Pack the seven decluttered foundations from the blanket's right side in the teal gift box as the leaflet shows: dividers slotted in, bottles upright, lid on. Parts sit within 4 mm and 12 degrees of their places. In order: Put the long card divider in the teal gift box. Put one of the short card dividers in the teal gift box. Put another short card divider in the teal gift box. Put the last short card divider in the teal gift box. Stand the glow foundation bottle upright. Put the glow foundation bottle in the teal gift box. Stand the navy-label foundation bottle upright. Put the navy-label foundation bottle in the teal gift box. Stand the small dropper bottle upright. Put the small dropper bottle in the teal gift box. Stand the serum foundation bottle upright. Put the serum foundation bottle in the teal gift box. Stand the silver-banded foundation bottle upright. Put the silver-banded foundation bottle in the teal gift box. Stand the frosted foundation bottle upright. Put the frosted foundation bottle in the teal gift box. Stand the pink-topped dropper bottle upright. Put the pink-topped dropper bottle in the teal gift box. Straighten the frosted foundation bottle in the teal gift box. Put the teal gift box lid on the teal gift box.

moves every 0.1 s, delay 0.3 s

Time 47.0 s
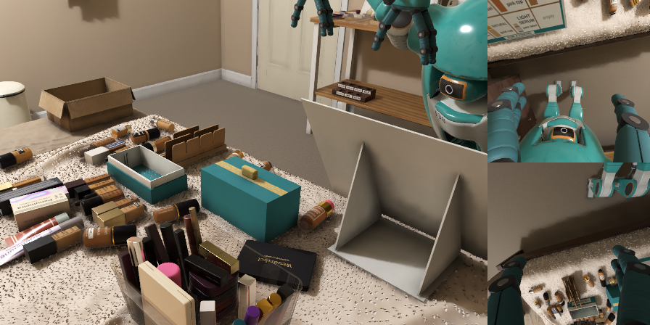C527 R545556573499600499553500415126t500425646i512574647m488574647e582511637 L586557499500600500448500586126t500575645i512426647m488426647e623511434

hold
B501499500
B503496502
B506492503
B509489505
B511485506
B514481508
B517478509
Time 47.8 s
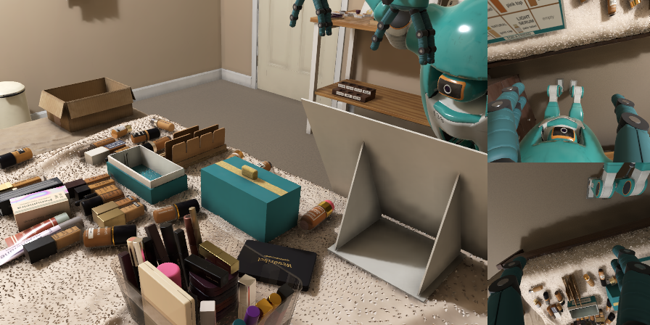C527 R541556573499600499553500415126t500425646i512574647m488574647e577511638 L583557499500600500448500585126t500575645i512426647m488426647e620511435

B519475510
B521472511
B524469513
B525467514
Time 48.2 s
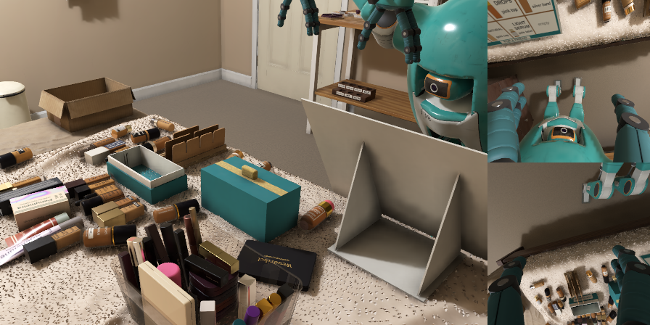C527 R531556574499600499555500417126t500425646i512574647m488574647e564511639 L575557501500600500446500584126t500575645i512426647m488426647e612511438

B527466514
B528464514
B529463515
B529462516
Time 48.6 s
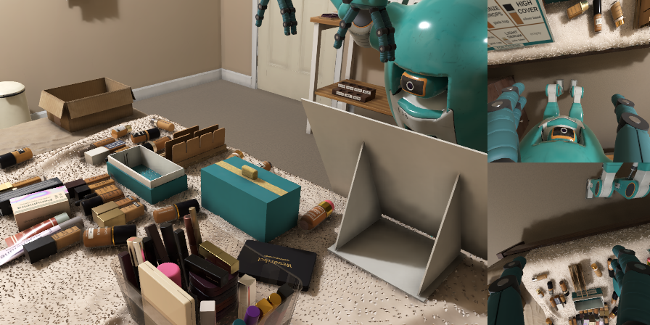C527 R514556574500600499558500419126t500425646i512574647m488574647e544511641 L561557503500600500442500582126t500575645i512426647m488426647e600511442

B530461516
B530461516
B529462516
B529463516
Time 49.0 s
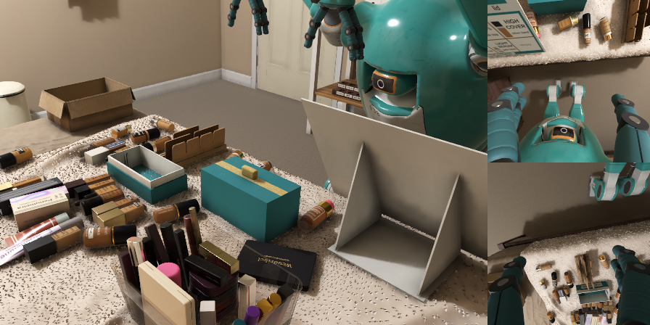C527 R494556574500600499562500422126t500425646i512574647m488574647e520511643 L544557505500600500439500579126t500575645i512426647m488426647e585511446

B528464515
B527465514
B526466513
B524468513
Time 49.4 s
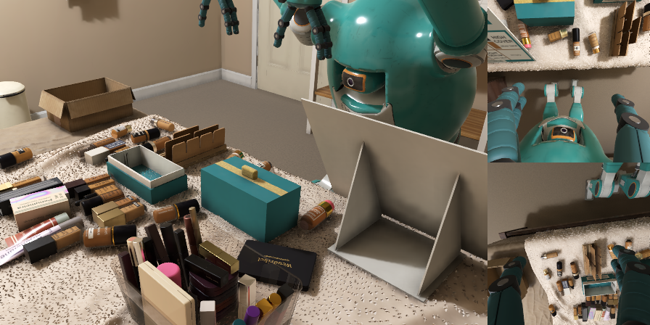C527 R473556573500600499566500425126t500425646i512574647m488574647e496511643 L526557507500600500435500576126t500575645i512426647m488426647e571511449

B522471512
B520475511
B518477509
B515480508
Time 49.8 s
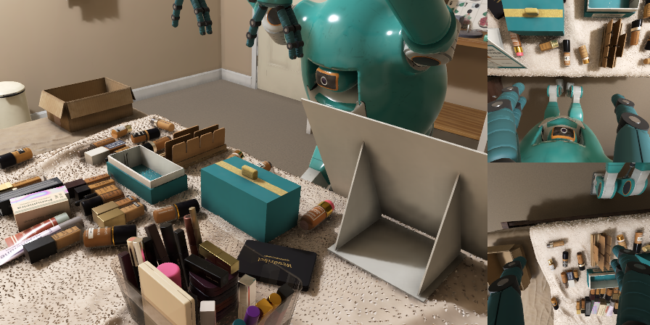C527 R453556572500600499569500428126t500425646i512574647m488574647e476511642 L509557508500600500432500573126t500575645i512426647m488426647e558511451

B512484507
B509487505
B507491504
B504495502
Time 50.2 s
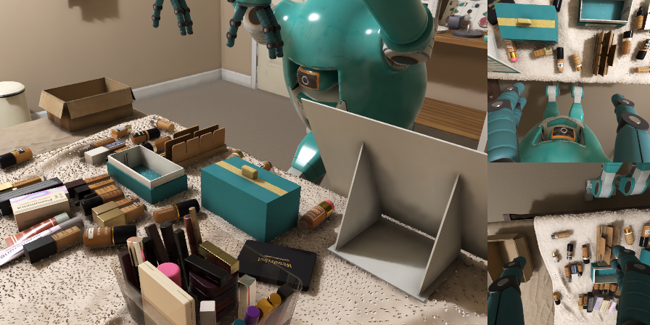C527 R443556570500600499571500429126t500425646i512574647m488574647e464511641 L501557507500600500430500571126t500575645i512426647m488426647e550511452

hold
hold
R503501496t500502500i500498500m500498500 L505500498500502500500
R504503490t500511500i500489500m500489500 L509501494499504501500
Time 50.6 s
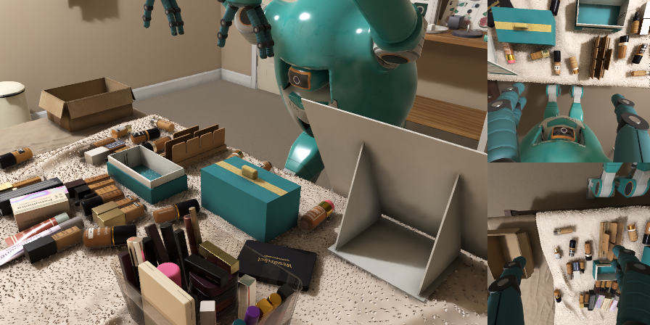C527 R439556570500600499571500430126t500425646i512574647m488574647e460511641 L497557507500600500429500571126t500575645i512426647m488426647e548511453

R507506482t500512500i500488500m500488500 L515503489499508502500
R510508477t500510499i500489499m500489499 L521503485498511502500
R512512474t500507499i500490499m500490499 L525503482498513502500
R512515473t500506500i500489500m500489500 L526504482498513502500
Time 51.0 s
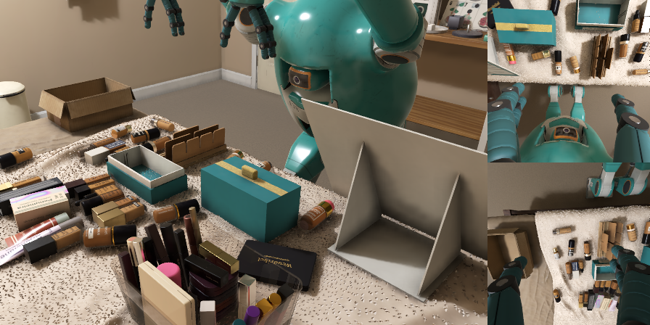C527 R441557567500600499571500430117t500432646i512566647m488566647e458510638 L500557506499600499432500574126t500575645i512426647m488426647e552512450

R511518473t500506500i500488500m500488500e496489477 L527504482498514502500
R511519474t500506500i500488500m500488500e494493477 L527504482498514502500
R511520476t500508500i500488500m500488500e492496478 L527504482499513502500
R511520476t500508500i500488500m500488500e490498477 L527503482499513503500
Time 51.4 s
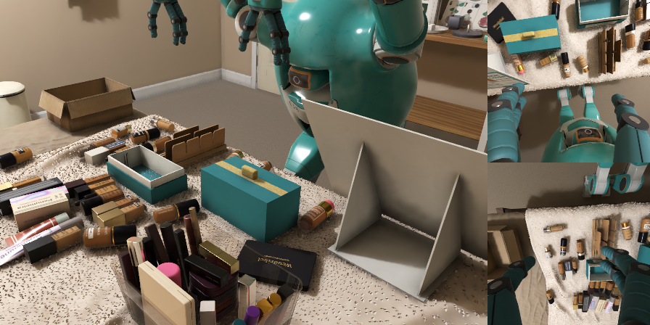C527 R446562556500600500571500430094t500442646i512553647m488553647e457504628 L511559498495600497448500585126t500575645i512426647m488426647e563515442

R510521477t500509500i500488500m500488500e489500476 L527503482499514503500
R510522477t500509500i500488500m500488500e490502475 L527504481499514502500
R510523477t500509500i500488500m500488500e490503475 L527504481499513502500
R509523478t500509500i500488500m500488500e490504474 L527504482499513503500
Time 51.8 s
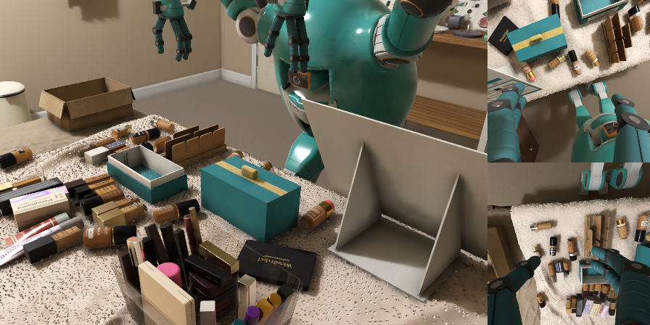C527 R451572544500600500571500430068t500452646i512537647m488537647e453503618 L524560489489599497469500595126t500575645i512426647m488426647e578519436

R509523479500500500500t500512500i500488500m500488500e490505473 L526504482500513503500
R509524478t500512500i500488500m500488500e490508472 L527504481500514502500
R509524478t500512500i500495500m500495500e490510473 L527504481500514503500
R509524479t500512500i500495500m500495500e490511474 L527503482500514503500
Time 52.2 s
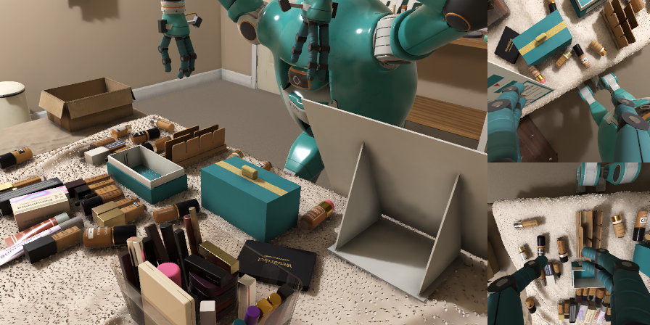C527 R455581535500600500571500430046t500462646i512524647m488524647e449504606 L534562483484599498486500599126t500575645i512426647m488426647e598524434

R509524480t500512500e490513473 L527503482500514503500
R509525480t500503499i500496499m500496499e490516474 L526504481500513503500
R509524481t500513495i500488496m500488496e486525477 L525504482500512503500
R508522483t500503499i500498499m500498499e480538482 L523503484500512502500
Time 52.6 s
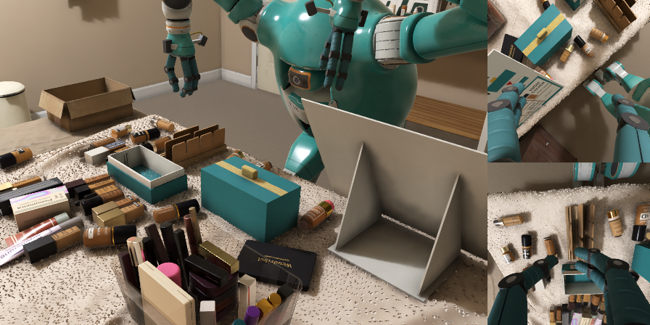C527 R459592526500600500571500430022t500477646i512516647m488516647e445508594 L545563475480598502507500600126t500575645i512426647m488426647e623529440

R507520485t500511497i500494498m500494498e478547486 L520502487501511502500
R504515489t500498503i500505502m500505502e479553493 L517503488501509502500
R502508494t500501500i500499500m500499500e484550497 L515503489500508501500
R499503498t500496502i500505502m500505502e491531501 L514502490500507501500
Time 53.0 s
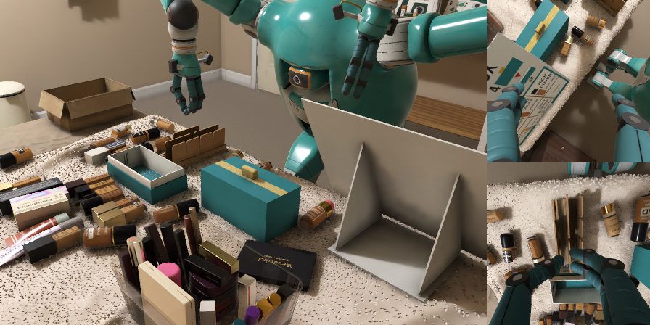C527 R463602517500600500571500430005t500487643i512509645m488509645e438523585 L556565467476597507526500597126t500575645i512426647m488426647e641530453

L509501494500505501500
L504500498
hold
hold
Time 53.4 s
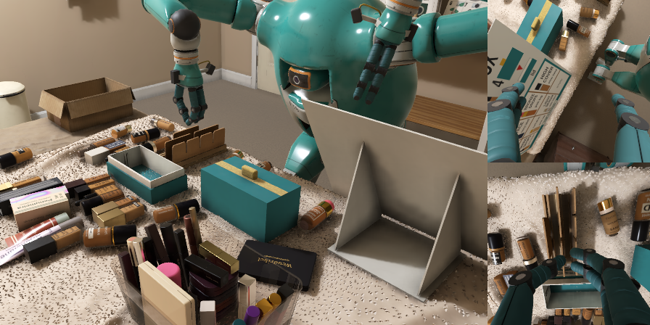C527 R463605516500600500571500430008t500486644i512511646m488511646e434537584 L562566463475596509535500594126t500575645i512426647m488426647e648531460

hold
hold
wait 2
R501499501499500499500
R501497501499499498500e501493504
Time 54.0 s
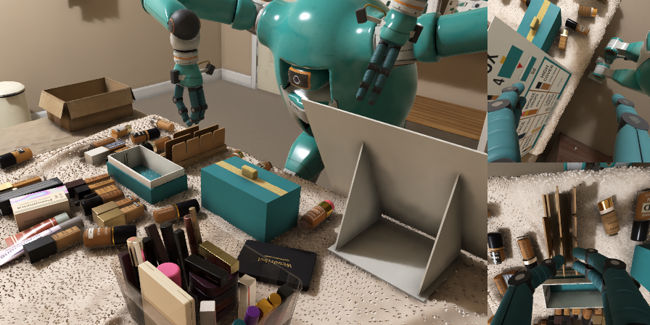C527 R463604516500600500571500430011t500485645i512513647m488513647e434537584 L562566463475596509536500593126t500575645i512426647m488426647e648531460

R501496500499498497500e501491505
R502495500498498497500e502491504
R502494500497498496500e501490509
R502492500496497495500e502488510
R502490500496497494500e502487512
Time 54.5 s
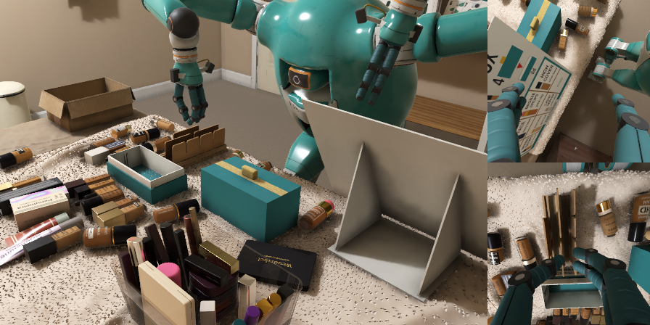C527 R464603516503600498572496431011t500485645i512513647m488513647e434534586 L562566463475596509536500593126t500575645i512426647m488426647e648531460

R503489499495497493500e503487512
R502486498493498493500e504485515
R502484497491498492500e504486517
R502481495489499491500e504488519
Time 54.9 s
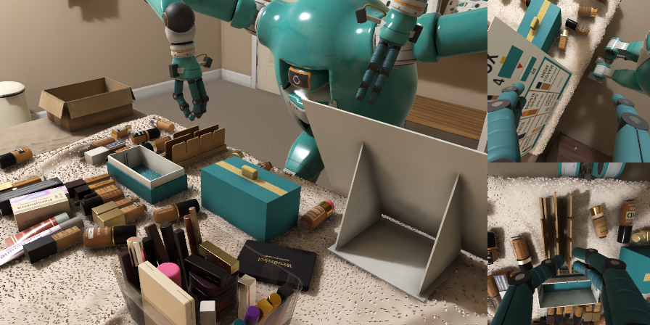C527 R465599516511599493574487435011t500485645i512513647m488513647e435528591 L562566463475596509536500593126t500575645i512426647m488426647e648531460

R500479493488499491500e505487520
R499476491486500491500e506487522
R497472489483501491500e506490524
R495469488481502492500e506492525
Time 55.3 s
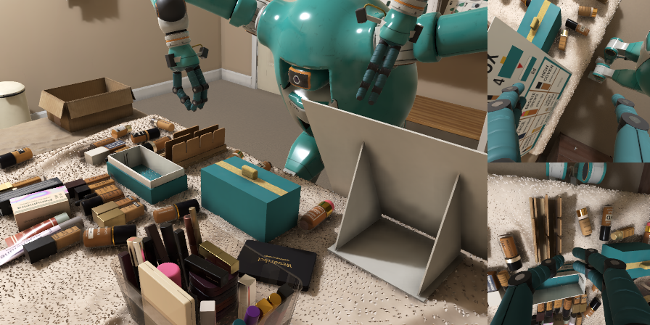C527 R466591513525594477573466440011t500485645i512513647m488513647e437522599 L562566463475596510536500593126t500575645i512426647m488426647e648531460

R492466487479504492500e506494527
R488462486477505492500e505498528
R484458487476506493500e505501528
R479455487474508494500e505504528
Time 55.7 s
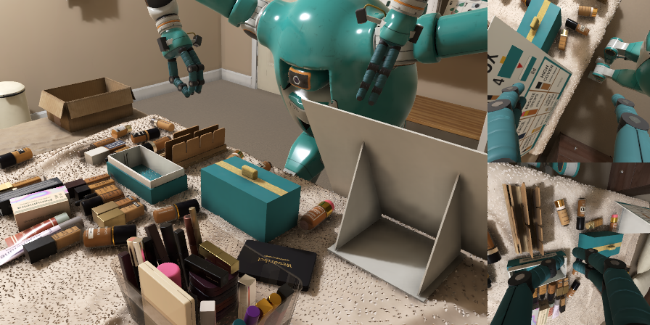C527 R465579508534583456567446449012t500485645i512513647m488513647e439519609 L562566463475596509536500593126t500575645i512426647m488426647e648531460

R475454489473510495500e504507527
R470454492473512495500e503510526
R465454495474514495500e502513524
R460456498475516495500e500518521
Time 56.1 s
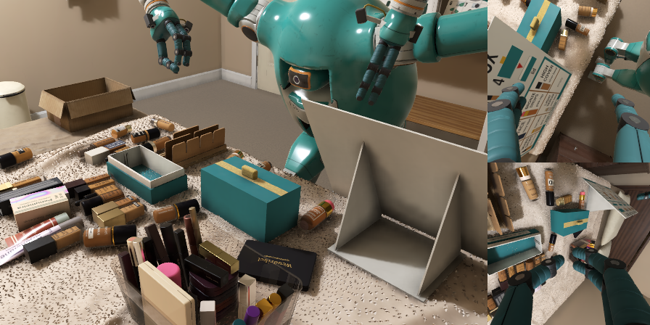C527 R457560502535558426556424467012t500485645i512514647m488514647e441520621 L562566463475596510536500593126t500575645i512426647m488426647e648531460

R457460501477517496500e499519519
R455467504479518495500e498521516
R455474506482519495500e496522512
R455483507485520494500e494523509
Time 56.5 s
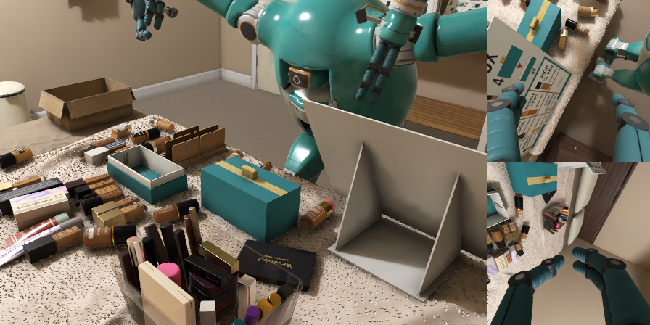C527 R441540500520523405545412488012t500485645i512513647m488514647e442526630 L562566463475596510536500593126t500575645i512426647m488426647e648531460

R456491508488519493500
R460499506492517492500
R464508503496516492500e492521498
R470515500499515491500e490523493
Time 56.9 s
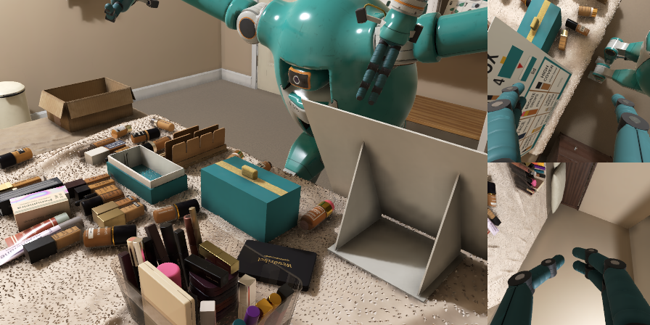C527 R421529502493498400535406499012t500485645i512513647m488514647e440536634 L562566463475596509536500593126t500575645i512426647m488426647e648531460

R477522497502513491500e490522492
R484526494505510491500e490519488
R490529490508508492500e490515486
R497531488510505492500e490515483
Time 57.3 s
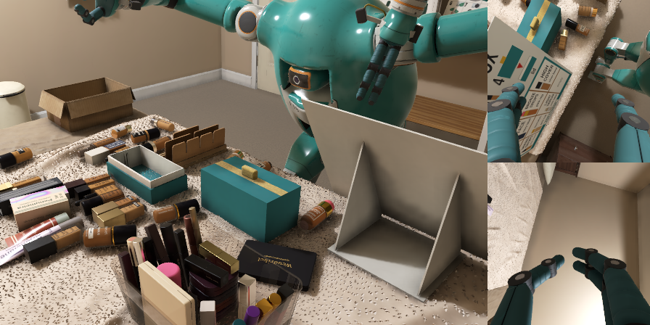C527 R405535503468497405521402496012t500485645i512514647m488514647e436545632 L562566463475596509536500593126t500575645i512426647m488426647e648531460

R503532487511503492500e491512484 Le500499501
R508532487512501493500
R512530486512499494500
R515527487512497495500
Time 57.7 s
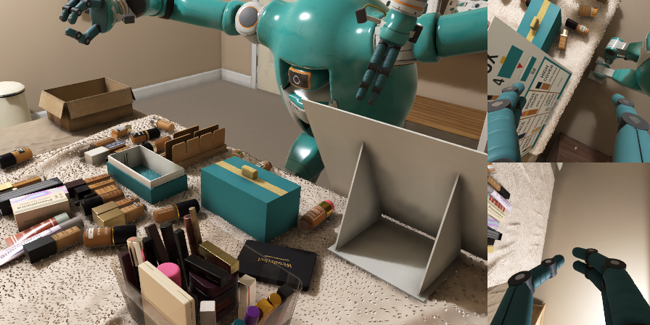C527 R402547499461512409510402483012t500485645i512514647m488514647e432551625 L562566463475596509536500593126t500575645i512426647m488426647e648531460

R517526488513496496500
R518524489512496497500e494501483
R519521491511496498500e496498485
R518517493510495498500e496498487 Le500500499
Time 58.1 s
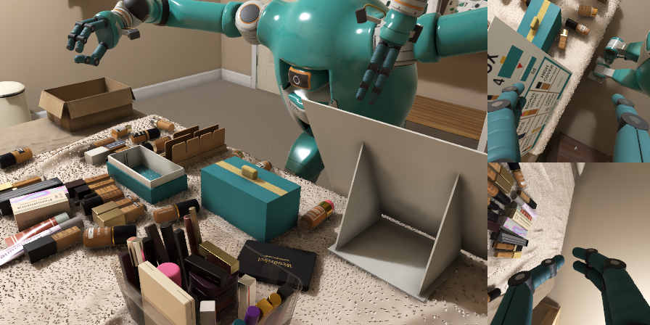C527 R408560493465531412502406466012t500485645i512514647m488514647e429554618 L562566463475596509536500593126t500575645i512426647m488426647e648531460

R516514495509495498500e497498488
R514515496508496498500e497502490
R511508496506497500500e498497491
R509508498505497500500e499498493
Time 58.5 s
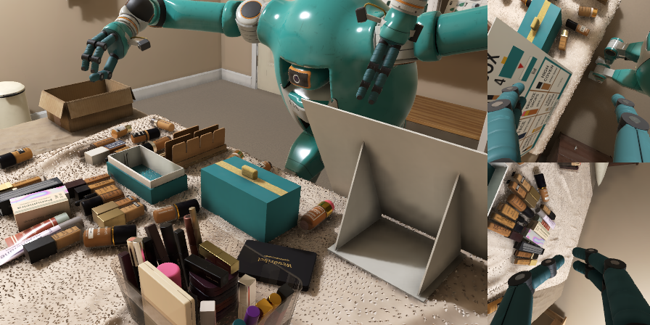C527 R416569490472546416502413451012t500485645i512514647m488514647e427554612 L562566463475596510536500593126t500575645i512426647m488426647e648531460

R506504499503498500500 Le500501499
hold
R501501499
R500499500500500500500
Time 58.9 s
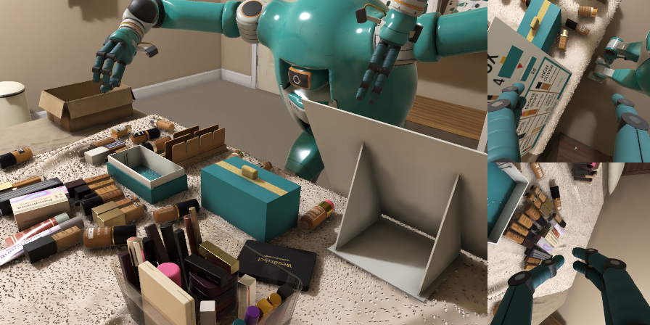C527 R420573489476553419504417444012t500485645i512514647m488514647e426554609 L562565463475596509536500593126t500575645i512426647m488426647e649531460

R500500500
hold
R502501501502499500500 L502501498500501500500
R506504504504496500500 L507501494501503501500
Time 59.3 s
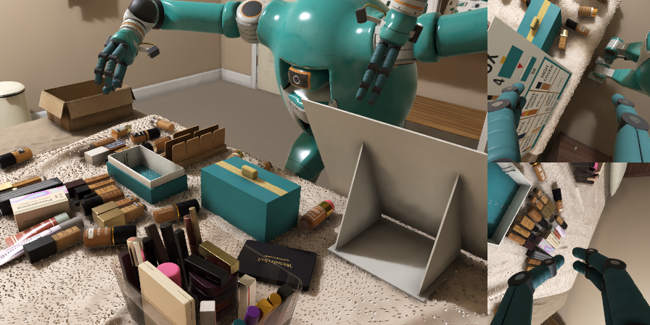C527 R421573489476554419505418443012t500485645i512514647m488514647e426554609 L562566463475596509536500593126t500575645i512426647m488426647e648532460

R513507507509493501500 L515502489501507501500
R521510511514489502500 L523504484501512502500
R527513513518485503500 L529505479502515503500
R529515515520484503500 L531504478502515503500
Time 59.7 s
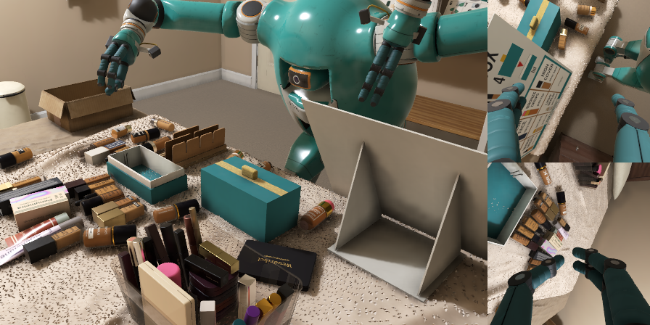C527 R424575490480559422508422438012t500485645i512514647m488514647e426553609 L565566461474596512541500591126t500575645i512426647m488426647e651532463

R531516516522484503500 L527504480502514502500
R531516516522483503500e497495479 L519503485501511502500
R531517515522483503500 L511502491500506501500
R531517515522483502500 L505501497
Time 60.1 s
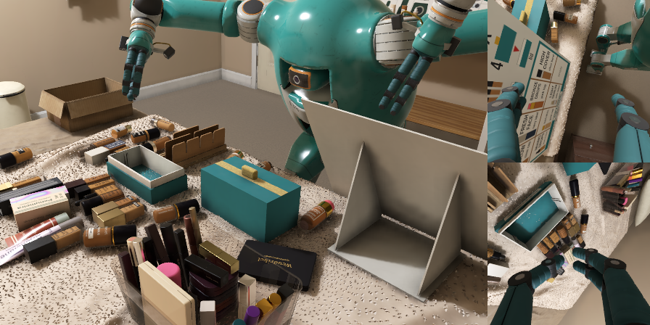C527 R436582497493579439527443423012t500485645i512514647m488514647e425551604 L577568452473594520559499581126t500575645i512426647m488426647e657535471

R532517515522483502500
R532517515522484503500 L500500500
R531517515521484503500
R529518514520485503500
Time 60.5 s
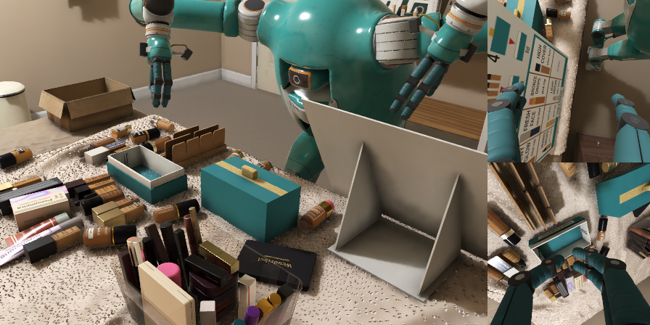C527 R452591506501595470553474419012t500485645i512514647m488514647e424551593 L580568450474594522563500577126t500575645i512426647m488426647e658535472

R524519511517487502500
R517521507511491501500
R510523505506495501500e502506489
R504524502e500508498
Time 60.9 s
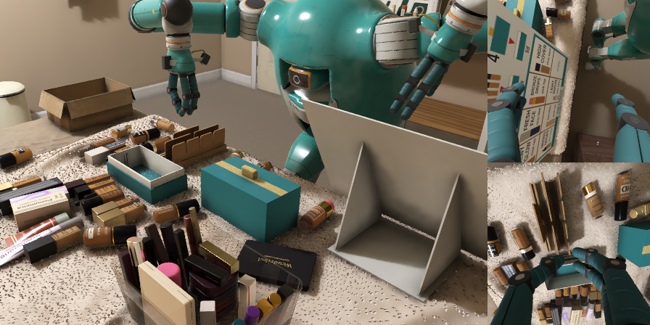C527 R463599511501600497569497428012t500485645i512514647m488514647e425553578 L580568450474594521563500577126t500575645i512426647m488426647e658535472

R501520500
R500515500
R500509500
R500504500500500500500
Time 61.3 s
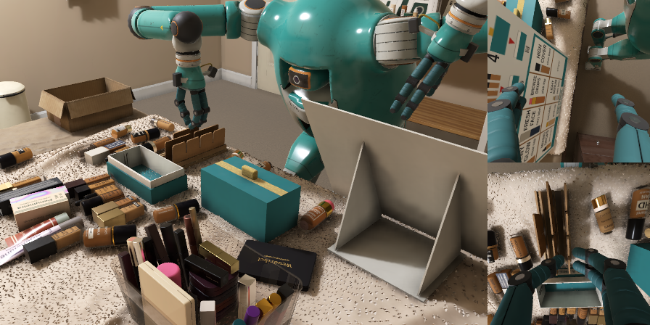C527 R465607512500600500571500430012t500485645i512514647m488514647e426557576 L580568450474594521563500577126t500575645i512426647m488426647e658535472

hold
hold
R499502500
R499504500
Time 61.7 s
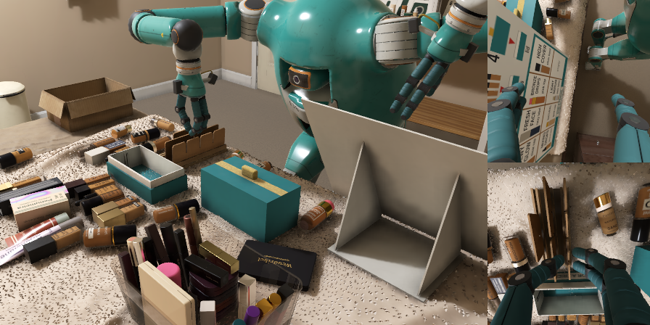C527 R465610512500600500571500430012t500485645i512514647m488514647e426558576 L580568450474594521563500577126t500575645i512426647m488426647e658535472

R500508500
R500512500
R500513500
R500512500
R500510500
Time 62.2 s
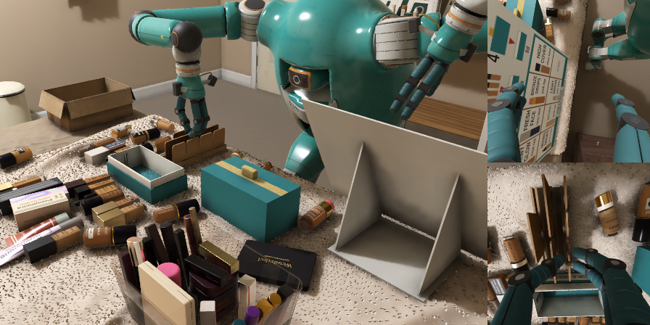C527 R464613512500600500571500430012t500485645i512514647m488514647e426560576 L580568450474594521563500577126t500575645i512426647m488426647e658535472

R500507500
hold
hold
hold
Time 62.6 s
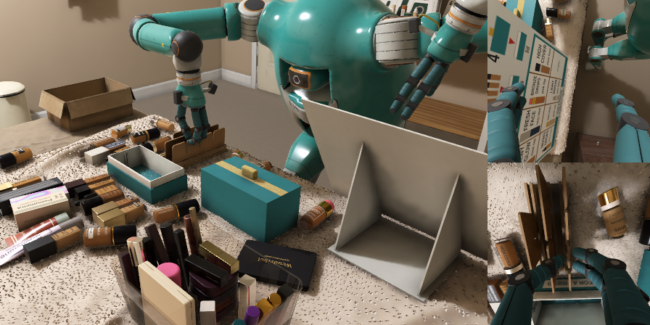C527 R464617512500600500571500430012t500485645i512514647m488514647e426562576 L580568450474594521563500577126t500575645i512426647m488426647e658535472

R500500500500501500500t500504500i500495500m500495500
hold
Rt500504500i500495500m500495500
Rt500504501i500494500m500494500
Rt500504501i500495500m500495500
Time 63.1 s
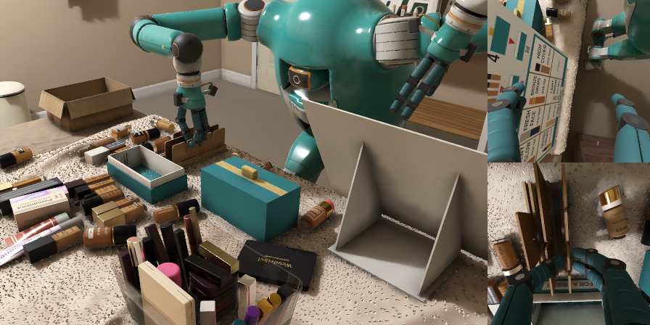C527 R464617512500600500571500429008t500487645i512512647m488512647e426562576 L580568450474594521563500577126t500575645i512426647m488426647e658535472

Rt500501500i500498500m500498500
Rt500508496i500494497m500494497
Rt500515491i500488494m500488494
Rt500521488i500484491m500484491
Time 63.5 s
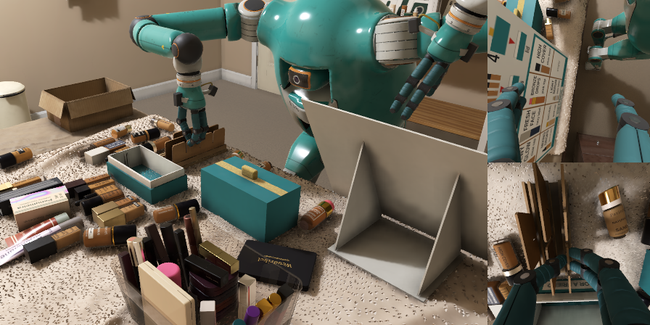C527 R464617512500600500571500429000t500490647i512507647m488507647e426562576 L580568450474594521563500577126t500575645i512426647m488426647e658535472

Ri500485492m500485492
Ri500484492m500484492
R500499500
R500496500
R500490500
R500482500
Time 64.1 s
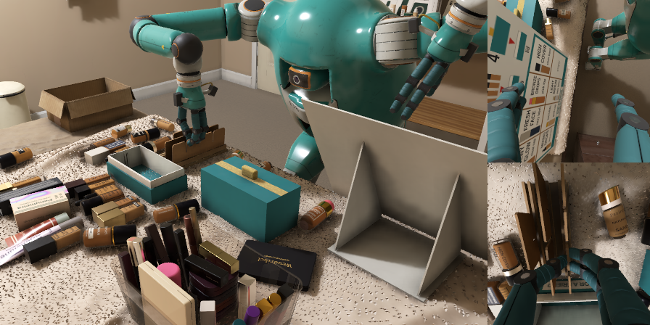C527 R464617512500600500571500429000t500492645i512506646m488506646e426562576 L580568450474594521563500577126t500575645i512426647m488426647e658535472

R499474499
R499470498500499500500
R497468497500497500500
R494471494500492500500
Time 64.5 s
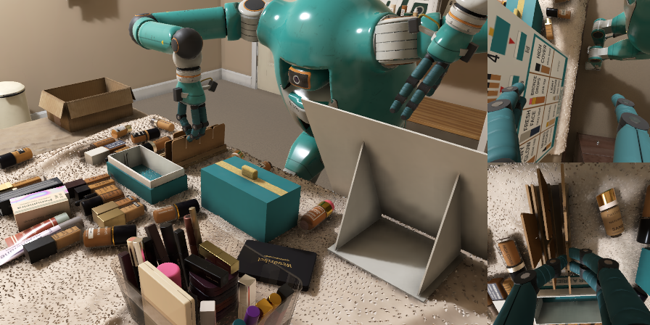C527 R464612512500600500571500429000t500492645i512506646m488506646e426559576 L580568450474594521563500577126t500575645i512426647m488426647e658535472

R490477488500486499500
R488485485500481499500
R487491483499477499500
R486495484499475499500e502497492
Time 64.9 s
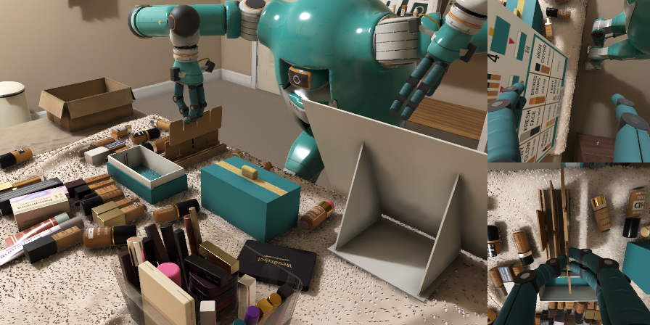C527 R463599510500600500577500436000t500492645i512506646m488506646e426553574 L580568450474594521563500577126t500575645i512426647m488426647e658535472

R486498485500474499500e502498492
R487499485500474499500e502499492
R488500485499474499500
R488500485499474499500
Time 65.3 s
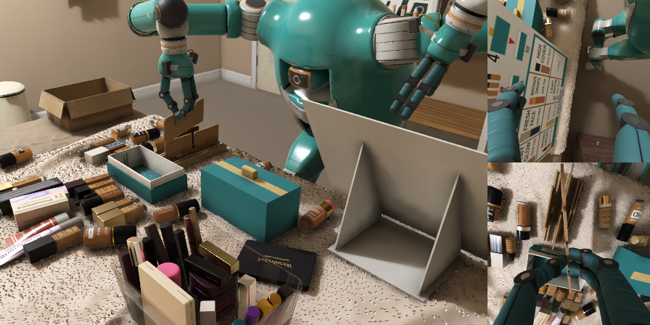C527 R457595503502600500594498465000t500492645i512506646m488506646e427552570 L580568450474594521563500577126t500575645i512426647m488426647e658536472

R488500486500474499500
R488501485500474499500
R487502485500474499500
R487503485500474499500
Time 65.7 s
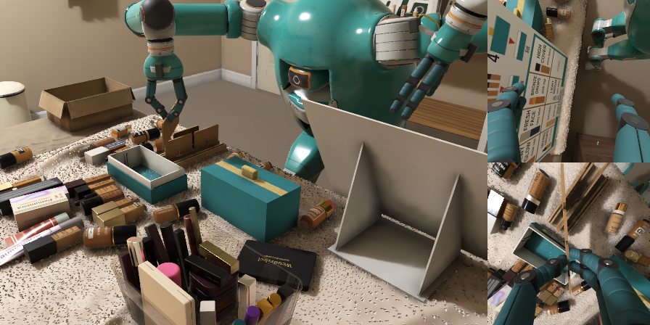C527 R452595497504600500600496503000t500492645i512506646m488506646e428553566 L580568450474594521563500577126t500575645i512426647m488426647e658536472

R487503485500474499500
R487505485500475500500
R487507484500476500500
R488508485500479500500
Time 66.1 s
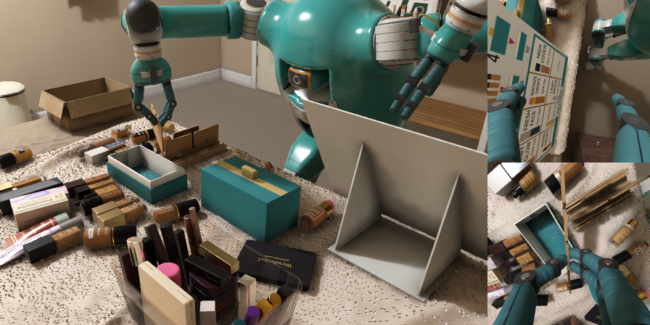C527 R446596491506600503591494540000t500492645i512506646m488506646e431554560 L580568450474594521563500577126t500575645i512426647m488426647e658536472

R490508488500485500500
R494506493500492500500
R497503497500497500500
hold
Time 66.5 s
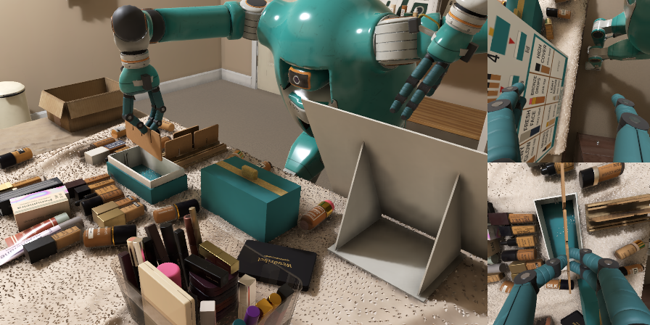C527 R441599484505600505572493569000t500492645i512506646m488506646e433555554 L580568450474594521563500577126t500575645i512426647m488426647e658536472

hold
hold
R503500500
R506500499501500501500
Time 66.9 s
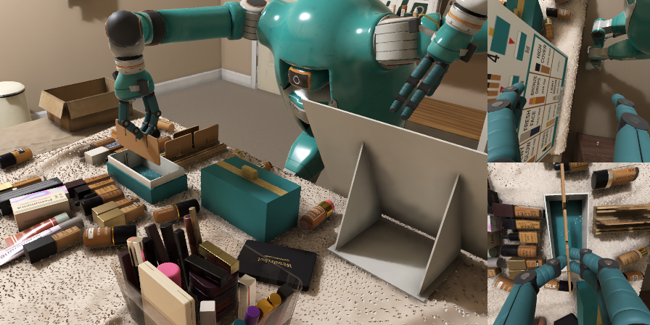C527 R440600483505600505570493571000t500492645i512506646m488506646e434555553 L580568450474594521563500577126t500575645i512426647m488426647e658536472

R508502499
R507504499
R504509500
R502513500
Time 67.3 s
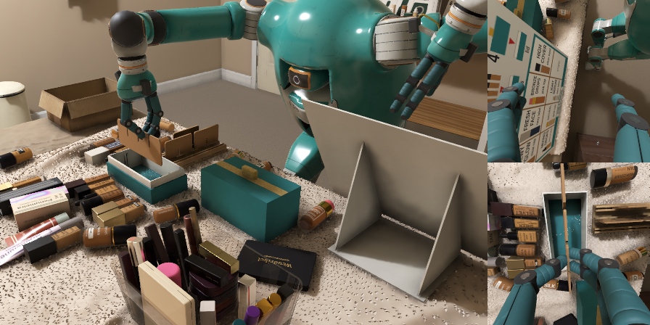C527 R442600483504600506570493571000t500492645i512506646m488506646e434555553 L580568450474594521563500577126t500575645i512426647m488426647e658536472

R501515500e499504502
R501516500
R500516500
R499516500
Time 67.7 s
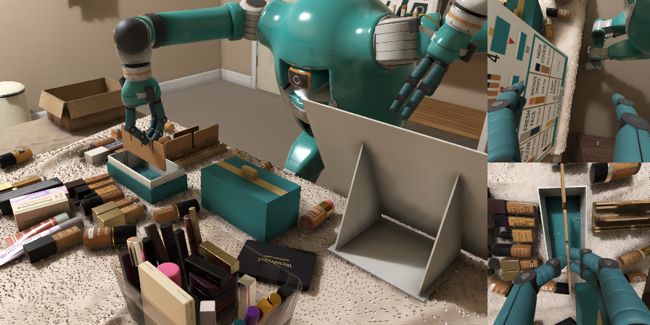C527 R443605483504600506570493571000t500492645i512506646m488506646e434558553 L580568450474594521563500577126t500575645i512426647m488426647e658536472

R499516501
R500516501
R500519501
R500523501
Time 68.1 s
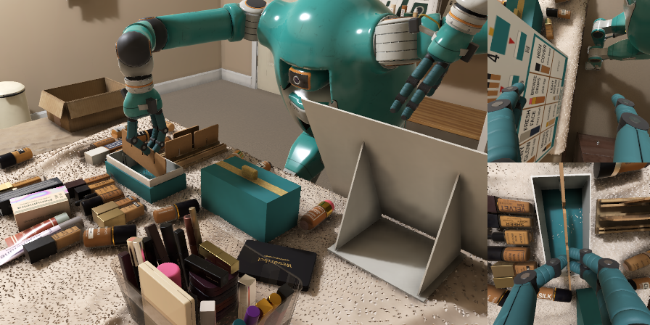C527 R443611482504600506570493571000t500492644i512506646m488506647e434560553 L580568450474594521563500577126t500575645i512426647m488426647e658536472

R500523501
R500520502
R500517502
R500517502
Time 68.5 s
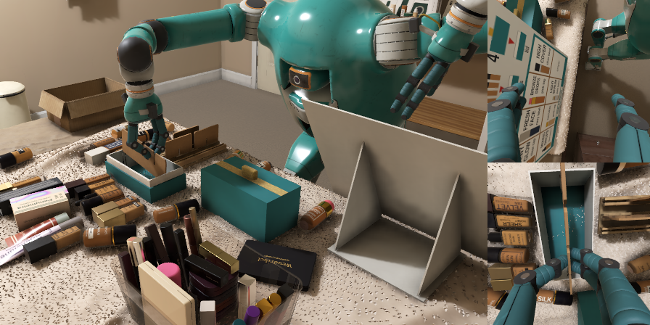C527 R443614482504600505570494571000t500493643i512507646m488507646e434562553 L580568450474594521563500577126t500575645i512426647m488426647e658536472

hold
hold
R500506501
R500497500
R500491499
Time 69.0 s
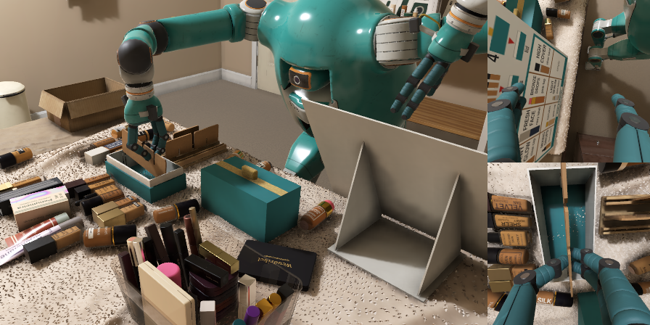C527 R443614482504600505570494571000t500494643i512507646m488507646e434562553 L581568450474594521563500577126t500575645i512426647m488426647e658536472

R500486500
R501484500
R500485500
R498488501500500499500
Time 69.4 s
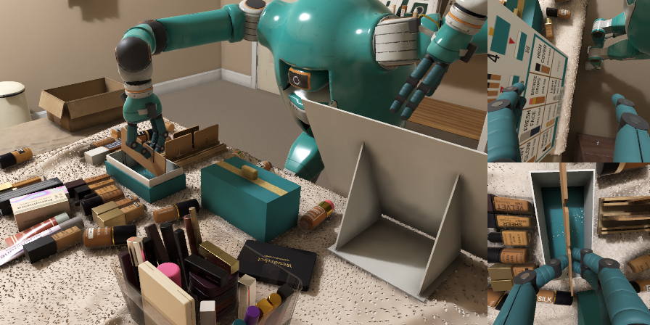C527 R443611482504600506570493571000t500493643i512507647m488507647e434561553 L580568450474594521563500577126t500575645i512426647m488426647e658536472

R496491503499501498500
R493494505497501496500
R491496507495500495500
R490498508495500494500
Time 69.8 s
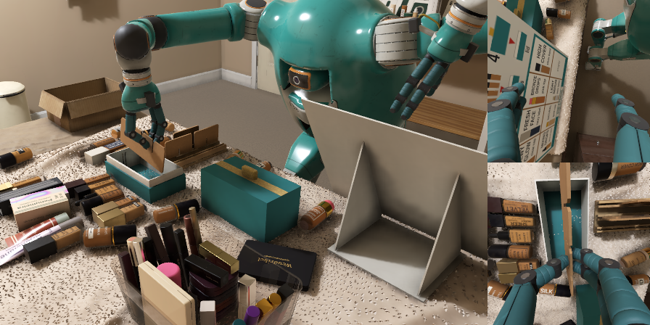C527 R443606483506600505570492571000t500493643i512507647m488507647e434558553 L580568450474594521563500577126t500575645i512426647m488426647e658536472

R491499508496501494500
R493500506497501496500
R496499503498500497500
hold
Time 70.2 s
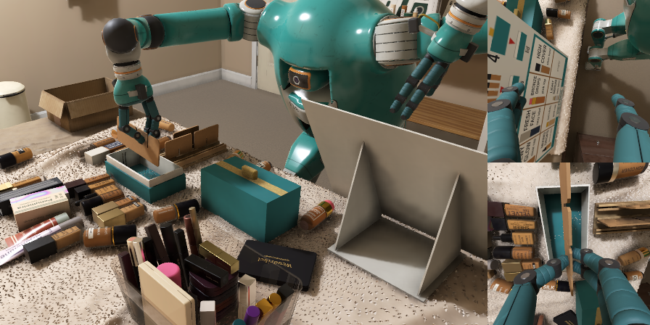C527 R439604486514599499570491570000t500493643i512507647m488507647e431559560 L580568450474594521563500577126t500575645i512426647m488426647e658536472

hold
hold
R501501500
R502501498501500499500e501496498
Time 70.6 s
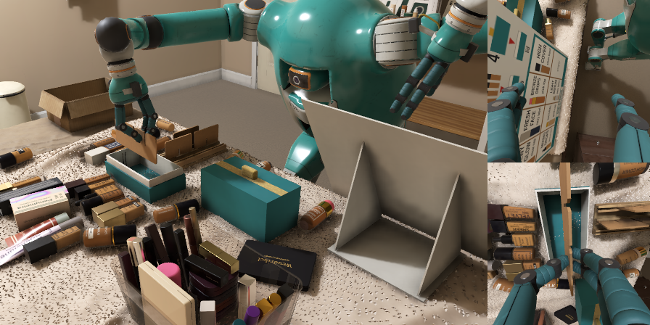C527 R438604486516599497570491571000t500493643i512507647m488507647e430560562 L580568450474594521563500577126t500575645i512426647m488426647e658536472

R504502497501499498500e502497495
R505501496501499498500
R505501496502499498500
R504501496502500498500
R504502497501500498500
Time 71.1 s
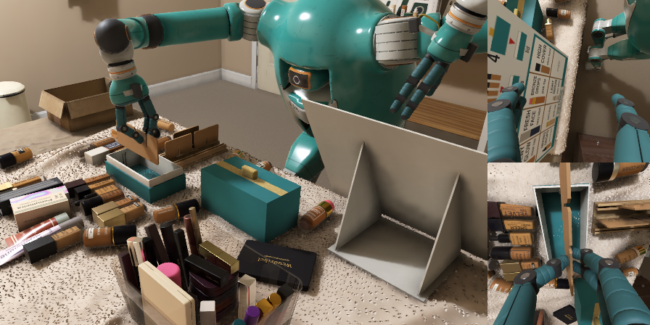C527 R439605485519598498569488571000t500493643i512507647m488507647e431559560 L580568450474594521563500577126t500575645i512426647m488426647e658535472

R503503498
R502505498501500499500
R502506498501500499500
R501506499
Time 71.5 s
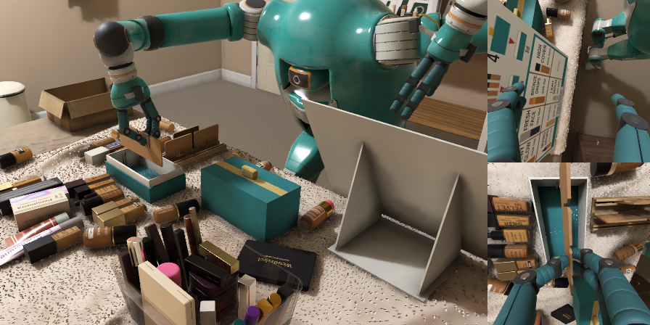C527 R441606484521598500569485571000t500493643i512507647m488507647e432560558 L580568450474594521563500577126t500575645i512426647m488426647e658535472

R500505500
R500506500
R500506500
R500506500
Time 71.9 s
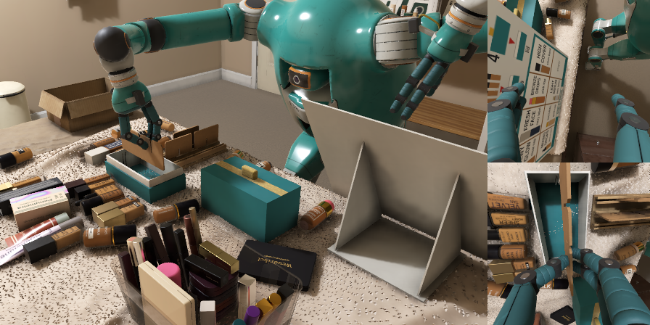C527 R441608484522598501569484571000t500493643i512507647m488507647e432561557 L580568450474594521563500577126t500575645i512426647m488426647e658535472

R500506500
R500506500
R500506500
R500506500
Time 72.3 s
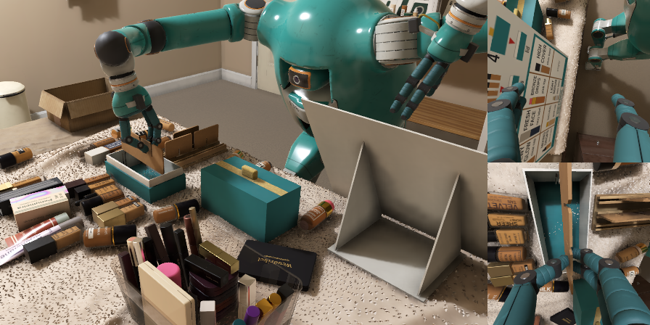C527 R442611484522598501569484571000t500493643i512507647m488507647e432562557 L580568450474594521563500577126t500575645i512426647m488426647e658535472

R500507501
R500507501
R499507500
R500506500
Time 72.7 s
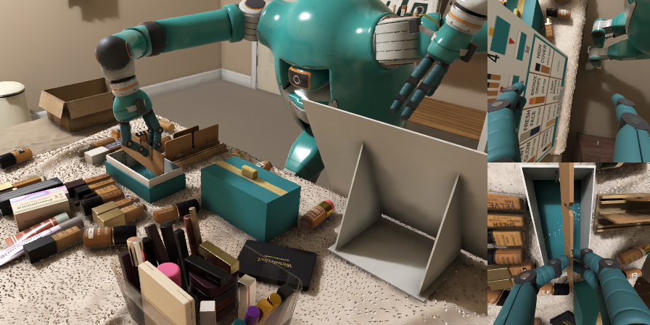C527 R442613484522598501569484571000t500493643i512507647m488507647e433564557 L580568450474594521563500577126t500575645i512426647m488426647e658535472

R500506500
R499506500
R499507500
R500507500
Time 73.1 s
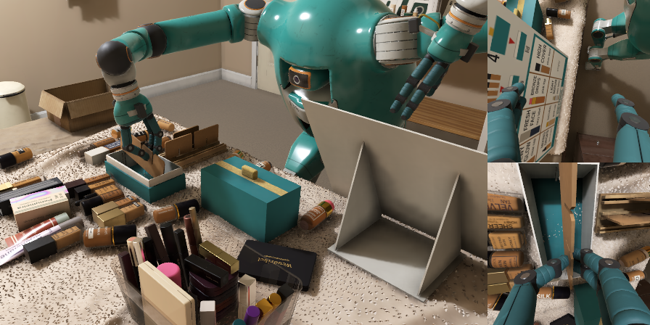C527 R442615484522598501569484571000t500493643i512507647m488508647e433565557 L580568450474594521563500577126t500575645i512426647m488426647e658535472

R500506500
R500506500
R500506500
R500500500500500500500
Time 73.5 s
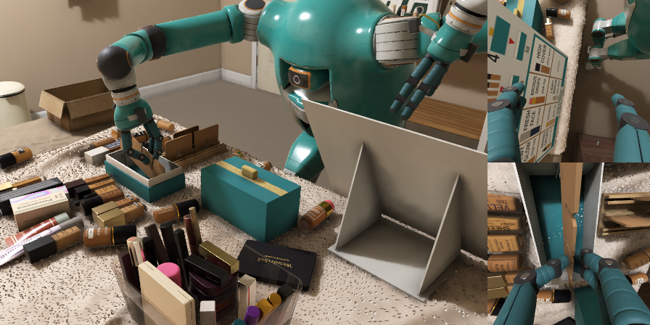C527 R441618484522598501569484571000t500493643i512507646m488507647e433566557 L580568450474594521563500577126t500575645i512426647m488426647e658535472

hold
Rt500517491m500481490
hold
hold
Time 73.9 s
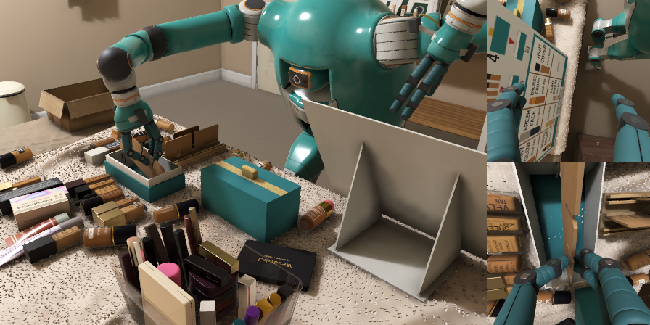C527 R441618483521598502569484571000t500493643i512507647m488507647e433566557 L580568450474594521563500577126t500575645i512426647m488426647e658535472

hold
R500498500499499498500
R500496500498499497500
R501494499497500496500
R501492499496500495500
R501491499495500493500
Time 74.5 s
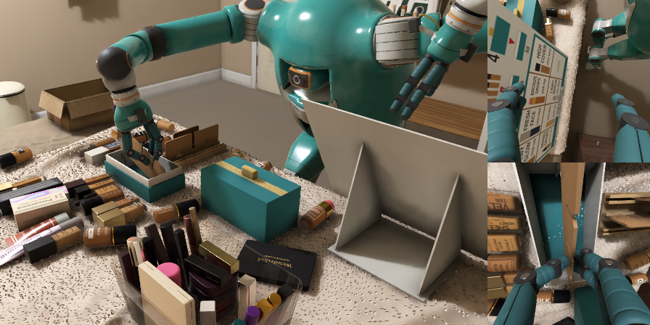C527 R442617483523597501568483572000t500493643i512507647m488507647e433566558 L580568450474594521563500577126t500575645i512426647m488426647e658535472

R500491499495500493500
R499492499494501492500
R499493500494501492500
R499498501495500493500
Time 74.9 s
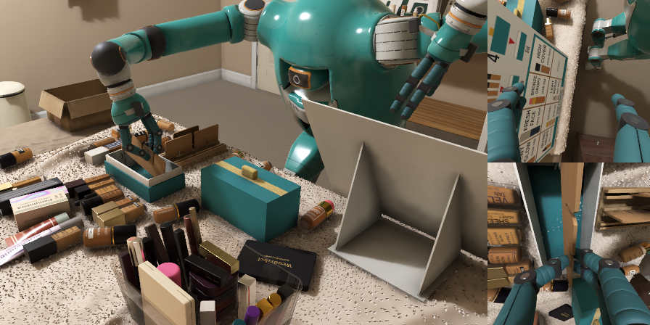C527 R442613483532595495566482573000t500493643i512507647m488507647e432567560 L580568450474594521563500577126t500575645i512426647m488426647e658535472

R499502501495500494500
R499504501496500496500
R499505501498500498500
hold
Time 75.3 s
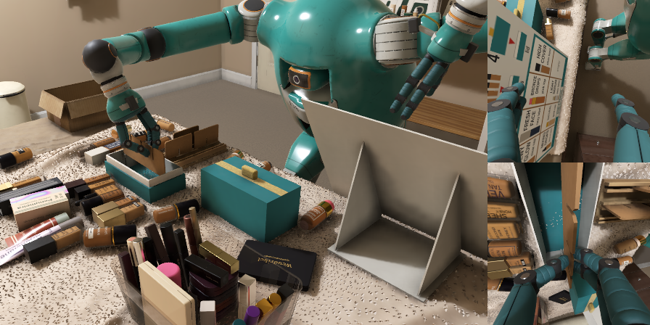C527 R442612483541590487565481574000t500493643i512507647m488507647e431569564 L580568450474594521563500577126t500575645i512426647m488426647e658535472

hold
hold
hold
R501502500
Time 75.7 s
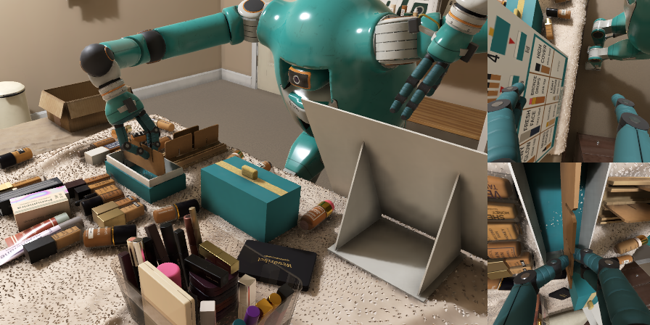C527 R441613483543589485565481574000t500493643i512507647m488507647e430570565 L580568450474594521563500577126t500575645i512426647m488426647e658535472

R501504500
R500506500501500501500
R500506500
R500505500501499501500
R500506500
R500506500
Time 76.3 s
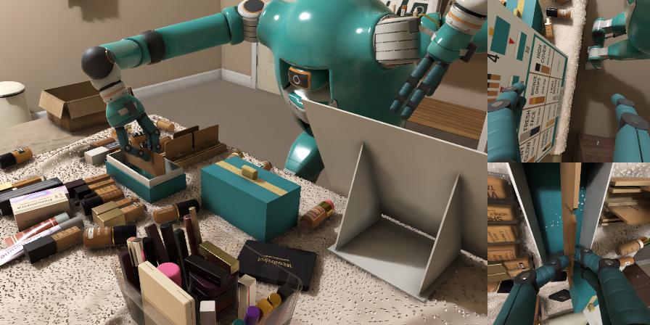C527 R442615483542590486565481574000t500493643i512507647m488507647e431571564 L580568450474594521563500577126t500575645i512426647m488426647e658535472

R500506500501500501500
R500506500
R500506500
R500506500
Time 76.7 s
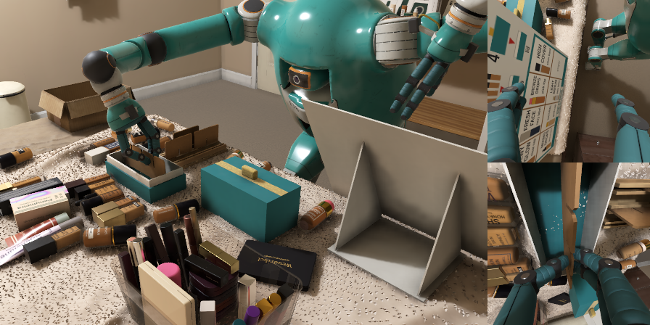C527 R442618483541590488564481574000t500493643i512507647m488507647e431572564 L580568450474594521563500577126t500575645i512426647m488426647e658535472

R500505500
R500506500
R500506500
R500506500
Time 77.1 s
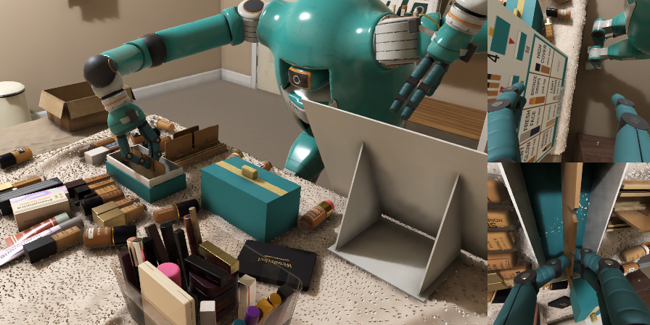C527 R442620483541590488564481574000t500493643i512507647m488507647e431573564 L580568450474594521563500577126t500575645i512426647m488426647e658535472

R500504500
R500502500
hold
hold
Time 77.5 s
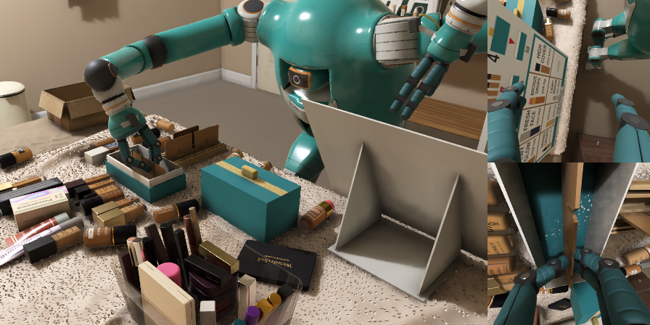C527 R442622483541590488564481574000t500493643i512507647m488507647e432574564 L580568450474594521563500577126t500575645i512426647m488426647e658535472

Rt500509496i500491496m500490496
Rt500499500i500499500m500499500
Rt500498500i500501500m500501500
Rt500497500i500503500m500503500
Rt500497500i500504500m500504500
Rt500497500
R500500500i500504499m500505499
Rt500498501m500503499
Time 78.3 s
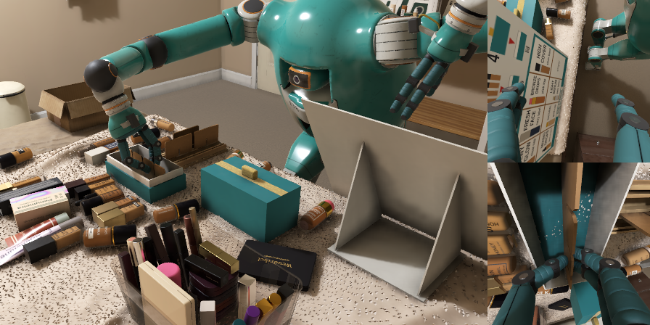C527 R442623483541590488564481574003t500490644i512510647m488510647e432574564 L580568450474594521563500577126t500575645i512426647m488426647e658535472

Rt500498501
Rt500498501i500501500
Rt500498501
R500498500
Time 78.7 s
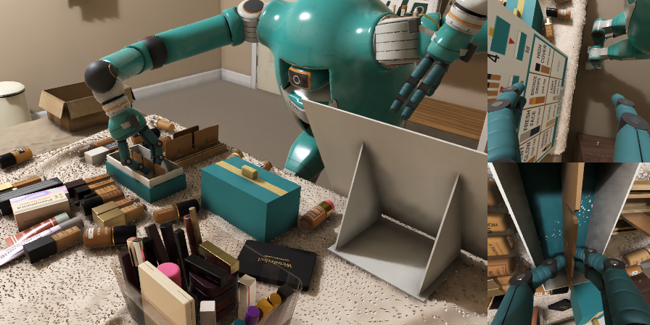C527 R442623483541590488564481574010t500487644i512514646m488514647e432574564 L580568450474594521563500577126t500575645i512426647m488426647e658535472

R500494500
R501487501
R501481501501501501500
R501476502501502501500e496485503
R503475505501506501500
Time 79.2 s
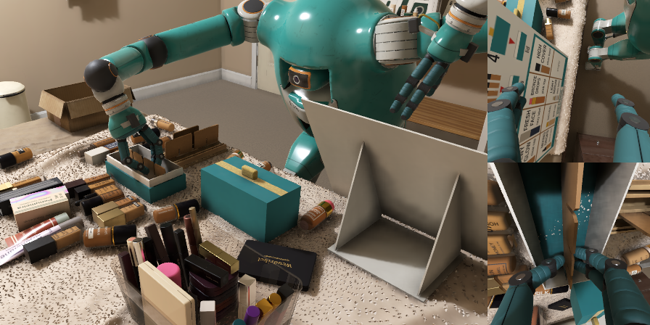C527 R442621483541590488564481574012t500485645i512514646m488514647e431573564 L580568450474594521563500577126t500575645i512426647m488426647e658535472

R504477510501513503500
R506481513502520505500
R506487515504526506500
R507492516505530506500
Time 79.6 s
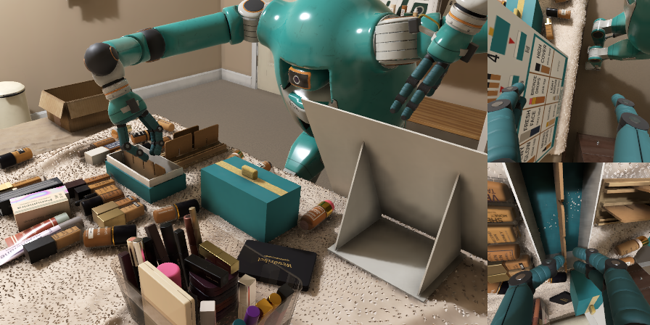C527 R443611485538591486570481569012t500485645i512514646m488514647e429568568 L580568450474594522563500577126t500575645i512426647m488426647e658535472

R507495516505531506500
R507497516506531506500
R506498515507531505500e498488507
R506498515508531503500
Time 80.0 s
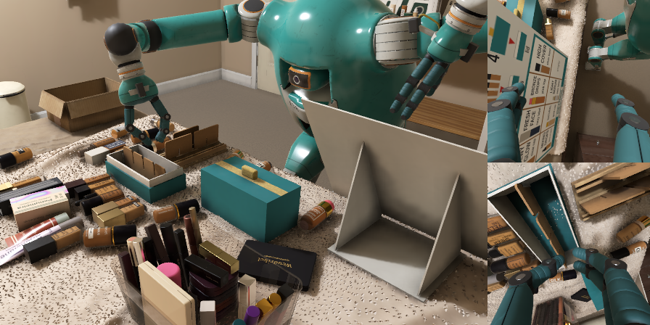C527 R445606491522595479592486536012t500485645i512514646m488514647e426564577 L580568450474594522563500577126t500575645i512426647m488426647e658535472

R506499515508531502500
R507501515509531502500
R506501515509531501500
R506503515509530500500
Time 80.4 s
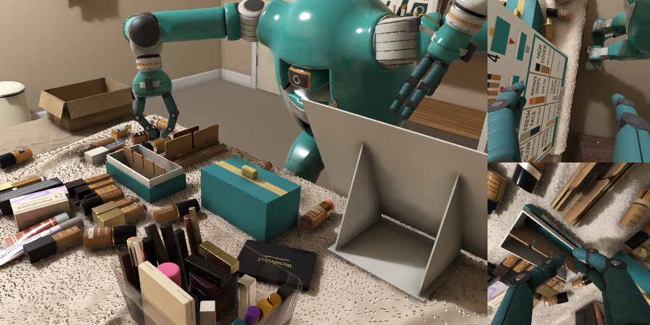C527 R448605499505599484598492484012t500485645i512514646m488514647e425560579 L580568450474594521563500577126t500575645i512426647m488426647e658535472

R506506515508529500500
R506508514507524499500
R504508511505517499500
R502506506503510499500
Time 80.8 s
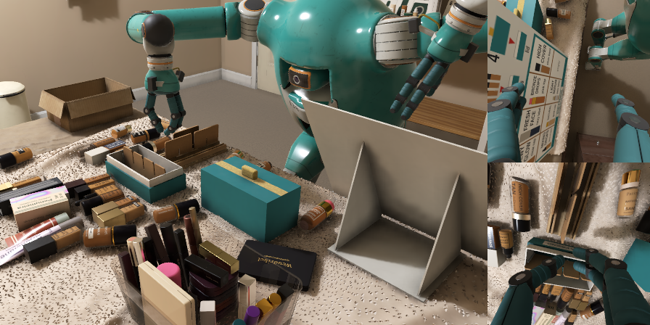C527 R450606505500600494585497447012t500485645i512514646m488514647e426559578 L580568450474594521563500577126t500575645i512426647m488426647e658535472

R501502502
hold
hold
hold
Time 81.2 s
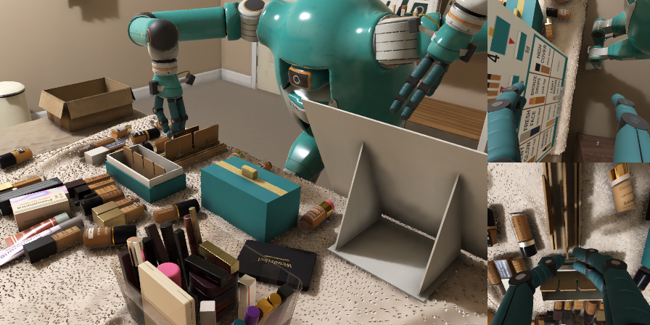C527 R451609509501600500571500430012t500485645i512514646m488514647e426560578 L580568450474594521563500577126t500575645i512426647m488426647e658535472

R499502500
R499505501
R500509501
R500511501500500501500
R500513501e500502501
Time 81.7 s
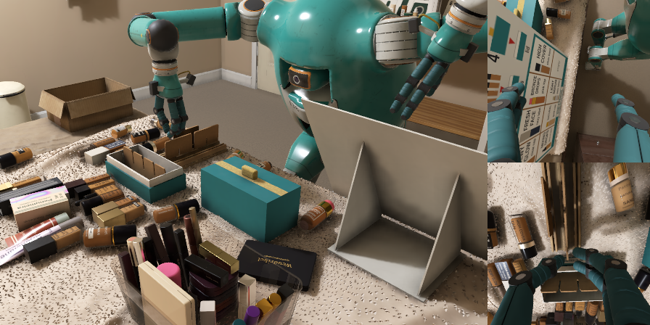C527 R451610509501600500571500430012t500485645i512514646m488514647e426561579 L580568450474594521563500577126t500575645i512426647m488426647e658535472

R500512501
R500509501
R500506500
R500503500
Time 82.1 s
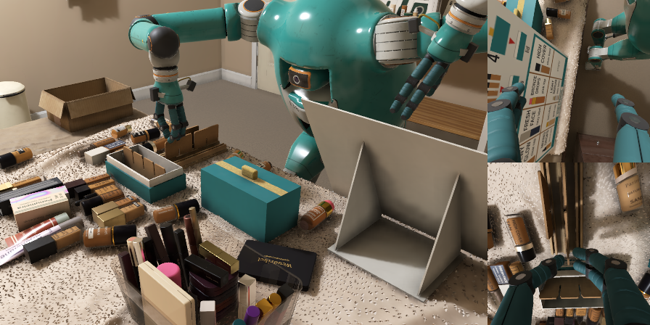C527 R451615509500600501571501430012t500485645i512514646m488514647e426562579 L580568450474594521563500577126t500575645i512426647m488426647e658535472

hold
hold
hold
Rt500505500i500496500m500495500
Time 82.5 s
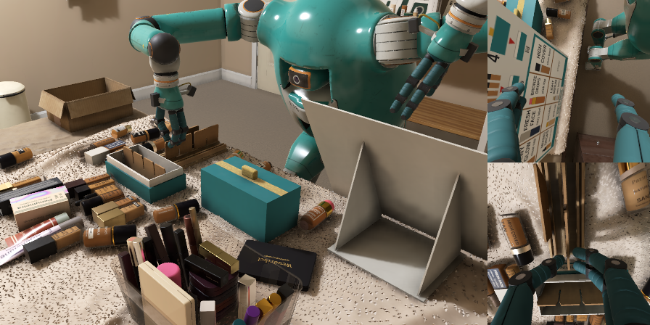C527 R451617509500600500571500430012t500485645i512514646m488514647e426563579 L580568450474594521563500577126t500575645i512426647m488426647e658535472

hold
Rt500505500i500495500m500495500
Rt500505500i500495500m500495500
Rt500505500i500495500m500495500
Rt500499500i500498500m500497500
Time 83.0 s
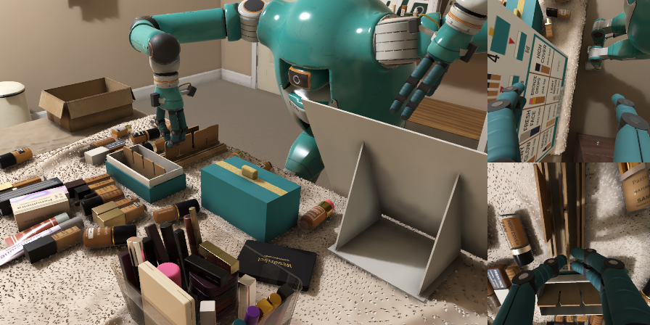C527 R451617509500600500571500430002t500490645i512510646m488510647e426563579 L580568450474594521563500577126t500575645i512426647m488426647e658535472

Rt500507496i500495497m500494497
Rt500515492i500489495m500489494
Rt500522488i500485492m500485492
Rt500520489
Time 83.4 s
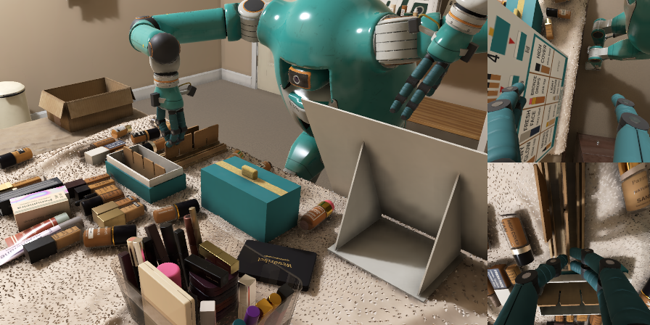C527 R451617509500600500571500430000t500491646i512508647m488508647e426563579 L580568450474594521563500577126t500575645i512426647m488426647e658535472

Rm500485493
hold
R500498500
R500493500
R500485499
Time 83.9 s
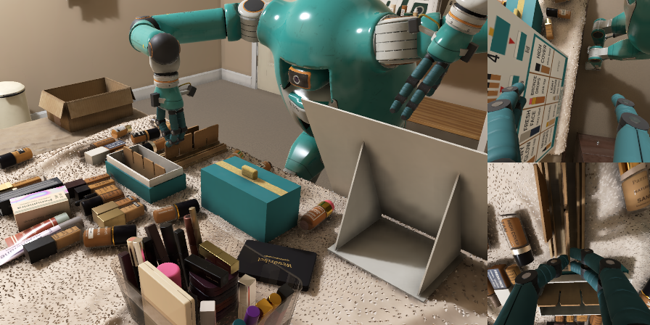C527 R451617509500600500571500430000t500493645i512507646m488507646e426563579 L580568450474594521563500577126t500575645i512426647m488426647e658535472

R500478499
R500472499
R499470499
R498471494
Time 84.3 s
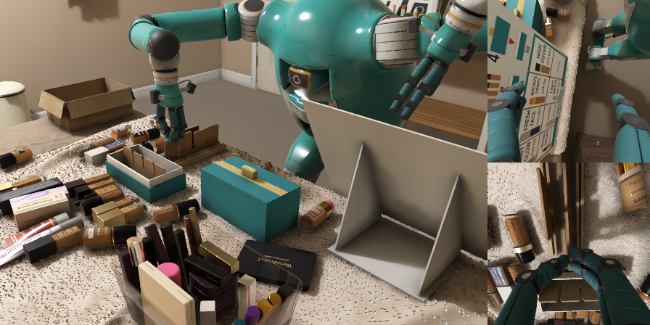C527 R451612509500600500571500430000t500493645i512507646m488507646e426560579 L580568450474594521563500577126t500575645i512426647m488426647e658535472

R496474487499500499500
R493480476
R489486466499500499500
R488494460498500499500
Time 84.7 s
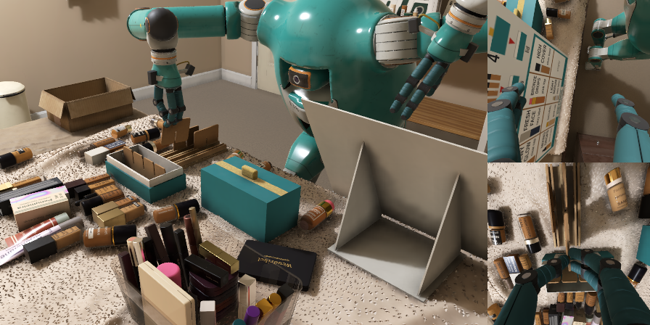C527 R450600507500600500571500430000t500493645i512507646m488507646e426555576 L580568450474594521563500577126t500575645i512426647m488426647e658535472

R487499458497500498500
R487505459e511499470
R487509461498500499500
R490511468498500499500
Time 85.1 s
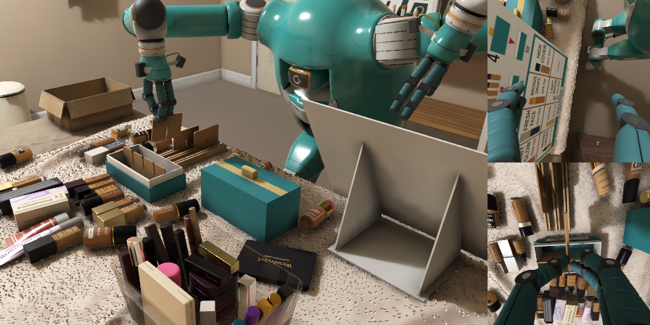C527 R446595490503600497571496430000t500493645i512507646m488507646e429555563 L580568450474594521563500577126t500575645i512426647m488426647e658535472

R493510478
R496507488
hold
R500501499499500500500
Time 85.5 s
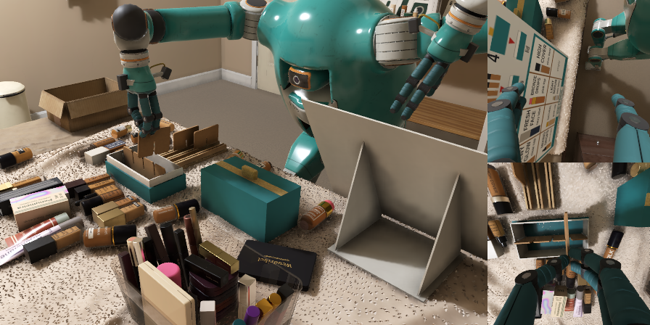C527 R441599477505600496571493430000t500493645i512507646m488507646e434556552 L580568450474594521563500577126t500575645i512426647m488426647e658536472

Ri500485493m500484492
hold
R500500500501500500500
R500501500503500498500
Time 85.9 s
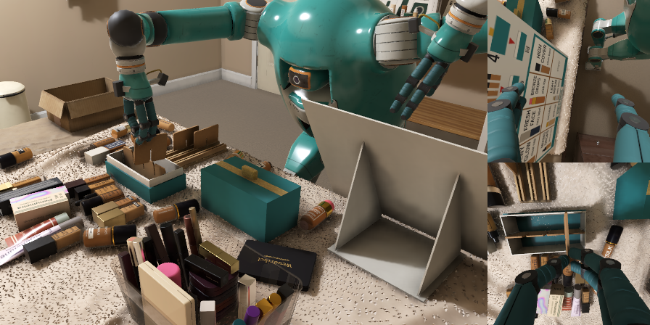C527 R441600476505600495571493430000t500493645i512507646m488507646e435556552 L580568450474594521563500577126t500575645i512426647m488426647e658536472

R500502500505500496500
R499504499507500494500
R499506499507500494500
R499508499505499496500
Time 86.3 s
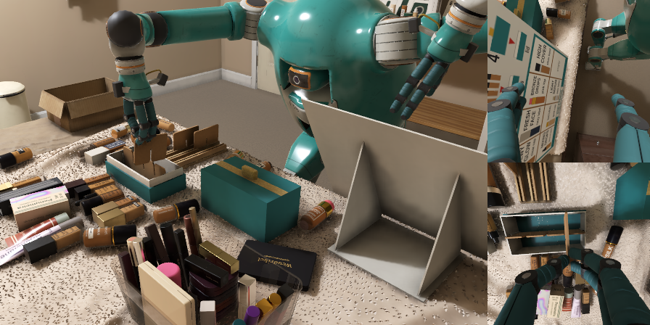C527 R441600476507600498571493430000t500493645i512507646m488507646e436556550 L580568450474594521563500577126t500575645i512426647m488426647e658536472

R499510500503499498500
R499512500
R500514500
R501514500
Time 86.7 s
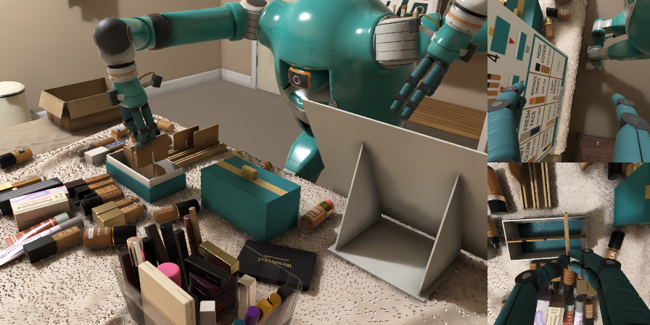C527 R441604476515599507571494430000t500493645i512507646m488507646e439557545 L580568450474594521563500577126t500575645i512426647m488426647e658536472

R501514500
R500515500
R500515500
R500514501
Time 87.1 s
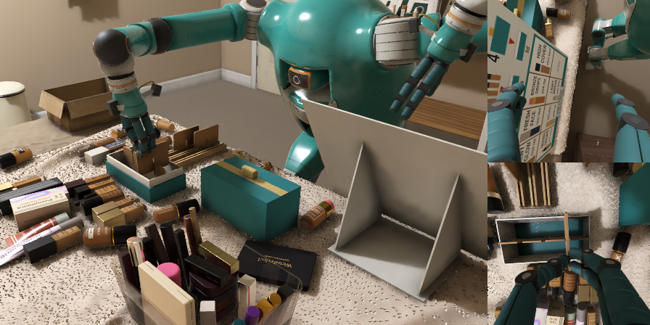C527 R441609476515599507571494430000t500493645i512507646m488507646e439560545 L580568450474594521563500577126t500575645i512426647m488426647e658536472

R500513501
R500512500
R500511500
R500508500
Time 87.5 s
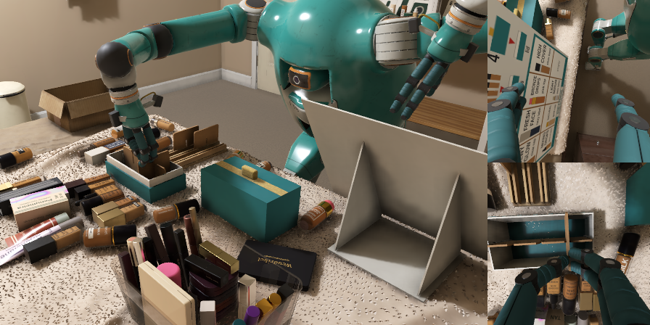C527 R441615476515599507571494430000t500493645i512507646m488507646e439564546 L580568450474594521563500577126t500575645i512426647m488426647e658536472

R500505500
hold
hold
R500500500
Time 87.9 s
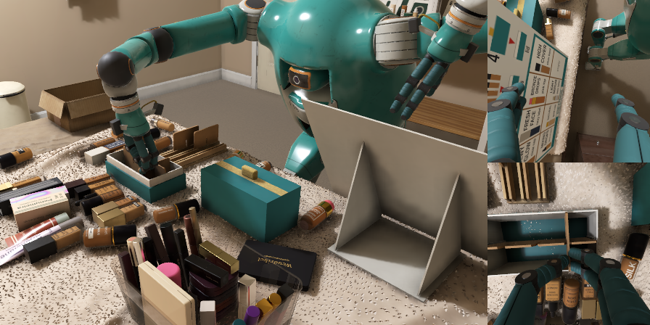C527 R441618476515599507571494430000t500493644i512507646m488507646e439565546 L580568450474594521563500577126t500575645i512426647m488426647e658536472

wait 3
Rt500515492i500487494m500486493
Rt500507497i500494497m500494497
Rt500499500i500501500m500501500
Rt500498500i500502500m500502500
Rt500497500i500503500m500503500
Rt500497500i500504500m500504500
Rt500497500
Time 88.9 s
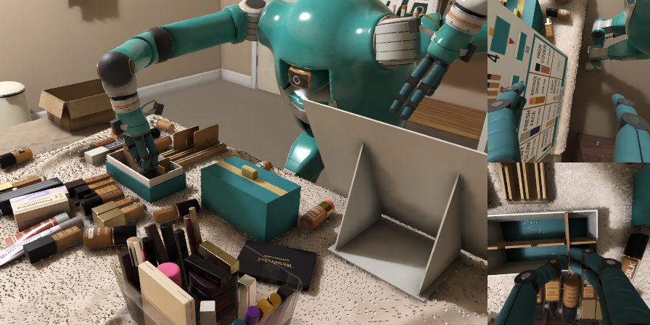C527 R441618476515599507571494430002t500491645i512509646m488509647e439565546 L580568450474594521563500577126t500575645i512426647m488426647e658536472

Rt500497500m500503500
Rt500497500
Ri500501500
hold
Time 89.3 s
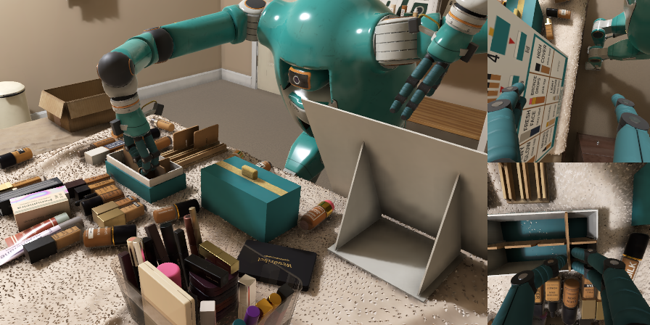C527 R441619476515599507571494430009t500487645i512513646m488513647e439565546 L580568450474594521563500577126t500575645i512426647m488426647e658536472

R500501500
R500502500
R500499500
R500495500
R500490500
R500487501
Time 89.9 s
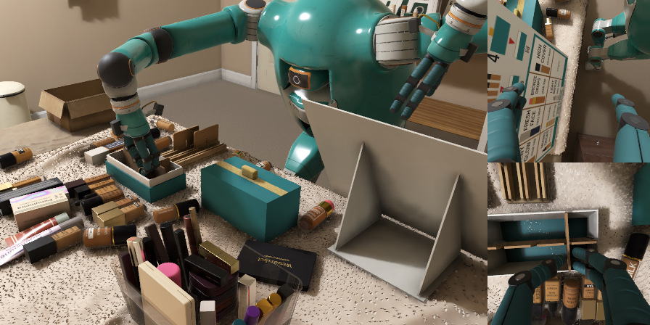C527 R441619476515599507571494430011t500486645i512514646m488514647e439565546 L580568450474594521563500577126t500575645i512426647m488426647e658536472

R501484506
R504483514500500501500
R508484526499500502500
R511486537499500503500
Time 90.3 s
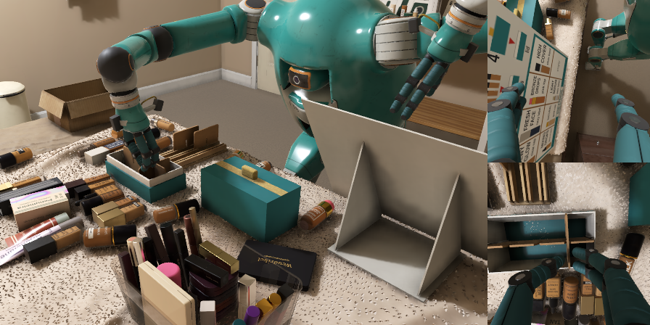C527 R441614476515599507571494430011t500486645i512514646m488514647e438563547 L580568450474594521563500577126t500575645i512426647m488426647e658536472

R513489544498500504500
R515492548498500504500e482495546
R516496550498500504500
R515499549499501504500
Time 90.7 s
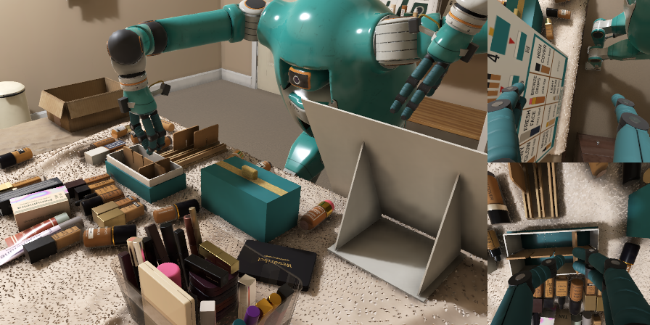C527 R445608488510599505571496430011t500486645i512514646m488514647e430562561 L580568450474594522563500577126t500575645i512426647m488426647e658536472

R514503547499501504500
R513506544499500503500
R511507534499500502500
R507506522500500501500
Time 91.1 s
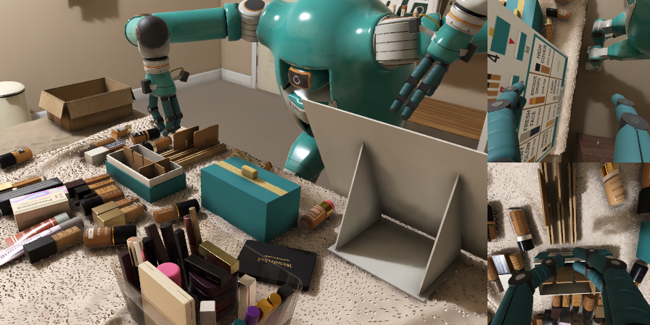C527 R451606509503600502571499429011t500486645i512514646m488514647e425560580 L580568450474594522563500577126t500575645i512426647m488426647e658536472

R504505511
hold
hold
hold
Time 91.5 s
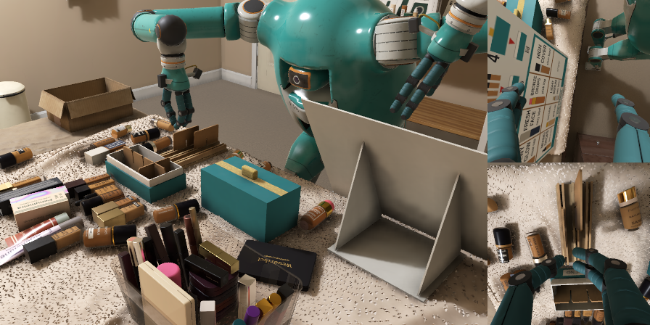C527 R454609522500600500571500429011t500486645i512514646m488514647e424560590 L580568450474594521563500577126t500575645i512426647m488426647e658536472

R499502500
R499505500
R498508500
R498511500
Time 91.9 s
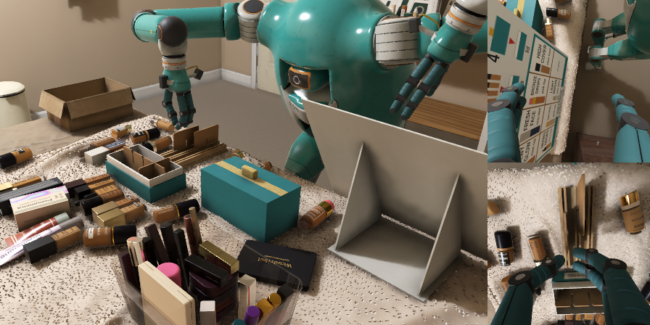C527 R454609522500600500571500429011t500486645i512514646m488514647e424560590 L580568450474594521563500577126t500575645i512426647m488426647e658536472

R499513501
R500513500499500500500
R500509500
R500506500
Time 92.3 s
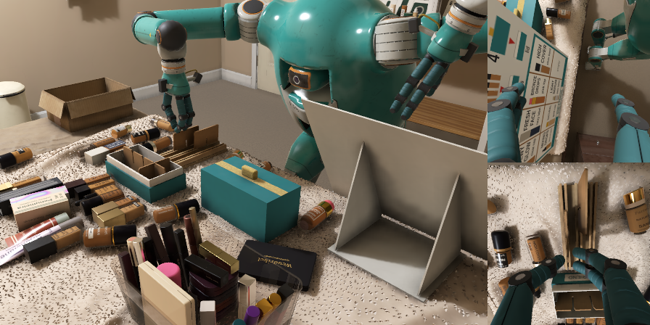C527 R454613522500600501571501429011t500486645i512514646m488514647e425562591 L580568450474594521563500577126t500575645i512426647m488426647e658536472

R500503500
hold
hold
Rt500504500i500496500m500495500
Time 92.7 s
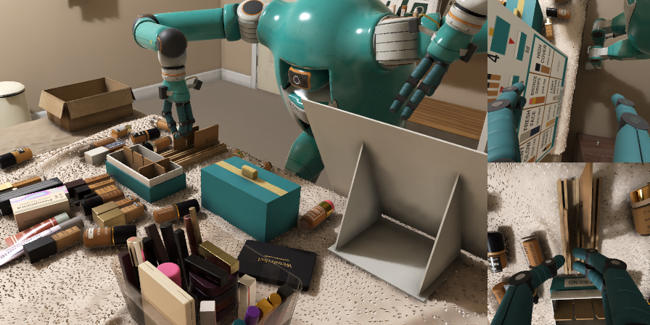C527 R454617522500600500571500429011t500486645i512514646m488514647e425564591 L580568450474594521563500577126t500575645i512426647m488426647e658536472

hold
Ri500496500m500495500
Rt500504501i500495500m500495500
Ri500495500m500495500
Rt500502500i500495500m500498500
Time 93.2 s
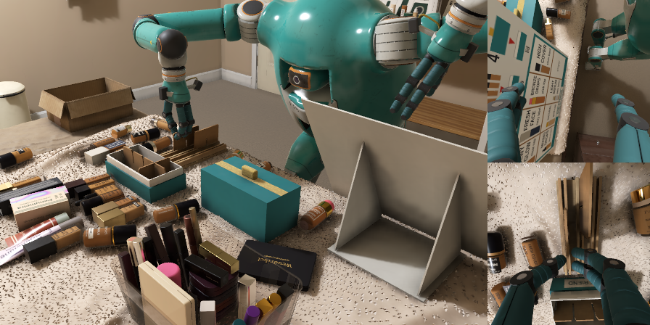C527 R454617522500600500571500429004t500489645i512511646m488510647e425564591 L580568450474594521563500577126t500575645i512426647m488426647e658536472

Rt500504498i500497499m500496498
Rt500512493i500492495m500491495
Rt500520489i500487492m500485492
Rt500520488i500486492m500484492
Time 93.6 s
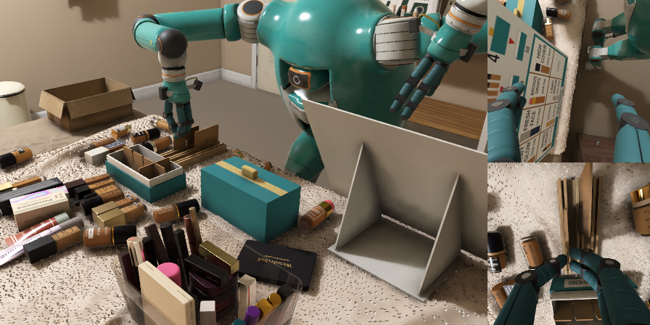C527 R454617522500600500571500429000t500490646i512507647m488507647e425564591 L580568450474594521563500577126t500575645i512426647m488426647e658536472

Rt500519489
Rt500519490
R500496500
R500489500
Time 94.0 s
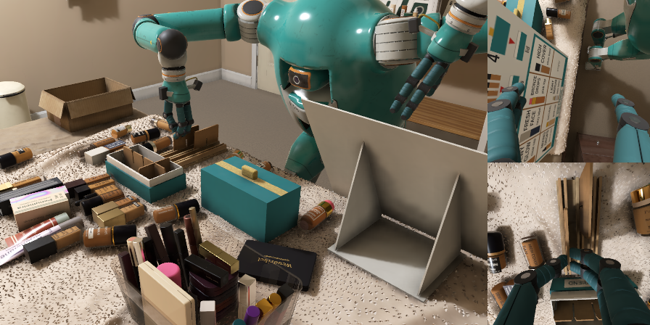C527 R454617522500600500571500429000t500492644i512507646m488506646e425564591 L580568450474594521563500577126t500575645i512426647m488426647e658536472

R500481500
R499473500
R499468498e499483496
R497468495e500483492
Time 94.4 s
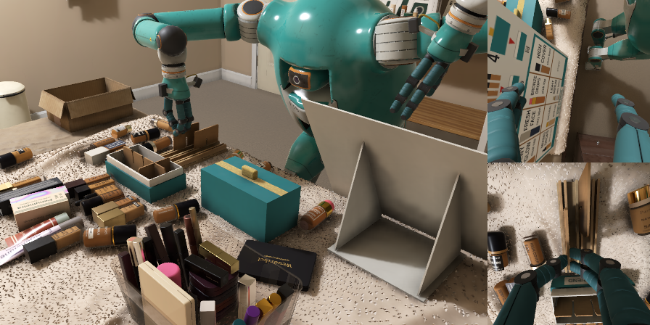C527 R454613522500600500571500429000t500492644i512507646m488506646e425562591 L580568450474594521563500577126t500575645i512426647m488426647e658536472

R493472486
R487477476500500499500
R482485467499500499500
R478492460498500499500
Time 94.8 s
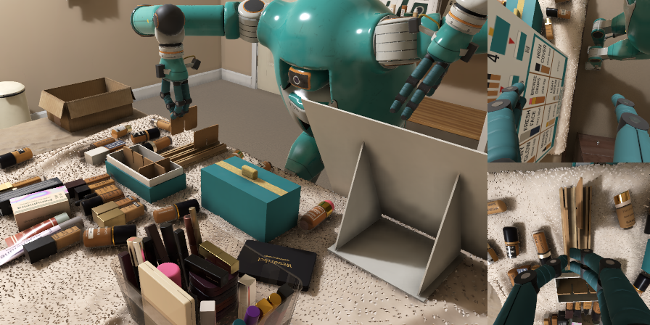C527 R452599520500600499571500429000t500492644i512507646m488506646e424555588 L580568450474594521563500577126t500575645i512426647m488426647e658536472

R476498457498499498500
R476502456
R477505457498500499500
R478509460
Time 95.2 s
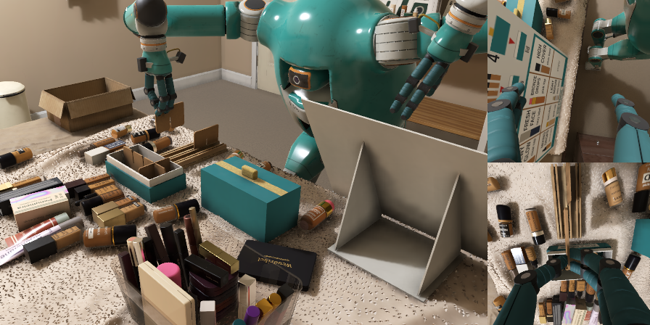C527 R444595503503600498571496430000t500492644i512507646m488506646e426556575 L580568450474594521563500577126t500575645i512426647m488426647e658536472

R482511467498500500500e509501475
R487510477e506499485
R493507487e504502492
Re501501498
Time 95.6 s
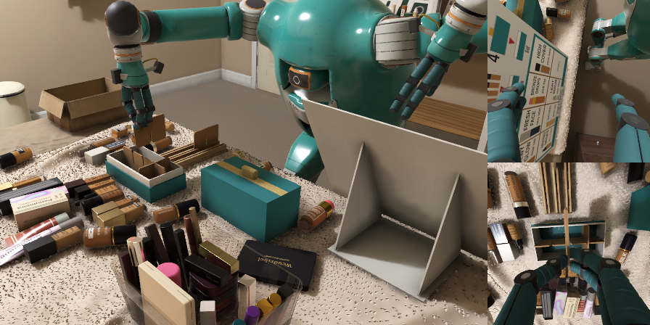C527 R435598487505600497571494430000t500492644i512507646m488506646e430557562 L580568450474594521563500577126t500575645i512426647m488426647e658535472

R499500499499500500500
hold
hold
R500502499
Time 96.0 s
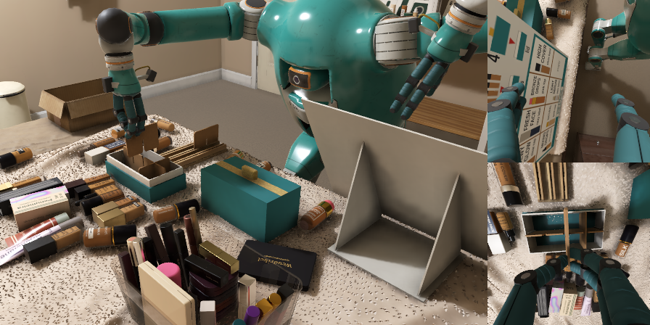C527 R433600484505600496571493430000t500492644i512507646m488506646e431557559 L580569450474594521563500577126t500575645i512426647m488426647e658536472

R499505499499499500500
R498508499
R498510499
R499513499500499500500
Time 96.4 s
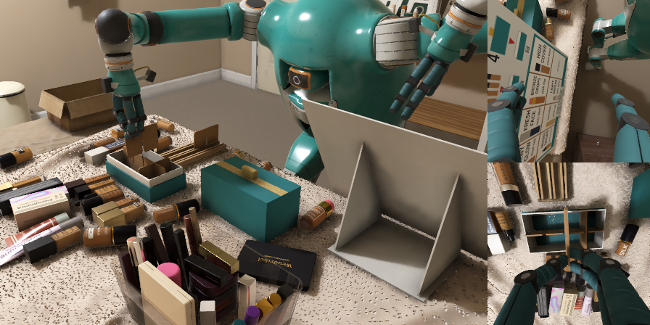C527 R433601483505600495572493431000t500492644i512507646m488506646e431557560 L580568450474594521563500577126t500575645i512426647m488426647e658536472

R500514500
R500514500
R500514500
R500515500
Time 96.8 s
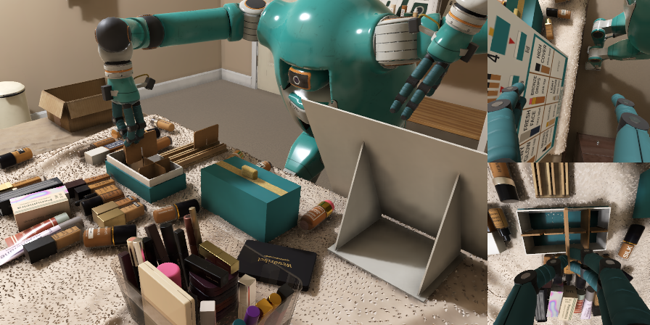C527 R432606483505600495572492431000t500492644i512507646m488506646e431560560 L580568450474594521563500577126t500575645i512426647m488426647e658536472

R500515500
R500514501
R500514501
R500513500
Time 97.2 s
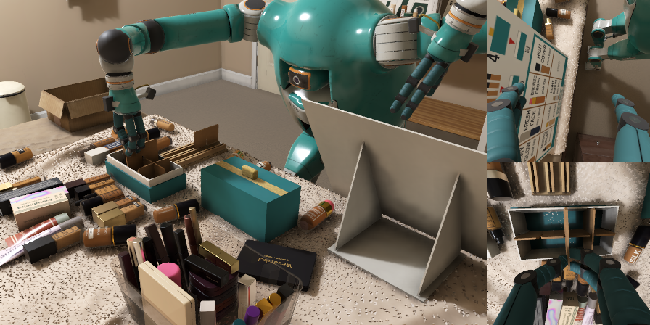C527 R432612483505600495572492431000t500492644i512507646m488506646e431563560 L580568450474594521563500577126t500575645i512426647m488426647e658536472

R500512500
R500510500
R500507500
R500507500
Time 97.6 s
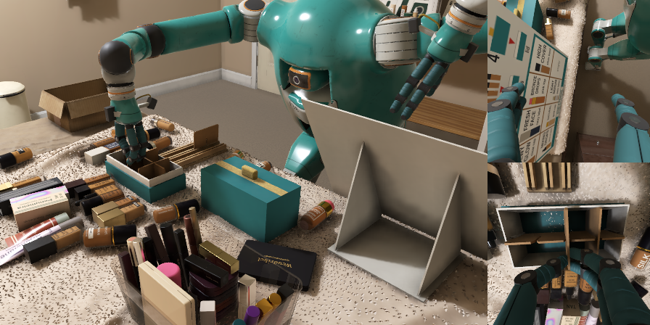C527 R432618483505600494572492431000t500492644i512507646m488506646e431566561 L580568450474594521563500577126t500575645i512426647m488426647e658536472

hold
R500506501501500499500
hold
Rt500514493i500489495m500489495
R500503500t500505498i500496499m500496499
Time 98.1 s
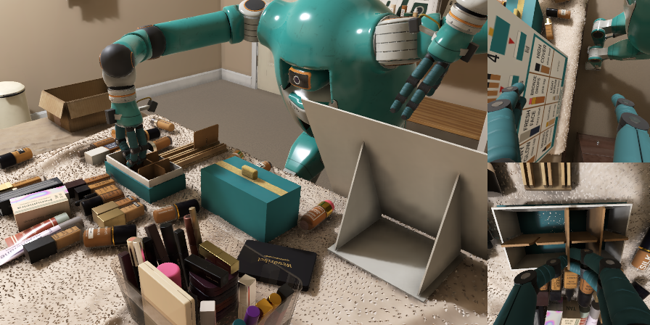C527 R432618483505600494572492431000t500492645i512507646m488506645e431566561 L580568450474594521563500577126t500575645i512426647m488426647e658536472

R500500500t500499500i500501500m500501500
R500499499t500498500i500502500m500502500
R500498499t500497500i500503500m500503500
R501495499t500497500i500504500m500504500
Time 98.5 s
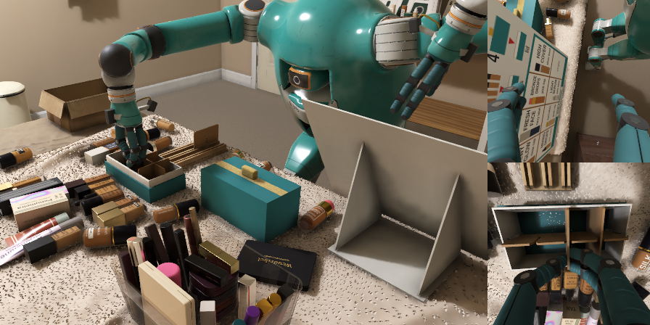C527 R432618483506600494572492431000t500490645i512507646m488506646e431566561 L580568450474594521563500577126t500575645i512426647m488426647e658536472

R500492500i500503500
R501488501m500504500
R502484503t500499500i500502500m500503501
R509482510t500498500m500503501
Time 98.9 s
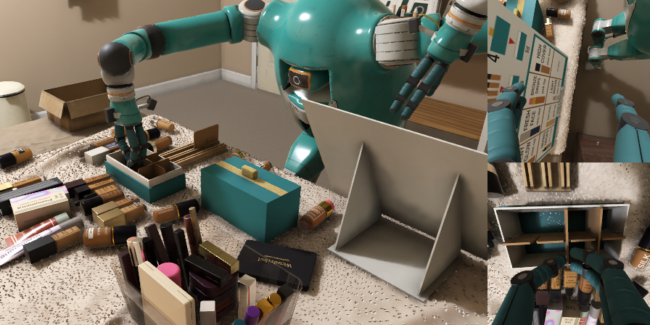C527 R432616482506600494572492431006t500487645i512511646m488510646e431565560 L580568450474594521563500577126t500575645i512426647m488426647e658536472

R516483520
R524486530501501501500e491492524
R530488537502501501500i500501500
R534491541503501501500
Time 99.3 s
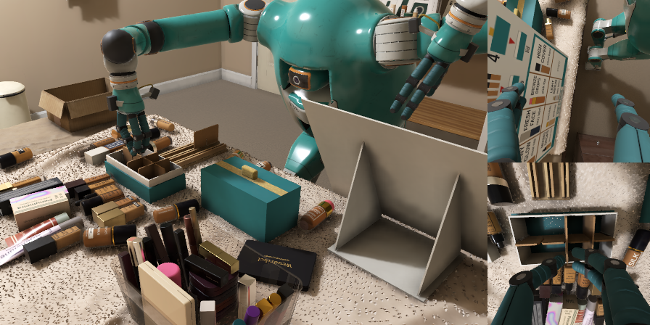C527 R436609487506600494572492431011t500485645i512513646m488513646e429563564 L580568450474594522563500577126t500575645i512426647m488426647e658536472

R535495542503501501500
R535498542503500501500
R535501542
R534504540502501500500
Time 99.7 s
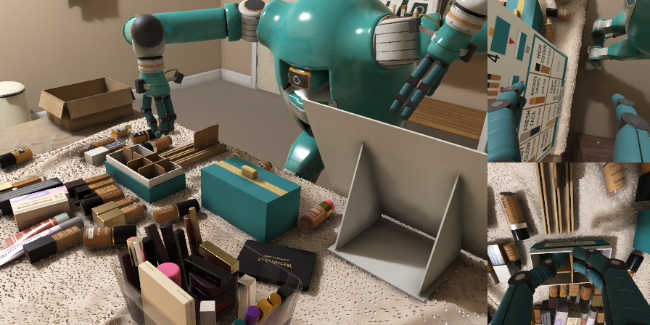C527 R450605504503600497571496430012t500485645i512514646m488513646e426561576 L580568450474594522563500577126t500575645i512426647m488426647e658536472

R531507536502501500500e498498517
R523507527502500500500
R515507518
R507505509
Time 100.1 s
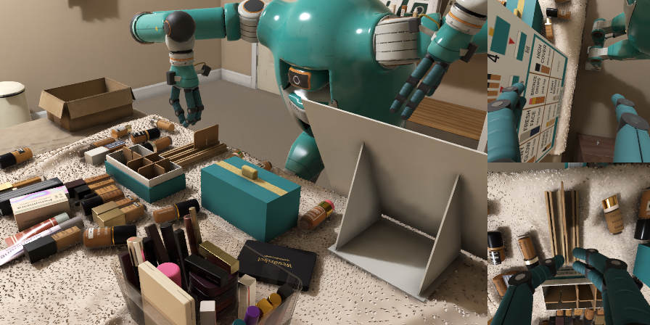C527 R463607521501600499571499430012t500485645i512514646m488513646e425560585 L580568450474594521563500577126t500575645i512426647m488426647e658536472

hold
hold
hold
R501502499
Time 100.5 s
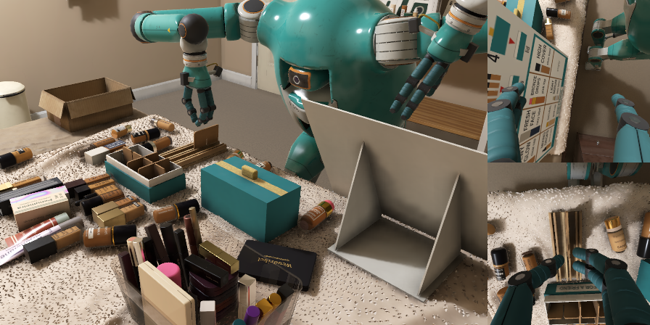C527 R467609526501600500571500430012t500485645i512514646m488513646e425560587 L580568450474594521563500577126t500575645i512426647m488426647e658536472

R501505500
R501509500
R501512500500500501500
R501514500
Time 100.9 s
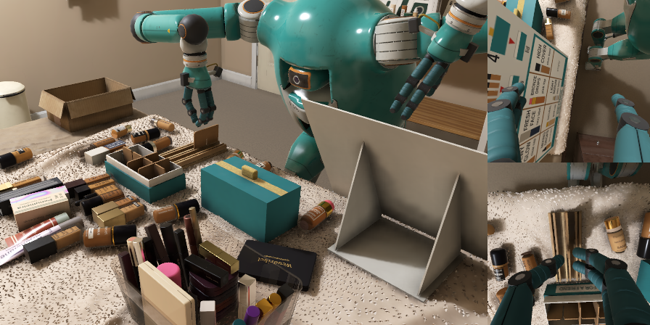C527 R468609526501600500571500430012t500485645i512514646m488513646e425561586 L580568450474594521563500577126t500575645i512426647m488426647e658536472

R501514501
R500510500
R500507500
hold
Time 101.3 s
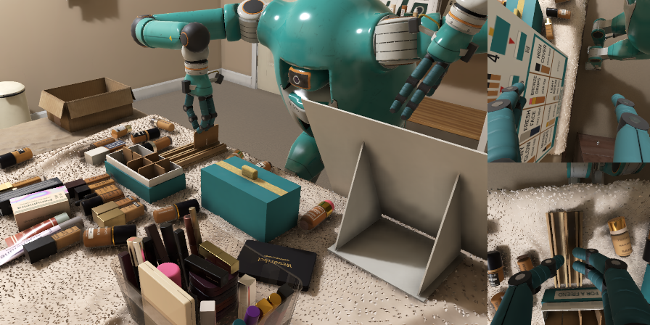C527 R468615526500600500571500430012t500485645i512514646m488513646e425564586 L580568450474594521563500577126t500575645i512426647m488426647e658536472

hold
hold
Rt500504500i500496500m500496500
hold
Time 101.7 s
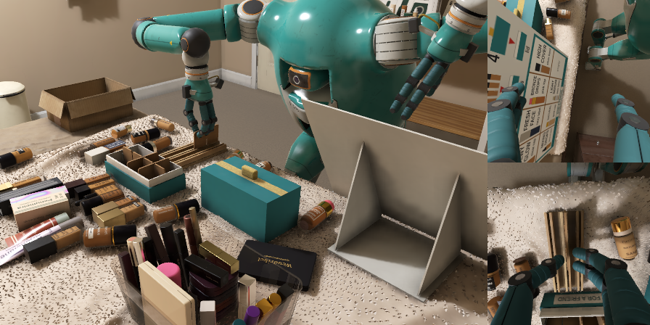C527 R468617526500600500571500430012t500485645i512514646m488513646e425565587 L580568450474594521563500577126t500575645i512426647m488426647e658536472

Rt500504500m500495500
Rt500504500i500496500m500495500
Rt500504500i500496500m500495500
Rt500504500m500495500
Rt500499500i500496500m500500499
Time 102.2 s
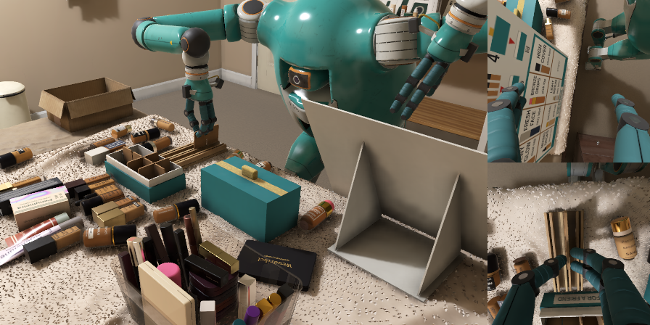C527 R468617526500600500571500430003t500489645i512510646m488509647e425565587 L580568450474594521563500577126t500575645i512426647m488426647e658536472

Rt500507496i500495498m500494497
Rt500515492i500490495m500488494
Rt500522488i500486492m500484492
Rt500520489
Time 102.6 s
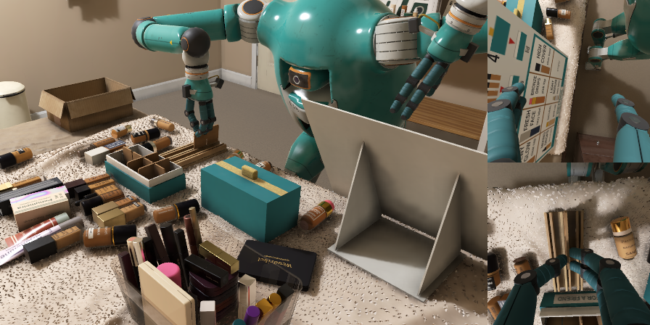C527 R468617526500600500571500430000t500491645i512507646m488507646e425565587 L580568450474594521563500577126t500575645i512426647m488426647e658536472

hold
R500496500t500519490
R500489500
R500481500
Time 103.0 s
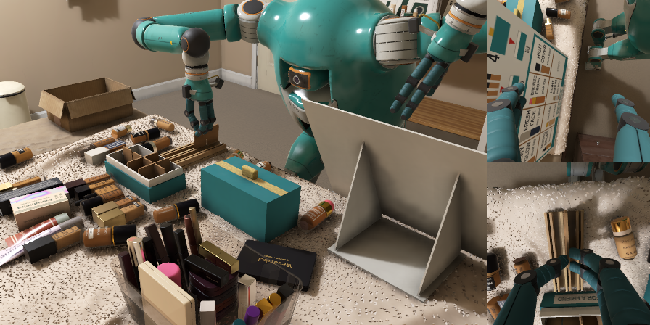C527 R468617526500600500571500430000t500492645i512507646m488506646e425565587 L580568450474594521563500577126t500575645i512426647m488426647e658536472

R500473500
R498469498
R495468496
R488472490
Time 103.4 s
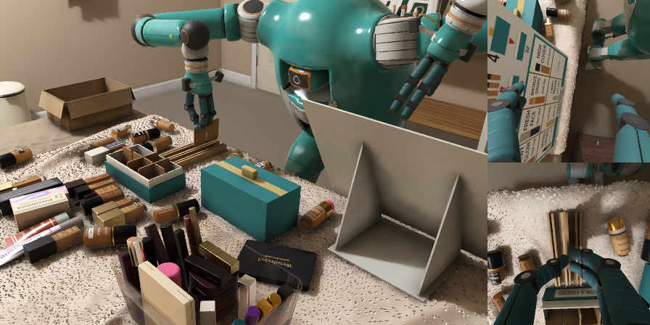C527 R468609526500600500571500430000t500492645i512507646m488506646e425561586 L580568450474594521563500577126t500575645i512426647m488426647e658536472

R478478483500500499500
R470485476499500499500
R464492472498500499500
R461497470498500499500e501498491
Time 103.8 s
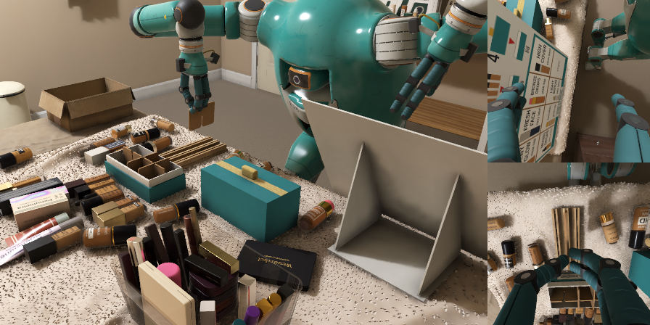C527 R463597522501600500571500430000t500492645i512507646m488506646e425556584 L580568450474594521563500577126t500575645i512426647m488426647e658536472

R460499469498500499500
R460501469
R461504470498500499500
R462507471
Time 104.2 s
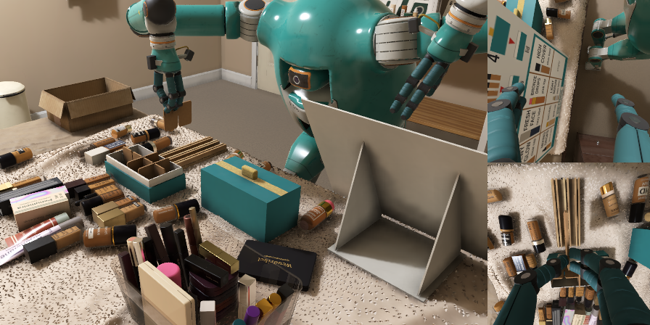C527 R447595509503600498571496430000t500492645i512507646m488506646e425555580 L580568450474594521563500577126t500575645i512426647m488426647e658536472

R464510472498500500500
R470510476
R479509484
R488506491
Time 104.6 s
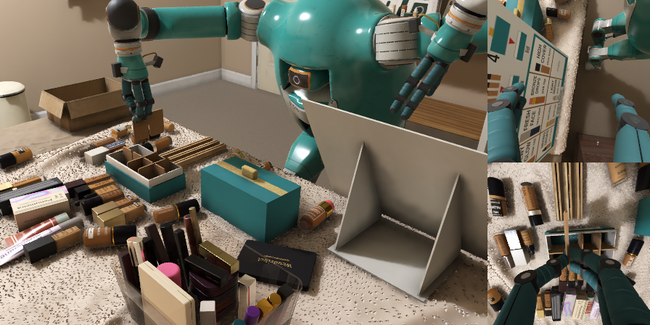C527 R429598495506600496571493430000t500492645i512507646m488506646e427557571 L580568450474594521563500577126t500575645i512426647m488426647e658536472

R496503496
hold
hold
hold
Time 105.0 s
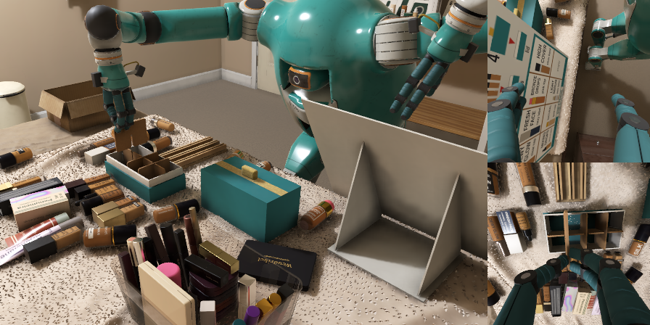C527 R425600492505600495571493430000t500492645i512507646m488506646e428558567 L580568450474594521563500577126t500575645i512426647m488426647e658536472

R499502500499499499500
R499505500499498497500
R499509500
R499511499500499498500
R499512499
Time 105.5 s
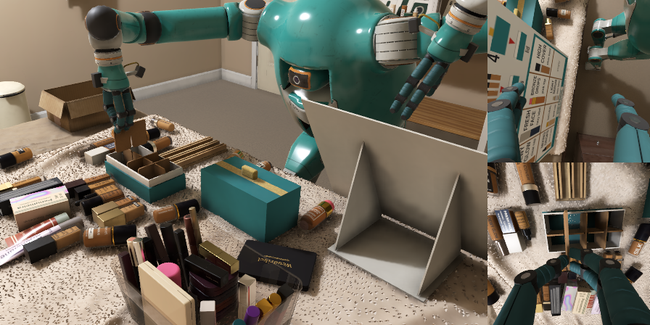C527 R425600491506600495572492431000t500492645i512507646m488506646e428559567 L580568450474594521563500577126t500575645i512426647m488426647e658536472

R500513500
R500514501e499502503
R500514501e499502503
R500514500e500506502
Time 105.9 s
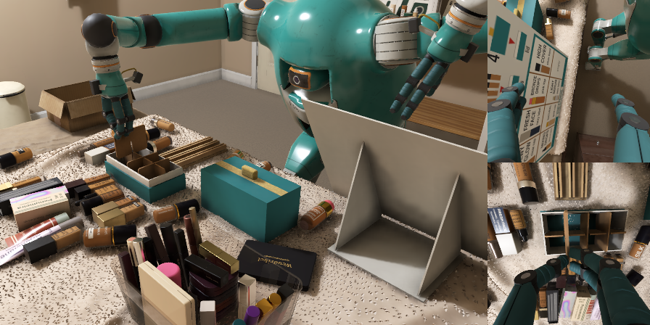C527 R424606491509599495572490432000t500492645i512507646m488506646e428561567 L580568450474594521563500577126t500575645i512426647m488426647e658536472

R501515500
R500514500
R500513500
R500513500
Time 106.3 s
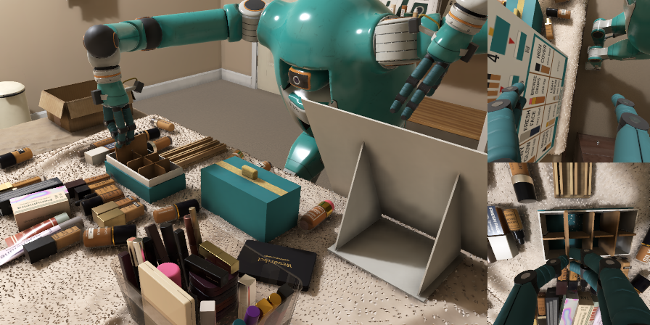C527 R424612491509599495572490432000t500492645i512507646m488506646e428563568 L580568450474594521563500577126t500575645i512426647m488426647e658536472

R500512500
R500510500
R500507500
hold
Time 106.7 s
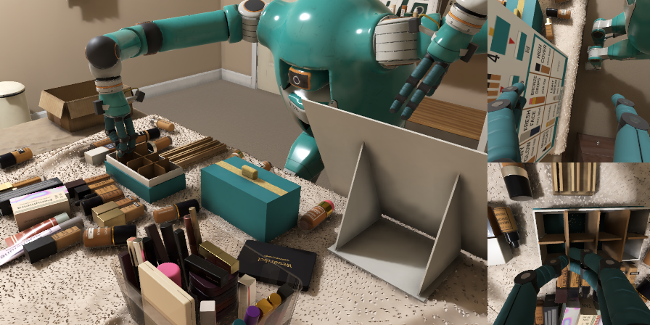C527 R424617491509599495572490432000t500492645i512507646m488506646e428566568 L580568450474594521563500577126t500575645i512426647m488426647e658536472

hold
hold
R500500500
hold
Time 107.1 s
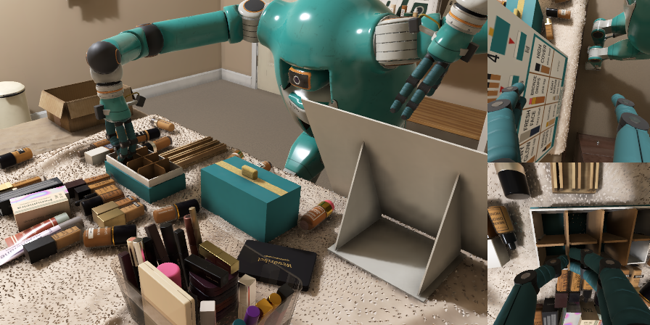C527 R424618491509599494572490432000t500492645i512507646m488506646e428567568 L580568450474594521563500577126t500575645i512426647m488426647e658536472

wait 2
Rt500511495i500491496m500490496
Rt500502499i500498499m500498499
Rt500499500i500501500m500501500
Rt500498500i500502500m500503500
Rt500497500i500503500m500503500
Rt500494500i500506500m500507500
Rt500485500i500515500m500515500
Rt500482500i500518500m500519500
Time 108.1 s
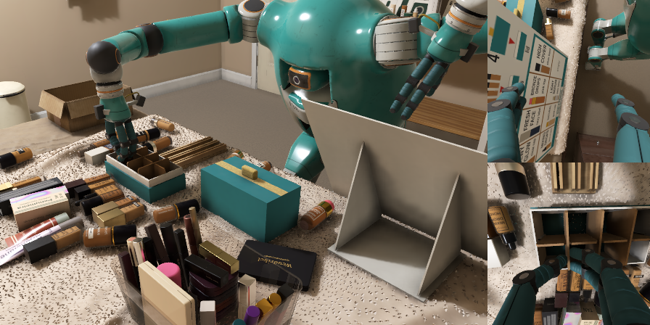C527 R424618491509599495572490432003t500489645i512509646m488509646e428567568 L580568450474594521563500577126t500575645i512426647m488426647e658536472

hold
hold
Ri500504500
hold
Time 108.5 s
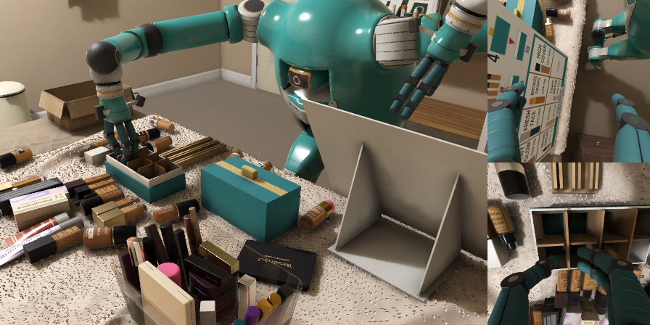C527 R424619491509599495572490432037t500472645i512526646m488526646e428567568 L580568450474594521563500577126t500575645i512426647m488426647e658536472

R500501500
hold
R500500500
R500495500
R499490501
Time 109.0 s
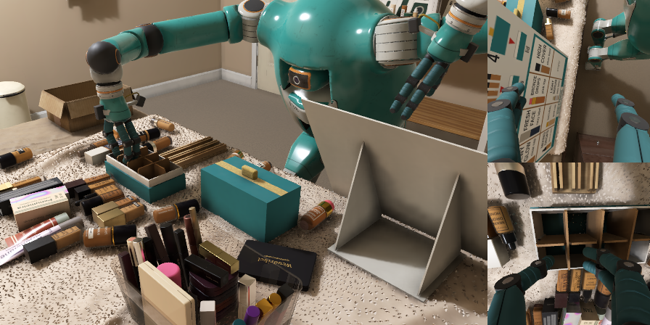C527 R424619491509599495572490432043t500470645i512529646m488529646e428567568 L580568450474594521563500577126t500575645i512426647m488426647e658536472

R497486502
R492484504
R481484509500502501500
R470488516501504501500
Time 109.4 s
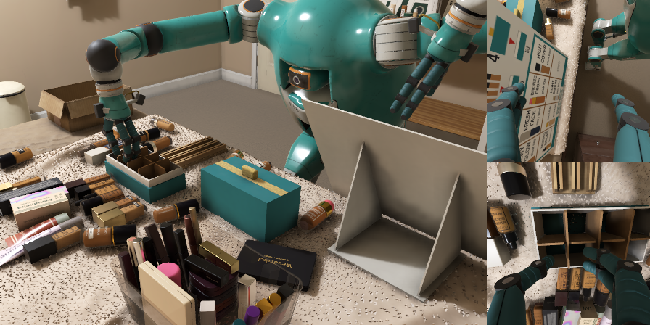C527 R424616492509599495572490432043t500470645i512529646m488529646e428565569 L580568450474594521563500577126t500575645i512426647m488426647e658536472

R460494522502506502500
R452499525503508503500
R451504526503508503500
R451508526503508503500
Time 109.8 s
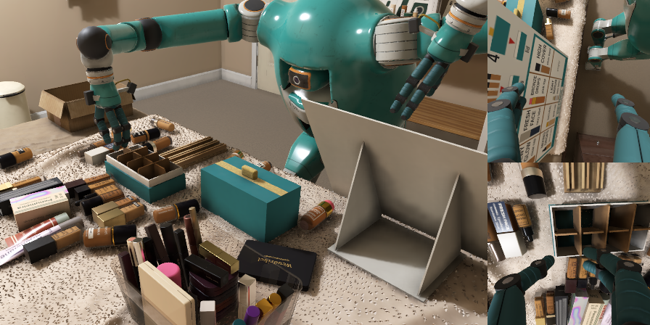C527 R415610496507600495570491429043t500470645i512529646m488529646e427562572 L580568450474594521563500577126t500575645i512426647m488426647e658536472

R455512524502507503500
R461514520502506503500e500498498
R472513514502504502500
R484508508501502502500
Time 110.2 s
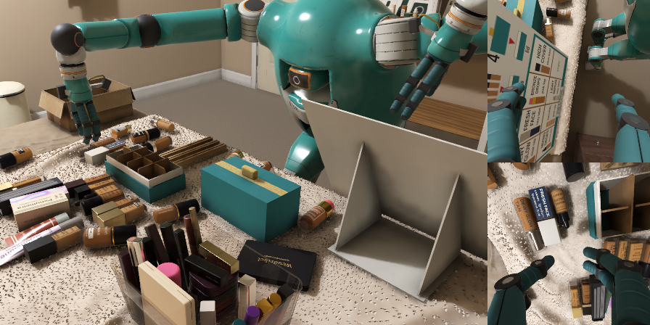C527 R393612507503600498561497421043t500470645i512529646m488529646e426561574 L580568450474594521563500577126t500575645i512426647m488426647e658536472

R494504503
R498501501
hold
hold
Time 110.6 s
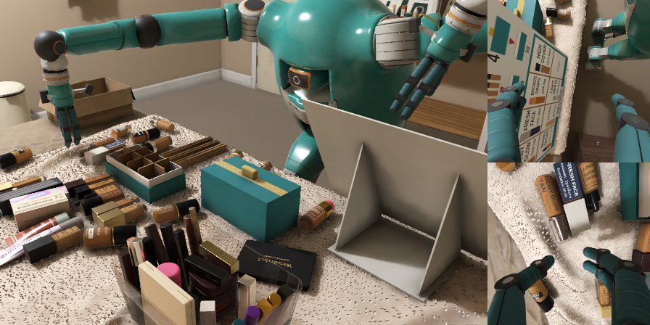C527 R383617513501600500557500418043t500470645i512529646m488529646e427561573 L580568450474594521563500577126t500575645i512426647m488426647e658536472

R501504501
R502508502
R502515503500499500500
R502520503
R501521502
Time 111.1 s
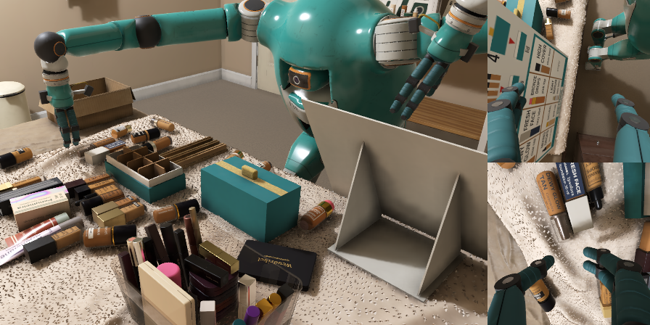C527 R383619513500600500557500418043t500470645i512529646m488529646e426562574 L580568450474594521563500577126t500575645i512426647m488426647e658536472

R501519501
R501515500
R501511502
R502506504t500499501i500500501
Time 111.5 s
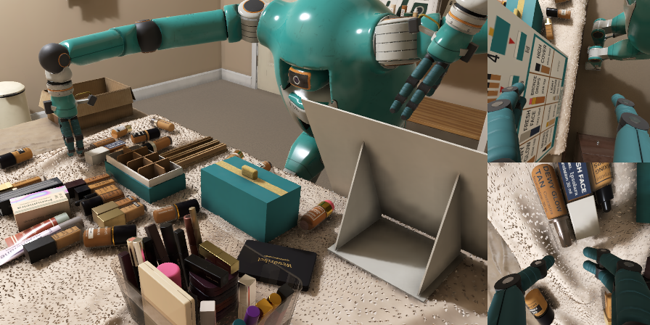C527 R384626514500600500557500418043t500470645i512529646m488529646e427566575 L580568450474594521563500577126t500575645i512426647m488426647e658536472

R503503506t500497501
R503502506
R503501504t500495501
hold
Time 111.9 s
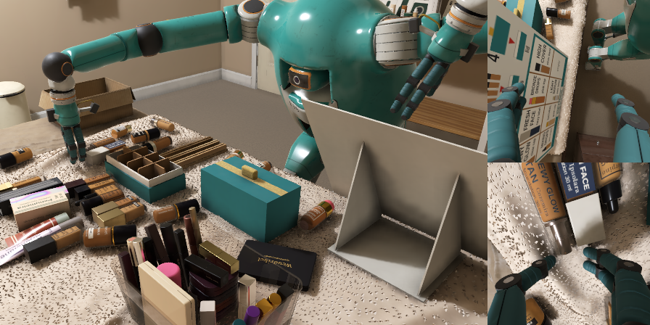C527 R385630515500600500558500418040t500472645i512530646m488529646e427568577 L580568450474594521563500577126t500575645i512426647m488426647e658536472

Rt500495501
hold
Rt500495501
Rt500497500i500495500
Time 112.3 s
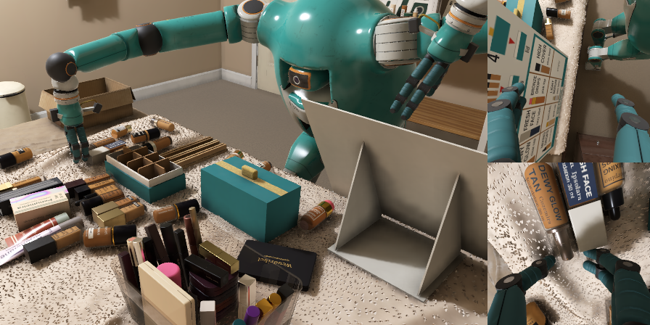C527 R386630516500600500557500418042t500471645i512529647m488529646e426568579 L580568450474594521563500577126t500575645i512426647m488426647e658536472

Ri500494499
Rt500503501i500493498
Rt500503502i500493498
R500500501i500493498
Ri500494498
Ri500494498
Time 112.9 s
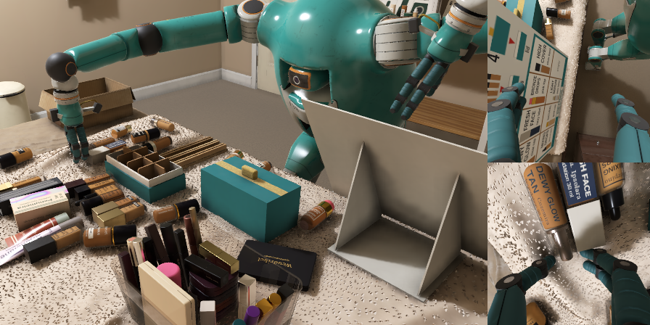C527 R386630516500600500557500418035t500473646i512522645m488529646e426568579 L580568450474594521563500577126t500575645i512426647m488426647e658536472

Rt500501500
Ri500495499
Rt500502500
Ri500496499
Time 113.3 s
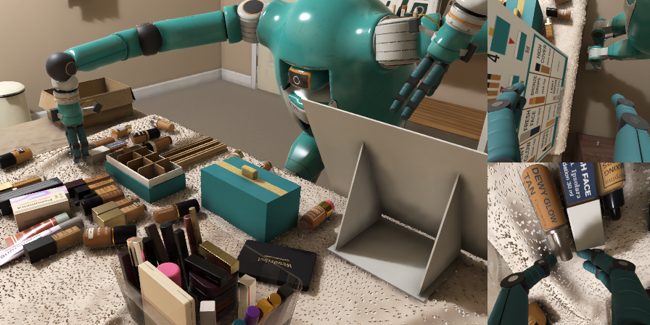C527 R386630516500600500557500418035t500473647i512520644m488529646e426568579 L580568450474594521563500577126t500575645i512426647m488426647e658536472

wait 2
R500498500
R500493501
R499485501
R499477500499500500500
R500470499t500503500
R500465500t500503501
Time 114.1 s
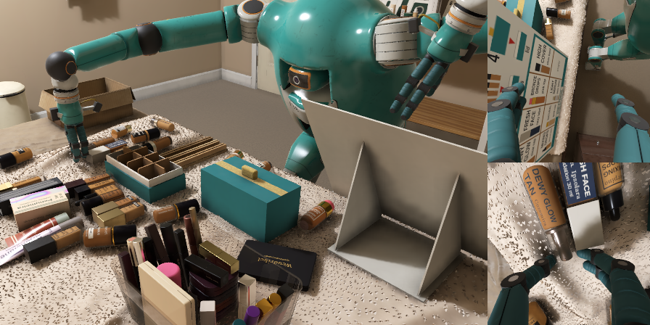C527 R386628517500600500557500418035t500473647i512520645m488529646e426567579 L580568450474594521563500577126t500575645i512426647m488426647e658536472

R500463501498500502500
R499465502496500504500
R497472504491500508500e498486531
R496480506485500513500
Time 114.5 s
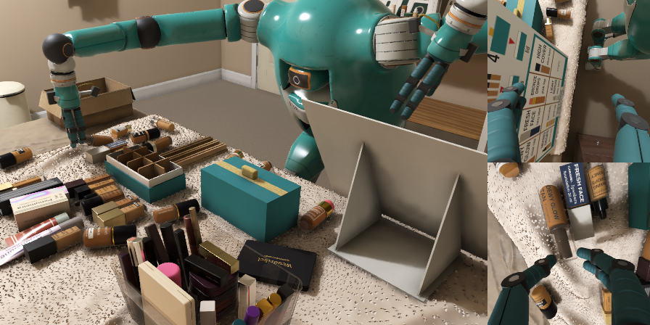C527 R386615516500600499557499418035t500473648i512520645m488529646e425561581 L580568450474594521563500577126t500575645i512426647m488426647e658536472

R496490509482500515500
R496496509482500516500
R497499506485499512500
R499499504490499508500
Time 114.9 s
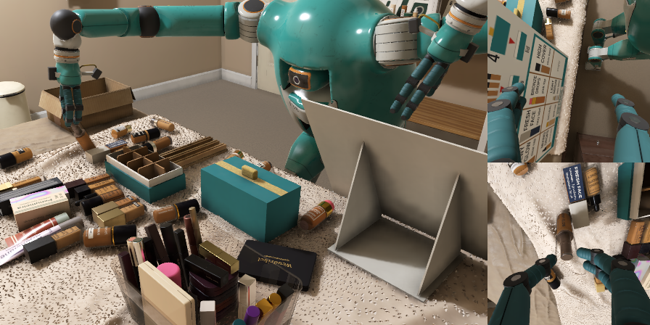C527 R384604518484597483558495419034t500473649i512520645m488529646e425556599 L580568450474594522563500577126t500575645i512426647m488426647e658536472

R499500502495500504500
hold
hold
R500500500504500501500
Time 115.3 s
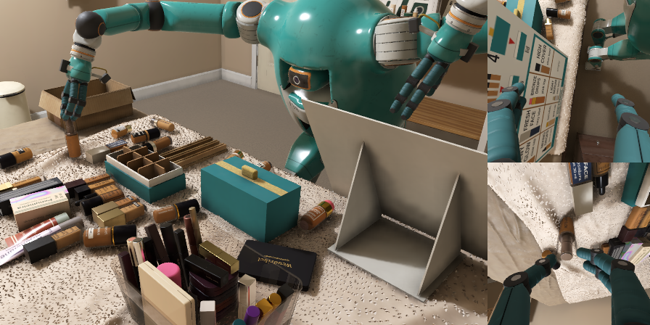C527 R382603520469589465559489420034t500473649i512519644m488529646e427555611 L580568450474594521563500577126t500575645i512426647m488426647e658536472

R500500499508500501500
R500502498509500501500
R500505499508501501500
R500506500505500501500
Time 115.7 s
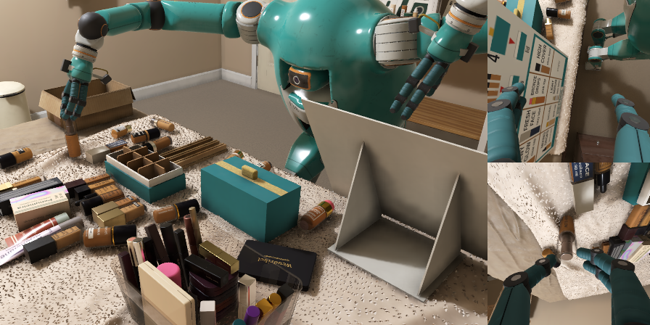C527 R382603520468589468560492420034t500473649i512519644m488529646e426555608 L580568450474594521563500577126t500575645i512426647m488426647e658536472

R500505500
R500504500501500500500
hold
hold
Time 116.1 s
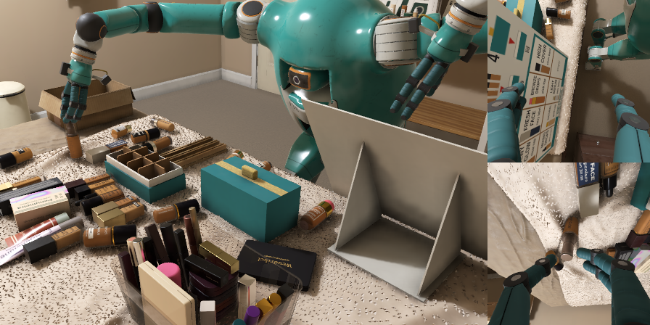C527 R382605520467591476559500420034t500473649i512519644m488529646e425556605 L580568450474594521563500577126t500575645i512426647m488426647e658536472

Rt500502500i500497500
Rt500501500i500499500
Rt500499500i500501500m500501500
Rt500498500i500502500m500503500
Rt500496499i500503500m500504500
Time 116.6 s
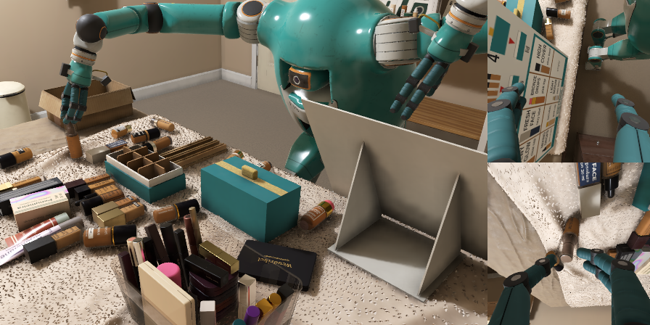C527 R382605520467592477559501419035t500472649i512520644m488529646e425557604 L580568450474594521563500577126t500575645i512426647m488426647e658536472

Rt500495499i500504500m500505500
Rt500493498i500509501m500506500
Rt500497498i500509502m500502500
Rt500500498m500499500
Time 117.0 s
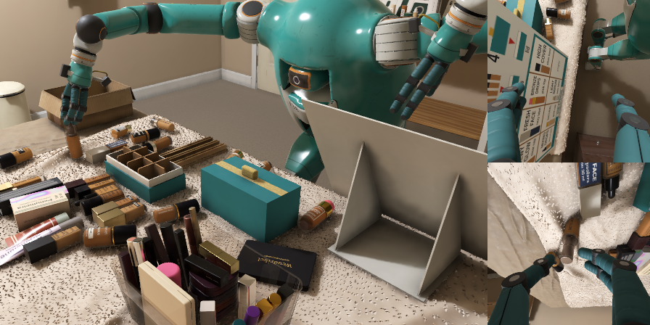C527 R382606520467592477559501419042t500469648i512523645m488533646e425557604 L580568450474594521563500577126t500575645i512426647m488426647e658536472

Rt500502499i500504501m500496500
Rt500502499m500495500
hold
R499500500500500499500i500501500
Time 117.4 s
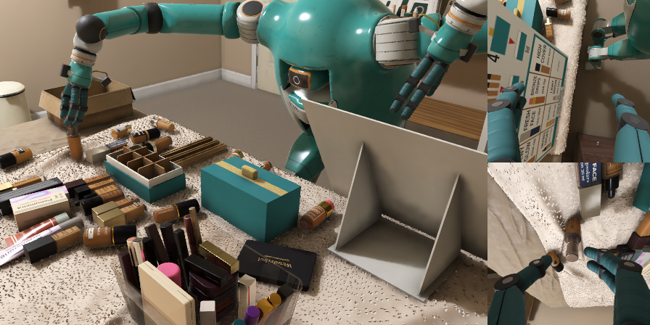C527 R382606520467592477559501420049t500467646i512531646m488534646e425557604 L580568450474594521563500577126t500575645i512426647m488426647e658536472

R499501500502500497500t500501500
R500501499504501493500
R499501498506501488500
R499501498508501485500
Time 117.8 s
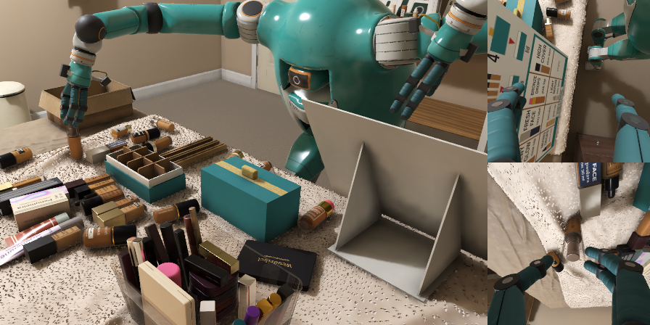C527 R382606520469592477559500420047t500468646i512533646m488531646e425557603 L580568450474594521563500577126t500575645i512426647m488426647e658536472

R499501498510501483500
R500501498510501484500
R500501498507500488500i500499500
R500500499505500492500
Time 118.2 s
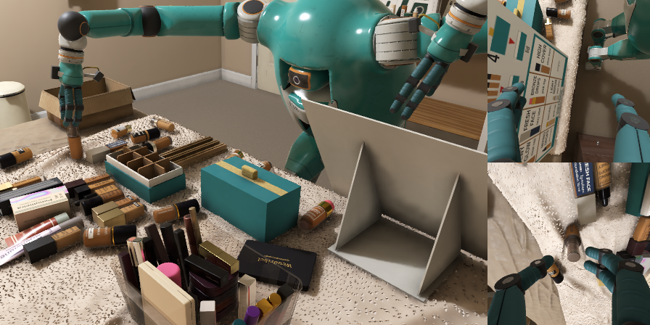C527 R382606520489599489558497418046t500469646i512533646m488531646e424558591 L580568450474594521563500577126t500575645i512426647m488426647e658536472

Ri500498500
R500500499i500498500
R500501500500500500500
hold
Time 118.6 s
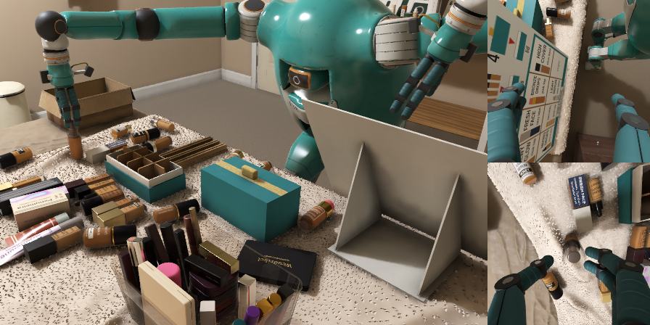C527 R383607519503600496557496418046t500469646i512532646m488531646e425558581 L580568450474594521563500577126t500575645i512426647m488426647e658536472

R500500500
R502499500499500501500
R504498500497500501500
R505498501496500501500
R504498500496500500500
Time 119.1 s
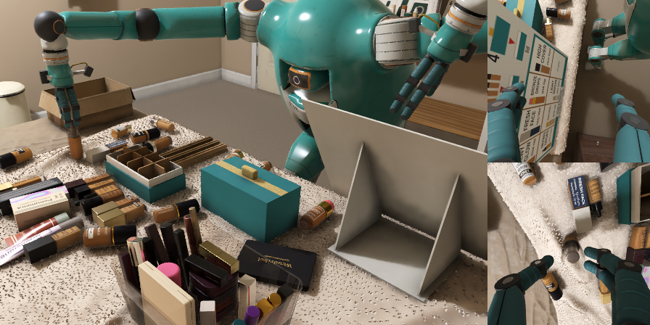C527 R383607519503600496557495418045t500469646i512531646m488531646e425558582 L580568450474594521563500577126t500575645i512426647m488426647e658536472

R503499500498500500500
hold
hold
hold
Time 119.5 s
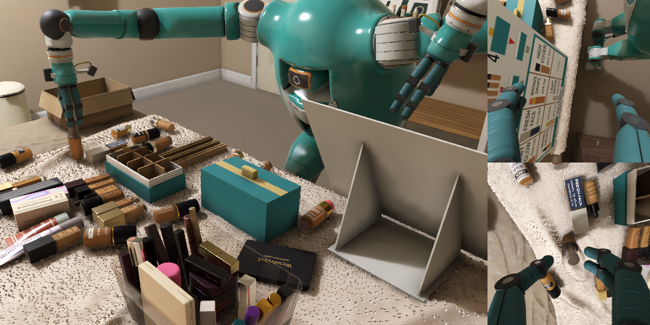C527 R385606519502600491557492419045t500469646i512531646m488531646e425558586 L580568450474594521563500577126t500575645i512426647m488426647e658536472

R500500498502500500500t500509500i500492500m500492500
R500499497503500499500t500512500i500488500m500488500
R500499497504500499500t500505500i500496500m500496500
R500500498t500505498i500496499m500496499
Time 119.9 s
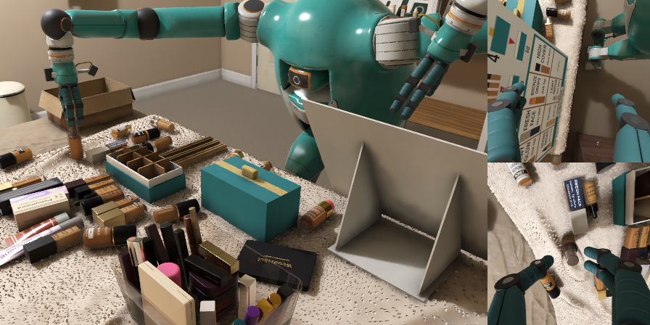C527 R385606519501600492557493418042t500470646i512529647m488529646e425558585 L580568450474594521563500577126t500575645i512426647m488426647e658536472

R501500498502500500500t500510496i500493498m500493498
Rt500516494i500488496m500488496
hold
Rt500515495i500487496m500488496
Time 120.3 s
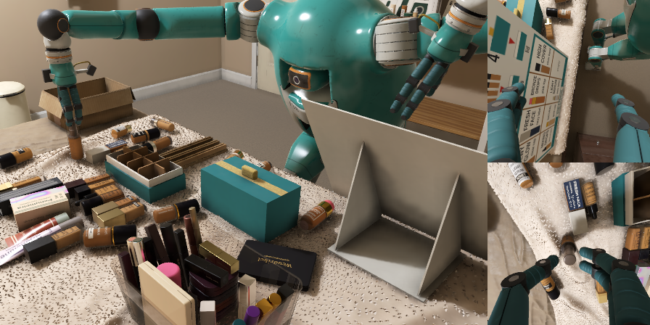C527 R385606518502600496557496418028t500478645i512523646m488523646e425558582 L580568450474594521563500577126t500575645i512426647m488426647e658536472

R500499500
R500497500m500489497
R500491500
R502484499
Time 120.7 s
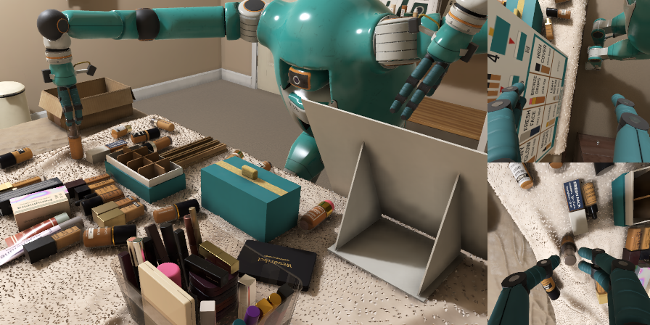C527 R385606518502600497557496418026t500479645i512522646m488522646e425558581 L580568450474594521563500577126t500575645i512426647m488426647e658536472

R506473495e501486497
R511464490500501500500e502482494
R518462485e502483489
R525466480500501500500e503487488
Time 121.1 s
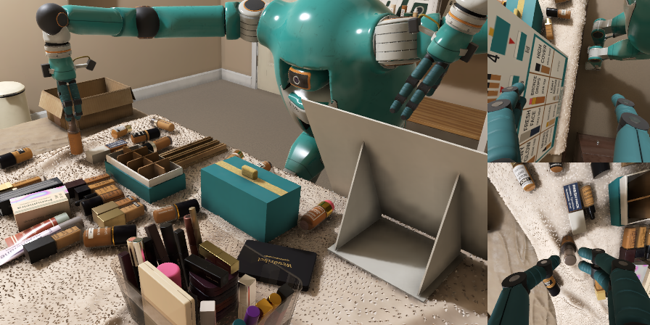C527 R387597516502600496557496418026t500479645i512522646m488522646e425555581 L580568450474594521563500577126t500575645i512426647m488426647e658536472

R531471475500501500500e504488486
R534477472500502500500e505488484
R536484471e505488481
R538489469500501499500e506489480
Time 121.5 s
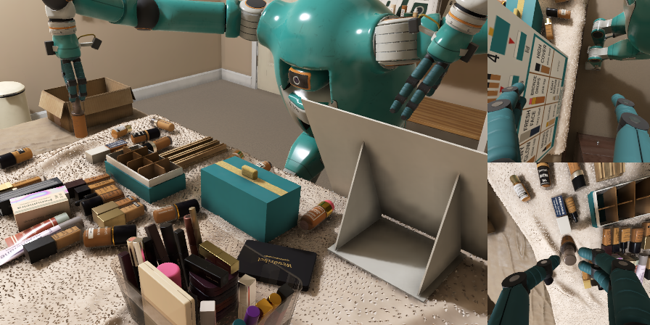C527 R396584509502600496556496417026t500479645i512522646m488522646e426548576 L580568450474594521563500577126t500575645i512426647m488426647e658536472

R539494469500501499500e507495480
R539496468499502500500e507492478
R539500468e509493478
R539503469500501500500e510498475 Le500500500
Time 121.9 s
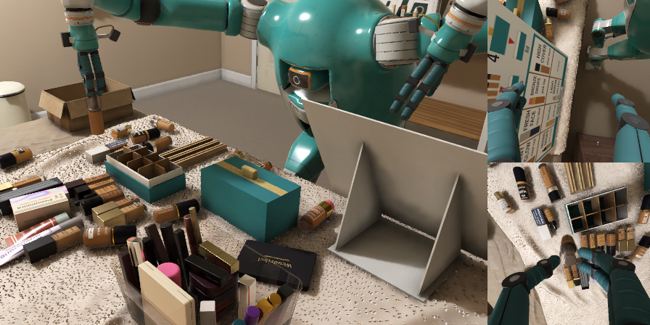C527 R415579495502600496554496416026t500479645i512522646m488522646e429544567 L580568450474594521563500577126t500575645i512426647m488426647e658535472

R539504469500501499500e511501475
R539511470500502499500e512505473 Le499504499
R536508470
R533511473
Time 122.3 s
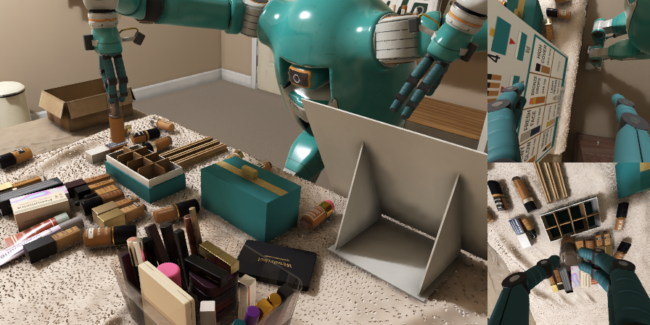C527 R432581482502600497552496415026t500479645i512522646m488522646e433543557 L580569450474594522563500577126t500575645i512426647m488426647e658536472

R524514481
R515508488500500500500
R507504495
hold
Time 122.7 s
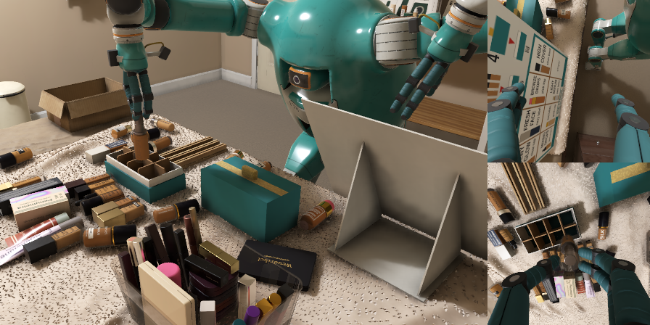C527 R444585471502600496551496414026t500479645i512522646m488522646e438545547 L580569450474594521563500577126t500575645i512426647m488426647e658536472

hold
hold
R500502500499500500500
R500504501
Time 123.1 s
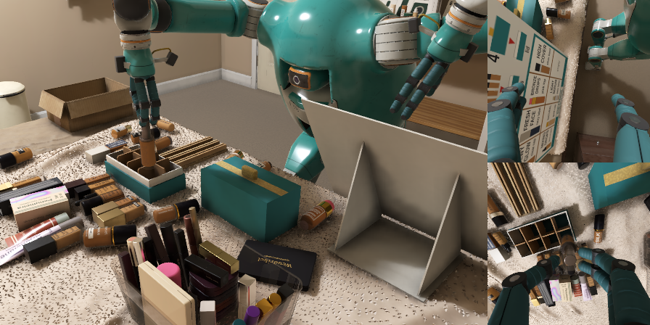C527 R445586471502600496551496414026t500479645i512522646m488522646e439545545 L580568450474594521563500577126t500575645i512426647m488426647e658536472

R500506503499500499500
R500508505
R500510505499501500500
R500511505
R500514503500500500500
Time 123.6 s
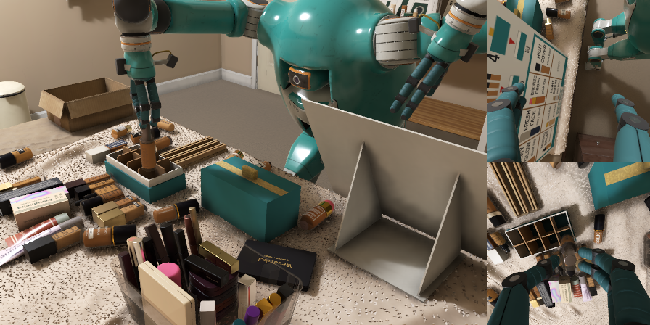C527 R445588471503600495551494414026t500479645i512522646m488522646e438547547 L580568450474594521563500577126t500575645i512426647m488426647e658536472

R500517501
R501521500
R501522499
R500520499e499507502
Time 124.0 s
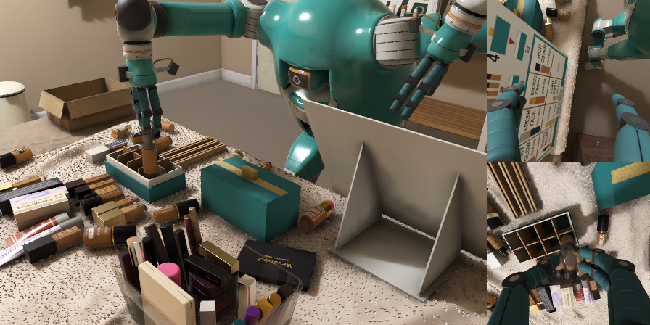C527 R445594473503600494551494414026t500479645i512522646m488522646e436551549 L580568450474594521563500577126t500575645i512426647m488426647e658536472

R500517499
R500512499
R500508499
R500504500
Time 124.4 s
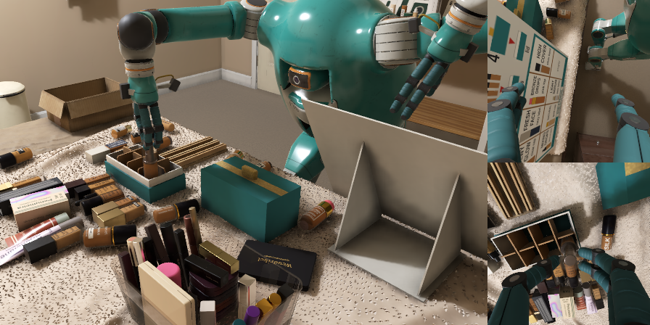C527 R445603473503600495550494414026t500479645i512522646m488522646e436554550 L580568450474594521563500577126t500575645i512426647m488426647e658536472

hold
hold
hold
R500502500t500507498i500494499m500494499
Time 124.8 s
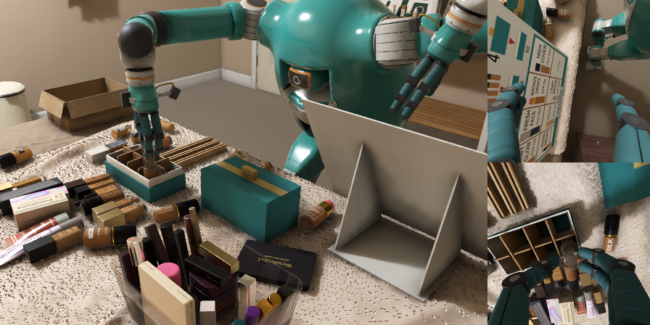C527 R445605472503600494550494414027t500479645i512522646m488522646e436556550 L580568450474594521563500577126t500575645i512426647m488426647e658536472

Rt500499500i500499500m500499500
Rt500499500i500501500m500501500
Rt500498500i500503500m500503500
Rt500497500i500504500m500504500
Rt500492500i500508500m500508500
Rt500492500i500506500
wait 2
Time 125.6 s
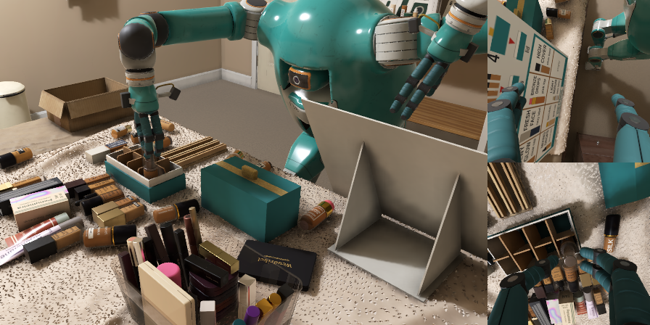C527 R445606472503600494550494414037t500473645i512527646m488527646e436556550 L580568450474594521563500577126t500575645i512426647m488426647e658536472

hold
hold
R500499500
R500497500
R500493500
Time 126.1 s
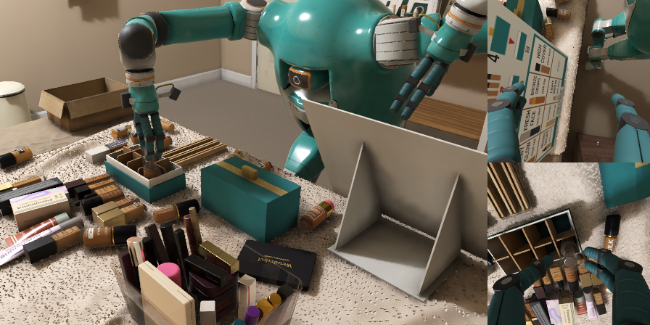C527 R445606472503600494551494414046t500468645i512531646m488531646e436556550 L580568450474594521563500577126t500575645i512426647m488426647e658536472

R499490501
R498487502
R492487508499500500500
R483489517498499501500
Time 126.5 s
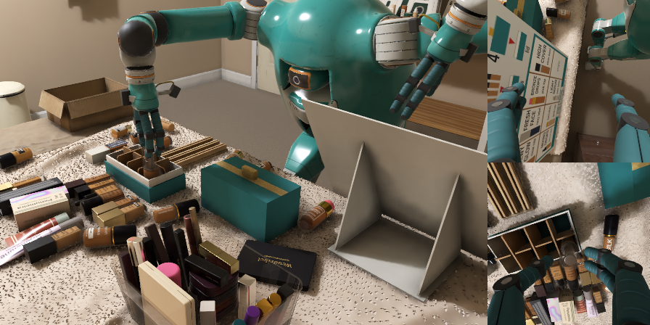C527 R445603473503600494551494414046t500468645i512531646m488531646e436555550 L580568450474594521563500577126t500575645i512426647m488426647e658536472

R473493527497499501500
R466498535496499501500
R462504540495499502500e482500551
R461508541494498502500e485500554
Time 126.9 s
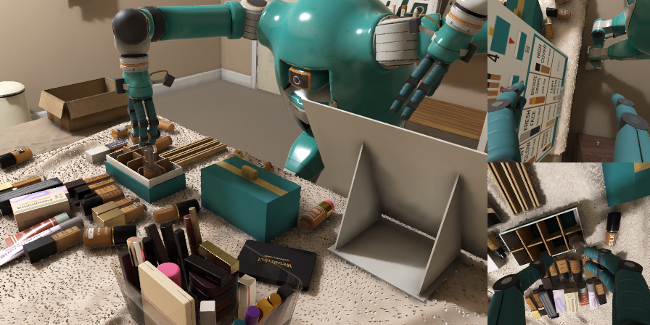C527 R438598479502600492551492415046t500468645i512531646m488532646e432553558 L580568450474594522563500577126t500575645i512426647m488426647e658536472

R461510540494498502500
R461513540493498502500
R462516538493498502500
R461518538494498502500
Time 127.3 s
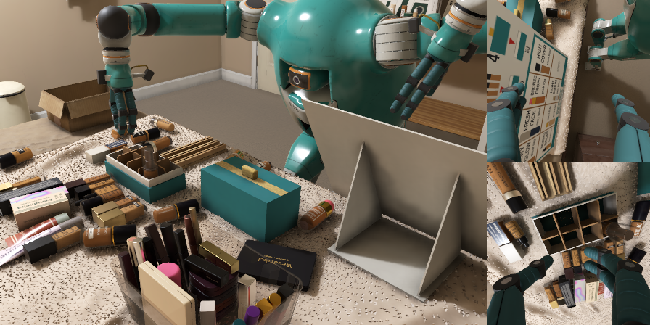C527 R422601496499599483554486417047t500468645i512531646m488531646e425554580 L580568450474594522563500577126t500575645i512426647m488426647e658536472

R463522534495499502500
R466525530495499502500
R472525523496499501500e503502522
R481519513
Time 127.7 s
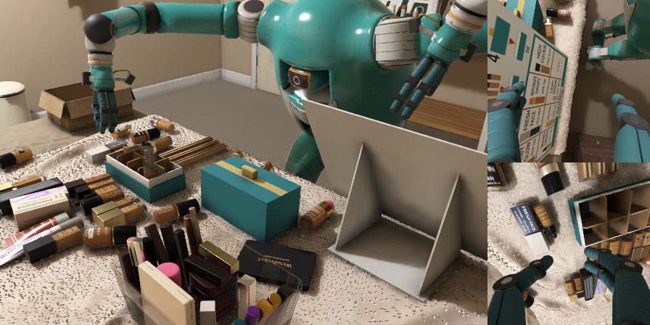C527 R405609511497596474556480420047t500468645i512531646m488532646e425556599 L580568450474594521563500577126t500575645i512426647m488426647e658536472

R490512506499500501500
R497506502
hold
hold
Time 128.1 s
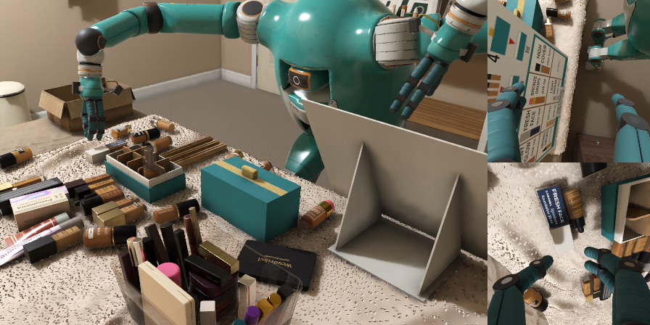C527 R396618518495595470557478421047t500468645i512531646m488531646e425557605 L580568450474594521563500577126t500575645i512426647m488426647e658536472

R499503499502501499500
R499507497505502499500
R499512495508502499500
R499516495510503499500
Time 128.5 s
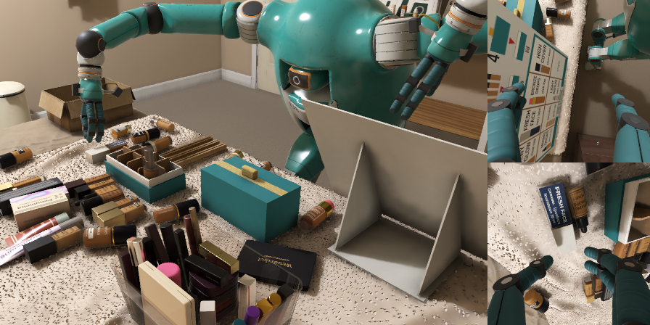C527 R396618518496596471557478421047t500468645i512531646m488532646e425557605 L580568450474594521563500577126t500575645i512426647m488426647e658536472

R498518495508502499500
R499518496505501499500
R499516497
R500513498
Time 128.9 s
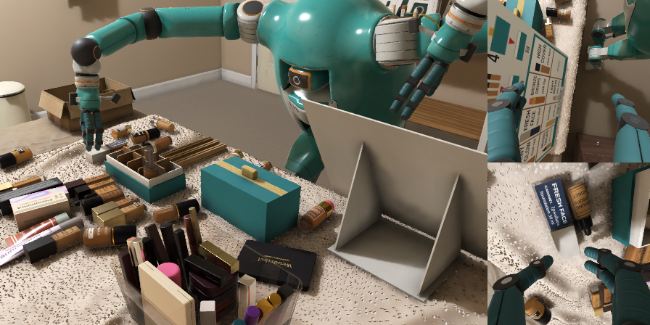C527 R395624516497598482554487417047t500468645i512531646m488532646e424561596 L580568450474594521563500577126t500575645i512426647m488426647e658536472

R500510499
R500506499
hold
hold
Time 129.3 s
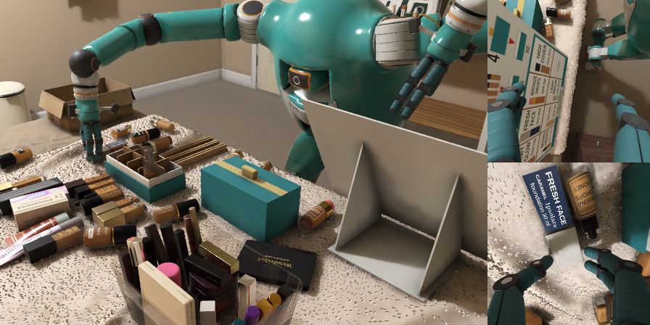C527 R395631515497599484553488416047t500468645i512531646m488532646e425564593 L580568450474594521563500577126t500575645i512426647m488426647e658536472

R500500500
hold
Rt500505501i500496501
Rt500504501i500495500
Rt500505500i500493499
Rt500506500i500493499
Rt500506500i500494499
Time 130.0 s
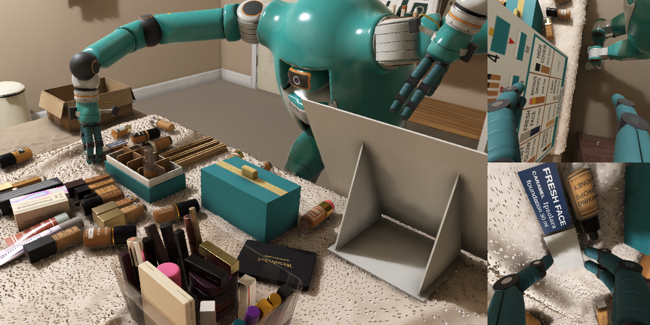C527 R395631515497599484553488416044t500470646i512530647m488532646e425564593 L580568450474594521563500577126t500575645i512426647m488426647e658536472

Rt500506500i500493498
hold
Rt500506500
hold
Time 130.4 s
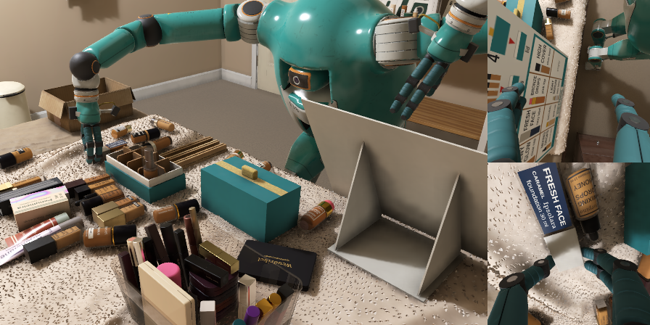C527 R395631515497599484553488416037t500474646i512525646m488532646e425564593 L580568450474594521563500577126t500575645i512426647m488426647e658536472

hold
hold
R500498500
R500494500
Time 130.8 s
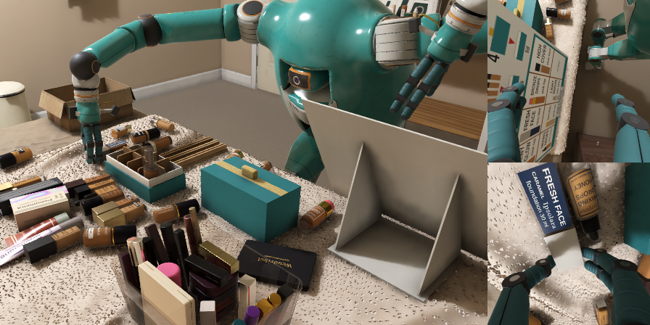C527 R395631515497599484553488416036t500475647i512525646m488532646e425564593 L580568450474594521563500577126t500575645i512426647m488426647e658536472

R500487500
R500480501
R500473502
R500469502500500501500
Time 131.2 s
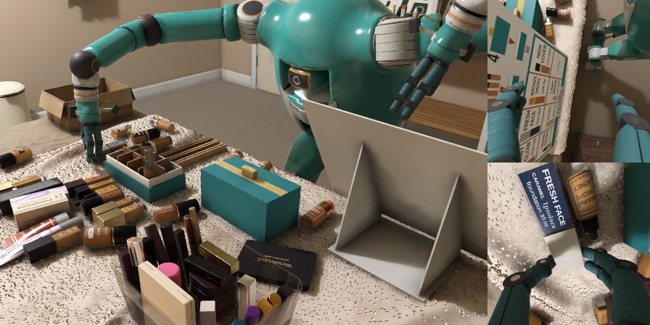C527 R395629515497599484554488416036t500475647i512525646m488532646e425563594 L580568450474594521563500577126t500575645i512426647m488426647e658536472

R501467502499501502500e500483507
R501467503497501503500e500482510
R501472503493501507500
R502479503490501513500
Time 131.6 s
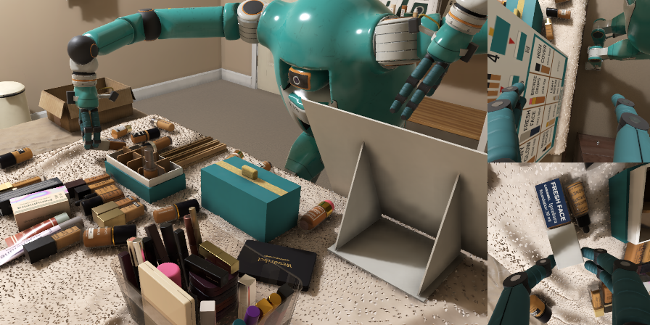C527 R395617516496599484554489416036t500475647i512525646m488532646e424557596 L580568450474594521563500577126t500575645i512426647m488426647e658536472

R503487503488501518500
R503493502486501520500
R503499502485501520500
R503500502486500518500
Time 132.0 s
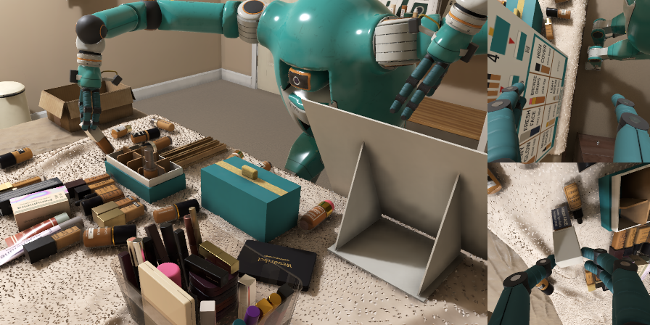C527 R395606517481594473554487417036t500476647i512525646m488532646e426552607 L580568450474594522563500577126t500575645i512426647m488426647e658536472

R503500502489499514500
R502500501492500509500
R501500500496500504500t500505499
hold
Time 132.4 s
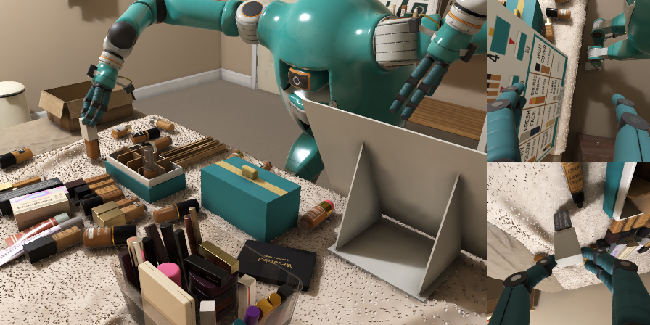C527 R396605517456578456557486419035t500476647i512525646m488532646e429550618 L580568450474594522563500577126t500575645i512426647m488426647e658536472

Rt500505499
hold
hold
Rt500505500
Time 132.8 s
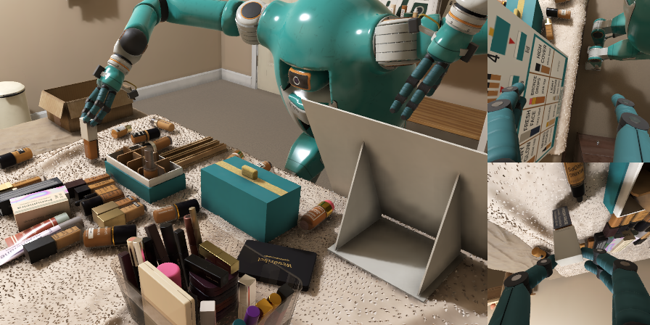C527 R396605517452573452558485420034t500477647i512524646m488532646e429550619 L580568450474594521563500577126t500575645i512426647m488426647e658536472

hold
hold
hold
hold
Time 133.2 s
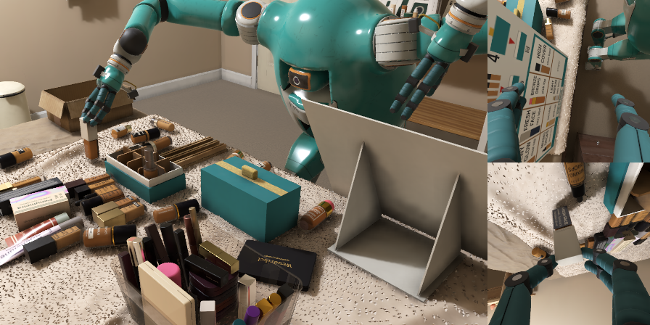C527 R396605517452573452558485420032t500478648i512524645m488532646e429550619 L580568450474594521563500577126t500575645i512426647m488426647e658536472

hold
hold
hold
hold
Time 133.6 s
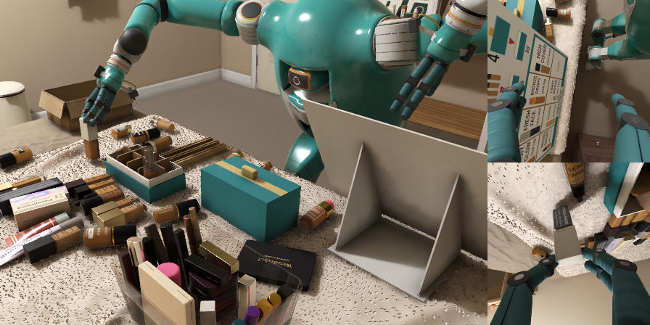C527 R396605517452573452558485420031t500479648i512523645m488532646e429550619 L580568450474594521563500577126t500575645i512426647m488426647e658536472

hold
hold
hold
hold
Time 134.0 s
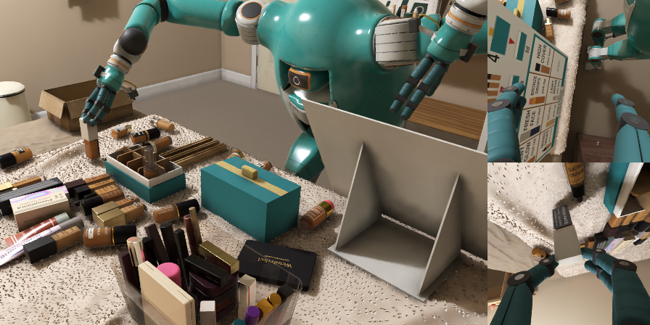C527 R396605517452573452558485420031t500479648i512523645m488532646e429550619 L580568450474594521563500577126t500575645i512426647m488426647e658536472

hold
hold
hold
hold
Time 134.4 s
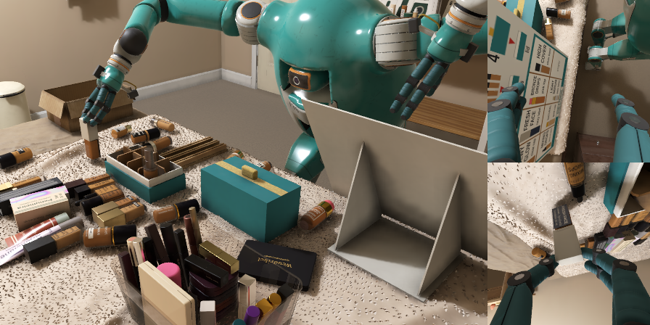C527 R396605517452573452558485420031t500479648i512523645m488532646e429550619 L580568450474594521563500577126t500575645i512426647m488426647e658536472

hold
hold
hold
R500500500
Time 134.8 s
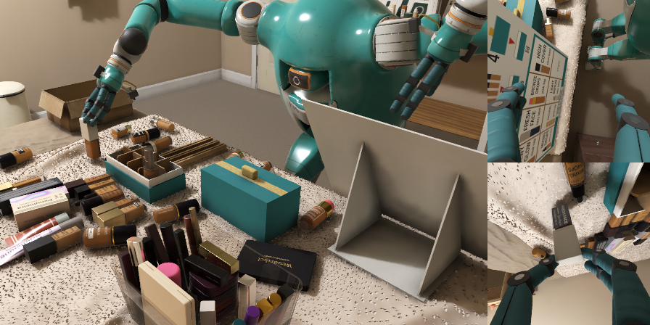C527 R396605517452573452558485420031t500479648i512523645m488532646e429550619 L580568450474594521563500577126t500575645i512426647m488426647e658536472

R500502500499500501500
R501504500498500502500
R501505501498500502500
R500505501498500502500
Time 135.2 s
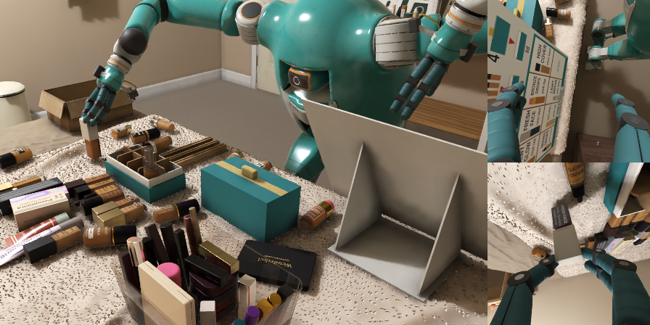C527 R396605517452573452558485420031t500479648i512523645m488532646e429550619 L580568450474594521563500577126t500575645i512426647m488426647e658536472

hold
hold
hold
Rt500502499i500495499
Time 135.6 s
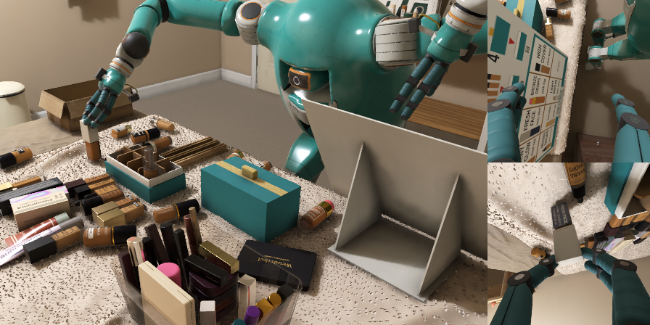C527 R396607517450570449558484420031t500479648i512523645m488532646e430551620 L580568450474594521563500577126t500575645i512426647m488426647e658536472

R500502500t500501500i500498500
Rt500500499i500499500m500501500
Rt500499500i500501500m500503500
Rt500498500i500502500m500504500
Rt500497500i500503500m500505500
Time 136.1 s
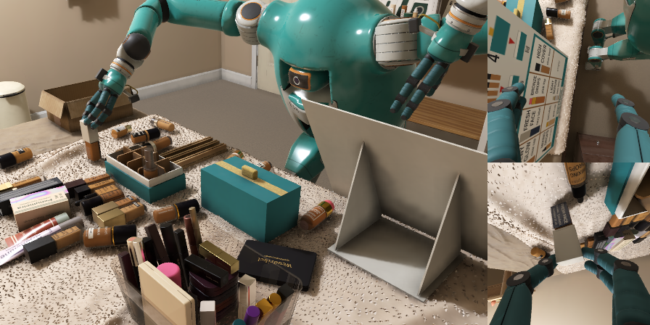C527 R396607517450570449558484420034t500478648i512526646m488532646e430551620 L580568450474594521563500577126t500575645i512426647m488426647e658536472

Rt500484497i500510500m500510500
Rt500487497i500511500m500506500
R500500500t500493498i500506500m500502500
Ri500499500m500497500
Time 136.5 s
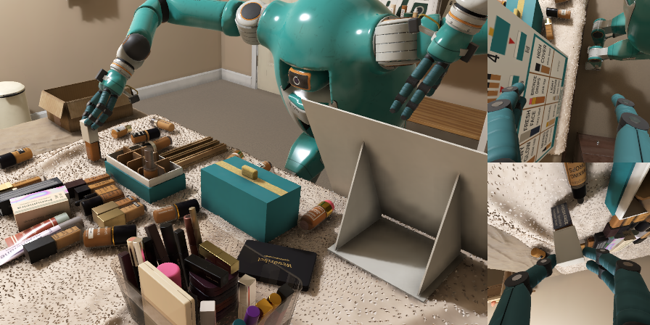C527 R396607517450570449558484420041t500474648i512529646m488536646e430551620 L580568450474594521563500577126t500575645i512426647m488426647e658536472

Rt500502500i500496500m500495500
Rm500493500
hold
hold
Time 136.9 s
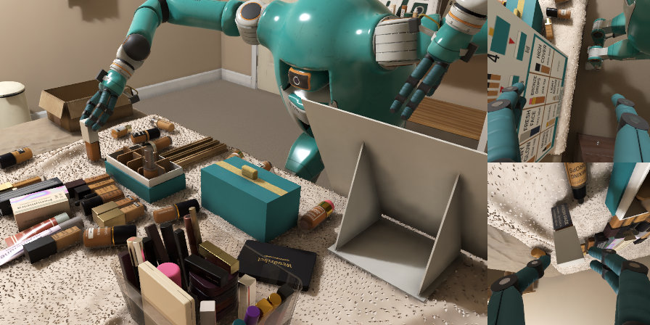C527 R396607517450570449558484420056t500464646i512536646m488539646e430551620 L580568450474594521563500577126t500575645i512426647m488426647e658536472

hold
R500498500
R500496500
R500491500500501499500
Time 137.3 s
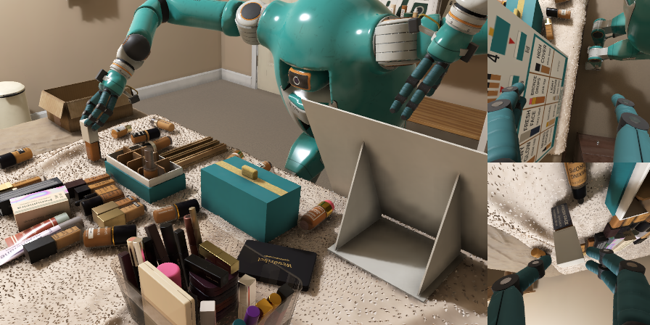C527 R396607517450570449558484420051t500465646i512534646m488533646e430551620 L580568450474594521563500577126t500575645i512426647m488426647e658536472

R500487500500504497500
R500487499501511493500
R500491498501517489500
R499495498501523485500
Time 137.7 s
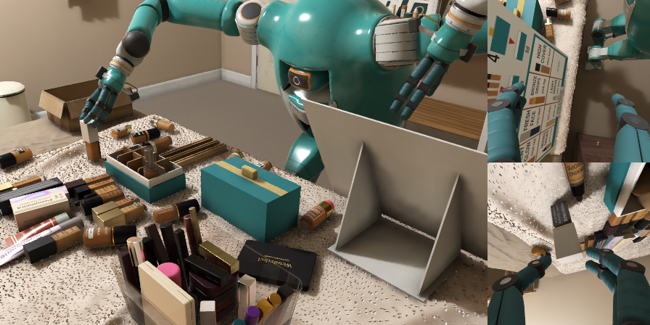C527 R396603518450572452554483418051t500465646i512534646m488533646e430550620 L580568450474594521563500577126t500575645i512426647m488426647e658536472

R500498498501527482500e492504473
R500499497501529481500
R499500497502529481500
R500501498502528481500
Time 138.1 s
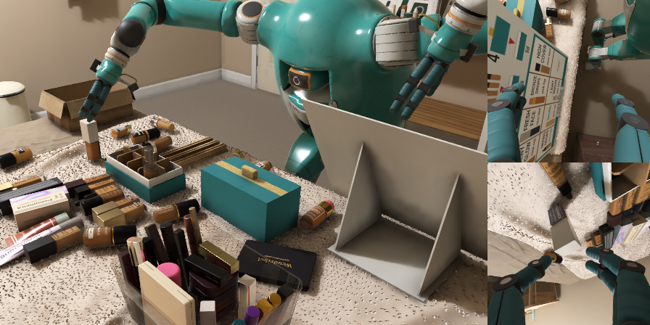C527 R396602517454582467523476406051t500465646i512534646m488533646e427552611 L580568450474594521563500577126t500575645i512426647m488426647e658536472

R499500498501529481500
R499500498501529481500
R499500498502528481500
R499501499501526483500
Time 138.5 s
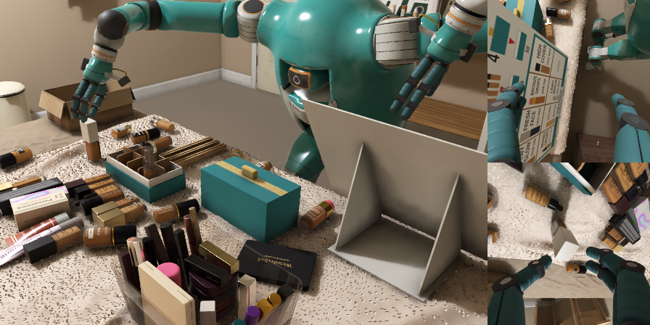C527 R397602517470594486475478406051t500465646i512534646m488533646e425554599 L580568450474594521563500577126t500575645i512426647m488426647e658536472

R499504499501524485500
R499508500501517489500
R499511500501509494500
R500511500500504498500
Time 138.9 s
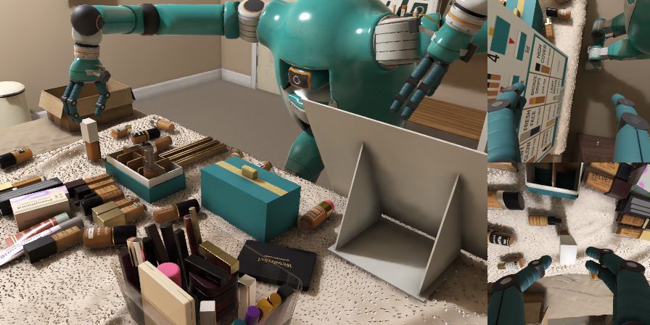C527 R397603516492600496437492423051t500465646i512534646m488533646e424556589 L580568450474594521563500577126t500575645i512426647m488426647e658536472

R500507500
R500504500
hold
hold
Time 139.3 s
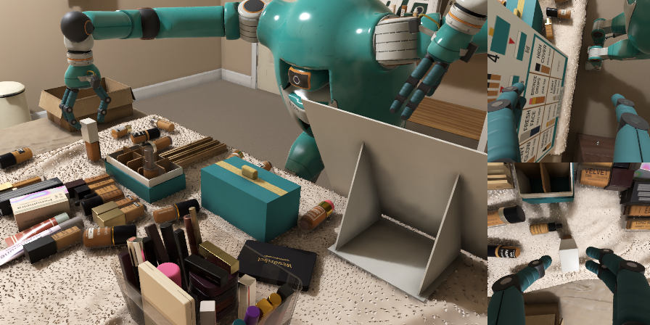C527 R397607516498600497430496429051t500465646i512534646m488533646e424558588 L580568450474594521563500577126t500575645i512426647m488426647e658536472

hold
R499500500500498500500t500509500i500492500m500492500
R498500500500497500500t500512500i500489500m500488500
R498499500501496500500t500512500i500489500m500488500e500496499
R499499500501497500500t500508500i500489500m500489500
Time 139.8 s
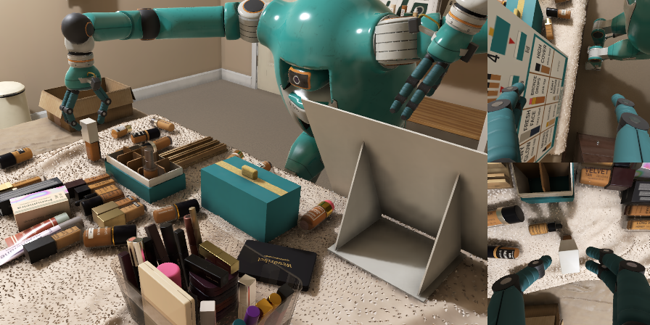C527 R397607516497600497430496429050t500466646i512533646m488533646e424559588 L580568450474594521563500577126t500575645i512426647m488426647e658536472

R499500500500498500500t500505500i500496500m500495500
Rt500501500i500496501m500501500
Rt500505498i500499499m500497499
Rt500511496i500494498m500492497
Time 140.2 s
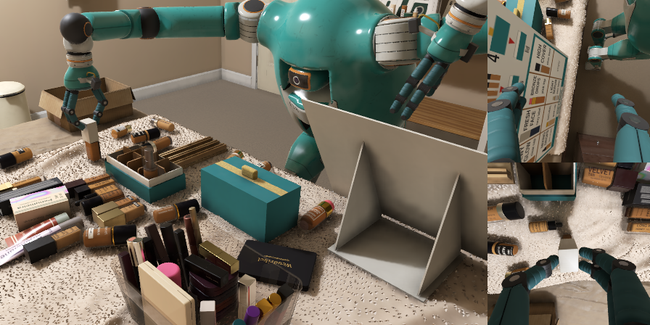C527 R396607516498600497434496425026t500478646i512521646m488520647e424558587 L580568450474594521563500577126t500575645i512426647m488426647e658536472

Rt500517494i500489496m500487496
Rt500517494i500488496m500486496
Rt500516494
Ri500488496
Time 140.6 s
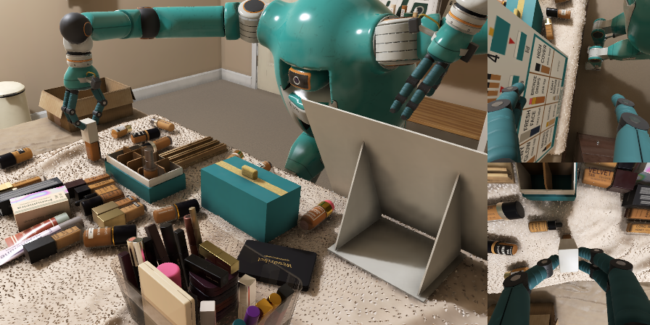C527 R396607516498600497434496425023t500480645i512520646m488520647e424558587 L580568450474594521563500577126t500575645i512426647m488426647e658536472

Rm500486495
R500499500
R501494500
R503487498
R507478493
R513472487
R521469480500501500500
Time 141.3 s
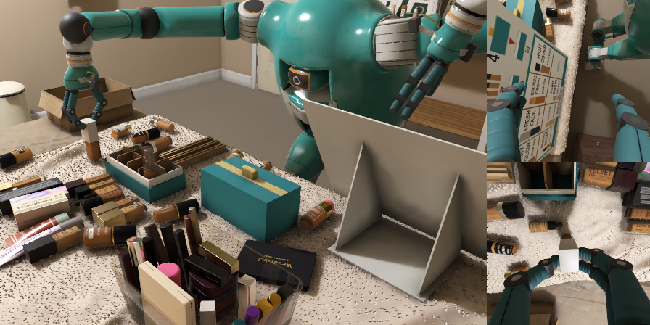C527 R397605516498600497434496425023t500480645i512520646m488520647e424557587 L580568450474594521563500577126t500575645i512426647m488426647e658536472

R527470475
R531474472500501500500
R533478471500501500500e505488474
R534481469500502500500e507482474
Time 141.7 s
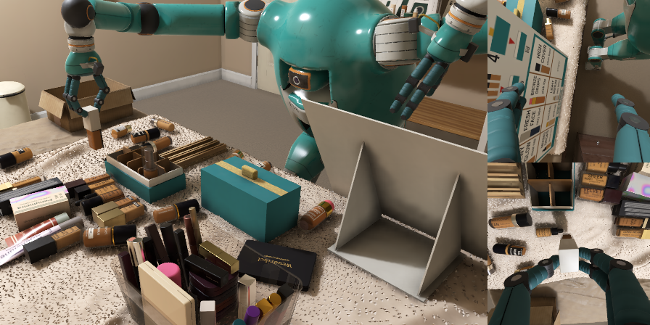C527 R403594510497600497433496426023t500480645i512520646m488520647e425553580 L580568450474594521563500577126t500575645i512426647m488426647e658536472

R534484468e508483472
R535489467500501500500
R535494468500501500500e511492469
R533499470499501500500e511490474
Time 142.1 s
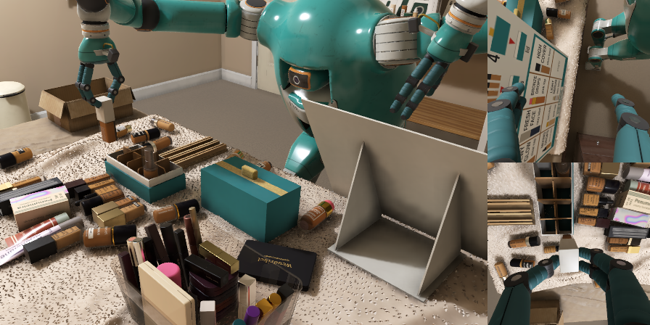C527 R418585497497600497432496427023t500480645i512520646m488520647e428546569 L580568450474594521563500577126t500575645i512426647m488426647e658536472

R529507474e510496478
R521512481
R513510488
R506506495500501500500
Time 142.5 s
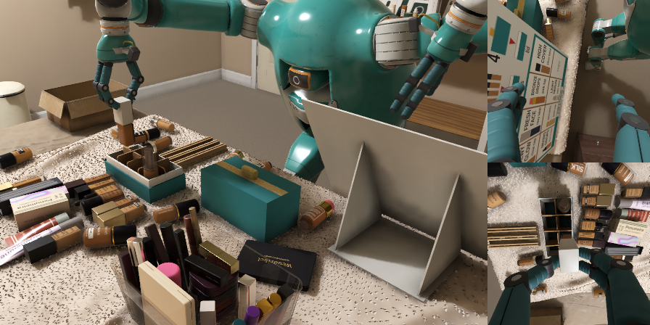C527 R434584483497600497431496428023t500480645i512520646m488520647e433544557 L580568450474594521563500577126t500575645i512426647m488426647e658536472

hold
hold
hold
R500501501
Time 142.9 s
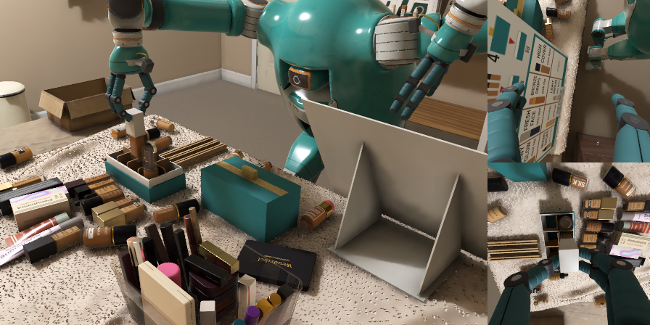C527 R437587480497600497430496429023t500480645i512520646m488520647e434545554 L580568450474594521563500577126t500575645i512426647m488426647e658536472

R500503502500499500500
R500506502
R500508502
R500509502500500501500
R500509501
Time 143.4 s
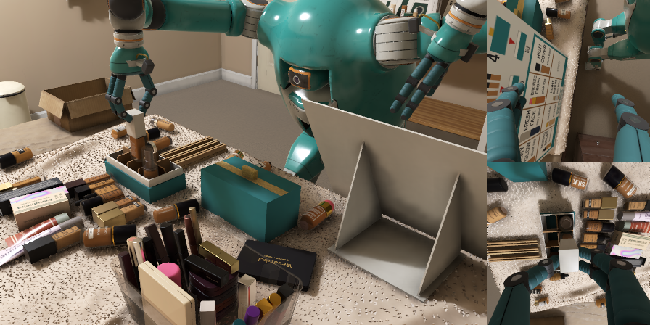C527 R437588480497600497431496428023t500480645i512520646m488520647e434546555 L580568450474594521563500577126t500575645i512426647m488426647e658536472

R500510500
R500512500
R500515500
R500518500
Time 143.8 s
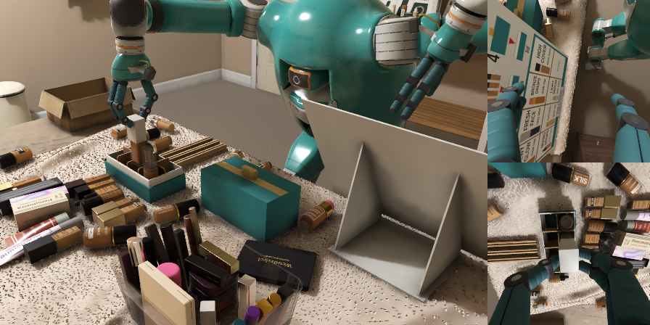C527 R437592481496600497431495428023t500480645i512520646m488520647e433548556 L580568450474594521563500577126t500575645i512426647m488426647e658536472

R500520500
R500520500
R500517500
R500514500
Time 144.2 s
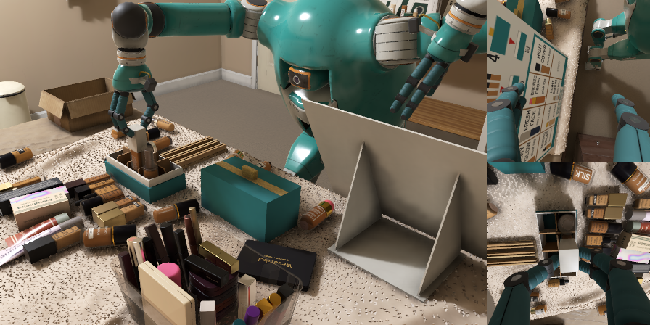C527 R437599481496600497431495428023t500480645i512520646m488520647e432552556 L580568450474594521563500577126t500575645i512426647m488426647e658536472

R500510500
R500507500
R500503500
hold
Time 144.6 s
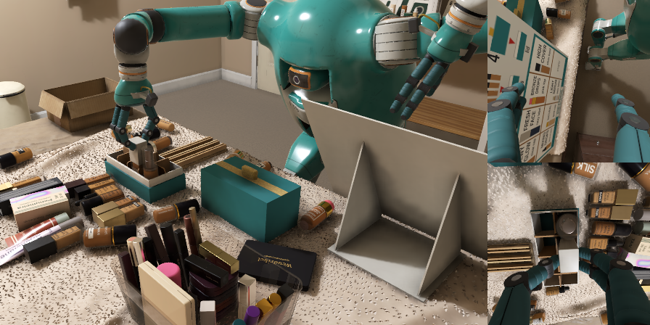C527 R437606481496600497431495428023t500480645i512520646m488520647e432556556 L580568450474594521563500577126t500575645i512426647m488426647e658536472

hold
R500500500
hold
hold
hold
R500500500
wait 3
Rt500510496i500491497m500490497
Rt500503499i500497499m500497499
Rt500499500i500501500m500501500
Rt500498500i500503500m500503500
Rt500497500i500504500m500503500
Rm500503500
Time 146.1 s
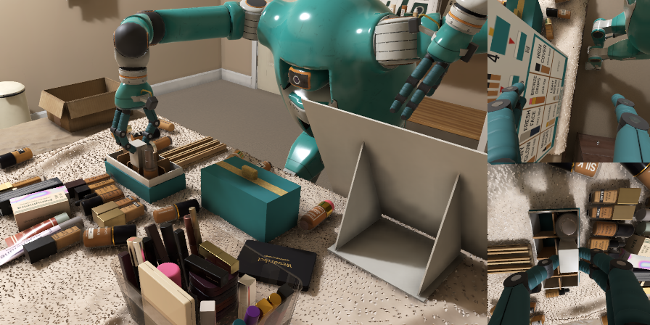C527 R437606481496600497431495428026t500478646i512521646m488521647e432556556 L580568450474594521563500577126t500575645i512426647m488426647e658536472

Rt500498500i500501500
hold
Rt500499500
R500501500
hold
R501498500
R501494500
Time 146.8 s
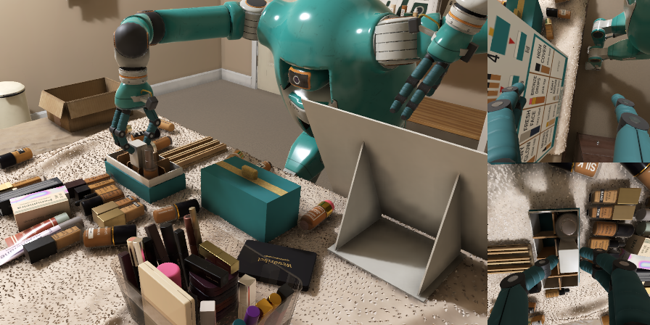C527 R437607481496600497431495428032t500475646i512524646m488524647e432556556 L580568450474594521563500577126t500575645i512426647m488426647e658536472

R500490501
R497488503500501500500
R492488508501505499500
R487491515501511498500
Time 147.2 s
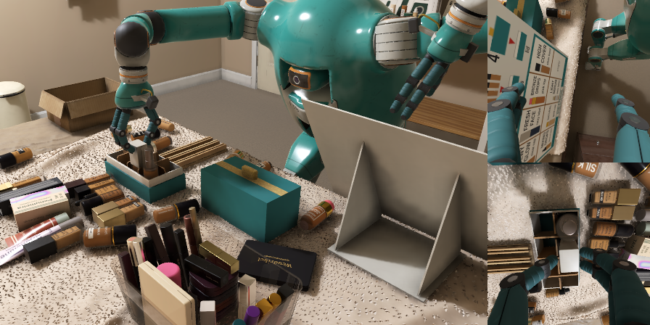C527 R437605481496600497431495428032t500475646i512524646m488524647e432555557 L580568450474594521563500577126t500575645i512426647m488426647e658536472

R480498523501518497500
R476504528501523496500
R476508529501527494500
R477510528501529494500
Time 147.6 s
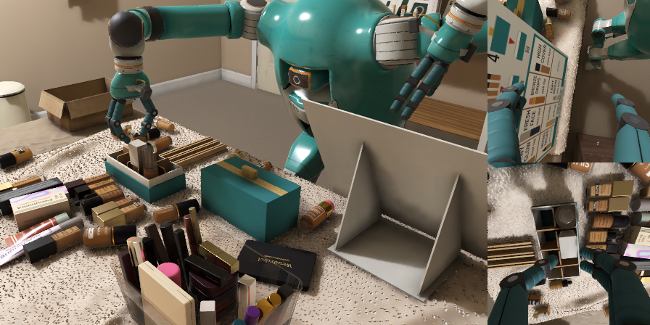C527 R433601485498600498423497436032t500475646i512524646m488524647e430554562 L580568450474594521563500577126t500575645i512426647m488426647e658536472

R477513527501529494500e493503526
R478514527500529495500
R478515527499529495500
R479516526498528495500
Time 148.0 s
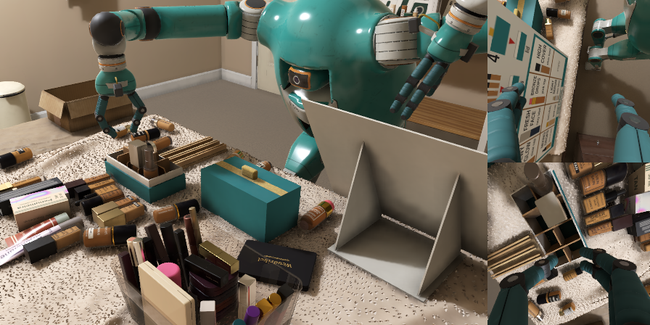C527 R423604497505600499404505472032t500475646i512524646m488524647e426556573 L580568450474594521563500577126t500575645i512426647m488426647e658536472

R479519526498526495500
R480520525498523496500
R485517519499516497500
R490513512499510499500
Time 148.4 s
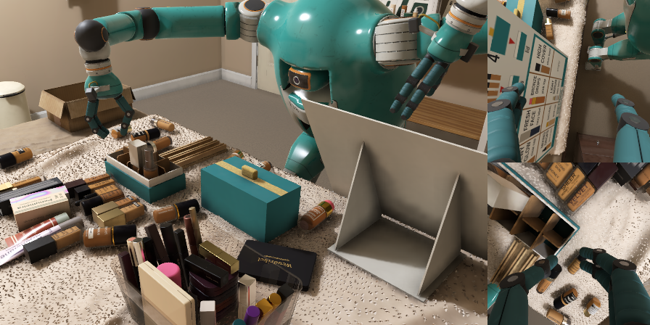C527 R414611509512599494402513514032t500475646i512524646m488524647e424558586 L580568450474594521563500577126t500575645i512426647m488426647e658536472

R495507505
R499502502500501500500
hold
hold
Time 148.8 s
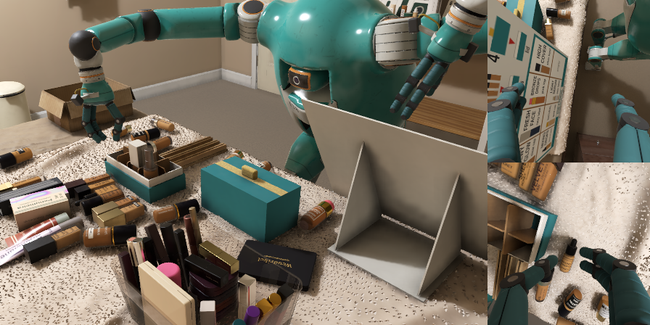C527 R408618516514598489407517534032t500475646i512524646m488524647e424560593 L580568450474594521563500577126t500575645i512426647m488426647e658536472

R500503498502500500500t500501500m500499500
R501507497505500500500
R502513496508500500500
R502517496510500500500
R502519497508500499500
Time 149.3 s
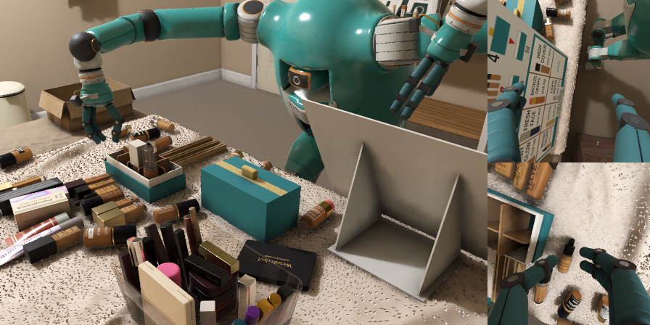C527 R408619515514599491408516535032t500475646i512524646m488524647e424561590 L580568450474594521563500577126t500575645i512426647m488426647e658536472

R502518499505500500500
R502516500502500500500e501502495
R502513500e501502499
R501508500
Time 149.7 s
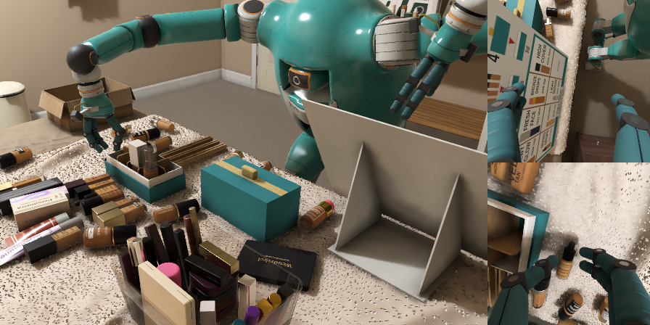C527 R409626514515599503408513536031t500476646i512524646m488523647e425564583 L580568450474594521563500577126t500575645i512426647m488426647e658536472

R501506501
R501503500
hold
R500501500
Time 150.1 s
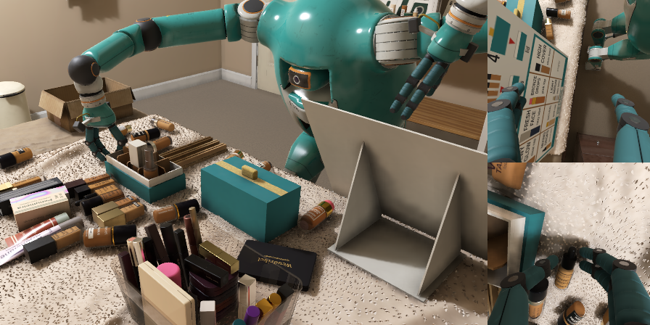C527 R409631514515599504408512537031t500476646i512524646m488523647e425565582 L580568450474594521563500577126t500575645i512426647m488426647e658536472

Ri500499501
Rt500502501m500498501
Rt500504500m500495499
Rt500504500
Rt500505499m500495499
Rt500505499m500495498
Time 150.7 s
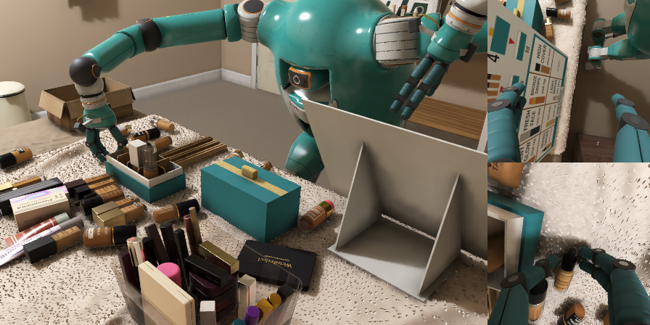C527 R409631514514599504408512537029t500477646i512523646m488523647e425565582 L580568450474594521563500577126t500575645i512426647m488426647e658536472

Rt500505499
Rm500495498
hold
hold
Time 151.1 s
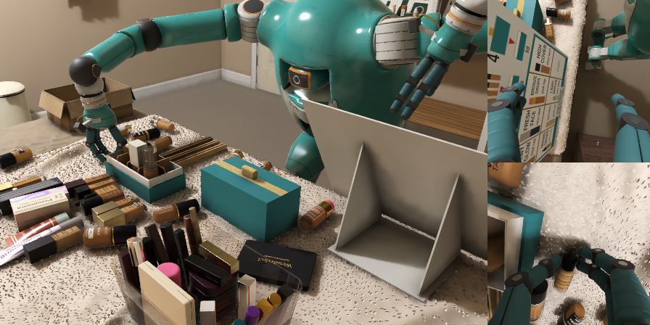C527 R409631514514599504408512537021t500482645i512523647m488517645e425565582 L580568450474594521563500577126t500575645i512426647m488426647e658536472

hold
R500498500
R500493500
R498484499
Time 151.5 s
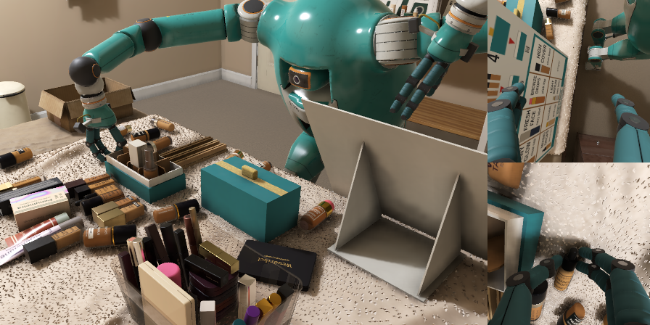C527 R409631514514599504408512537021t500482645i512523647m488517645e425565582 L580568450474594521563500577126t500575645i512426647m488426647e658536472

R497476499499501501500
R498474500496501504500
R499476500492501507500
R499483501487501512500
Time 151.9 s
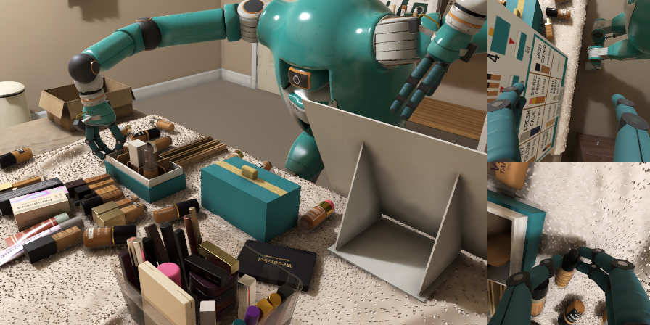C527 R409627514514599504408512537021t500482645i512523647m488517645e425563583 L580568450474594521563500577126t500575645i512426647m488426647e658536472

R500490502484501516500
R502496503482501518500
R503498503481502519500
R503500503482501520500e506490536
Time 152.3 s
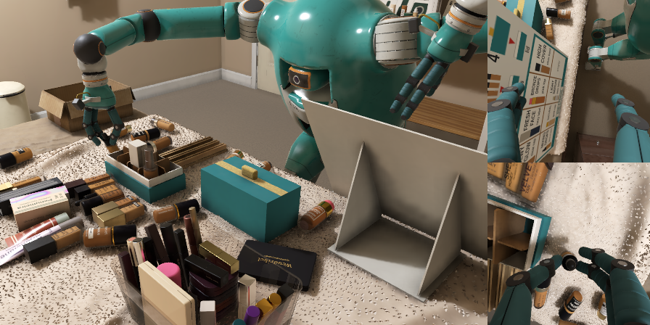C527 R408618514500599489407504537020t500482645i512523647m488517645e424558596 L580568450474594522563500577126t500575645i512426647m488426647e658536472

R503500502482501520500
R504500502482500518500
R503500502483500516500
R502500502486500512500
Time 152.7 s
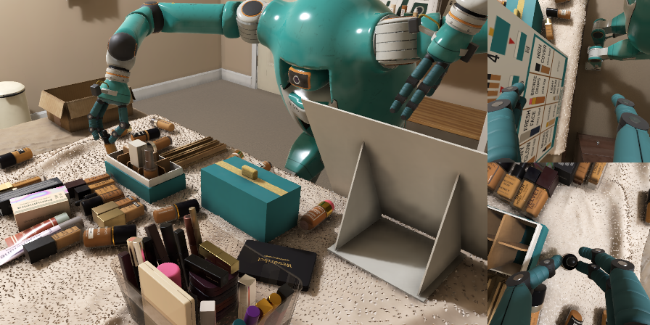C527 R408617515472589464409487540020t500482645i512523647m488517645e427555612 L580568450474594522563500577126t500575645i512426647m488426647e658536472

R502500501490499508500
hold
R500501500499500501500
hold
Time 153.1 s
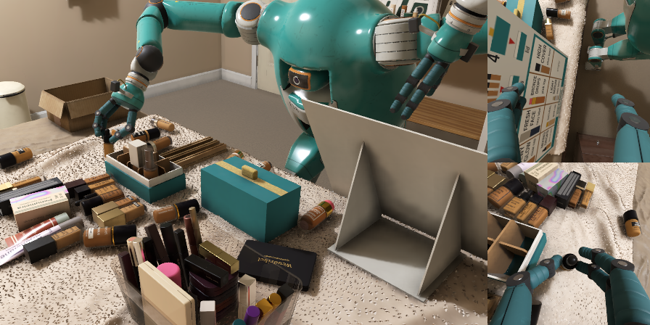C527 R409616515454569444413478544020t500482645i512523647m488517645e429556619 L580568450474594521563500577126t500575645i512426647m488426647e658536472

hold
R499500500503500498500
R499501499506500495500
R499504498507500495500
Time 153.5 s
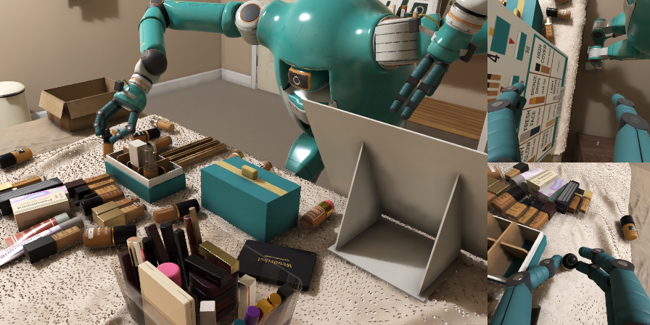C527 R409617515454568444413478544020t500482645i512523647m488517645e429556620 L580568450474594521563500577126t500575645i512426647m488426647e658536472

R500508499505500496500
R500509500
R500507501
R500504500
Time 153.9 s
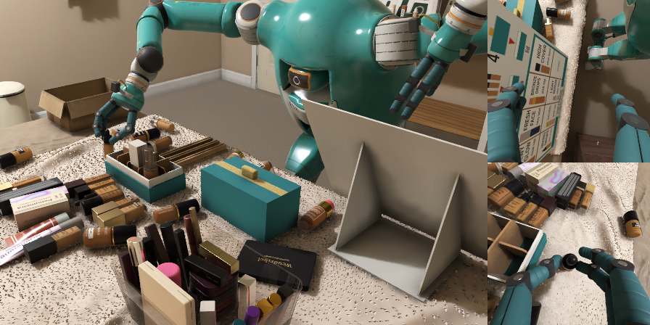C527 R409618515458575449412479543020t500482645i512523647m488517645e428557617 L580568450474594521563500577126t500575645i512426647m488426647e658536472

hold
hold
hold
Rt500501500m500498500
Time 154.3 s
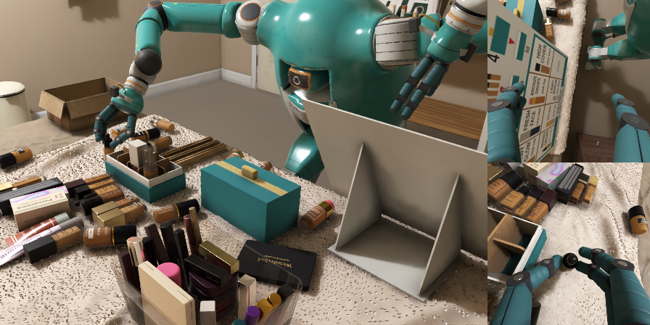C527 R409620515459576450412480543020t500483645i512523647m488517645e428557616 L580568450474594521563500577126t500575645i512426647m488426647e658536472

Rt500501500m500500501
R500501501501500499500t500498500i500502500m500502500
R500501501502500499500t500497500i500503500m500503500
R499499500505501497500t500496500i500504500m500504500
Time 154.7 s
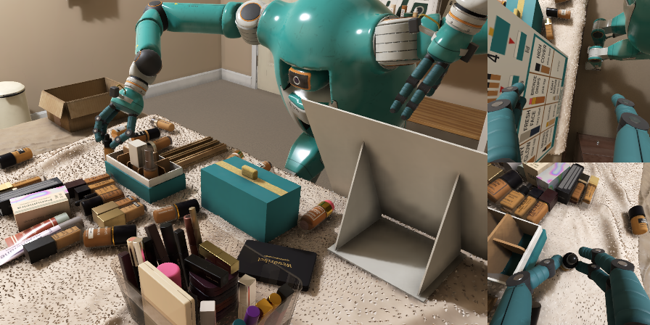C527 R409620515459576450412480543021t500482646i512523647m488517645e428557616 L580568450474594521563500577126t500575645i512426647m488426647e658536472

R499498499509501493500i500501500m500502500
R498497498514501489500t500496500i500499500m500501500
R499497498518500487500m500502501
R499496498520500486500i500498500e494500468
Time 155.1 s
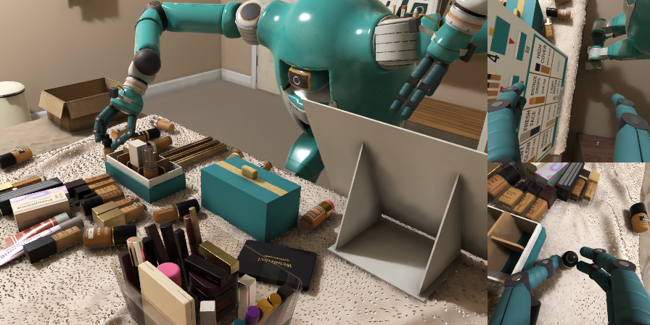C527 R409620515462582456411482542028t500479646i512526647m488520646e427557614 L580568450474594521563500577126t500575645i512426647m488426647e658536472

R500497498520501486500m500502501e495499464
R500497498519501486500m500502500
R500498498517501487500
R499498499513500490500m500501500
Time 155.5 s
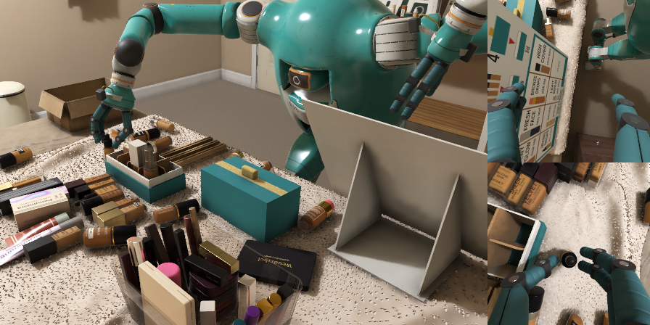C527 R409619515478595478409488539030t500476646i512524647m488522646e425557600 L580568450474594521563500577126t500575645i512426647m488426647e658535472

R499499500509500494500
hold
hold
R500500500501500500500
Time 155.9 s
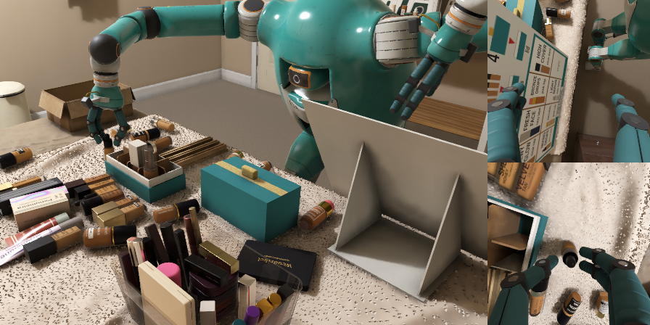C527 R409619515495600499407495537031t500476646i512524647m488523646e425558588 L580568450474594521563500577126t500575645i512426647m488426647e658535472

hold
hold
R499499499499501500500t500505500i500495500m500496500
R499499498t500512500i500488500m500488500
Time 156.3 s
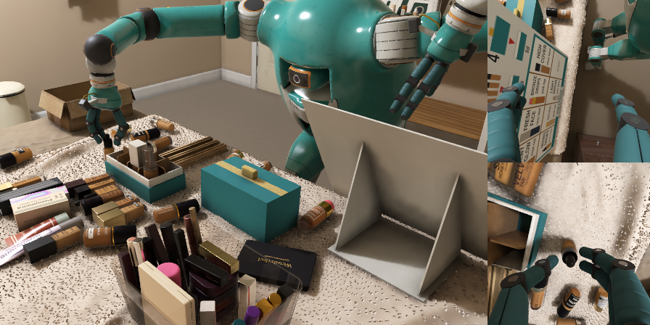C527 R409619515496600503407496537031t500476646i512524647m488523646e425558587 L580568450474594521563500577126t500575645i512426647m488426647e658535472

R499499498499500501500t500504499i500496499m500497500
Rt500503500i500497500m500498500
Rt500502499i500497499m500499500
Rt500508498i500493498m500494499
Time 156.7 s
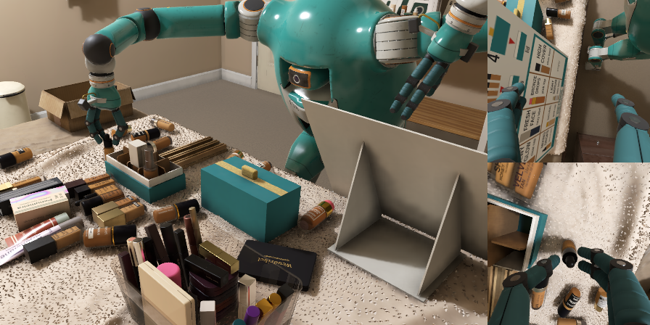C527 R409618514496600502407496537017t500483646i512517647m488516647e425558587 L580568450474594521563500577126t500575645i512426647m488426647e658535472

Rt500509497i500492497m500493498
hold
R500499500t500509497i500491497m500495498
R500497500t500510496i500490497m500494498
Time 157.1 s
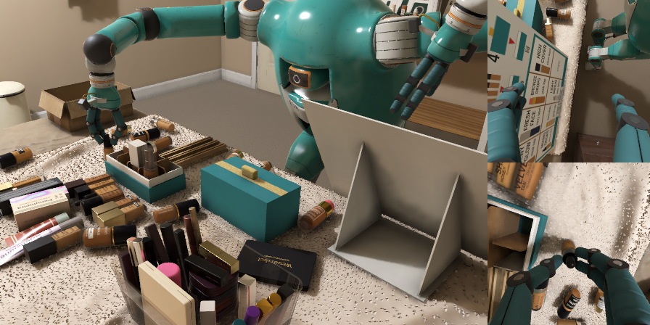C527 R409618514495600501407495537015t500484645i512517647m488515646e425558587 L580568450474594521563500577126t500575645i512426647m488426647e658535472

R501489499500501500500t500511496m500493498
R503481497
R507472493500502500500
R513466490500504500500
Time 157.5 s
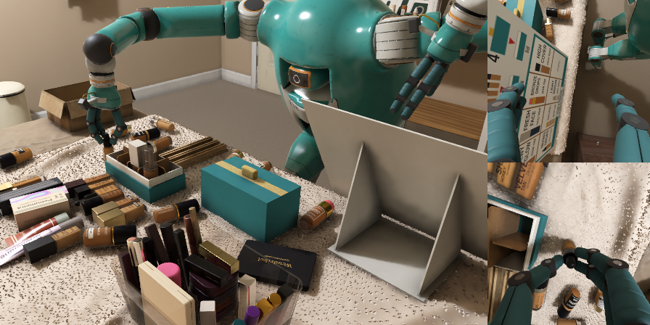C527 R409616514496600501408495538014t500484645i512516647m488514646e425558587 L580568450474594521563500577126t500575645i512426647m488426647e658535472

R519464485500506500500
R524465481500507500500e502486480
R528469478500508500500e503486477
R531474476500508500500e505489474
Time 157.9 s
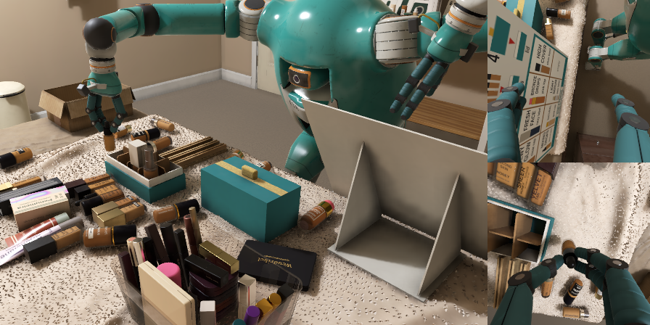C527 R413605511495600501409495542013t500485645i512516647m488514646e425553583 L580568450474594521563500577126t500575645i512426647m488426647e658535472

R533477474500508500500e507490470
R534482473500509500500e508492471
R535488473500509499500e510487469
R536492472500508499500e512487468
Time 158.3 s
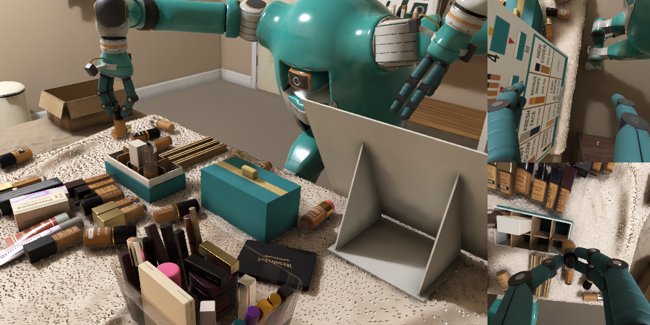C527 R427591500496600502415495553013t500485645i512516647m488514646e427548572 L580568450474594521563500577126t500575645i512426647m488426647e658536472

R535498472500508500500e513492469
R535509473500508500500
R530517476499507500500
R524522482499505500500
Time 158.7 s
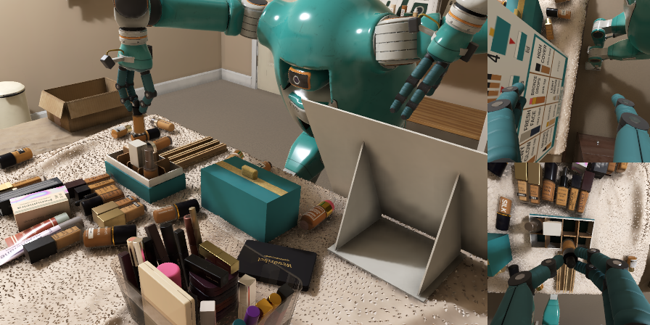C527 R441587490496600502422496562013t500485645i512516647m488514646e432544559 L580568450474594521563500577126t500575645i512426647m488426647e658536472

R516522489500503500500
R508517494
R503509497500501500500
hold
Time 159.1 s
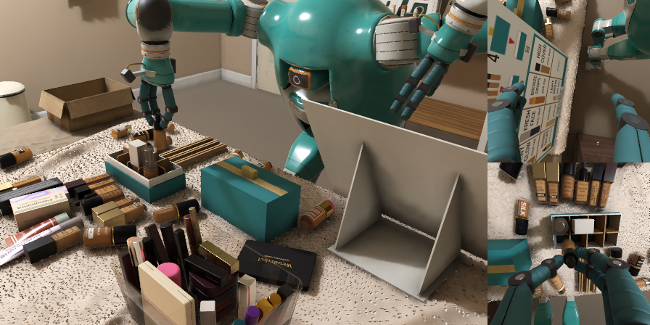C527 R453596480496600503428495569013t500485645i512516647m488514646e436548550 L580568450474594521563500577126t500575645i512426647m488426647e658536472

hold
hold
R501501500499497501500
R502503501499494502500
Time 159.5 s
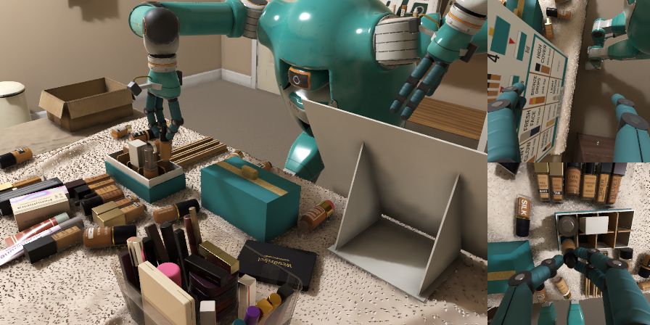C527 R454598479496600503429495570013t500485645i512516647m488514646e436549549 L580568450474594521563500577126t500575645i512426647m488426647e658536472

R502506501499493502500
R501508501499494501500
R501510501
R500511500
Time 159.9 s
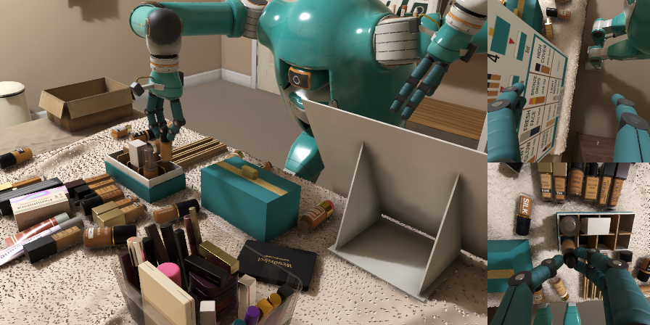C527 R455600480494600501424495565013t500485645i512516647m488514646e436550550 L580568450474594521563500577126t500575645i512426647m488426647e658536472

R500512500
R500513500
R501517500
R501520500
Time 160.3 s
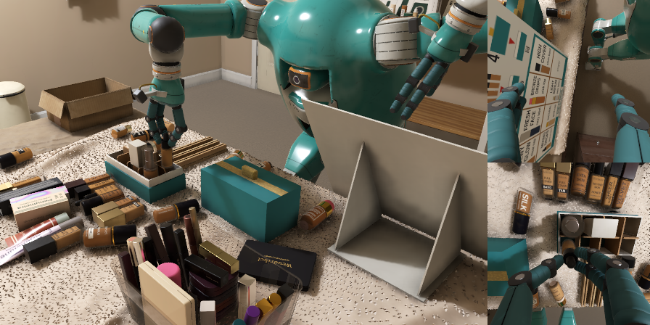C527 R455604480494600501423495563013t500485645i512516647m488514646e436552550 L580568450474594521563500577126t500575645i512426647m488426647e658536472

R500520500
R500518500e500505500
R500513500
R500507500
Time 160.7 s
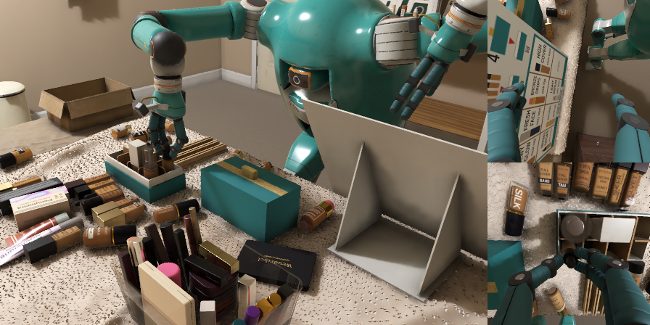C527 R455612480494600501423495563013t500485645i512516647m488514646e436557550 L580568450474594521563500577126t500575645i512426647m488426647e658536472

R500503500
hold
hold
Rt500508497i500492497m500495498
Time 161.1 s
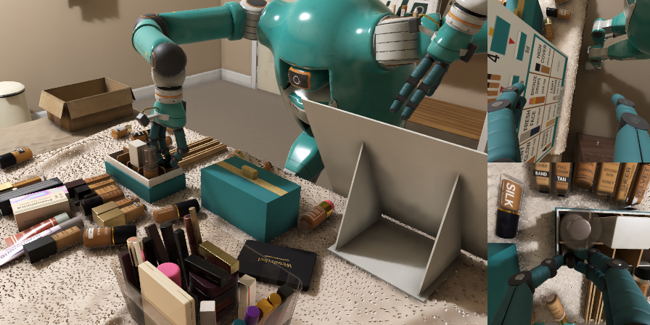C527 R455616480494600501423495563013t500485645i512516647m488514646e436557550 L580568450474594521563500577126t500575645i512426647m488426647e658536472

Rt500503499i500497499m500498499
Rt500499500i500501500m500501500
Rt500498500i500502500m500502500
Rt500498500i500503500m500503500
Ri500502500m500502500
Rt500499500i500501500
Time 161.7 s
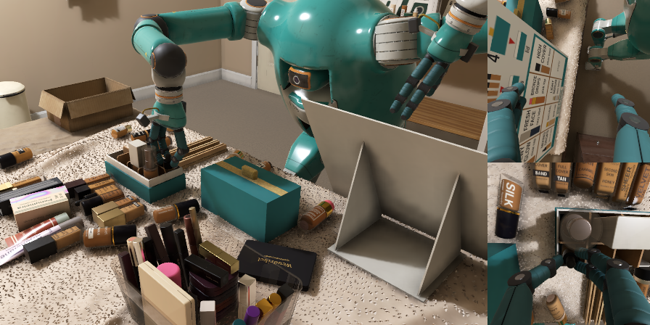C527 R455616480494600501423495563017t500483646i512518647m488516646e436557550 L580568450474594521563500577126t500575645i512426647m488426647e658536472

hold
hold
hold
Ri500499500
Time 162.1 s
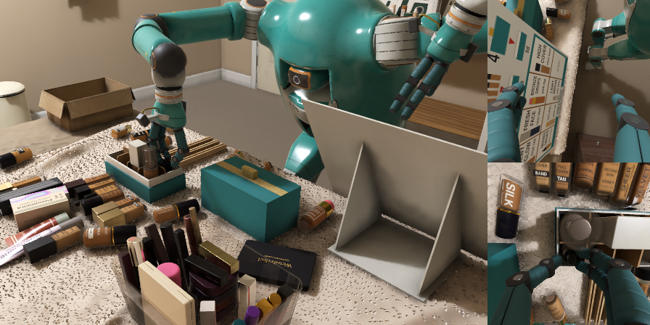C527 R455616480494600501423495563020t500481646i512519647m488517646e436557550 L580568450474594521563500577126t500575645i512426647m488426647e658536472

Rt500499500m500501500
R500498500
R500494500
R500488500
R500484500
R499482500
R500485500
R500490500
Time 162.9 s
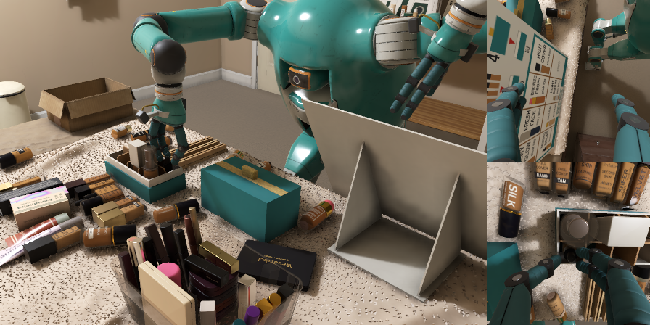C527 R455612480494600501423495563021t500480646i512519647m488518646e435555550 L580568450474594521563500577126t500575645i512426647m488426647e658536472

R500495500500500501500
hold
hold
hold
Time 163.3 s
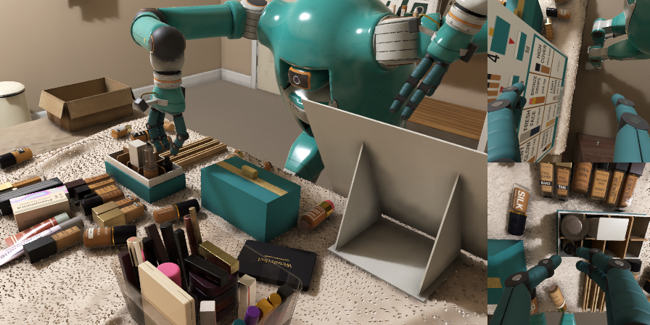C527 R455607480494600501423495563021t500480646i512519647m488518646e435553550 L580568450474594521563500577126t500575645i512426647m488426647e658536472

R499499501t500495500i500504500m500505500
R498498503
R492496511502500499500
R485495520504501497500
R476497531506502496500
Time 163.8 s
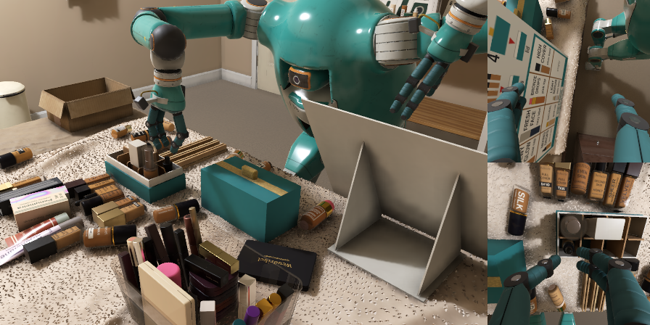C527 R455606480493600501423494563027t500477646i512521647m488521646e435553551 L580568450474594521563500577126t500575645i512426647m488426647e658536472

R470501540509503495500
R467504543511504493500e489498527
R466506544513505492500
R466507544515505492500e494497519
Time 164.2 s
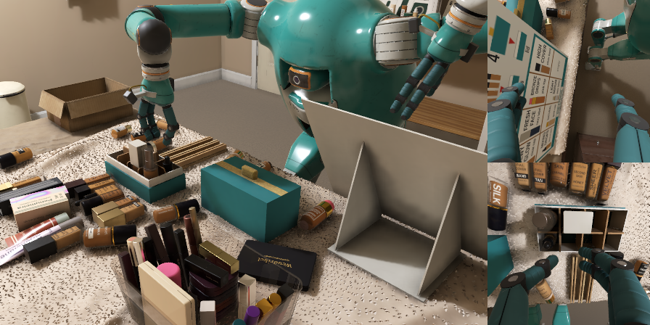C527 R445605493498600509424493565030t500475646i512523647m488523646e431553560 L580568450474594521563500577126t500575645i512426647m488426647e658536472

R467510544515505492500e495494516
R467509543514505491500e496492513
R467510544514505491500e497494510
R467510543514505491500e499495505
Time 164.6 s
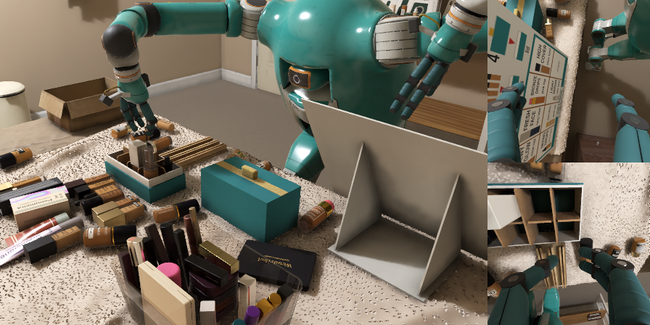C527 R429609514513594531428487568030t500475646i512523647m488523646e427551570 L580569450474594521563500577126t500575645i512426647m488426647e658535472

R468512544514505491500e500497502
R469512545514505492500e500500498
R470513545513504492500e500506496
R472513543510503493500e500507498
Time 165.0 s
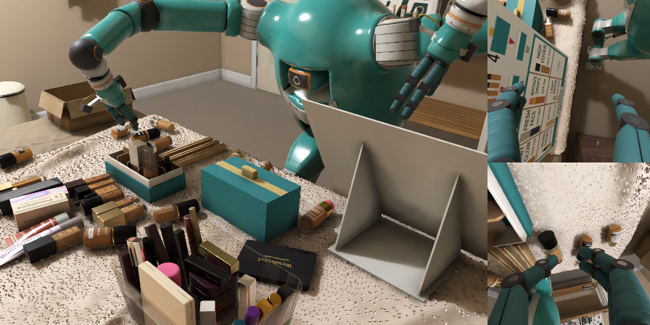C527 R417613531527585546431484570030t500475646i512523647m488523646e427549573 L580568450474594521563500577126t500575645i512426647m488426647e658536472

R476514540508503495500e500508500
R483511531506502497500e500509503
R490507520
R495504510502500500500
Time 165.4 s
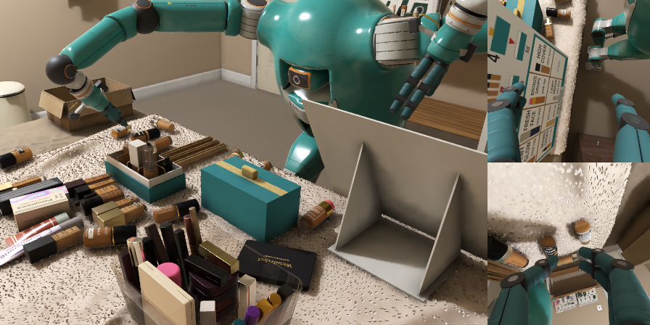C527 R405618550539573556433480572030t500475646i512523647m488523646e427552572 L580568450474594521563500577126t500575645i512426647m488426647e658536472

R498501503501500500500
hold
hold
R501500502497500502500
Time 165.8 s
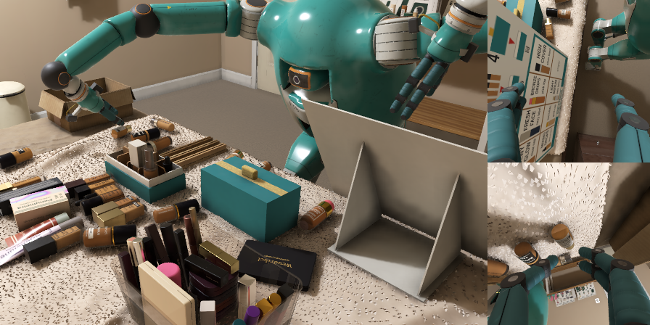C527 R403620555540571558434479572030t500475646i512523647m488523646e426554573 L580568450474594521563500577126t500575645i512426647m488426647e658536472

R502498504493499505500
R504496507488499508500
R506495508484499511500
R507495510481499512500
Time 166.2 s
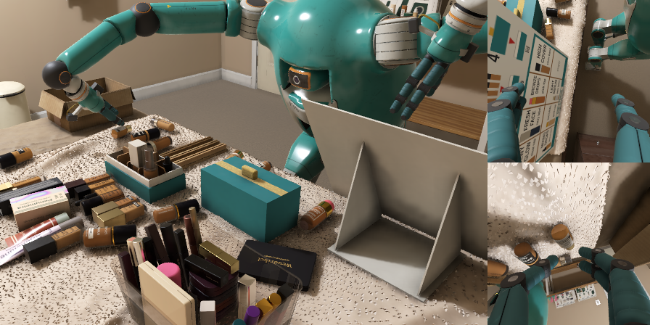C527 R403620556537574555434480572030t500475646i512523647m488523646e425551578 L580568450474594521563500577126t500575645i512426647m488426647e658536472

R508495510479499513500
R509495511479500513500
R508497510481500512500
R507504508485499509500
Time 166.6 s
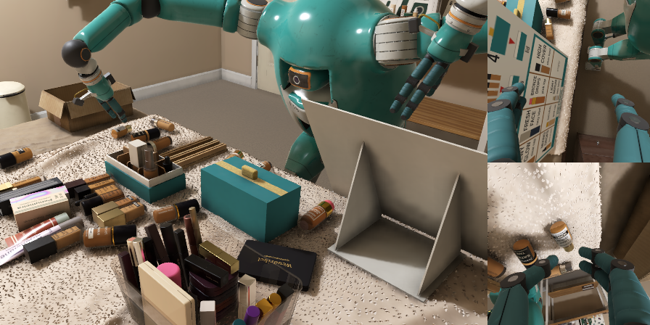C527 R406618560519593530436489576030t500475646i512523647m488523646e426542602 L580568450474594522563500577126t500575645i512426647m488426647e658536472

R506511506490499506500
R504517505495500503500
R502521504498500501500
R501521503
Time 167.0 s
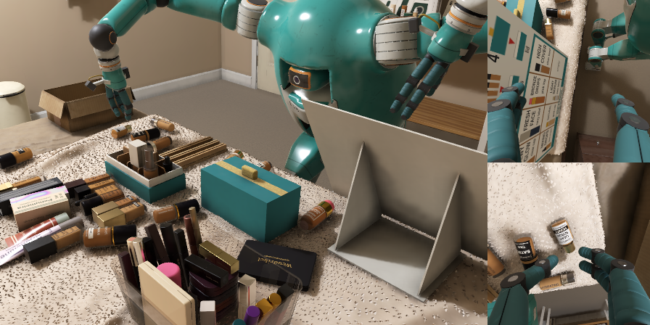C527 R408620562507599512436495577030t500475646i512523647m488523647e431539620 L580568450474594522563500577126t500575645i512426647m488426647e658536472

R501518502
R501512501
R501507501
R500503501
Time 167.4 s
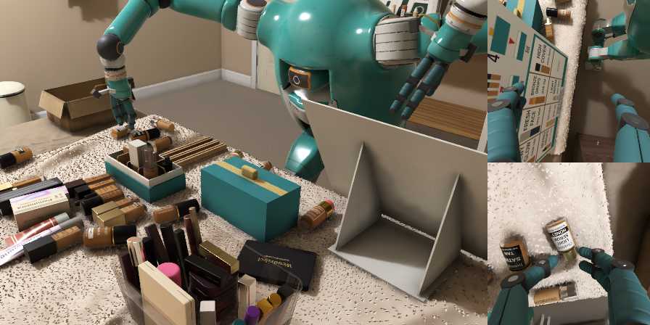C527 R408628564506599511436496577030t500475646i512523647m488523646e431540621 L580568450474594521563500577126t500575645i512426647m488426647e658536472

hold
hold
hold
Rt500503500i500497500
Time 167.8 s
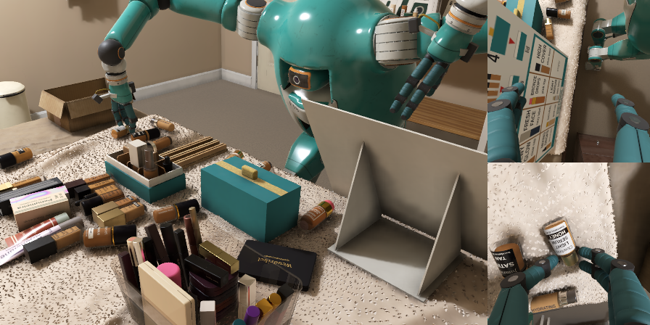C527 R409630564507599511436496577030t500475646i512523647m488523646e431541620 L580568450474594521563500577126t500575645i512426647m488426647e658536472

Rt500504500i500495499
Rt500504500
Rt500504500i500495499
Rt500505499i500495498
Rt500505499
Rt500505499i500495498
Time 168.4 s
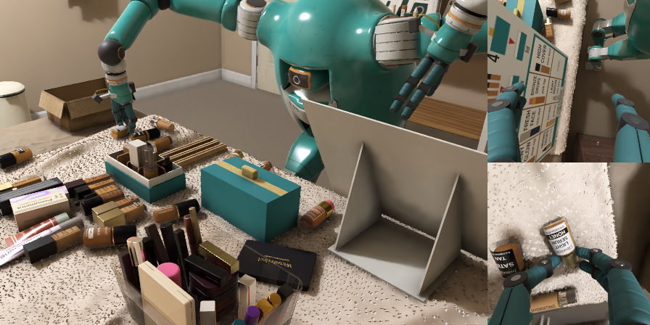C527 R409630564507599511436496577024t500480646i512518646m488523646e431541620 L580568450474594521563500577126t500575645i512426647m488426647e658536472

hold
hold
R500497499
R500492499
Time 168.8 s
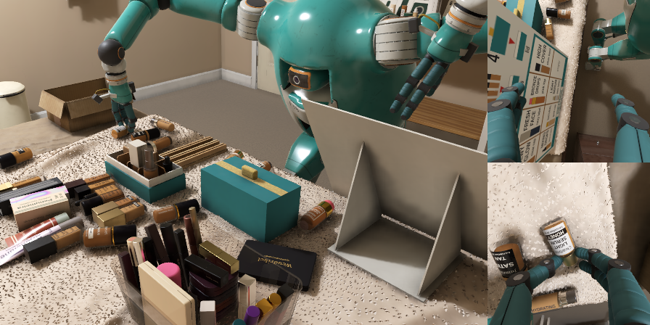C527 R408630564507599511436496577020t500483646i512517646m488523646e431541620 L580568450474594521563500577126t500575645i512426647m488426647e658536472

R499484498
R499478498
R498475497504500497500e499493494
R497476497509500494500e494494481
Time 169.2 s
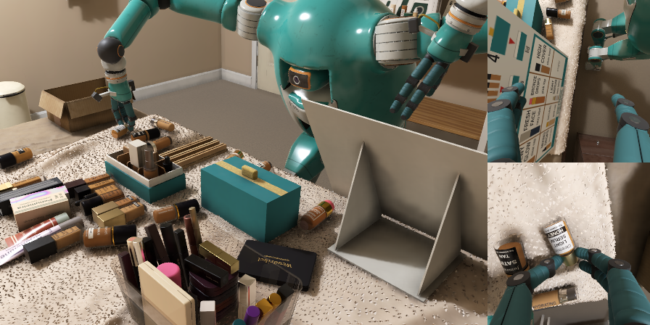C527 R408626563506599510436496577020t500483646i512517646m488523646e431540621 L580568450474594521563500577126t500575645i512426647m488426647e658536472

R497483496515500491500
R498490497520500488500
R498496496522500486500
R498499497523500486500
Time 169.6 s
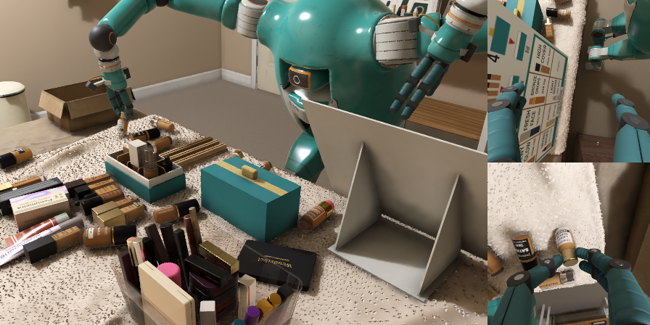C527 R408617563514596522436492576020t500483646i512517646m488523646e429538614 L580568450474594521563500577126t500575645i512426647m488426647e658536472

R498501497522500486500
R499501497520500487500
R499501498515500491500e500513460
R499500499510500494500
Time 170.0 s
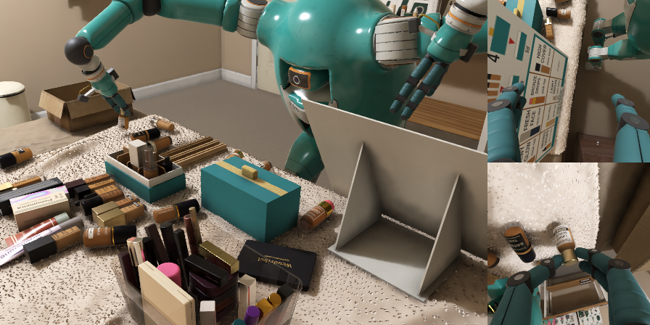C527 R407616562533579551433481572020t500483646i512517646m488523646e425544592 L580568450474594521563500577126t500575645i512426647m488426647e658536472

R499499499505500497500e502502484
hold
R500500500
R500500500500499501500
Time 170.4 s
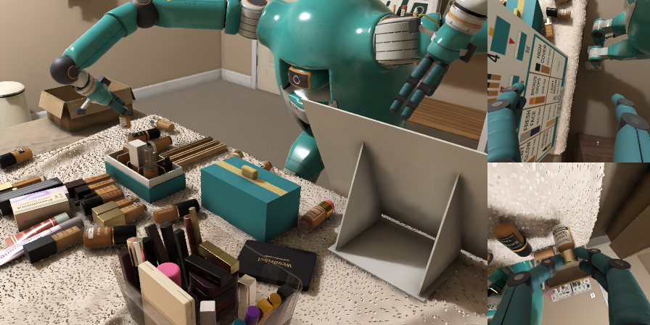C527 R407616562541566563431477569020t500483646i512517646m488523646e425549579 L580568450474594521563500577126t500575645i512426647m488426647e658535472

R500500500
R500500500500500500500
hold
hold
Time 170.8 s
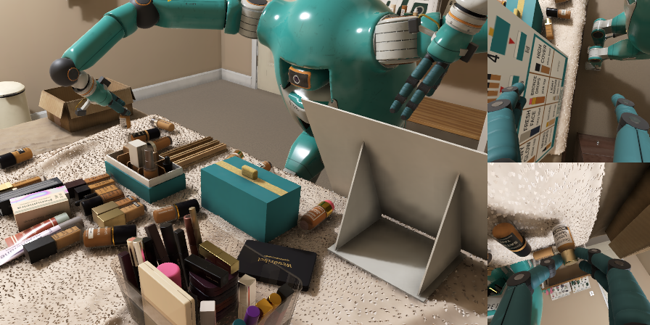C527 R407616562540566564430477568020t500483646i512517646m488523646e426548579 L580568450474594521563500577126t500575645i512426647m488426647e658535472

hold
hold
R500502500
R500504500499500501500
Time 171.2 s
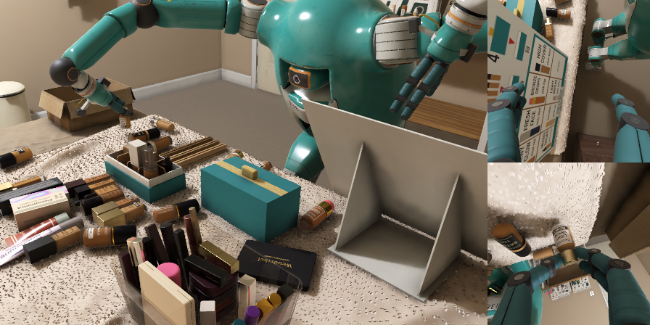C527 R407616562540566564431477568020t500483646i512517646m488523646e426548579 L580568450474594521563500577126t500575645i512426647m488426647e658535472

R500507500498500501500
R500509501497500502500
R500509501
R500506501499500501500
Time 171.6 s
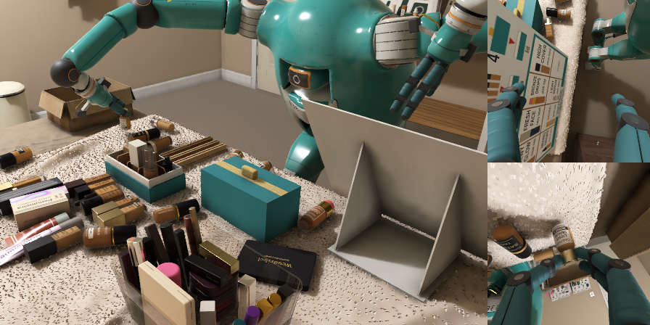C527 R407618562540567562431477568020t500483646i512517646m488523646e425549580 L580568450474594521563500577126t500575645i512426647m488426647e658535472

R500503500
hold
hold
R500501500t500502499i500498499
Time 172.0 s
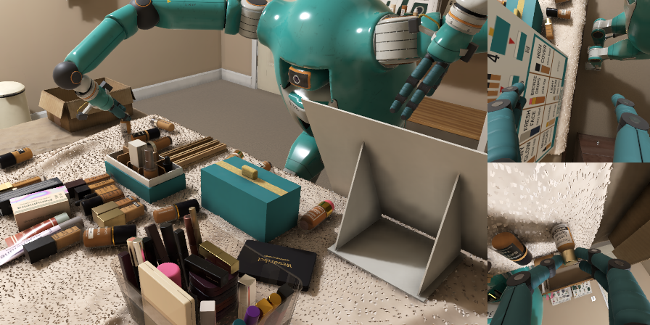C527 R407620562539569561431477569020t500483646i512517645m488523646e425549581 L580568450474594521563500577126t500575645i512426647m488426647e658535472

Rt500501500i500499500
R500500500499500501500t500498500i500502500m500502500
R500500500497500502500t500497500i500503500m500503500
R500499501493500505500t500496500i500504500m500504500
R501498501488500508500m500501500
R502497502483500512500t500495500m500498500
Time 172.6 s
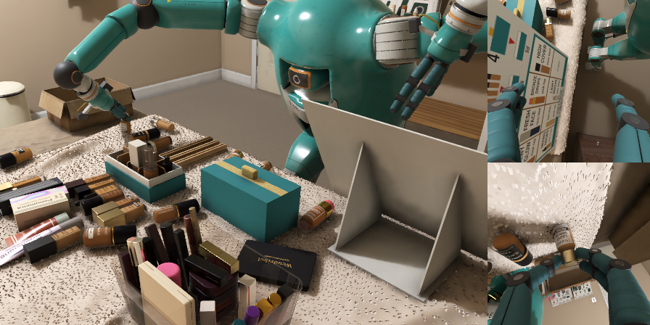C527 R407620562537571560431478569023t500481646i512518646m488524647e425549582 L580568450474594521563500577126t500575645i512426647m488426647e658535472

R501496502479499515500i500502501
R502496502478499515500i500502501
R502497501478500515500
R502498501479500514500
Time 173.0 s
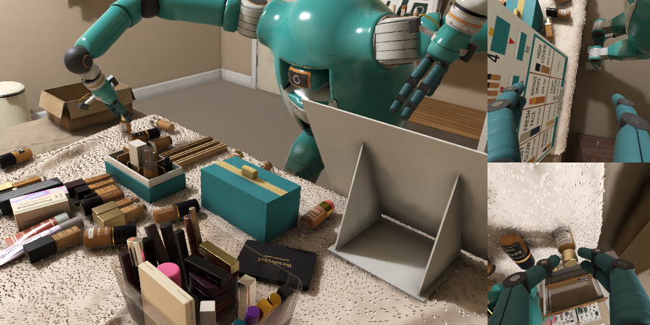C527 R407620562524588542434483573030t500476646i512521646m488525647e426541599 L580568450474594522563500577126t500575645i512426647m488426647e658535472

R502497502480500513500i500501500
R501498501485500510500
R501499501490500507500
R500500500495500503500
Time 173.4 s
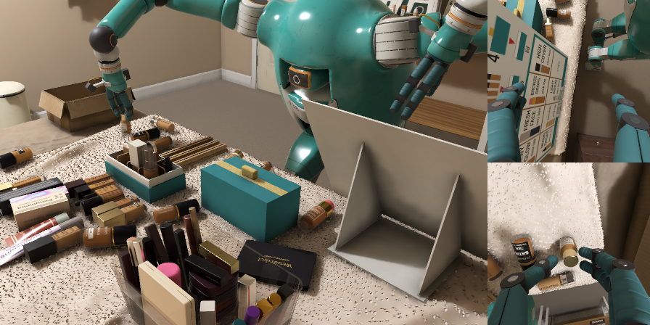C527 R407619562501600509437494577031t500475646i512523647m488524646e432537620 L580568450474594522563500577126t500575645i512426647m488426647e658535472

hold
R500500500
hold
Rt500505500i500496500m500496500
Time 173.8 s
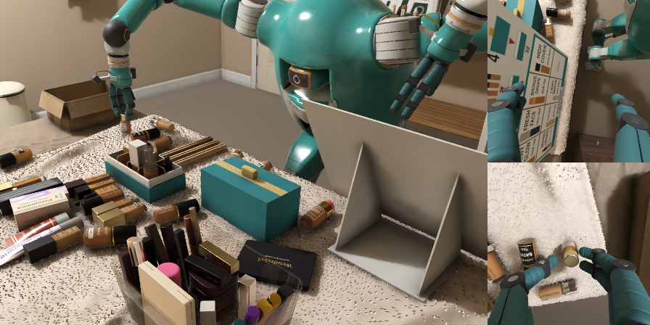C527 R407618562497600503437496577031t500475646i512523647m488524646e434537626 L580568450474594521563500577126t500575645i512426647m488426647e658535472

R500500502500499500500t500512500i500488500m500488500
R500500503t500507500i500495500m500494500
R501500502t500505498i500496499m500496499
R501500501t500510496i500493497m500492497
Rt500516493i500488495m500487495
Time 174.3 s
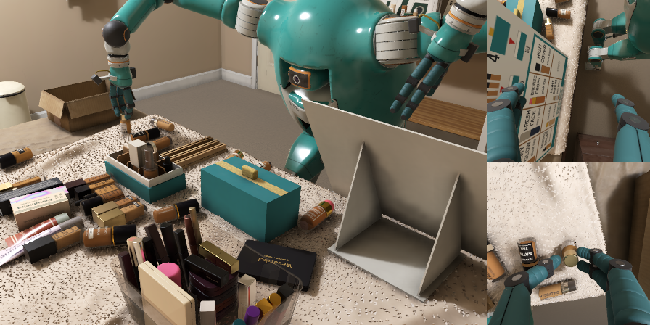C527 R407618562497600503436496577017t500483646i512517647m488517647e435536627 L580568450474594521563500577126t500575645i512426647m488426647e658535472

R500500501i500488496
hold
hold
R500498500
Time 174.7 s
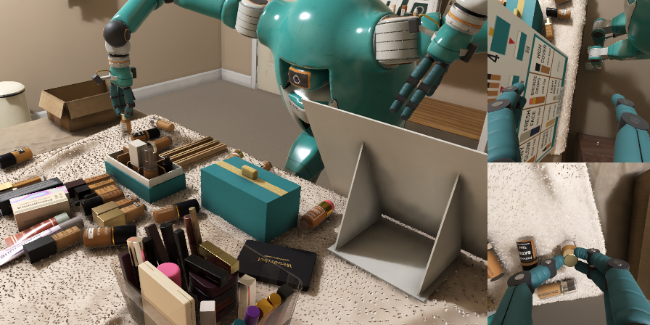C527 R408618563497600503436496577013t500485645i512515646m488516646e435536627 L580568450474594521563500577126t500575645i512426647m488426647e658535472

R500496499t500509497i500492498m500492498
R502491495500498500500
R505485489500495500500
R510481479500489500500m500492497
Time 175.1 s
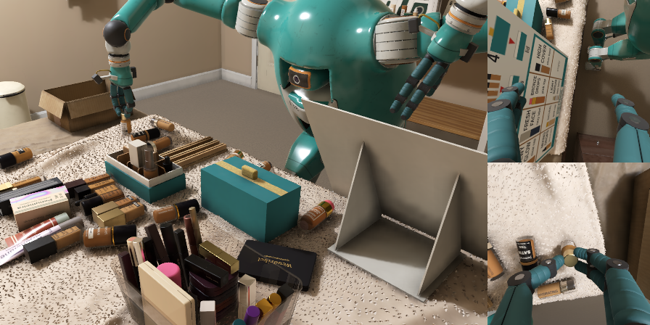C527 R408618563497600503436496577013t500485645i512515646m488516646e435536627 L580568450474594521563500577126t500575645i512426647m488426647e658535472

R514480470500483500500
R515483465501477500500t500511495i500491496m500491496e491494476
R516485465501474500500t500513494i500490496m500490496e491494473
R515487466500472500500t500515494i500489496m500489496e492495473
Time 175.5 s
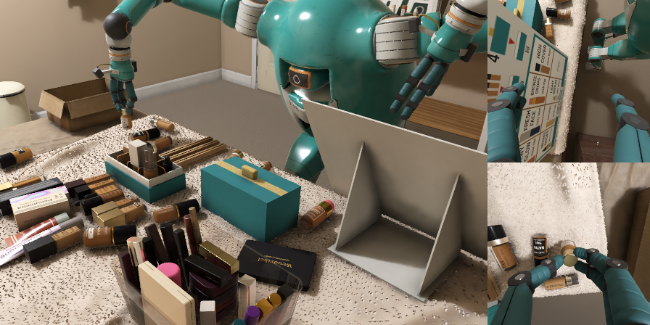C527 R413610553496600502422496563014t500484645i512515646m488515646e433535623 L580568450474594521563500577126t500575645i512426647m488426647e658535472

R515489467500471499500t500514494e493496474
R515490466499471499500e494495473
R516490466499471500500
R515490466500471500500
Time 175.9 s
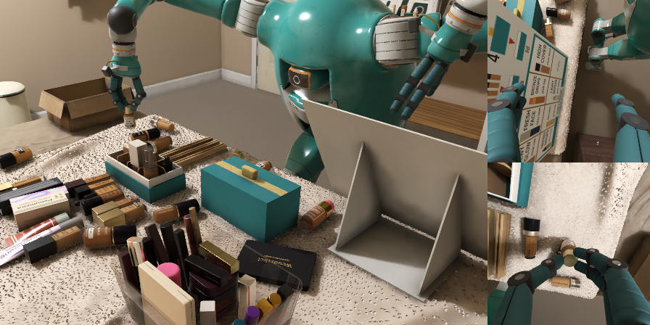C527 R419604538496600502403496525013t500485645i512515646m488515646e430533612 L580568450474594521563500577126t500575645i512426647m488426647e658536472

R515492467500471500500
R515492466500471500500
R515493466500471500500
R516494465500471499500e500497469
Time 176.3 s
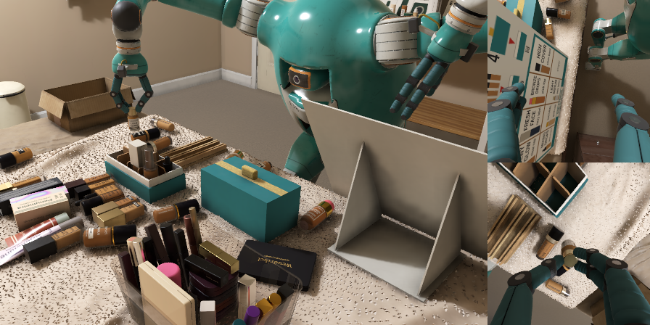C527 R425601525496600500401496487013t500485645i512515646m488515646e428532600 L580568450474594521563500577126t500575645i512426647m488426647e658535472

R516495465499472500500e502496467
R517496463499475500500
R517499464500479500500
R513502471500485500500
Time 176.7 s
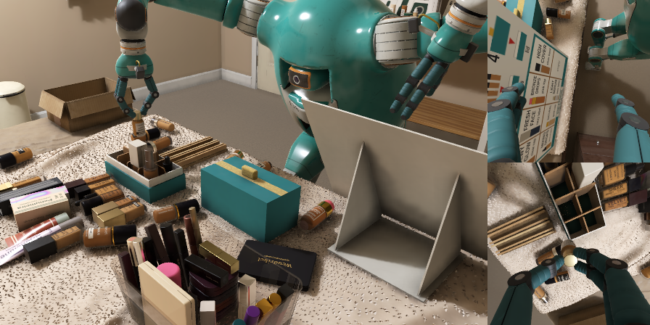C527 R432598510496600498415496447013t500485645i512515646m488515646e428531586 L580568450474594521563500577126t500575645i512426647m488426647e658535472

R508502481500492500500
R504501491499496500500
hold
hold
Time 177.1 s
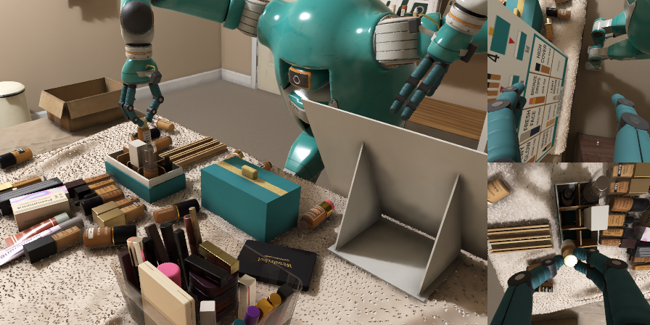C527 R438598498497600497430496429013t500485645i512515646m488515646e430532573 L580568450474594521563500577126t500575645i512426647m488426647e658535472

R500502500500501501500
R500504500500502502500
R501506500499502502500
R500508500499502502500
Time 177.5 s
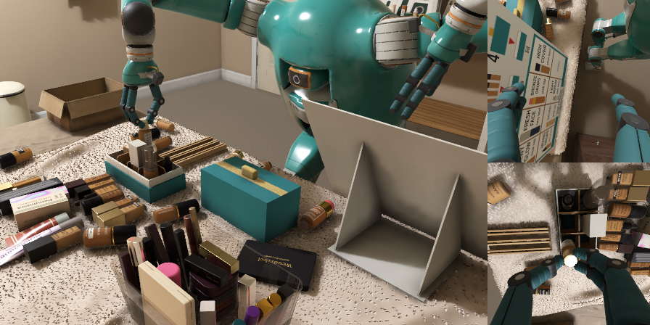C527 R438599497496600497430495429013t500485645i512515646m488515646e430532573 L580568450474594521563500577126t500575645i512426647m488426647e658535472

R500509500
R500510499
R500511500
R500513500
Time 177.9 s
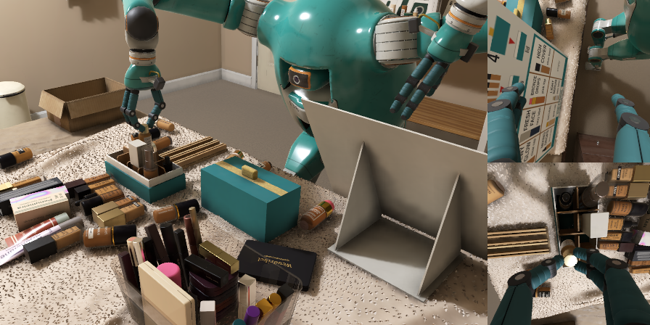C527 R438602497494600496429493430013t500485645i512515646m488515646e429533573 L580568450474594521563500577126t500575645i512426647m488426647e658535472

R500516500t500509496i500493497m500493497e500503497
R500519500
R500519500
R501519501
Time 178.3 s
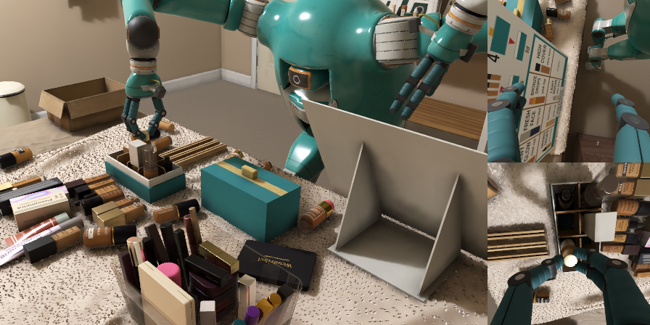C527 R438608497494600496429493430013t500485645i512515646m488515646e429535572 L580568450474594521563500577126t500575645i512426647m488426647e658535472

R500514500
R500509500
hold
hold
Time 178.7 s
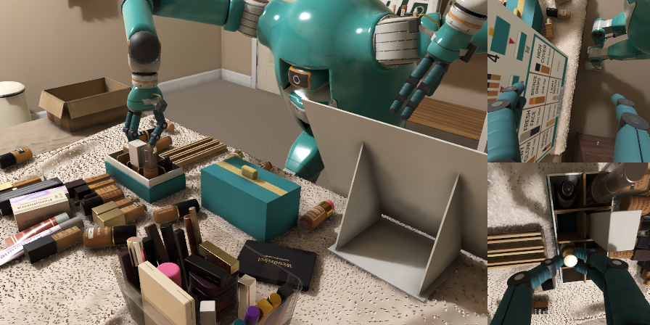C527 R438615497494600496429493430014t500485645i512515646m488515646e429538571 L580568450474594521563500577126t500575645i512426647m488426647e658535472

hold
Rt500505498i500496499m500496499
R500500500t500499500i500499500m500499500
Rt500499500i500502500m500502500
Rt500498500i500503500m500503500
hold
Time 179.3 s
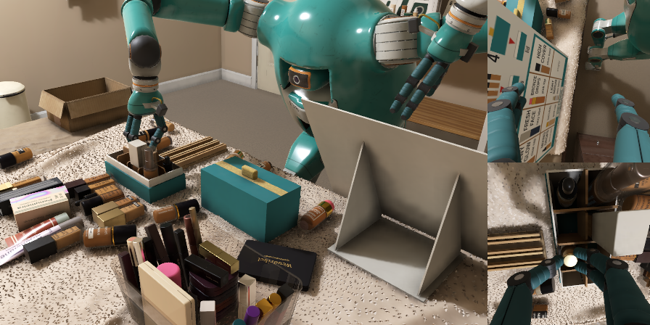C527 R438616497494600496429493430015t500483645i512515646m488516646e429539571 L580568450474594521563500577126t500575645i512426647m488426647e658535472

hold
Rt500499500
hold
hold
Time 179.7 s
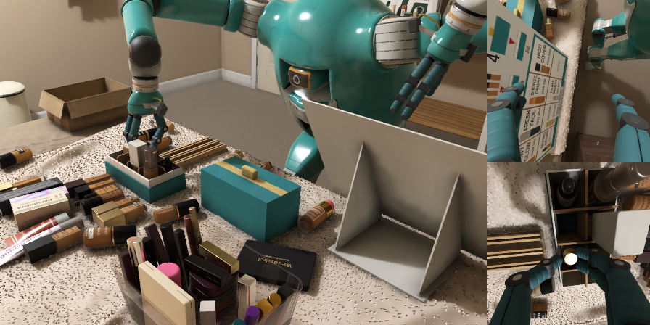C527 R438616497494600496429493430020t500482645i512518646m488518646e429539571 L580568450474594521563500577126t500575645i512426647m488426647e658535472

hold
R500499500
R500498500
R500495500
R500491500t500499500i500501500
R500488500m500501500
R500489500t500499500
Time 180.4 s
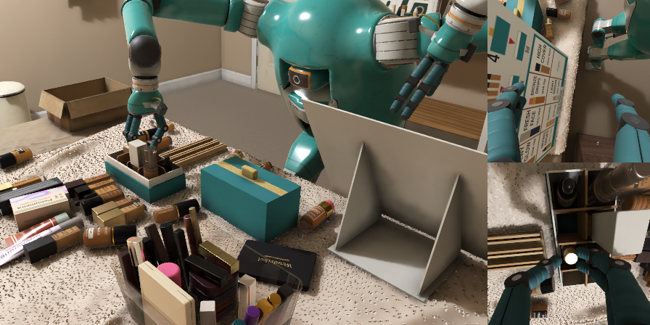C527 R438616497494600496429493430020t500481645i512518646m488519646e429539571 L580568450474594521563500577126t500575645i512426647m488426647e658535472

R500493500t500499500i500501500
hold
hold
hold
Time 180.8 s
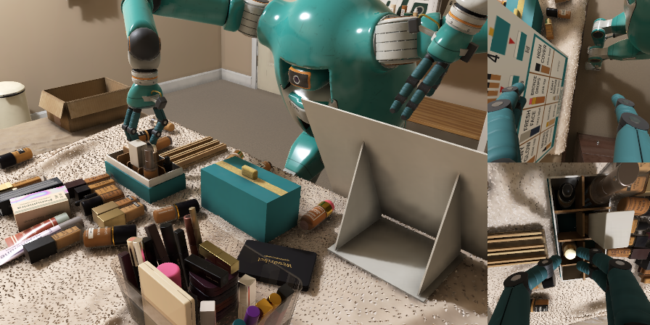C527 R438611497494600496429492430022t500480645i512519646m488519646e429537572 L580568450474594521563500577126t500575645i512426647m488426647e658535472

R500499500t500491500i500509500m500509500
R499497501500502500500t500489500i500511500m500511500
R497494505500507500500
R496492511501512500500
R494493516501519499500e499493513
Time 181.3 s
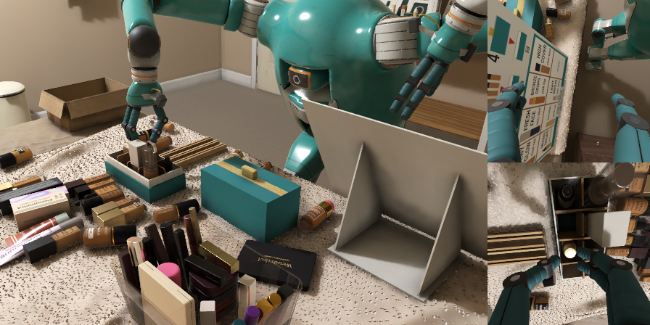C527 R438611497494600496428493431031t500475645i512524646m488523646e429537572 L580568450474594521563500577126t500575645i512426647m488426647e658535472

R493496518500525498500e499493514
R493499519500527498500
R493501518500528499500
R492505519501529499500
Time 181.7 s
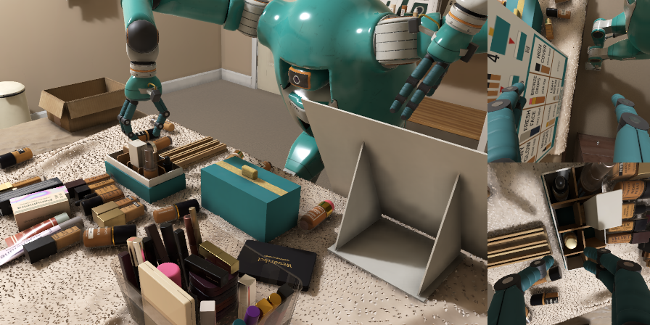C527 R436608502494600498415494448045t500469645i512530646m488530646e428534577 L580569450474594521563500577126t500575645i512426647m488426647e658536472

R493506518501528498500
R493507518500528498500
R493508517499528498500
R493510517499527499500e499501516
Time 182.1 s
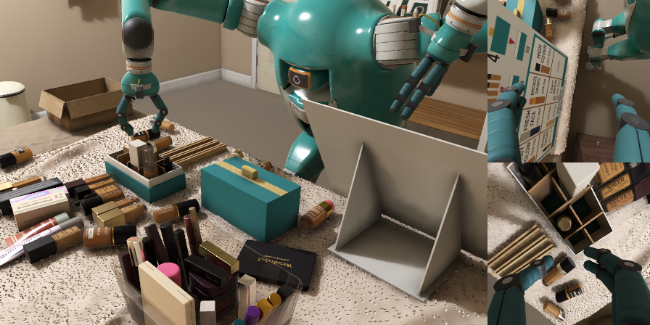C527 R433609510496600500401496488045t500469645i512531646m488530646e427534584 L580568450474594521563500577126t500575645i512426647m488426647e658536472

R494512516500525499500e500499512
R495512513500519499500e500501509
R497510509500513499500
R498505504
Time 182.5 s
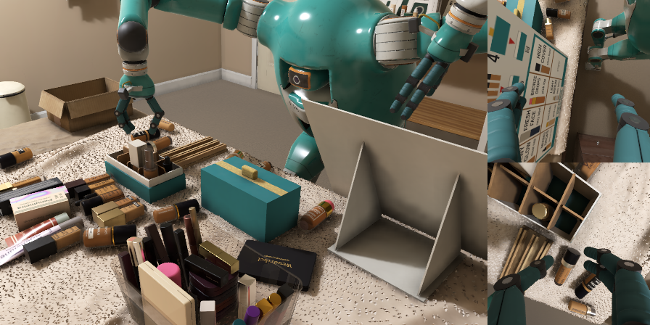C527 R430614519499600501405499532045t500469645i512531646m488530646e427535590 L580568450474594521563500577126t500575645i512426647m488426647e658535472

R499502501500502500500
R500500500
hold
R500500500
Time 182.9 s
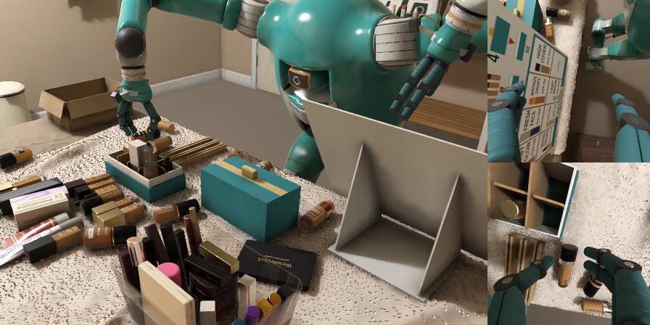C527 R429616521500600501410500543045t500469645i512531646m488530646e427536592 L580568450474594521563500577126t500575645i512426647m488426647e658536472

R500503501
R501507502499499500500
R503513503
R503517504500499500500
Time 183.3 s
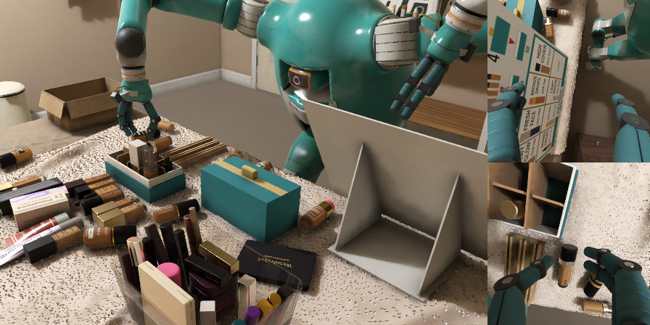C527 R429617521500600500410500543045t500469645i512531646m488530646e426536592 L580568450474594521563500577126t500575645i512426647m488426647e658536472

R502519503500499500500
R501519502
R501516501
R500514501
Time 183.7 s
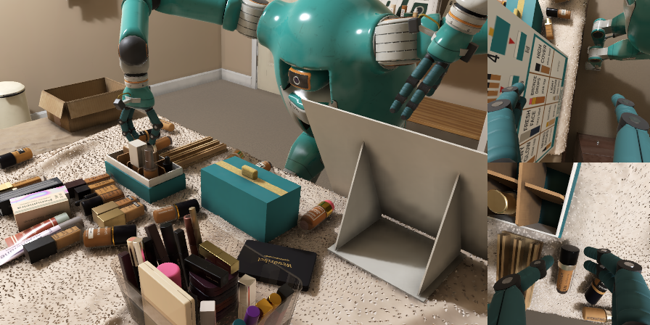C527 R430624523500600500409500542045t500469645i512531646m488530646e426539592 L580568450474594521563500577126t500575645i512426647m488426647e658536472

R500509500
R500506500
hold
hold
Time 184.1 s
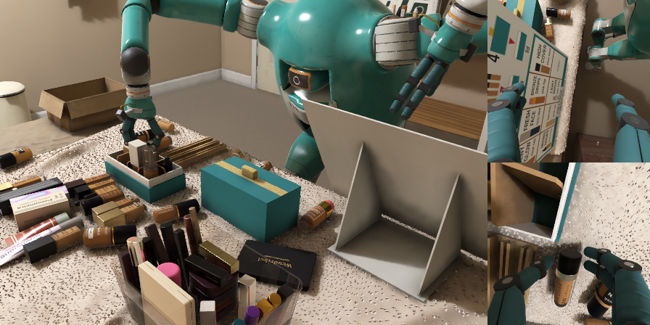C527 R430629523500600500409500542045t500469645i512531646m488530646e425541591 L580568450474594521563500577126t500575645i512426647m488426647e658536472

hold
Rt500503502m500497501
Rt500505501m500494499
Rt500506500m500493499
Rt500508499m500493498
Rt500507499m500494499
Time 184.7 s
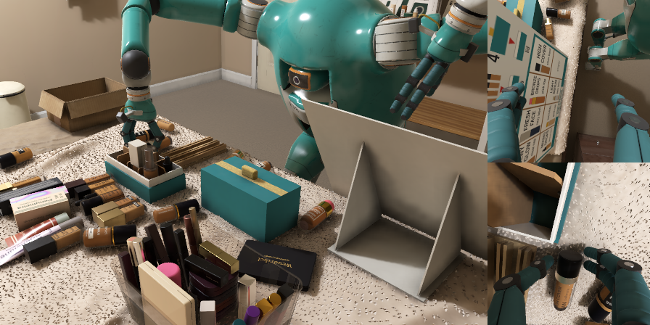C527 R430630523500600500409500542043t500470646i512531646m488529647e425542591 L580568450474594521563500577126t500575645i512426647m488426647e658536472

Rt500506500m500494499
Rt500506500
hold
hold
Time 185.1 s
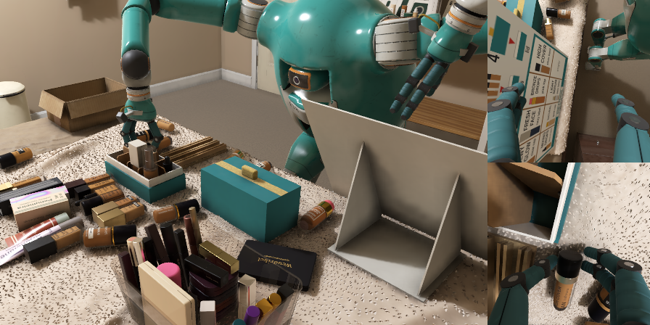C527 R430630523500600500409500542035t500476646i512531646m488525646e425542591 L580568450474594521563500577126t500575645i512426647m488426647e658536472

hold
R500498500m500493498
R499494500
R499487500
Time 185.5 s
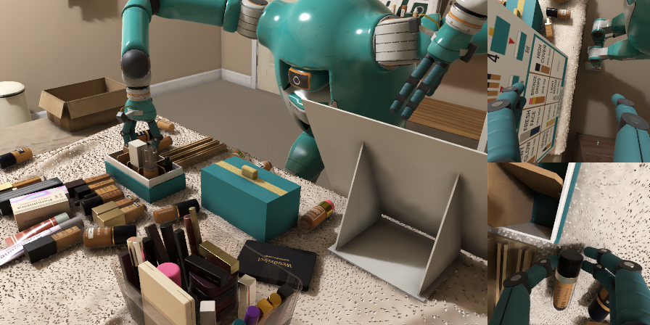C527 R430630523500600500409500542034t500476647i512531646m488525646e425542591 L580568450474594521563500577126t500575645i512426647m488426647e658536472

R500480500
R501473500
R500469500e503486506
R500469500497500502500e504484511
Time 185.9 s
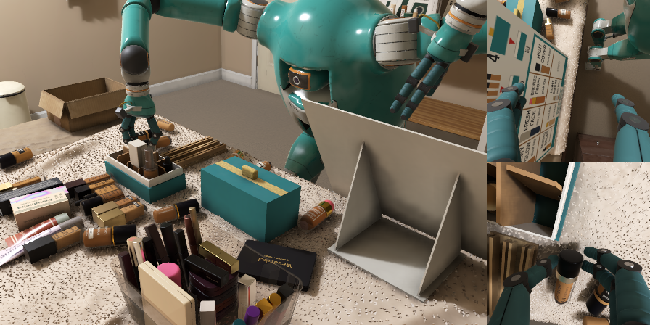C527 R430625523500600500409500542034t500476647i512531646m488525646e426540593 L580568450474594521563500577126t500575645i512426647m488426647e658536472

R501472500493500506500
R501479502488500510500
R501486502484500512500
R502494502483500513500
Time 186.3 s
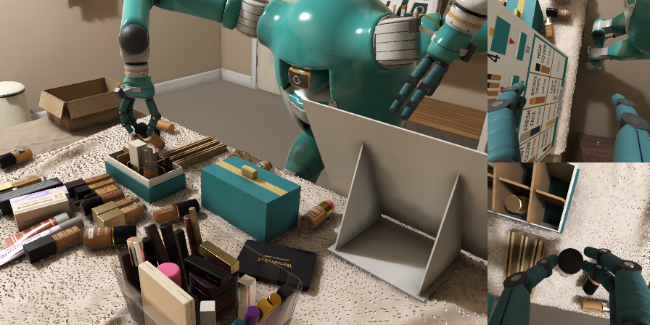C527 R430612523496600495409498542034t500477647i512531646m488525646e427534598 L580568450474594522563500577126t500575645i512426647m488426647e658536472

R503498502483500514500
R502499502486500511500
R502499501491499507500
R501500500495499503500
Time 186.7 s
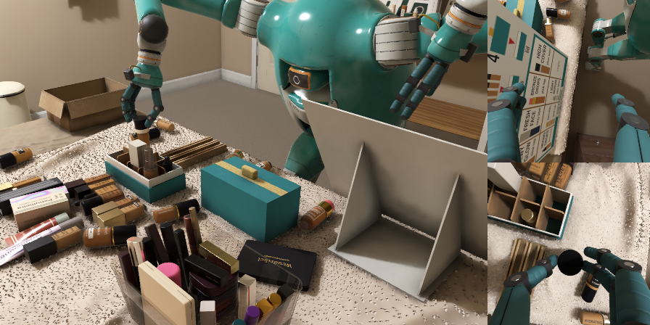C527 R430608523477593471410491543034t500477647i512531646m488525646e429534611 L580568450474594522563500577126t500575645i512426647m488426647e658536472

hold
hold
hold
hold
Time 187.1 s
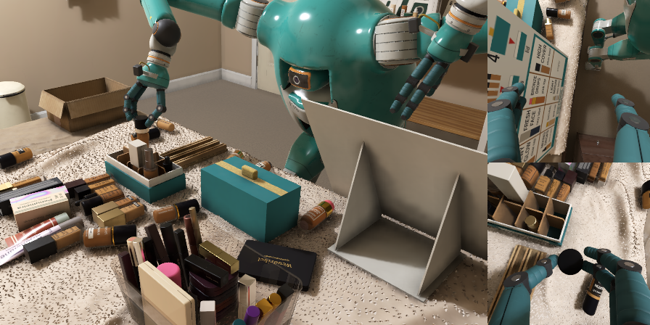C527 R430608523471588463411489543034t500477647i512531646m488525646e430535615 L580568450474594521563500577126t500575645i512426647m488426647e658536472

hold
hold
hold
hold
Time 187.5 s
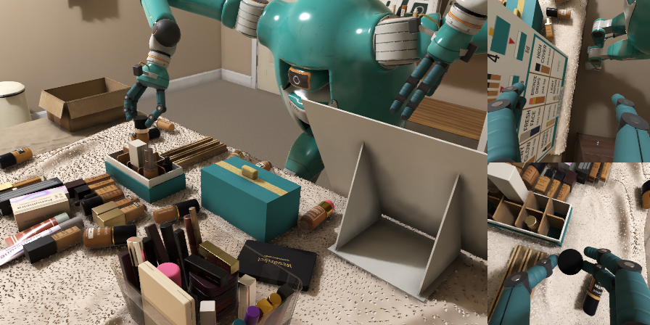C527 R430608523472588463411490543034t500477647i512531646m488525646e430535615 L580568450474594521563500577126t500575645i512426647m488426647e658536472

hold
hold
hold
hold
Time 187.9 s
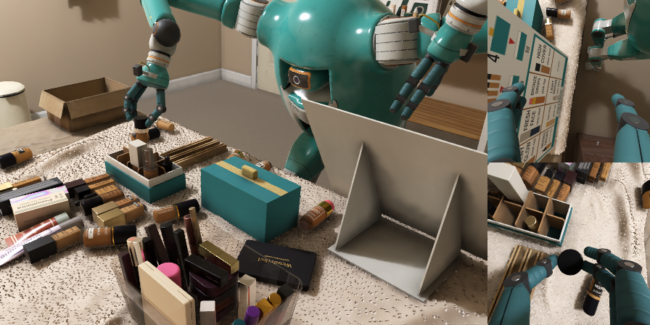C527 R430608523472588463411490543034t500477647i512531646m488525646e430535615 L580568450474594521563500577126t500575645i512426647m488426647e658536472

hold
hold
hold
hold
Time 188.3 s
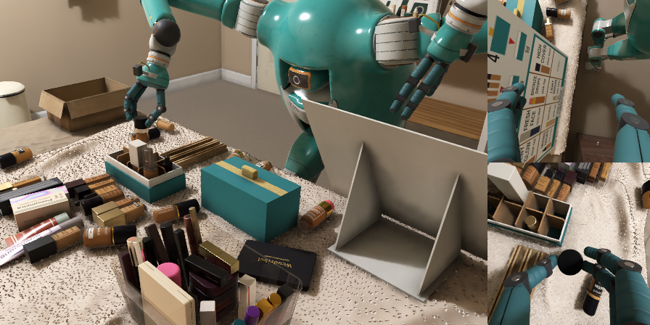C527 R430608523472588463411490543034t500477647i512531646m488525646e430535615 L580568450474594521563500577126t500575645i512426647m488426647e658536472

hold
hold
R500500501495501502500
R501500502489501505500
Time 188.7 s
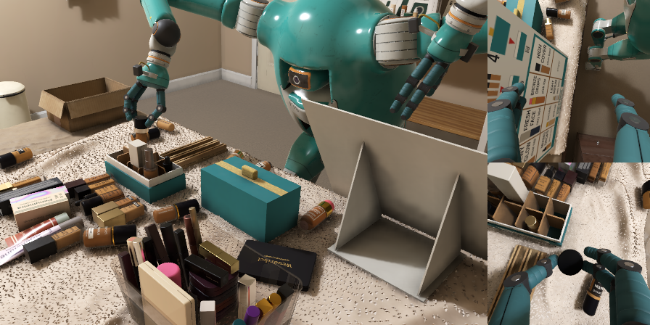C527 R430608523472588463411490543034t500477647i512531646m488525646e430535615 L580568450474594521563500577126t500575645i512426647m488426647e658536472

R501501504484501507500
R501502503481501507500
R502506502485500505500
R502509501492500503500
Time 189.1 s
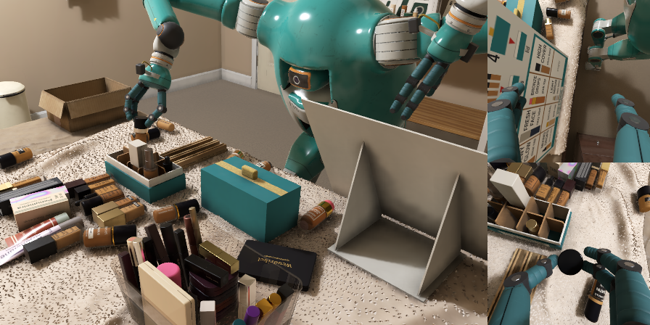C527 R430608524466580451412490546034t500477647i512531646m488525646e432537620 L580568450474594521563500577126t500575645i512426647m488426647e658536472

R501508500496500502500
R500506500
R500504501500500500500
hold
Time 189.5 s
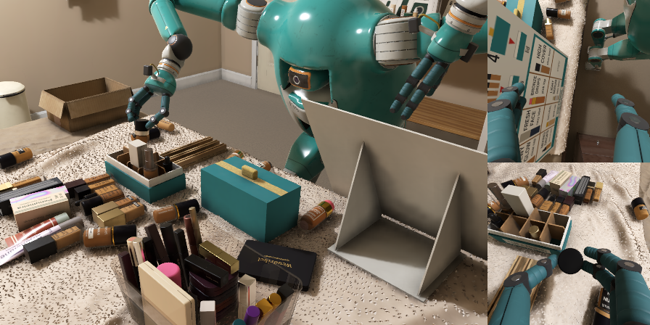C527 R431611524462570440412493548034t500477647i512531646m488525646e433539624 L580568450474594521563500577126t500575645i512426647m488426647e658536472

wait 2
Rt500502499m500497499
Rt500499500m500500501
Rt500498500i500502500m500501500
R499501500t500497500i500503500m500503500
Rt500496500i500505500m500504500
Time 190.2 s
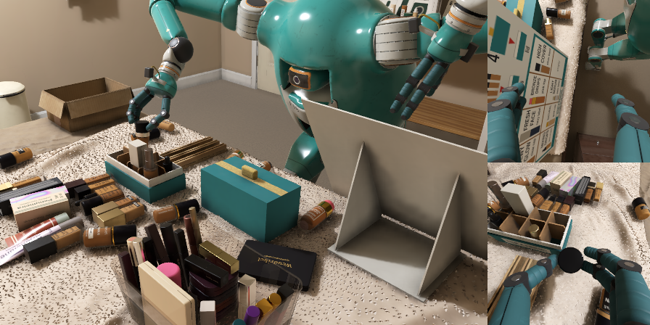C527 R431612524462570440412493548034t500477647i512531646m488525646e433540624 L580568450474594521563500577126t500575645i512426647m488426647e658536472

Rt500491499i500507500m500507500
Ri500503500m500504500
Rt500495499i500499500
Rt500499499i500496500
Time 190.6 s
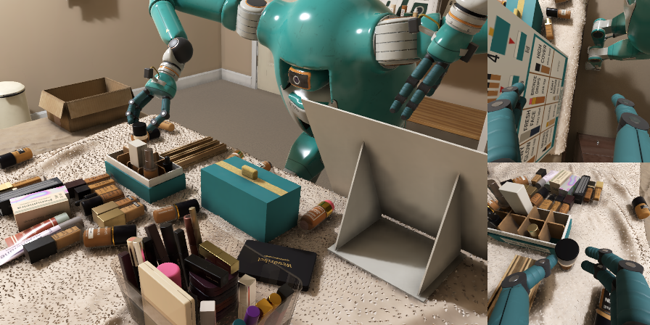C527 R430612524462570440412493548041t500473647i512534646m488528646e433540624 L580568450474594521563500577126t500575645i512426647m488426647e658536472

Ri500495500
Rt500501500
R500500500502500499500
R499500500505500497500
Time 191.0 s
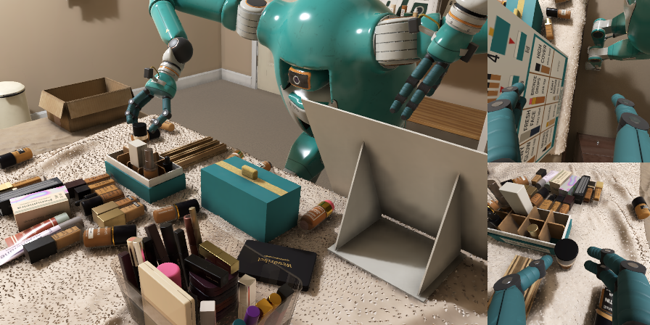C527 R430612524462570440412493548048t500467646i512534647m488531646e433540624 L580568450474594521563500577126t500575645i512426647m488426647e658536472

R498499499510500495500m500500501
R498498499516500492500
R498497498520500489500e494488474
R498497497523499487500
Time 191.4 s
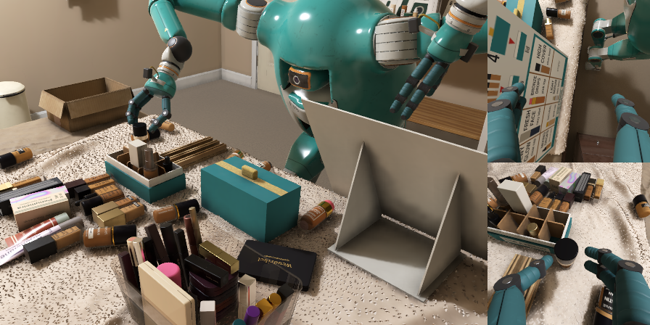C527 R430612524464574444412493547047t500467646i512532647m488531646e432539622 L580568450474594521563500577126t500575645i512426647m488426647e658536472

R498497498524499487500
R498498498523500487500
R498499498522500488500
R499499498519500489500
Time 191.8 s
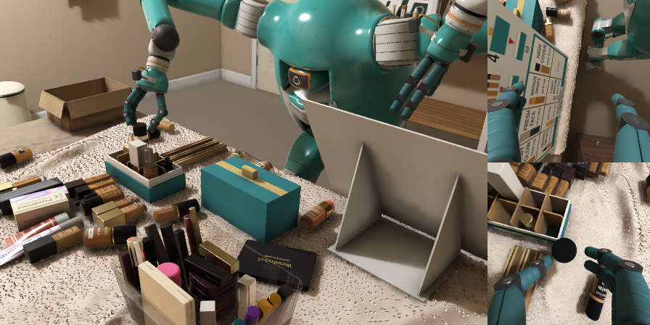C527 R430611524477592469411493544047t500467646i512532647m488531647e429534610 L580568450474594521563500577126t500575645i512426647m488426647e658536472

R500499499513500492500
R500500500508500496500
R500500500
R500500500
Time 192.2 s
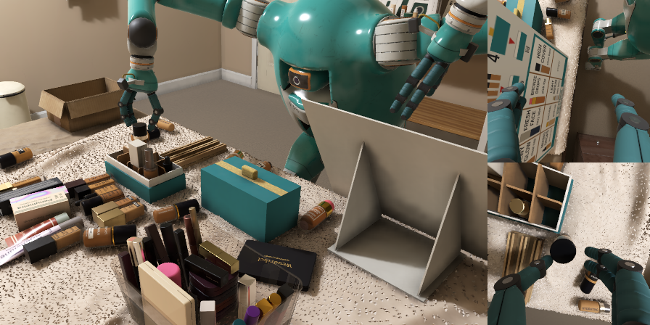C527 R429611524495600499409496542047t500467646i512532647m488531647e427533596 L580568450474594521563500577126t500575645i512426647m488426647e658536472

hold
hold
R500500498
R500500495
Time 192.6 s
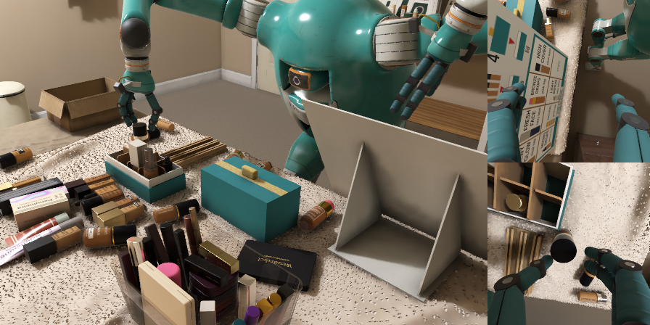C527 R430611524496600502409495542047t500467646i512532647m488531647e427533594 L580568450474594521563500577126t500575645i512426647m488426647e658536472

R500500492
R500500491
R500500492499500500500
R500500494
hold
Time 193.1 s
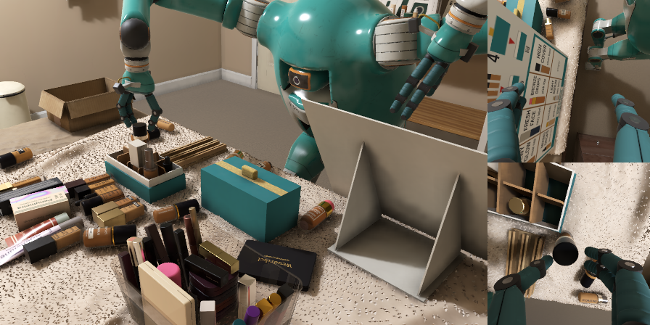C527 R430611521496600502409495542047t500467646i512532647m488531647e427533592 L580568450474594521563500577126t500575645i512426647m488426647e658536472

hold
hold
R500499500t500509500i500492500m500491500
Rt500512500i500488500m500488500
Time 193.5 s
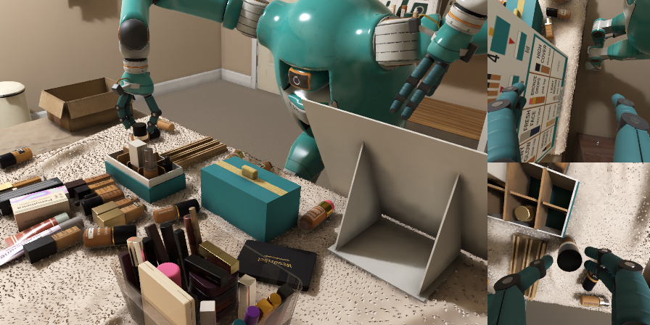C527 R430611519496600502409496542047t500467646i512532647m488531647e427533590 L580568450474594521563500577126t500575645i512426647m488426647e658536472

Rt500502500i500499500m500498500
Rt500506498i500495499m500495498
Rt500512496i500492498m500491497
Rt500519494i500486496m500485496
Rt500516494
hold
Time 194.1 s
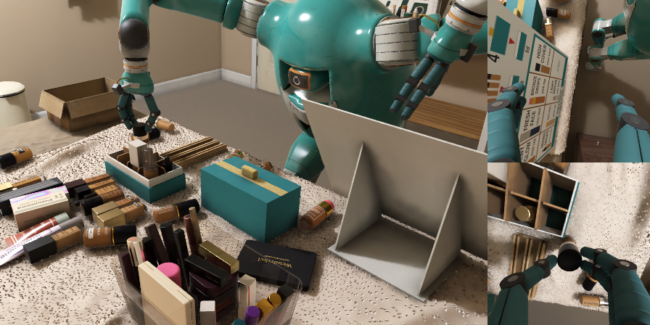C527 R430610519496600502409496542031t500476645i512524646m488523646e427533591 L580568450474594521563500577126t500575645i512426647m488426647e658536472

R500497500
R500493500t500515495
R500482499
R499471498
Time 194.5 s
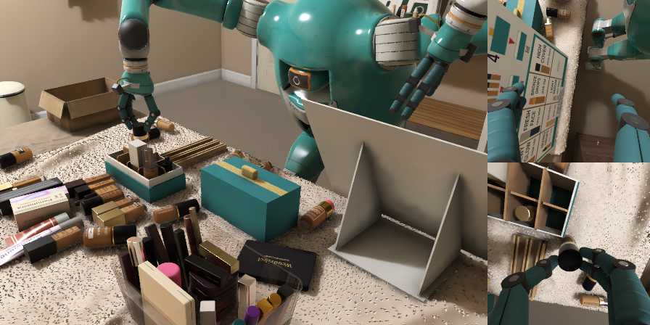C527 R430610519496600502409496542028t500478645i512523646m488522647e427533591 L580568450474594521563500577126t500575645i512426647m488426647e658536472

R498460496500501500500e504485502
R497455494500502500500e505483498
R496455489500502500500e506482491
R493461483501502500500e505487483
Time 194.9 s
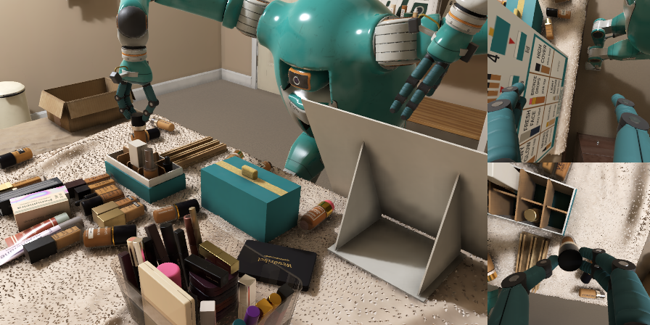C527 R429599519496600501410496542028t500478645i512523646m488522647e428529592 L580568450474594521563500577126t500575645i512426647m488426647e658536472

R489476474501503500500e504493473
R487495467500503500500
R485511465500502500500
R486519467500502500500
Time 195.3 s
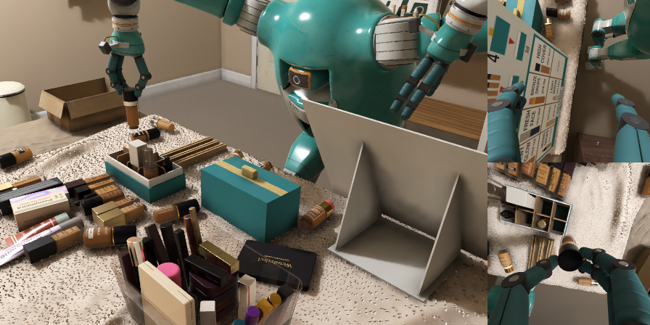C527 R426583510496600502411496546028t500478645i512523646m488522647e430524585 L580568450474594521563500577126t500575645i512426647m488426647e658536472

R489518474
R492512483
R496506492
hold
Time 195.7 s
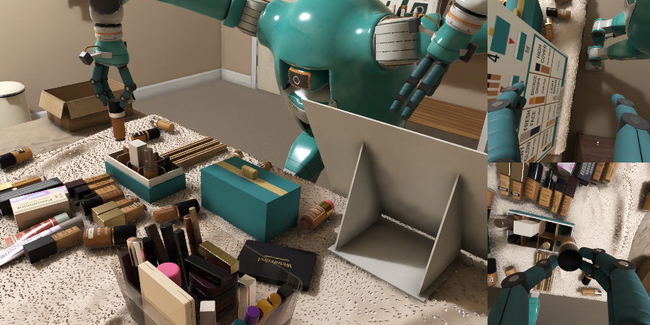C527 R421589498497600503412496548028t500478645i512523646m488522647e432528571 L580568450474594521563500577126t500575645i512426647m488426647e658536472

hold
R500499500
hold
R501500500500500501500
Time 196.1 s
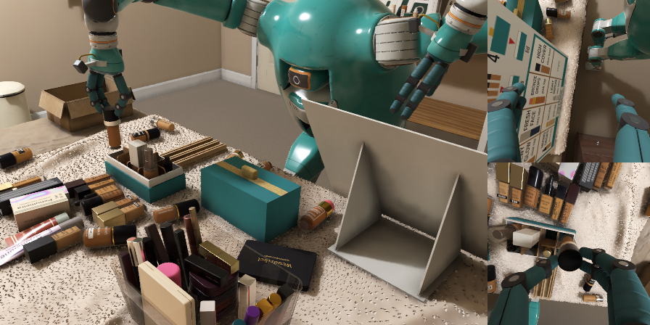C527 R420591496497600502412496548028t500478645i512523646m488522647e432529568 L580568450474594521563500577126t500575645i512426647m488426647e658536472

R503502500499501502500
R504504501499501502500
R504506501499500502500
R505508500500500501500
R505509500
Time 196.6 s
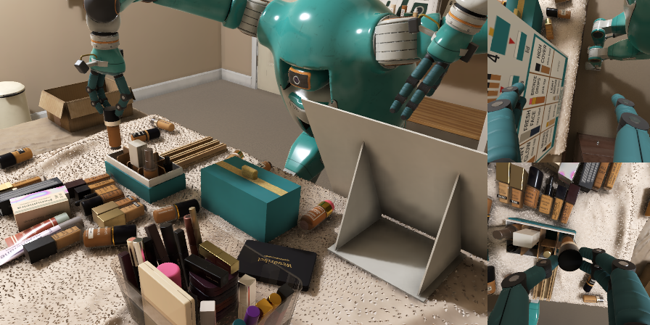C527 R420591496495600501413495549028t500478645i512523646m488522647e432529569 L580568450474594521563500577126t500575645i512426647m488426647e658536472

R504510500
R504511501e500500500
R503514500
R501516500
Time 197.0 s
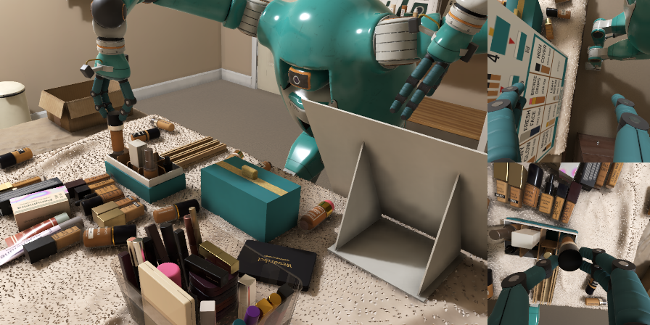C527 R422595496494600501413494549028t500478645i512523646m488522647e431530569 L580568450474594521563500577126t500575645i512426647m488426647e658536472

R499520500
R498520500
R498518500
R499515500
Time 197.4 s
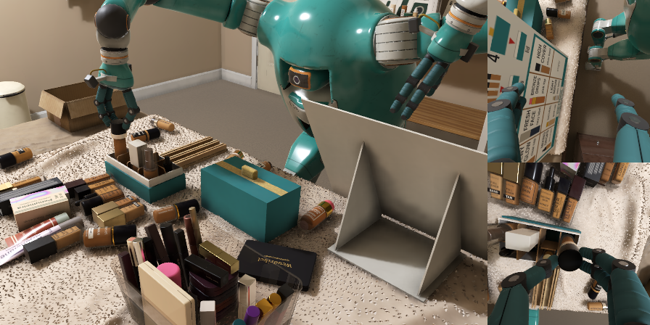C527 R423602496494600501413494549028t500478645i512523646m488522647e431532569 L580568450474594521563500577126t500575645i512426647m488426647e658536472

R500511500
R500508500
hold
R500502501
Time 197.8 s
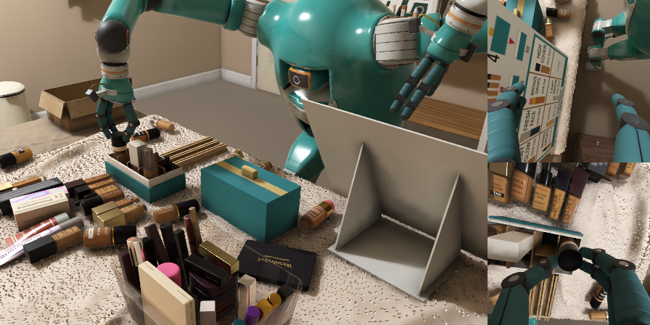C527 R423609496494600501413494549028t500478645i512523646m488522647e430535568 L580568450474594521563500577126t500575645i512426647m488426647e658536472

hold
hold
R500500500500500500500
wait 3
R500500500
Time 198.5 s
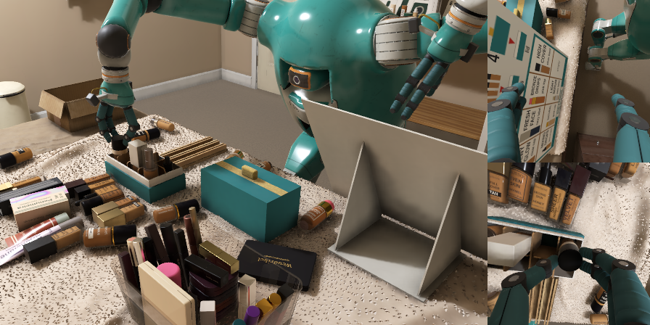C527 R422610496494600501413494549028t500478645i512523646m488522647e430536568 L580568450474594521563500577126t500575645i512426647m488426647e658536472

hold
hold
hold
Rt500512496i500490497m500489496
Rt500505499i500496499m500496499
Rt500499500i500501500m500501500
Rt500498500i500502500m500502500
Rt500497500i500503500m500503500
Rt500497500i500503500m500503500
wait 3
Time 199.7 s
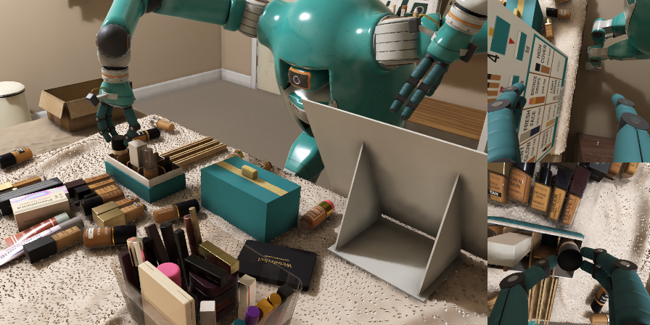C527 R422610496494600501413494549034t500474645i512526646m488525647e430536568 L580568450474594521563500577126t500575645i512426647m488426647e658536472

R500501500t500499500i500499500m500501500
R500501501
R500499501i500500501
R500495501i500501500
R501490500
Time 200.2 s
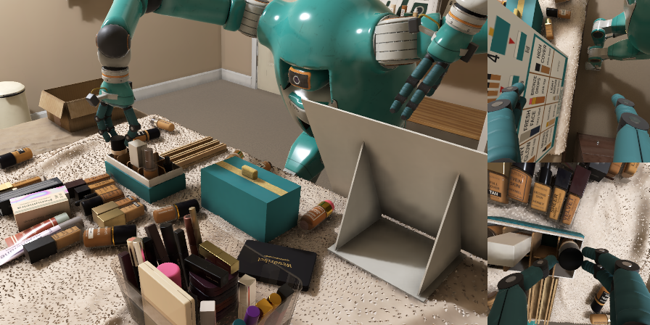C527 R422610496494600501413494549038t500472645i512527646m488527647e430536568 L580568450474594521563500577126t500575645i512426647m488426647e658536472

R502488500
R509488501501500500500
R519489504502501499500
R532493506502502499500
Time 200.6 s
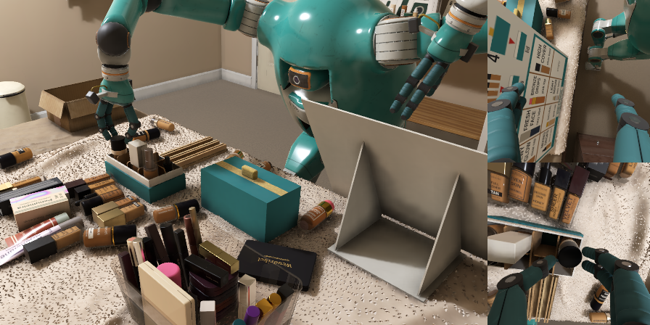C527 R423607496493600501413494549039t500472645i512528646m488527647e430534569 L580568450474594521563500577126t500575645i512426647m488426647e658536472

R543497508503503498500
R549501510505503497500e504491496
R550504510506503497500
R550507510506504496500
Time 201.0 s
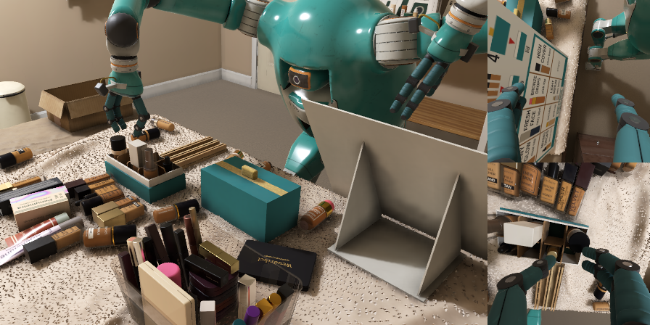C527 R433603498494600503414493551039t500472645i512528646m488527647e431532569 L580568450474594521563500577126t500575645i512426647m488426647e658536472

R551509510505504496500
R550510510505504496500
R549511510506504496500
R549512511506504496500e508501480
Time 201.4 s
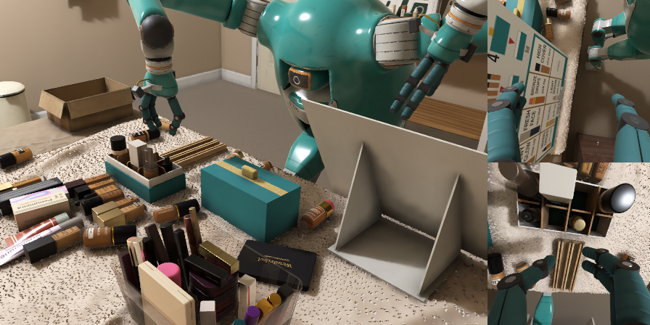C527 R455606503499599512416493554039t500472645i512528646m488527647e433530564 L580568450474594521563500577126t500575645i512426647m488426647e658536472

R549513511505504496500e509502479
R547514510504503496500e509505479
R543516510504502496500
R531513508
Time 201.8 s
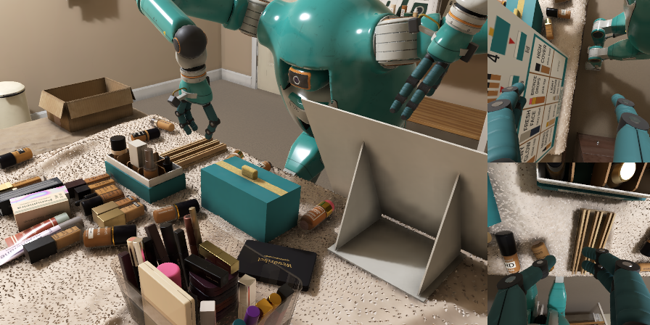C527 R476610508505598519419493559039t500472645i512528646m488527647e436531556 L580568450474594521563500577126t500575645i512426647m488426647e658536472

R521509506501501499500e508498488
R510505503e506495493
R503501501500501499500e502496499
hold
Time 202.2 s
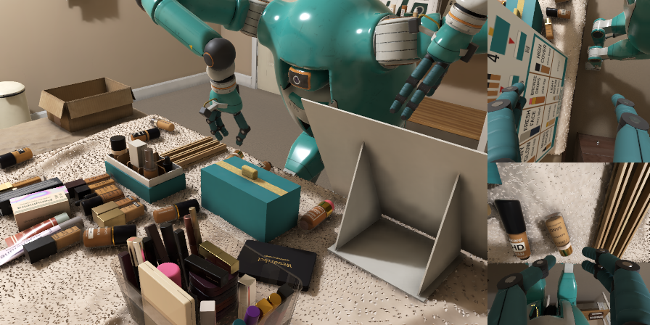C527 R492616512509597524421493560039t500472645i512528646m488527647e440533549 L580568450474594521563500577126t500575645i512426647m488426647e658536472

hold
R501503502498499501500e506487498
R502506504496499502500e512473497
R504510507494499502500e523460493
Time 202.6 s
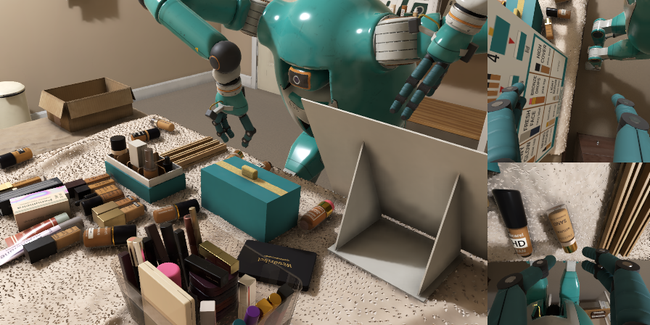C527 R494617512510597524421493561039t500472645i512528646m488527647e440532549 L580568450474594521563500577126t500575645i512426647m488426647e658536472

R503514509493500503500e535452488
R501516508494500503500e538459485
R500517506496500501500e532475485
R500516504e522490486
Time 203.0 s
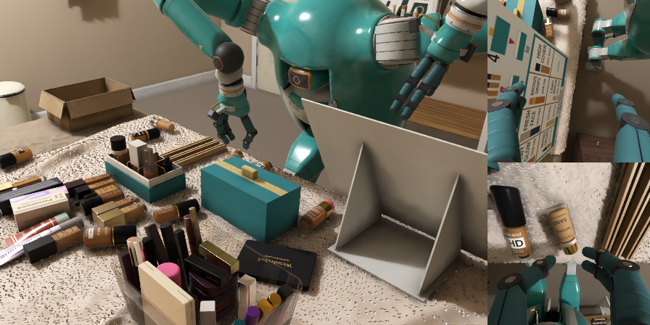C527 R495622515507598516421495561039t500472645i512528646m488527647e450516545 L580568450474594521563500577126t500575645i512426647m488426647e658536472

R500513502e515498488
R501509501
R501506501
R500503501500500501500
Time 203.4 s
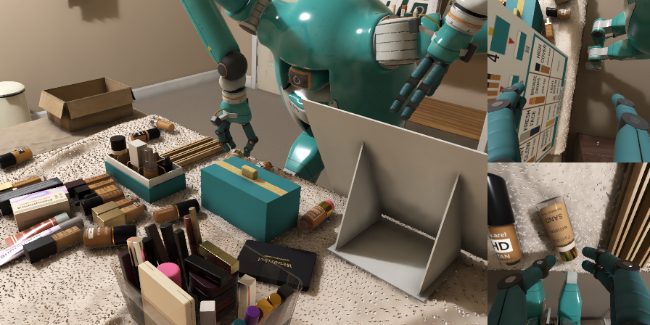C527 R495628517506599513421497561039t500472645i512528646m488527647e460510540 L580568450474594521563500577126t500575645i512426647m488426647e658536472

hold
hold
Rt500505501i500497501
Rt500506500i500494499
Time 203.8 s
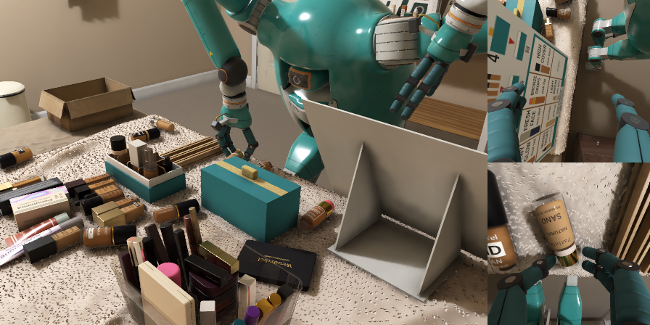C527 R495630517505599513421496561039t500472645i512528646m488527647e461510538 L580568450474594521563500577126t500575645i512426647m488426647e658536472

Rt500506500i500493499
Rt500507499i500493498
Rt500507499i500494499
Rt500506499i500494498
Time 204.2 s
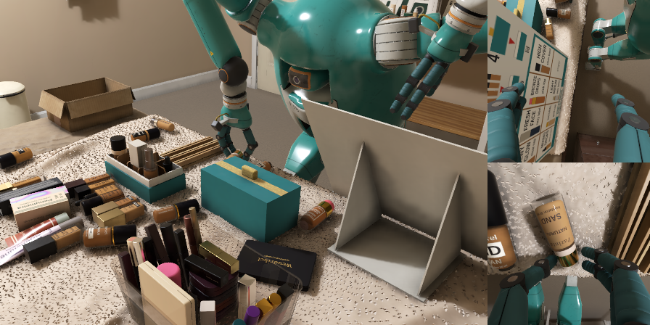C527 R495630517505599513421496561033t500476646i512524646m488527647e461510538 L580568450474594521563500577126t500575645i512426647m488426647e658536472

Rt500506499
Ri500493498
hold
Rt500505499
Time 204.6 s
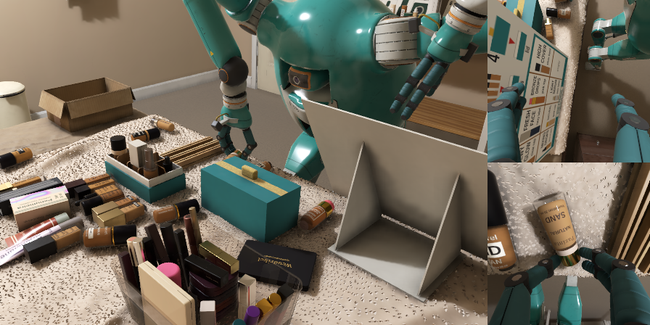C527 R495630517505599513421496561028t500480646i512522646m488527647e461510538 L580568450474594521563500577126t500575645i512426647m488426647e658536472

hold
hold
R500497500
R500492499
R499483499500500499500
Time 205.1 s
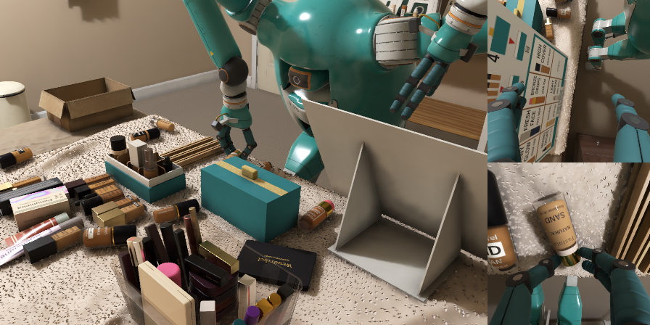C527 R495630517505599513421496561027t500481646i512522646m488527647e461510538 L580568450474594521563500577126t500575645i512426647m488426647e658536472

R499476499
R499470497502500499500
R499469496506500498500
R498474496512501495500e481513509
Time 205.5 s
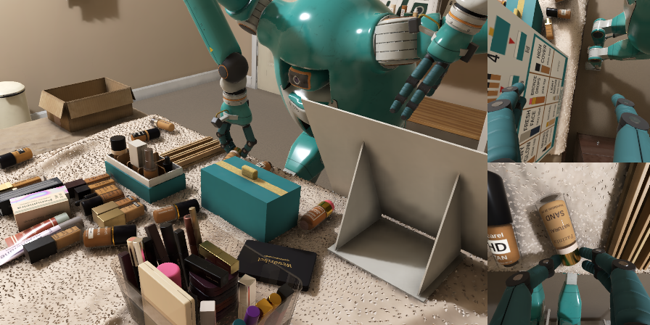C527 R495625517506599513421497561027t500481646i512523646m488527647e459507543 L580568450474594521563500577126t500575645i512426647m488426647e658536472

R498482496518501492500
R498491496522500490500
R499497496523500490500
R500500498518500492500
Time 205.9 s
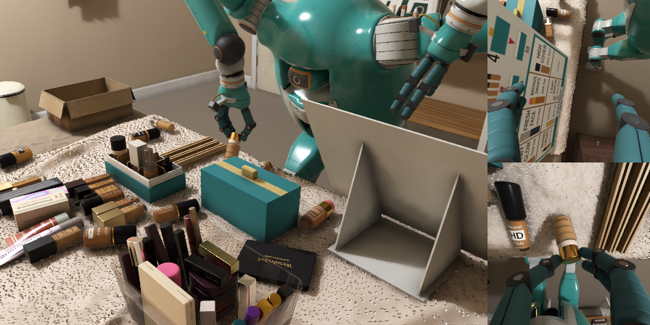C527 R494613516511596525421493561027t500481646i512522646m488527647e453511546 L580568450474594521563500577126t500575645i512426647m488426647e658536472

R500500499512500495500
R500500500506500498500
hold
hold
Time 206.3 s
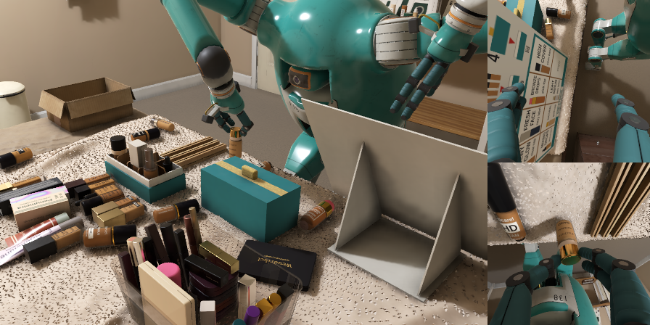C527 R494611515523582552419486558027t500481646i512522646m488527647e452521539 L580568450474594521563500577126t500575645i512426647m488426647e658536472

R499500500500500500500
hold
hold
hold
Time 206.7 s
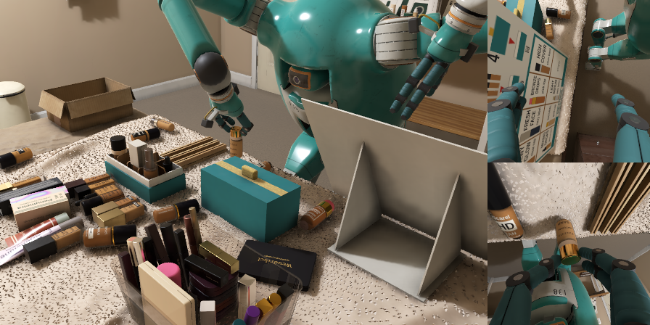C527 R494611515523581554419485557027t500481646i512522646m488527647e452522539 L580568450474594521563500577126t500575645i512426647m488426647e658536472

hold
R500502500
R500504500501500500500
R500506500
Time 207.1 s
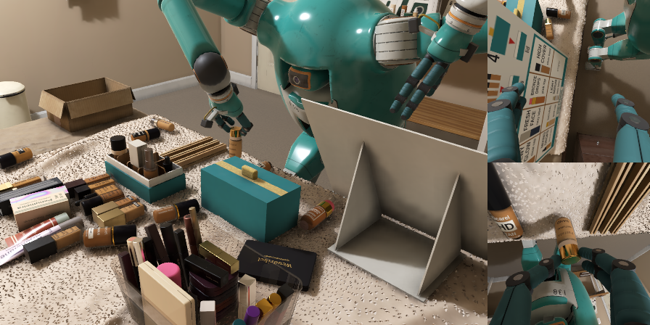C527 R494611515523581554419485557027t500481646i512522646m488527647e452522539 L580568450474594521563500577126t500575645i512426647m488426647e658536472

R500507500501500499500
R500506500501500499500
R500504500
R500502499
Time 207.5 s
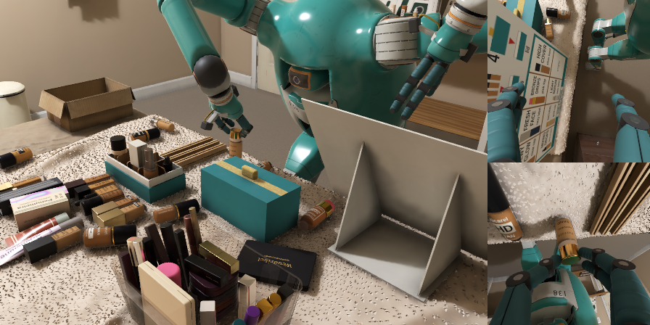C527 R494613515524580555419485557027t500481646i512522646m488527647e452524538 L580568450474594521563500577126t500575645i512426647m488426647e658536472

hold
hold
Rt500503499i500495499
Rt500501500i500498500
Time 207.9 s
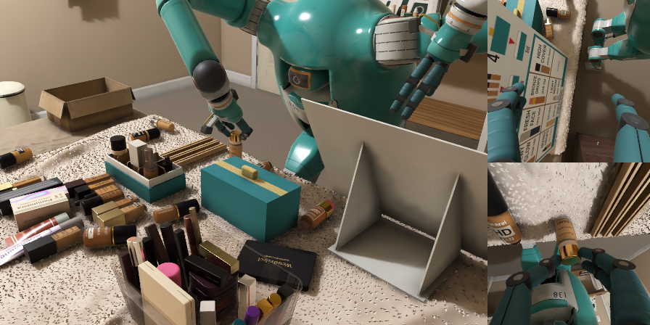C527 R494614515524580556419485557028t500481646i512523646m488527647e452525537 L580568450474594521563500577126t500575645i512426647m488426647e658536472

Rt500499500i500501500m500501500
Rt500498500i500502500m500503500
Rt500496500i500503500m500504500
R500501501t500495500i500504500m500505500
Rt500491499i500505500m500503500
R500500500t500493499i500502500m500499500
Rt500496499m500496500
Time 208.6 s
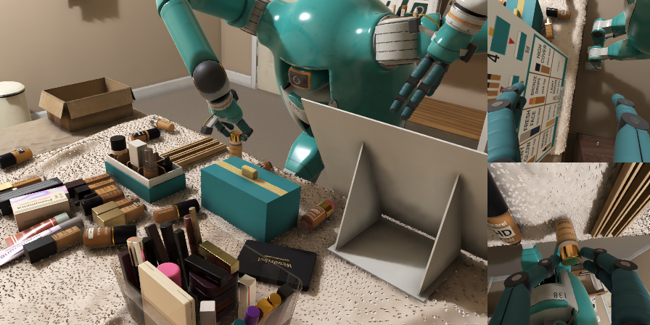C527 R494614515524580556419485557035t500477646i512526646m488531647e452525537 L580568450474594521563500577126t500575645i512426647m488426647e658536472

hold
hold
hold
R500500500499500501500
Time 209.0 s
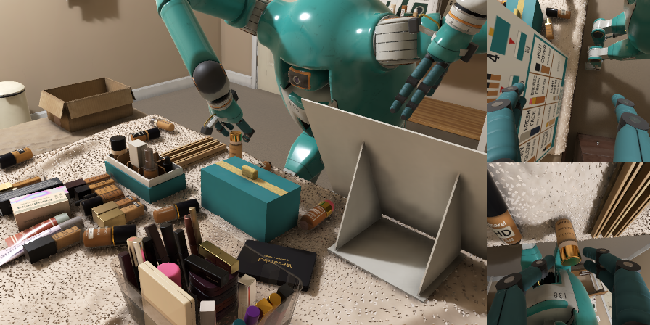C527 R494614515524580556419485557041t500471645i512529646m488529647e452525537 L580568450474594521563500577126t500575645i512426647m488426647e658536472

R500499500496499502500
R500499501491499504500
R501499502486500507500e502475513
R501498502482500510500
R500498502480499511500
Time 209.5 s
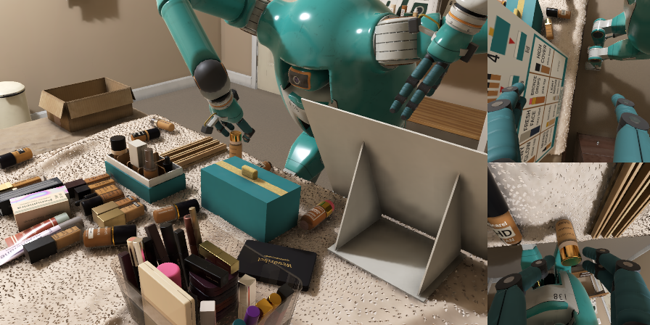C527 R494614515522582552419486557041t500471645i512528646m488528647e452523539 L580568450474594521563500577126t500575645i512426647m488426647e658536472

R500498502480499510500
R500498502481499510500
R501498502483500509500e525466508
R501499501488500506500e528470503
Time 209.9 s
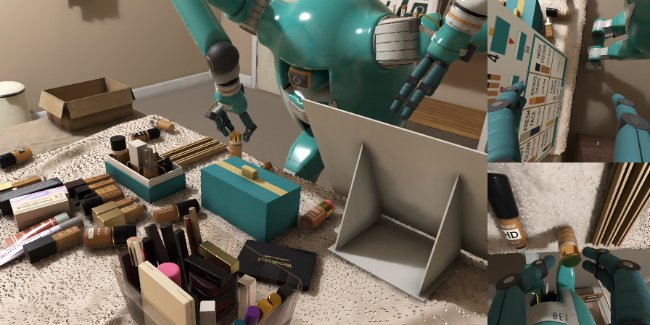C527 R494614515509595528420490560041t500471645i512528646m488528647e455509545 L580568450474594522563500577126t500575645i512426647m488426647e658536472

R500499500493499503500e523480500
hold
hold
hold
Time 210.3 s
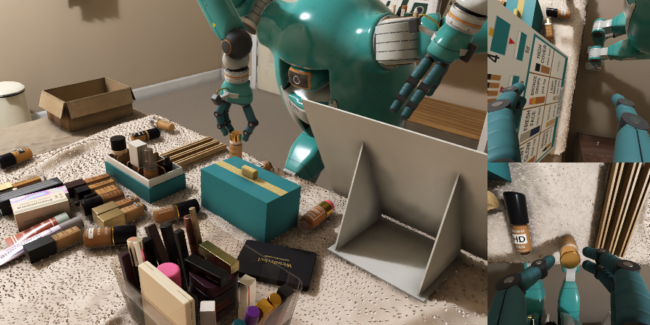C527 R494614515498600507421494561041t500471645i512528646m488528647e465497547 L580568450474594521563500577126t500575645i512426647m488426647e658536472

R499500499t500508500i500492500m500491500
R498499499499500500500t500512500i500489500m500488500
Ri500489500
Rt500504499i500497500m500496499
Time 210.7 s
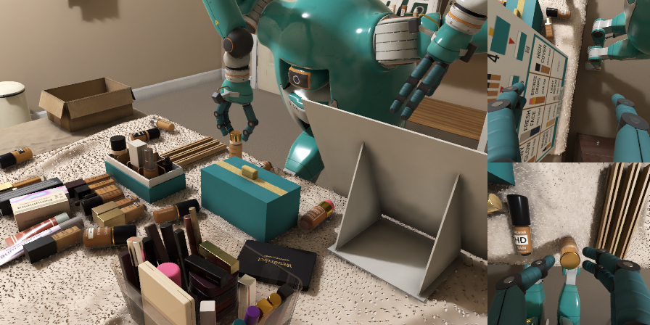C527 R494614515498600506421495561040t500471645i512528646m488528647e465497547 L580568450474594521563500577126t500575645i512426647m488426647e658536472

Rt500508497i500496498m500492497
Rt500512495i500493497m500489496
Rt500509496i500495498m500491497
Rt500511497i500494499m500489497
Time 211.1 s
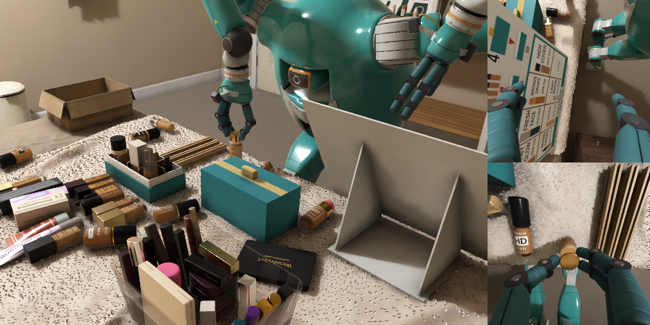C527 R493614515498600505421495561024t500479646i512519646m488521647e465497548 L580568450474594521563500577126t500575645i512426647m488426647e658536472

Rt500511497
hold
R500497499i500494498
R498493499
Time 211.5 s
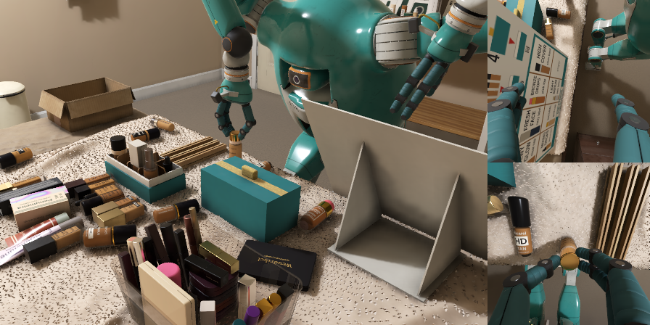C527 R493614515498600505421495561022t500480645i512518646m488520647e465497548 L580568450474594521563500577126t500575645i512426647m488426647e658536472

R493487496e486502513
R487482492500499500500e476507518
R477479487500498500500t500511496m500488496e467515522
R469478482500497500500t500513495i500492498m500487496e463523522
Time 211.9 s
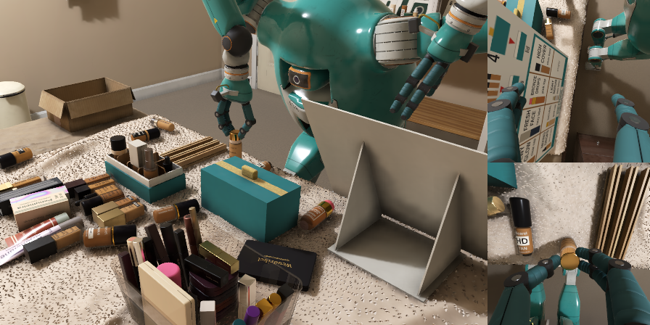C527 R493612514498600505421495561022t500480645i512518646m488520647e463497551 L580568450474594521563500577126t500575645i512426647m488426647e658536472

R464480480501497500500t500515494i500491497m500486495e464529518
R462482479500496500500m500485495e470528514
R461484479500496500500t500515494e481520509
R461486478500496500500i500491497
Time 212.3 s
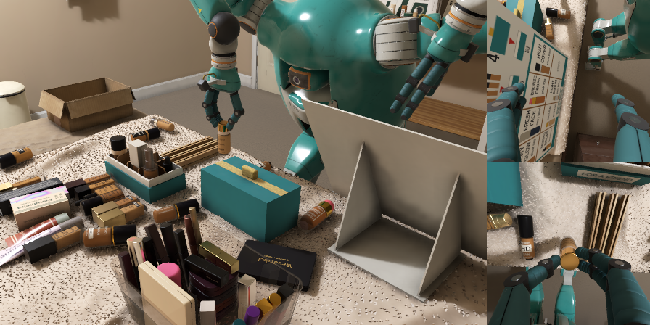C527 R482603508498600505419496558022t500480645i512518646m488520647e448506559 L580568450474594521563500577126t500575645i512426647m488426647e658536472

R462487478500496501500
R461489478500496501500
R462493478500496501500
R465497480500497500500
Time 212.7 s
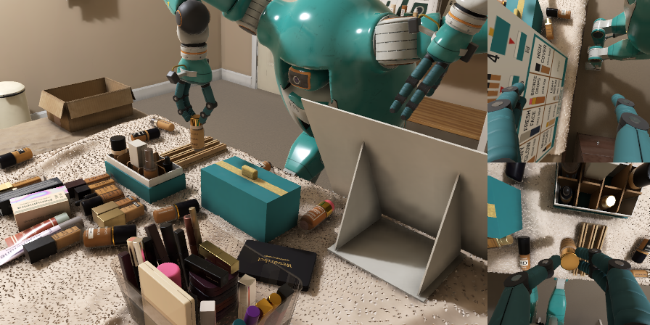C527 R465596499498600505415496553021t500480645i512518646m488520647e442512562 L580568450474594521563500577126t500575645i512426647m488426647e658536472

R474500485500498500500e501506492
R483502490
R492501495499499501500
R497500498
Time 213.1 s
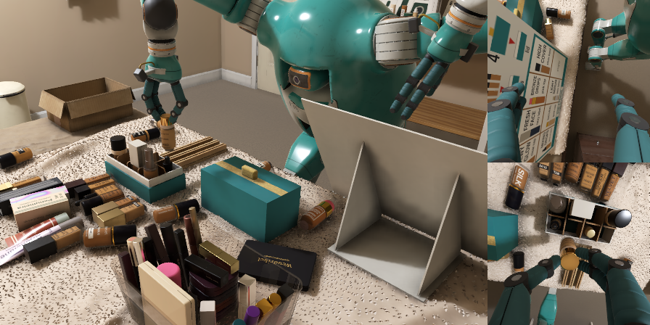C527 R450593490498600505413496549021t500480645i512518646m488520647e441517558 L580568450474594521563500577126t500575645i512426647m488426647e658536472

hold
hold
R501502501499501501500
R500504501
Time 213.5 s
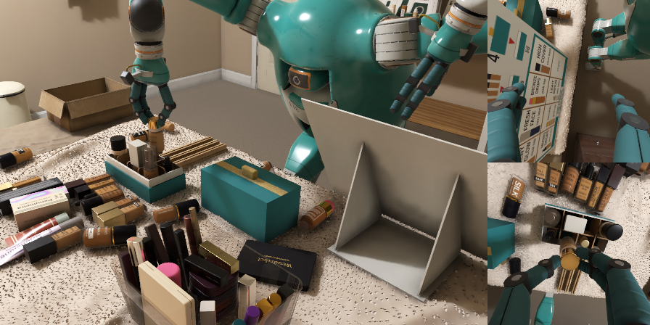C527 R447594488498600505412496548021t500480645i512518646m488520647e441517557 L580568450474594521563500577126t500575645i512426647m488426647e658536472

R499506500499500501500
R498509499499500501500
R498511498
R498512498
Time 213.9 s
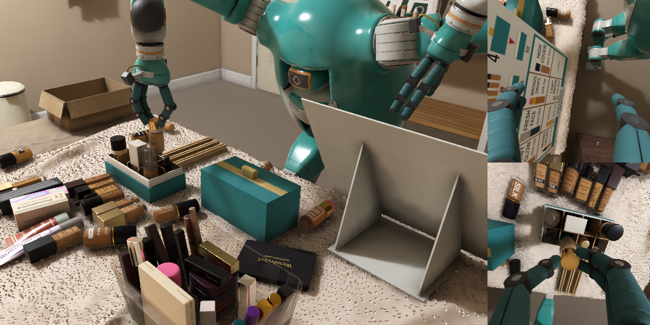C527 R447595488497600504413495549021t500480645i512518646m488520647e441517558 L580568450474594521563500577126t500575645i512426647m488426647e658536472

R499514499
R500517500
R501520501
R501521501
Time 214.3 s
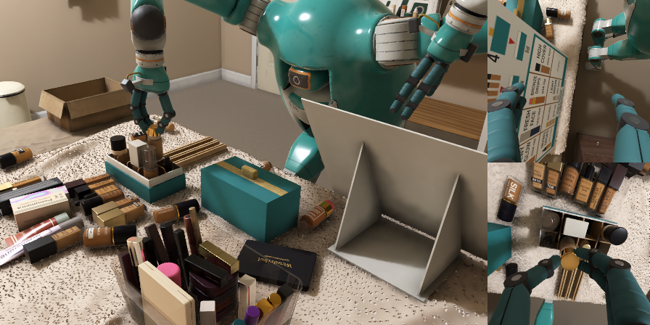C527 R446601487496600503413495549021t500480645i512518646m488520647e440520556 L580568450474594521563500577126t500575645i512426647m488426647e658536472

R501520501
R501517500e500504497
R500512500499500500500
R500507500
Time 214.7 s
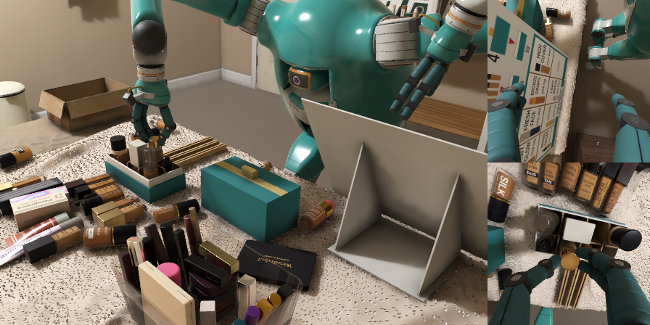C527 R446608488496600503413495549021t500480645i512518646m488520647e439524555 L580568450474594521563500577126t500575645i512426647m488426647e658536472

R500504501
hold
hold
R500500500
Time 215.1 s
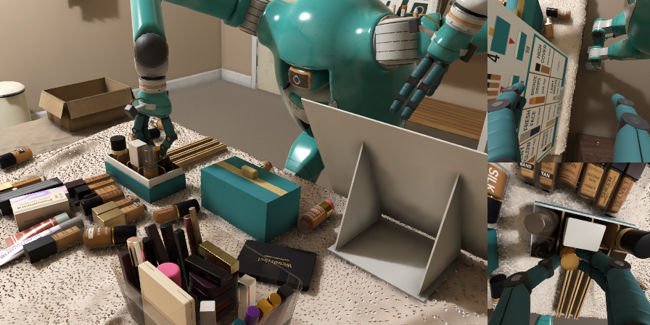C527 R446613487496600502413495549021t500481645i512518646m488520647e439525554 L580568450474594521563500577126t500575645i512426647m488426647e658536472

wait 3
Rt500509497i500495498m500491497
Rt500502500i500499500m500498500
Rt500499500i500501500m500501500
Rt500498500i500502500m500502500
Rt500497500i500503500m500503500
hold
Ri500502500
hold
Ri500501500
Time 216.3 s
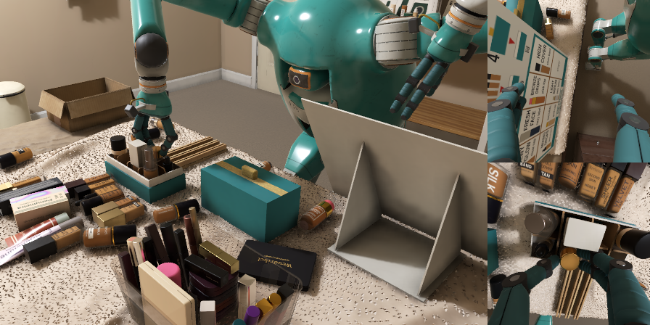C527 R446613487496600502413495549028t500477646i512521646m488523647e439525554 L580568450474594521563500577126t500575645i512426647m488426647e658536472

Ri500501500
Rt500499500i500501500m500500499
R500499500i500501500
R500496500
R500491500i500501500
R500488500
R500489500
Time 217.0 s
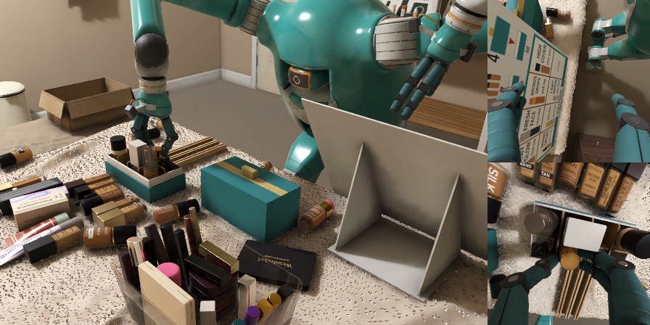C527 R446613487496600502413495549031t500476646i512523646m488524646e439525554 L580568450474594521563500577126t500575645i512426647m488426647e658536472

R500492500
hold
hold
hold
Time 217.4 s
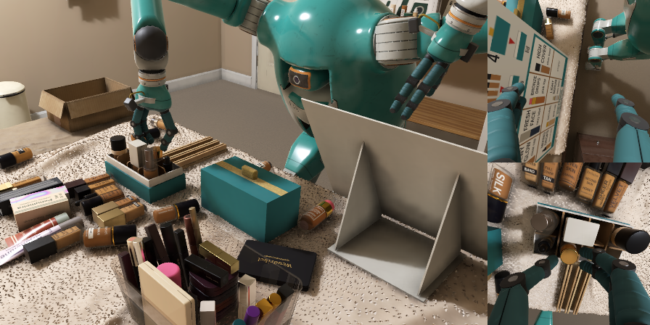C527 R446608488496600502413495549031t500475646i512524646m488524646e439523556 L580568450474594521563500577126t500575645i512426647m488426647e658536472

R500498500t500494500i500505500m500505500
R501494500500499500500
R503484498500494500500
R507475496501489501500i500502500
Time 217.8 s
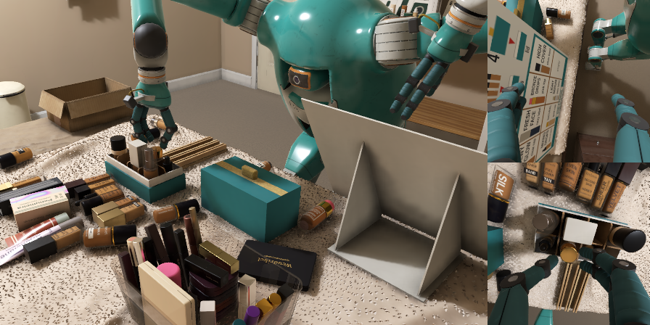C527 R446607488496600502413495549033t500474646i512525646m488525646e439523556 L580568450474594521563500577126t500575645i512426647m488426647e658536472

R514466494501482502500e509483499
R520462491500477503500e512480497
R524467489500473504500
R526476489500471504500
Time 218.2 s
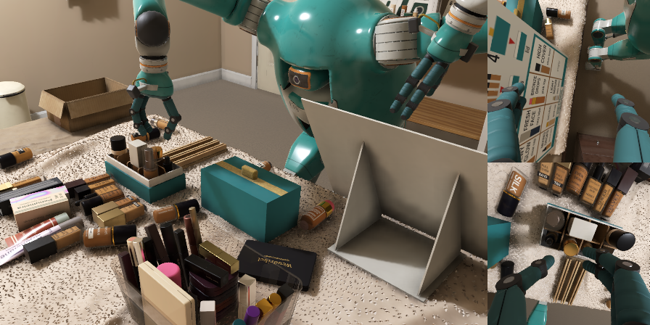C527 R449597486494600502406494534042t500470646i512529646m488529646e441518556 L580568450474594521563500577126t500575645i512426647m488426647e658536472

R527485488499470503500
R528490487498469503500
R529494487498469503500e510495490
R529497487498469503500
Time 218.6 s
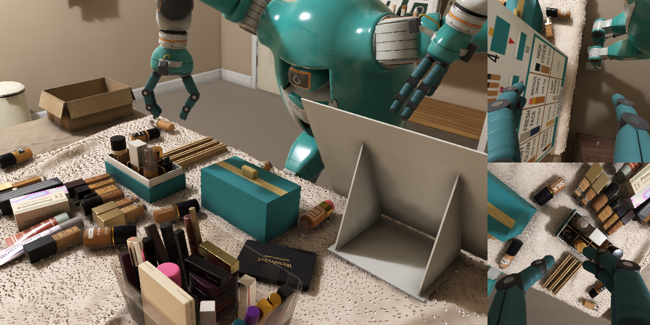C527 R460586481489599497401488493042t500470646i512529646m488529646e446513553 L580568450474594521563500577126t500575645i512426647m488426647e658535472

R529501488497469503500
R529504488497470502500
R529505488497470502500
R529507487497469502500e504505491
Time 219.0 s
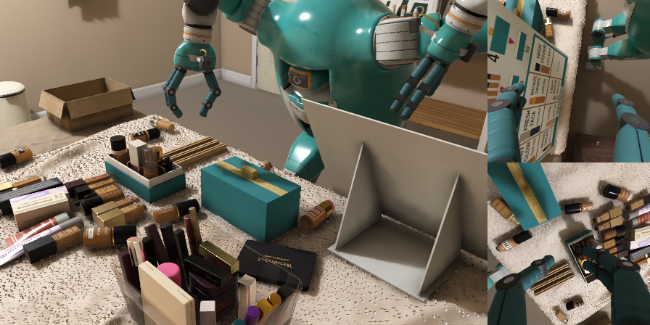C527 R474585475487598486418482445042t500470646i512529646m488529646e449512549 L580568450474594521563500577126t500575645i512426647m488426647e658536472

R528508487496469501500e503506491
R528509488496469500500e501509491
R527510489496469500500e500512491
R527512488496469500500e500515490
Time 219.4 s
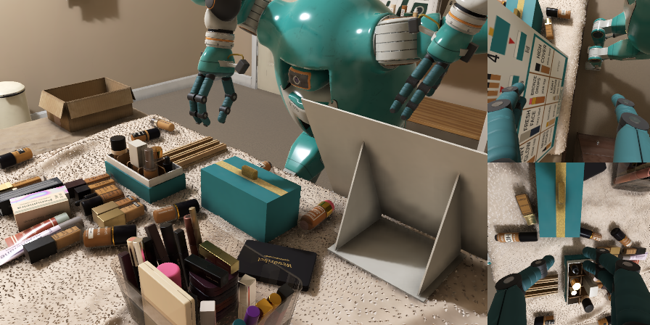C527 R485587470492597478446477419042t500470646i512529646m488529646e451515545 L580568450474594521563500577126t500575645i512426647m488426647e658536472

R526512488496469499500e499517490
R526512488496469499500e499519489
R526514488496469498500e500521488
R526514488496469498500e501524487
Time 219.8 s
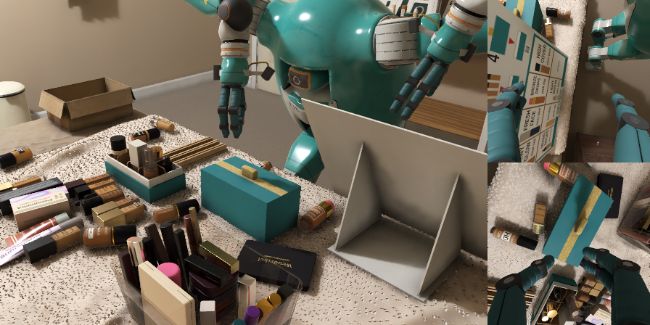C527 R498593465506596471493471404042t500470646i512529646m488529646e451521541 L580568450474594521563500577126t500575645i512426647m488426647e658536472

R525514488496469498500e502525487
R525515488497469497500e505526485
R525516488497469497500e507528484
R525517488497469497500e511531482
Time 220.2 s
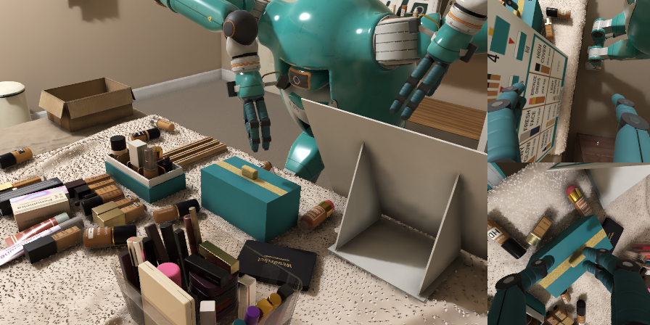C527 R509598460520594472531467411042t500470646i512529646m488529646e452531535 L580568450474594521563500577126t500575645i512426647m488426647e658536472

R527519488498470497500e516530481
R530522487498471496500
R533525486498474497500
R532526486499477497500
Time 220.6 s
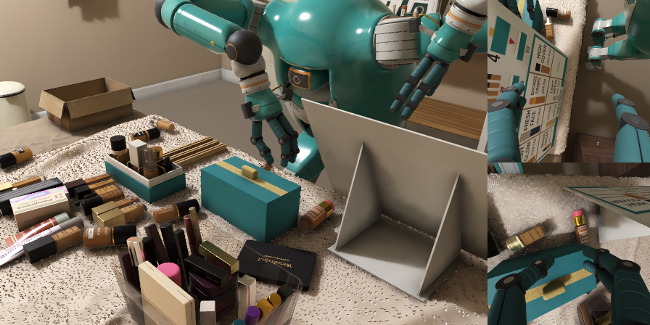C527 R520605455535592481565462434042t500470646i512529646m488529646e457543527 L580568450474594521563500577126t500575645i512426647m488426647e658535472

R526521489499483498500
R518515493499489499500
R508507497
hold
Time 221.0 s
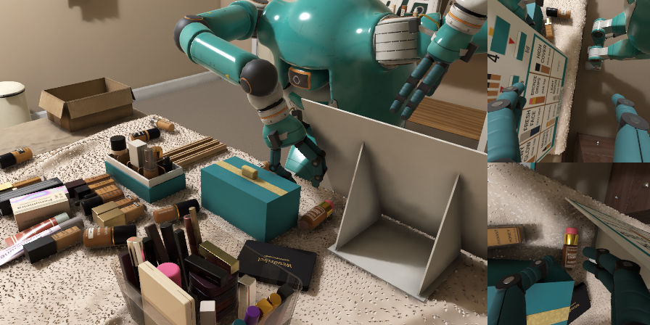C527 R534616450544590494582457461042t500470646i512529646m488529646e470556518 L580568450474594521563500577126t500575645i512426647m488426647e658536472

hold
R500500500
hold
R500501500t500501500
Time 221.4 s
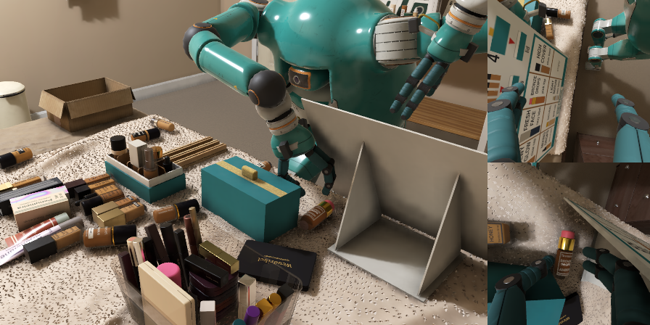C527 R536617449544590494582457463042t500470646i512529646m488529646e473558517 L580568450474594521563500577126t500575645i512426647m488426647e658536472

R500502501500499499500
R502505503501499498500
R503508505501500497500
R504511505
R505512504500500499500e500505500
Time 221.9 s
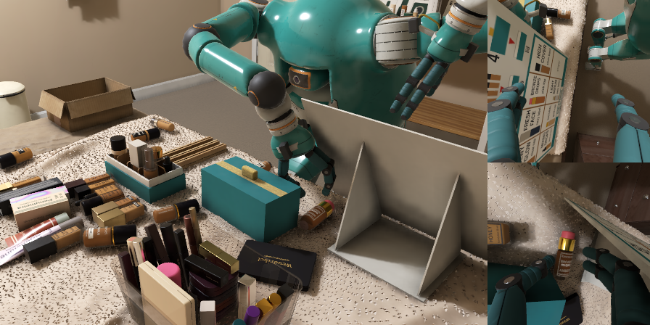C527 R536618450546589495582456463041t500470646i512529646m488529646e472559517 L580568450474594521563500577126t500575645i512426647m488426647e658536472

R506513502501499499500e504505499
R507513500
R507513500
R507512500
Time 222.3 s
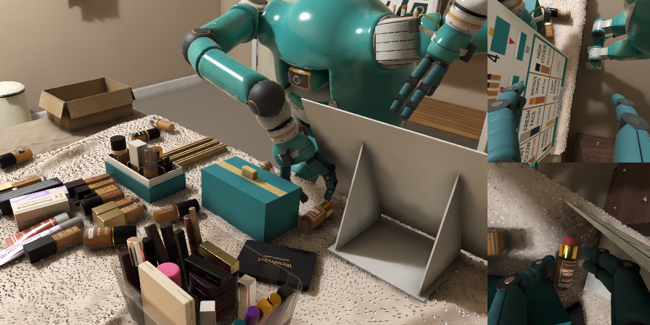C527 R538623452548588496581454463041t500470646i512529646m488529646e472561518 L580568450474594521563500577126t500575645i512426647m488426647e658536472

R505509499
R503506499
R502503500
hold
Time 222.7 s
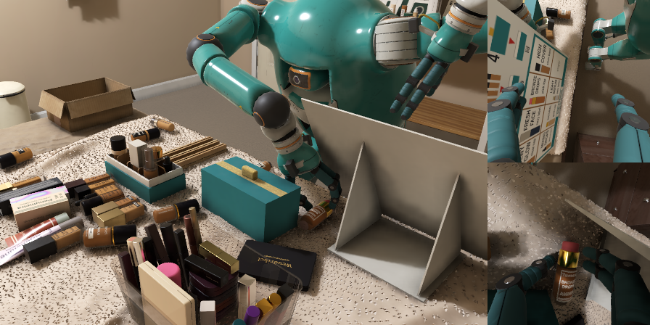C527 R541628451548588497581455463041t500470646i512529646m488529646e475565517 L580568450474594521563500577126t500575645i512426647m488426647e658536472

hold
R500501500t500499500
hold
Rm500497501
Rt500504501m500494499
Rt500503501m500493498
Rm500493498
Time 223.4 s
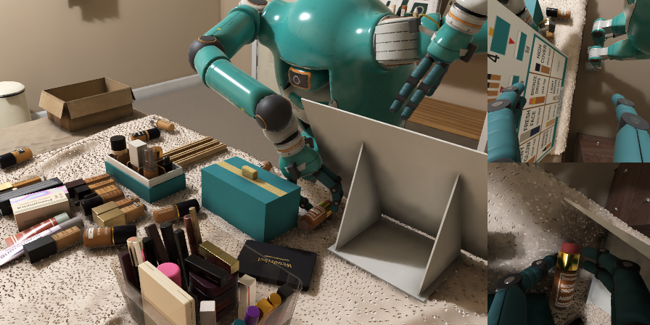C527 R541629451548588497581455463040t500471645i512529646m488528647e475565517 L580568450474594521563500577126t500575645i512426647m488426647e658536472

Rt500501501m500495499
Rt500501501m500496500
Rm500496500
Rm500495499
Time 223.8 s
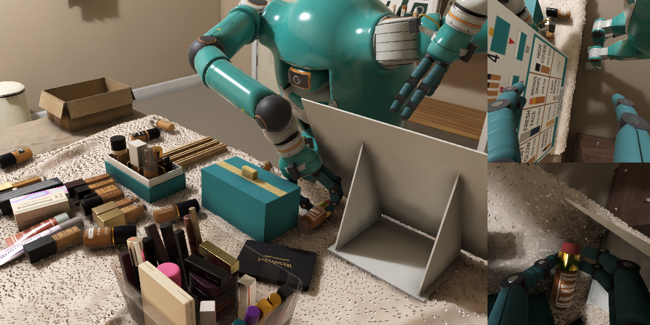C527 R541629451548588497581455463033t500474646i512529646m488521645e475565517 L580568450474594521563500577126t500575645i512426647m488426647e658536472

Rt500501500
hold
Rm500496499
hold
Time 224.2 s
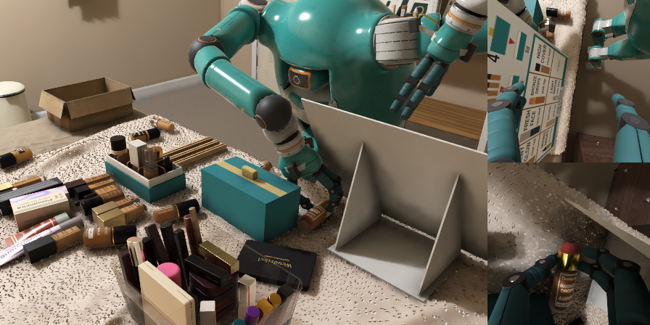C527 R541629451548588497581455463033t500474647i512529646m488519645e475565517 L580568450474594521563500577126t500575645i512426647m488426647e658536472

hold
R500498500500502497500
R500494499500503494500
R499489499502504492500t500502500
R498486501504505490500
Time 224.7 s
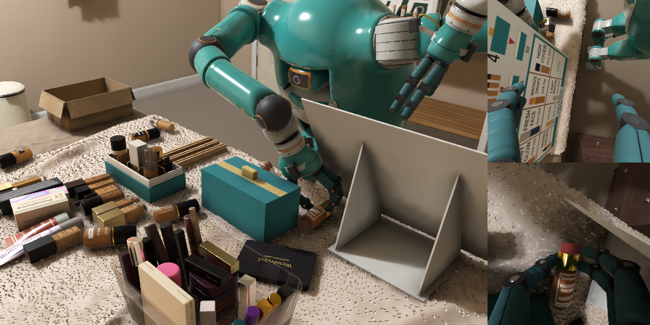C527 R541628451549587496580453462033t500474647i512529646m488519645e475565517 L580568450474594521563500577126t500575645i512426647m488426647e658536472

R493483503506506488500
R489482505509506488500t500503500m500498500
R485481507511507490500
R484483509511508493500e484495508
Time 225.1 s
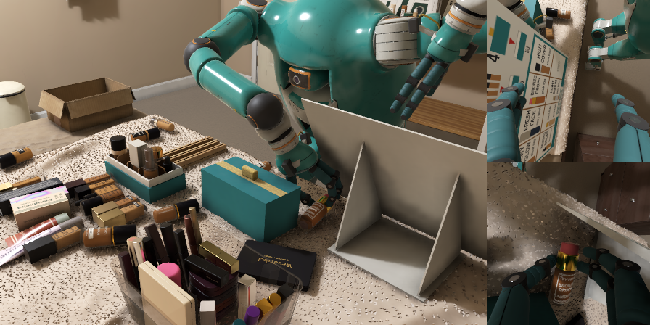C527 R541624452559581496572446456033t500474647i512529646m488518645e470568520 L580568450474594521563500577126t500575645i512426647m488426647e658536472

R483485512512508495500
R484486515513507496500
R488490519514505497500
R492492522514503497500
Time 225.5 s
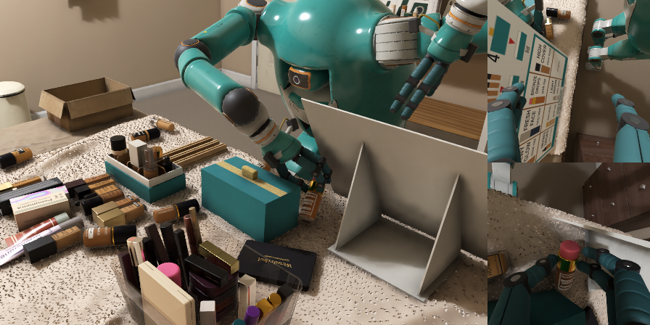C527 R534616455568573501559446440032t500475648i512529646m488519646e463567523 L580568450474594521563500577126t500575645i512426647m488426647e658536472

R498496524513502499500
R504499525512501502500
R508500525513501505500e498490500
R510499523514501507500e502486497
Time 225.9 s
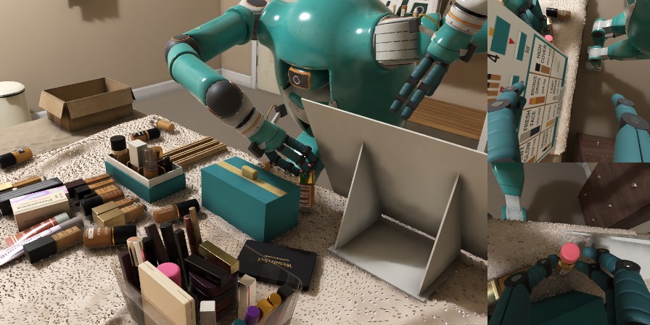C527 R530611464572569510552457426029t500476648i512529646m488517645e458566527 L580568450474594521563500577126t500575645i512426647m488426647e658536472

R509499518512500507500
R507500513509500505500
R503500507505500503500
hold
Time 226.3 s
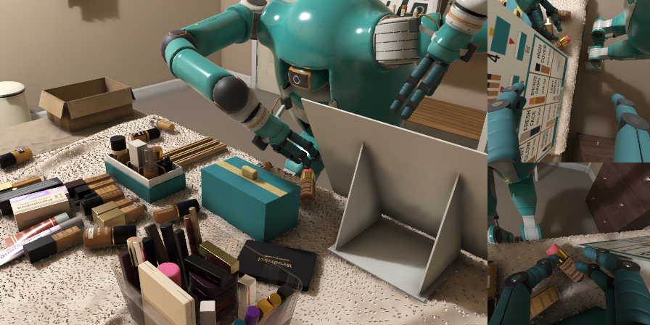C527 R533611474567571522553476419029t500476648i512529646m488517645e458562526 L580568450474594521563500577126t500575645i512426647m488426647e658536472

hold
hold
hold
hold
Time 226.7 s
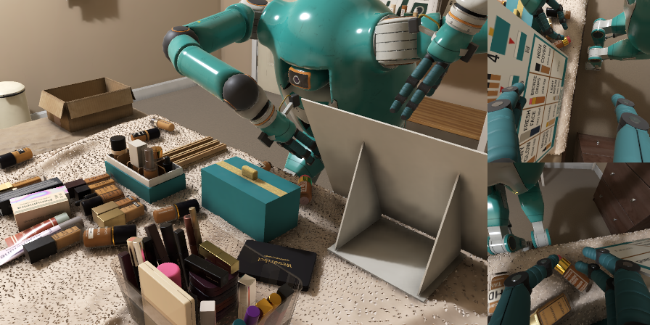C527 R534611477564572527554483418029t500476647i512529646m488517645e459561525 L580568450474594521563500577126t500575645i512426647m488426647e658536472

hold
hold
hold
hold
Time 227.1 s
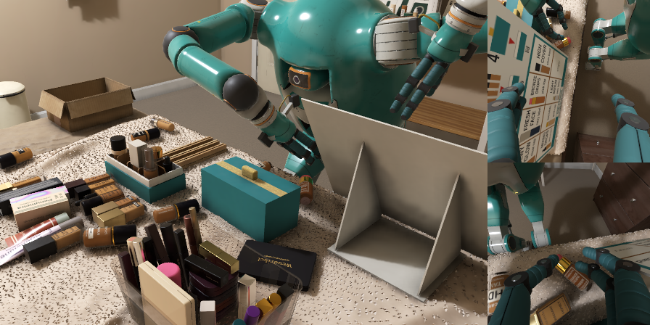C527 R534611477564572527554483418029t500476647i512529646m488517645e459561525 L580568450474594521563500577126t500575645i512426647m488426647e658536472

hold
hold
R501498501499497502500t500499498i500494500m500506501
R502496502498493505500t500493498i500501500m500512501
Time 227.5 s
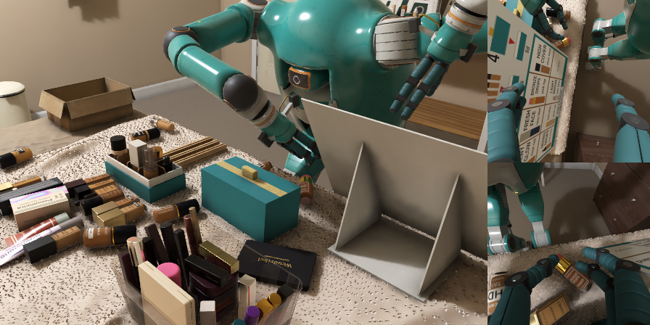C527 R534611477564572527554483418029t500476647i512529646m488517645e459561525 L580568450474594521563500577126t500575645i512426647m488426647e658536472

R503495503496488509500i500501500
R503494503494483511500i500503500
R503496503492480512500
R503499503491479512500e521480488
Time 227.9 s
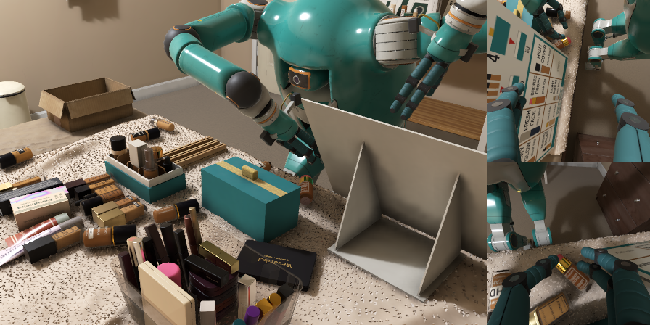C527 R535610478556577530563484424038t500472646i512528647m488526646e462558523 L580568450474594521563500577126t500575645i512426647m488426647e658536472

R503502502490479512500
R502504502489479511500
R502505502488479510500
R502506502487479509500
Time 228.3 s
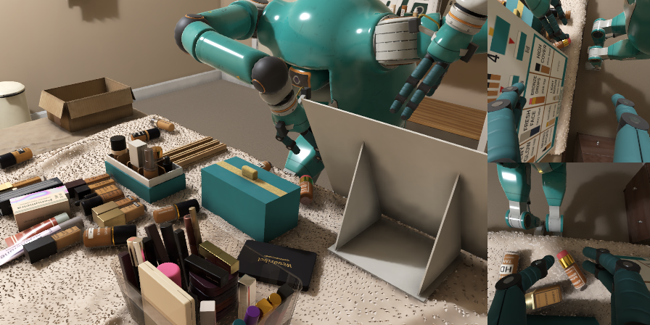C527 R535610479531589532585489449042t500470646i512529647m488529646e471550518 L580568450474594521563500577126t500575645i512426647m488426647e658536472

R502506501486479508500e506486499
R501506501486479507500e504486500
R501507502486480505500e501488501
R501508502487482504500
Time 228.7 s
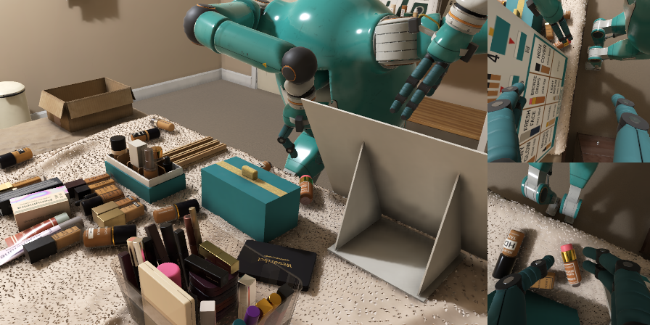C527 R536613479510597521598494479042t500470646i512529647m488529646e475545517 L580568450474594521563500577126t500575645i512426647m488426647e658536472

R501506501490486503500
R500505501493490501500
hold
R500501500499499500500
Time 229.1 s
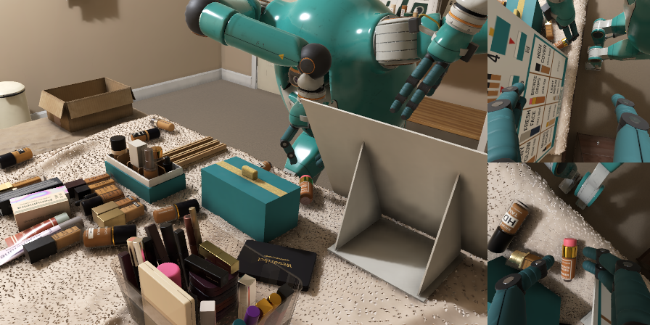C527 R536615480500600505600499504042t500470646i512529647m488529646e475541517 L580568450474594521563500577126t500575645i512426647m488426647e658536472

hold
hold
R500503501
R501507501
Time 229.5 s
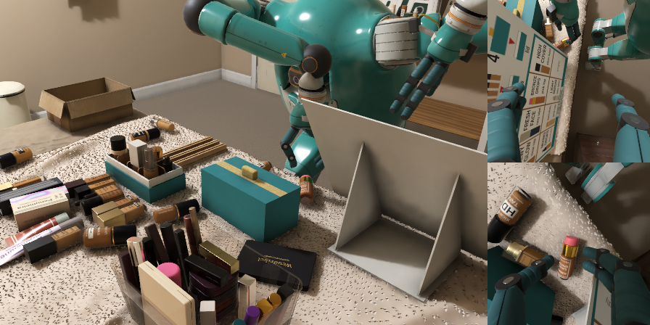C527 R536616480500600500599500510042t500470646i512529647m488529646e474541518 L580568450474594521563500577126t500575645i512426647m488426647e658536472

R501513501
R501518501
R501520501500499500500
R501519501
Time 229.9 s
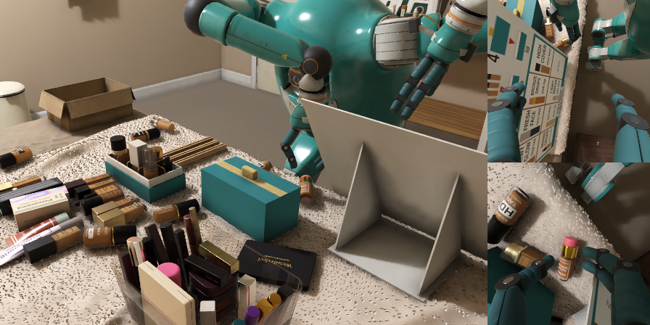C527 R536618480500600500599500510042t500470646i512529647m488529646e474543517 L580568450474594521563500577126t500575645i512426647m488426647e658536472

R501516500
R500514500
R500510500
R500505500
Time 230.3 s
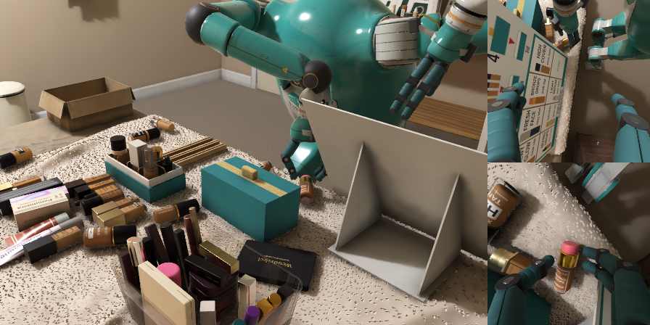C527 R536627480500600500599500511042t500470646i512529647m488529646e475548516 L580568450474594521563500577126t500575645i512426647m488426647e658536472

R500502500
hold
hold
hold
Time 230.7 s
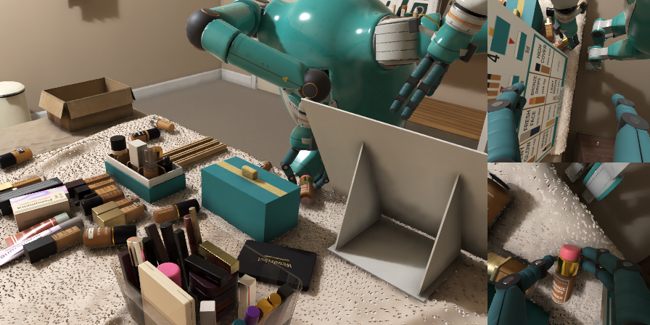C527 R536630480500600500599500511042t500470646i512529647m488529646e475550516 L580568450474594521563500577126t500575645i512426647m488426647e658536472

Rt500503501m500497501
Rt500506500m500494499
Rt500506500m500493499
Rt500507499m500493498
Rt500507499m500494499
Rt500506500m500494499
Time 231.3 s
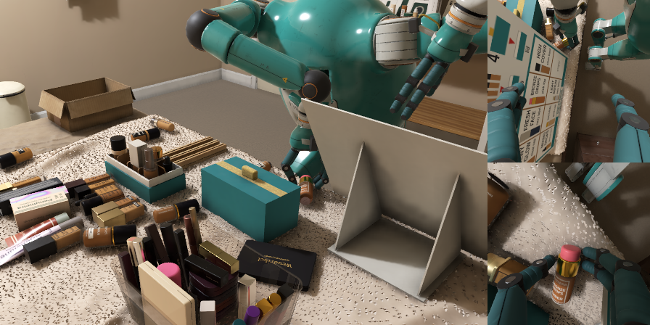C527 R536630480500600500599500511037t500473646i512529647m488525646e475550516 L580568450474594521563500577126t500575645i512426647m488426647e658536472

hold
Rm500494498
hold
hold
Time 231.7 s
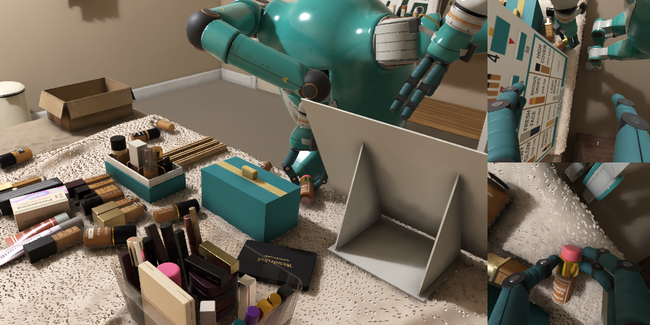C527 R536630480500600500599500511032t500477646i512529647m488522646e475550516 L580568450474594521563500577126t500575645i512426647m488426647e658536472

R501497500
R501492500
R501482500e500487501
R500473500500501500500e497482503
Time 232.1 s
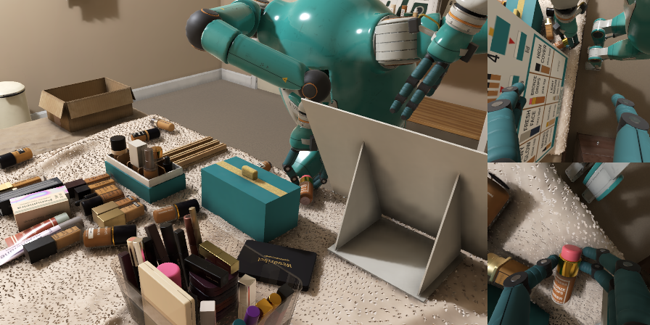C527 R536630480500600500599500511032t500477647i512529647m488522646e475549516 L580568450474594521563500577126t500575645i512426647m488426647e658536472

R499468500500504500500e496481504
R498469500502509499500e497481504
R497476500506515498500
R495485499510520497500
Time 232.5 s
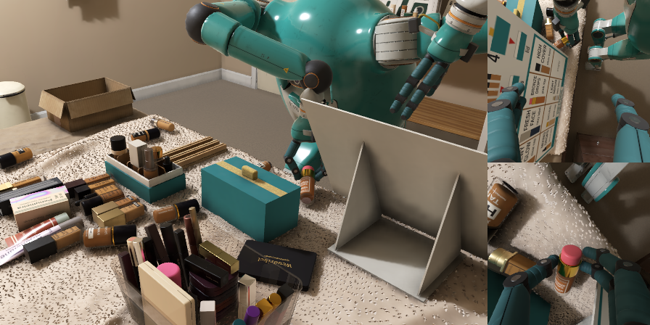C527 R537622480500600500600500510031t500477647i512529647m488522646e474543517 L580568450474594521563500577126t500575645i512426647m488426647e658536472

R494493498514522495500
R494497498517521492500
R493499498518519490500
R493500499517515489500
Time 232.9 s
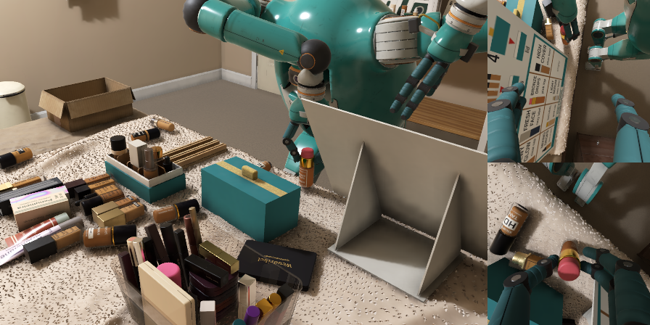C527 R535613480505599510599497486031t500477647i512529647m488522646e473542518 L580568450474594521563500577126t500575645i512426647m488426647e658535472

R494500499514509491500
R496501500510504493500
R499500500505502496500
hold
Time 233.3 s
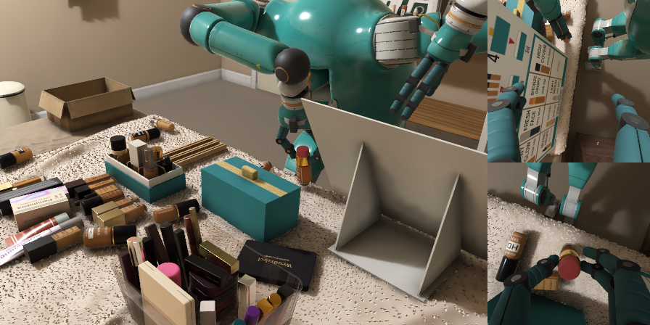C527 R532612480525591533591490459031t500477647i512529647m488522646e471550518 L580568450474594521563500577126t500575645i512426647m488426647e658535472

hold
hold
hold
hold
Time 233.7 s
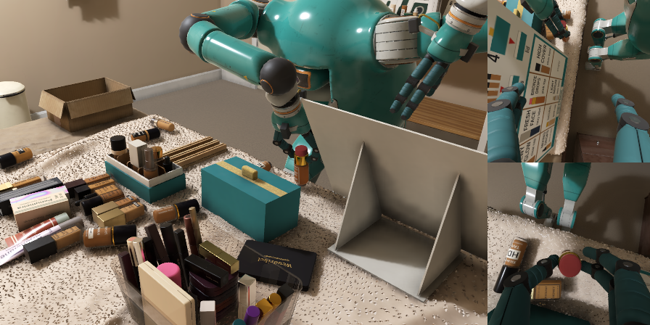C527 R532612480529588537589489457031t500477647i512529647m488522646e471552518 L580568450474594521563500577126t500575645i512426647m488426647e658535472

hold
hold
hold
hold
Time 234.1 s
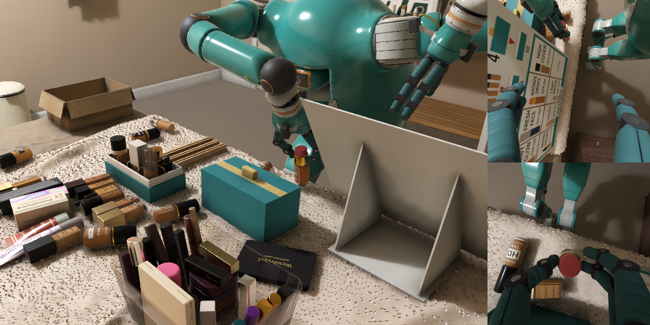C527 R532612480529588537590489457031t500477647i512529647m488522646e471552518 L580568450474594521563500577126t500575645i512426647m488426647e658535472

hold
R500501500497500503500
R500502501494500505500e498488501
R501505502494499504500
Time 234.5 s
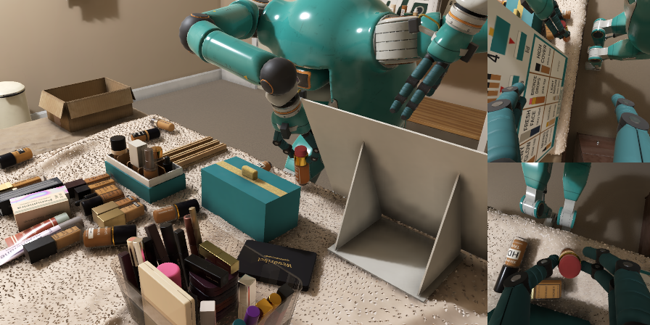C527 R532612480529588537590489457031t500477647i512529647m488522646e471552518 L580568450474594521563500577126t500575645i512426647m488426647e658535472

R501508501496500503500
R500508500
R500506500
R500505500
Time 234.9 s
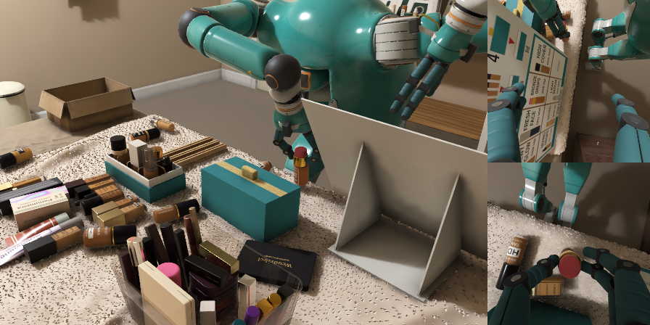C527 R532614480524592531590491458031t500477647i512529647m488522646e470549519 L580568450474594521563500577126t500575645i512426647m488426647e658536472

hold
hold
hold
Rt500502500m500497500
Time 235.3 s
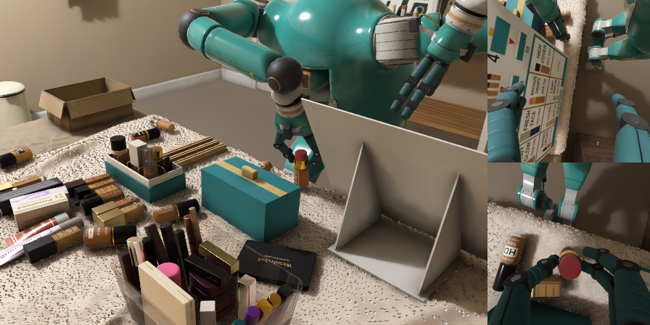C527 R532615480523593530590491458031t500478647i512529647m488522645e470550519 L580568450474594521563500577126t500575645i512426647m488426647e658536472

Rt500501500m500499500
Rt500498500i500502500m500501500
Rt500497500i500503500m500503500
Rt500496500i500505500m500504500
R500501500t500492499i500505500m500506500
Ri500501500m500504501
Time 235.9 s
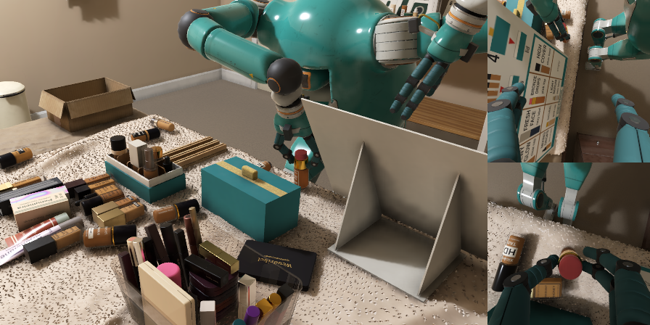C527 R532616480523593530590491458034t500476647i512530647m488524645e470550518 L580568450474594521563500577126t500575645i512426647m488426647e658536472

Rt500496499i500498500
Ri500496500
hold
R500500500499500500500t500501500
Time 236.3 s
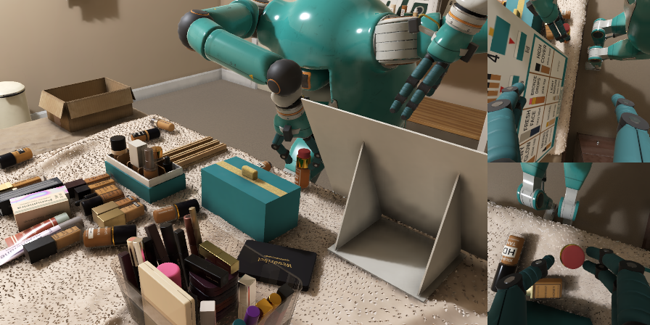C527 R532616480523593530590491458046t500468646i512533647m488529646e470550518 L580568450474594521563500577126t500575645i512426647m488426647e658536472

R500500500498500501500
R500499501496500503500
R501498501491500506500
R501497501486500509500
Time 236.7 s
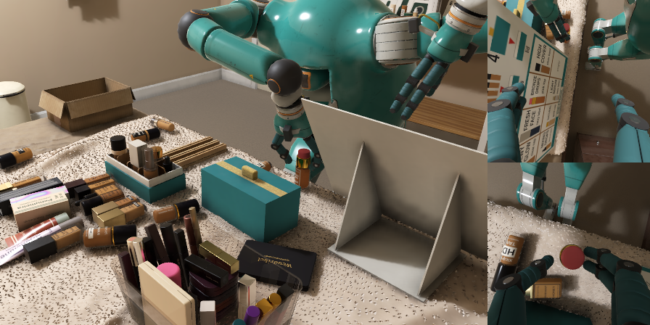C527 R532616480523593528590491458044t500469646i512530647m488529646e470550519 L580568450474594521563500577126t500575645i512426647m488426647e658536472

R501497502482500511500
R502497502483500510500
R501498501488500507500e502481502
R501499501493500504500
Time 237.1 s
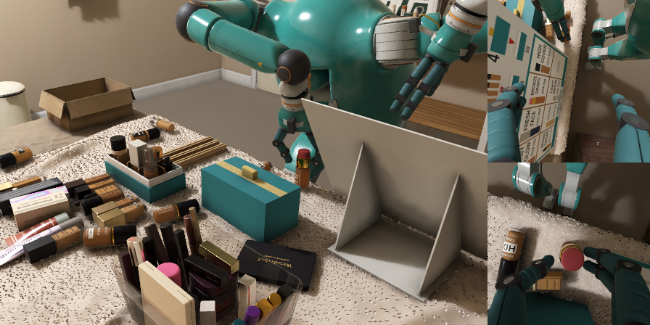C527 R533615481509599507591494459043t500469646i512530647m488529646e469543520 L580568450474594521563500577126t500575645i512426647m488426647e658536472

hold
hold
hold
R501499501
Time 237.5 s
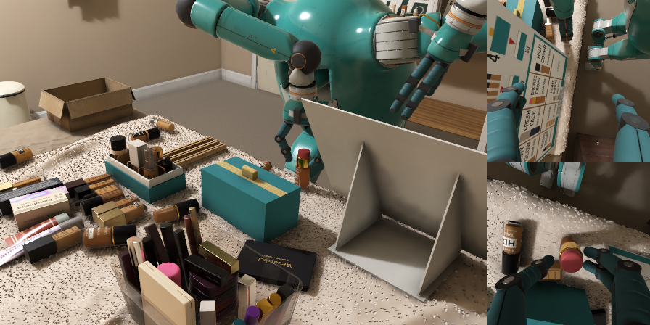C527 R533615481504600498591495460043t500469646i512530647m488529646e469537521 L580568450474594521563500577126t500575645i512426647m488426647e658535472

R502497502
R502496503
R502497503
hold
hold
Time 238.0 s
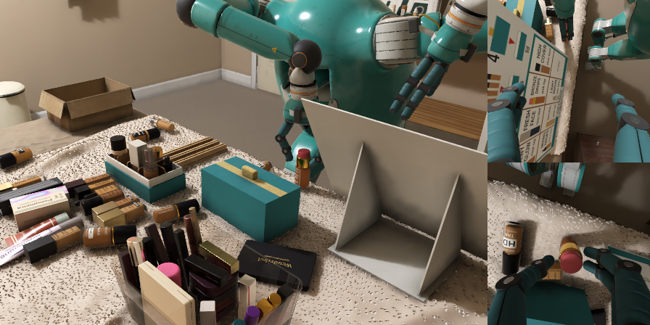C527 R533614481504600498591495460043t500469646i512530647m488529646e469537521 L580568450474594521563500577126t500575645i512426647m488426647e658535472

hold
R500500500501499500500t500509500i500492500m500492500
R501500500t500512500i500488500m500488500
Rt500502500i500499500m500499500
Rt500505498i500496499m500496499
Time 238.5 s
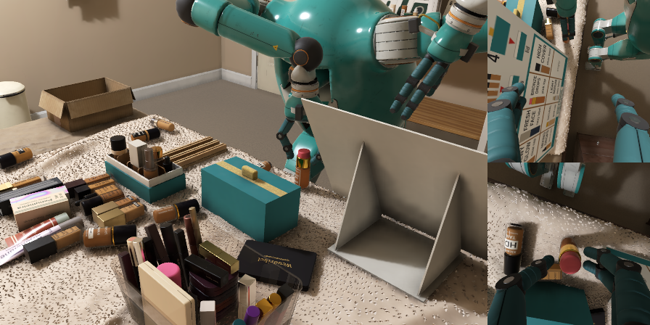C527 R534614482504600498591495460043t500470646i512530647m488529646e469536521 L580568450474594521563500577126t500575645i512426647m488426647e658535472

Rt500511496i500493498m500493498
Rt500518493i500486496m500486496
R500500501t500516494
Ri500487496
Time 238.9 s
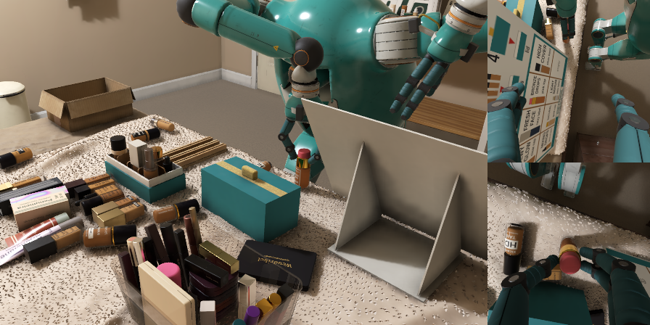C527 R534613482504600499592496460029t500477645i512523646m488523646e470537520 L580568450474594521563500577126t500575645i512426647m488426647e658535472

R500499500
R500496500
R499487500500499501500
R496477500500498501500
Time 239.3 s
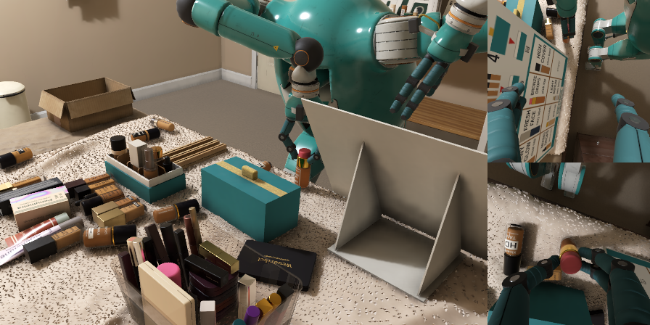C527 R534614482504600499592496460025t500479645i512522646m488521646e470537520 L580568450474594521563500577126t500575645i512426647m488426647e658535472

R492467500500497500500e493482509
R487460500500495500500e491478512
R482457501500493500500e488478515
R477457501500492500500
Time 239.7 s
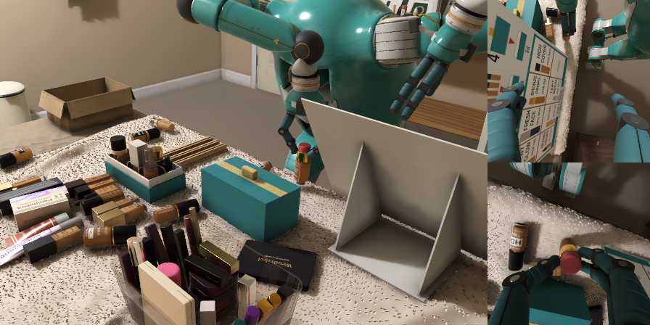C527 R532605482504600499593496463025t500479645i512522646m488521646e468532522 L580568450474594521563500577126t500575645i512426647m488426647e658535472

R472461501501489500500
R468464501501487500500
R464467502500486500500
R462469502500486500500
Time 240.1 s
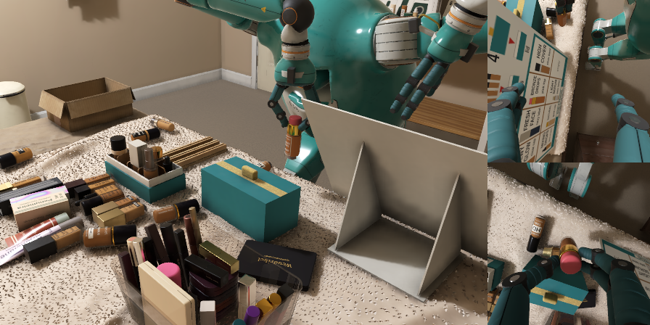C527 R524589483504600499596496473025t500479645i512522646m488521646e462524529 L580568450474594521563500577126t500575645i512426647m488426647e658536472

R459473502500486500500e482494520
R457477502501486500500e483495520
R456480502501486500500e483498520
R455483502500485501500
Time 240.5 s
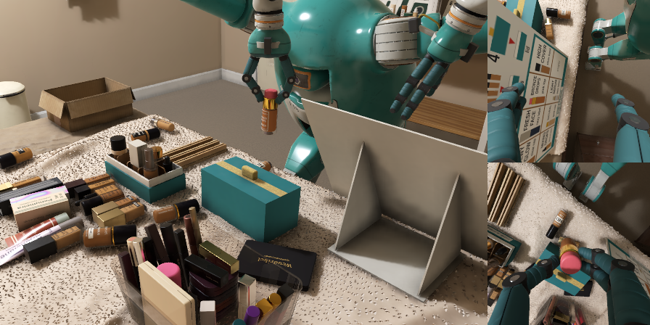C527 R509575483504600500600496493025t500479645i512522646m488521646e453521538 L580568450474594521563500577126t500575645i512426647m488426647e658536472

R453486502500485501500
R453489503500486500500
R452492503500486500500
R451496503500485501500
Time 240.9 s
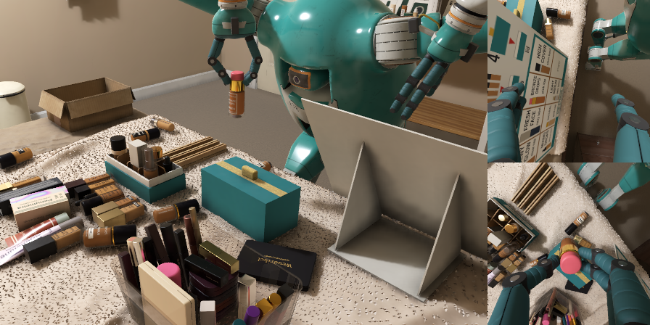C527 R489567484504600501599496515025t500479645i512522646m488521646e446522546 L580568450474594521563500577126t500575645i512426647m488426647e658536472

R452500502500485501500e490504514
R452504502501485500500
R453508503500486500500
R453514503500486501500
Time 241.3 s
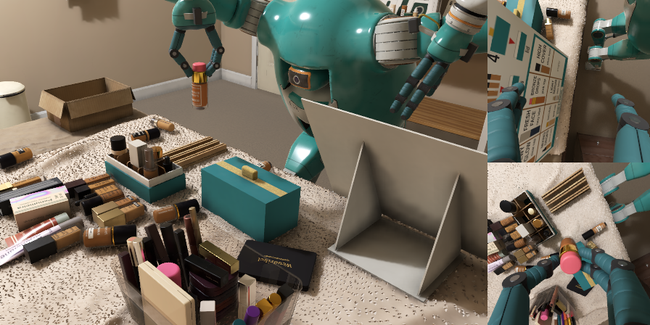C527 R468564485504600501593496536025t500479645i512522646m488521646e440525553 L580568450474594521563500577126t500575645i512426647m488426647e658536472

R456520503500486501500
R459525502500486500500
R464530502500488500500
R469535502500490501500e493516507
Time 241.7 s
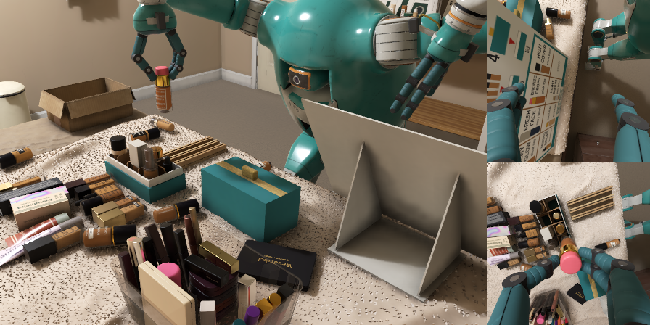C527 R448568486503600502584496554025t500479645i512522646m488521646e436530557 L580568450474594521563500577126t500575645i512426647m488426647e658536472

R475538501500492501500e494516506
R481537501500493500500e495516504
R489531501500495500500
R495530500
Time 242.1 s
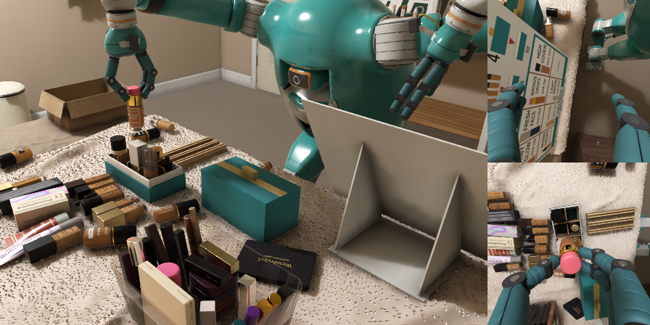C527 R432584487503600503573496568025t500479645i512522646m488521646e433537559 L580568450474594521563500577126t500575645i512426647m488426647e658536472

R499518498500499500500
hold
hold
hold
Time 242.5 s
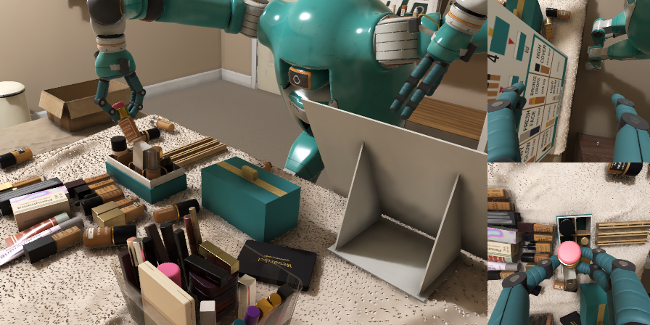C527 R428592488503600503570496572024t500480644i512523647m488519644e432541560 L580568450474594521563500577126t500575645i512426647m488426647e658536472

R501499499m500492499
R500496501
R500492501
R499489501t500514495i500484495
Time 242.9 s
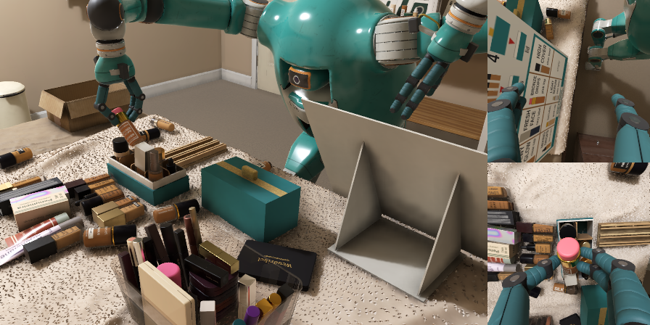C527 R428593488503600503569496572024t500480644i512524647m488519645e432542560 L580568450474594521563500577126t500575645i512426647m488426647e658536472

R499486501
R500484500
R500483499
R500484500
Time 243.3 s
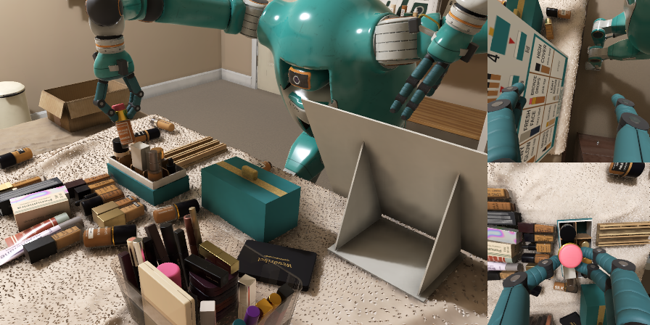C527 R428590488503600503569496572022t500481644i512524647m488515645e432540560 L580568450474594521563500577126t500575645i512426647m488426647e658536472

R500487500
R500490500
R501494500
hold
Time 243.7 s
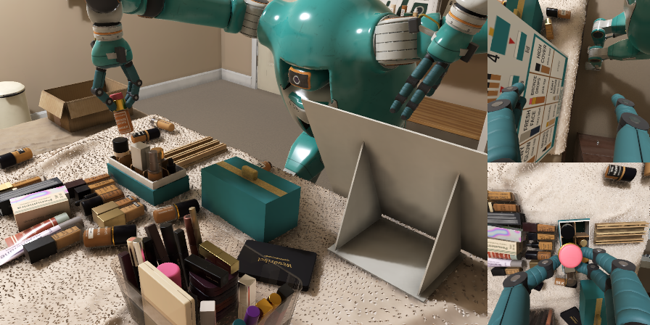C527 R428583488503600503569496572022t500481644i512524647m488515645e433537560 L580568450474594521563500577126t500575645i512426647m488426647e658536472

hold
hold
R496500504
R492500510501500501500
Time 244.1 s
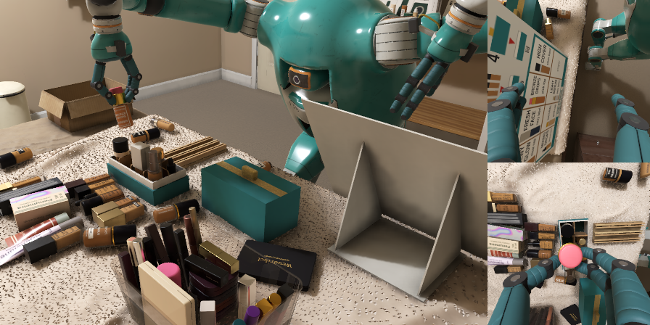C527 R428581488503600503569496572022t500481644i512524647m488515645e433537559 L580568450474594521563500577126t500575645i512426647m488426647e658536472

R486500517503500503500m500497499
R481501523505500504500e496496514
R478504527506500504500e495497515
R478508527507500505500e496498515
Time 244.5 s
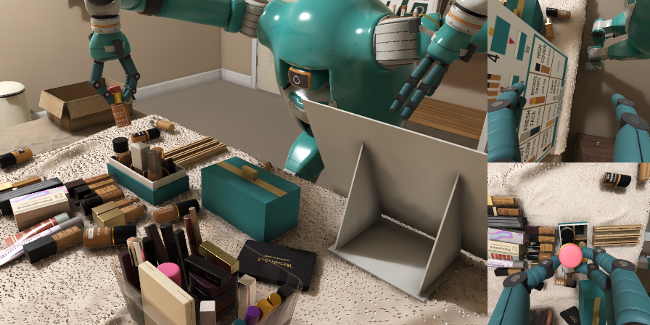C527 R423581493500600506569496572022t500481644i512524647m488516645e432537562 L580568450474594521563500577126t500575645i512426647m488426647e658536472

R479515526508500506500
R482520523508500507500
R484524519508500507500
R487530516508500506500
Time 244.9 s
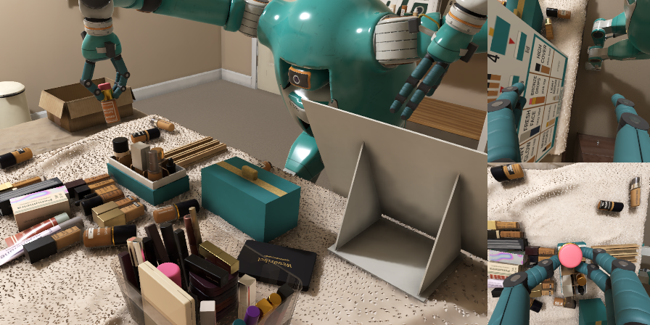C527 R415585503493599515570494571022t500481644i512524647m488516645e430536568 L580569450474594521563500577126t500575645i512426647m488426647e658536472

R491534512508500506500
R493536509508500506500
R495534506506499505500
R497533504505500504500
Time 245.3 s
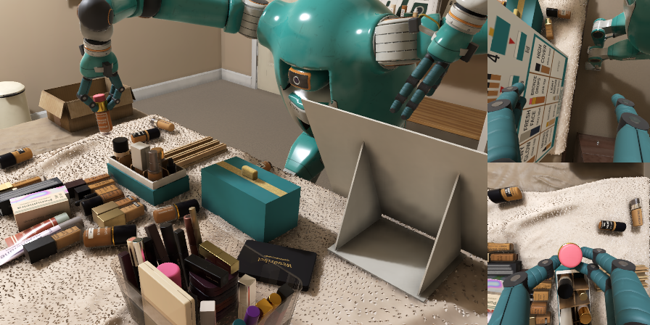C527 R409597511484595526571493571022t500481644i512524647m488516645e428541570 L580568450474594521563500577126t500575645i512426647m488426647e658536472

R499526502e501508495
R499520501501500501500e500507496
R499513500e500505499
R500511501
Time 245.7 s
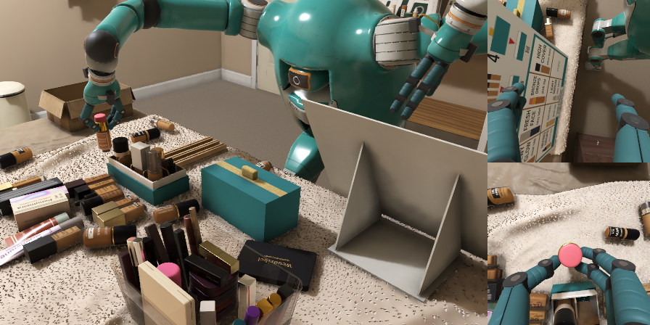C527 R407611513479592533571491570022t500481644i512524647m488516645e428547567 L580568450474594521563500577126t500575645i512426647m488426647e658536472

R500504499i500483494
R501505500
hold
hold
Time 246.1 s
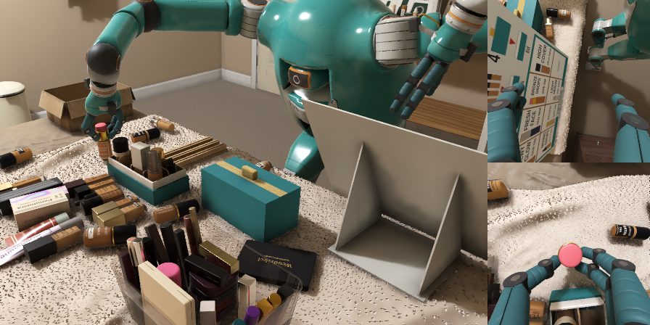C527 R407616513478592533571492570022t500481644i512524647m488516645e428549567 L580568450474594521563500577126t500575645i512426647m488426647e658535472

hold
R500500500t500507498i500491498m500499500
Rt500501500i500499500m500499500
Rt500499500i500501500m500502500
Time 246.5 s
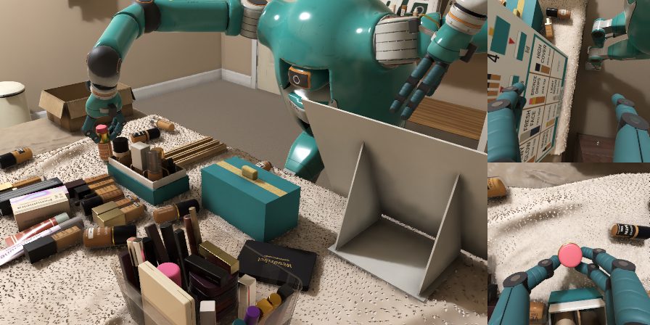C527 R407616513478592533571492570022t500481644i512524647m488516645e428549566 L580568450474594521563500577126t500575645i512426647m488426647e658535472

Rt500497500i500502500m500503500
Rt500496500i500503500m500504500
Rt500492500i500507500m500511501
Rt500492500i500506499m500510501
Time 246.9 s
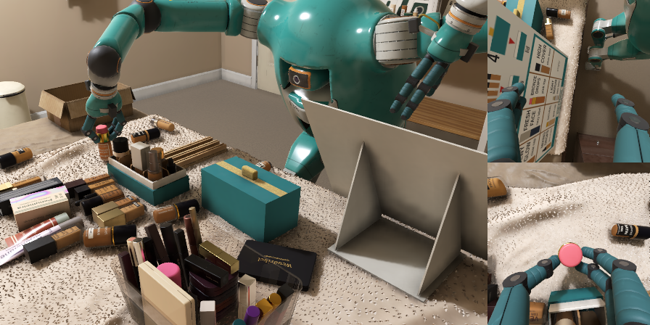C527 R407616513478592533571492570026t500479645i512526647m488517645e428549566 L580568450474594521563500577126t500575645i512426647m488426647e658535472

Ri500504499m500509501
Ri500500499
Ri500498500
hold
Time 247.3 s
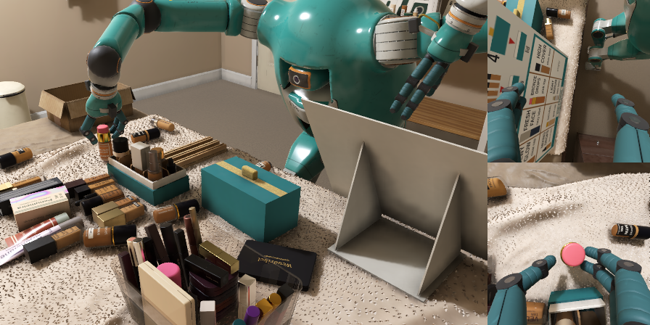C527 R407616513478592533571492570042t500470645i512532647m488527646e428549566 L580568450474594521563500577126t500575645i512426647m488426647e658535472

hold
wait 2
R499499501497500497500
R498497502493500494500
R498497503490500492500
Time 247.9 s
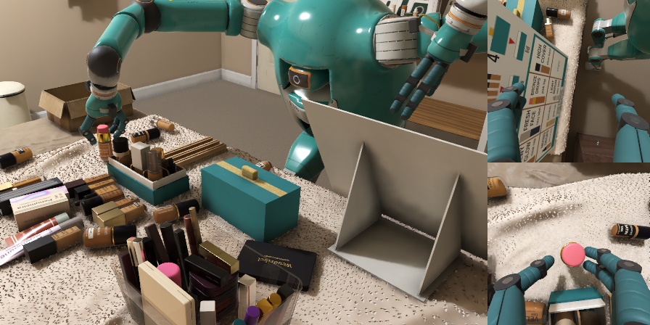C527 R407616513478592533571492570043t500469645i512530647m488529646e428549566 L580568450474594521563500577126t500575645i512426647m488426647e658535472

R498497503488500490500
R497496503487500489500
R497496503487500490500
R498497503489500491500
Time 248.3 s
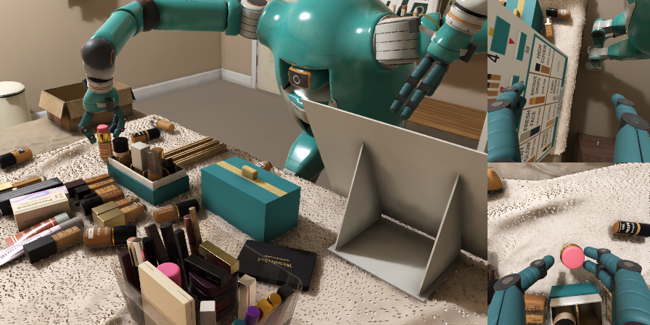C527 R406615513489597521570493571043t500469645i512530647m488529646e426549574 L580568450474594521563500577126t500575645i512426647m488426647e658535472

R498498502492500493500
hold
R499499500498500499500
hold
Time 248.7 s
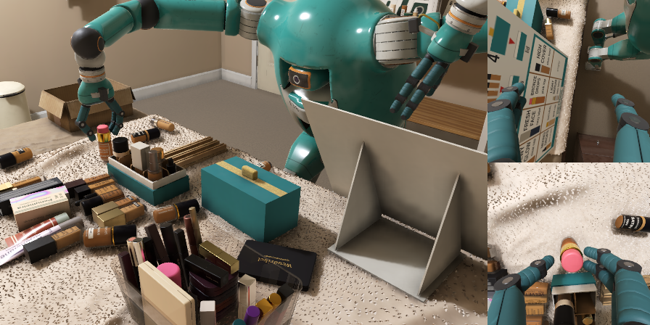C527 R406614514502600505569495572043t500469645i512530647m488529646e425549583 L580568450474594521563500577126t500575645i512426647m488426647e658535472

hold
hold
R501501501
R501501503
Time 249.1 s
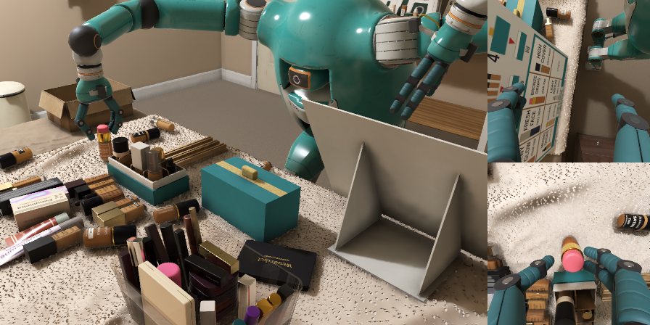C527 R405613514503600503569496572043t500469645i512530647m488529646e425549584 L580568450474594521563500577126t500575645i512426647m488426647e658535472

R500500503500501499500
R500500503
hold
hold
hold
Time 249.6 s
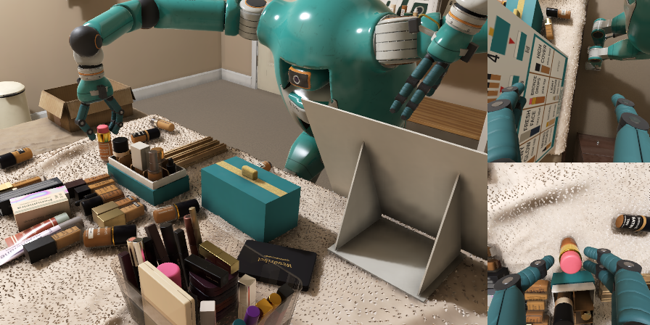C527 R406614515503600503569496572043t500469645i512530647m488529646e425549585 L580568450474594521563500577126t500575645i512426647m488426647e658535472

Rt500507500i500492500m500492500
R500499499t500511500i500488500m500489500
Rt500510501i500489500m500490500
R500499500500499501500t500503499i500497499m500497499
Rt500508497i500494498m500494498
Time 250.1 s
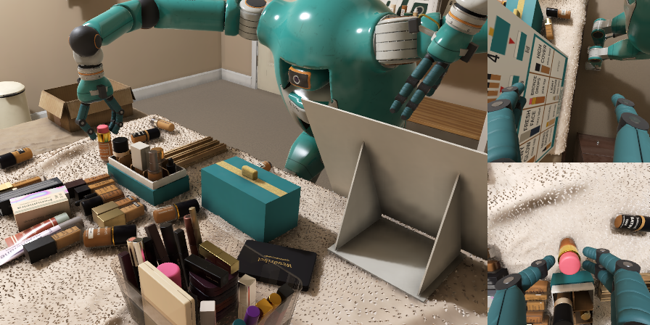C527 R406614515503600503570495572032t500475645i512525647m488524646e425549585 L580568450474594521563500577126t500575645i512426647m488426647e658535472

Rt500515494i500489496m500490497
Rm500490497
Rt500515495i500487496m500489497
Rm500488497
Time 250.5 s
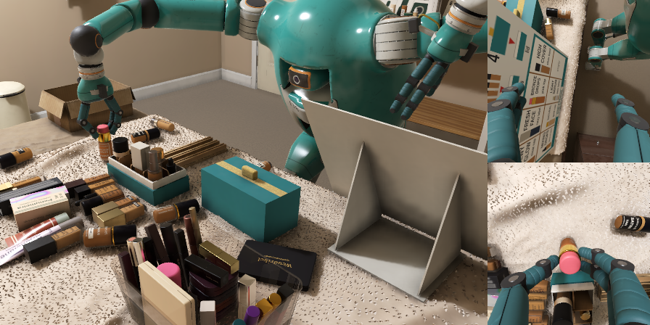C527 R406613515503600503569496572026t500478645i512522646m488521646e425549585 L580568450474594521563500577126t500575645i512426647m488426647e658535472

hold
R500496500
R500491500
R500482499
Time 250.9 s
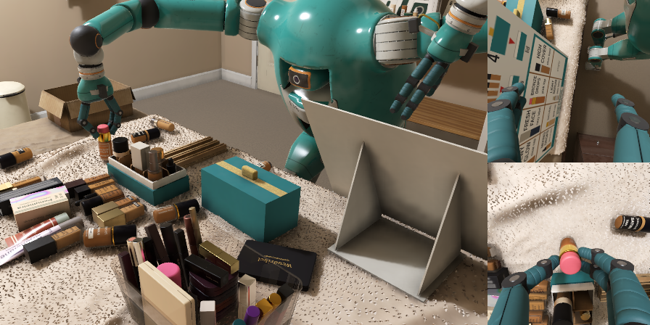C527 R406613515503600503569496572025t500479645i512522646m488520646e425549585 L580568450474594521563500577126t500575645i512426647m488426647e658535472

R501473498e501486497
R503463496
R505458494
R508458490
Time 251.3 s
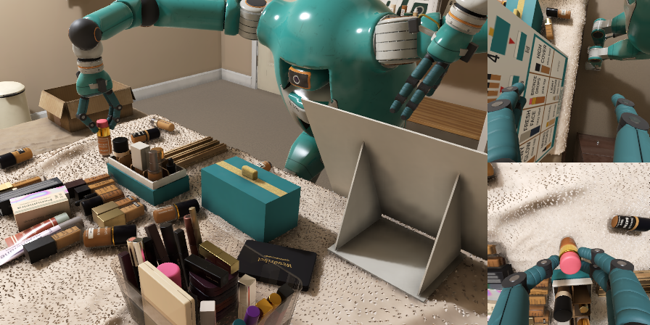C527 R406604515503600503569496572025t500479645i512521646m488520646e425546585 L580568450474594521563500577126t500575645i512426647m488426647e658536472

R512461484
R518468477
R522475472e507487473
R525484469
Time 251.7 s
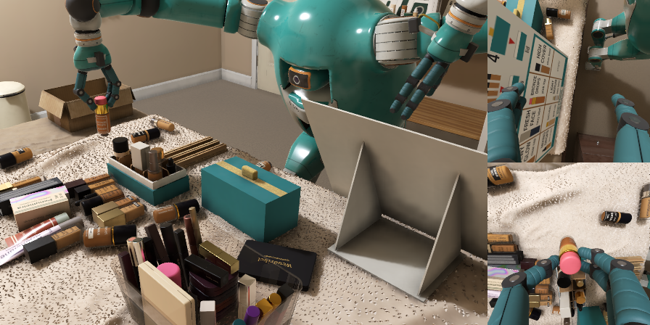C527 R409589511503600503569496572025t500479645i512521646m488520646e426540581 L580568450474594521563500577126t500575645i512426647m488426647e658536472

R526491468
R525496469
R522498472
R520500475
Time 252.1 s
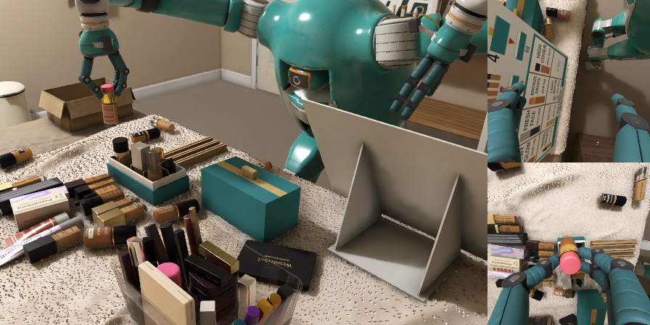C527 R420581498503600503569496572025t500479645i512521646m488520646e430536569 L580568450474594521563500577126t500575645i512426647m488426647e658536472

R518502477
R514501483e507499484
R509500489e505498490
R504500495e503496494
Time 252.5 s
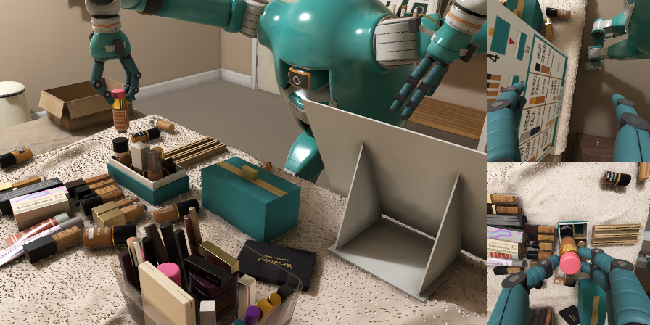C527 R430581486503600504569496573025t500479645i512521646m488520646e433537558 L580568450474594521563500577126t500575645i512426647m488426647e658536472

Re501498498
hold
hold
R500502500
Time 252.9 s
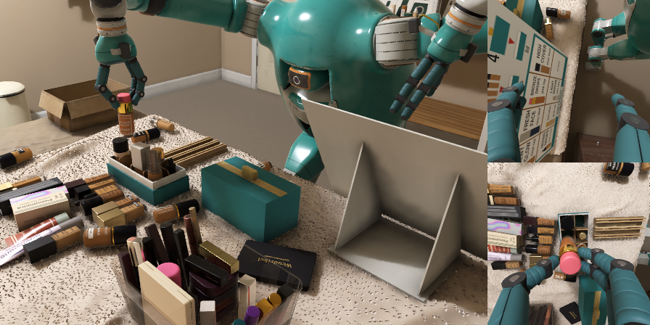C527 R431581484503600503569496572025t500479645i512521646m488520646e435536556 L580569450474594521563500577126t500575645i512426647m488426647e658536472

R500506499499500500500
R500511499
R500516499499500500500
R500520500
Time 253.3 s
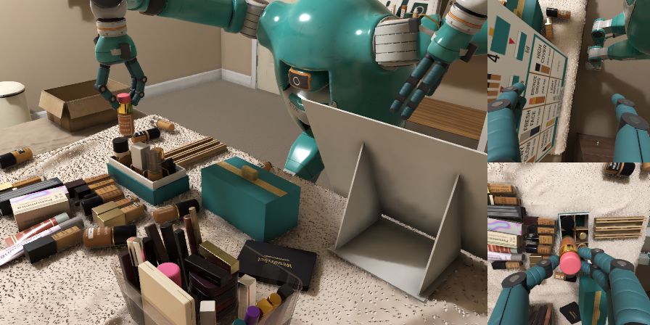C527 R431583484503600503569496573025t500479645i512521646m488520646e435536556 L580568450474594521563500577126t500575645i512426647m488426647e658536472

R500520500
R501519501
R501517501
R501515501
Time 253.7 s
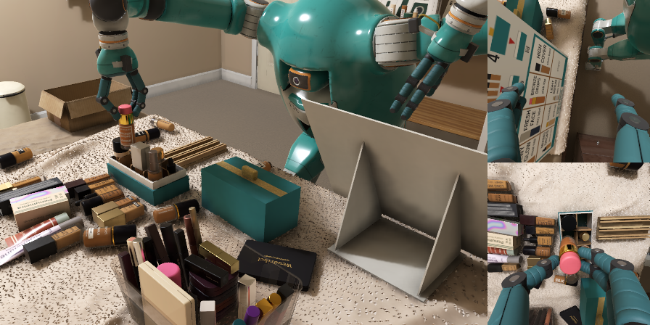C527 R431591484503600502569497572025t500479645i512521646m488520646e433540557 L580568450474594521563500577126t500575645i512426647m488426647e658536472

R502512502
R502512502
R502512502
R501515501
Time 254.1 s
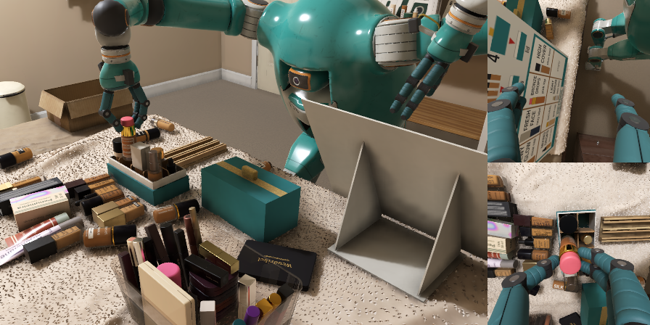C527 R432597484503600502569497572025t500479645i512521646m488520646e432543558 L580568450474594521563500577126t500575645i512426647m488426647e658536472

R500518501
R499520500e500505500
R499520499e500507500
R499518499e500507498
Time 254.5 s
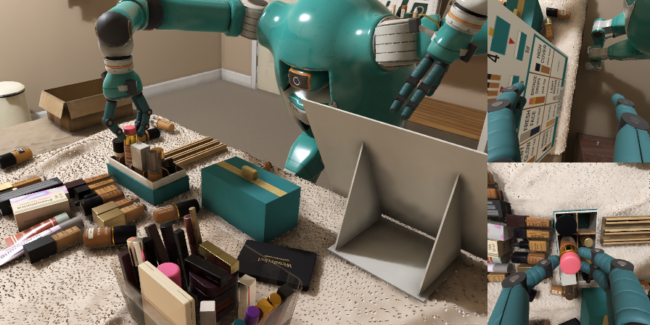C527 R432603485503600502569497572025t500479645i512521646m488520646e432547558 L580568450474594521563500577126t500575645i512426647m488426647e658536472

R500517500
R499510500
R500507501
R500503500
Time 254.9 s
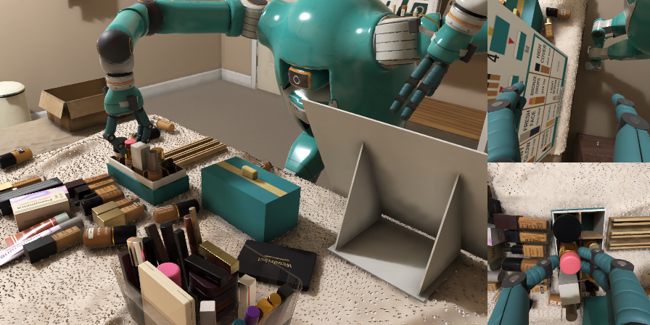C527 R432611484503600502569497572025t500479645i512521646m488520646e432549558 L580568450474594521563500577126t500575645i512426647m488426647e658536472

hold
hold
R500500500
hold
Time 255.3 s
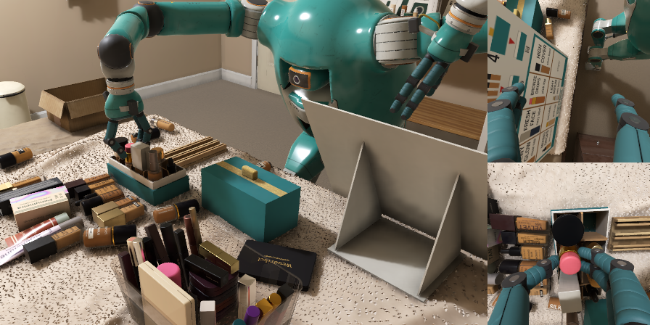C527 R432613485503600502569497572025t500479645i512521646m488520646e432550558 L580568450474594521563500577126t500575645i512426647m488426647e658536472

hold
hold
R500500500
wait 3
Rt500511497i500492498m500491497
Rt500503499i500498499m500497499
Rt500499500i500501500m500501500
Rt500498500i500502500m500502500
Rt500497500i500503500m500503500
Ri500503500m500503500
Ri500502500
Rm500503500
Rm500502500
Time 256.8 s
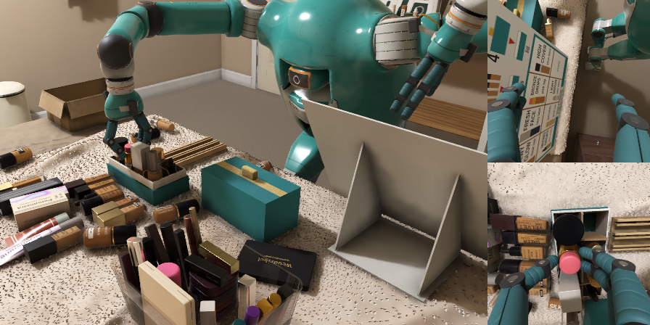C527 R432613485503600502569497572031t500475645i512524646m488523647e432550558 L580568450474594521563500577126t500575645i512426647m488426647e658536472

Rt500499500
hold
R500498500
R500495500
R500489500
R500483500
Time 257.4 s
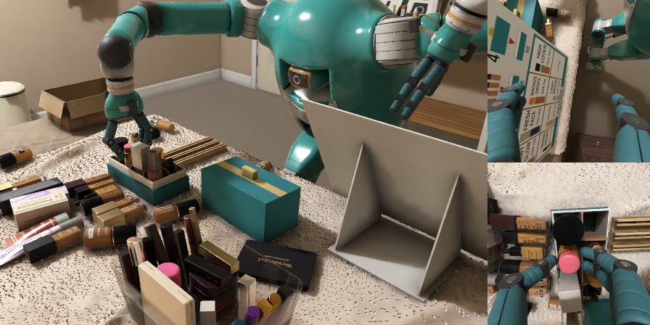C527 R432613485503600502569497572035t500473645i512526647m488526647e432550558 L580568450474594521563500577126t500575645i512426647m488426647e658536472

R501479499
R502477498
R504478496
R507480494
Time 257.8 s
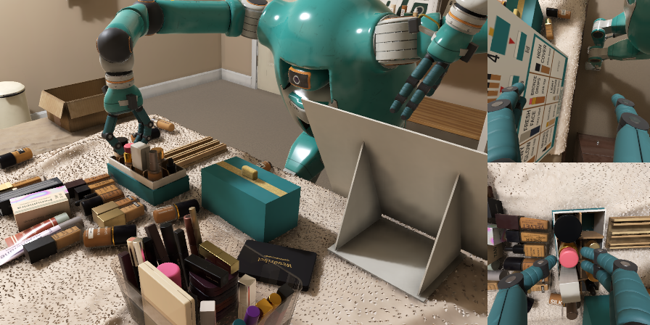C527 R432606485503600502569497572035t500473645i512526647m488526647e432547558 L580568450474594521563500577126t500575645i512426647m488426647e658536472

R509483491
R509485491
R507489492
R505492495
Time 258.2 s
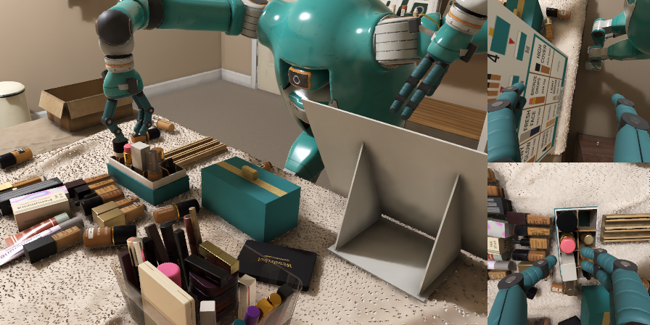C527 R434598483503600502569497572035t500473645i512526647m488526647e433544556 L580568450474594521563500577126t500575645i512426647m488426647e658536472

hold
hold
R500500500
R501499501500504500500
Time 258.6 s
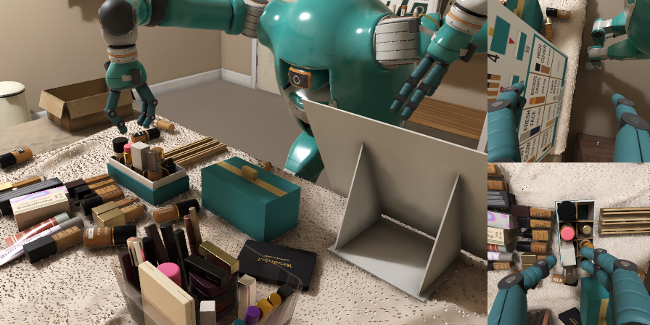C527 R437594480503600502569497572035t500473645i512526647m488526647e435542553 L580568450474594521563500577126t500575645i512426647m488426647e658536472

R503498502500509500500e499495504
R506498504500516500500
R508499505500522500500
R508501505500526500500
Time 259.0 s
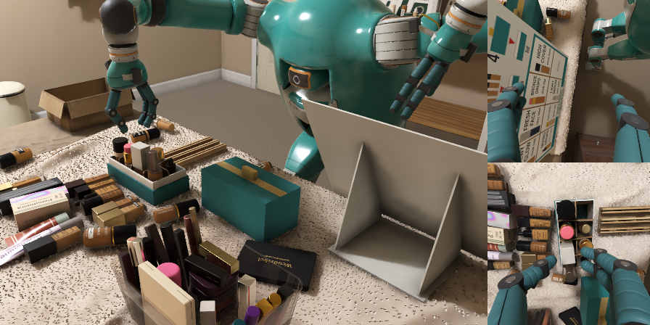C527 R437593480503600502572497570035t500473645i512526647m488526647e435541554 L580568450474594521563500577126t500575645i512426647m488426647e658536472

R507506505500527500500
R507508505500528500500
R506508505500529500500e497500507
R506507504500528499500e498498505
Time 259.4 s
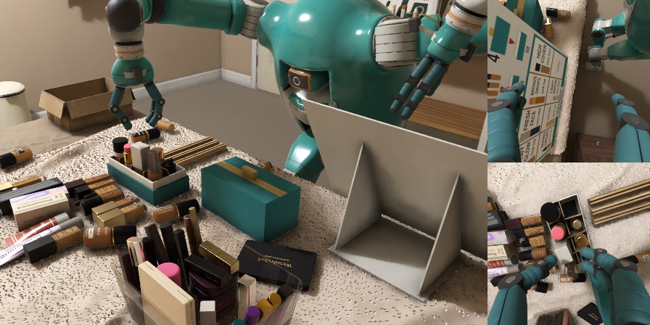C527 R441594482503600501592497538035t500473645i512526647m488526647e433541556 L580568450474594521563500577126t500575645i512426647m488426647e658536472

R506508504500528499500e498498505
R505510504500528500500
R505509504500528500500
R505509504500528500500
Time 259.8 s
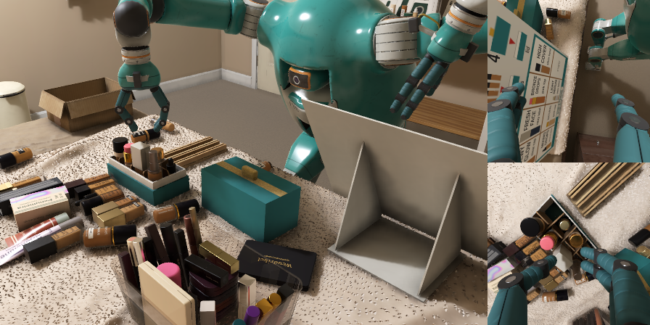C527 R443597484504600499600496502035t500473645i512526647m488526647e432541559 L580568450474594521563500577126t500575645i512426647m488426647e658535472

R505510503500528500500
R505511503500527500500
R504511503500525500500
R503510502500519499500
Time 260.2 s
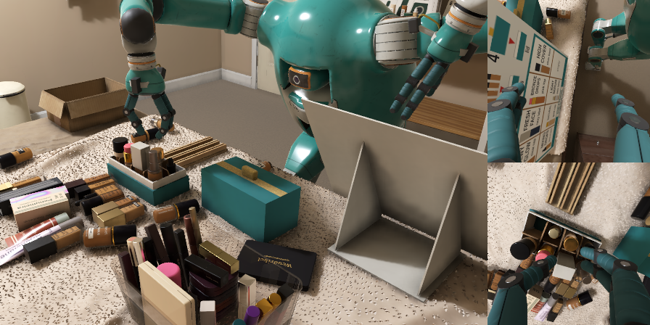C527 R445602486503600498590496456035t500473645i512526647m488526647e431542561 L580568450474594521563500577126t500575645i512426647m488426647e658536472

R502508502500512499500e499501502
R501504501500506500500e500499500
Re500498501
hold
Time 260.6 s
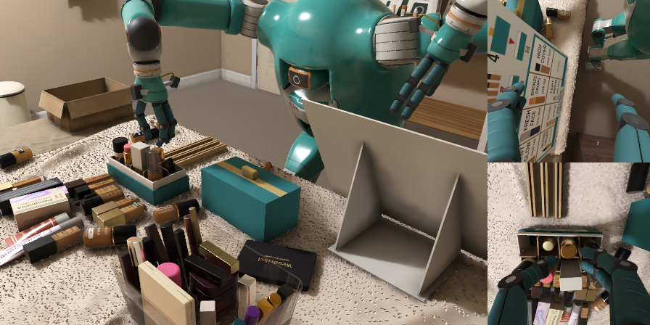C527 R447606487503600497575496434035t500473645i512526647m488526647e431544562 L580568450474594521563500577126t500575645i512426647m488426647e658536472

hold
R499502500
R499505500
R499509499
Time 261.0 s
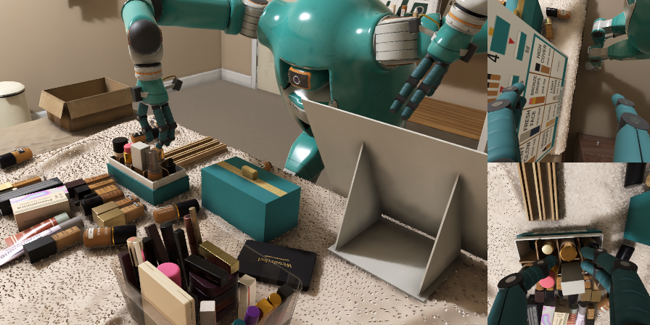C527 R447606487503600497573496431035t500473645i512526647m488526647e431543562 L580568450474594521563500577126t500575645i512426647m488426647e658536472

R499510499
R499510500
R499510500
R500508500
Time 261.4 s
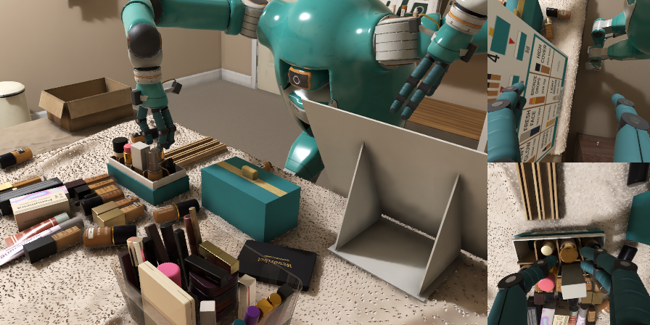C527 R446609487503600497573496431035t500473645i512526647m488526647e431545561 L580568450474594521563500577126t500575645i512426647m488426647e658536472

R500505500
hold
hold
hold
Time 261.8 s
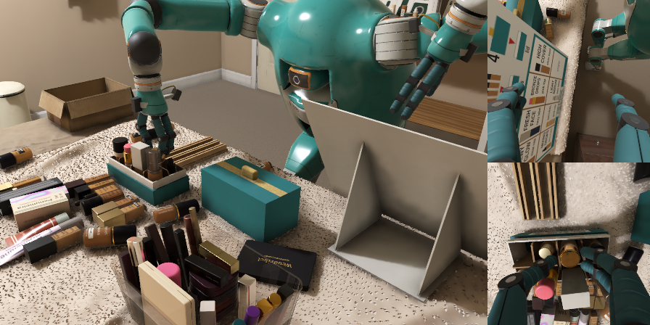C527 R446612487503600497573496431035t500473645i512526647m488526647e430547561 L580568450474594521563500577126t500575645i512426647m488426647e658536472

Rt500508500i500495500m500495500
Rt500510500
Rt500505500i500495500m500495500
Rt500499500i500499500m500495500
Rt500499500m500495500
Rt500504499i500498499m500499499
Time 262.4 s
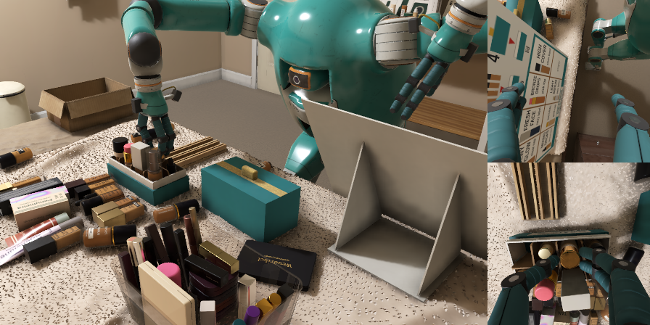C527 R446613487503600497573496432025t500480646i512522647m488522647e430547561 L580568450474594521563500577126t500575645i512426647m488426647e658536472

Rt500509498i500495499m500497499
hold
Ri500494499m500495499
Rt500507497i500493498m500494498
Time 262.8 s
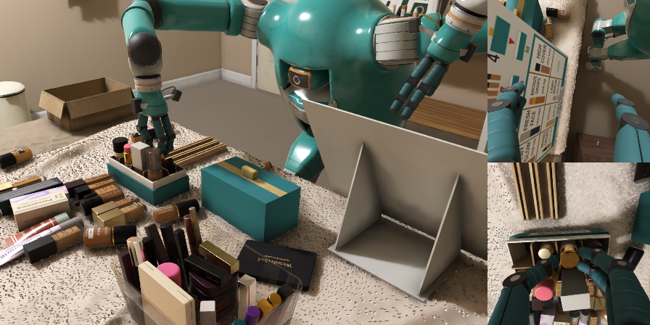C527 R446613487503600497573496432025t500479646i512522646m488520647e430547561 L580568450474594521563500577126t500575645i512426647m488426647e658536472

hold
R501500500
hold
Rt500508497
hold
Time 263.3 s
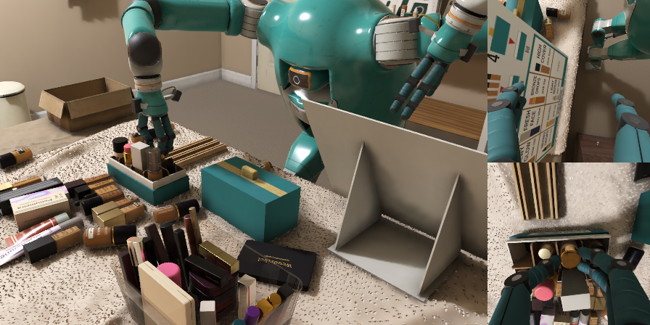C527 R446613487503600497573496431023t500481645i512521647m488520646e430547561 L580568450474594521563500577126t500575645i512426647m488426647e658536472

hold
Rt500508498
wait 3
R500499499
R500498499
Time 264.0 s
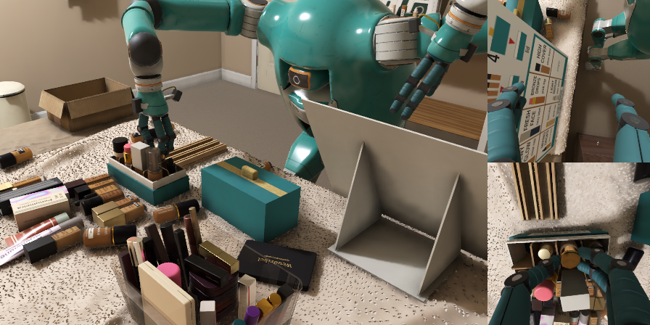C527 R446613487503600497573496432023t500481645i512521647m488520646e431547561 L580568450474594521563500577126t500575645i512426647m488426647e658536472

R501497499
R503498498
R503499497
R503500497
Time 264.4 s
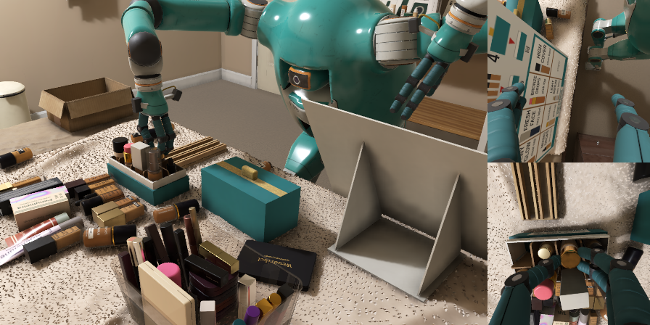C527 R446612486503600497573496431023t500481645i512521647m488520646e431547561 L580568450474594521563500577126t500575645i512426647m488426647e658536472

R502500498
R501500499t500509497i500492498m500494498
Rt500510496i500491497m500493498
hold
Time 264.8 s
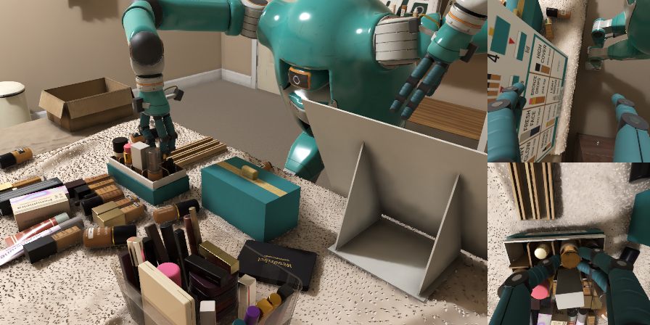C527 R448612485503600497573496432023t500481645i512521647m488520646e431547560 L580568450474594521563500577126t500575645i512426647m488426647e658536472

R499499501
R498500502
hold
R499502501
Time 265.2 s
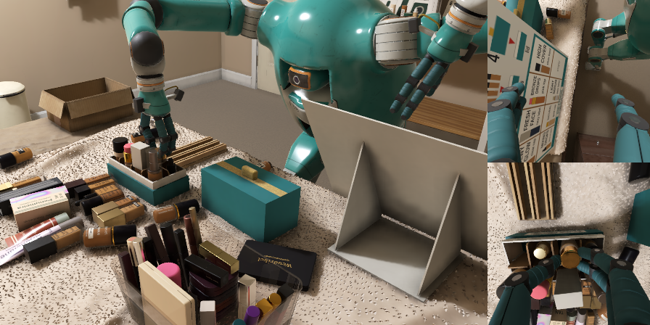C527 R448612485503600497573496432022t500481645i512521646m488520646e431547560 L580568450474594521563500577126t500575645i512426647m488426647e658536472

R500502500
R500503500
hold
hold
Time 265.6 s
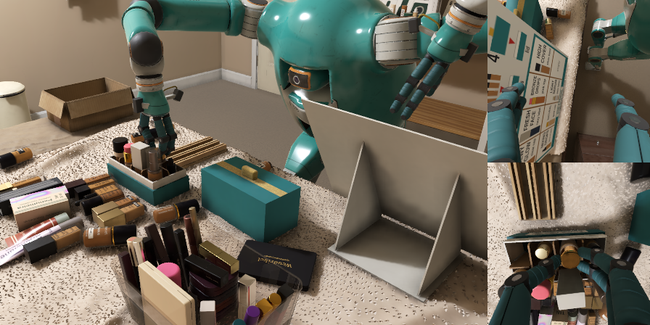C527 R447612486503600497573496431022t500481645i512521646m488520646e431547560 L580568450474594521563500577126t500575645i512426647m488426647e658536472

Rt500508497i500494498m500495498
Rt500503499i500498499m500498499
Rt500499500i500501500m500501500
Rt500498500i500502500m500502500
Rt500497500i500503500m500503500
Rm500503500
Rt500498500
Rt500498500i500499500
Rt500498500i500499500
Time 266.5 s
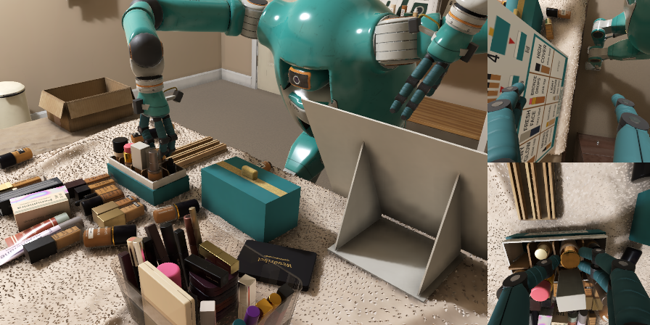C527 R447613485503600497573496432031t500477645i512525646m488524646e431547560 L580568450474594521563500577126t500575645i512426647m488426647e658536472

hold
Rt500499500
hold
R500499500
R500496500
R500492500
R500488500
R500486500
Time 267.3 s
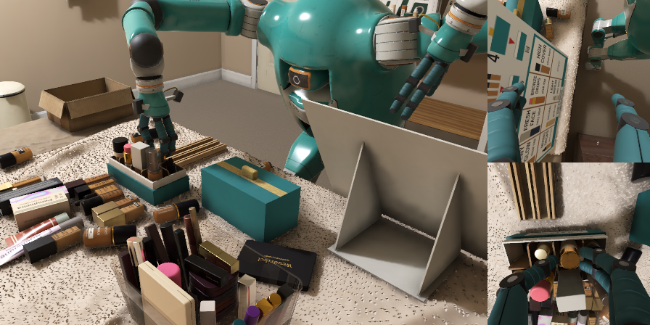C527 R447612485503600497573496432032t500475645i512524646m488524646e431547560 L580568450474594521563500577126t500575645i512426647m488426647e658536472

R500487500e501490501
R500491500
R500496500
hold
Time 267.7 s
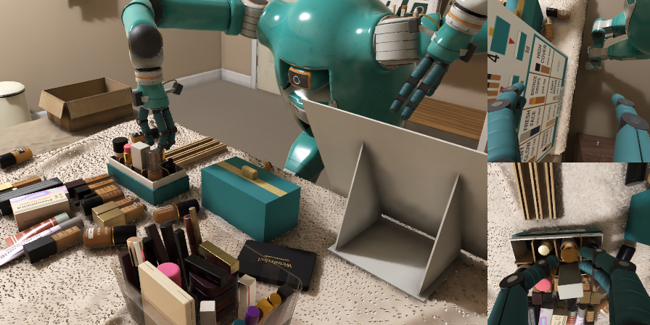C527 R447606485503600497573496432032t500475645i512524646m488524646e431544560 L580568450474594521563500577126t500575645i512426647m488426647e658536472

hold
R501498500t500501500m500499500
R503496498500499500500t500505499i500497499m500496499
R509493494500496500500t500501500i500499500m500499500
R516489489500491500500t500505498i500496499m500496499
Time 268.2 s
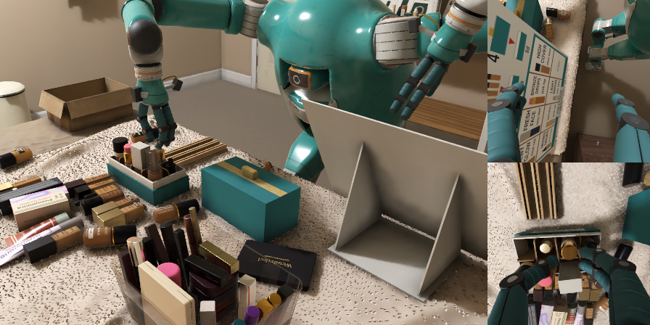C527 R447606486503600497573496432032t500475645i512524646m488524646e431543561 L580568450474594521563500577126t500575645i512426647m488426647e658535472

R524486483500484500500t500501500i500500501m500500501
R530487478500479500500t500504499i500497499m500497499
R532489478500475501500t500499500i500500501m500500501
R531491478500472501500t500503499i500496499m500496499e518495472
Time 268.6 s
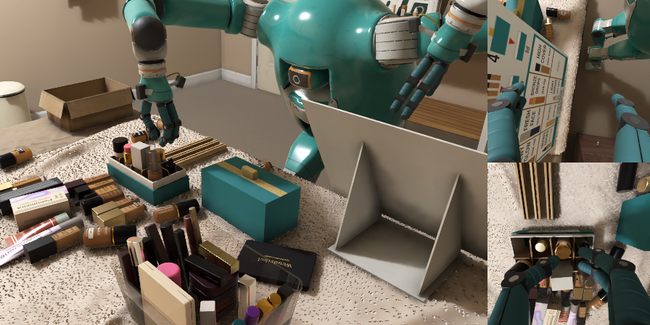C527 R452602482503600497579496439025t500479644i512521646m488521646e434542555 L580568450474594521563500577126t500575645i512426647m488426647e658535472

R530493479500471501500t500498502i500500501m500501501e519494474
R530494479500471500500t500498501
R531494479500471500500i500502501
R531495480500472501500t500499500i500501500m500501500
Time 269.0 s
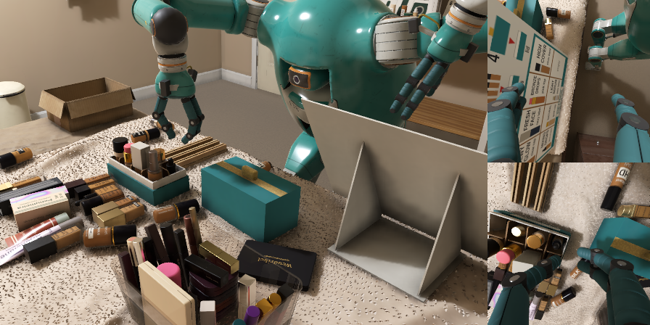C527 R466598473503600499596497473022t500481644i512520646m488519646e442540543 L580568450474594521563500577126t500575645i512426647m488426647e658536472

R530495480500472501500
R530496479500472501500
R531497479500471501500
R532498478499472501500
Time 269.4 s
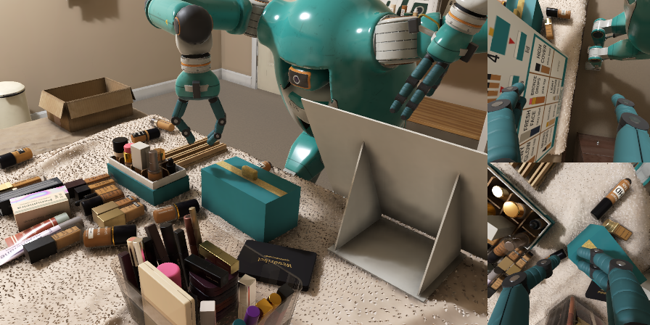C527 R481595463502600501598498521026t500478645i512521647m488521647e451540532 L580568450474594521563500577126t500575645i512426647m488426647e658535472

R533501478499475501500e532499479
R532504478499478500500e533501480
R526505483500484500500e528503485
R517504488500491500500
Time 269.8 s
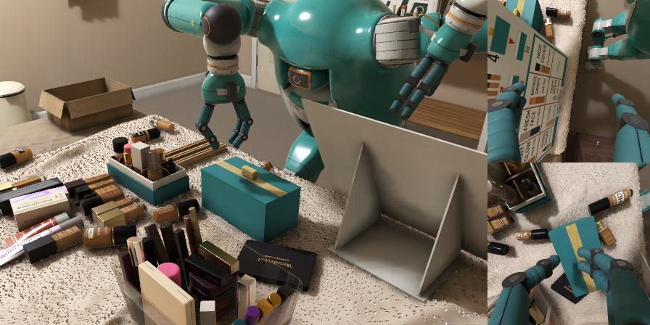C527 R494594454501600501582499558026t500478645i512521647m488521647e465541522 L580568450474594521563500577126t500575645i512426647m488426647e658535472

R508502494499496500500
hold
hold
R500503501
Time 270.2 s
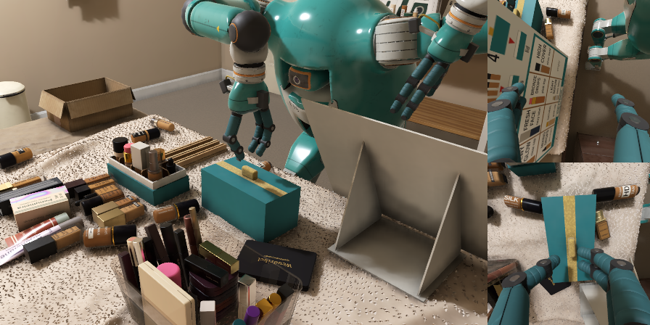C527 R502596449501600501571499570026t500478645i512521647m488521647e474542517 L580568450474594521563500577126t500575645i512426647m488426647e658536472

R500506502t500503499i500497499m500497499
R499509504499501500500t500499500i500499500m500499500
R499512505t500503499i500497499m500497499
R500514505499501501500t500506499i500496499m500495499
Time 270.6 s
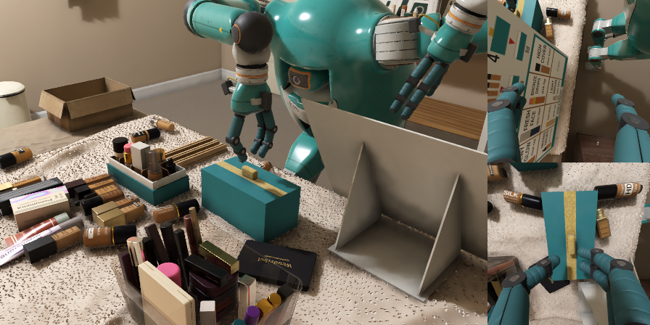C527 R503597449501600500571499571026t500478645i512521646m488521647e473542518 L580568450474594521563500577126t500575645i512426647m488426647e658536472

R500514503t500508497i500494498m500494498
R500513502499501500500t500498501i500502501m500502501
R500512501
R500509500
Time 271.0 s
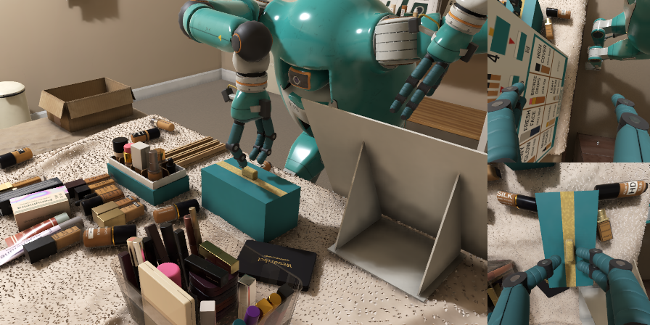C527 R503602451500600499572501570017t500483644i512517645m488517646e470545519 L580568450474594521563500577126t500575645i512426647m488426647e658536472

R500506500
hold
hold
hold
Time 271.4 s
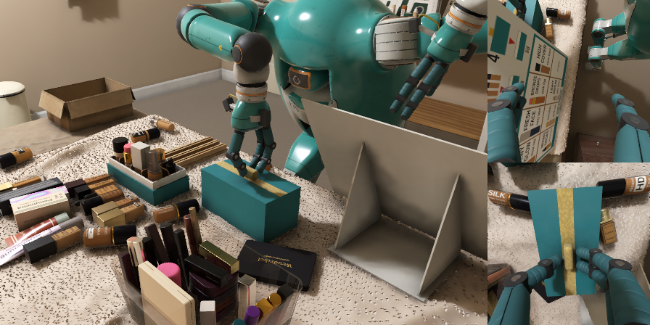C527 R502606451500600498572501569023t500480645i512519646m488519647e469547519 L580568450474594521563500577126t500575645i512426647m488426647e658536472

Rt500504500i500495500m500495500
hold
Rt500505500i500495500m500495500
Rt500504500i500495500m500495500
Rt500504500i500495500m500495500
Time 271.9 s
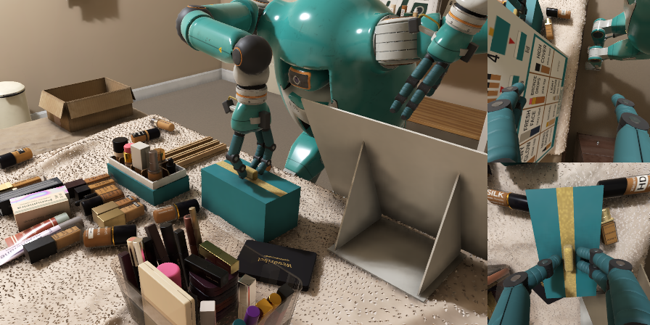C527 R502607451500600498572501569019t500481645i512518647m488518647e469548519 L580568450474594521563500577126t500575645i512426647m488426647e658536472

Rt500502500i500495500m500498500
Rt500505498i500496498m500496498
Rt500515493i500489495m500489495
Rt500524487i500483491m500482491
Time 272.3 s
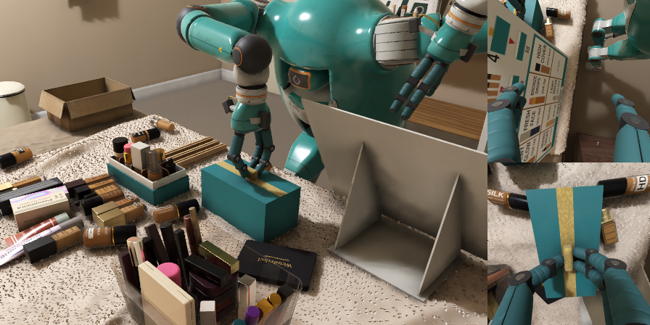C527 R502607451500600498572501569011t500485646i512513647m488513647e469548519 L580568450474594521563500577126t500575645i512426647m488426647e658536472

Rt500525486i500481491m500481491
Rm500480491
Rt500524487
hold
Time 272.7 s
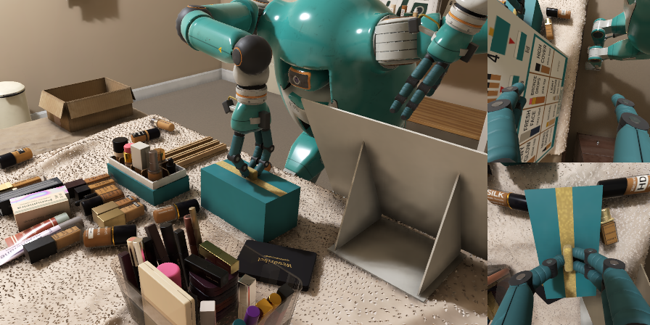C527 R502607451500600498572501569008t500487644i512512646m488512646e469548519 L580568450474594521563500577126t500575645i512426647m488426647e658536472

hold
R500498500
R500495500
R500489500
R500481500
R497473501e500483502
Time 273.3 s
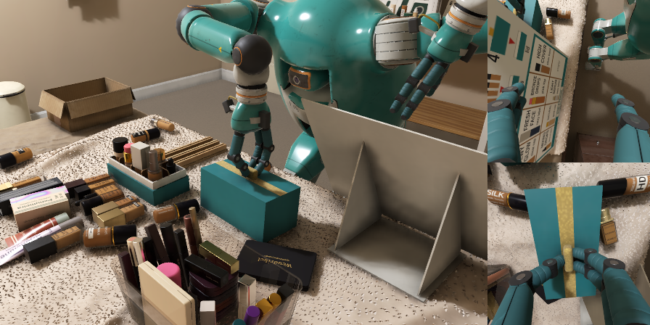C527 R502606451500600498572501569008t500487644i512512646m488512646e469547519 L580568450474594521563500577126t500575645i512426647m488426647e658536472

R494466503e498479504
R489463506e493480507
R483464509501499500500e490482510
R478466512e487482512
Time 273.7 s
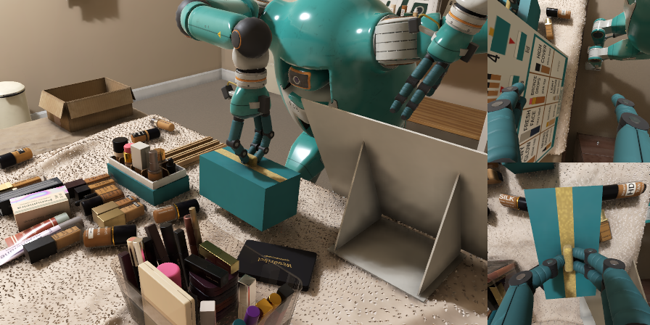C527 R501595452500600498572501569008t500487644i512512646m488512646e469541520 L580568450474594521563500577126t500575645i512426647m488426647e658535472

R474469514e483484515
R470474517e480486517
R467478518501499500500
R466481519
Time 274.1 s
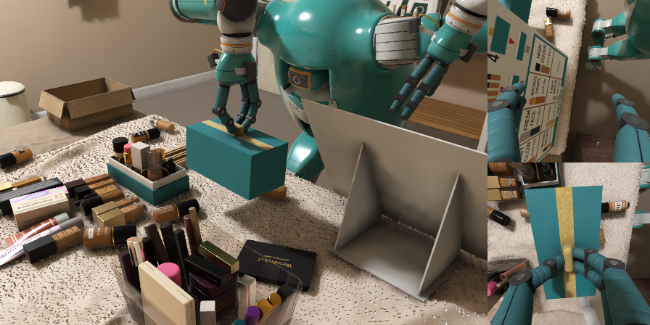C527 R491579457500600498572501570008t500487644i512512646m488512646e463533525 L580568450474594521563500577126t500575645i512426647m488426647e658536472

R465484520
R463488520
R462491521501499500500e479497523
R462493520e481496523
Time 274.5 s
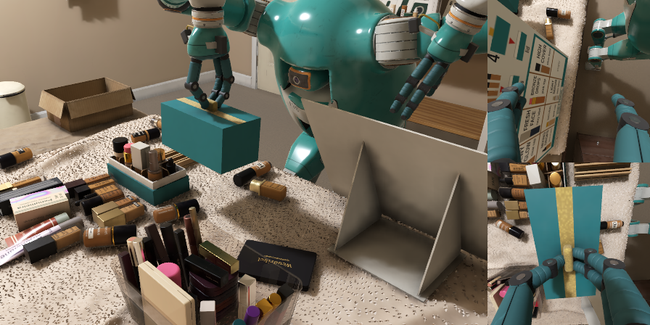C527 R478572464500600499571501570008t500487644i512512646m488512646e453530534 L580568450474594521563500577126t500575645i512426647m488426647e658536472

R462495521501499500500e481499525
R462498521e482501524
R462500521e483502524
R463502520500499500500e484504524
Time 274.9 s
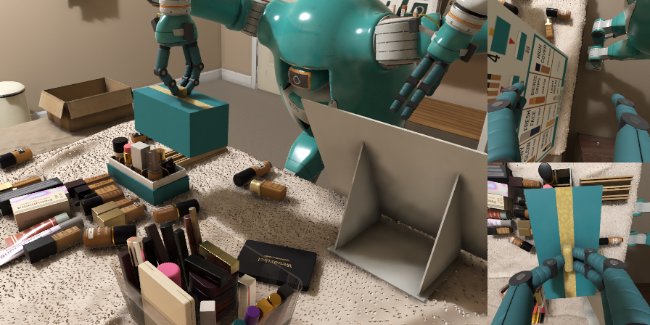C527 R461569473500600499570500571008t500487644i512512646m488512646e444529544 L580568450474594521563500577126t500575645i512426647m488426647e658536472

R465506519e486504522
R471507516e489505517
R480507511
R489504506
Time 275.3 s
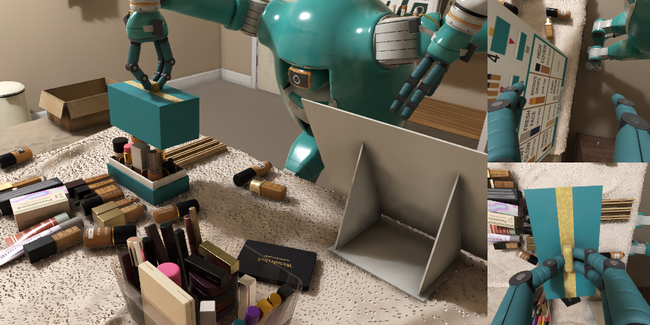C527 R445570482500600499569500572008t500487644i512512646m488512646e437530554 L580568450474594521563500577126t500575645i512426647m488426647e658535472

R496501502
hold
hold
R500503500501500500500
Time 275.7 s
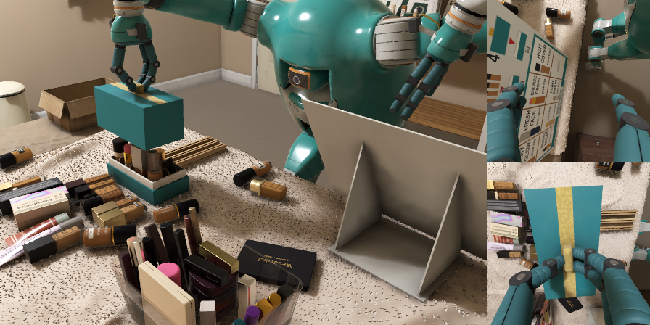C527 R439572485500600499569500572008t500487644i512512646m488512646e435532558 L580568450474594521563500577126t500575645i512426647m488426647e658536472

R500505500502500499500
R501510501502500497500
R501515501502500497500
R500519501501500498500
R500522500501500499500
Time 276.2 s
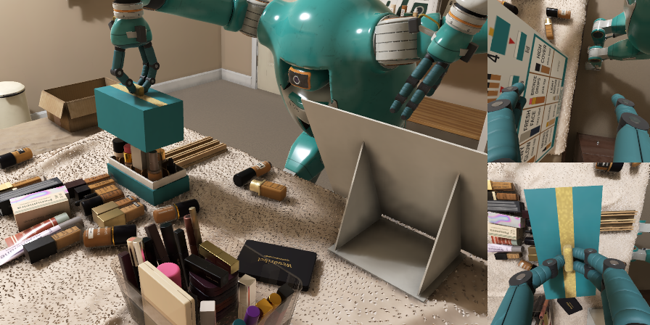C527 R440575485502600502569497572008t500487644i512512646m488512646e435533557 L580568450474594521563500577126t500575645i512426647m488426647e658536472

R500524500
R500525500
R500523500e497509504
R500520501e498505501
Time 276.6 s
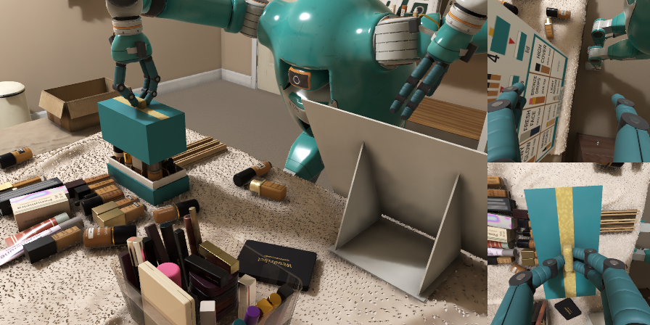C527 R440584485504600503569495572008t500487644i512512646m488512646e434538557 L580568450474594521563500577126t500575645i512426647m488426647e658536472

R500516500
R500514500
R500513500
R500511500
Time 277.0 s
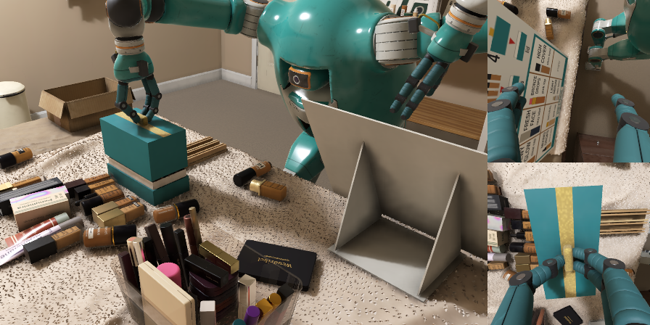C527 R440593485504600503569495572008t500487644i512512646m488512646e433542558 L580568450474594521563500577126t500575645i512426647m488426647e658536472

R500508500
R500506500
hold
hold
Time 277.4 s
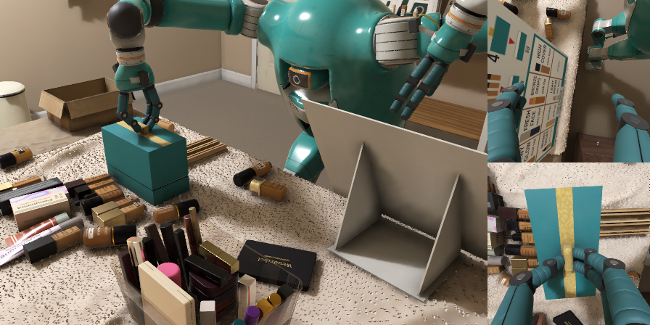C527 R440597485504600503569495572008t500487644i512512646m488512646e432544558 L580568450474594521563500577126t500575645i512426647m488426647e658536472

R500500500
Rt500523488i500480490
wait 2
Rt500520490i500483492m500483492
Rt500509496i500493497m500493497
Rt500499500i500501500m500501500
Rt500498500i500502500m500502500
Rt500497500i500503500m500503500
Rt500497500i500503500m500503500
Rt500489500i500511500m500511500
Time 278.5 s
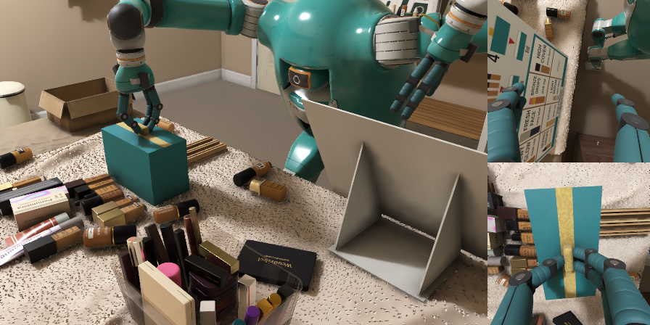C527 R440597485504600503569495572011t500485645i512513646m488514646e432544558 L580568450474594521563500577126t500575645i512426647m488426647e658536472

Rt500486501i500515500m500515500
Rt500488501
hold
hold
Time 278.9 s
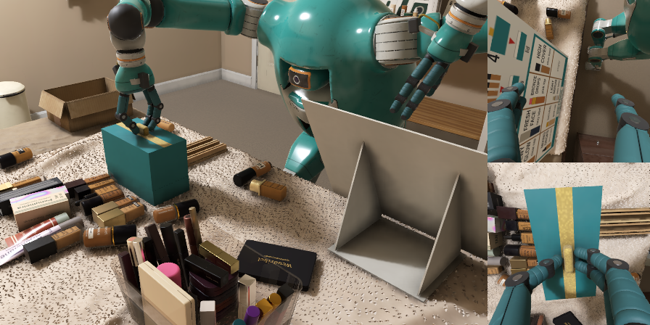C527 R440597485504600503569495572025t500478645i512520646m488520646e432544558 L580568450474594521563500577126t500575645i512426647m488426647e658536472

hold
Rt500499500
R500501500
R500502500
R500499500
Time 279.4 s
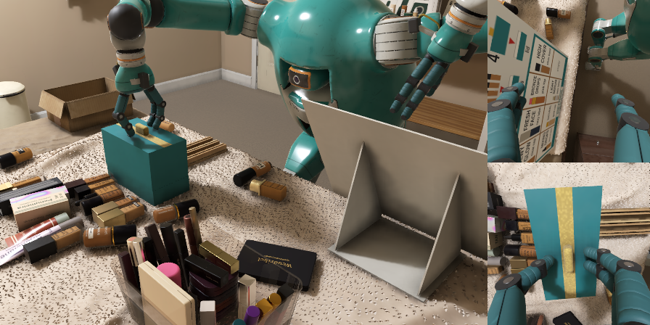C527 R440597485504600503569495572044t500469646i512530646m488530646e432544558 L580568450474594521563500577126t500575645i512426647m488426647e658536472

R500494500
R500489500
R500485501
R502480506
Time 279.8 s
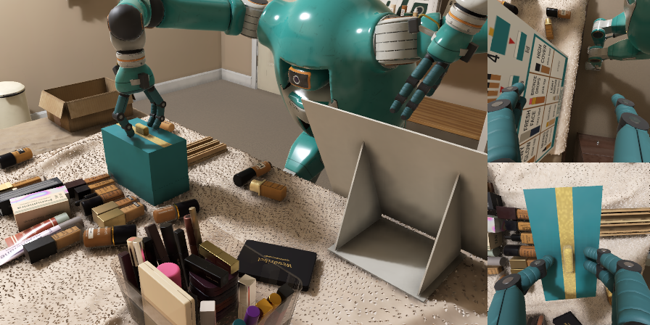C527 R440597485504600503569495572045t500469646i512530646m488530646e432544558 L580568450474594521563500577126t500575645i512426647m488426647e658536472

R505476512
R509475522
R513475532
R514476537500500499500e493484532
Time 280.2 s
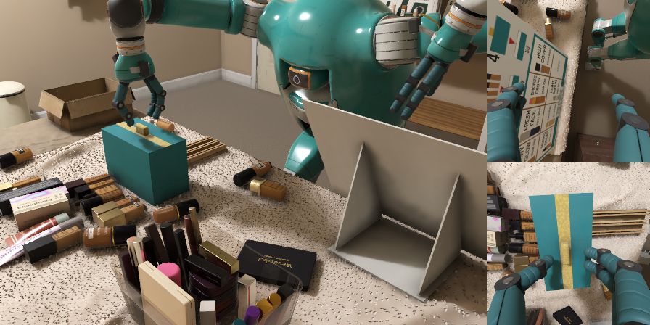C527 R441589488504600503569495572045t500468646i512530646m488530646e432540560 L580568450474594521563500577126t500575645i512426647m488426647e658536472

R515479538
R512484530
R508489520
R504494510
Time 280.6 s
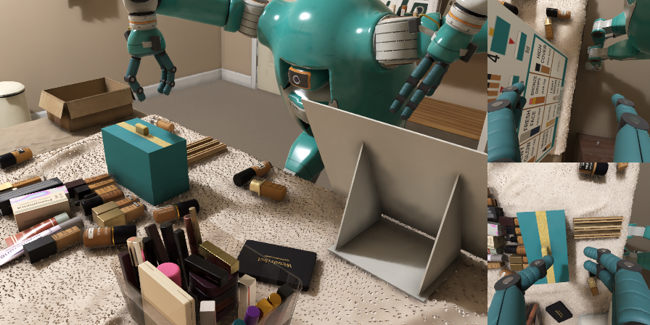C527 R447578504504600502569495572045t500468646i512530646m488530646e429535573 L580568450474594521563500577126t500575645i512426647m488426647e658535472

hold
R500500501
hold
hold
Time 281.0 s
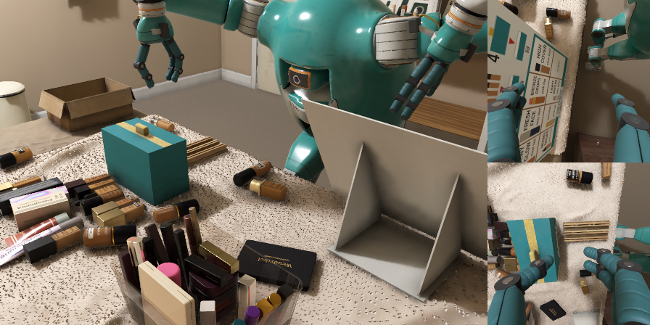C527 R448576508504600503569495572045t500468646i512530646m488530646e428533577 L580568450474594521563500577126t500575645i512426647m488426647e658535472

hold
hold
hold
hold
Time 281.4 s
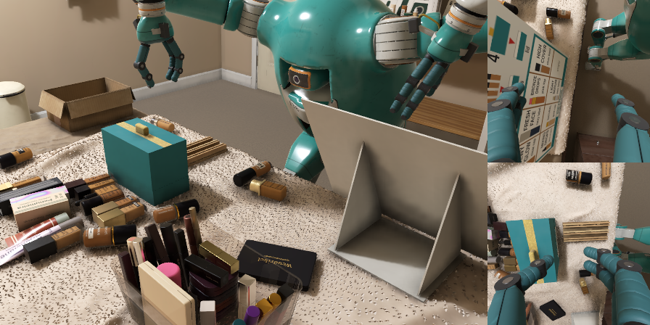C527 R448576508505600503569495572045t500468646i512530646m488530646e428533578 L580568450474594521563500577126t500575645i512426647m488426647e658535472

hold
hold
hold
hold
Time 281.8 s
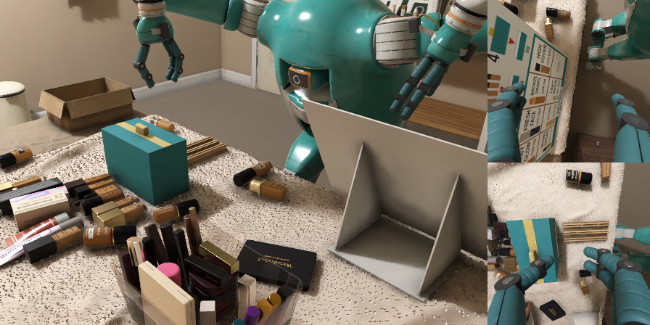C527 R448576508505600503569495572045t500468646i512530646m488530646e428533578 L580568450474594521563500577126t500575645i512426647m488426647e658535472

done
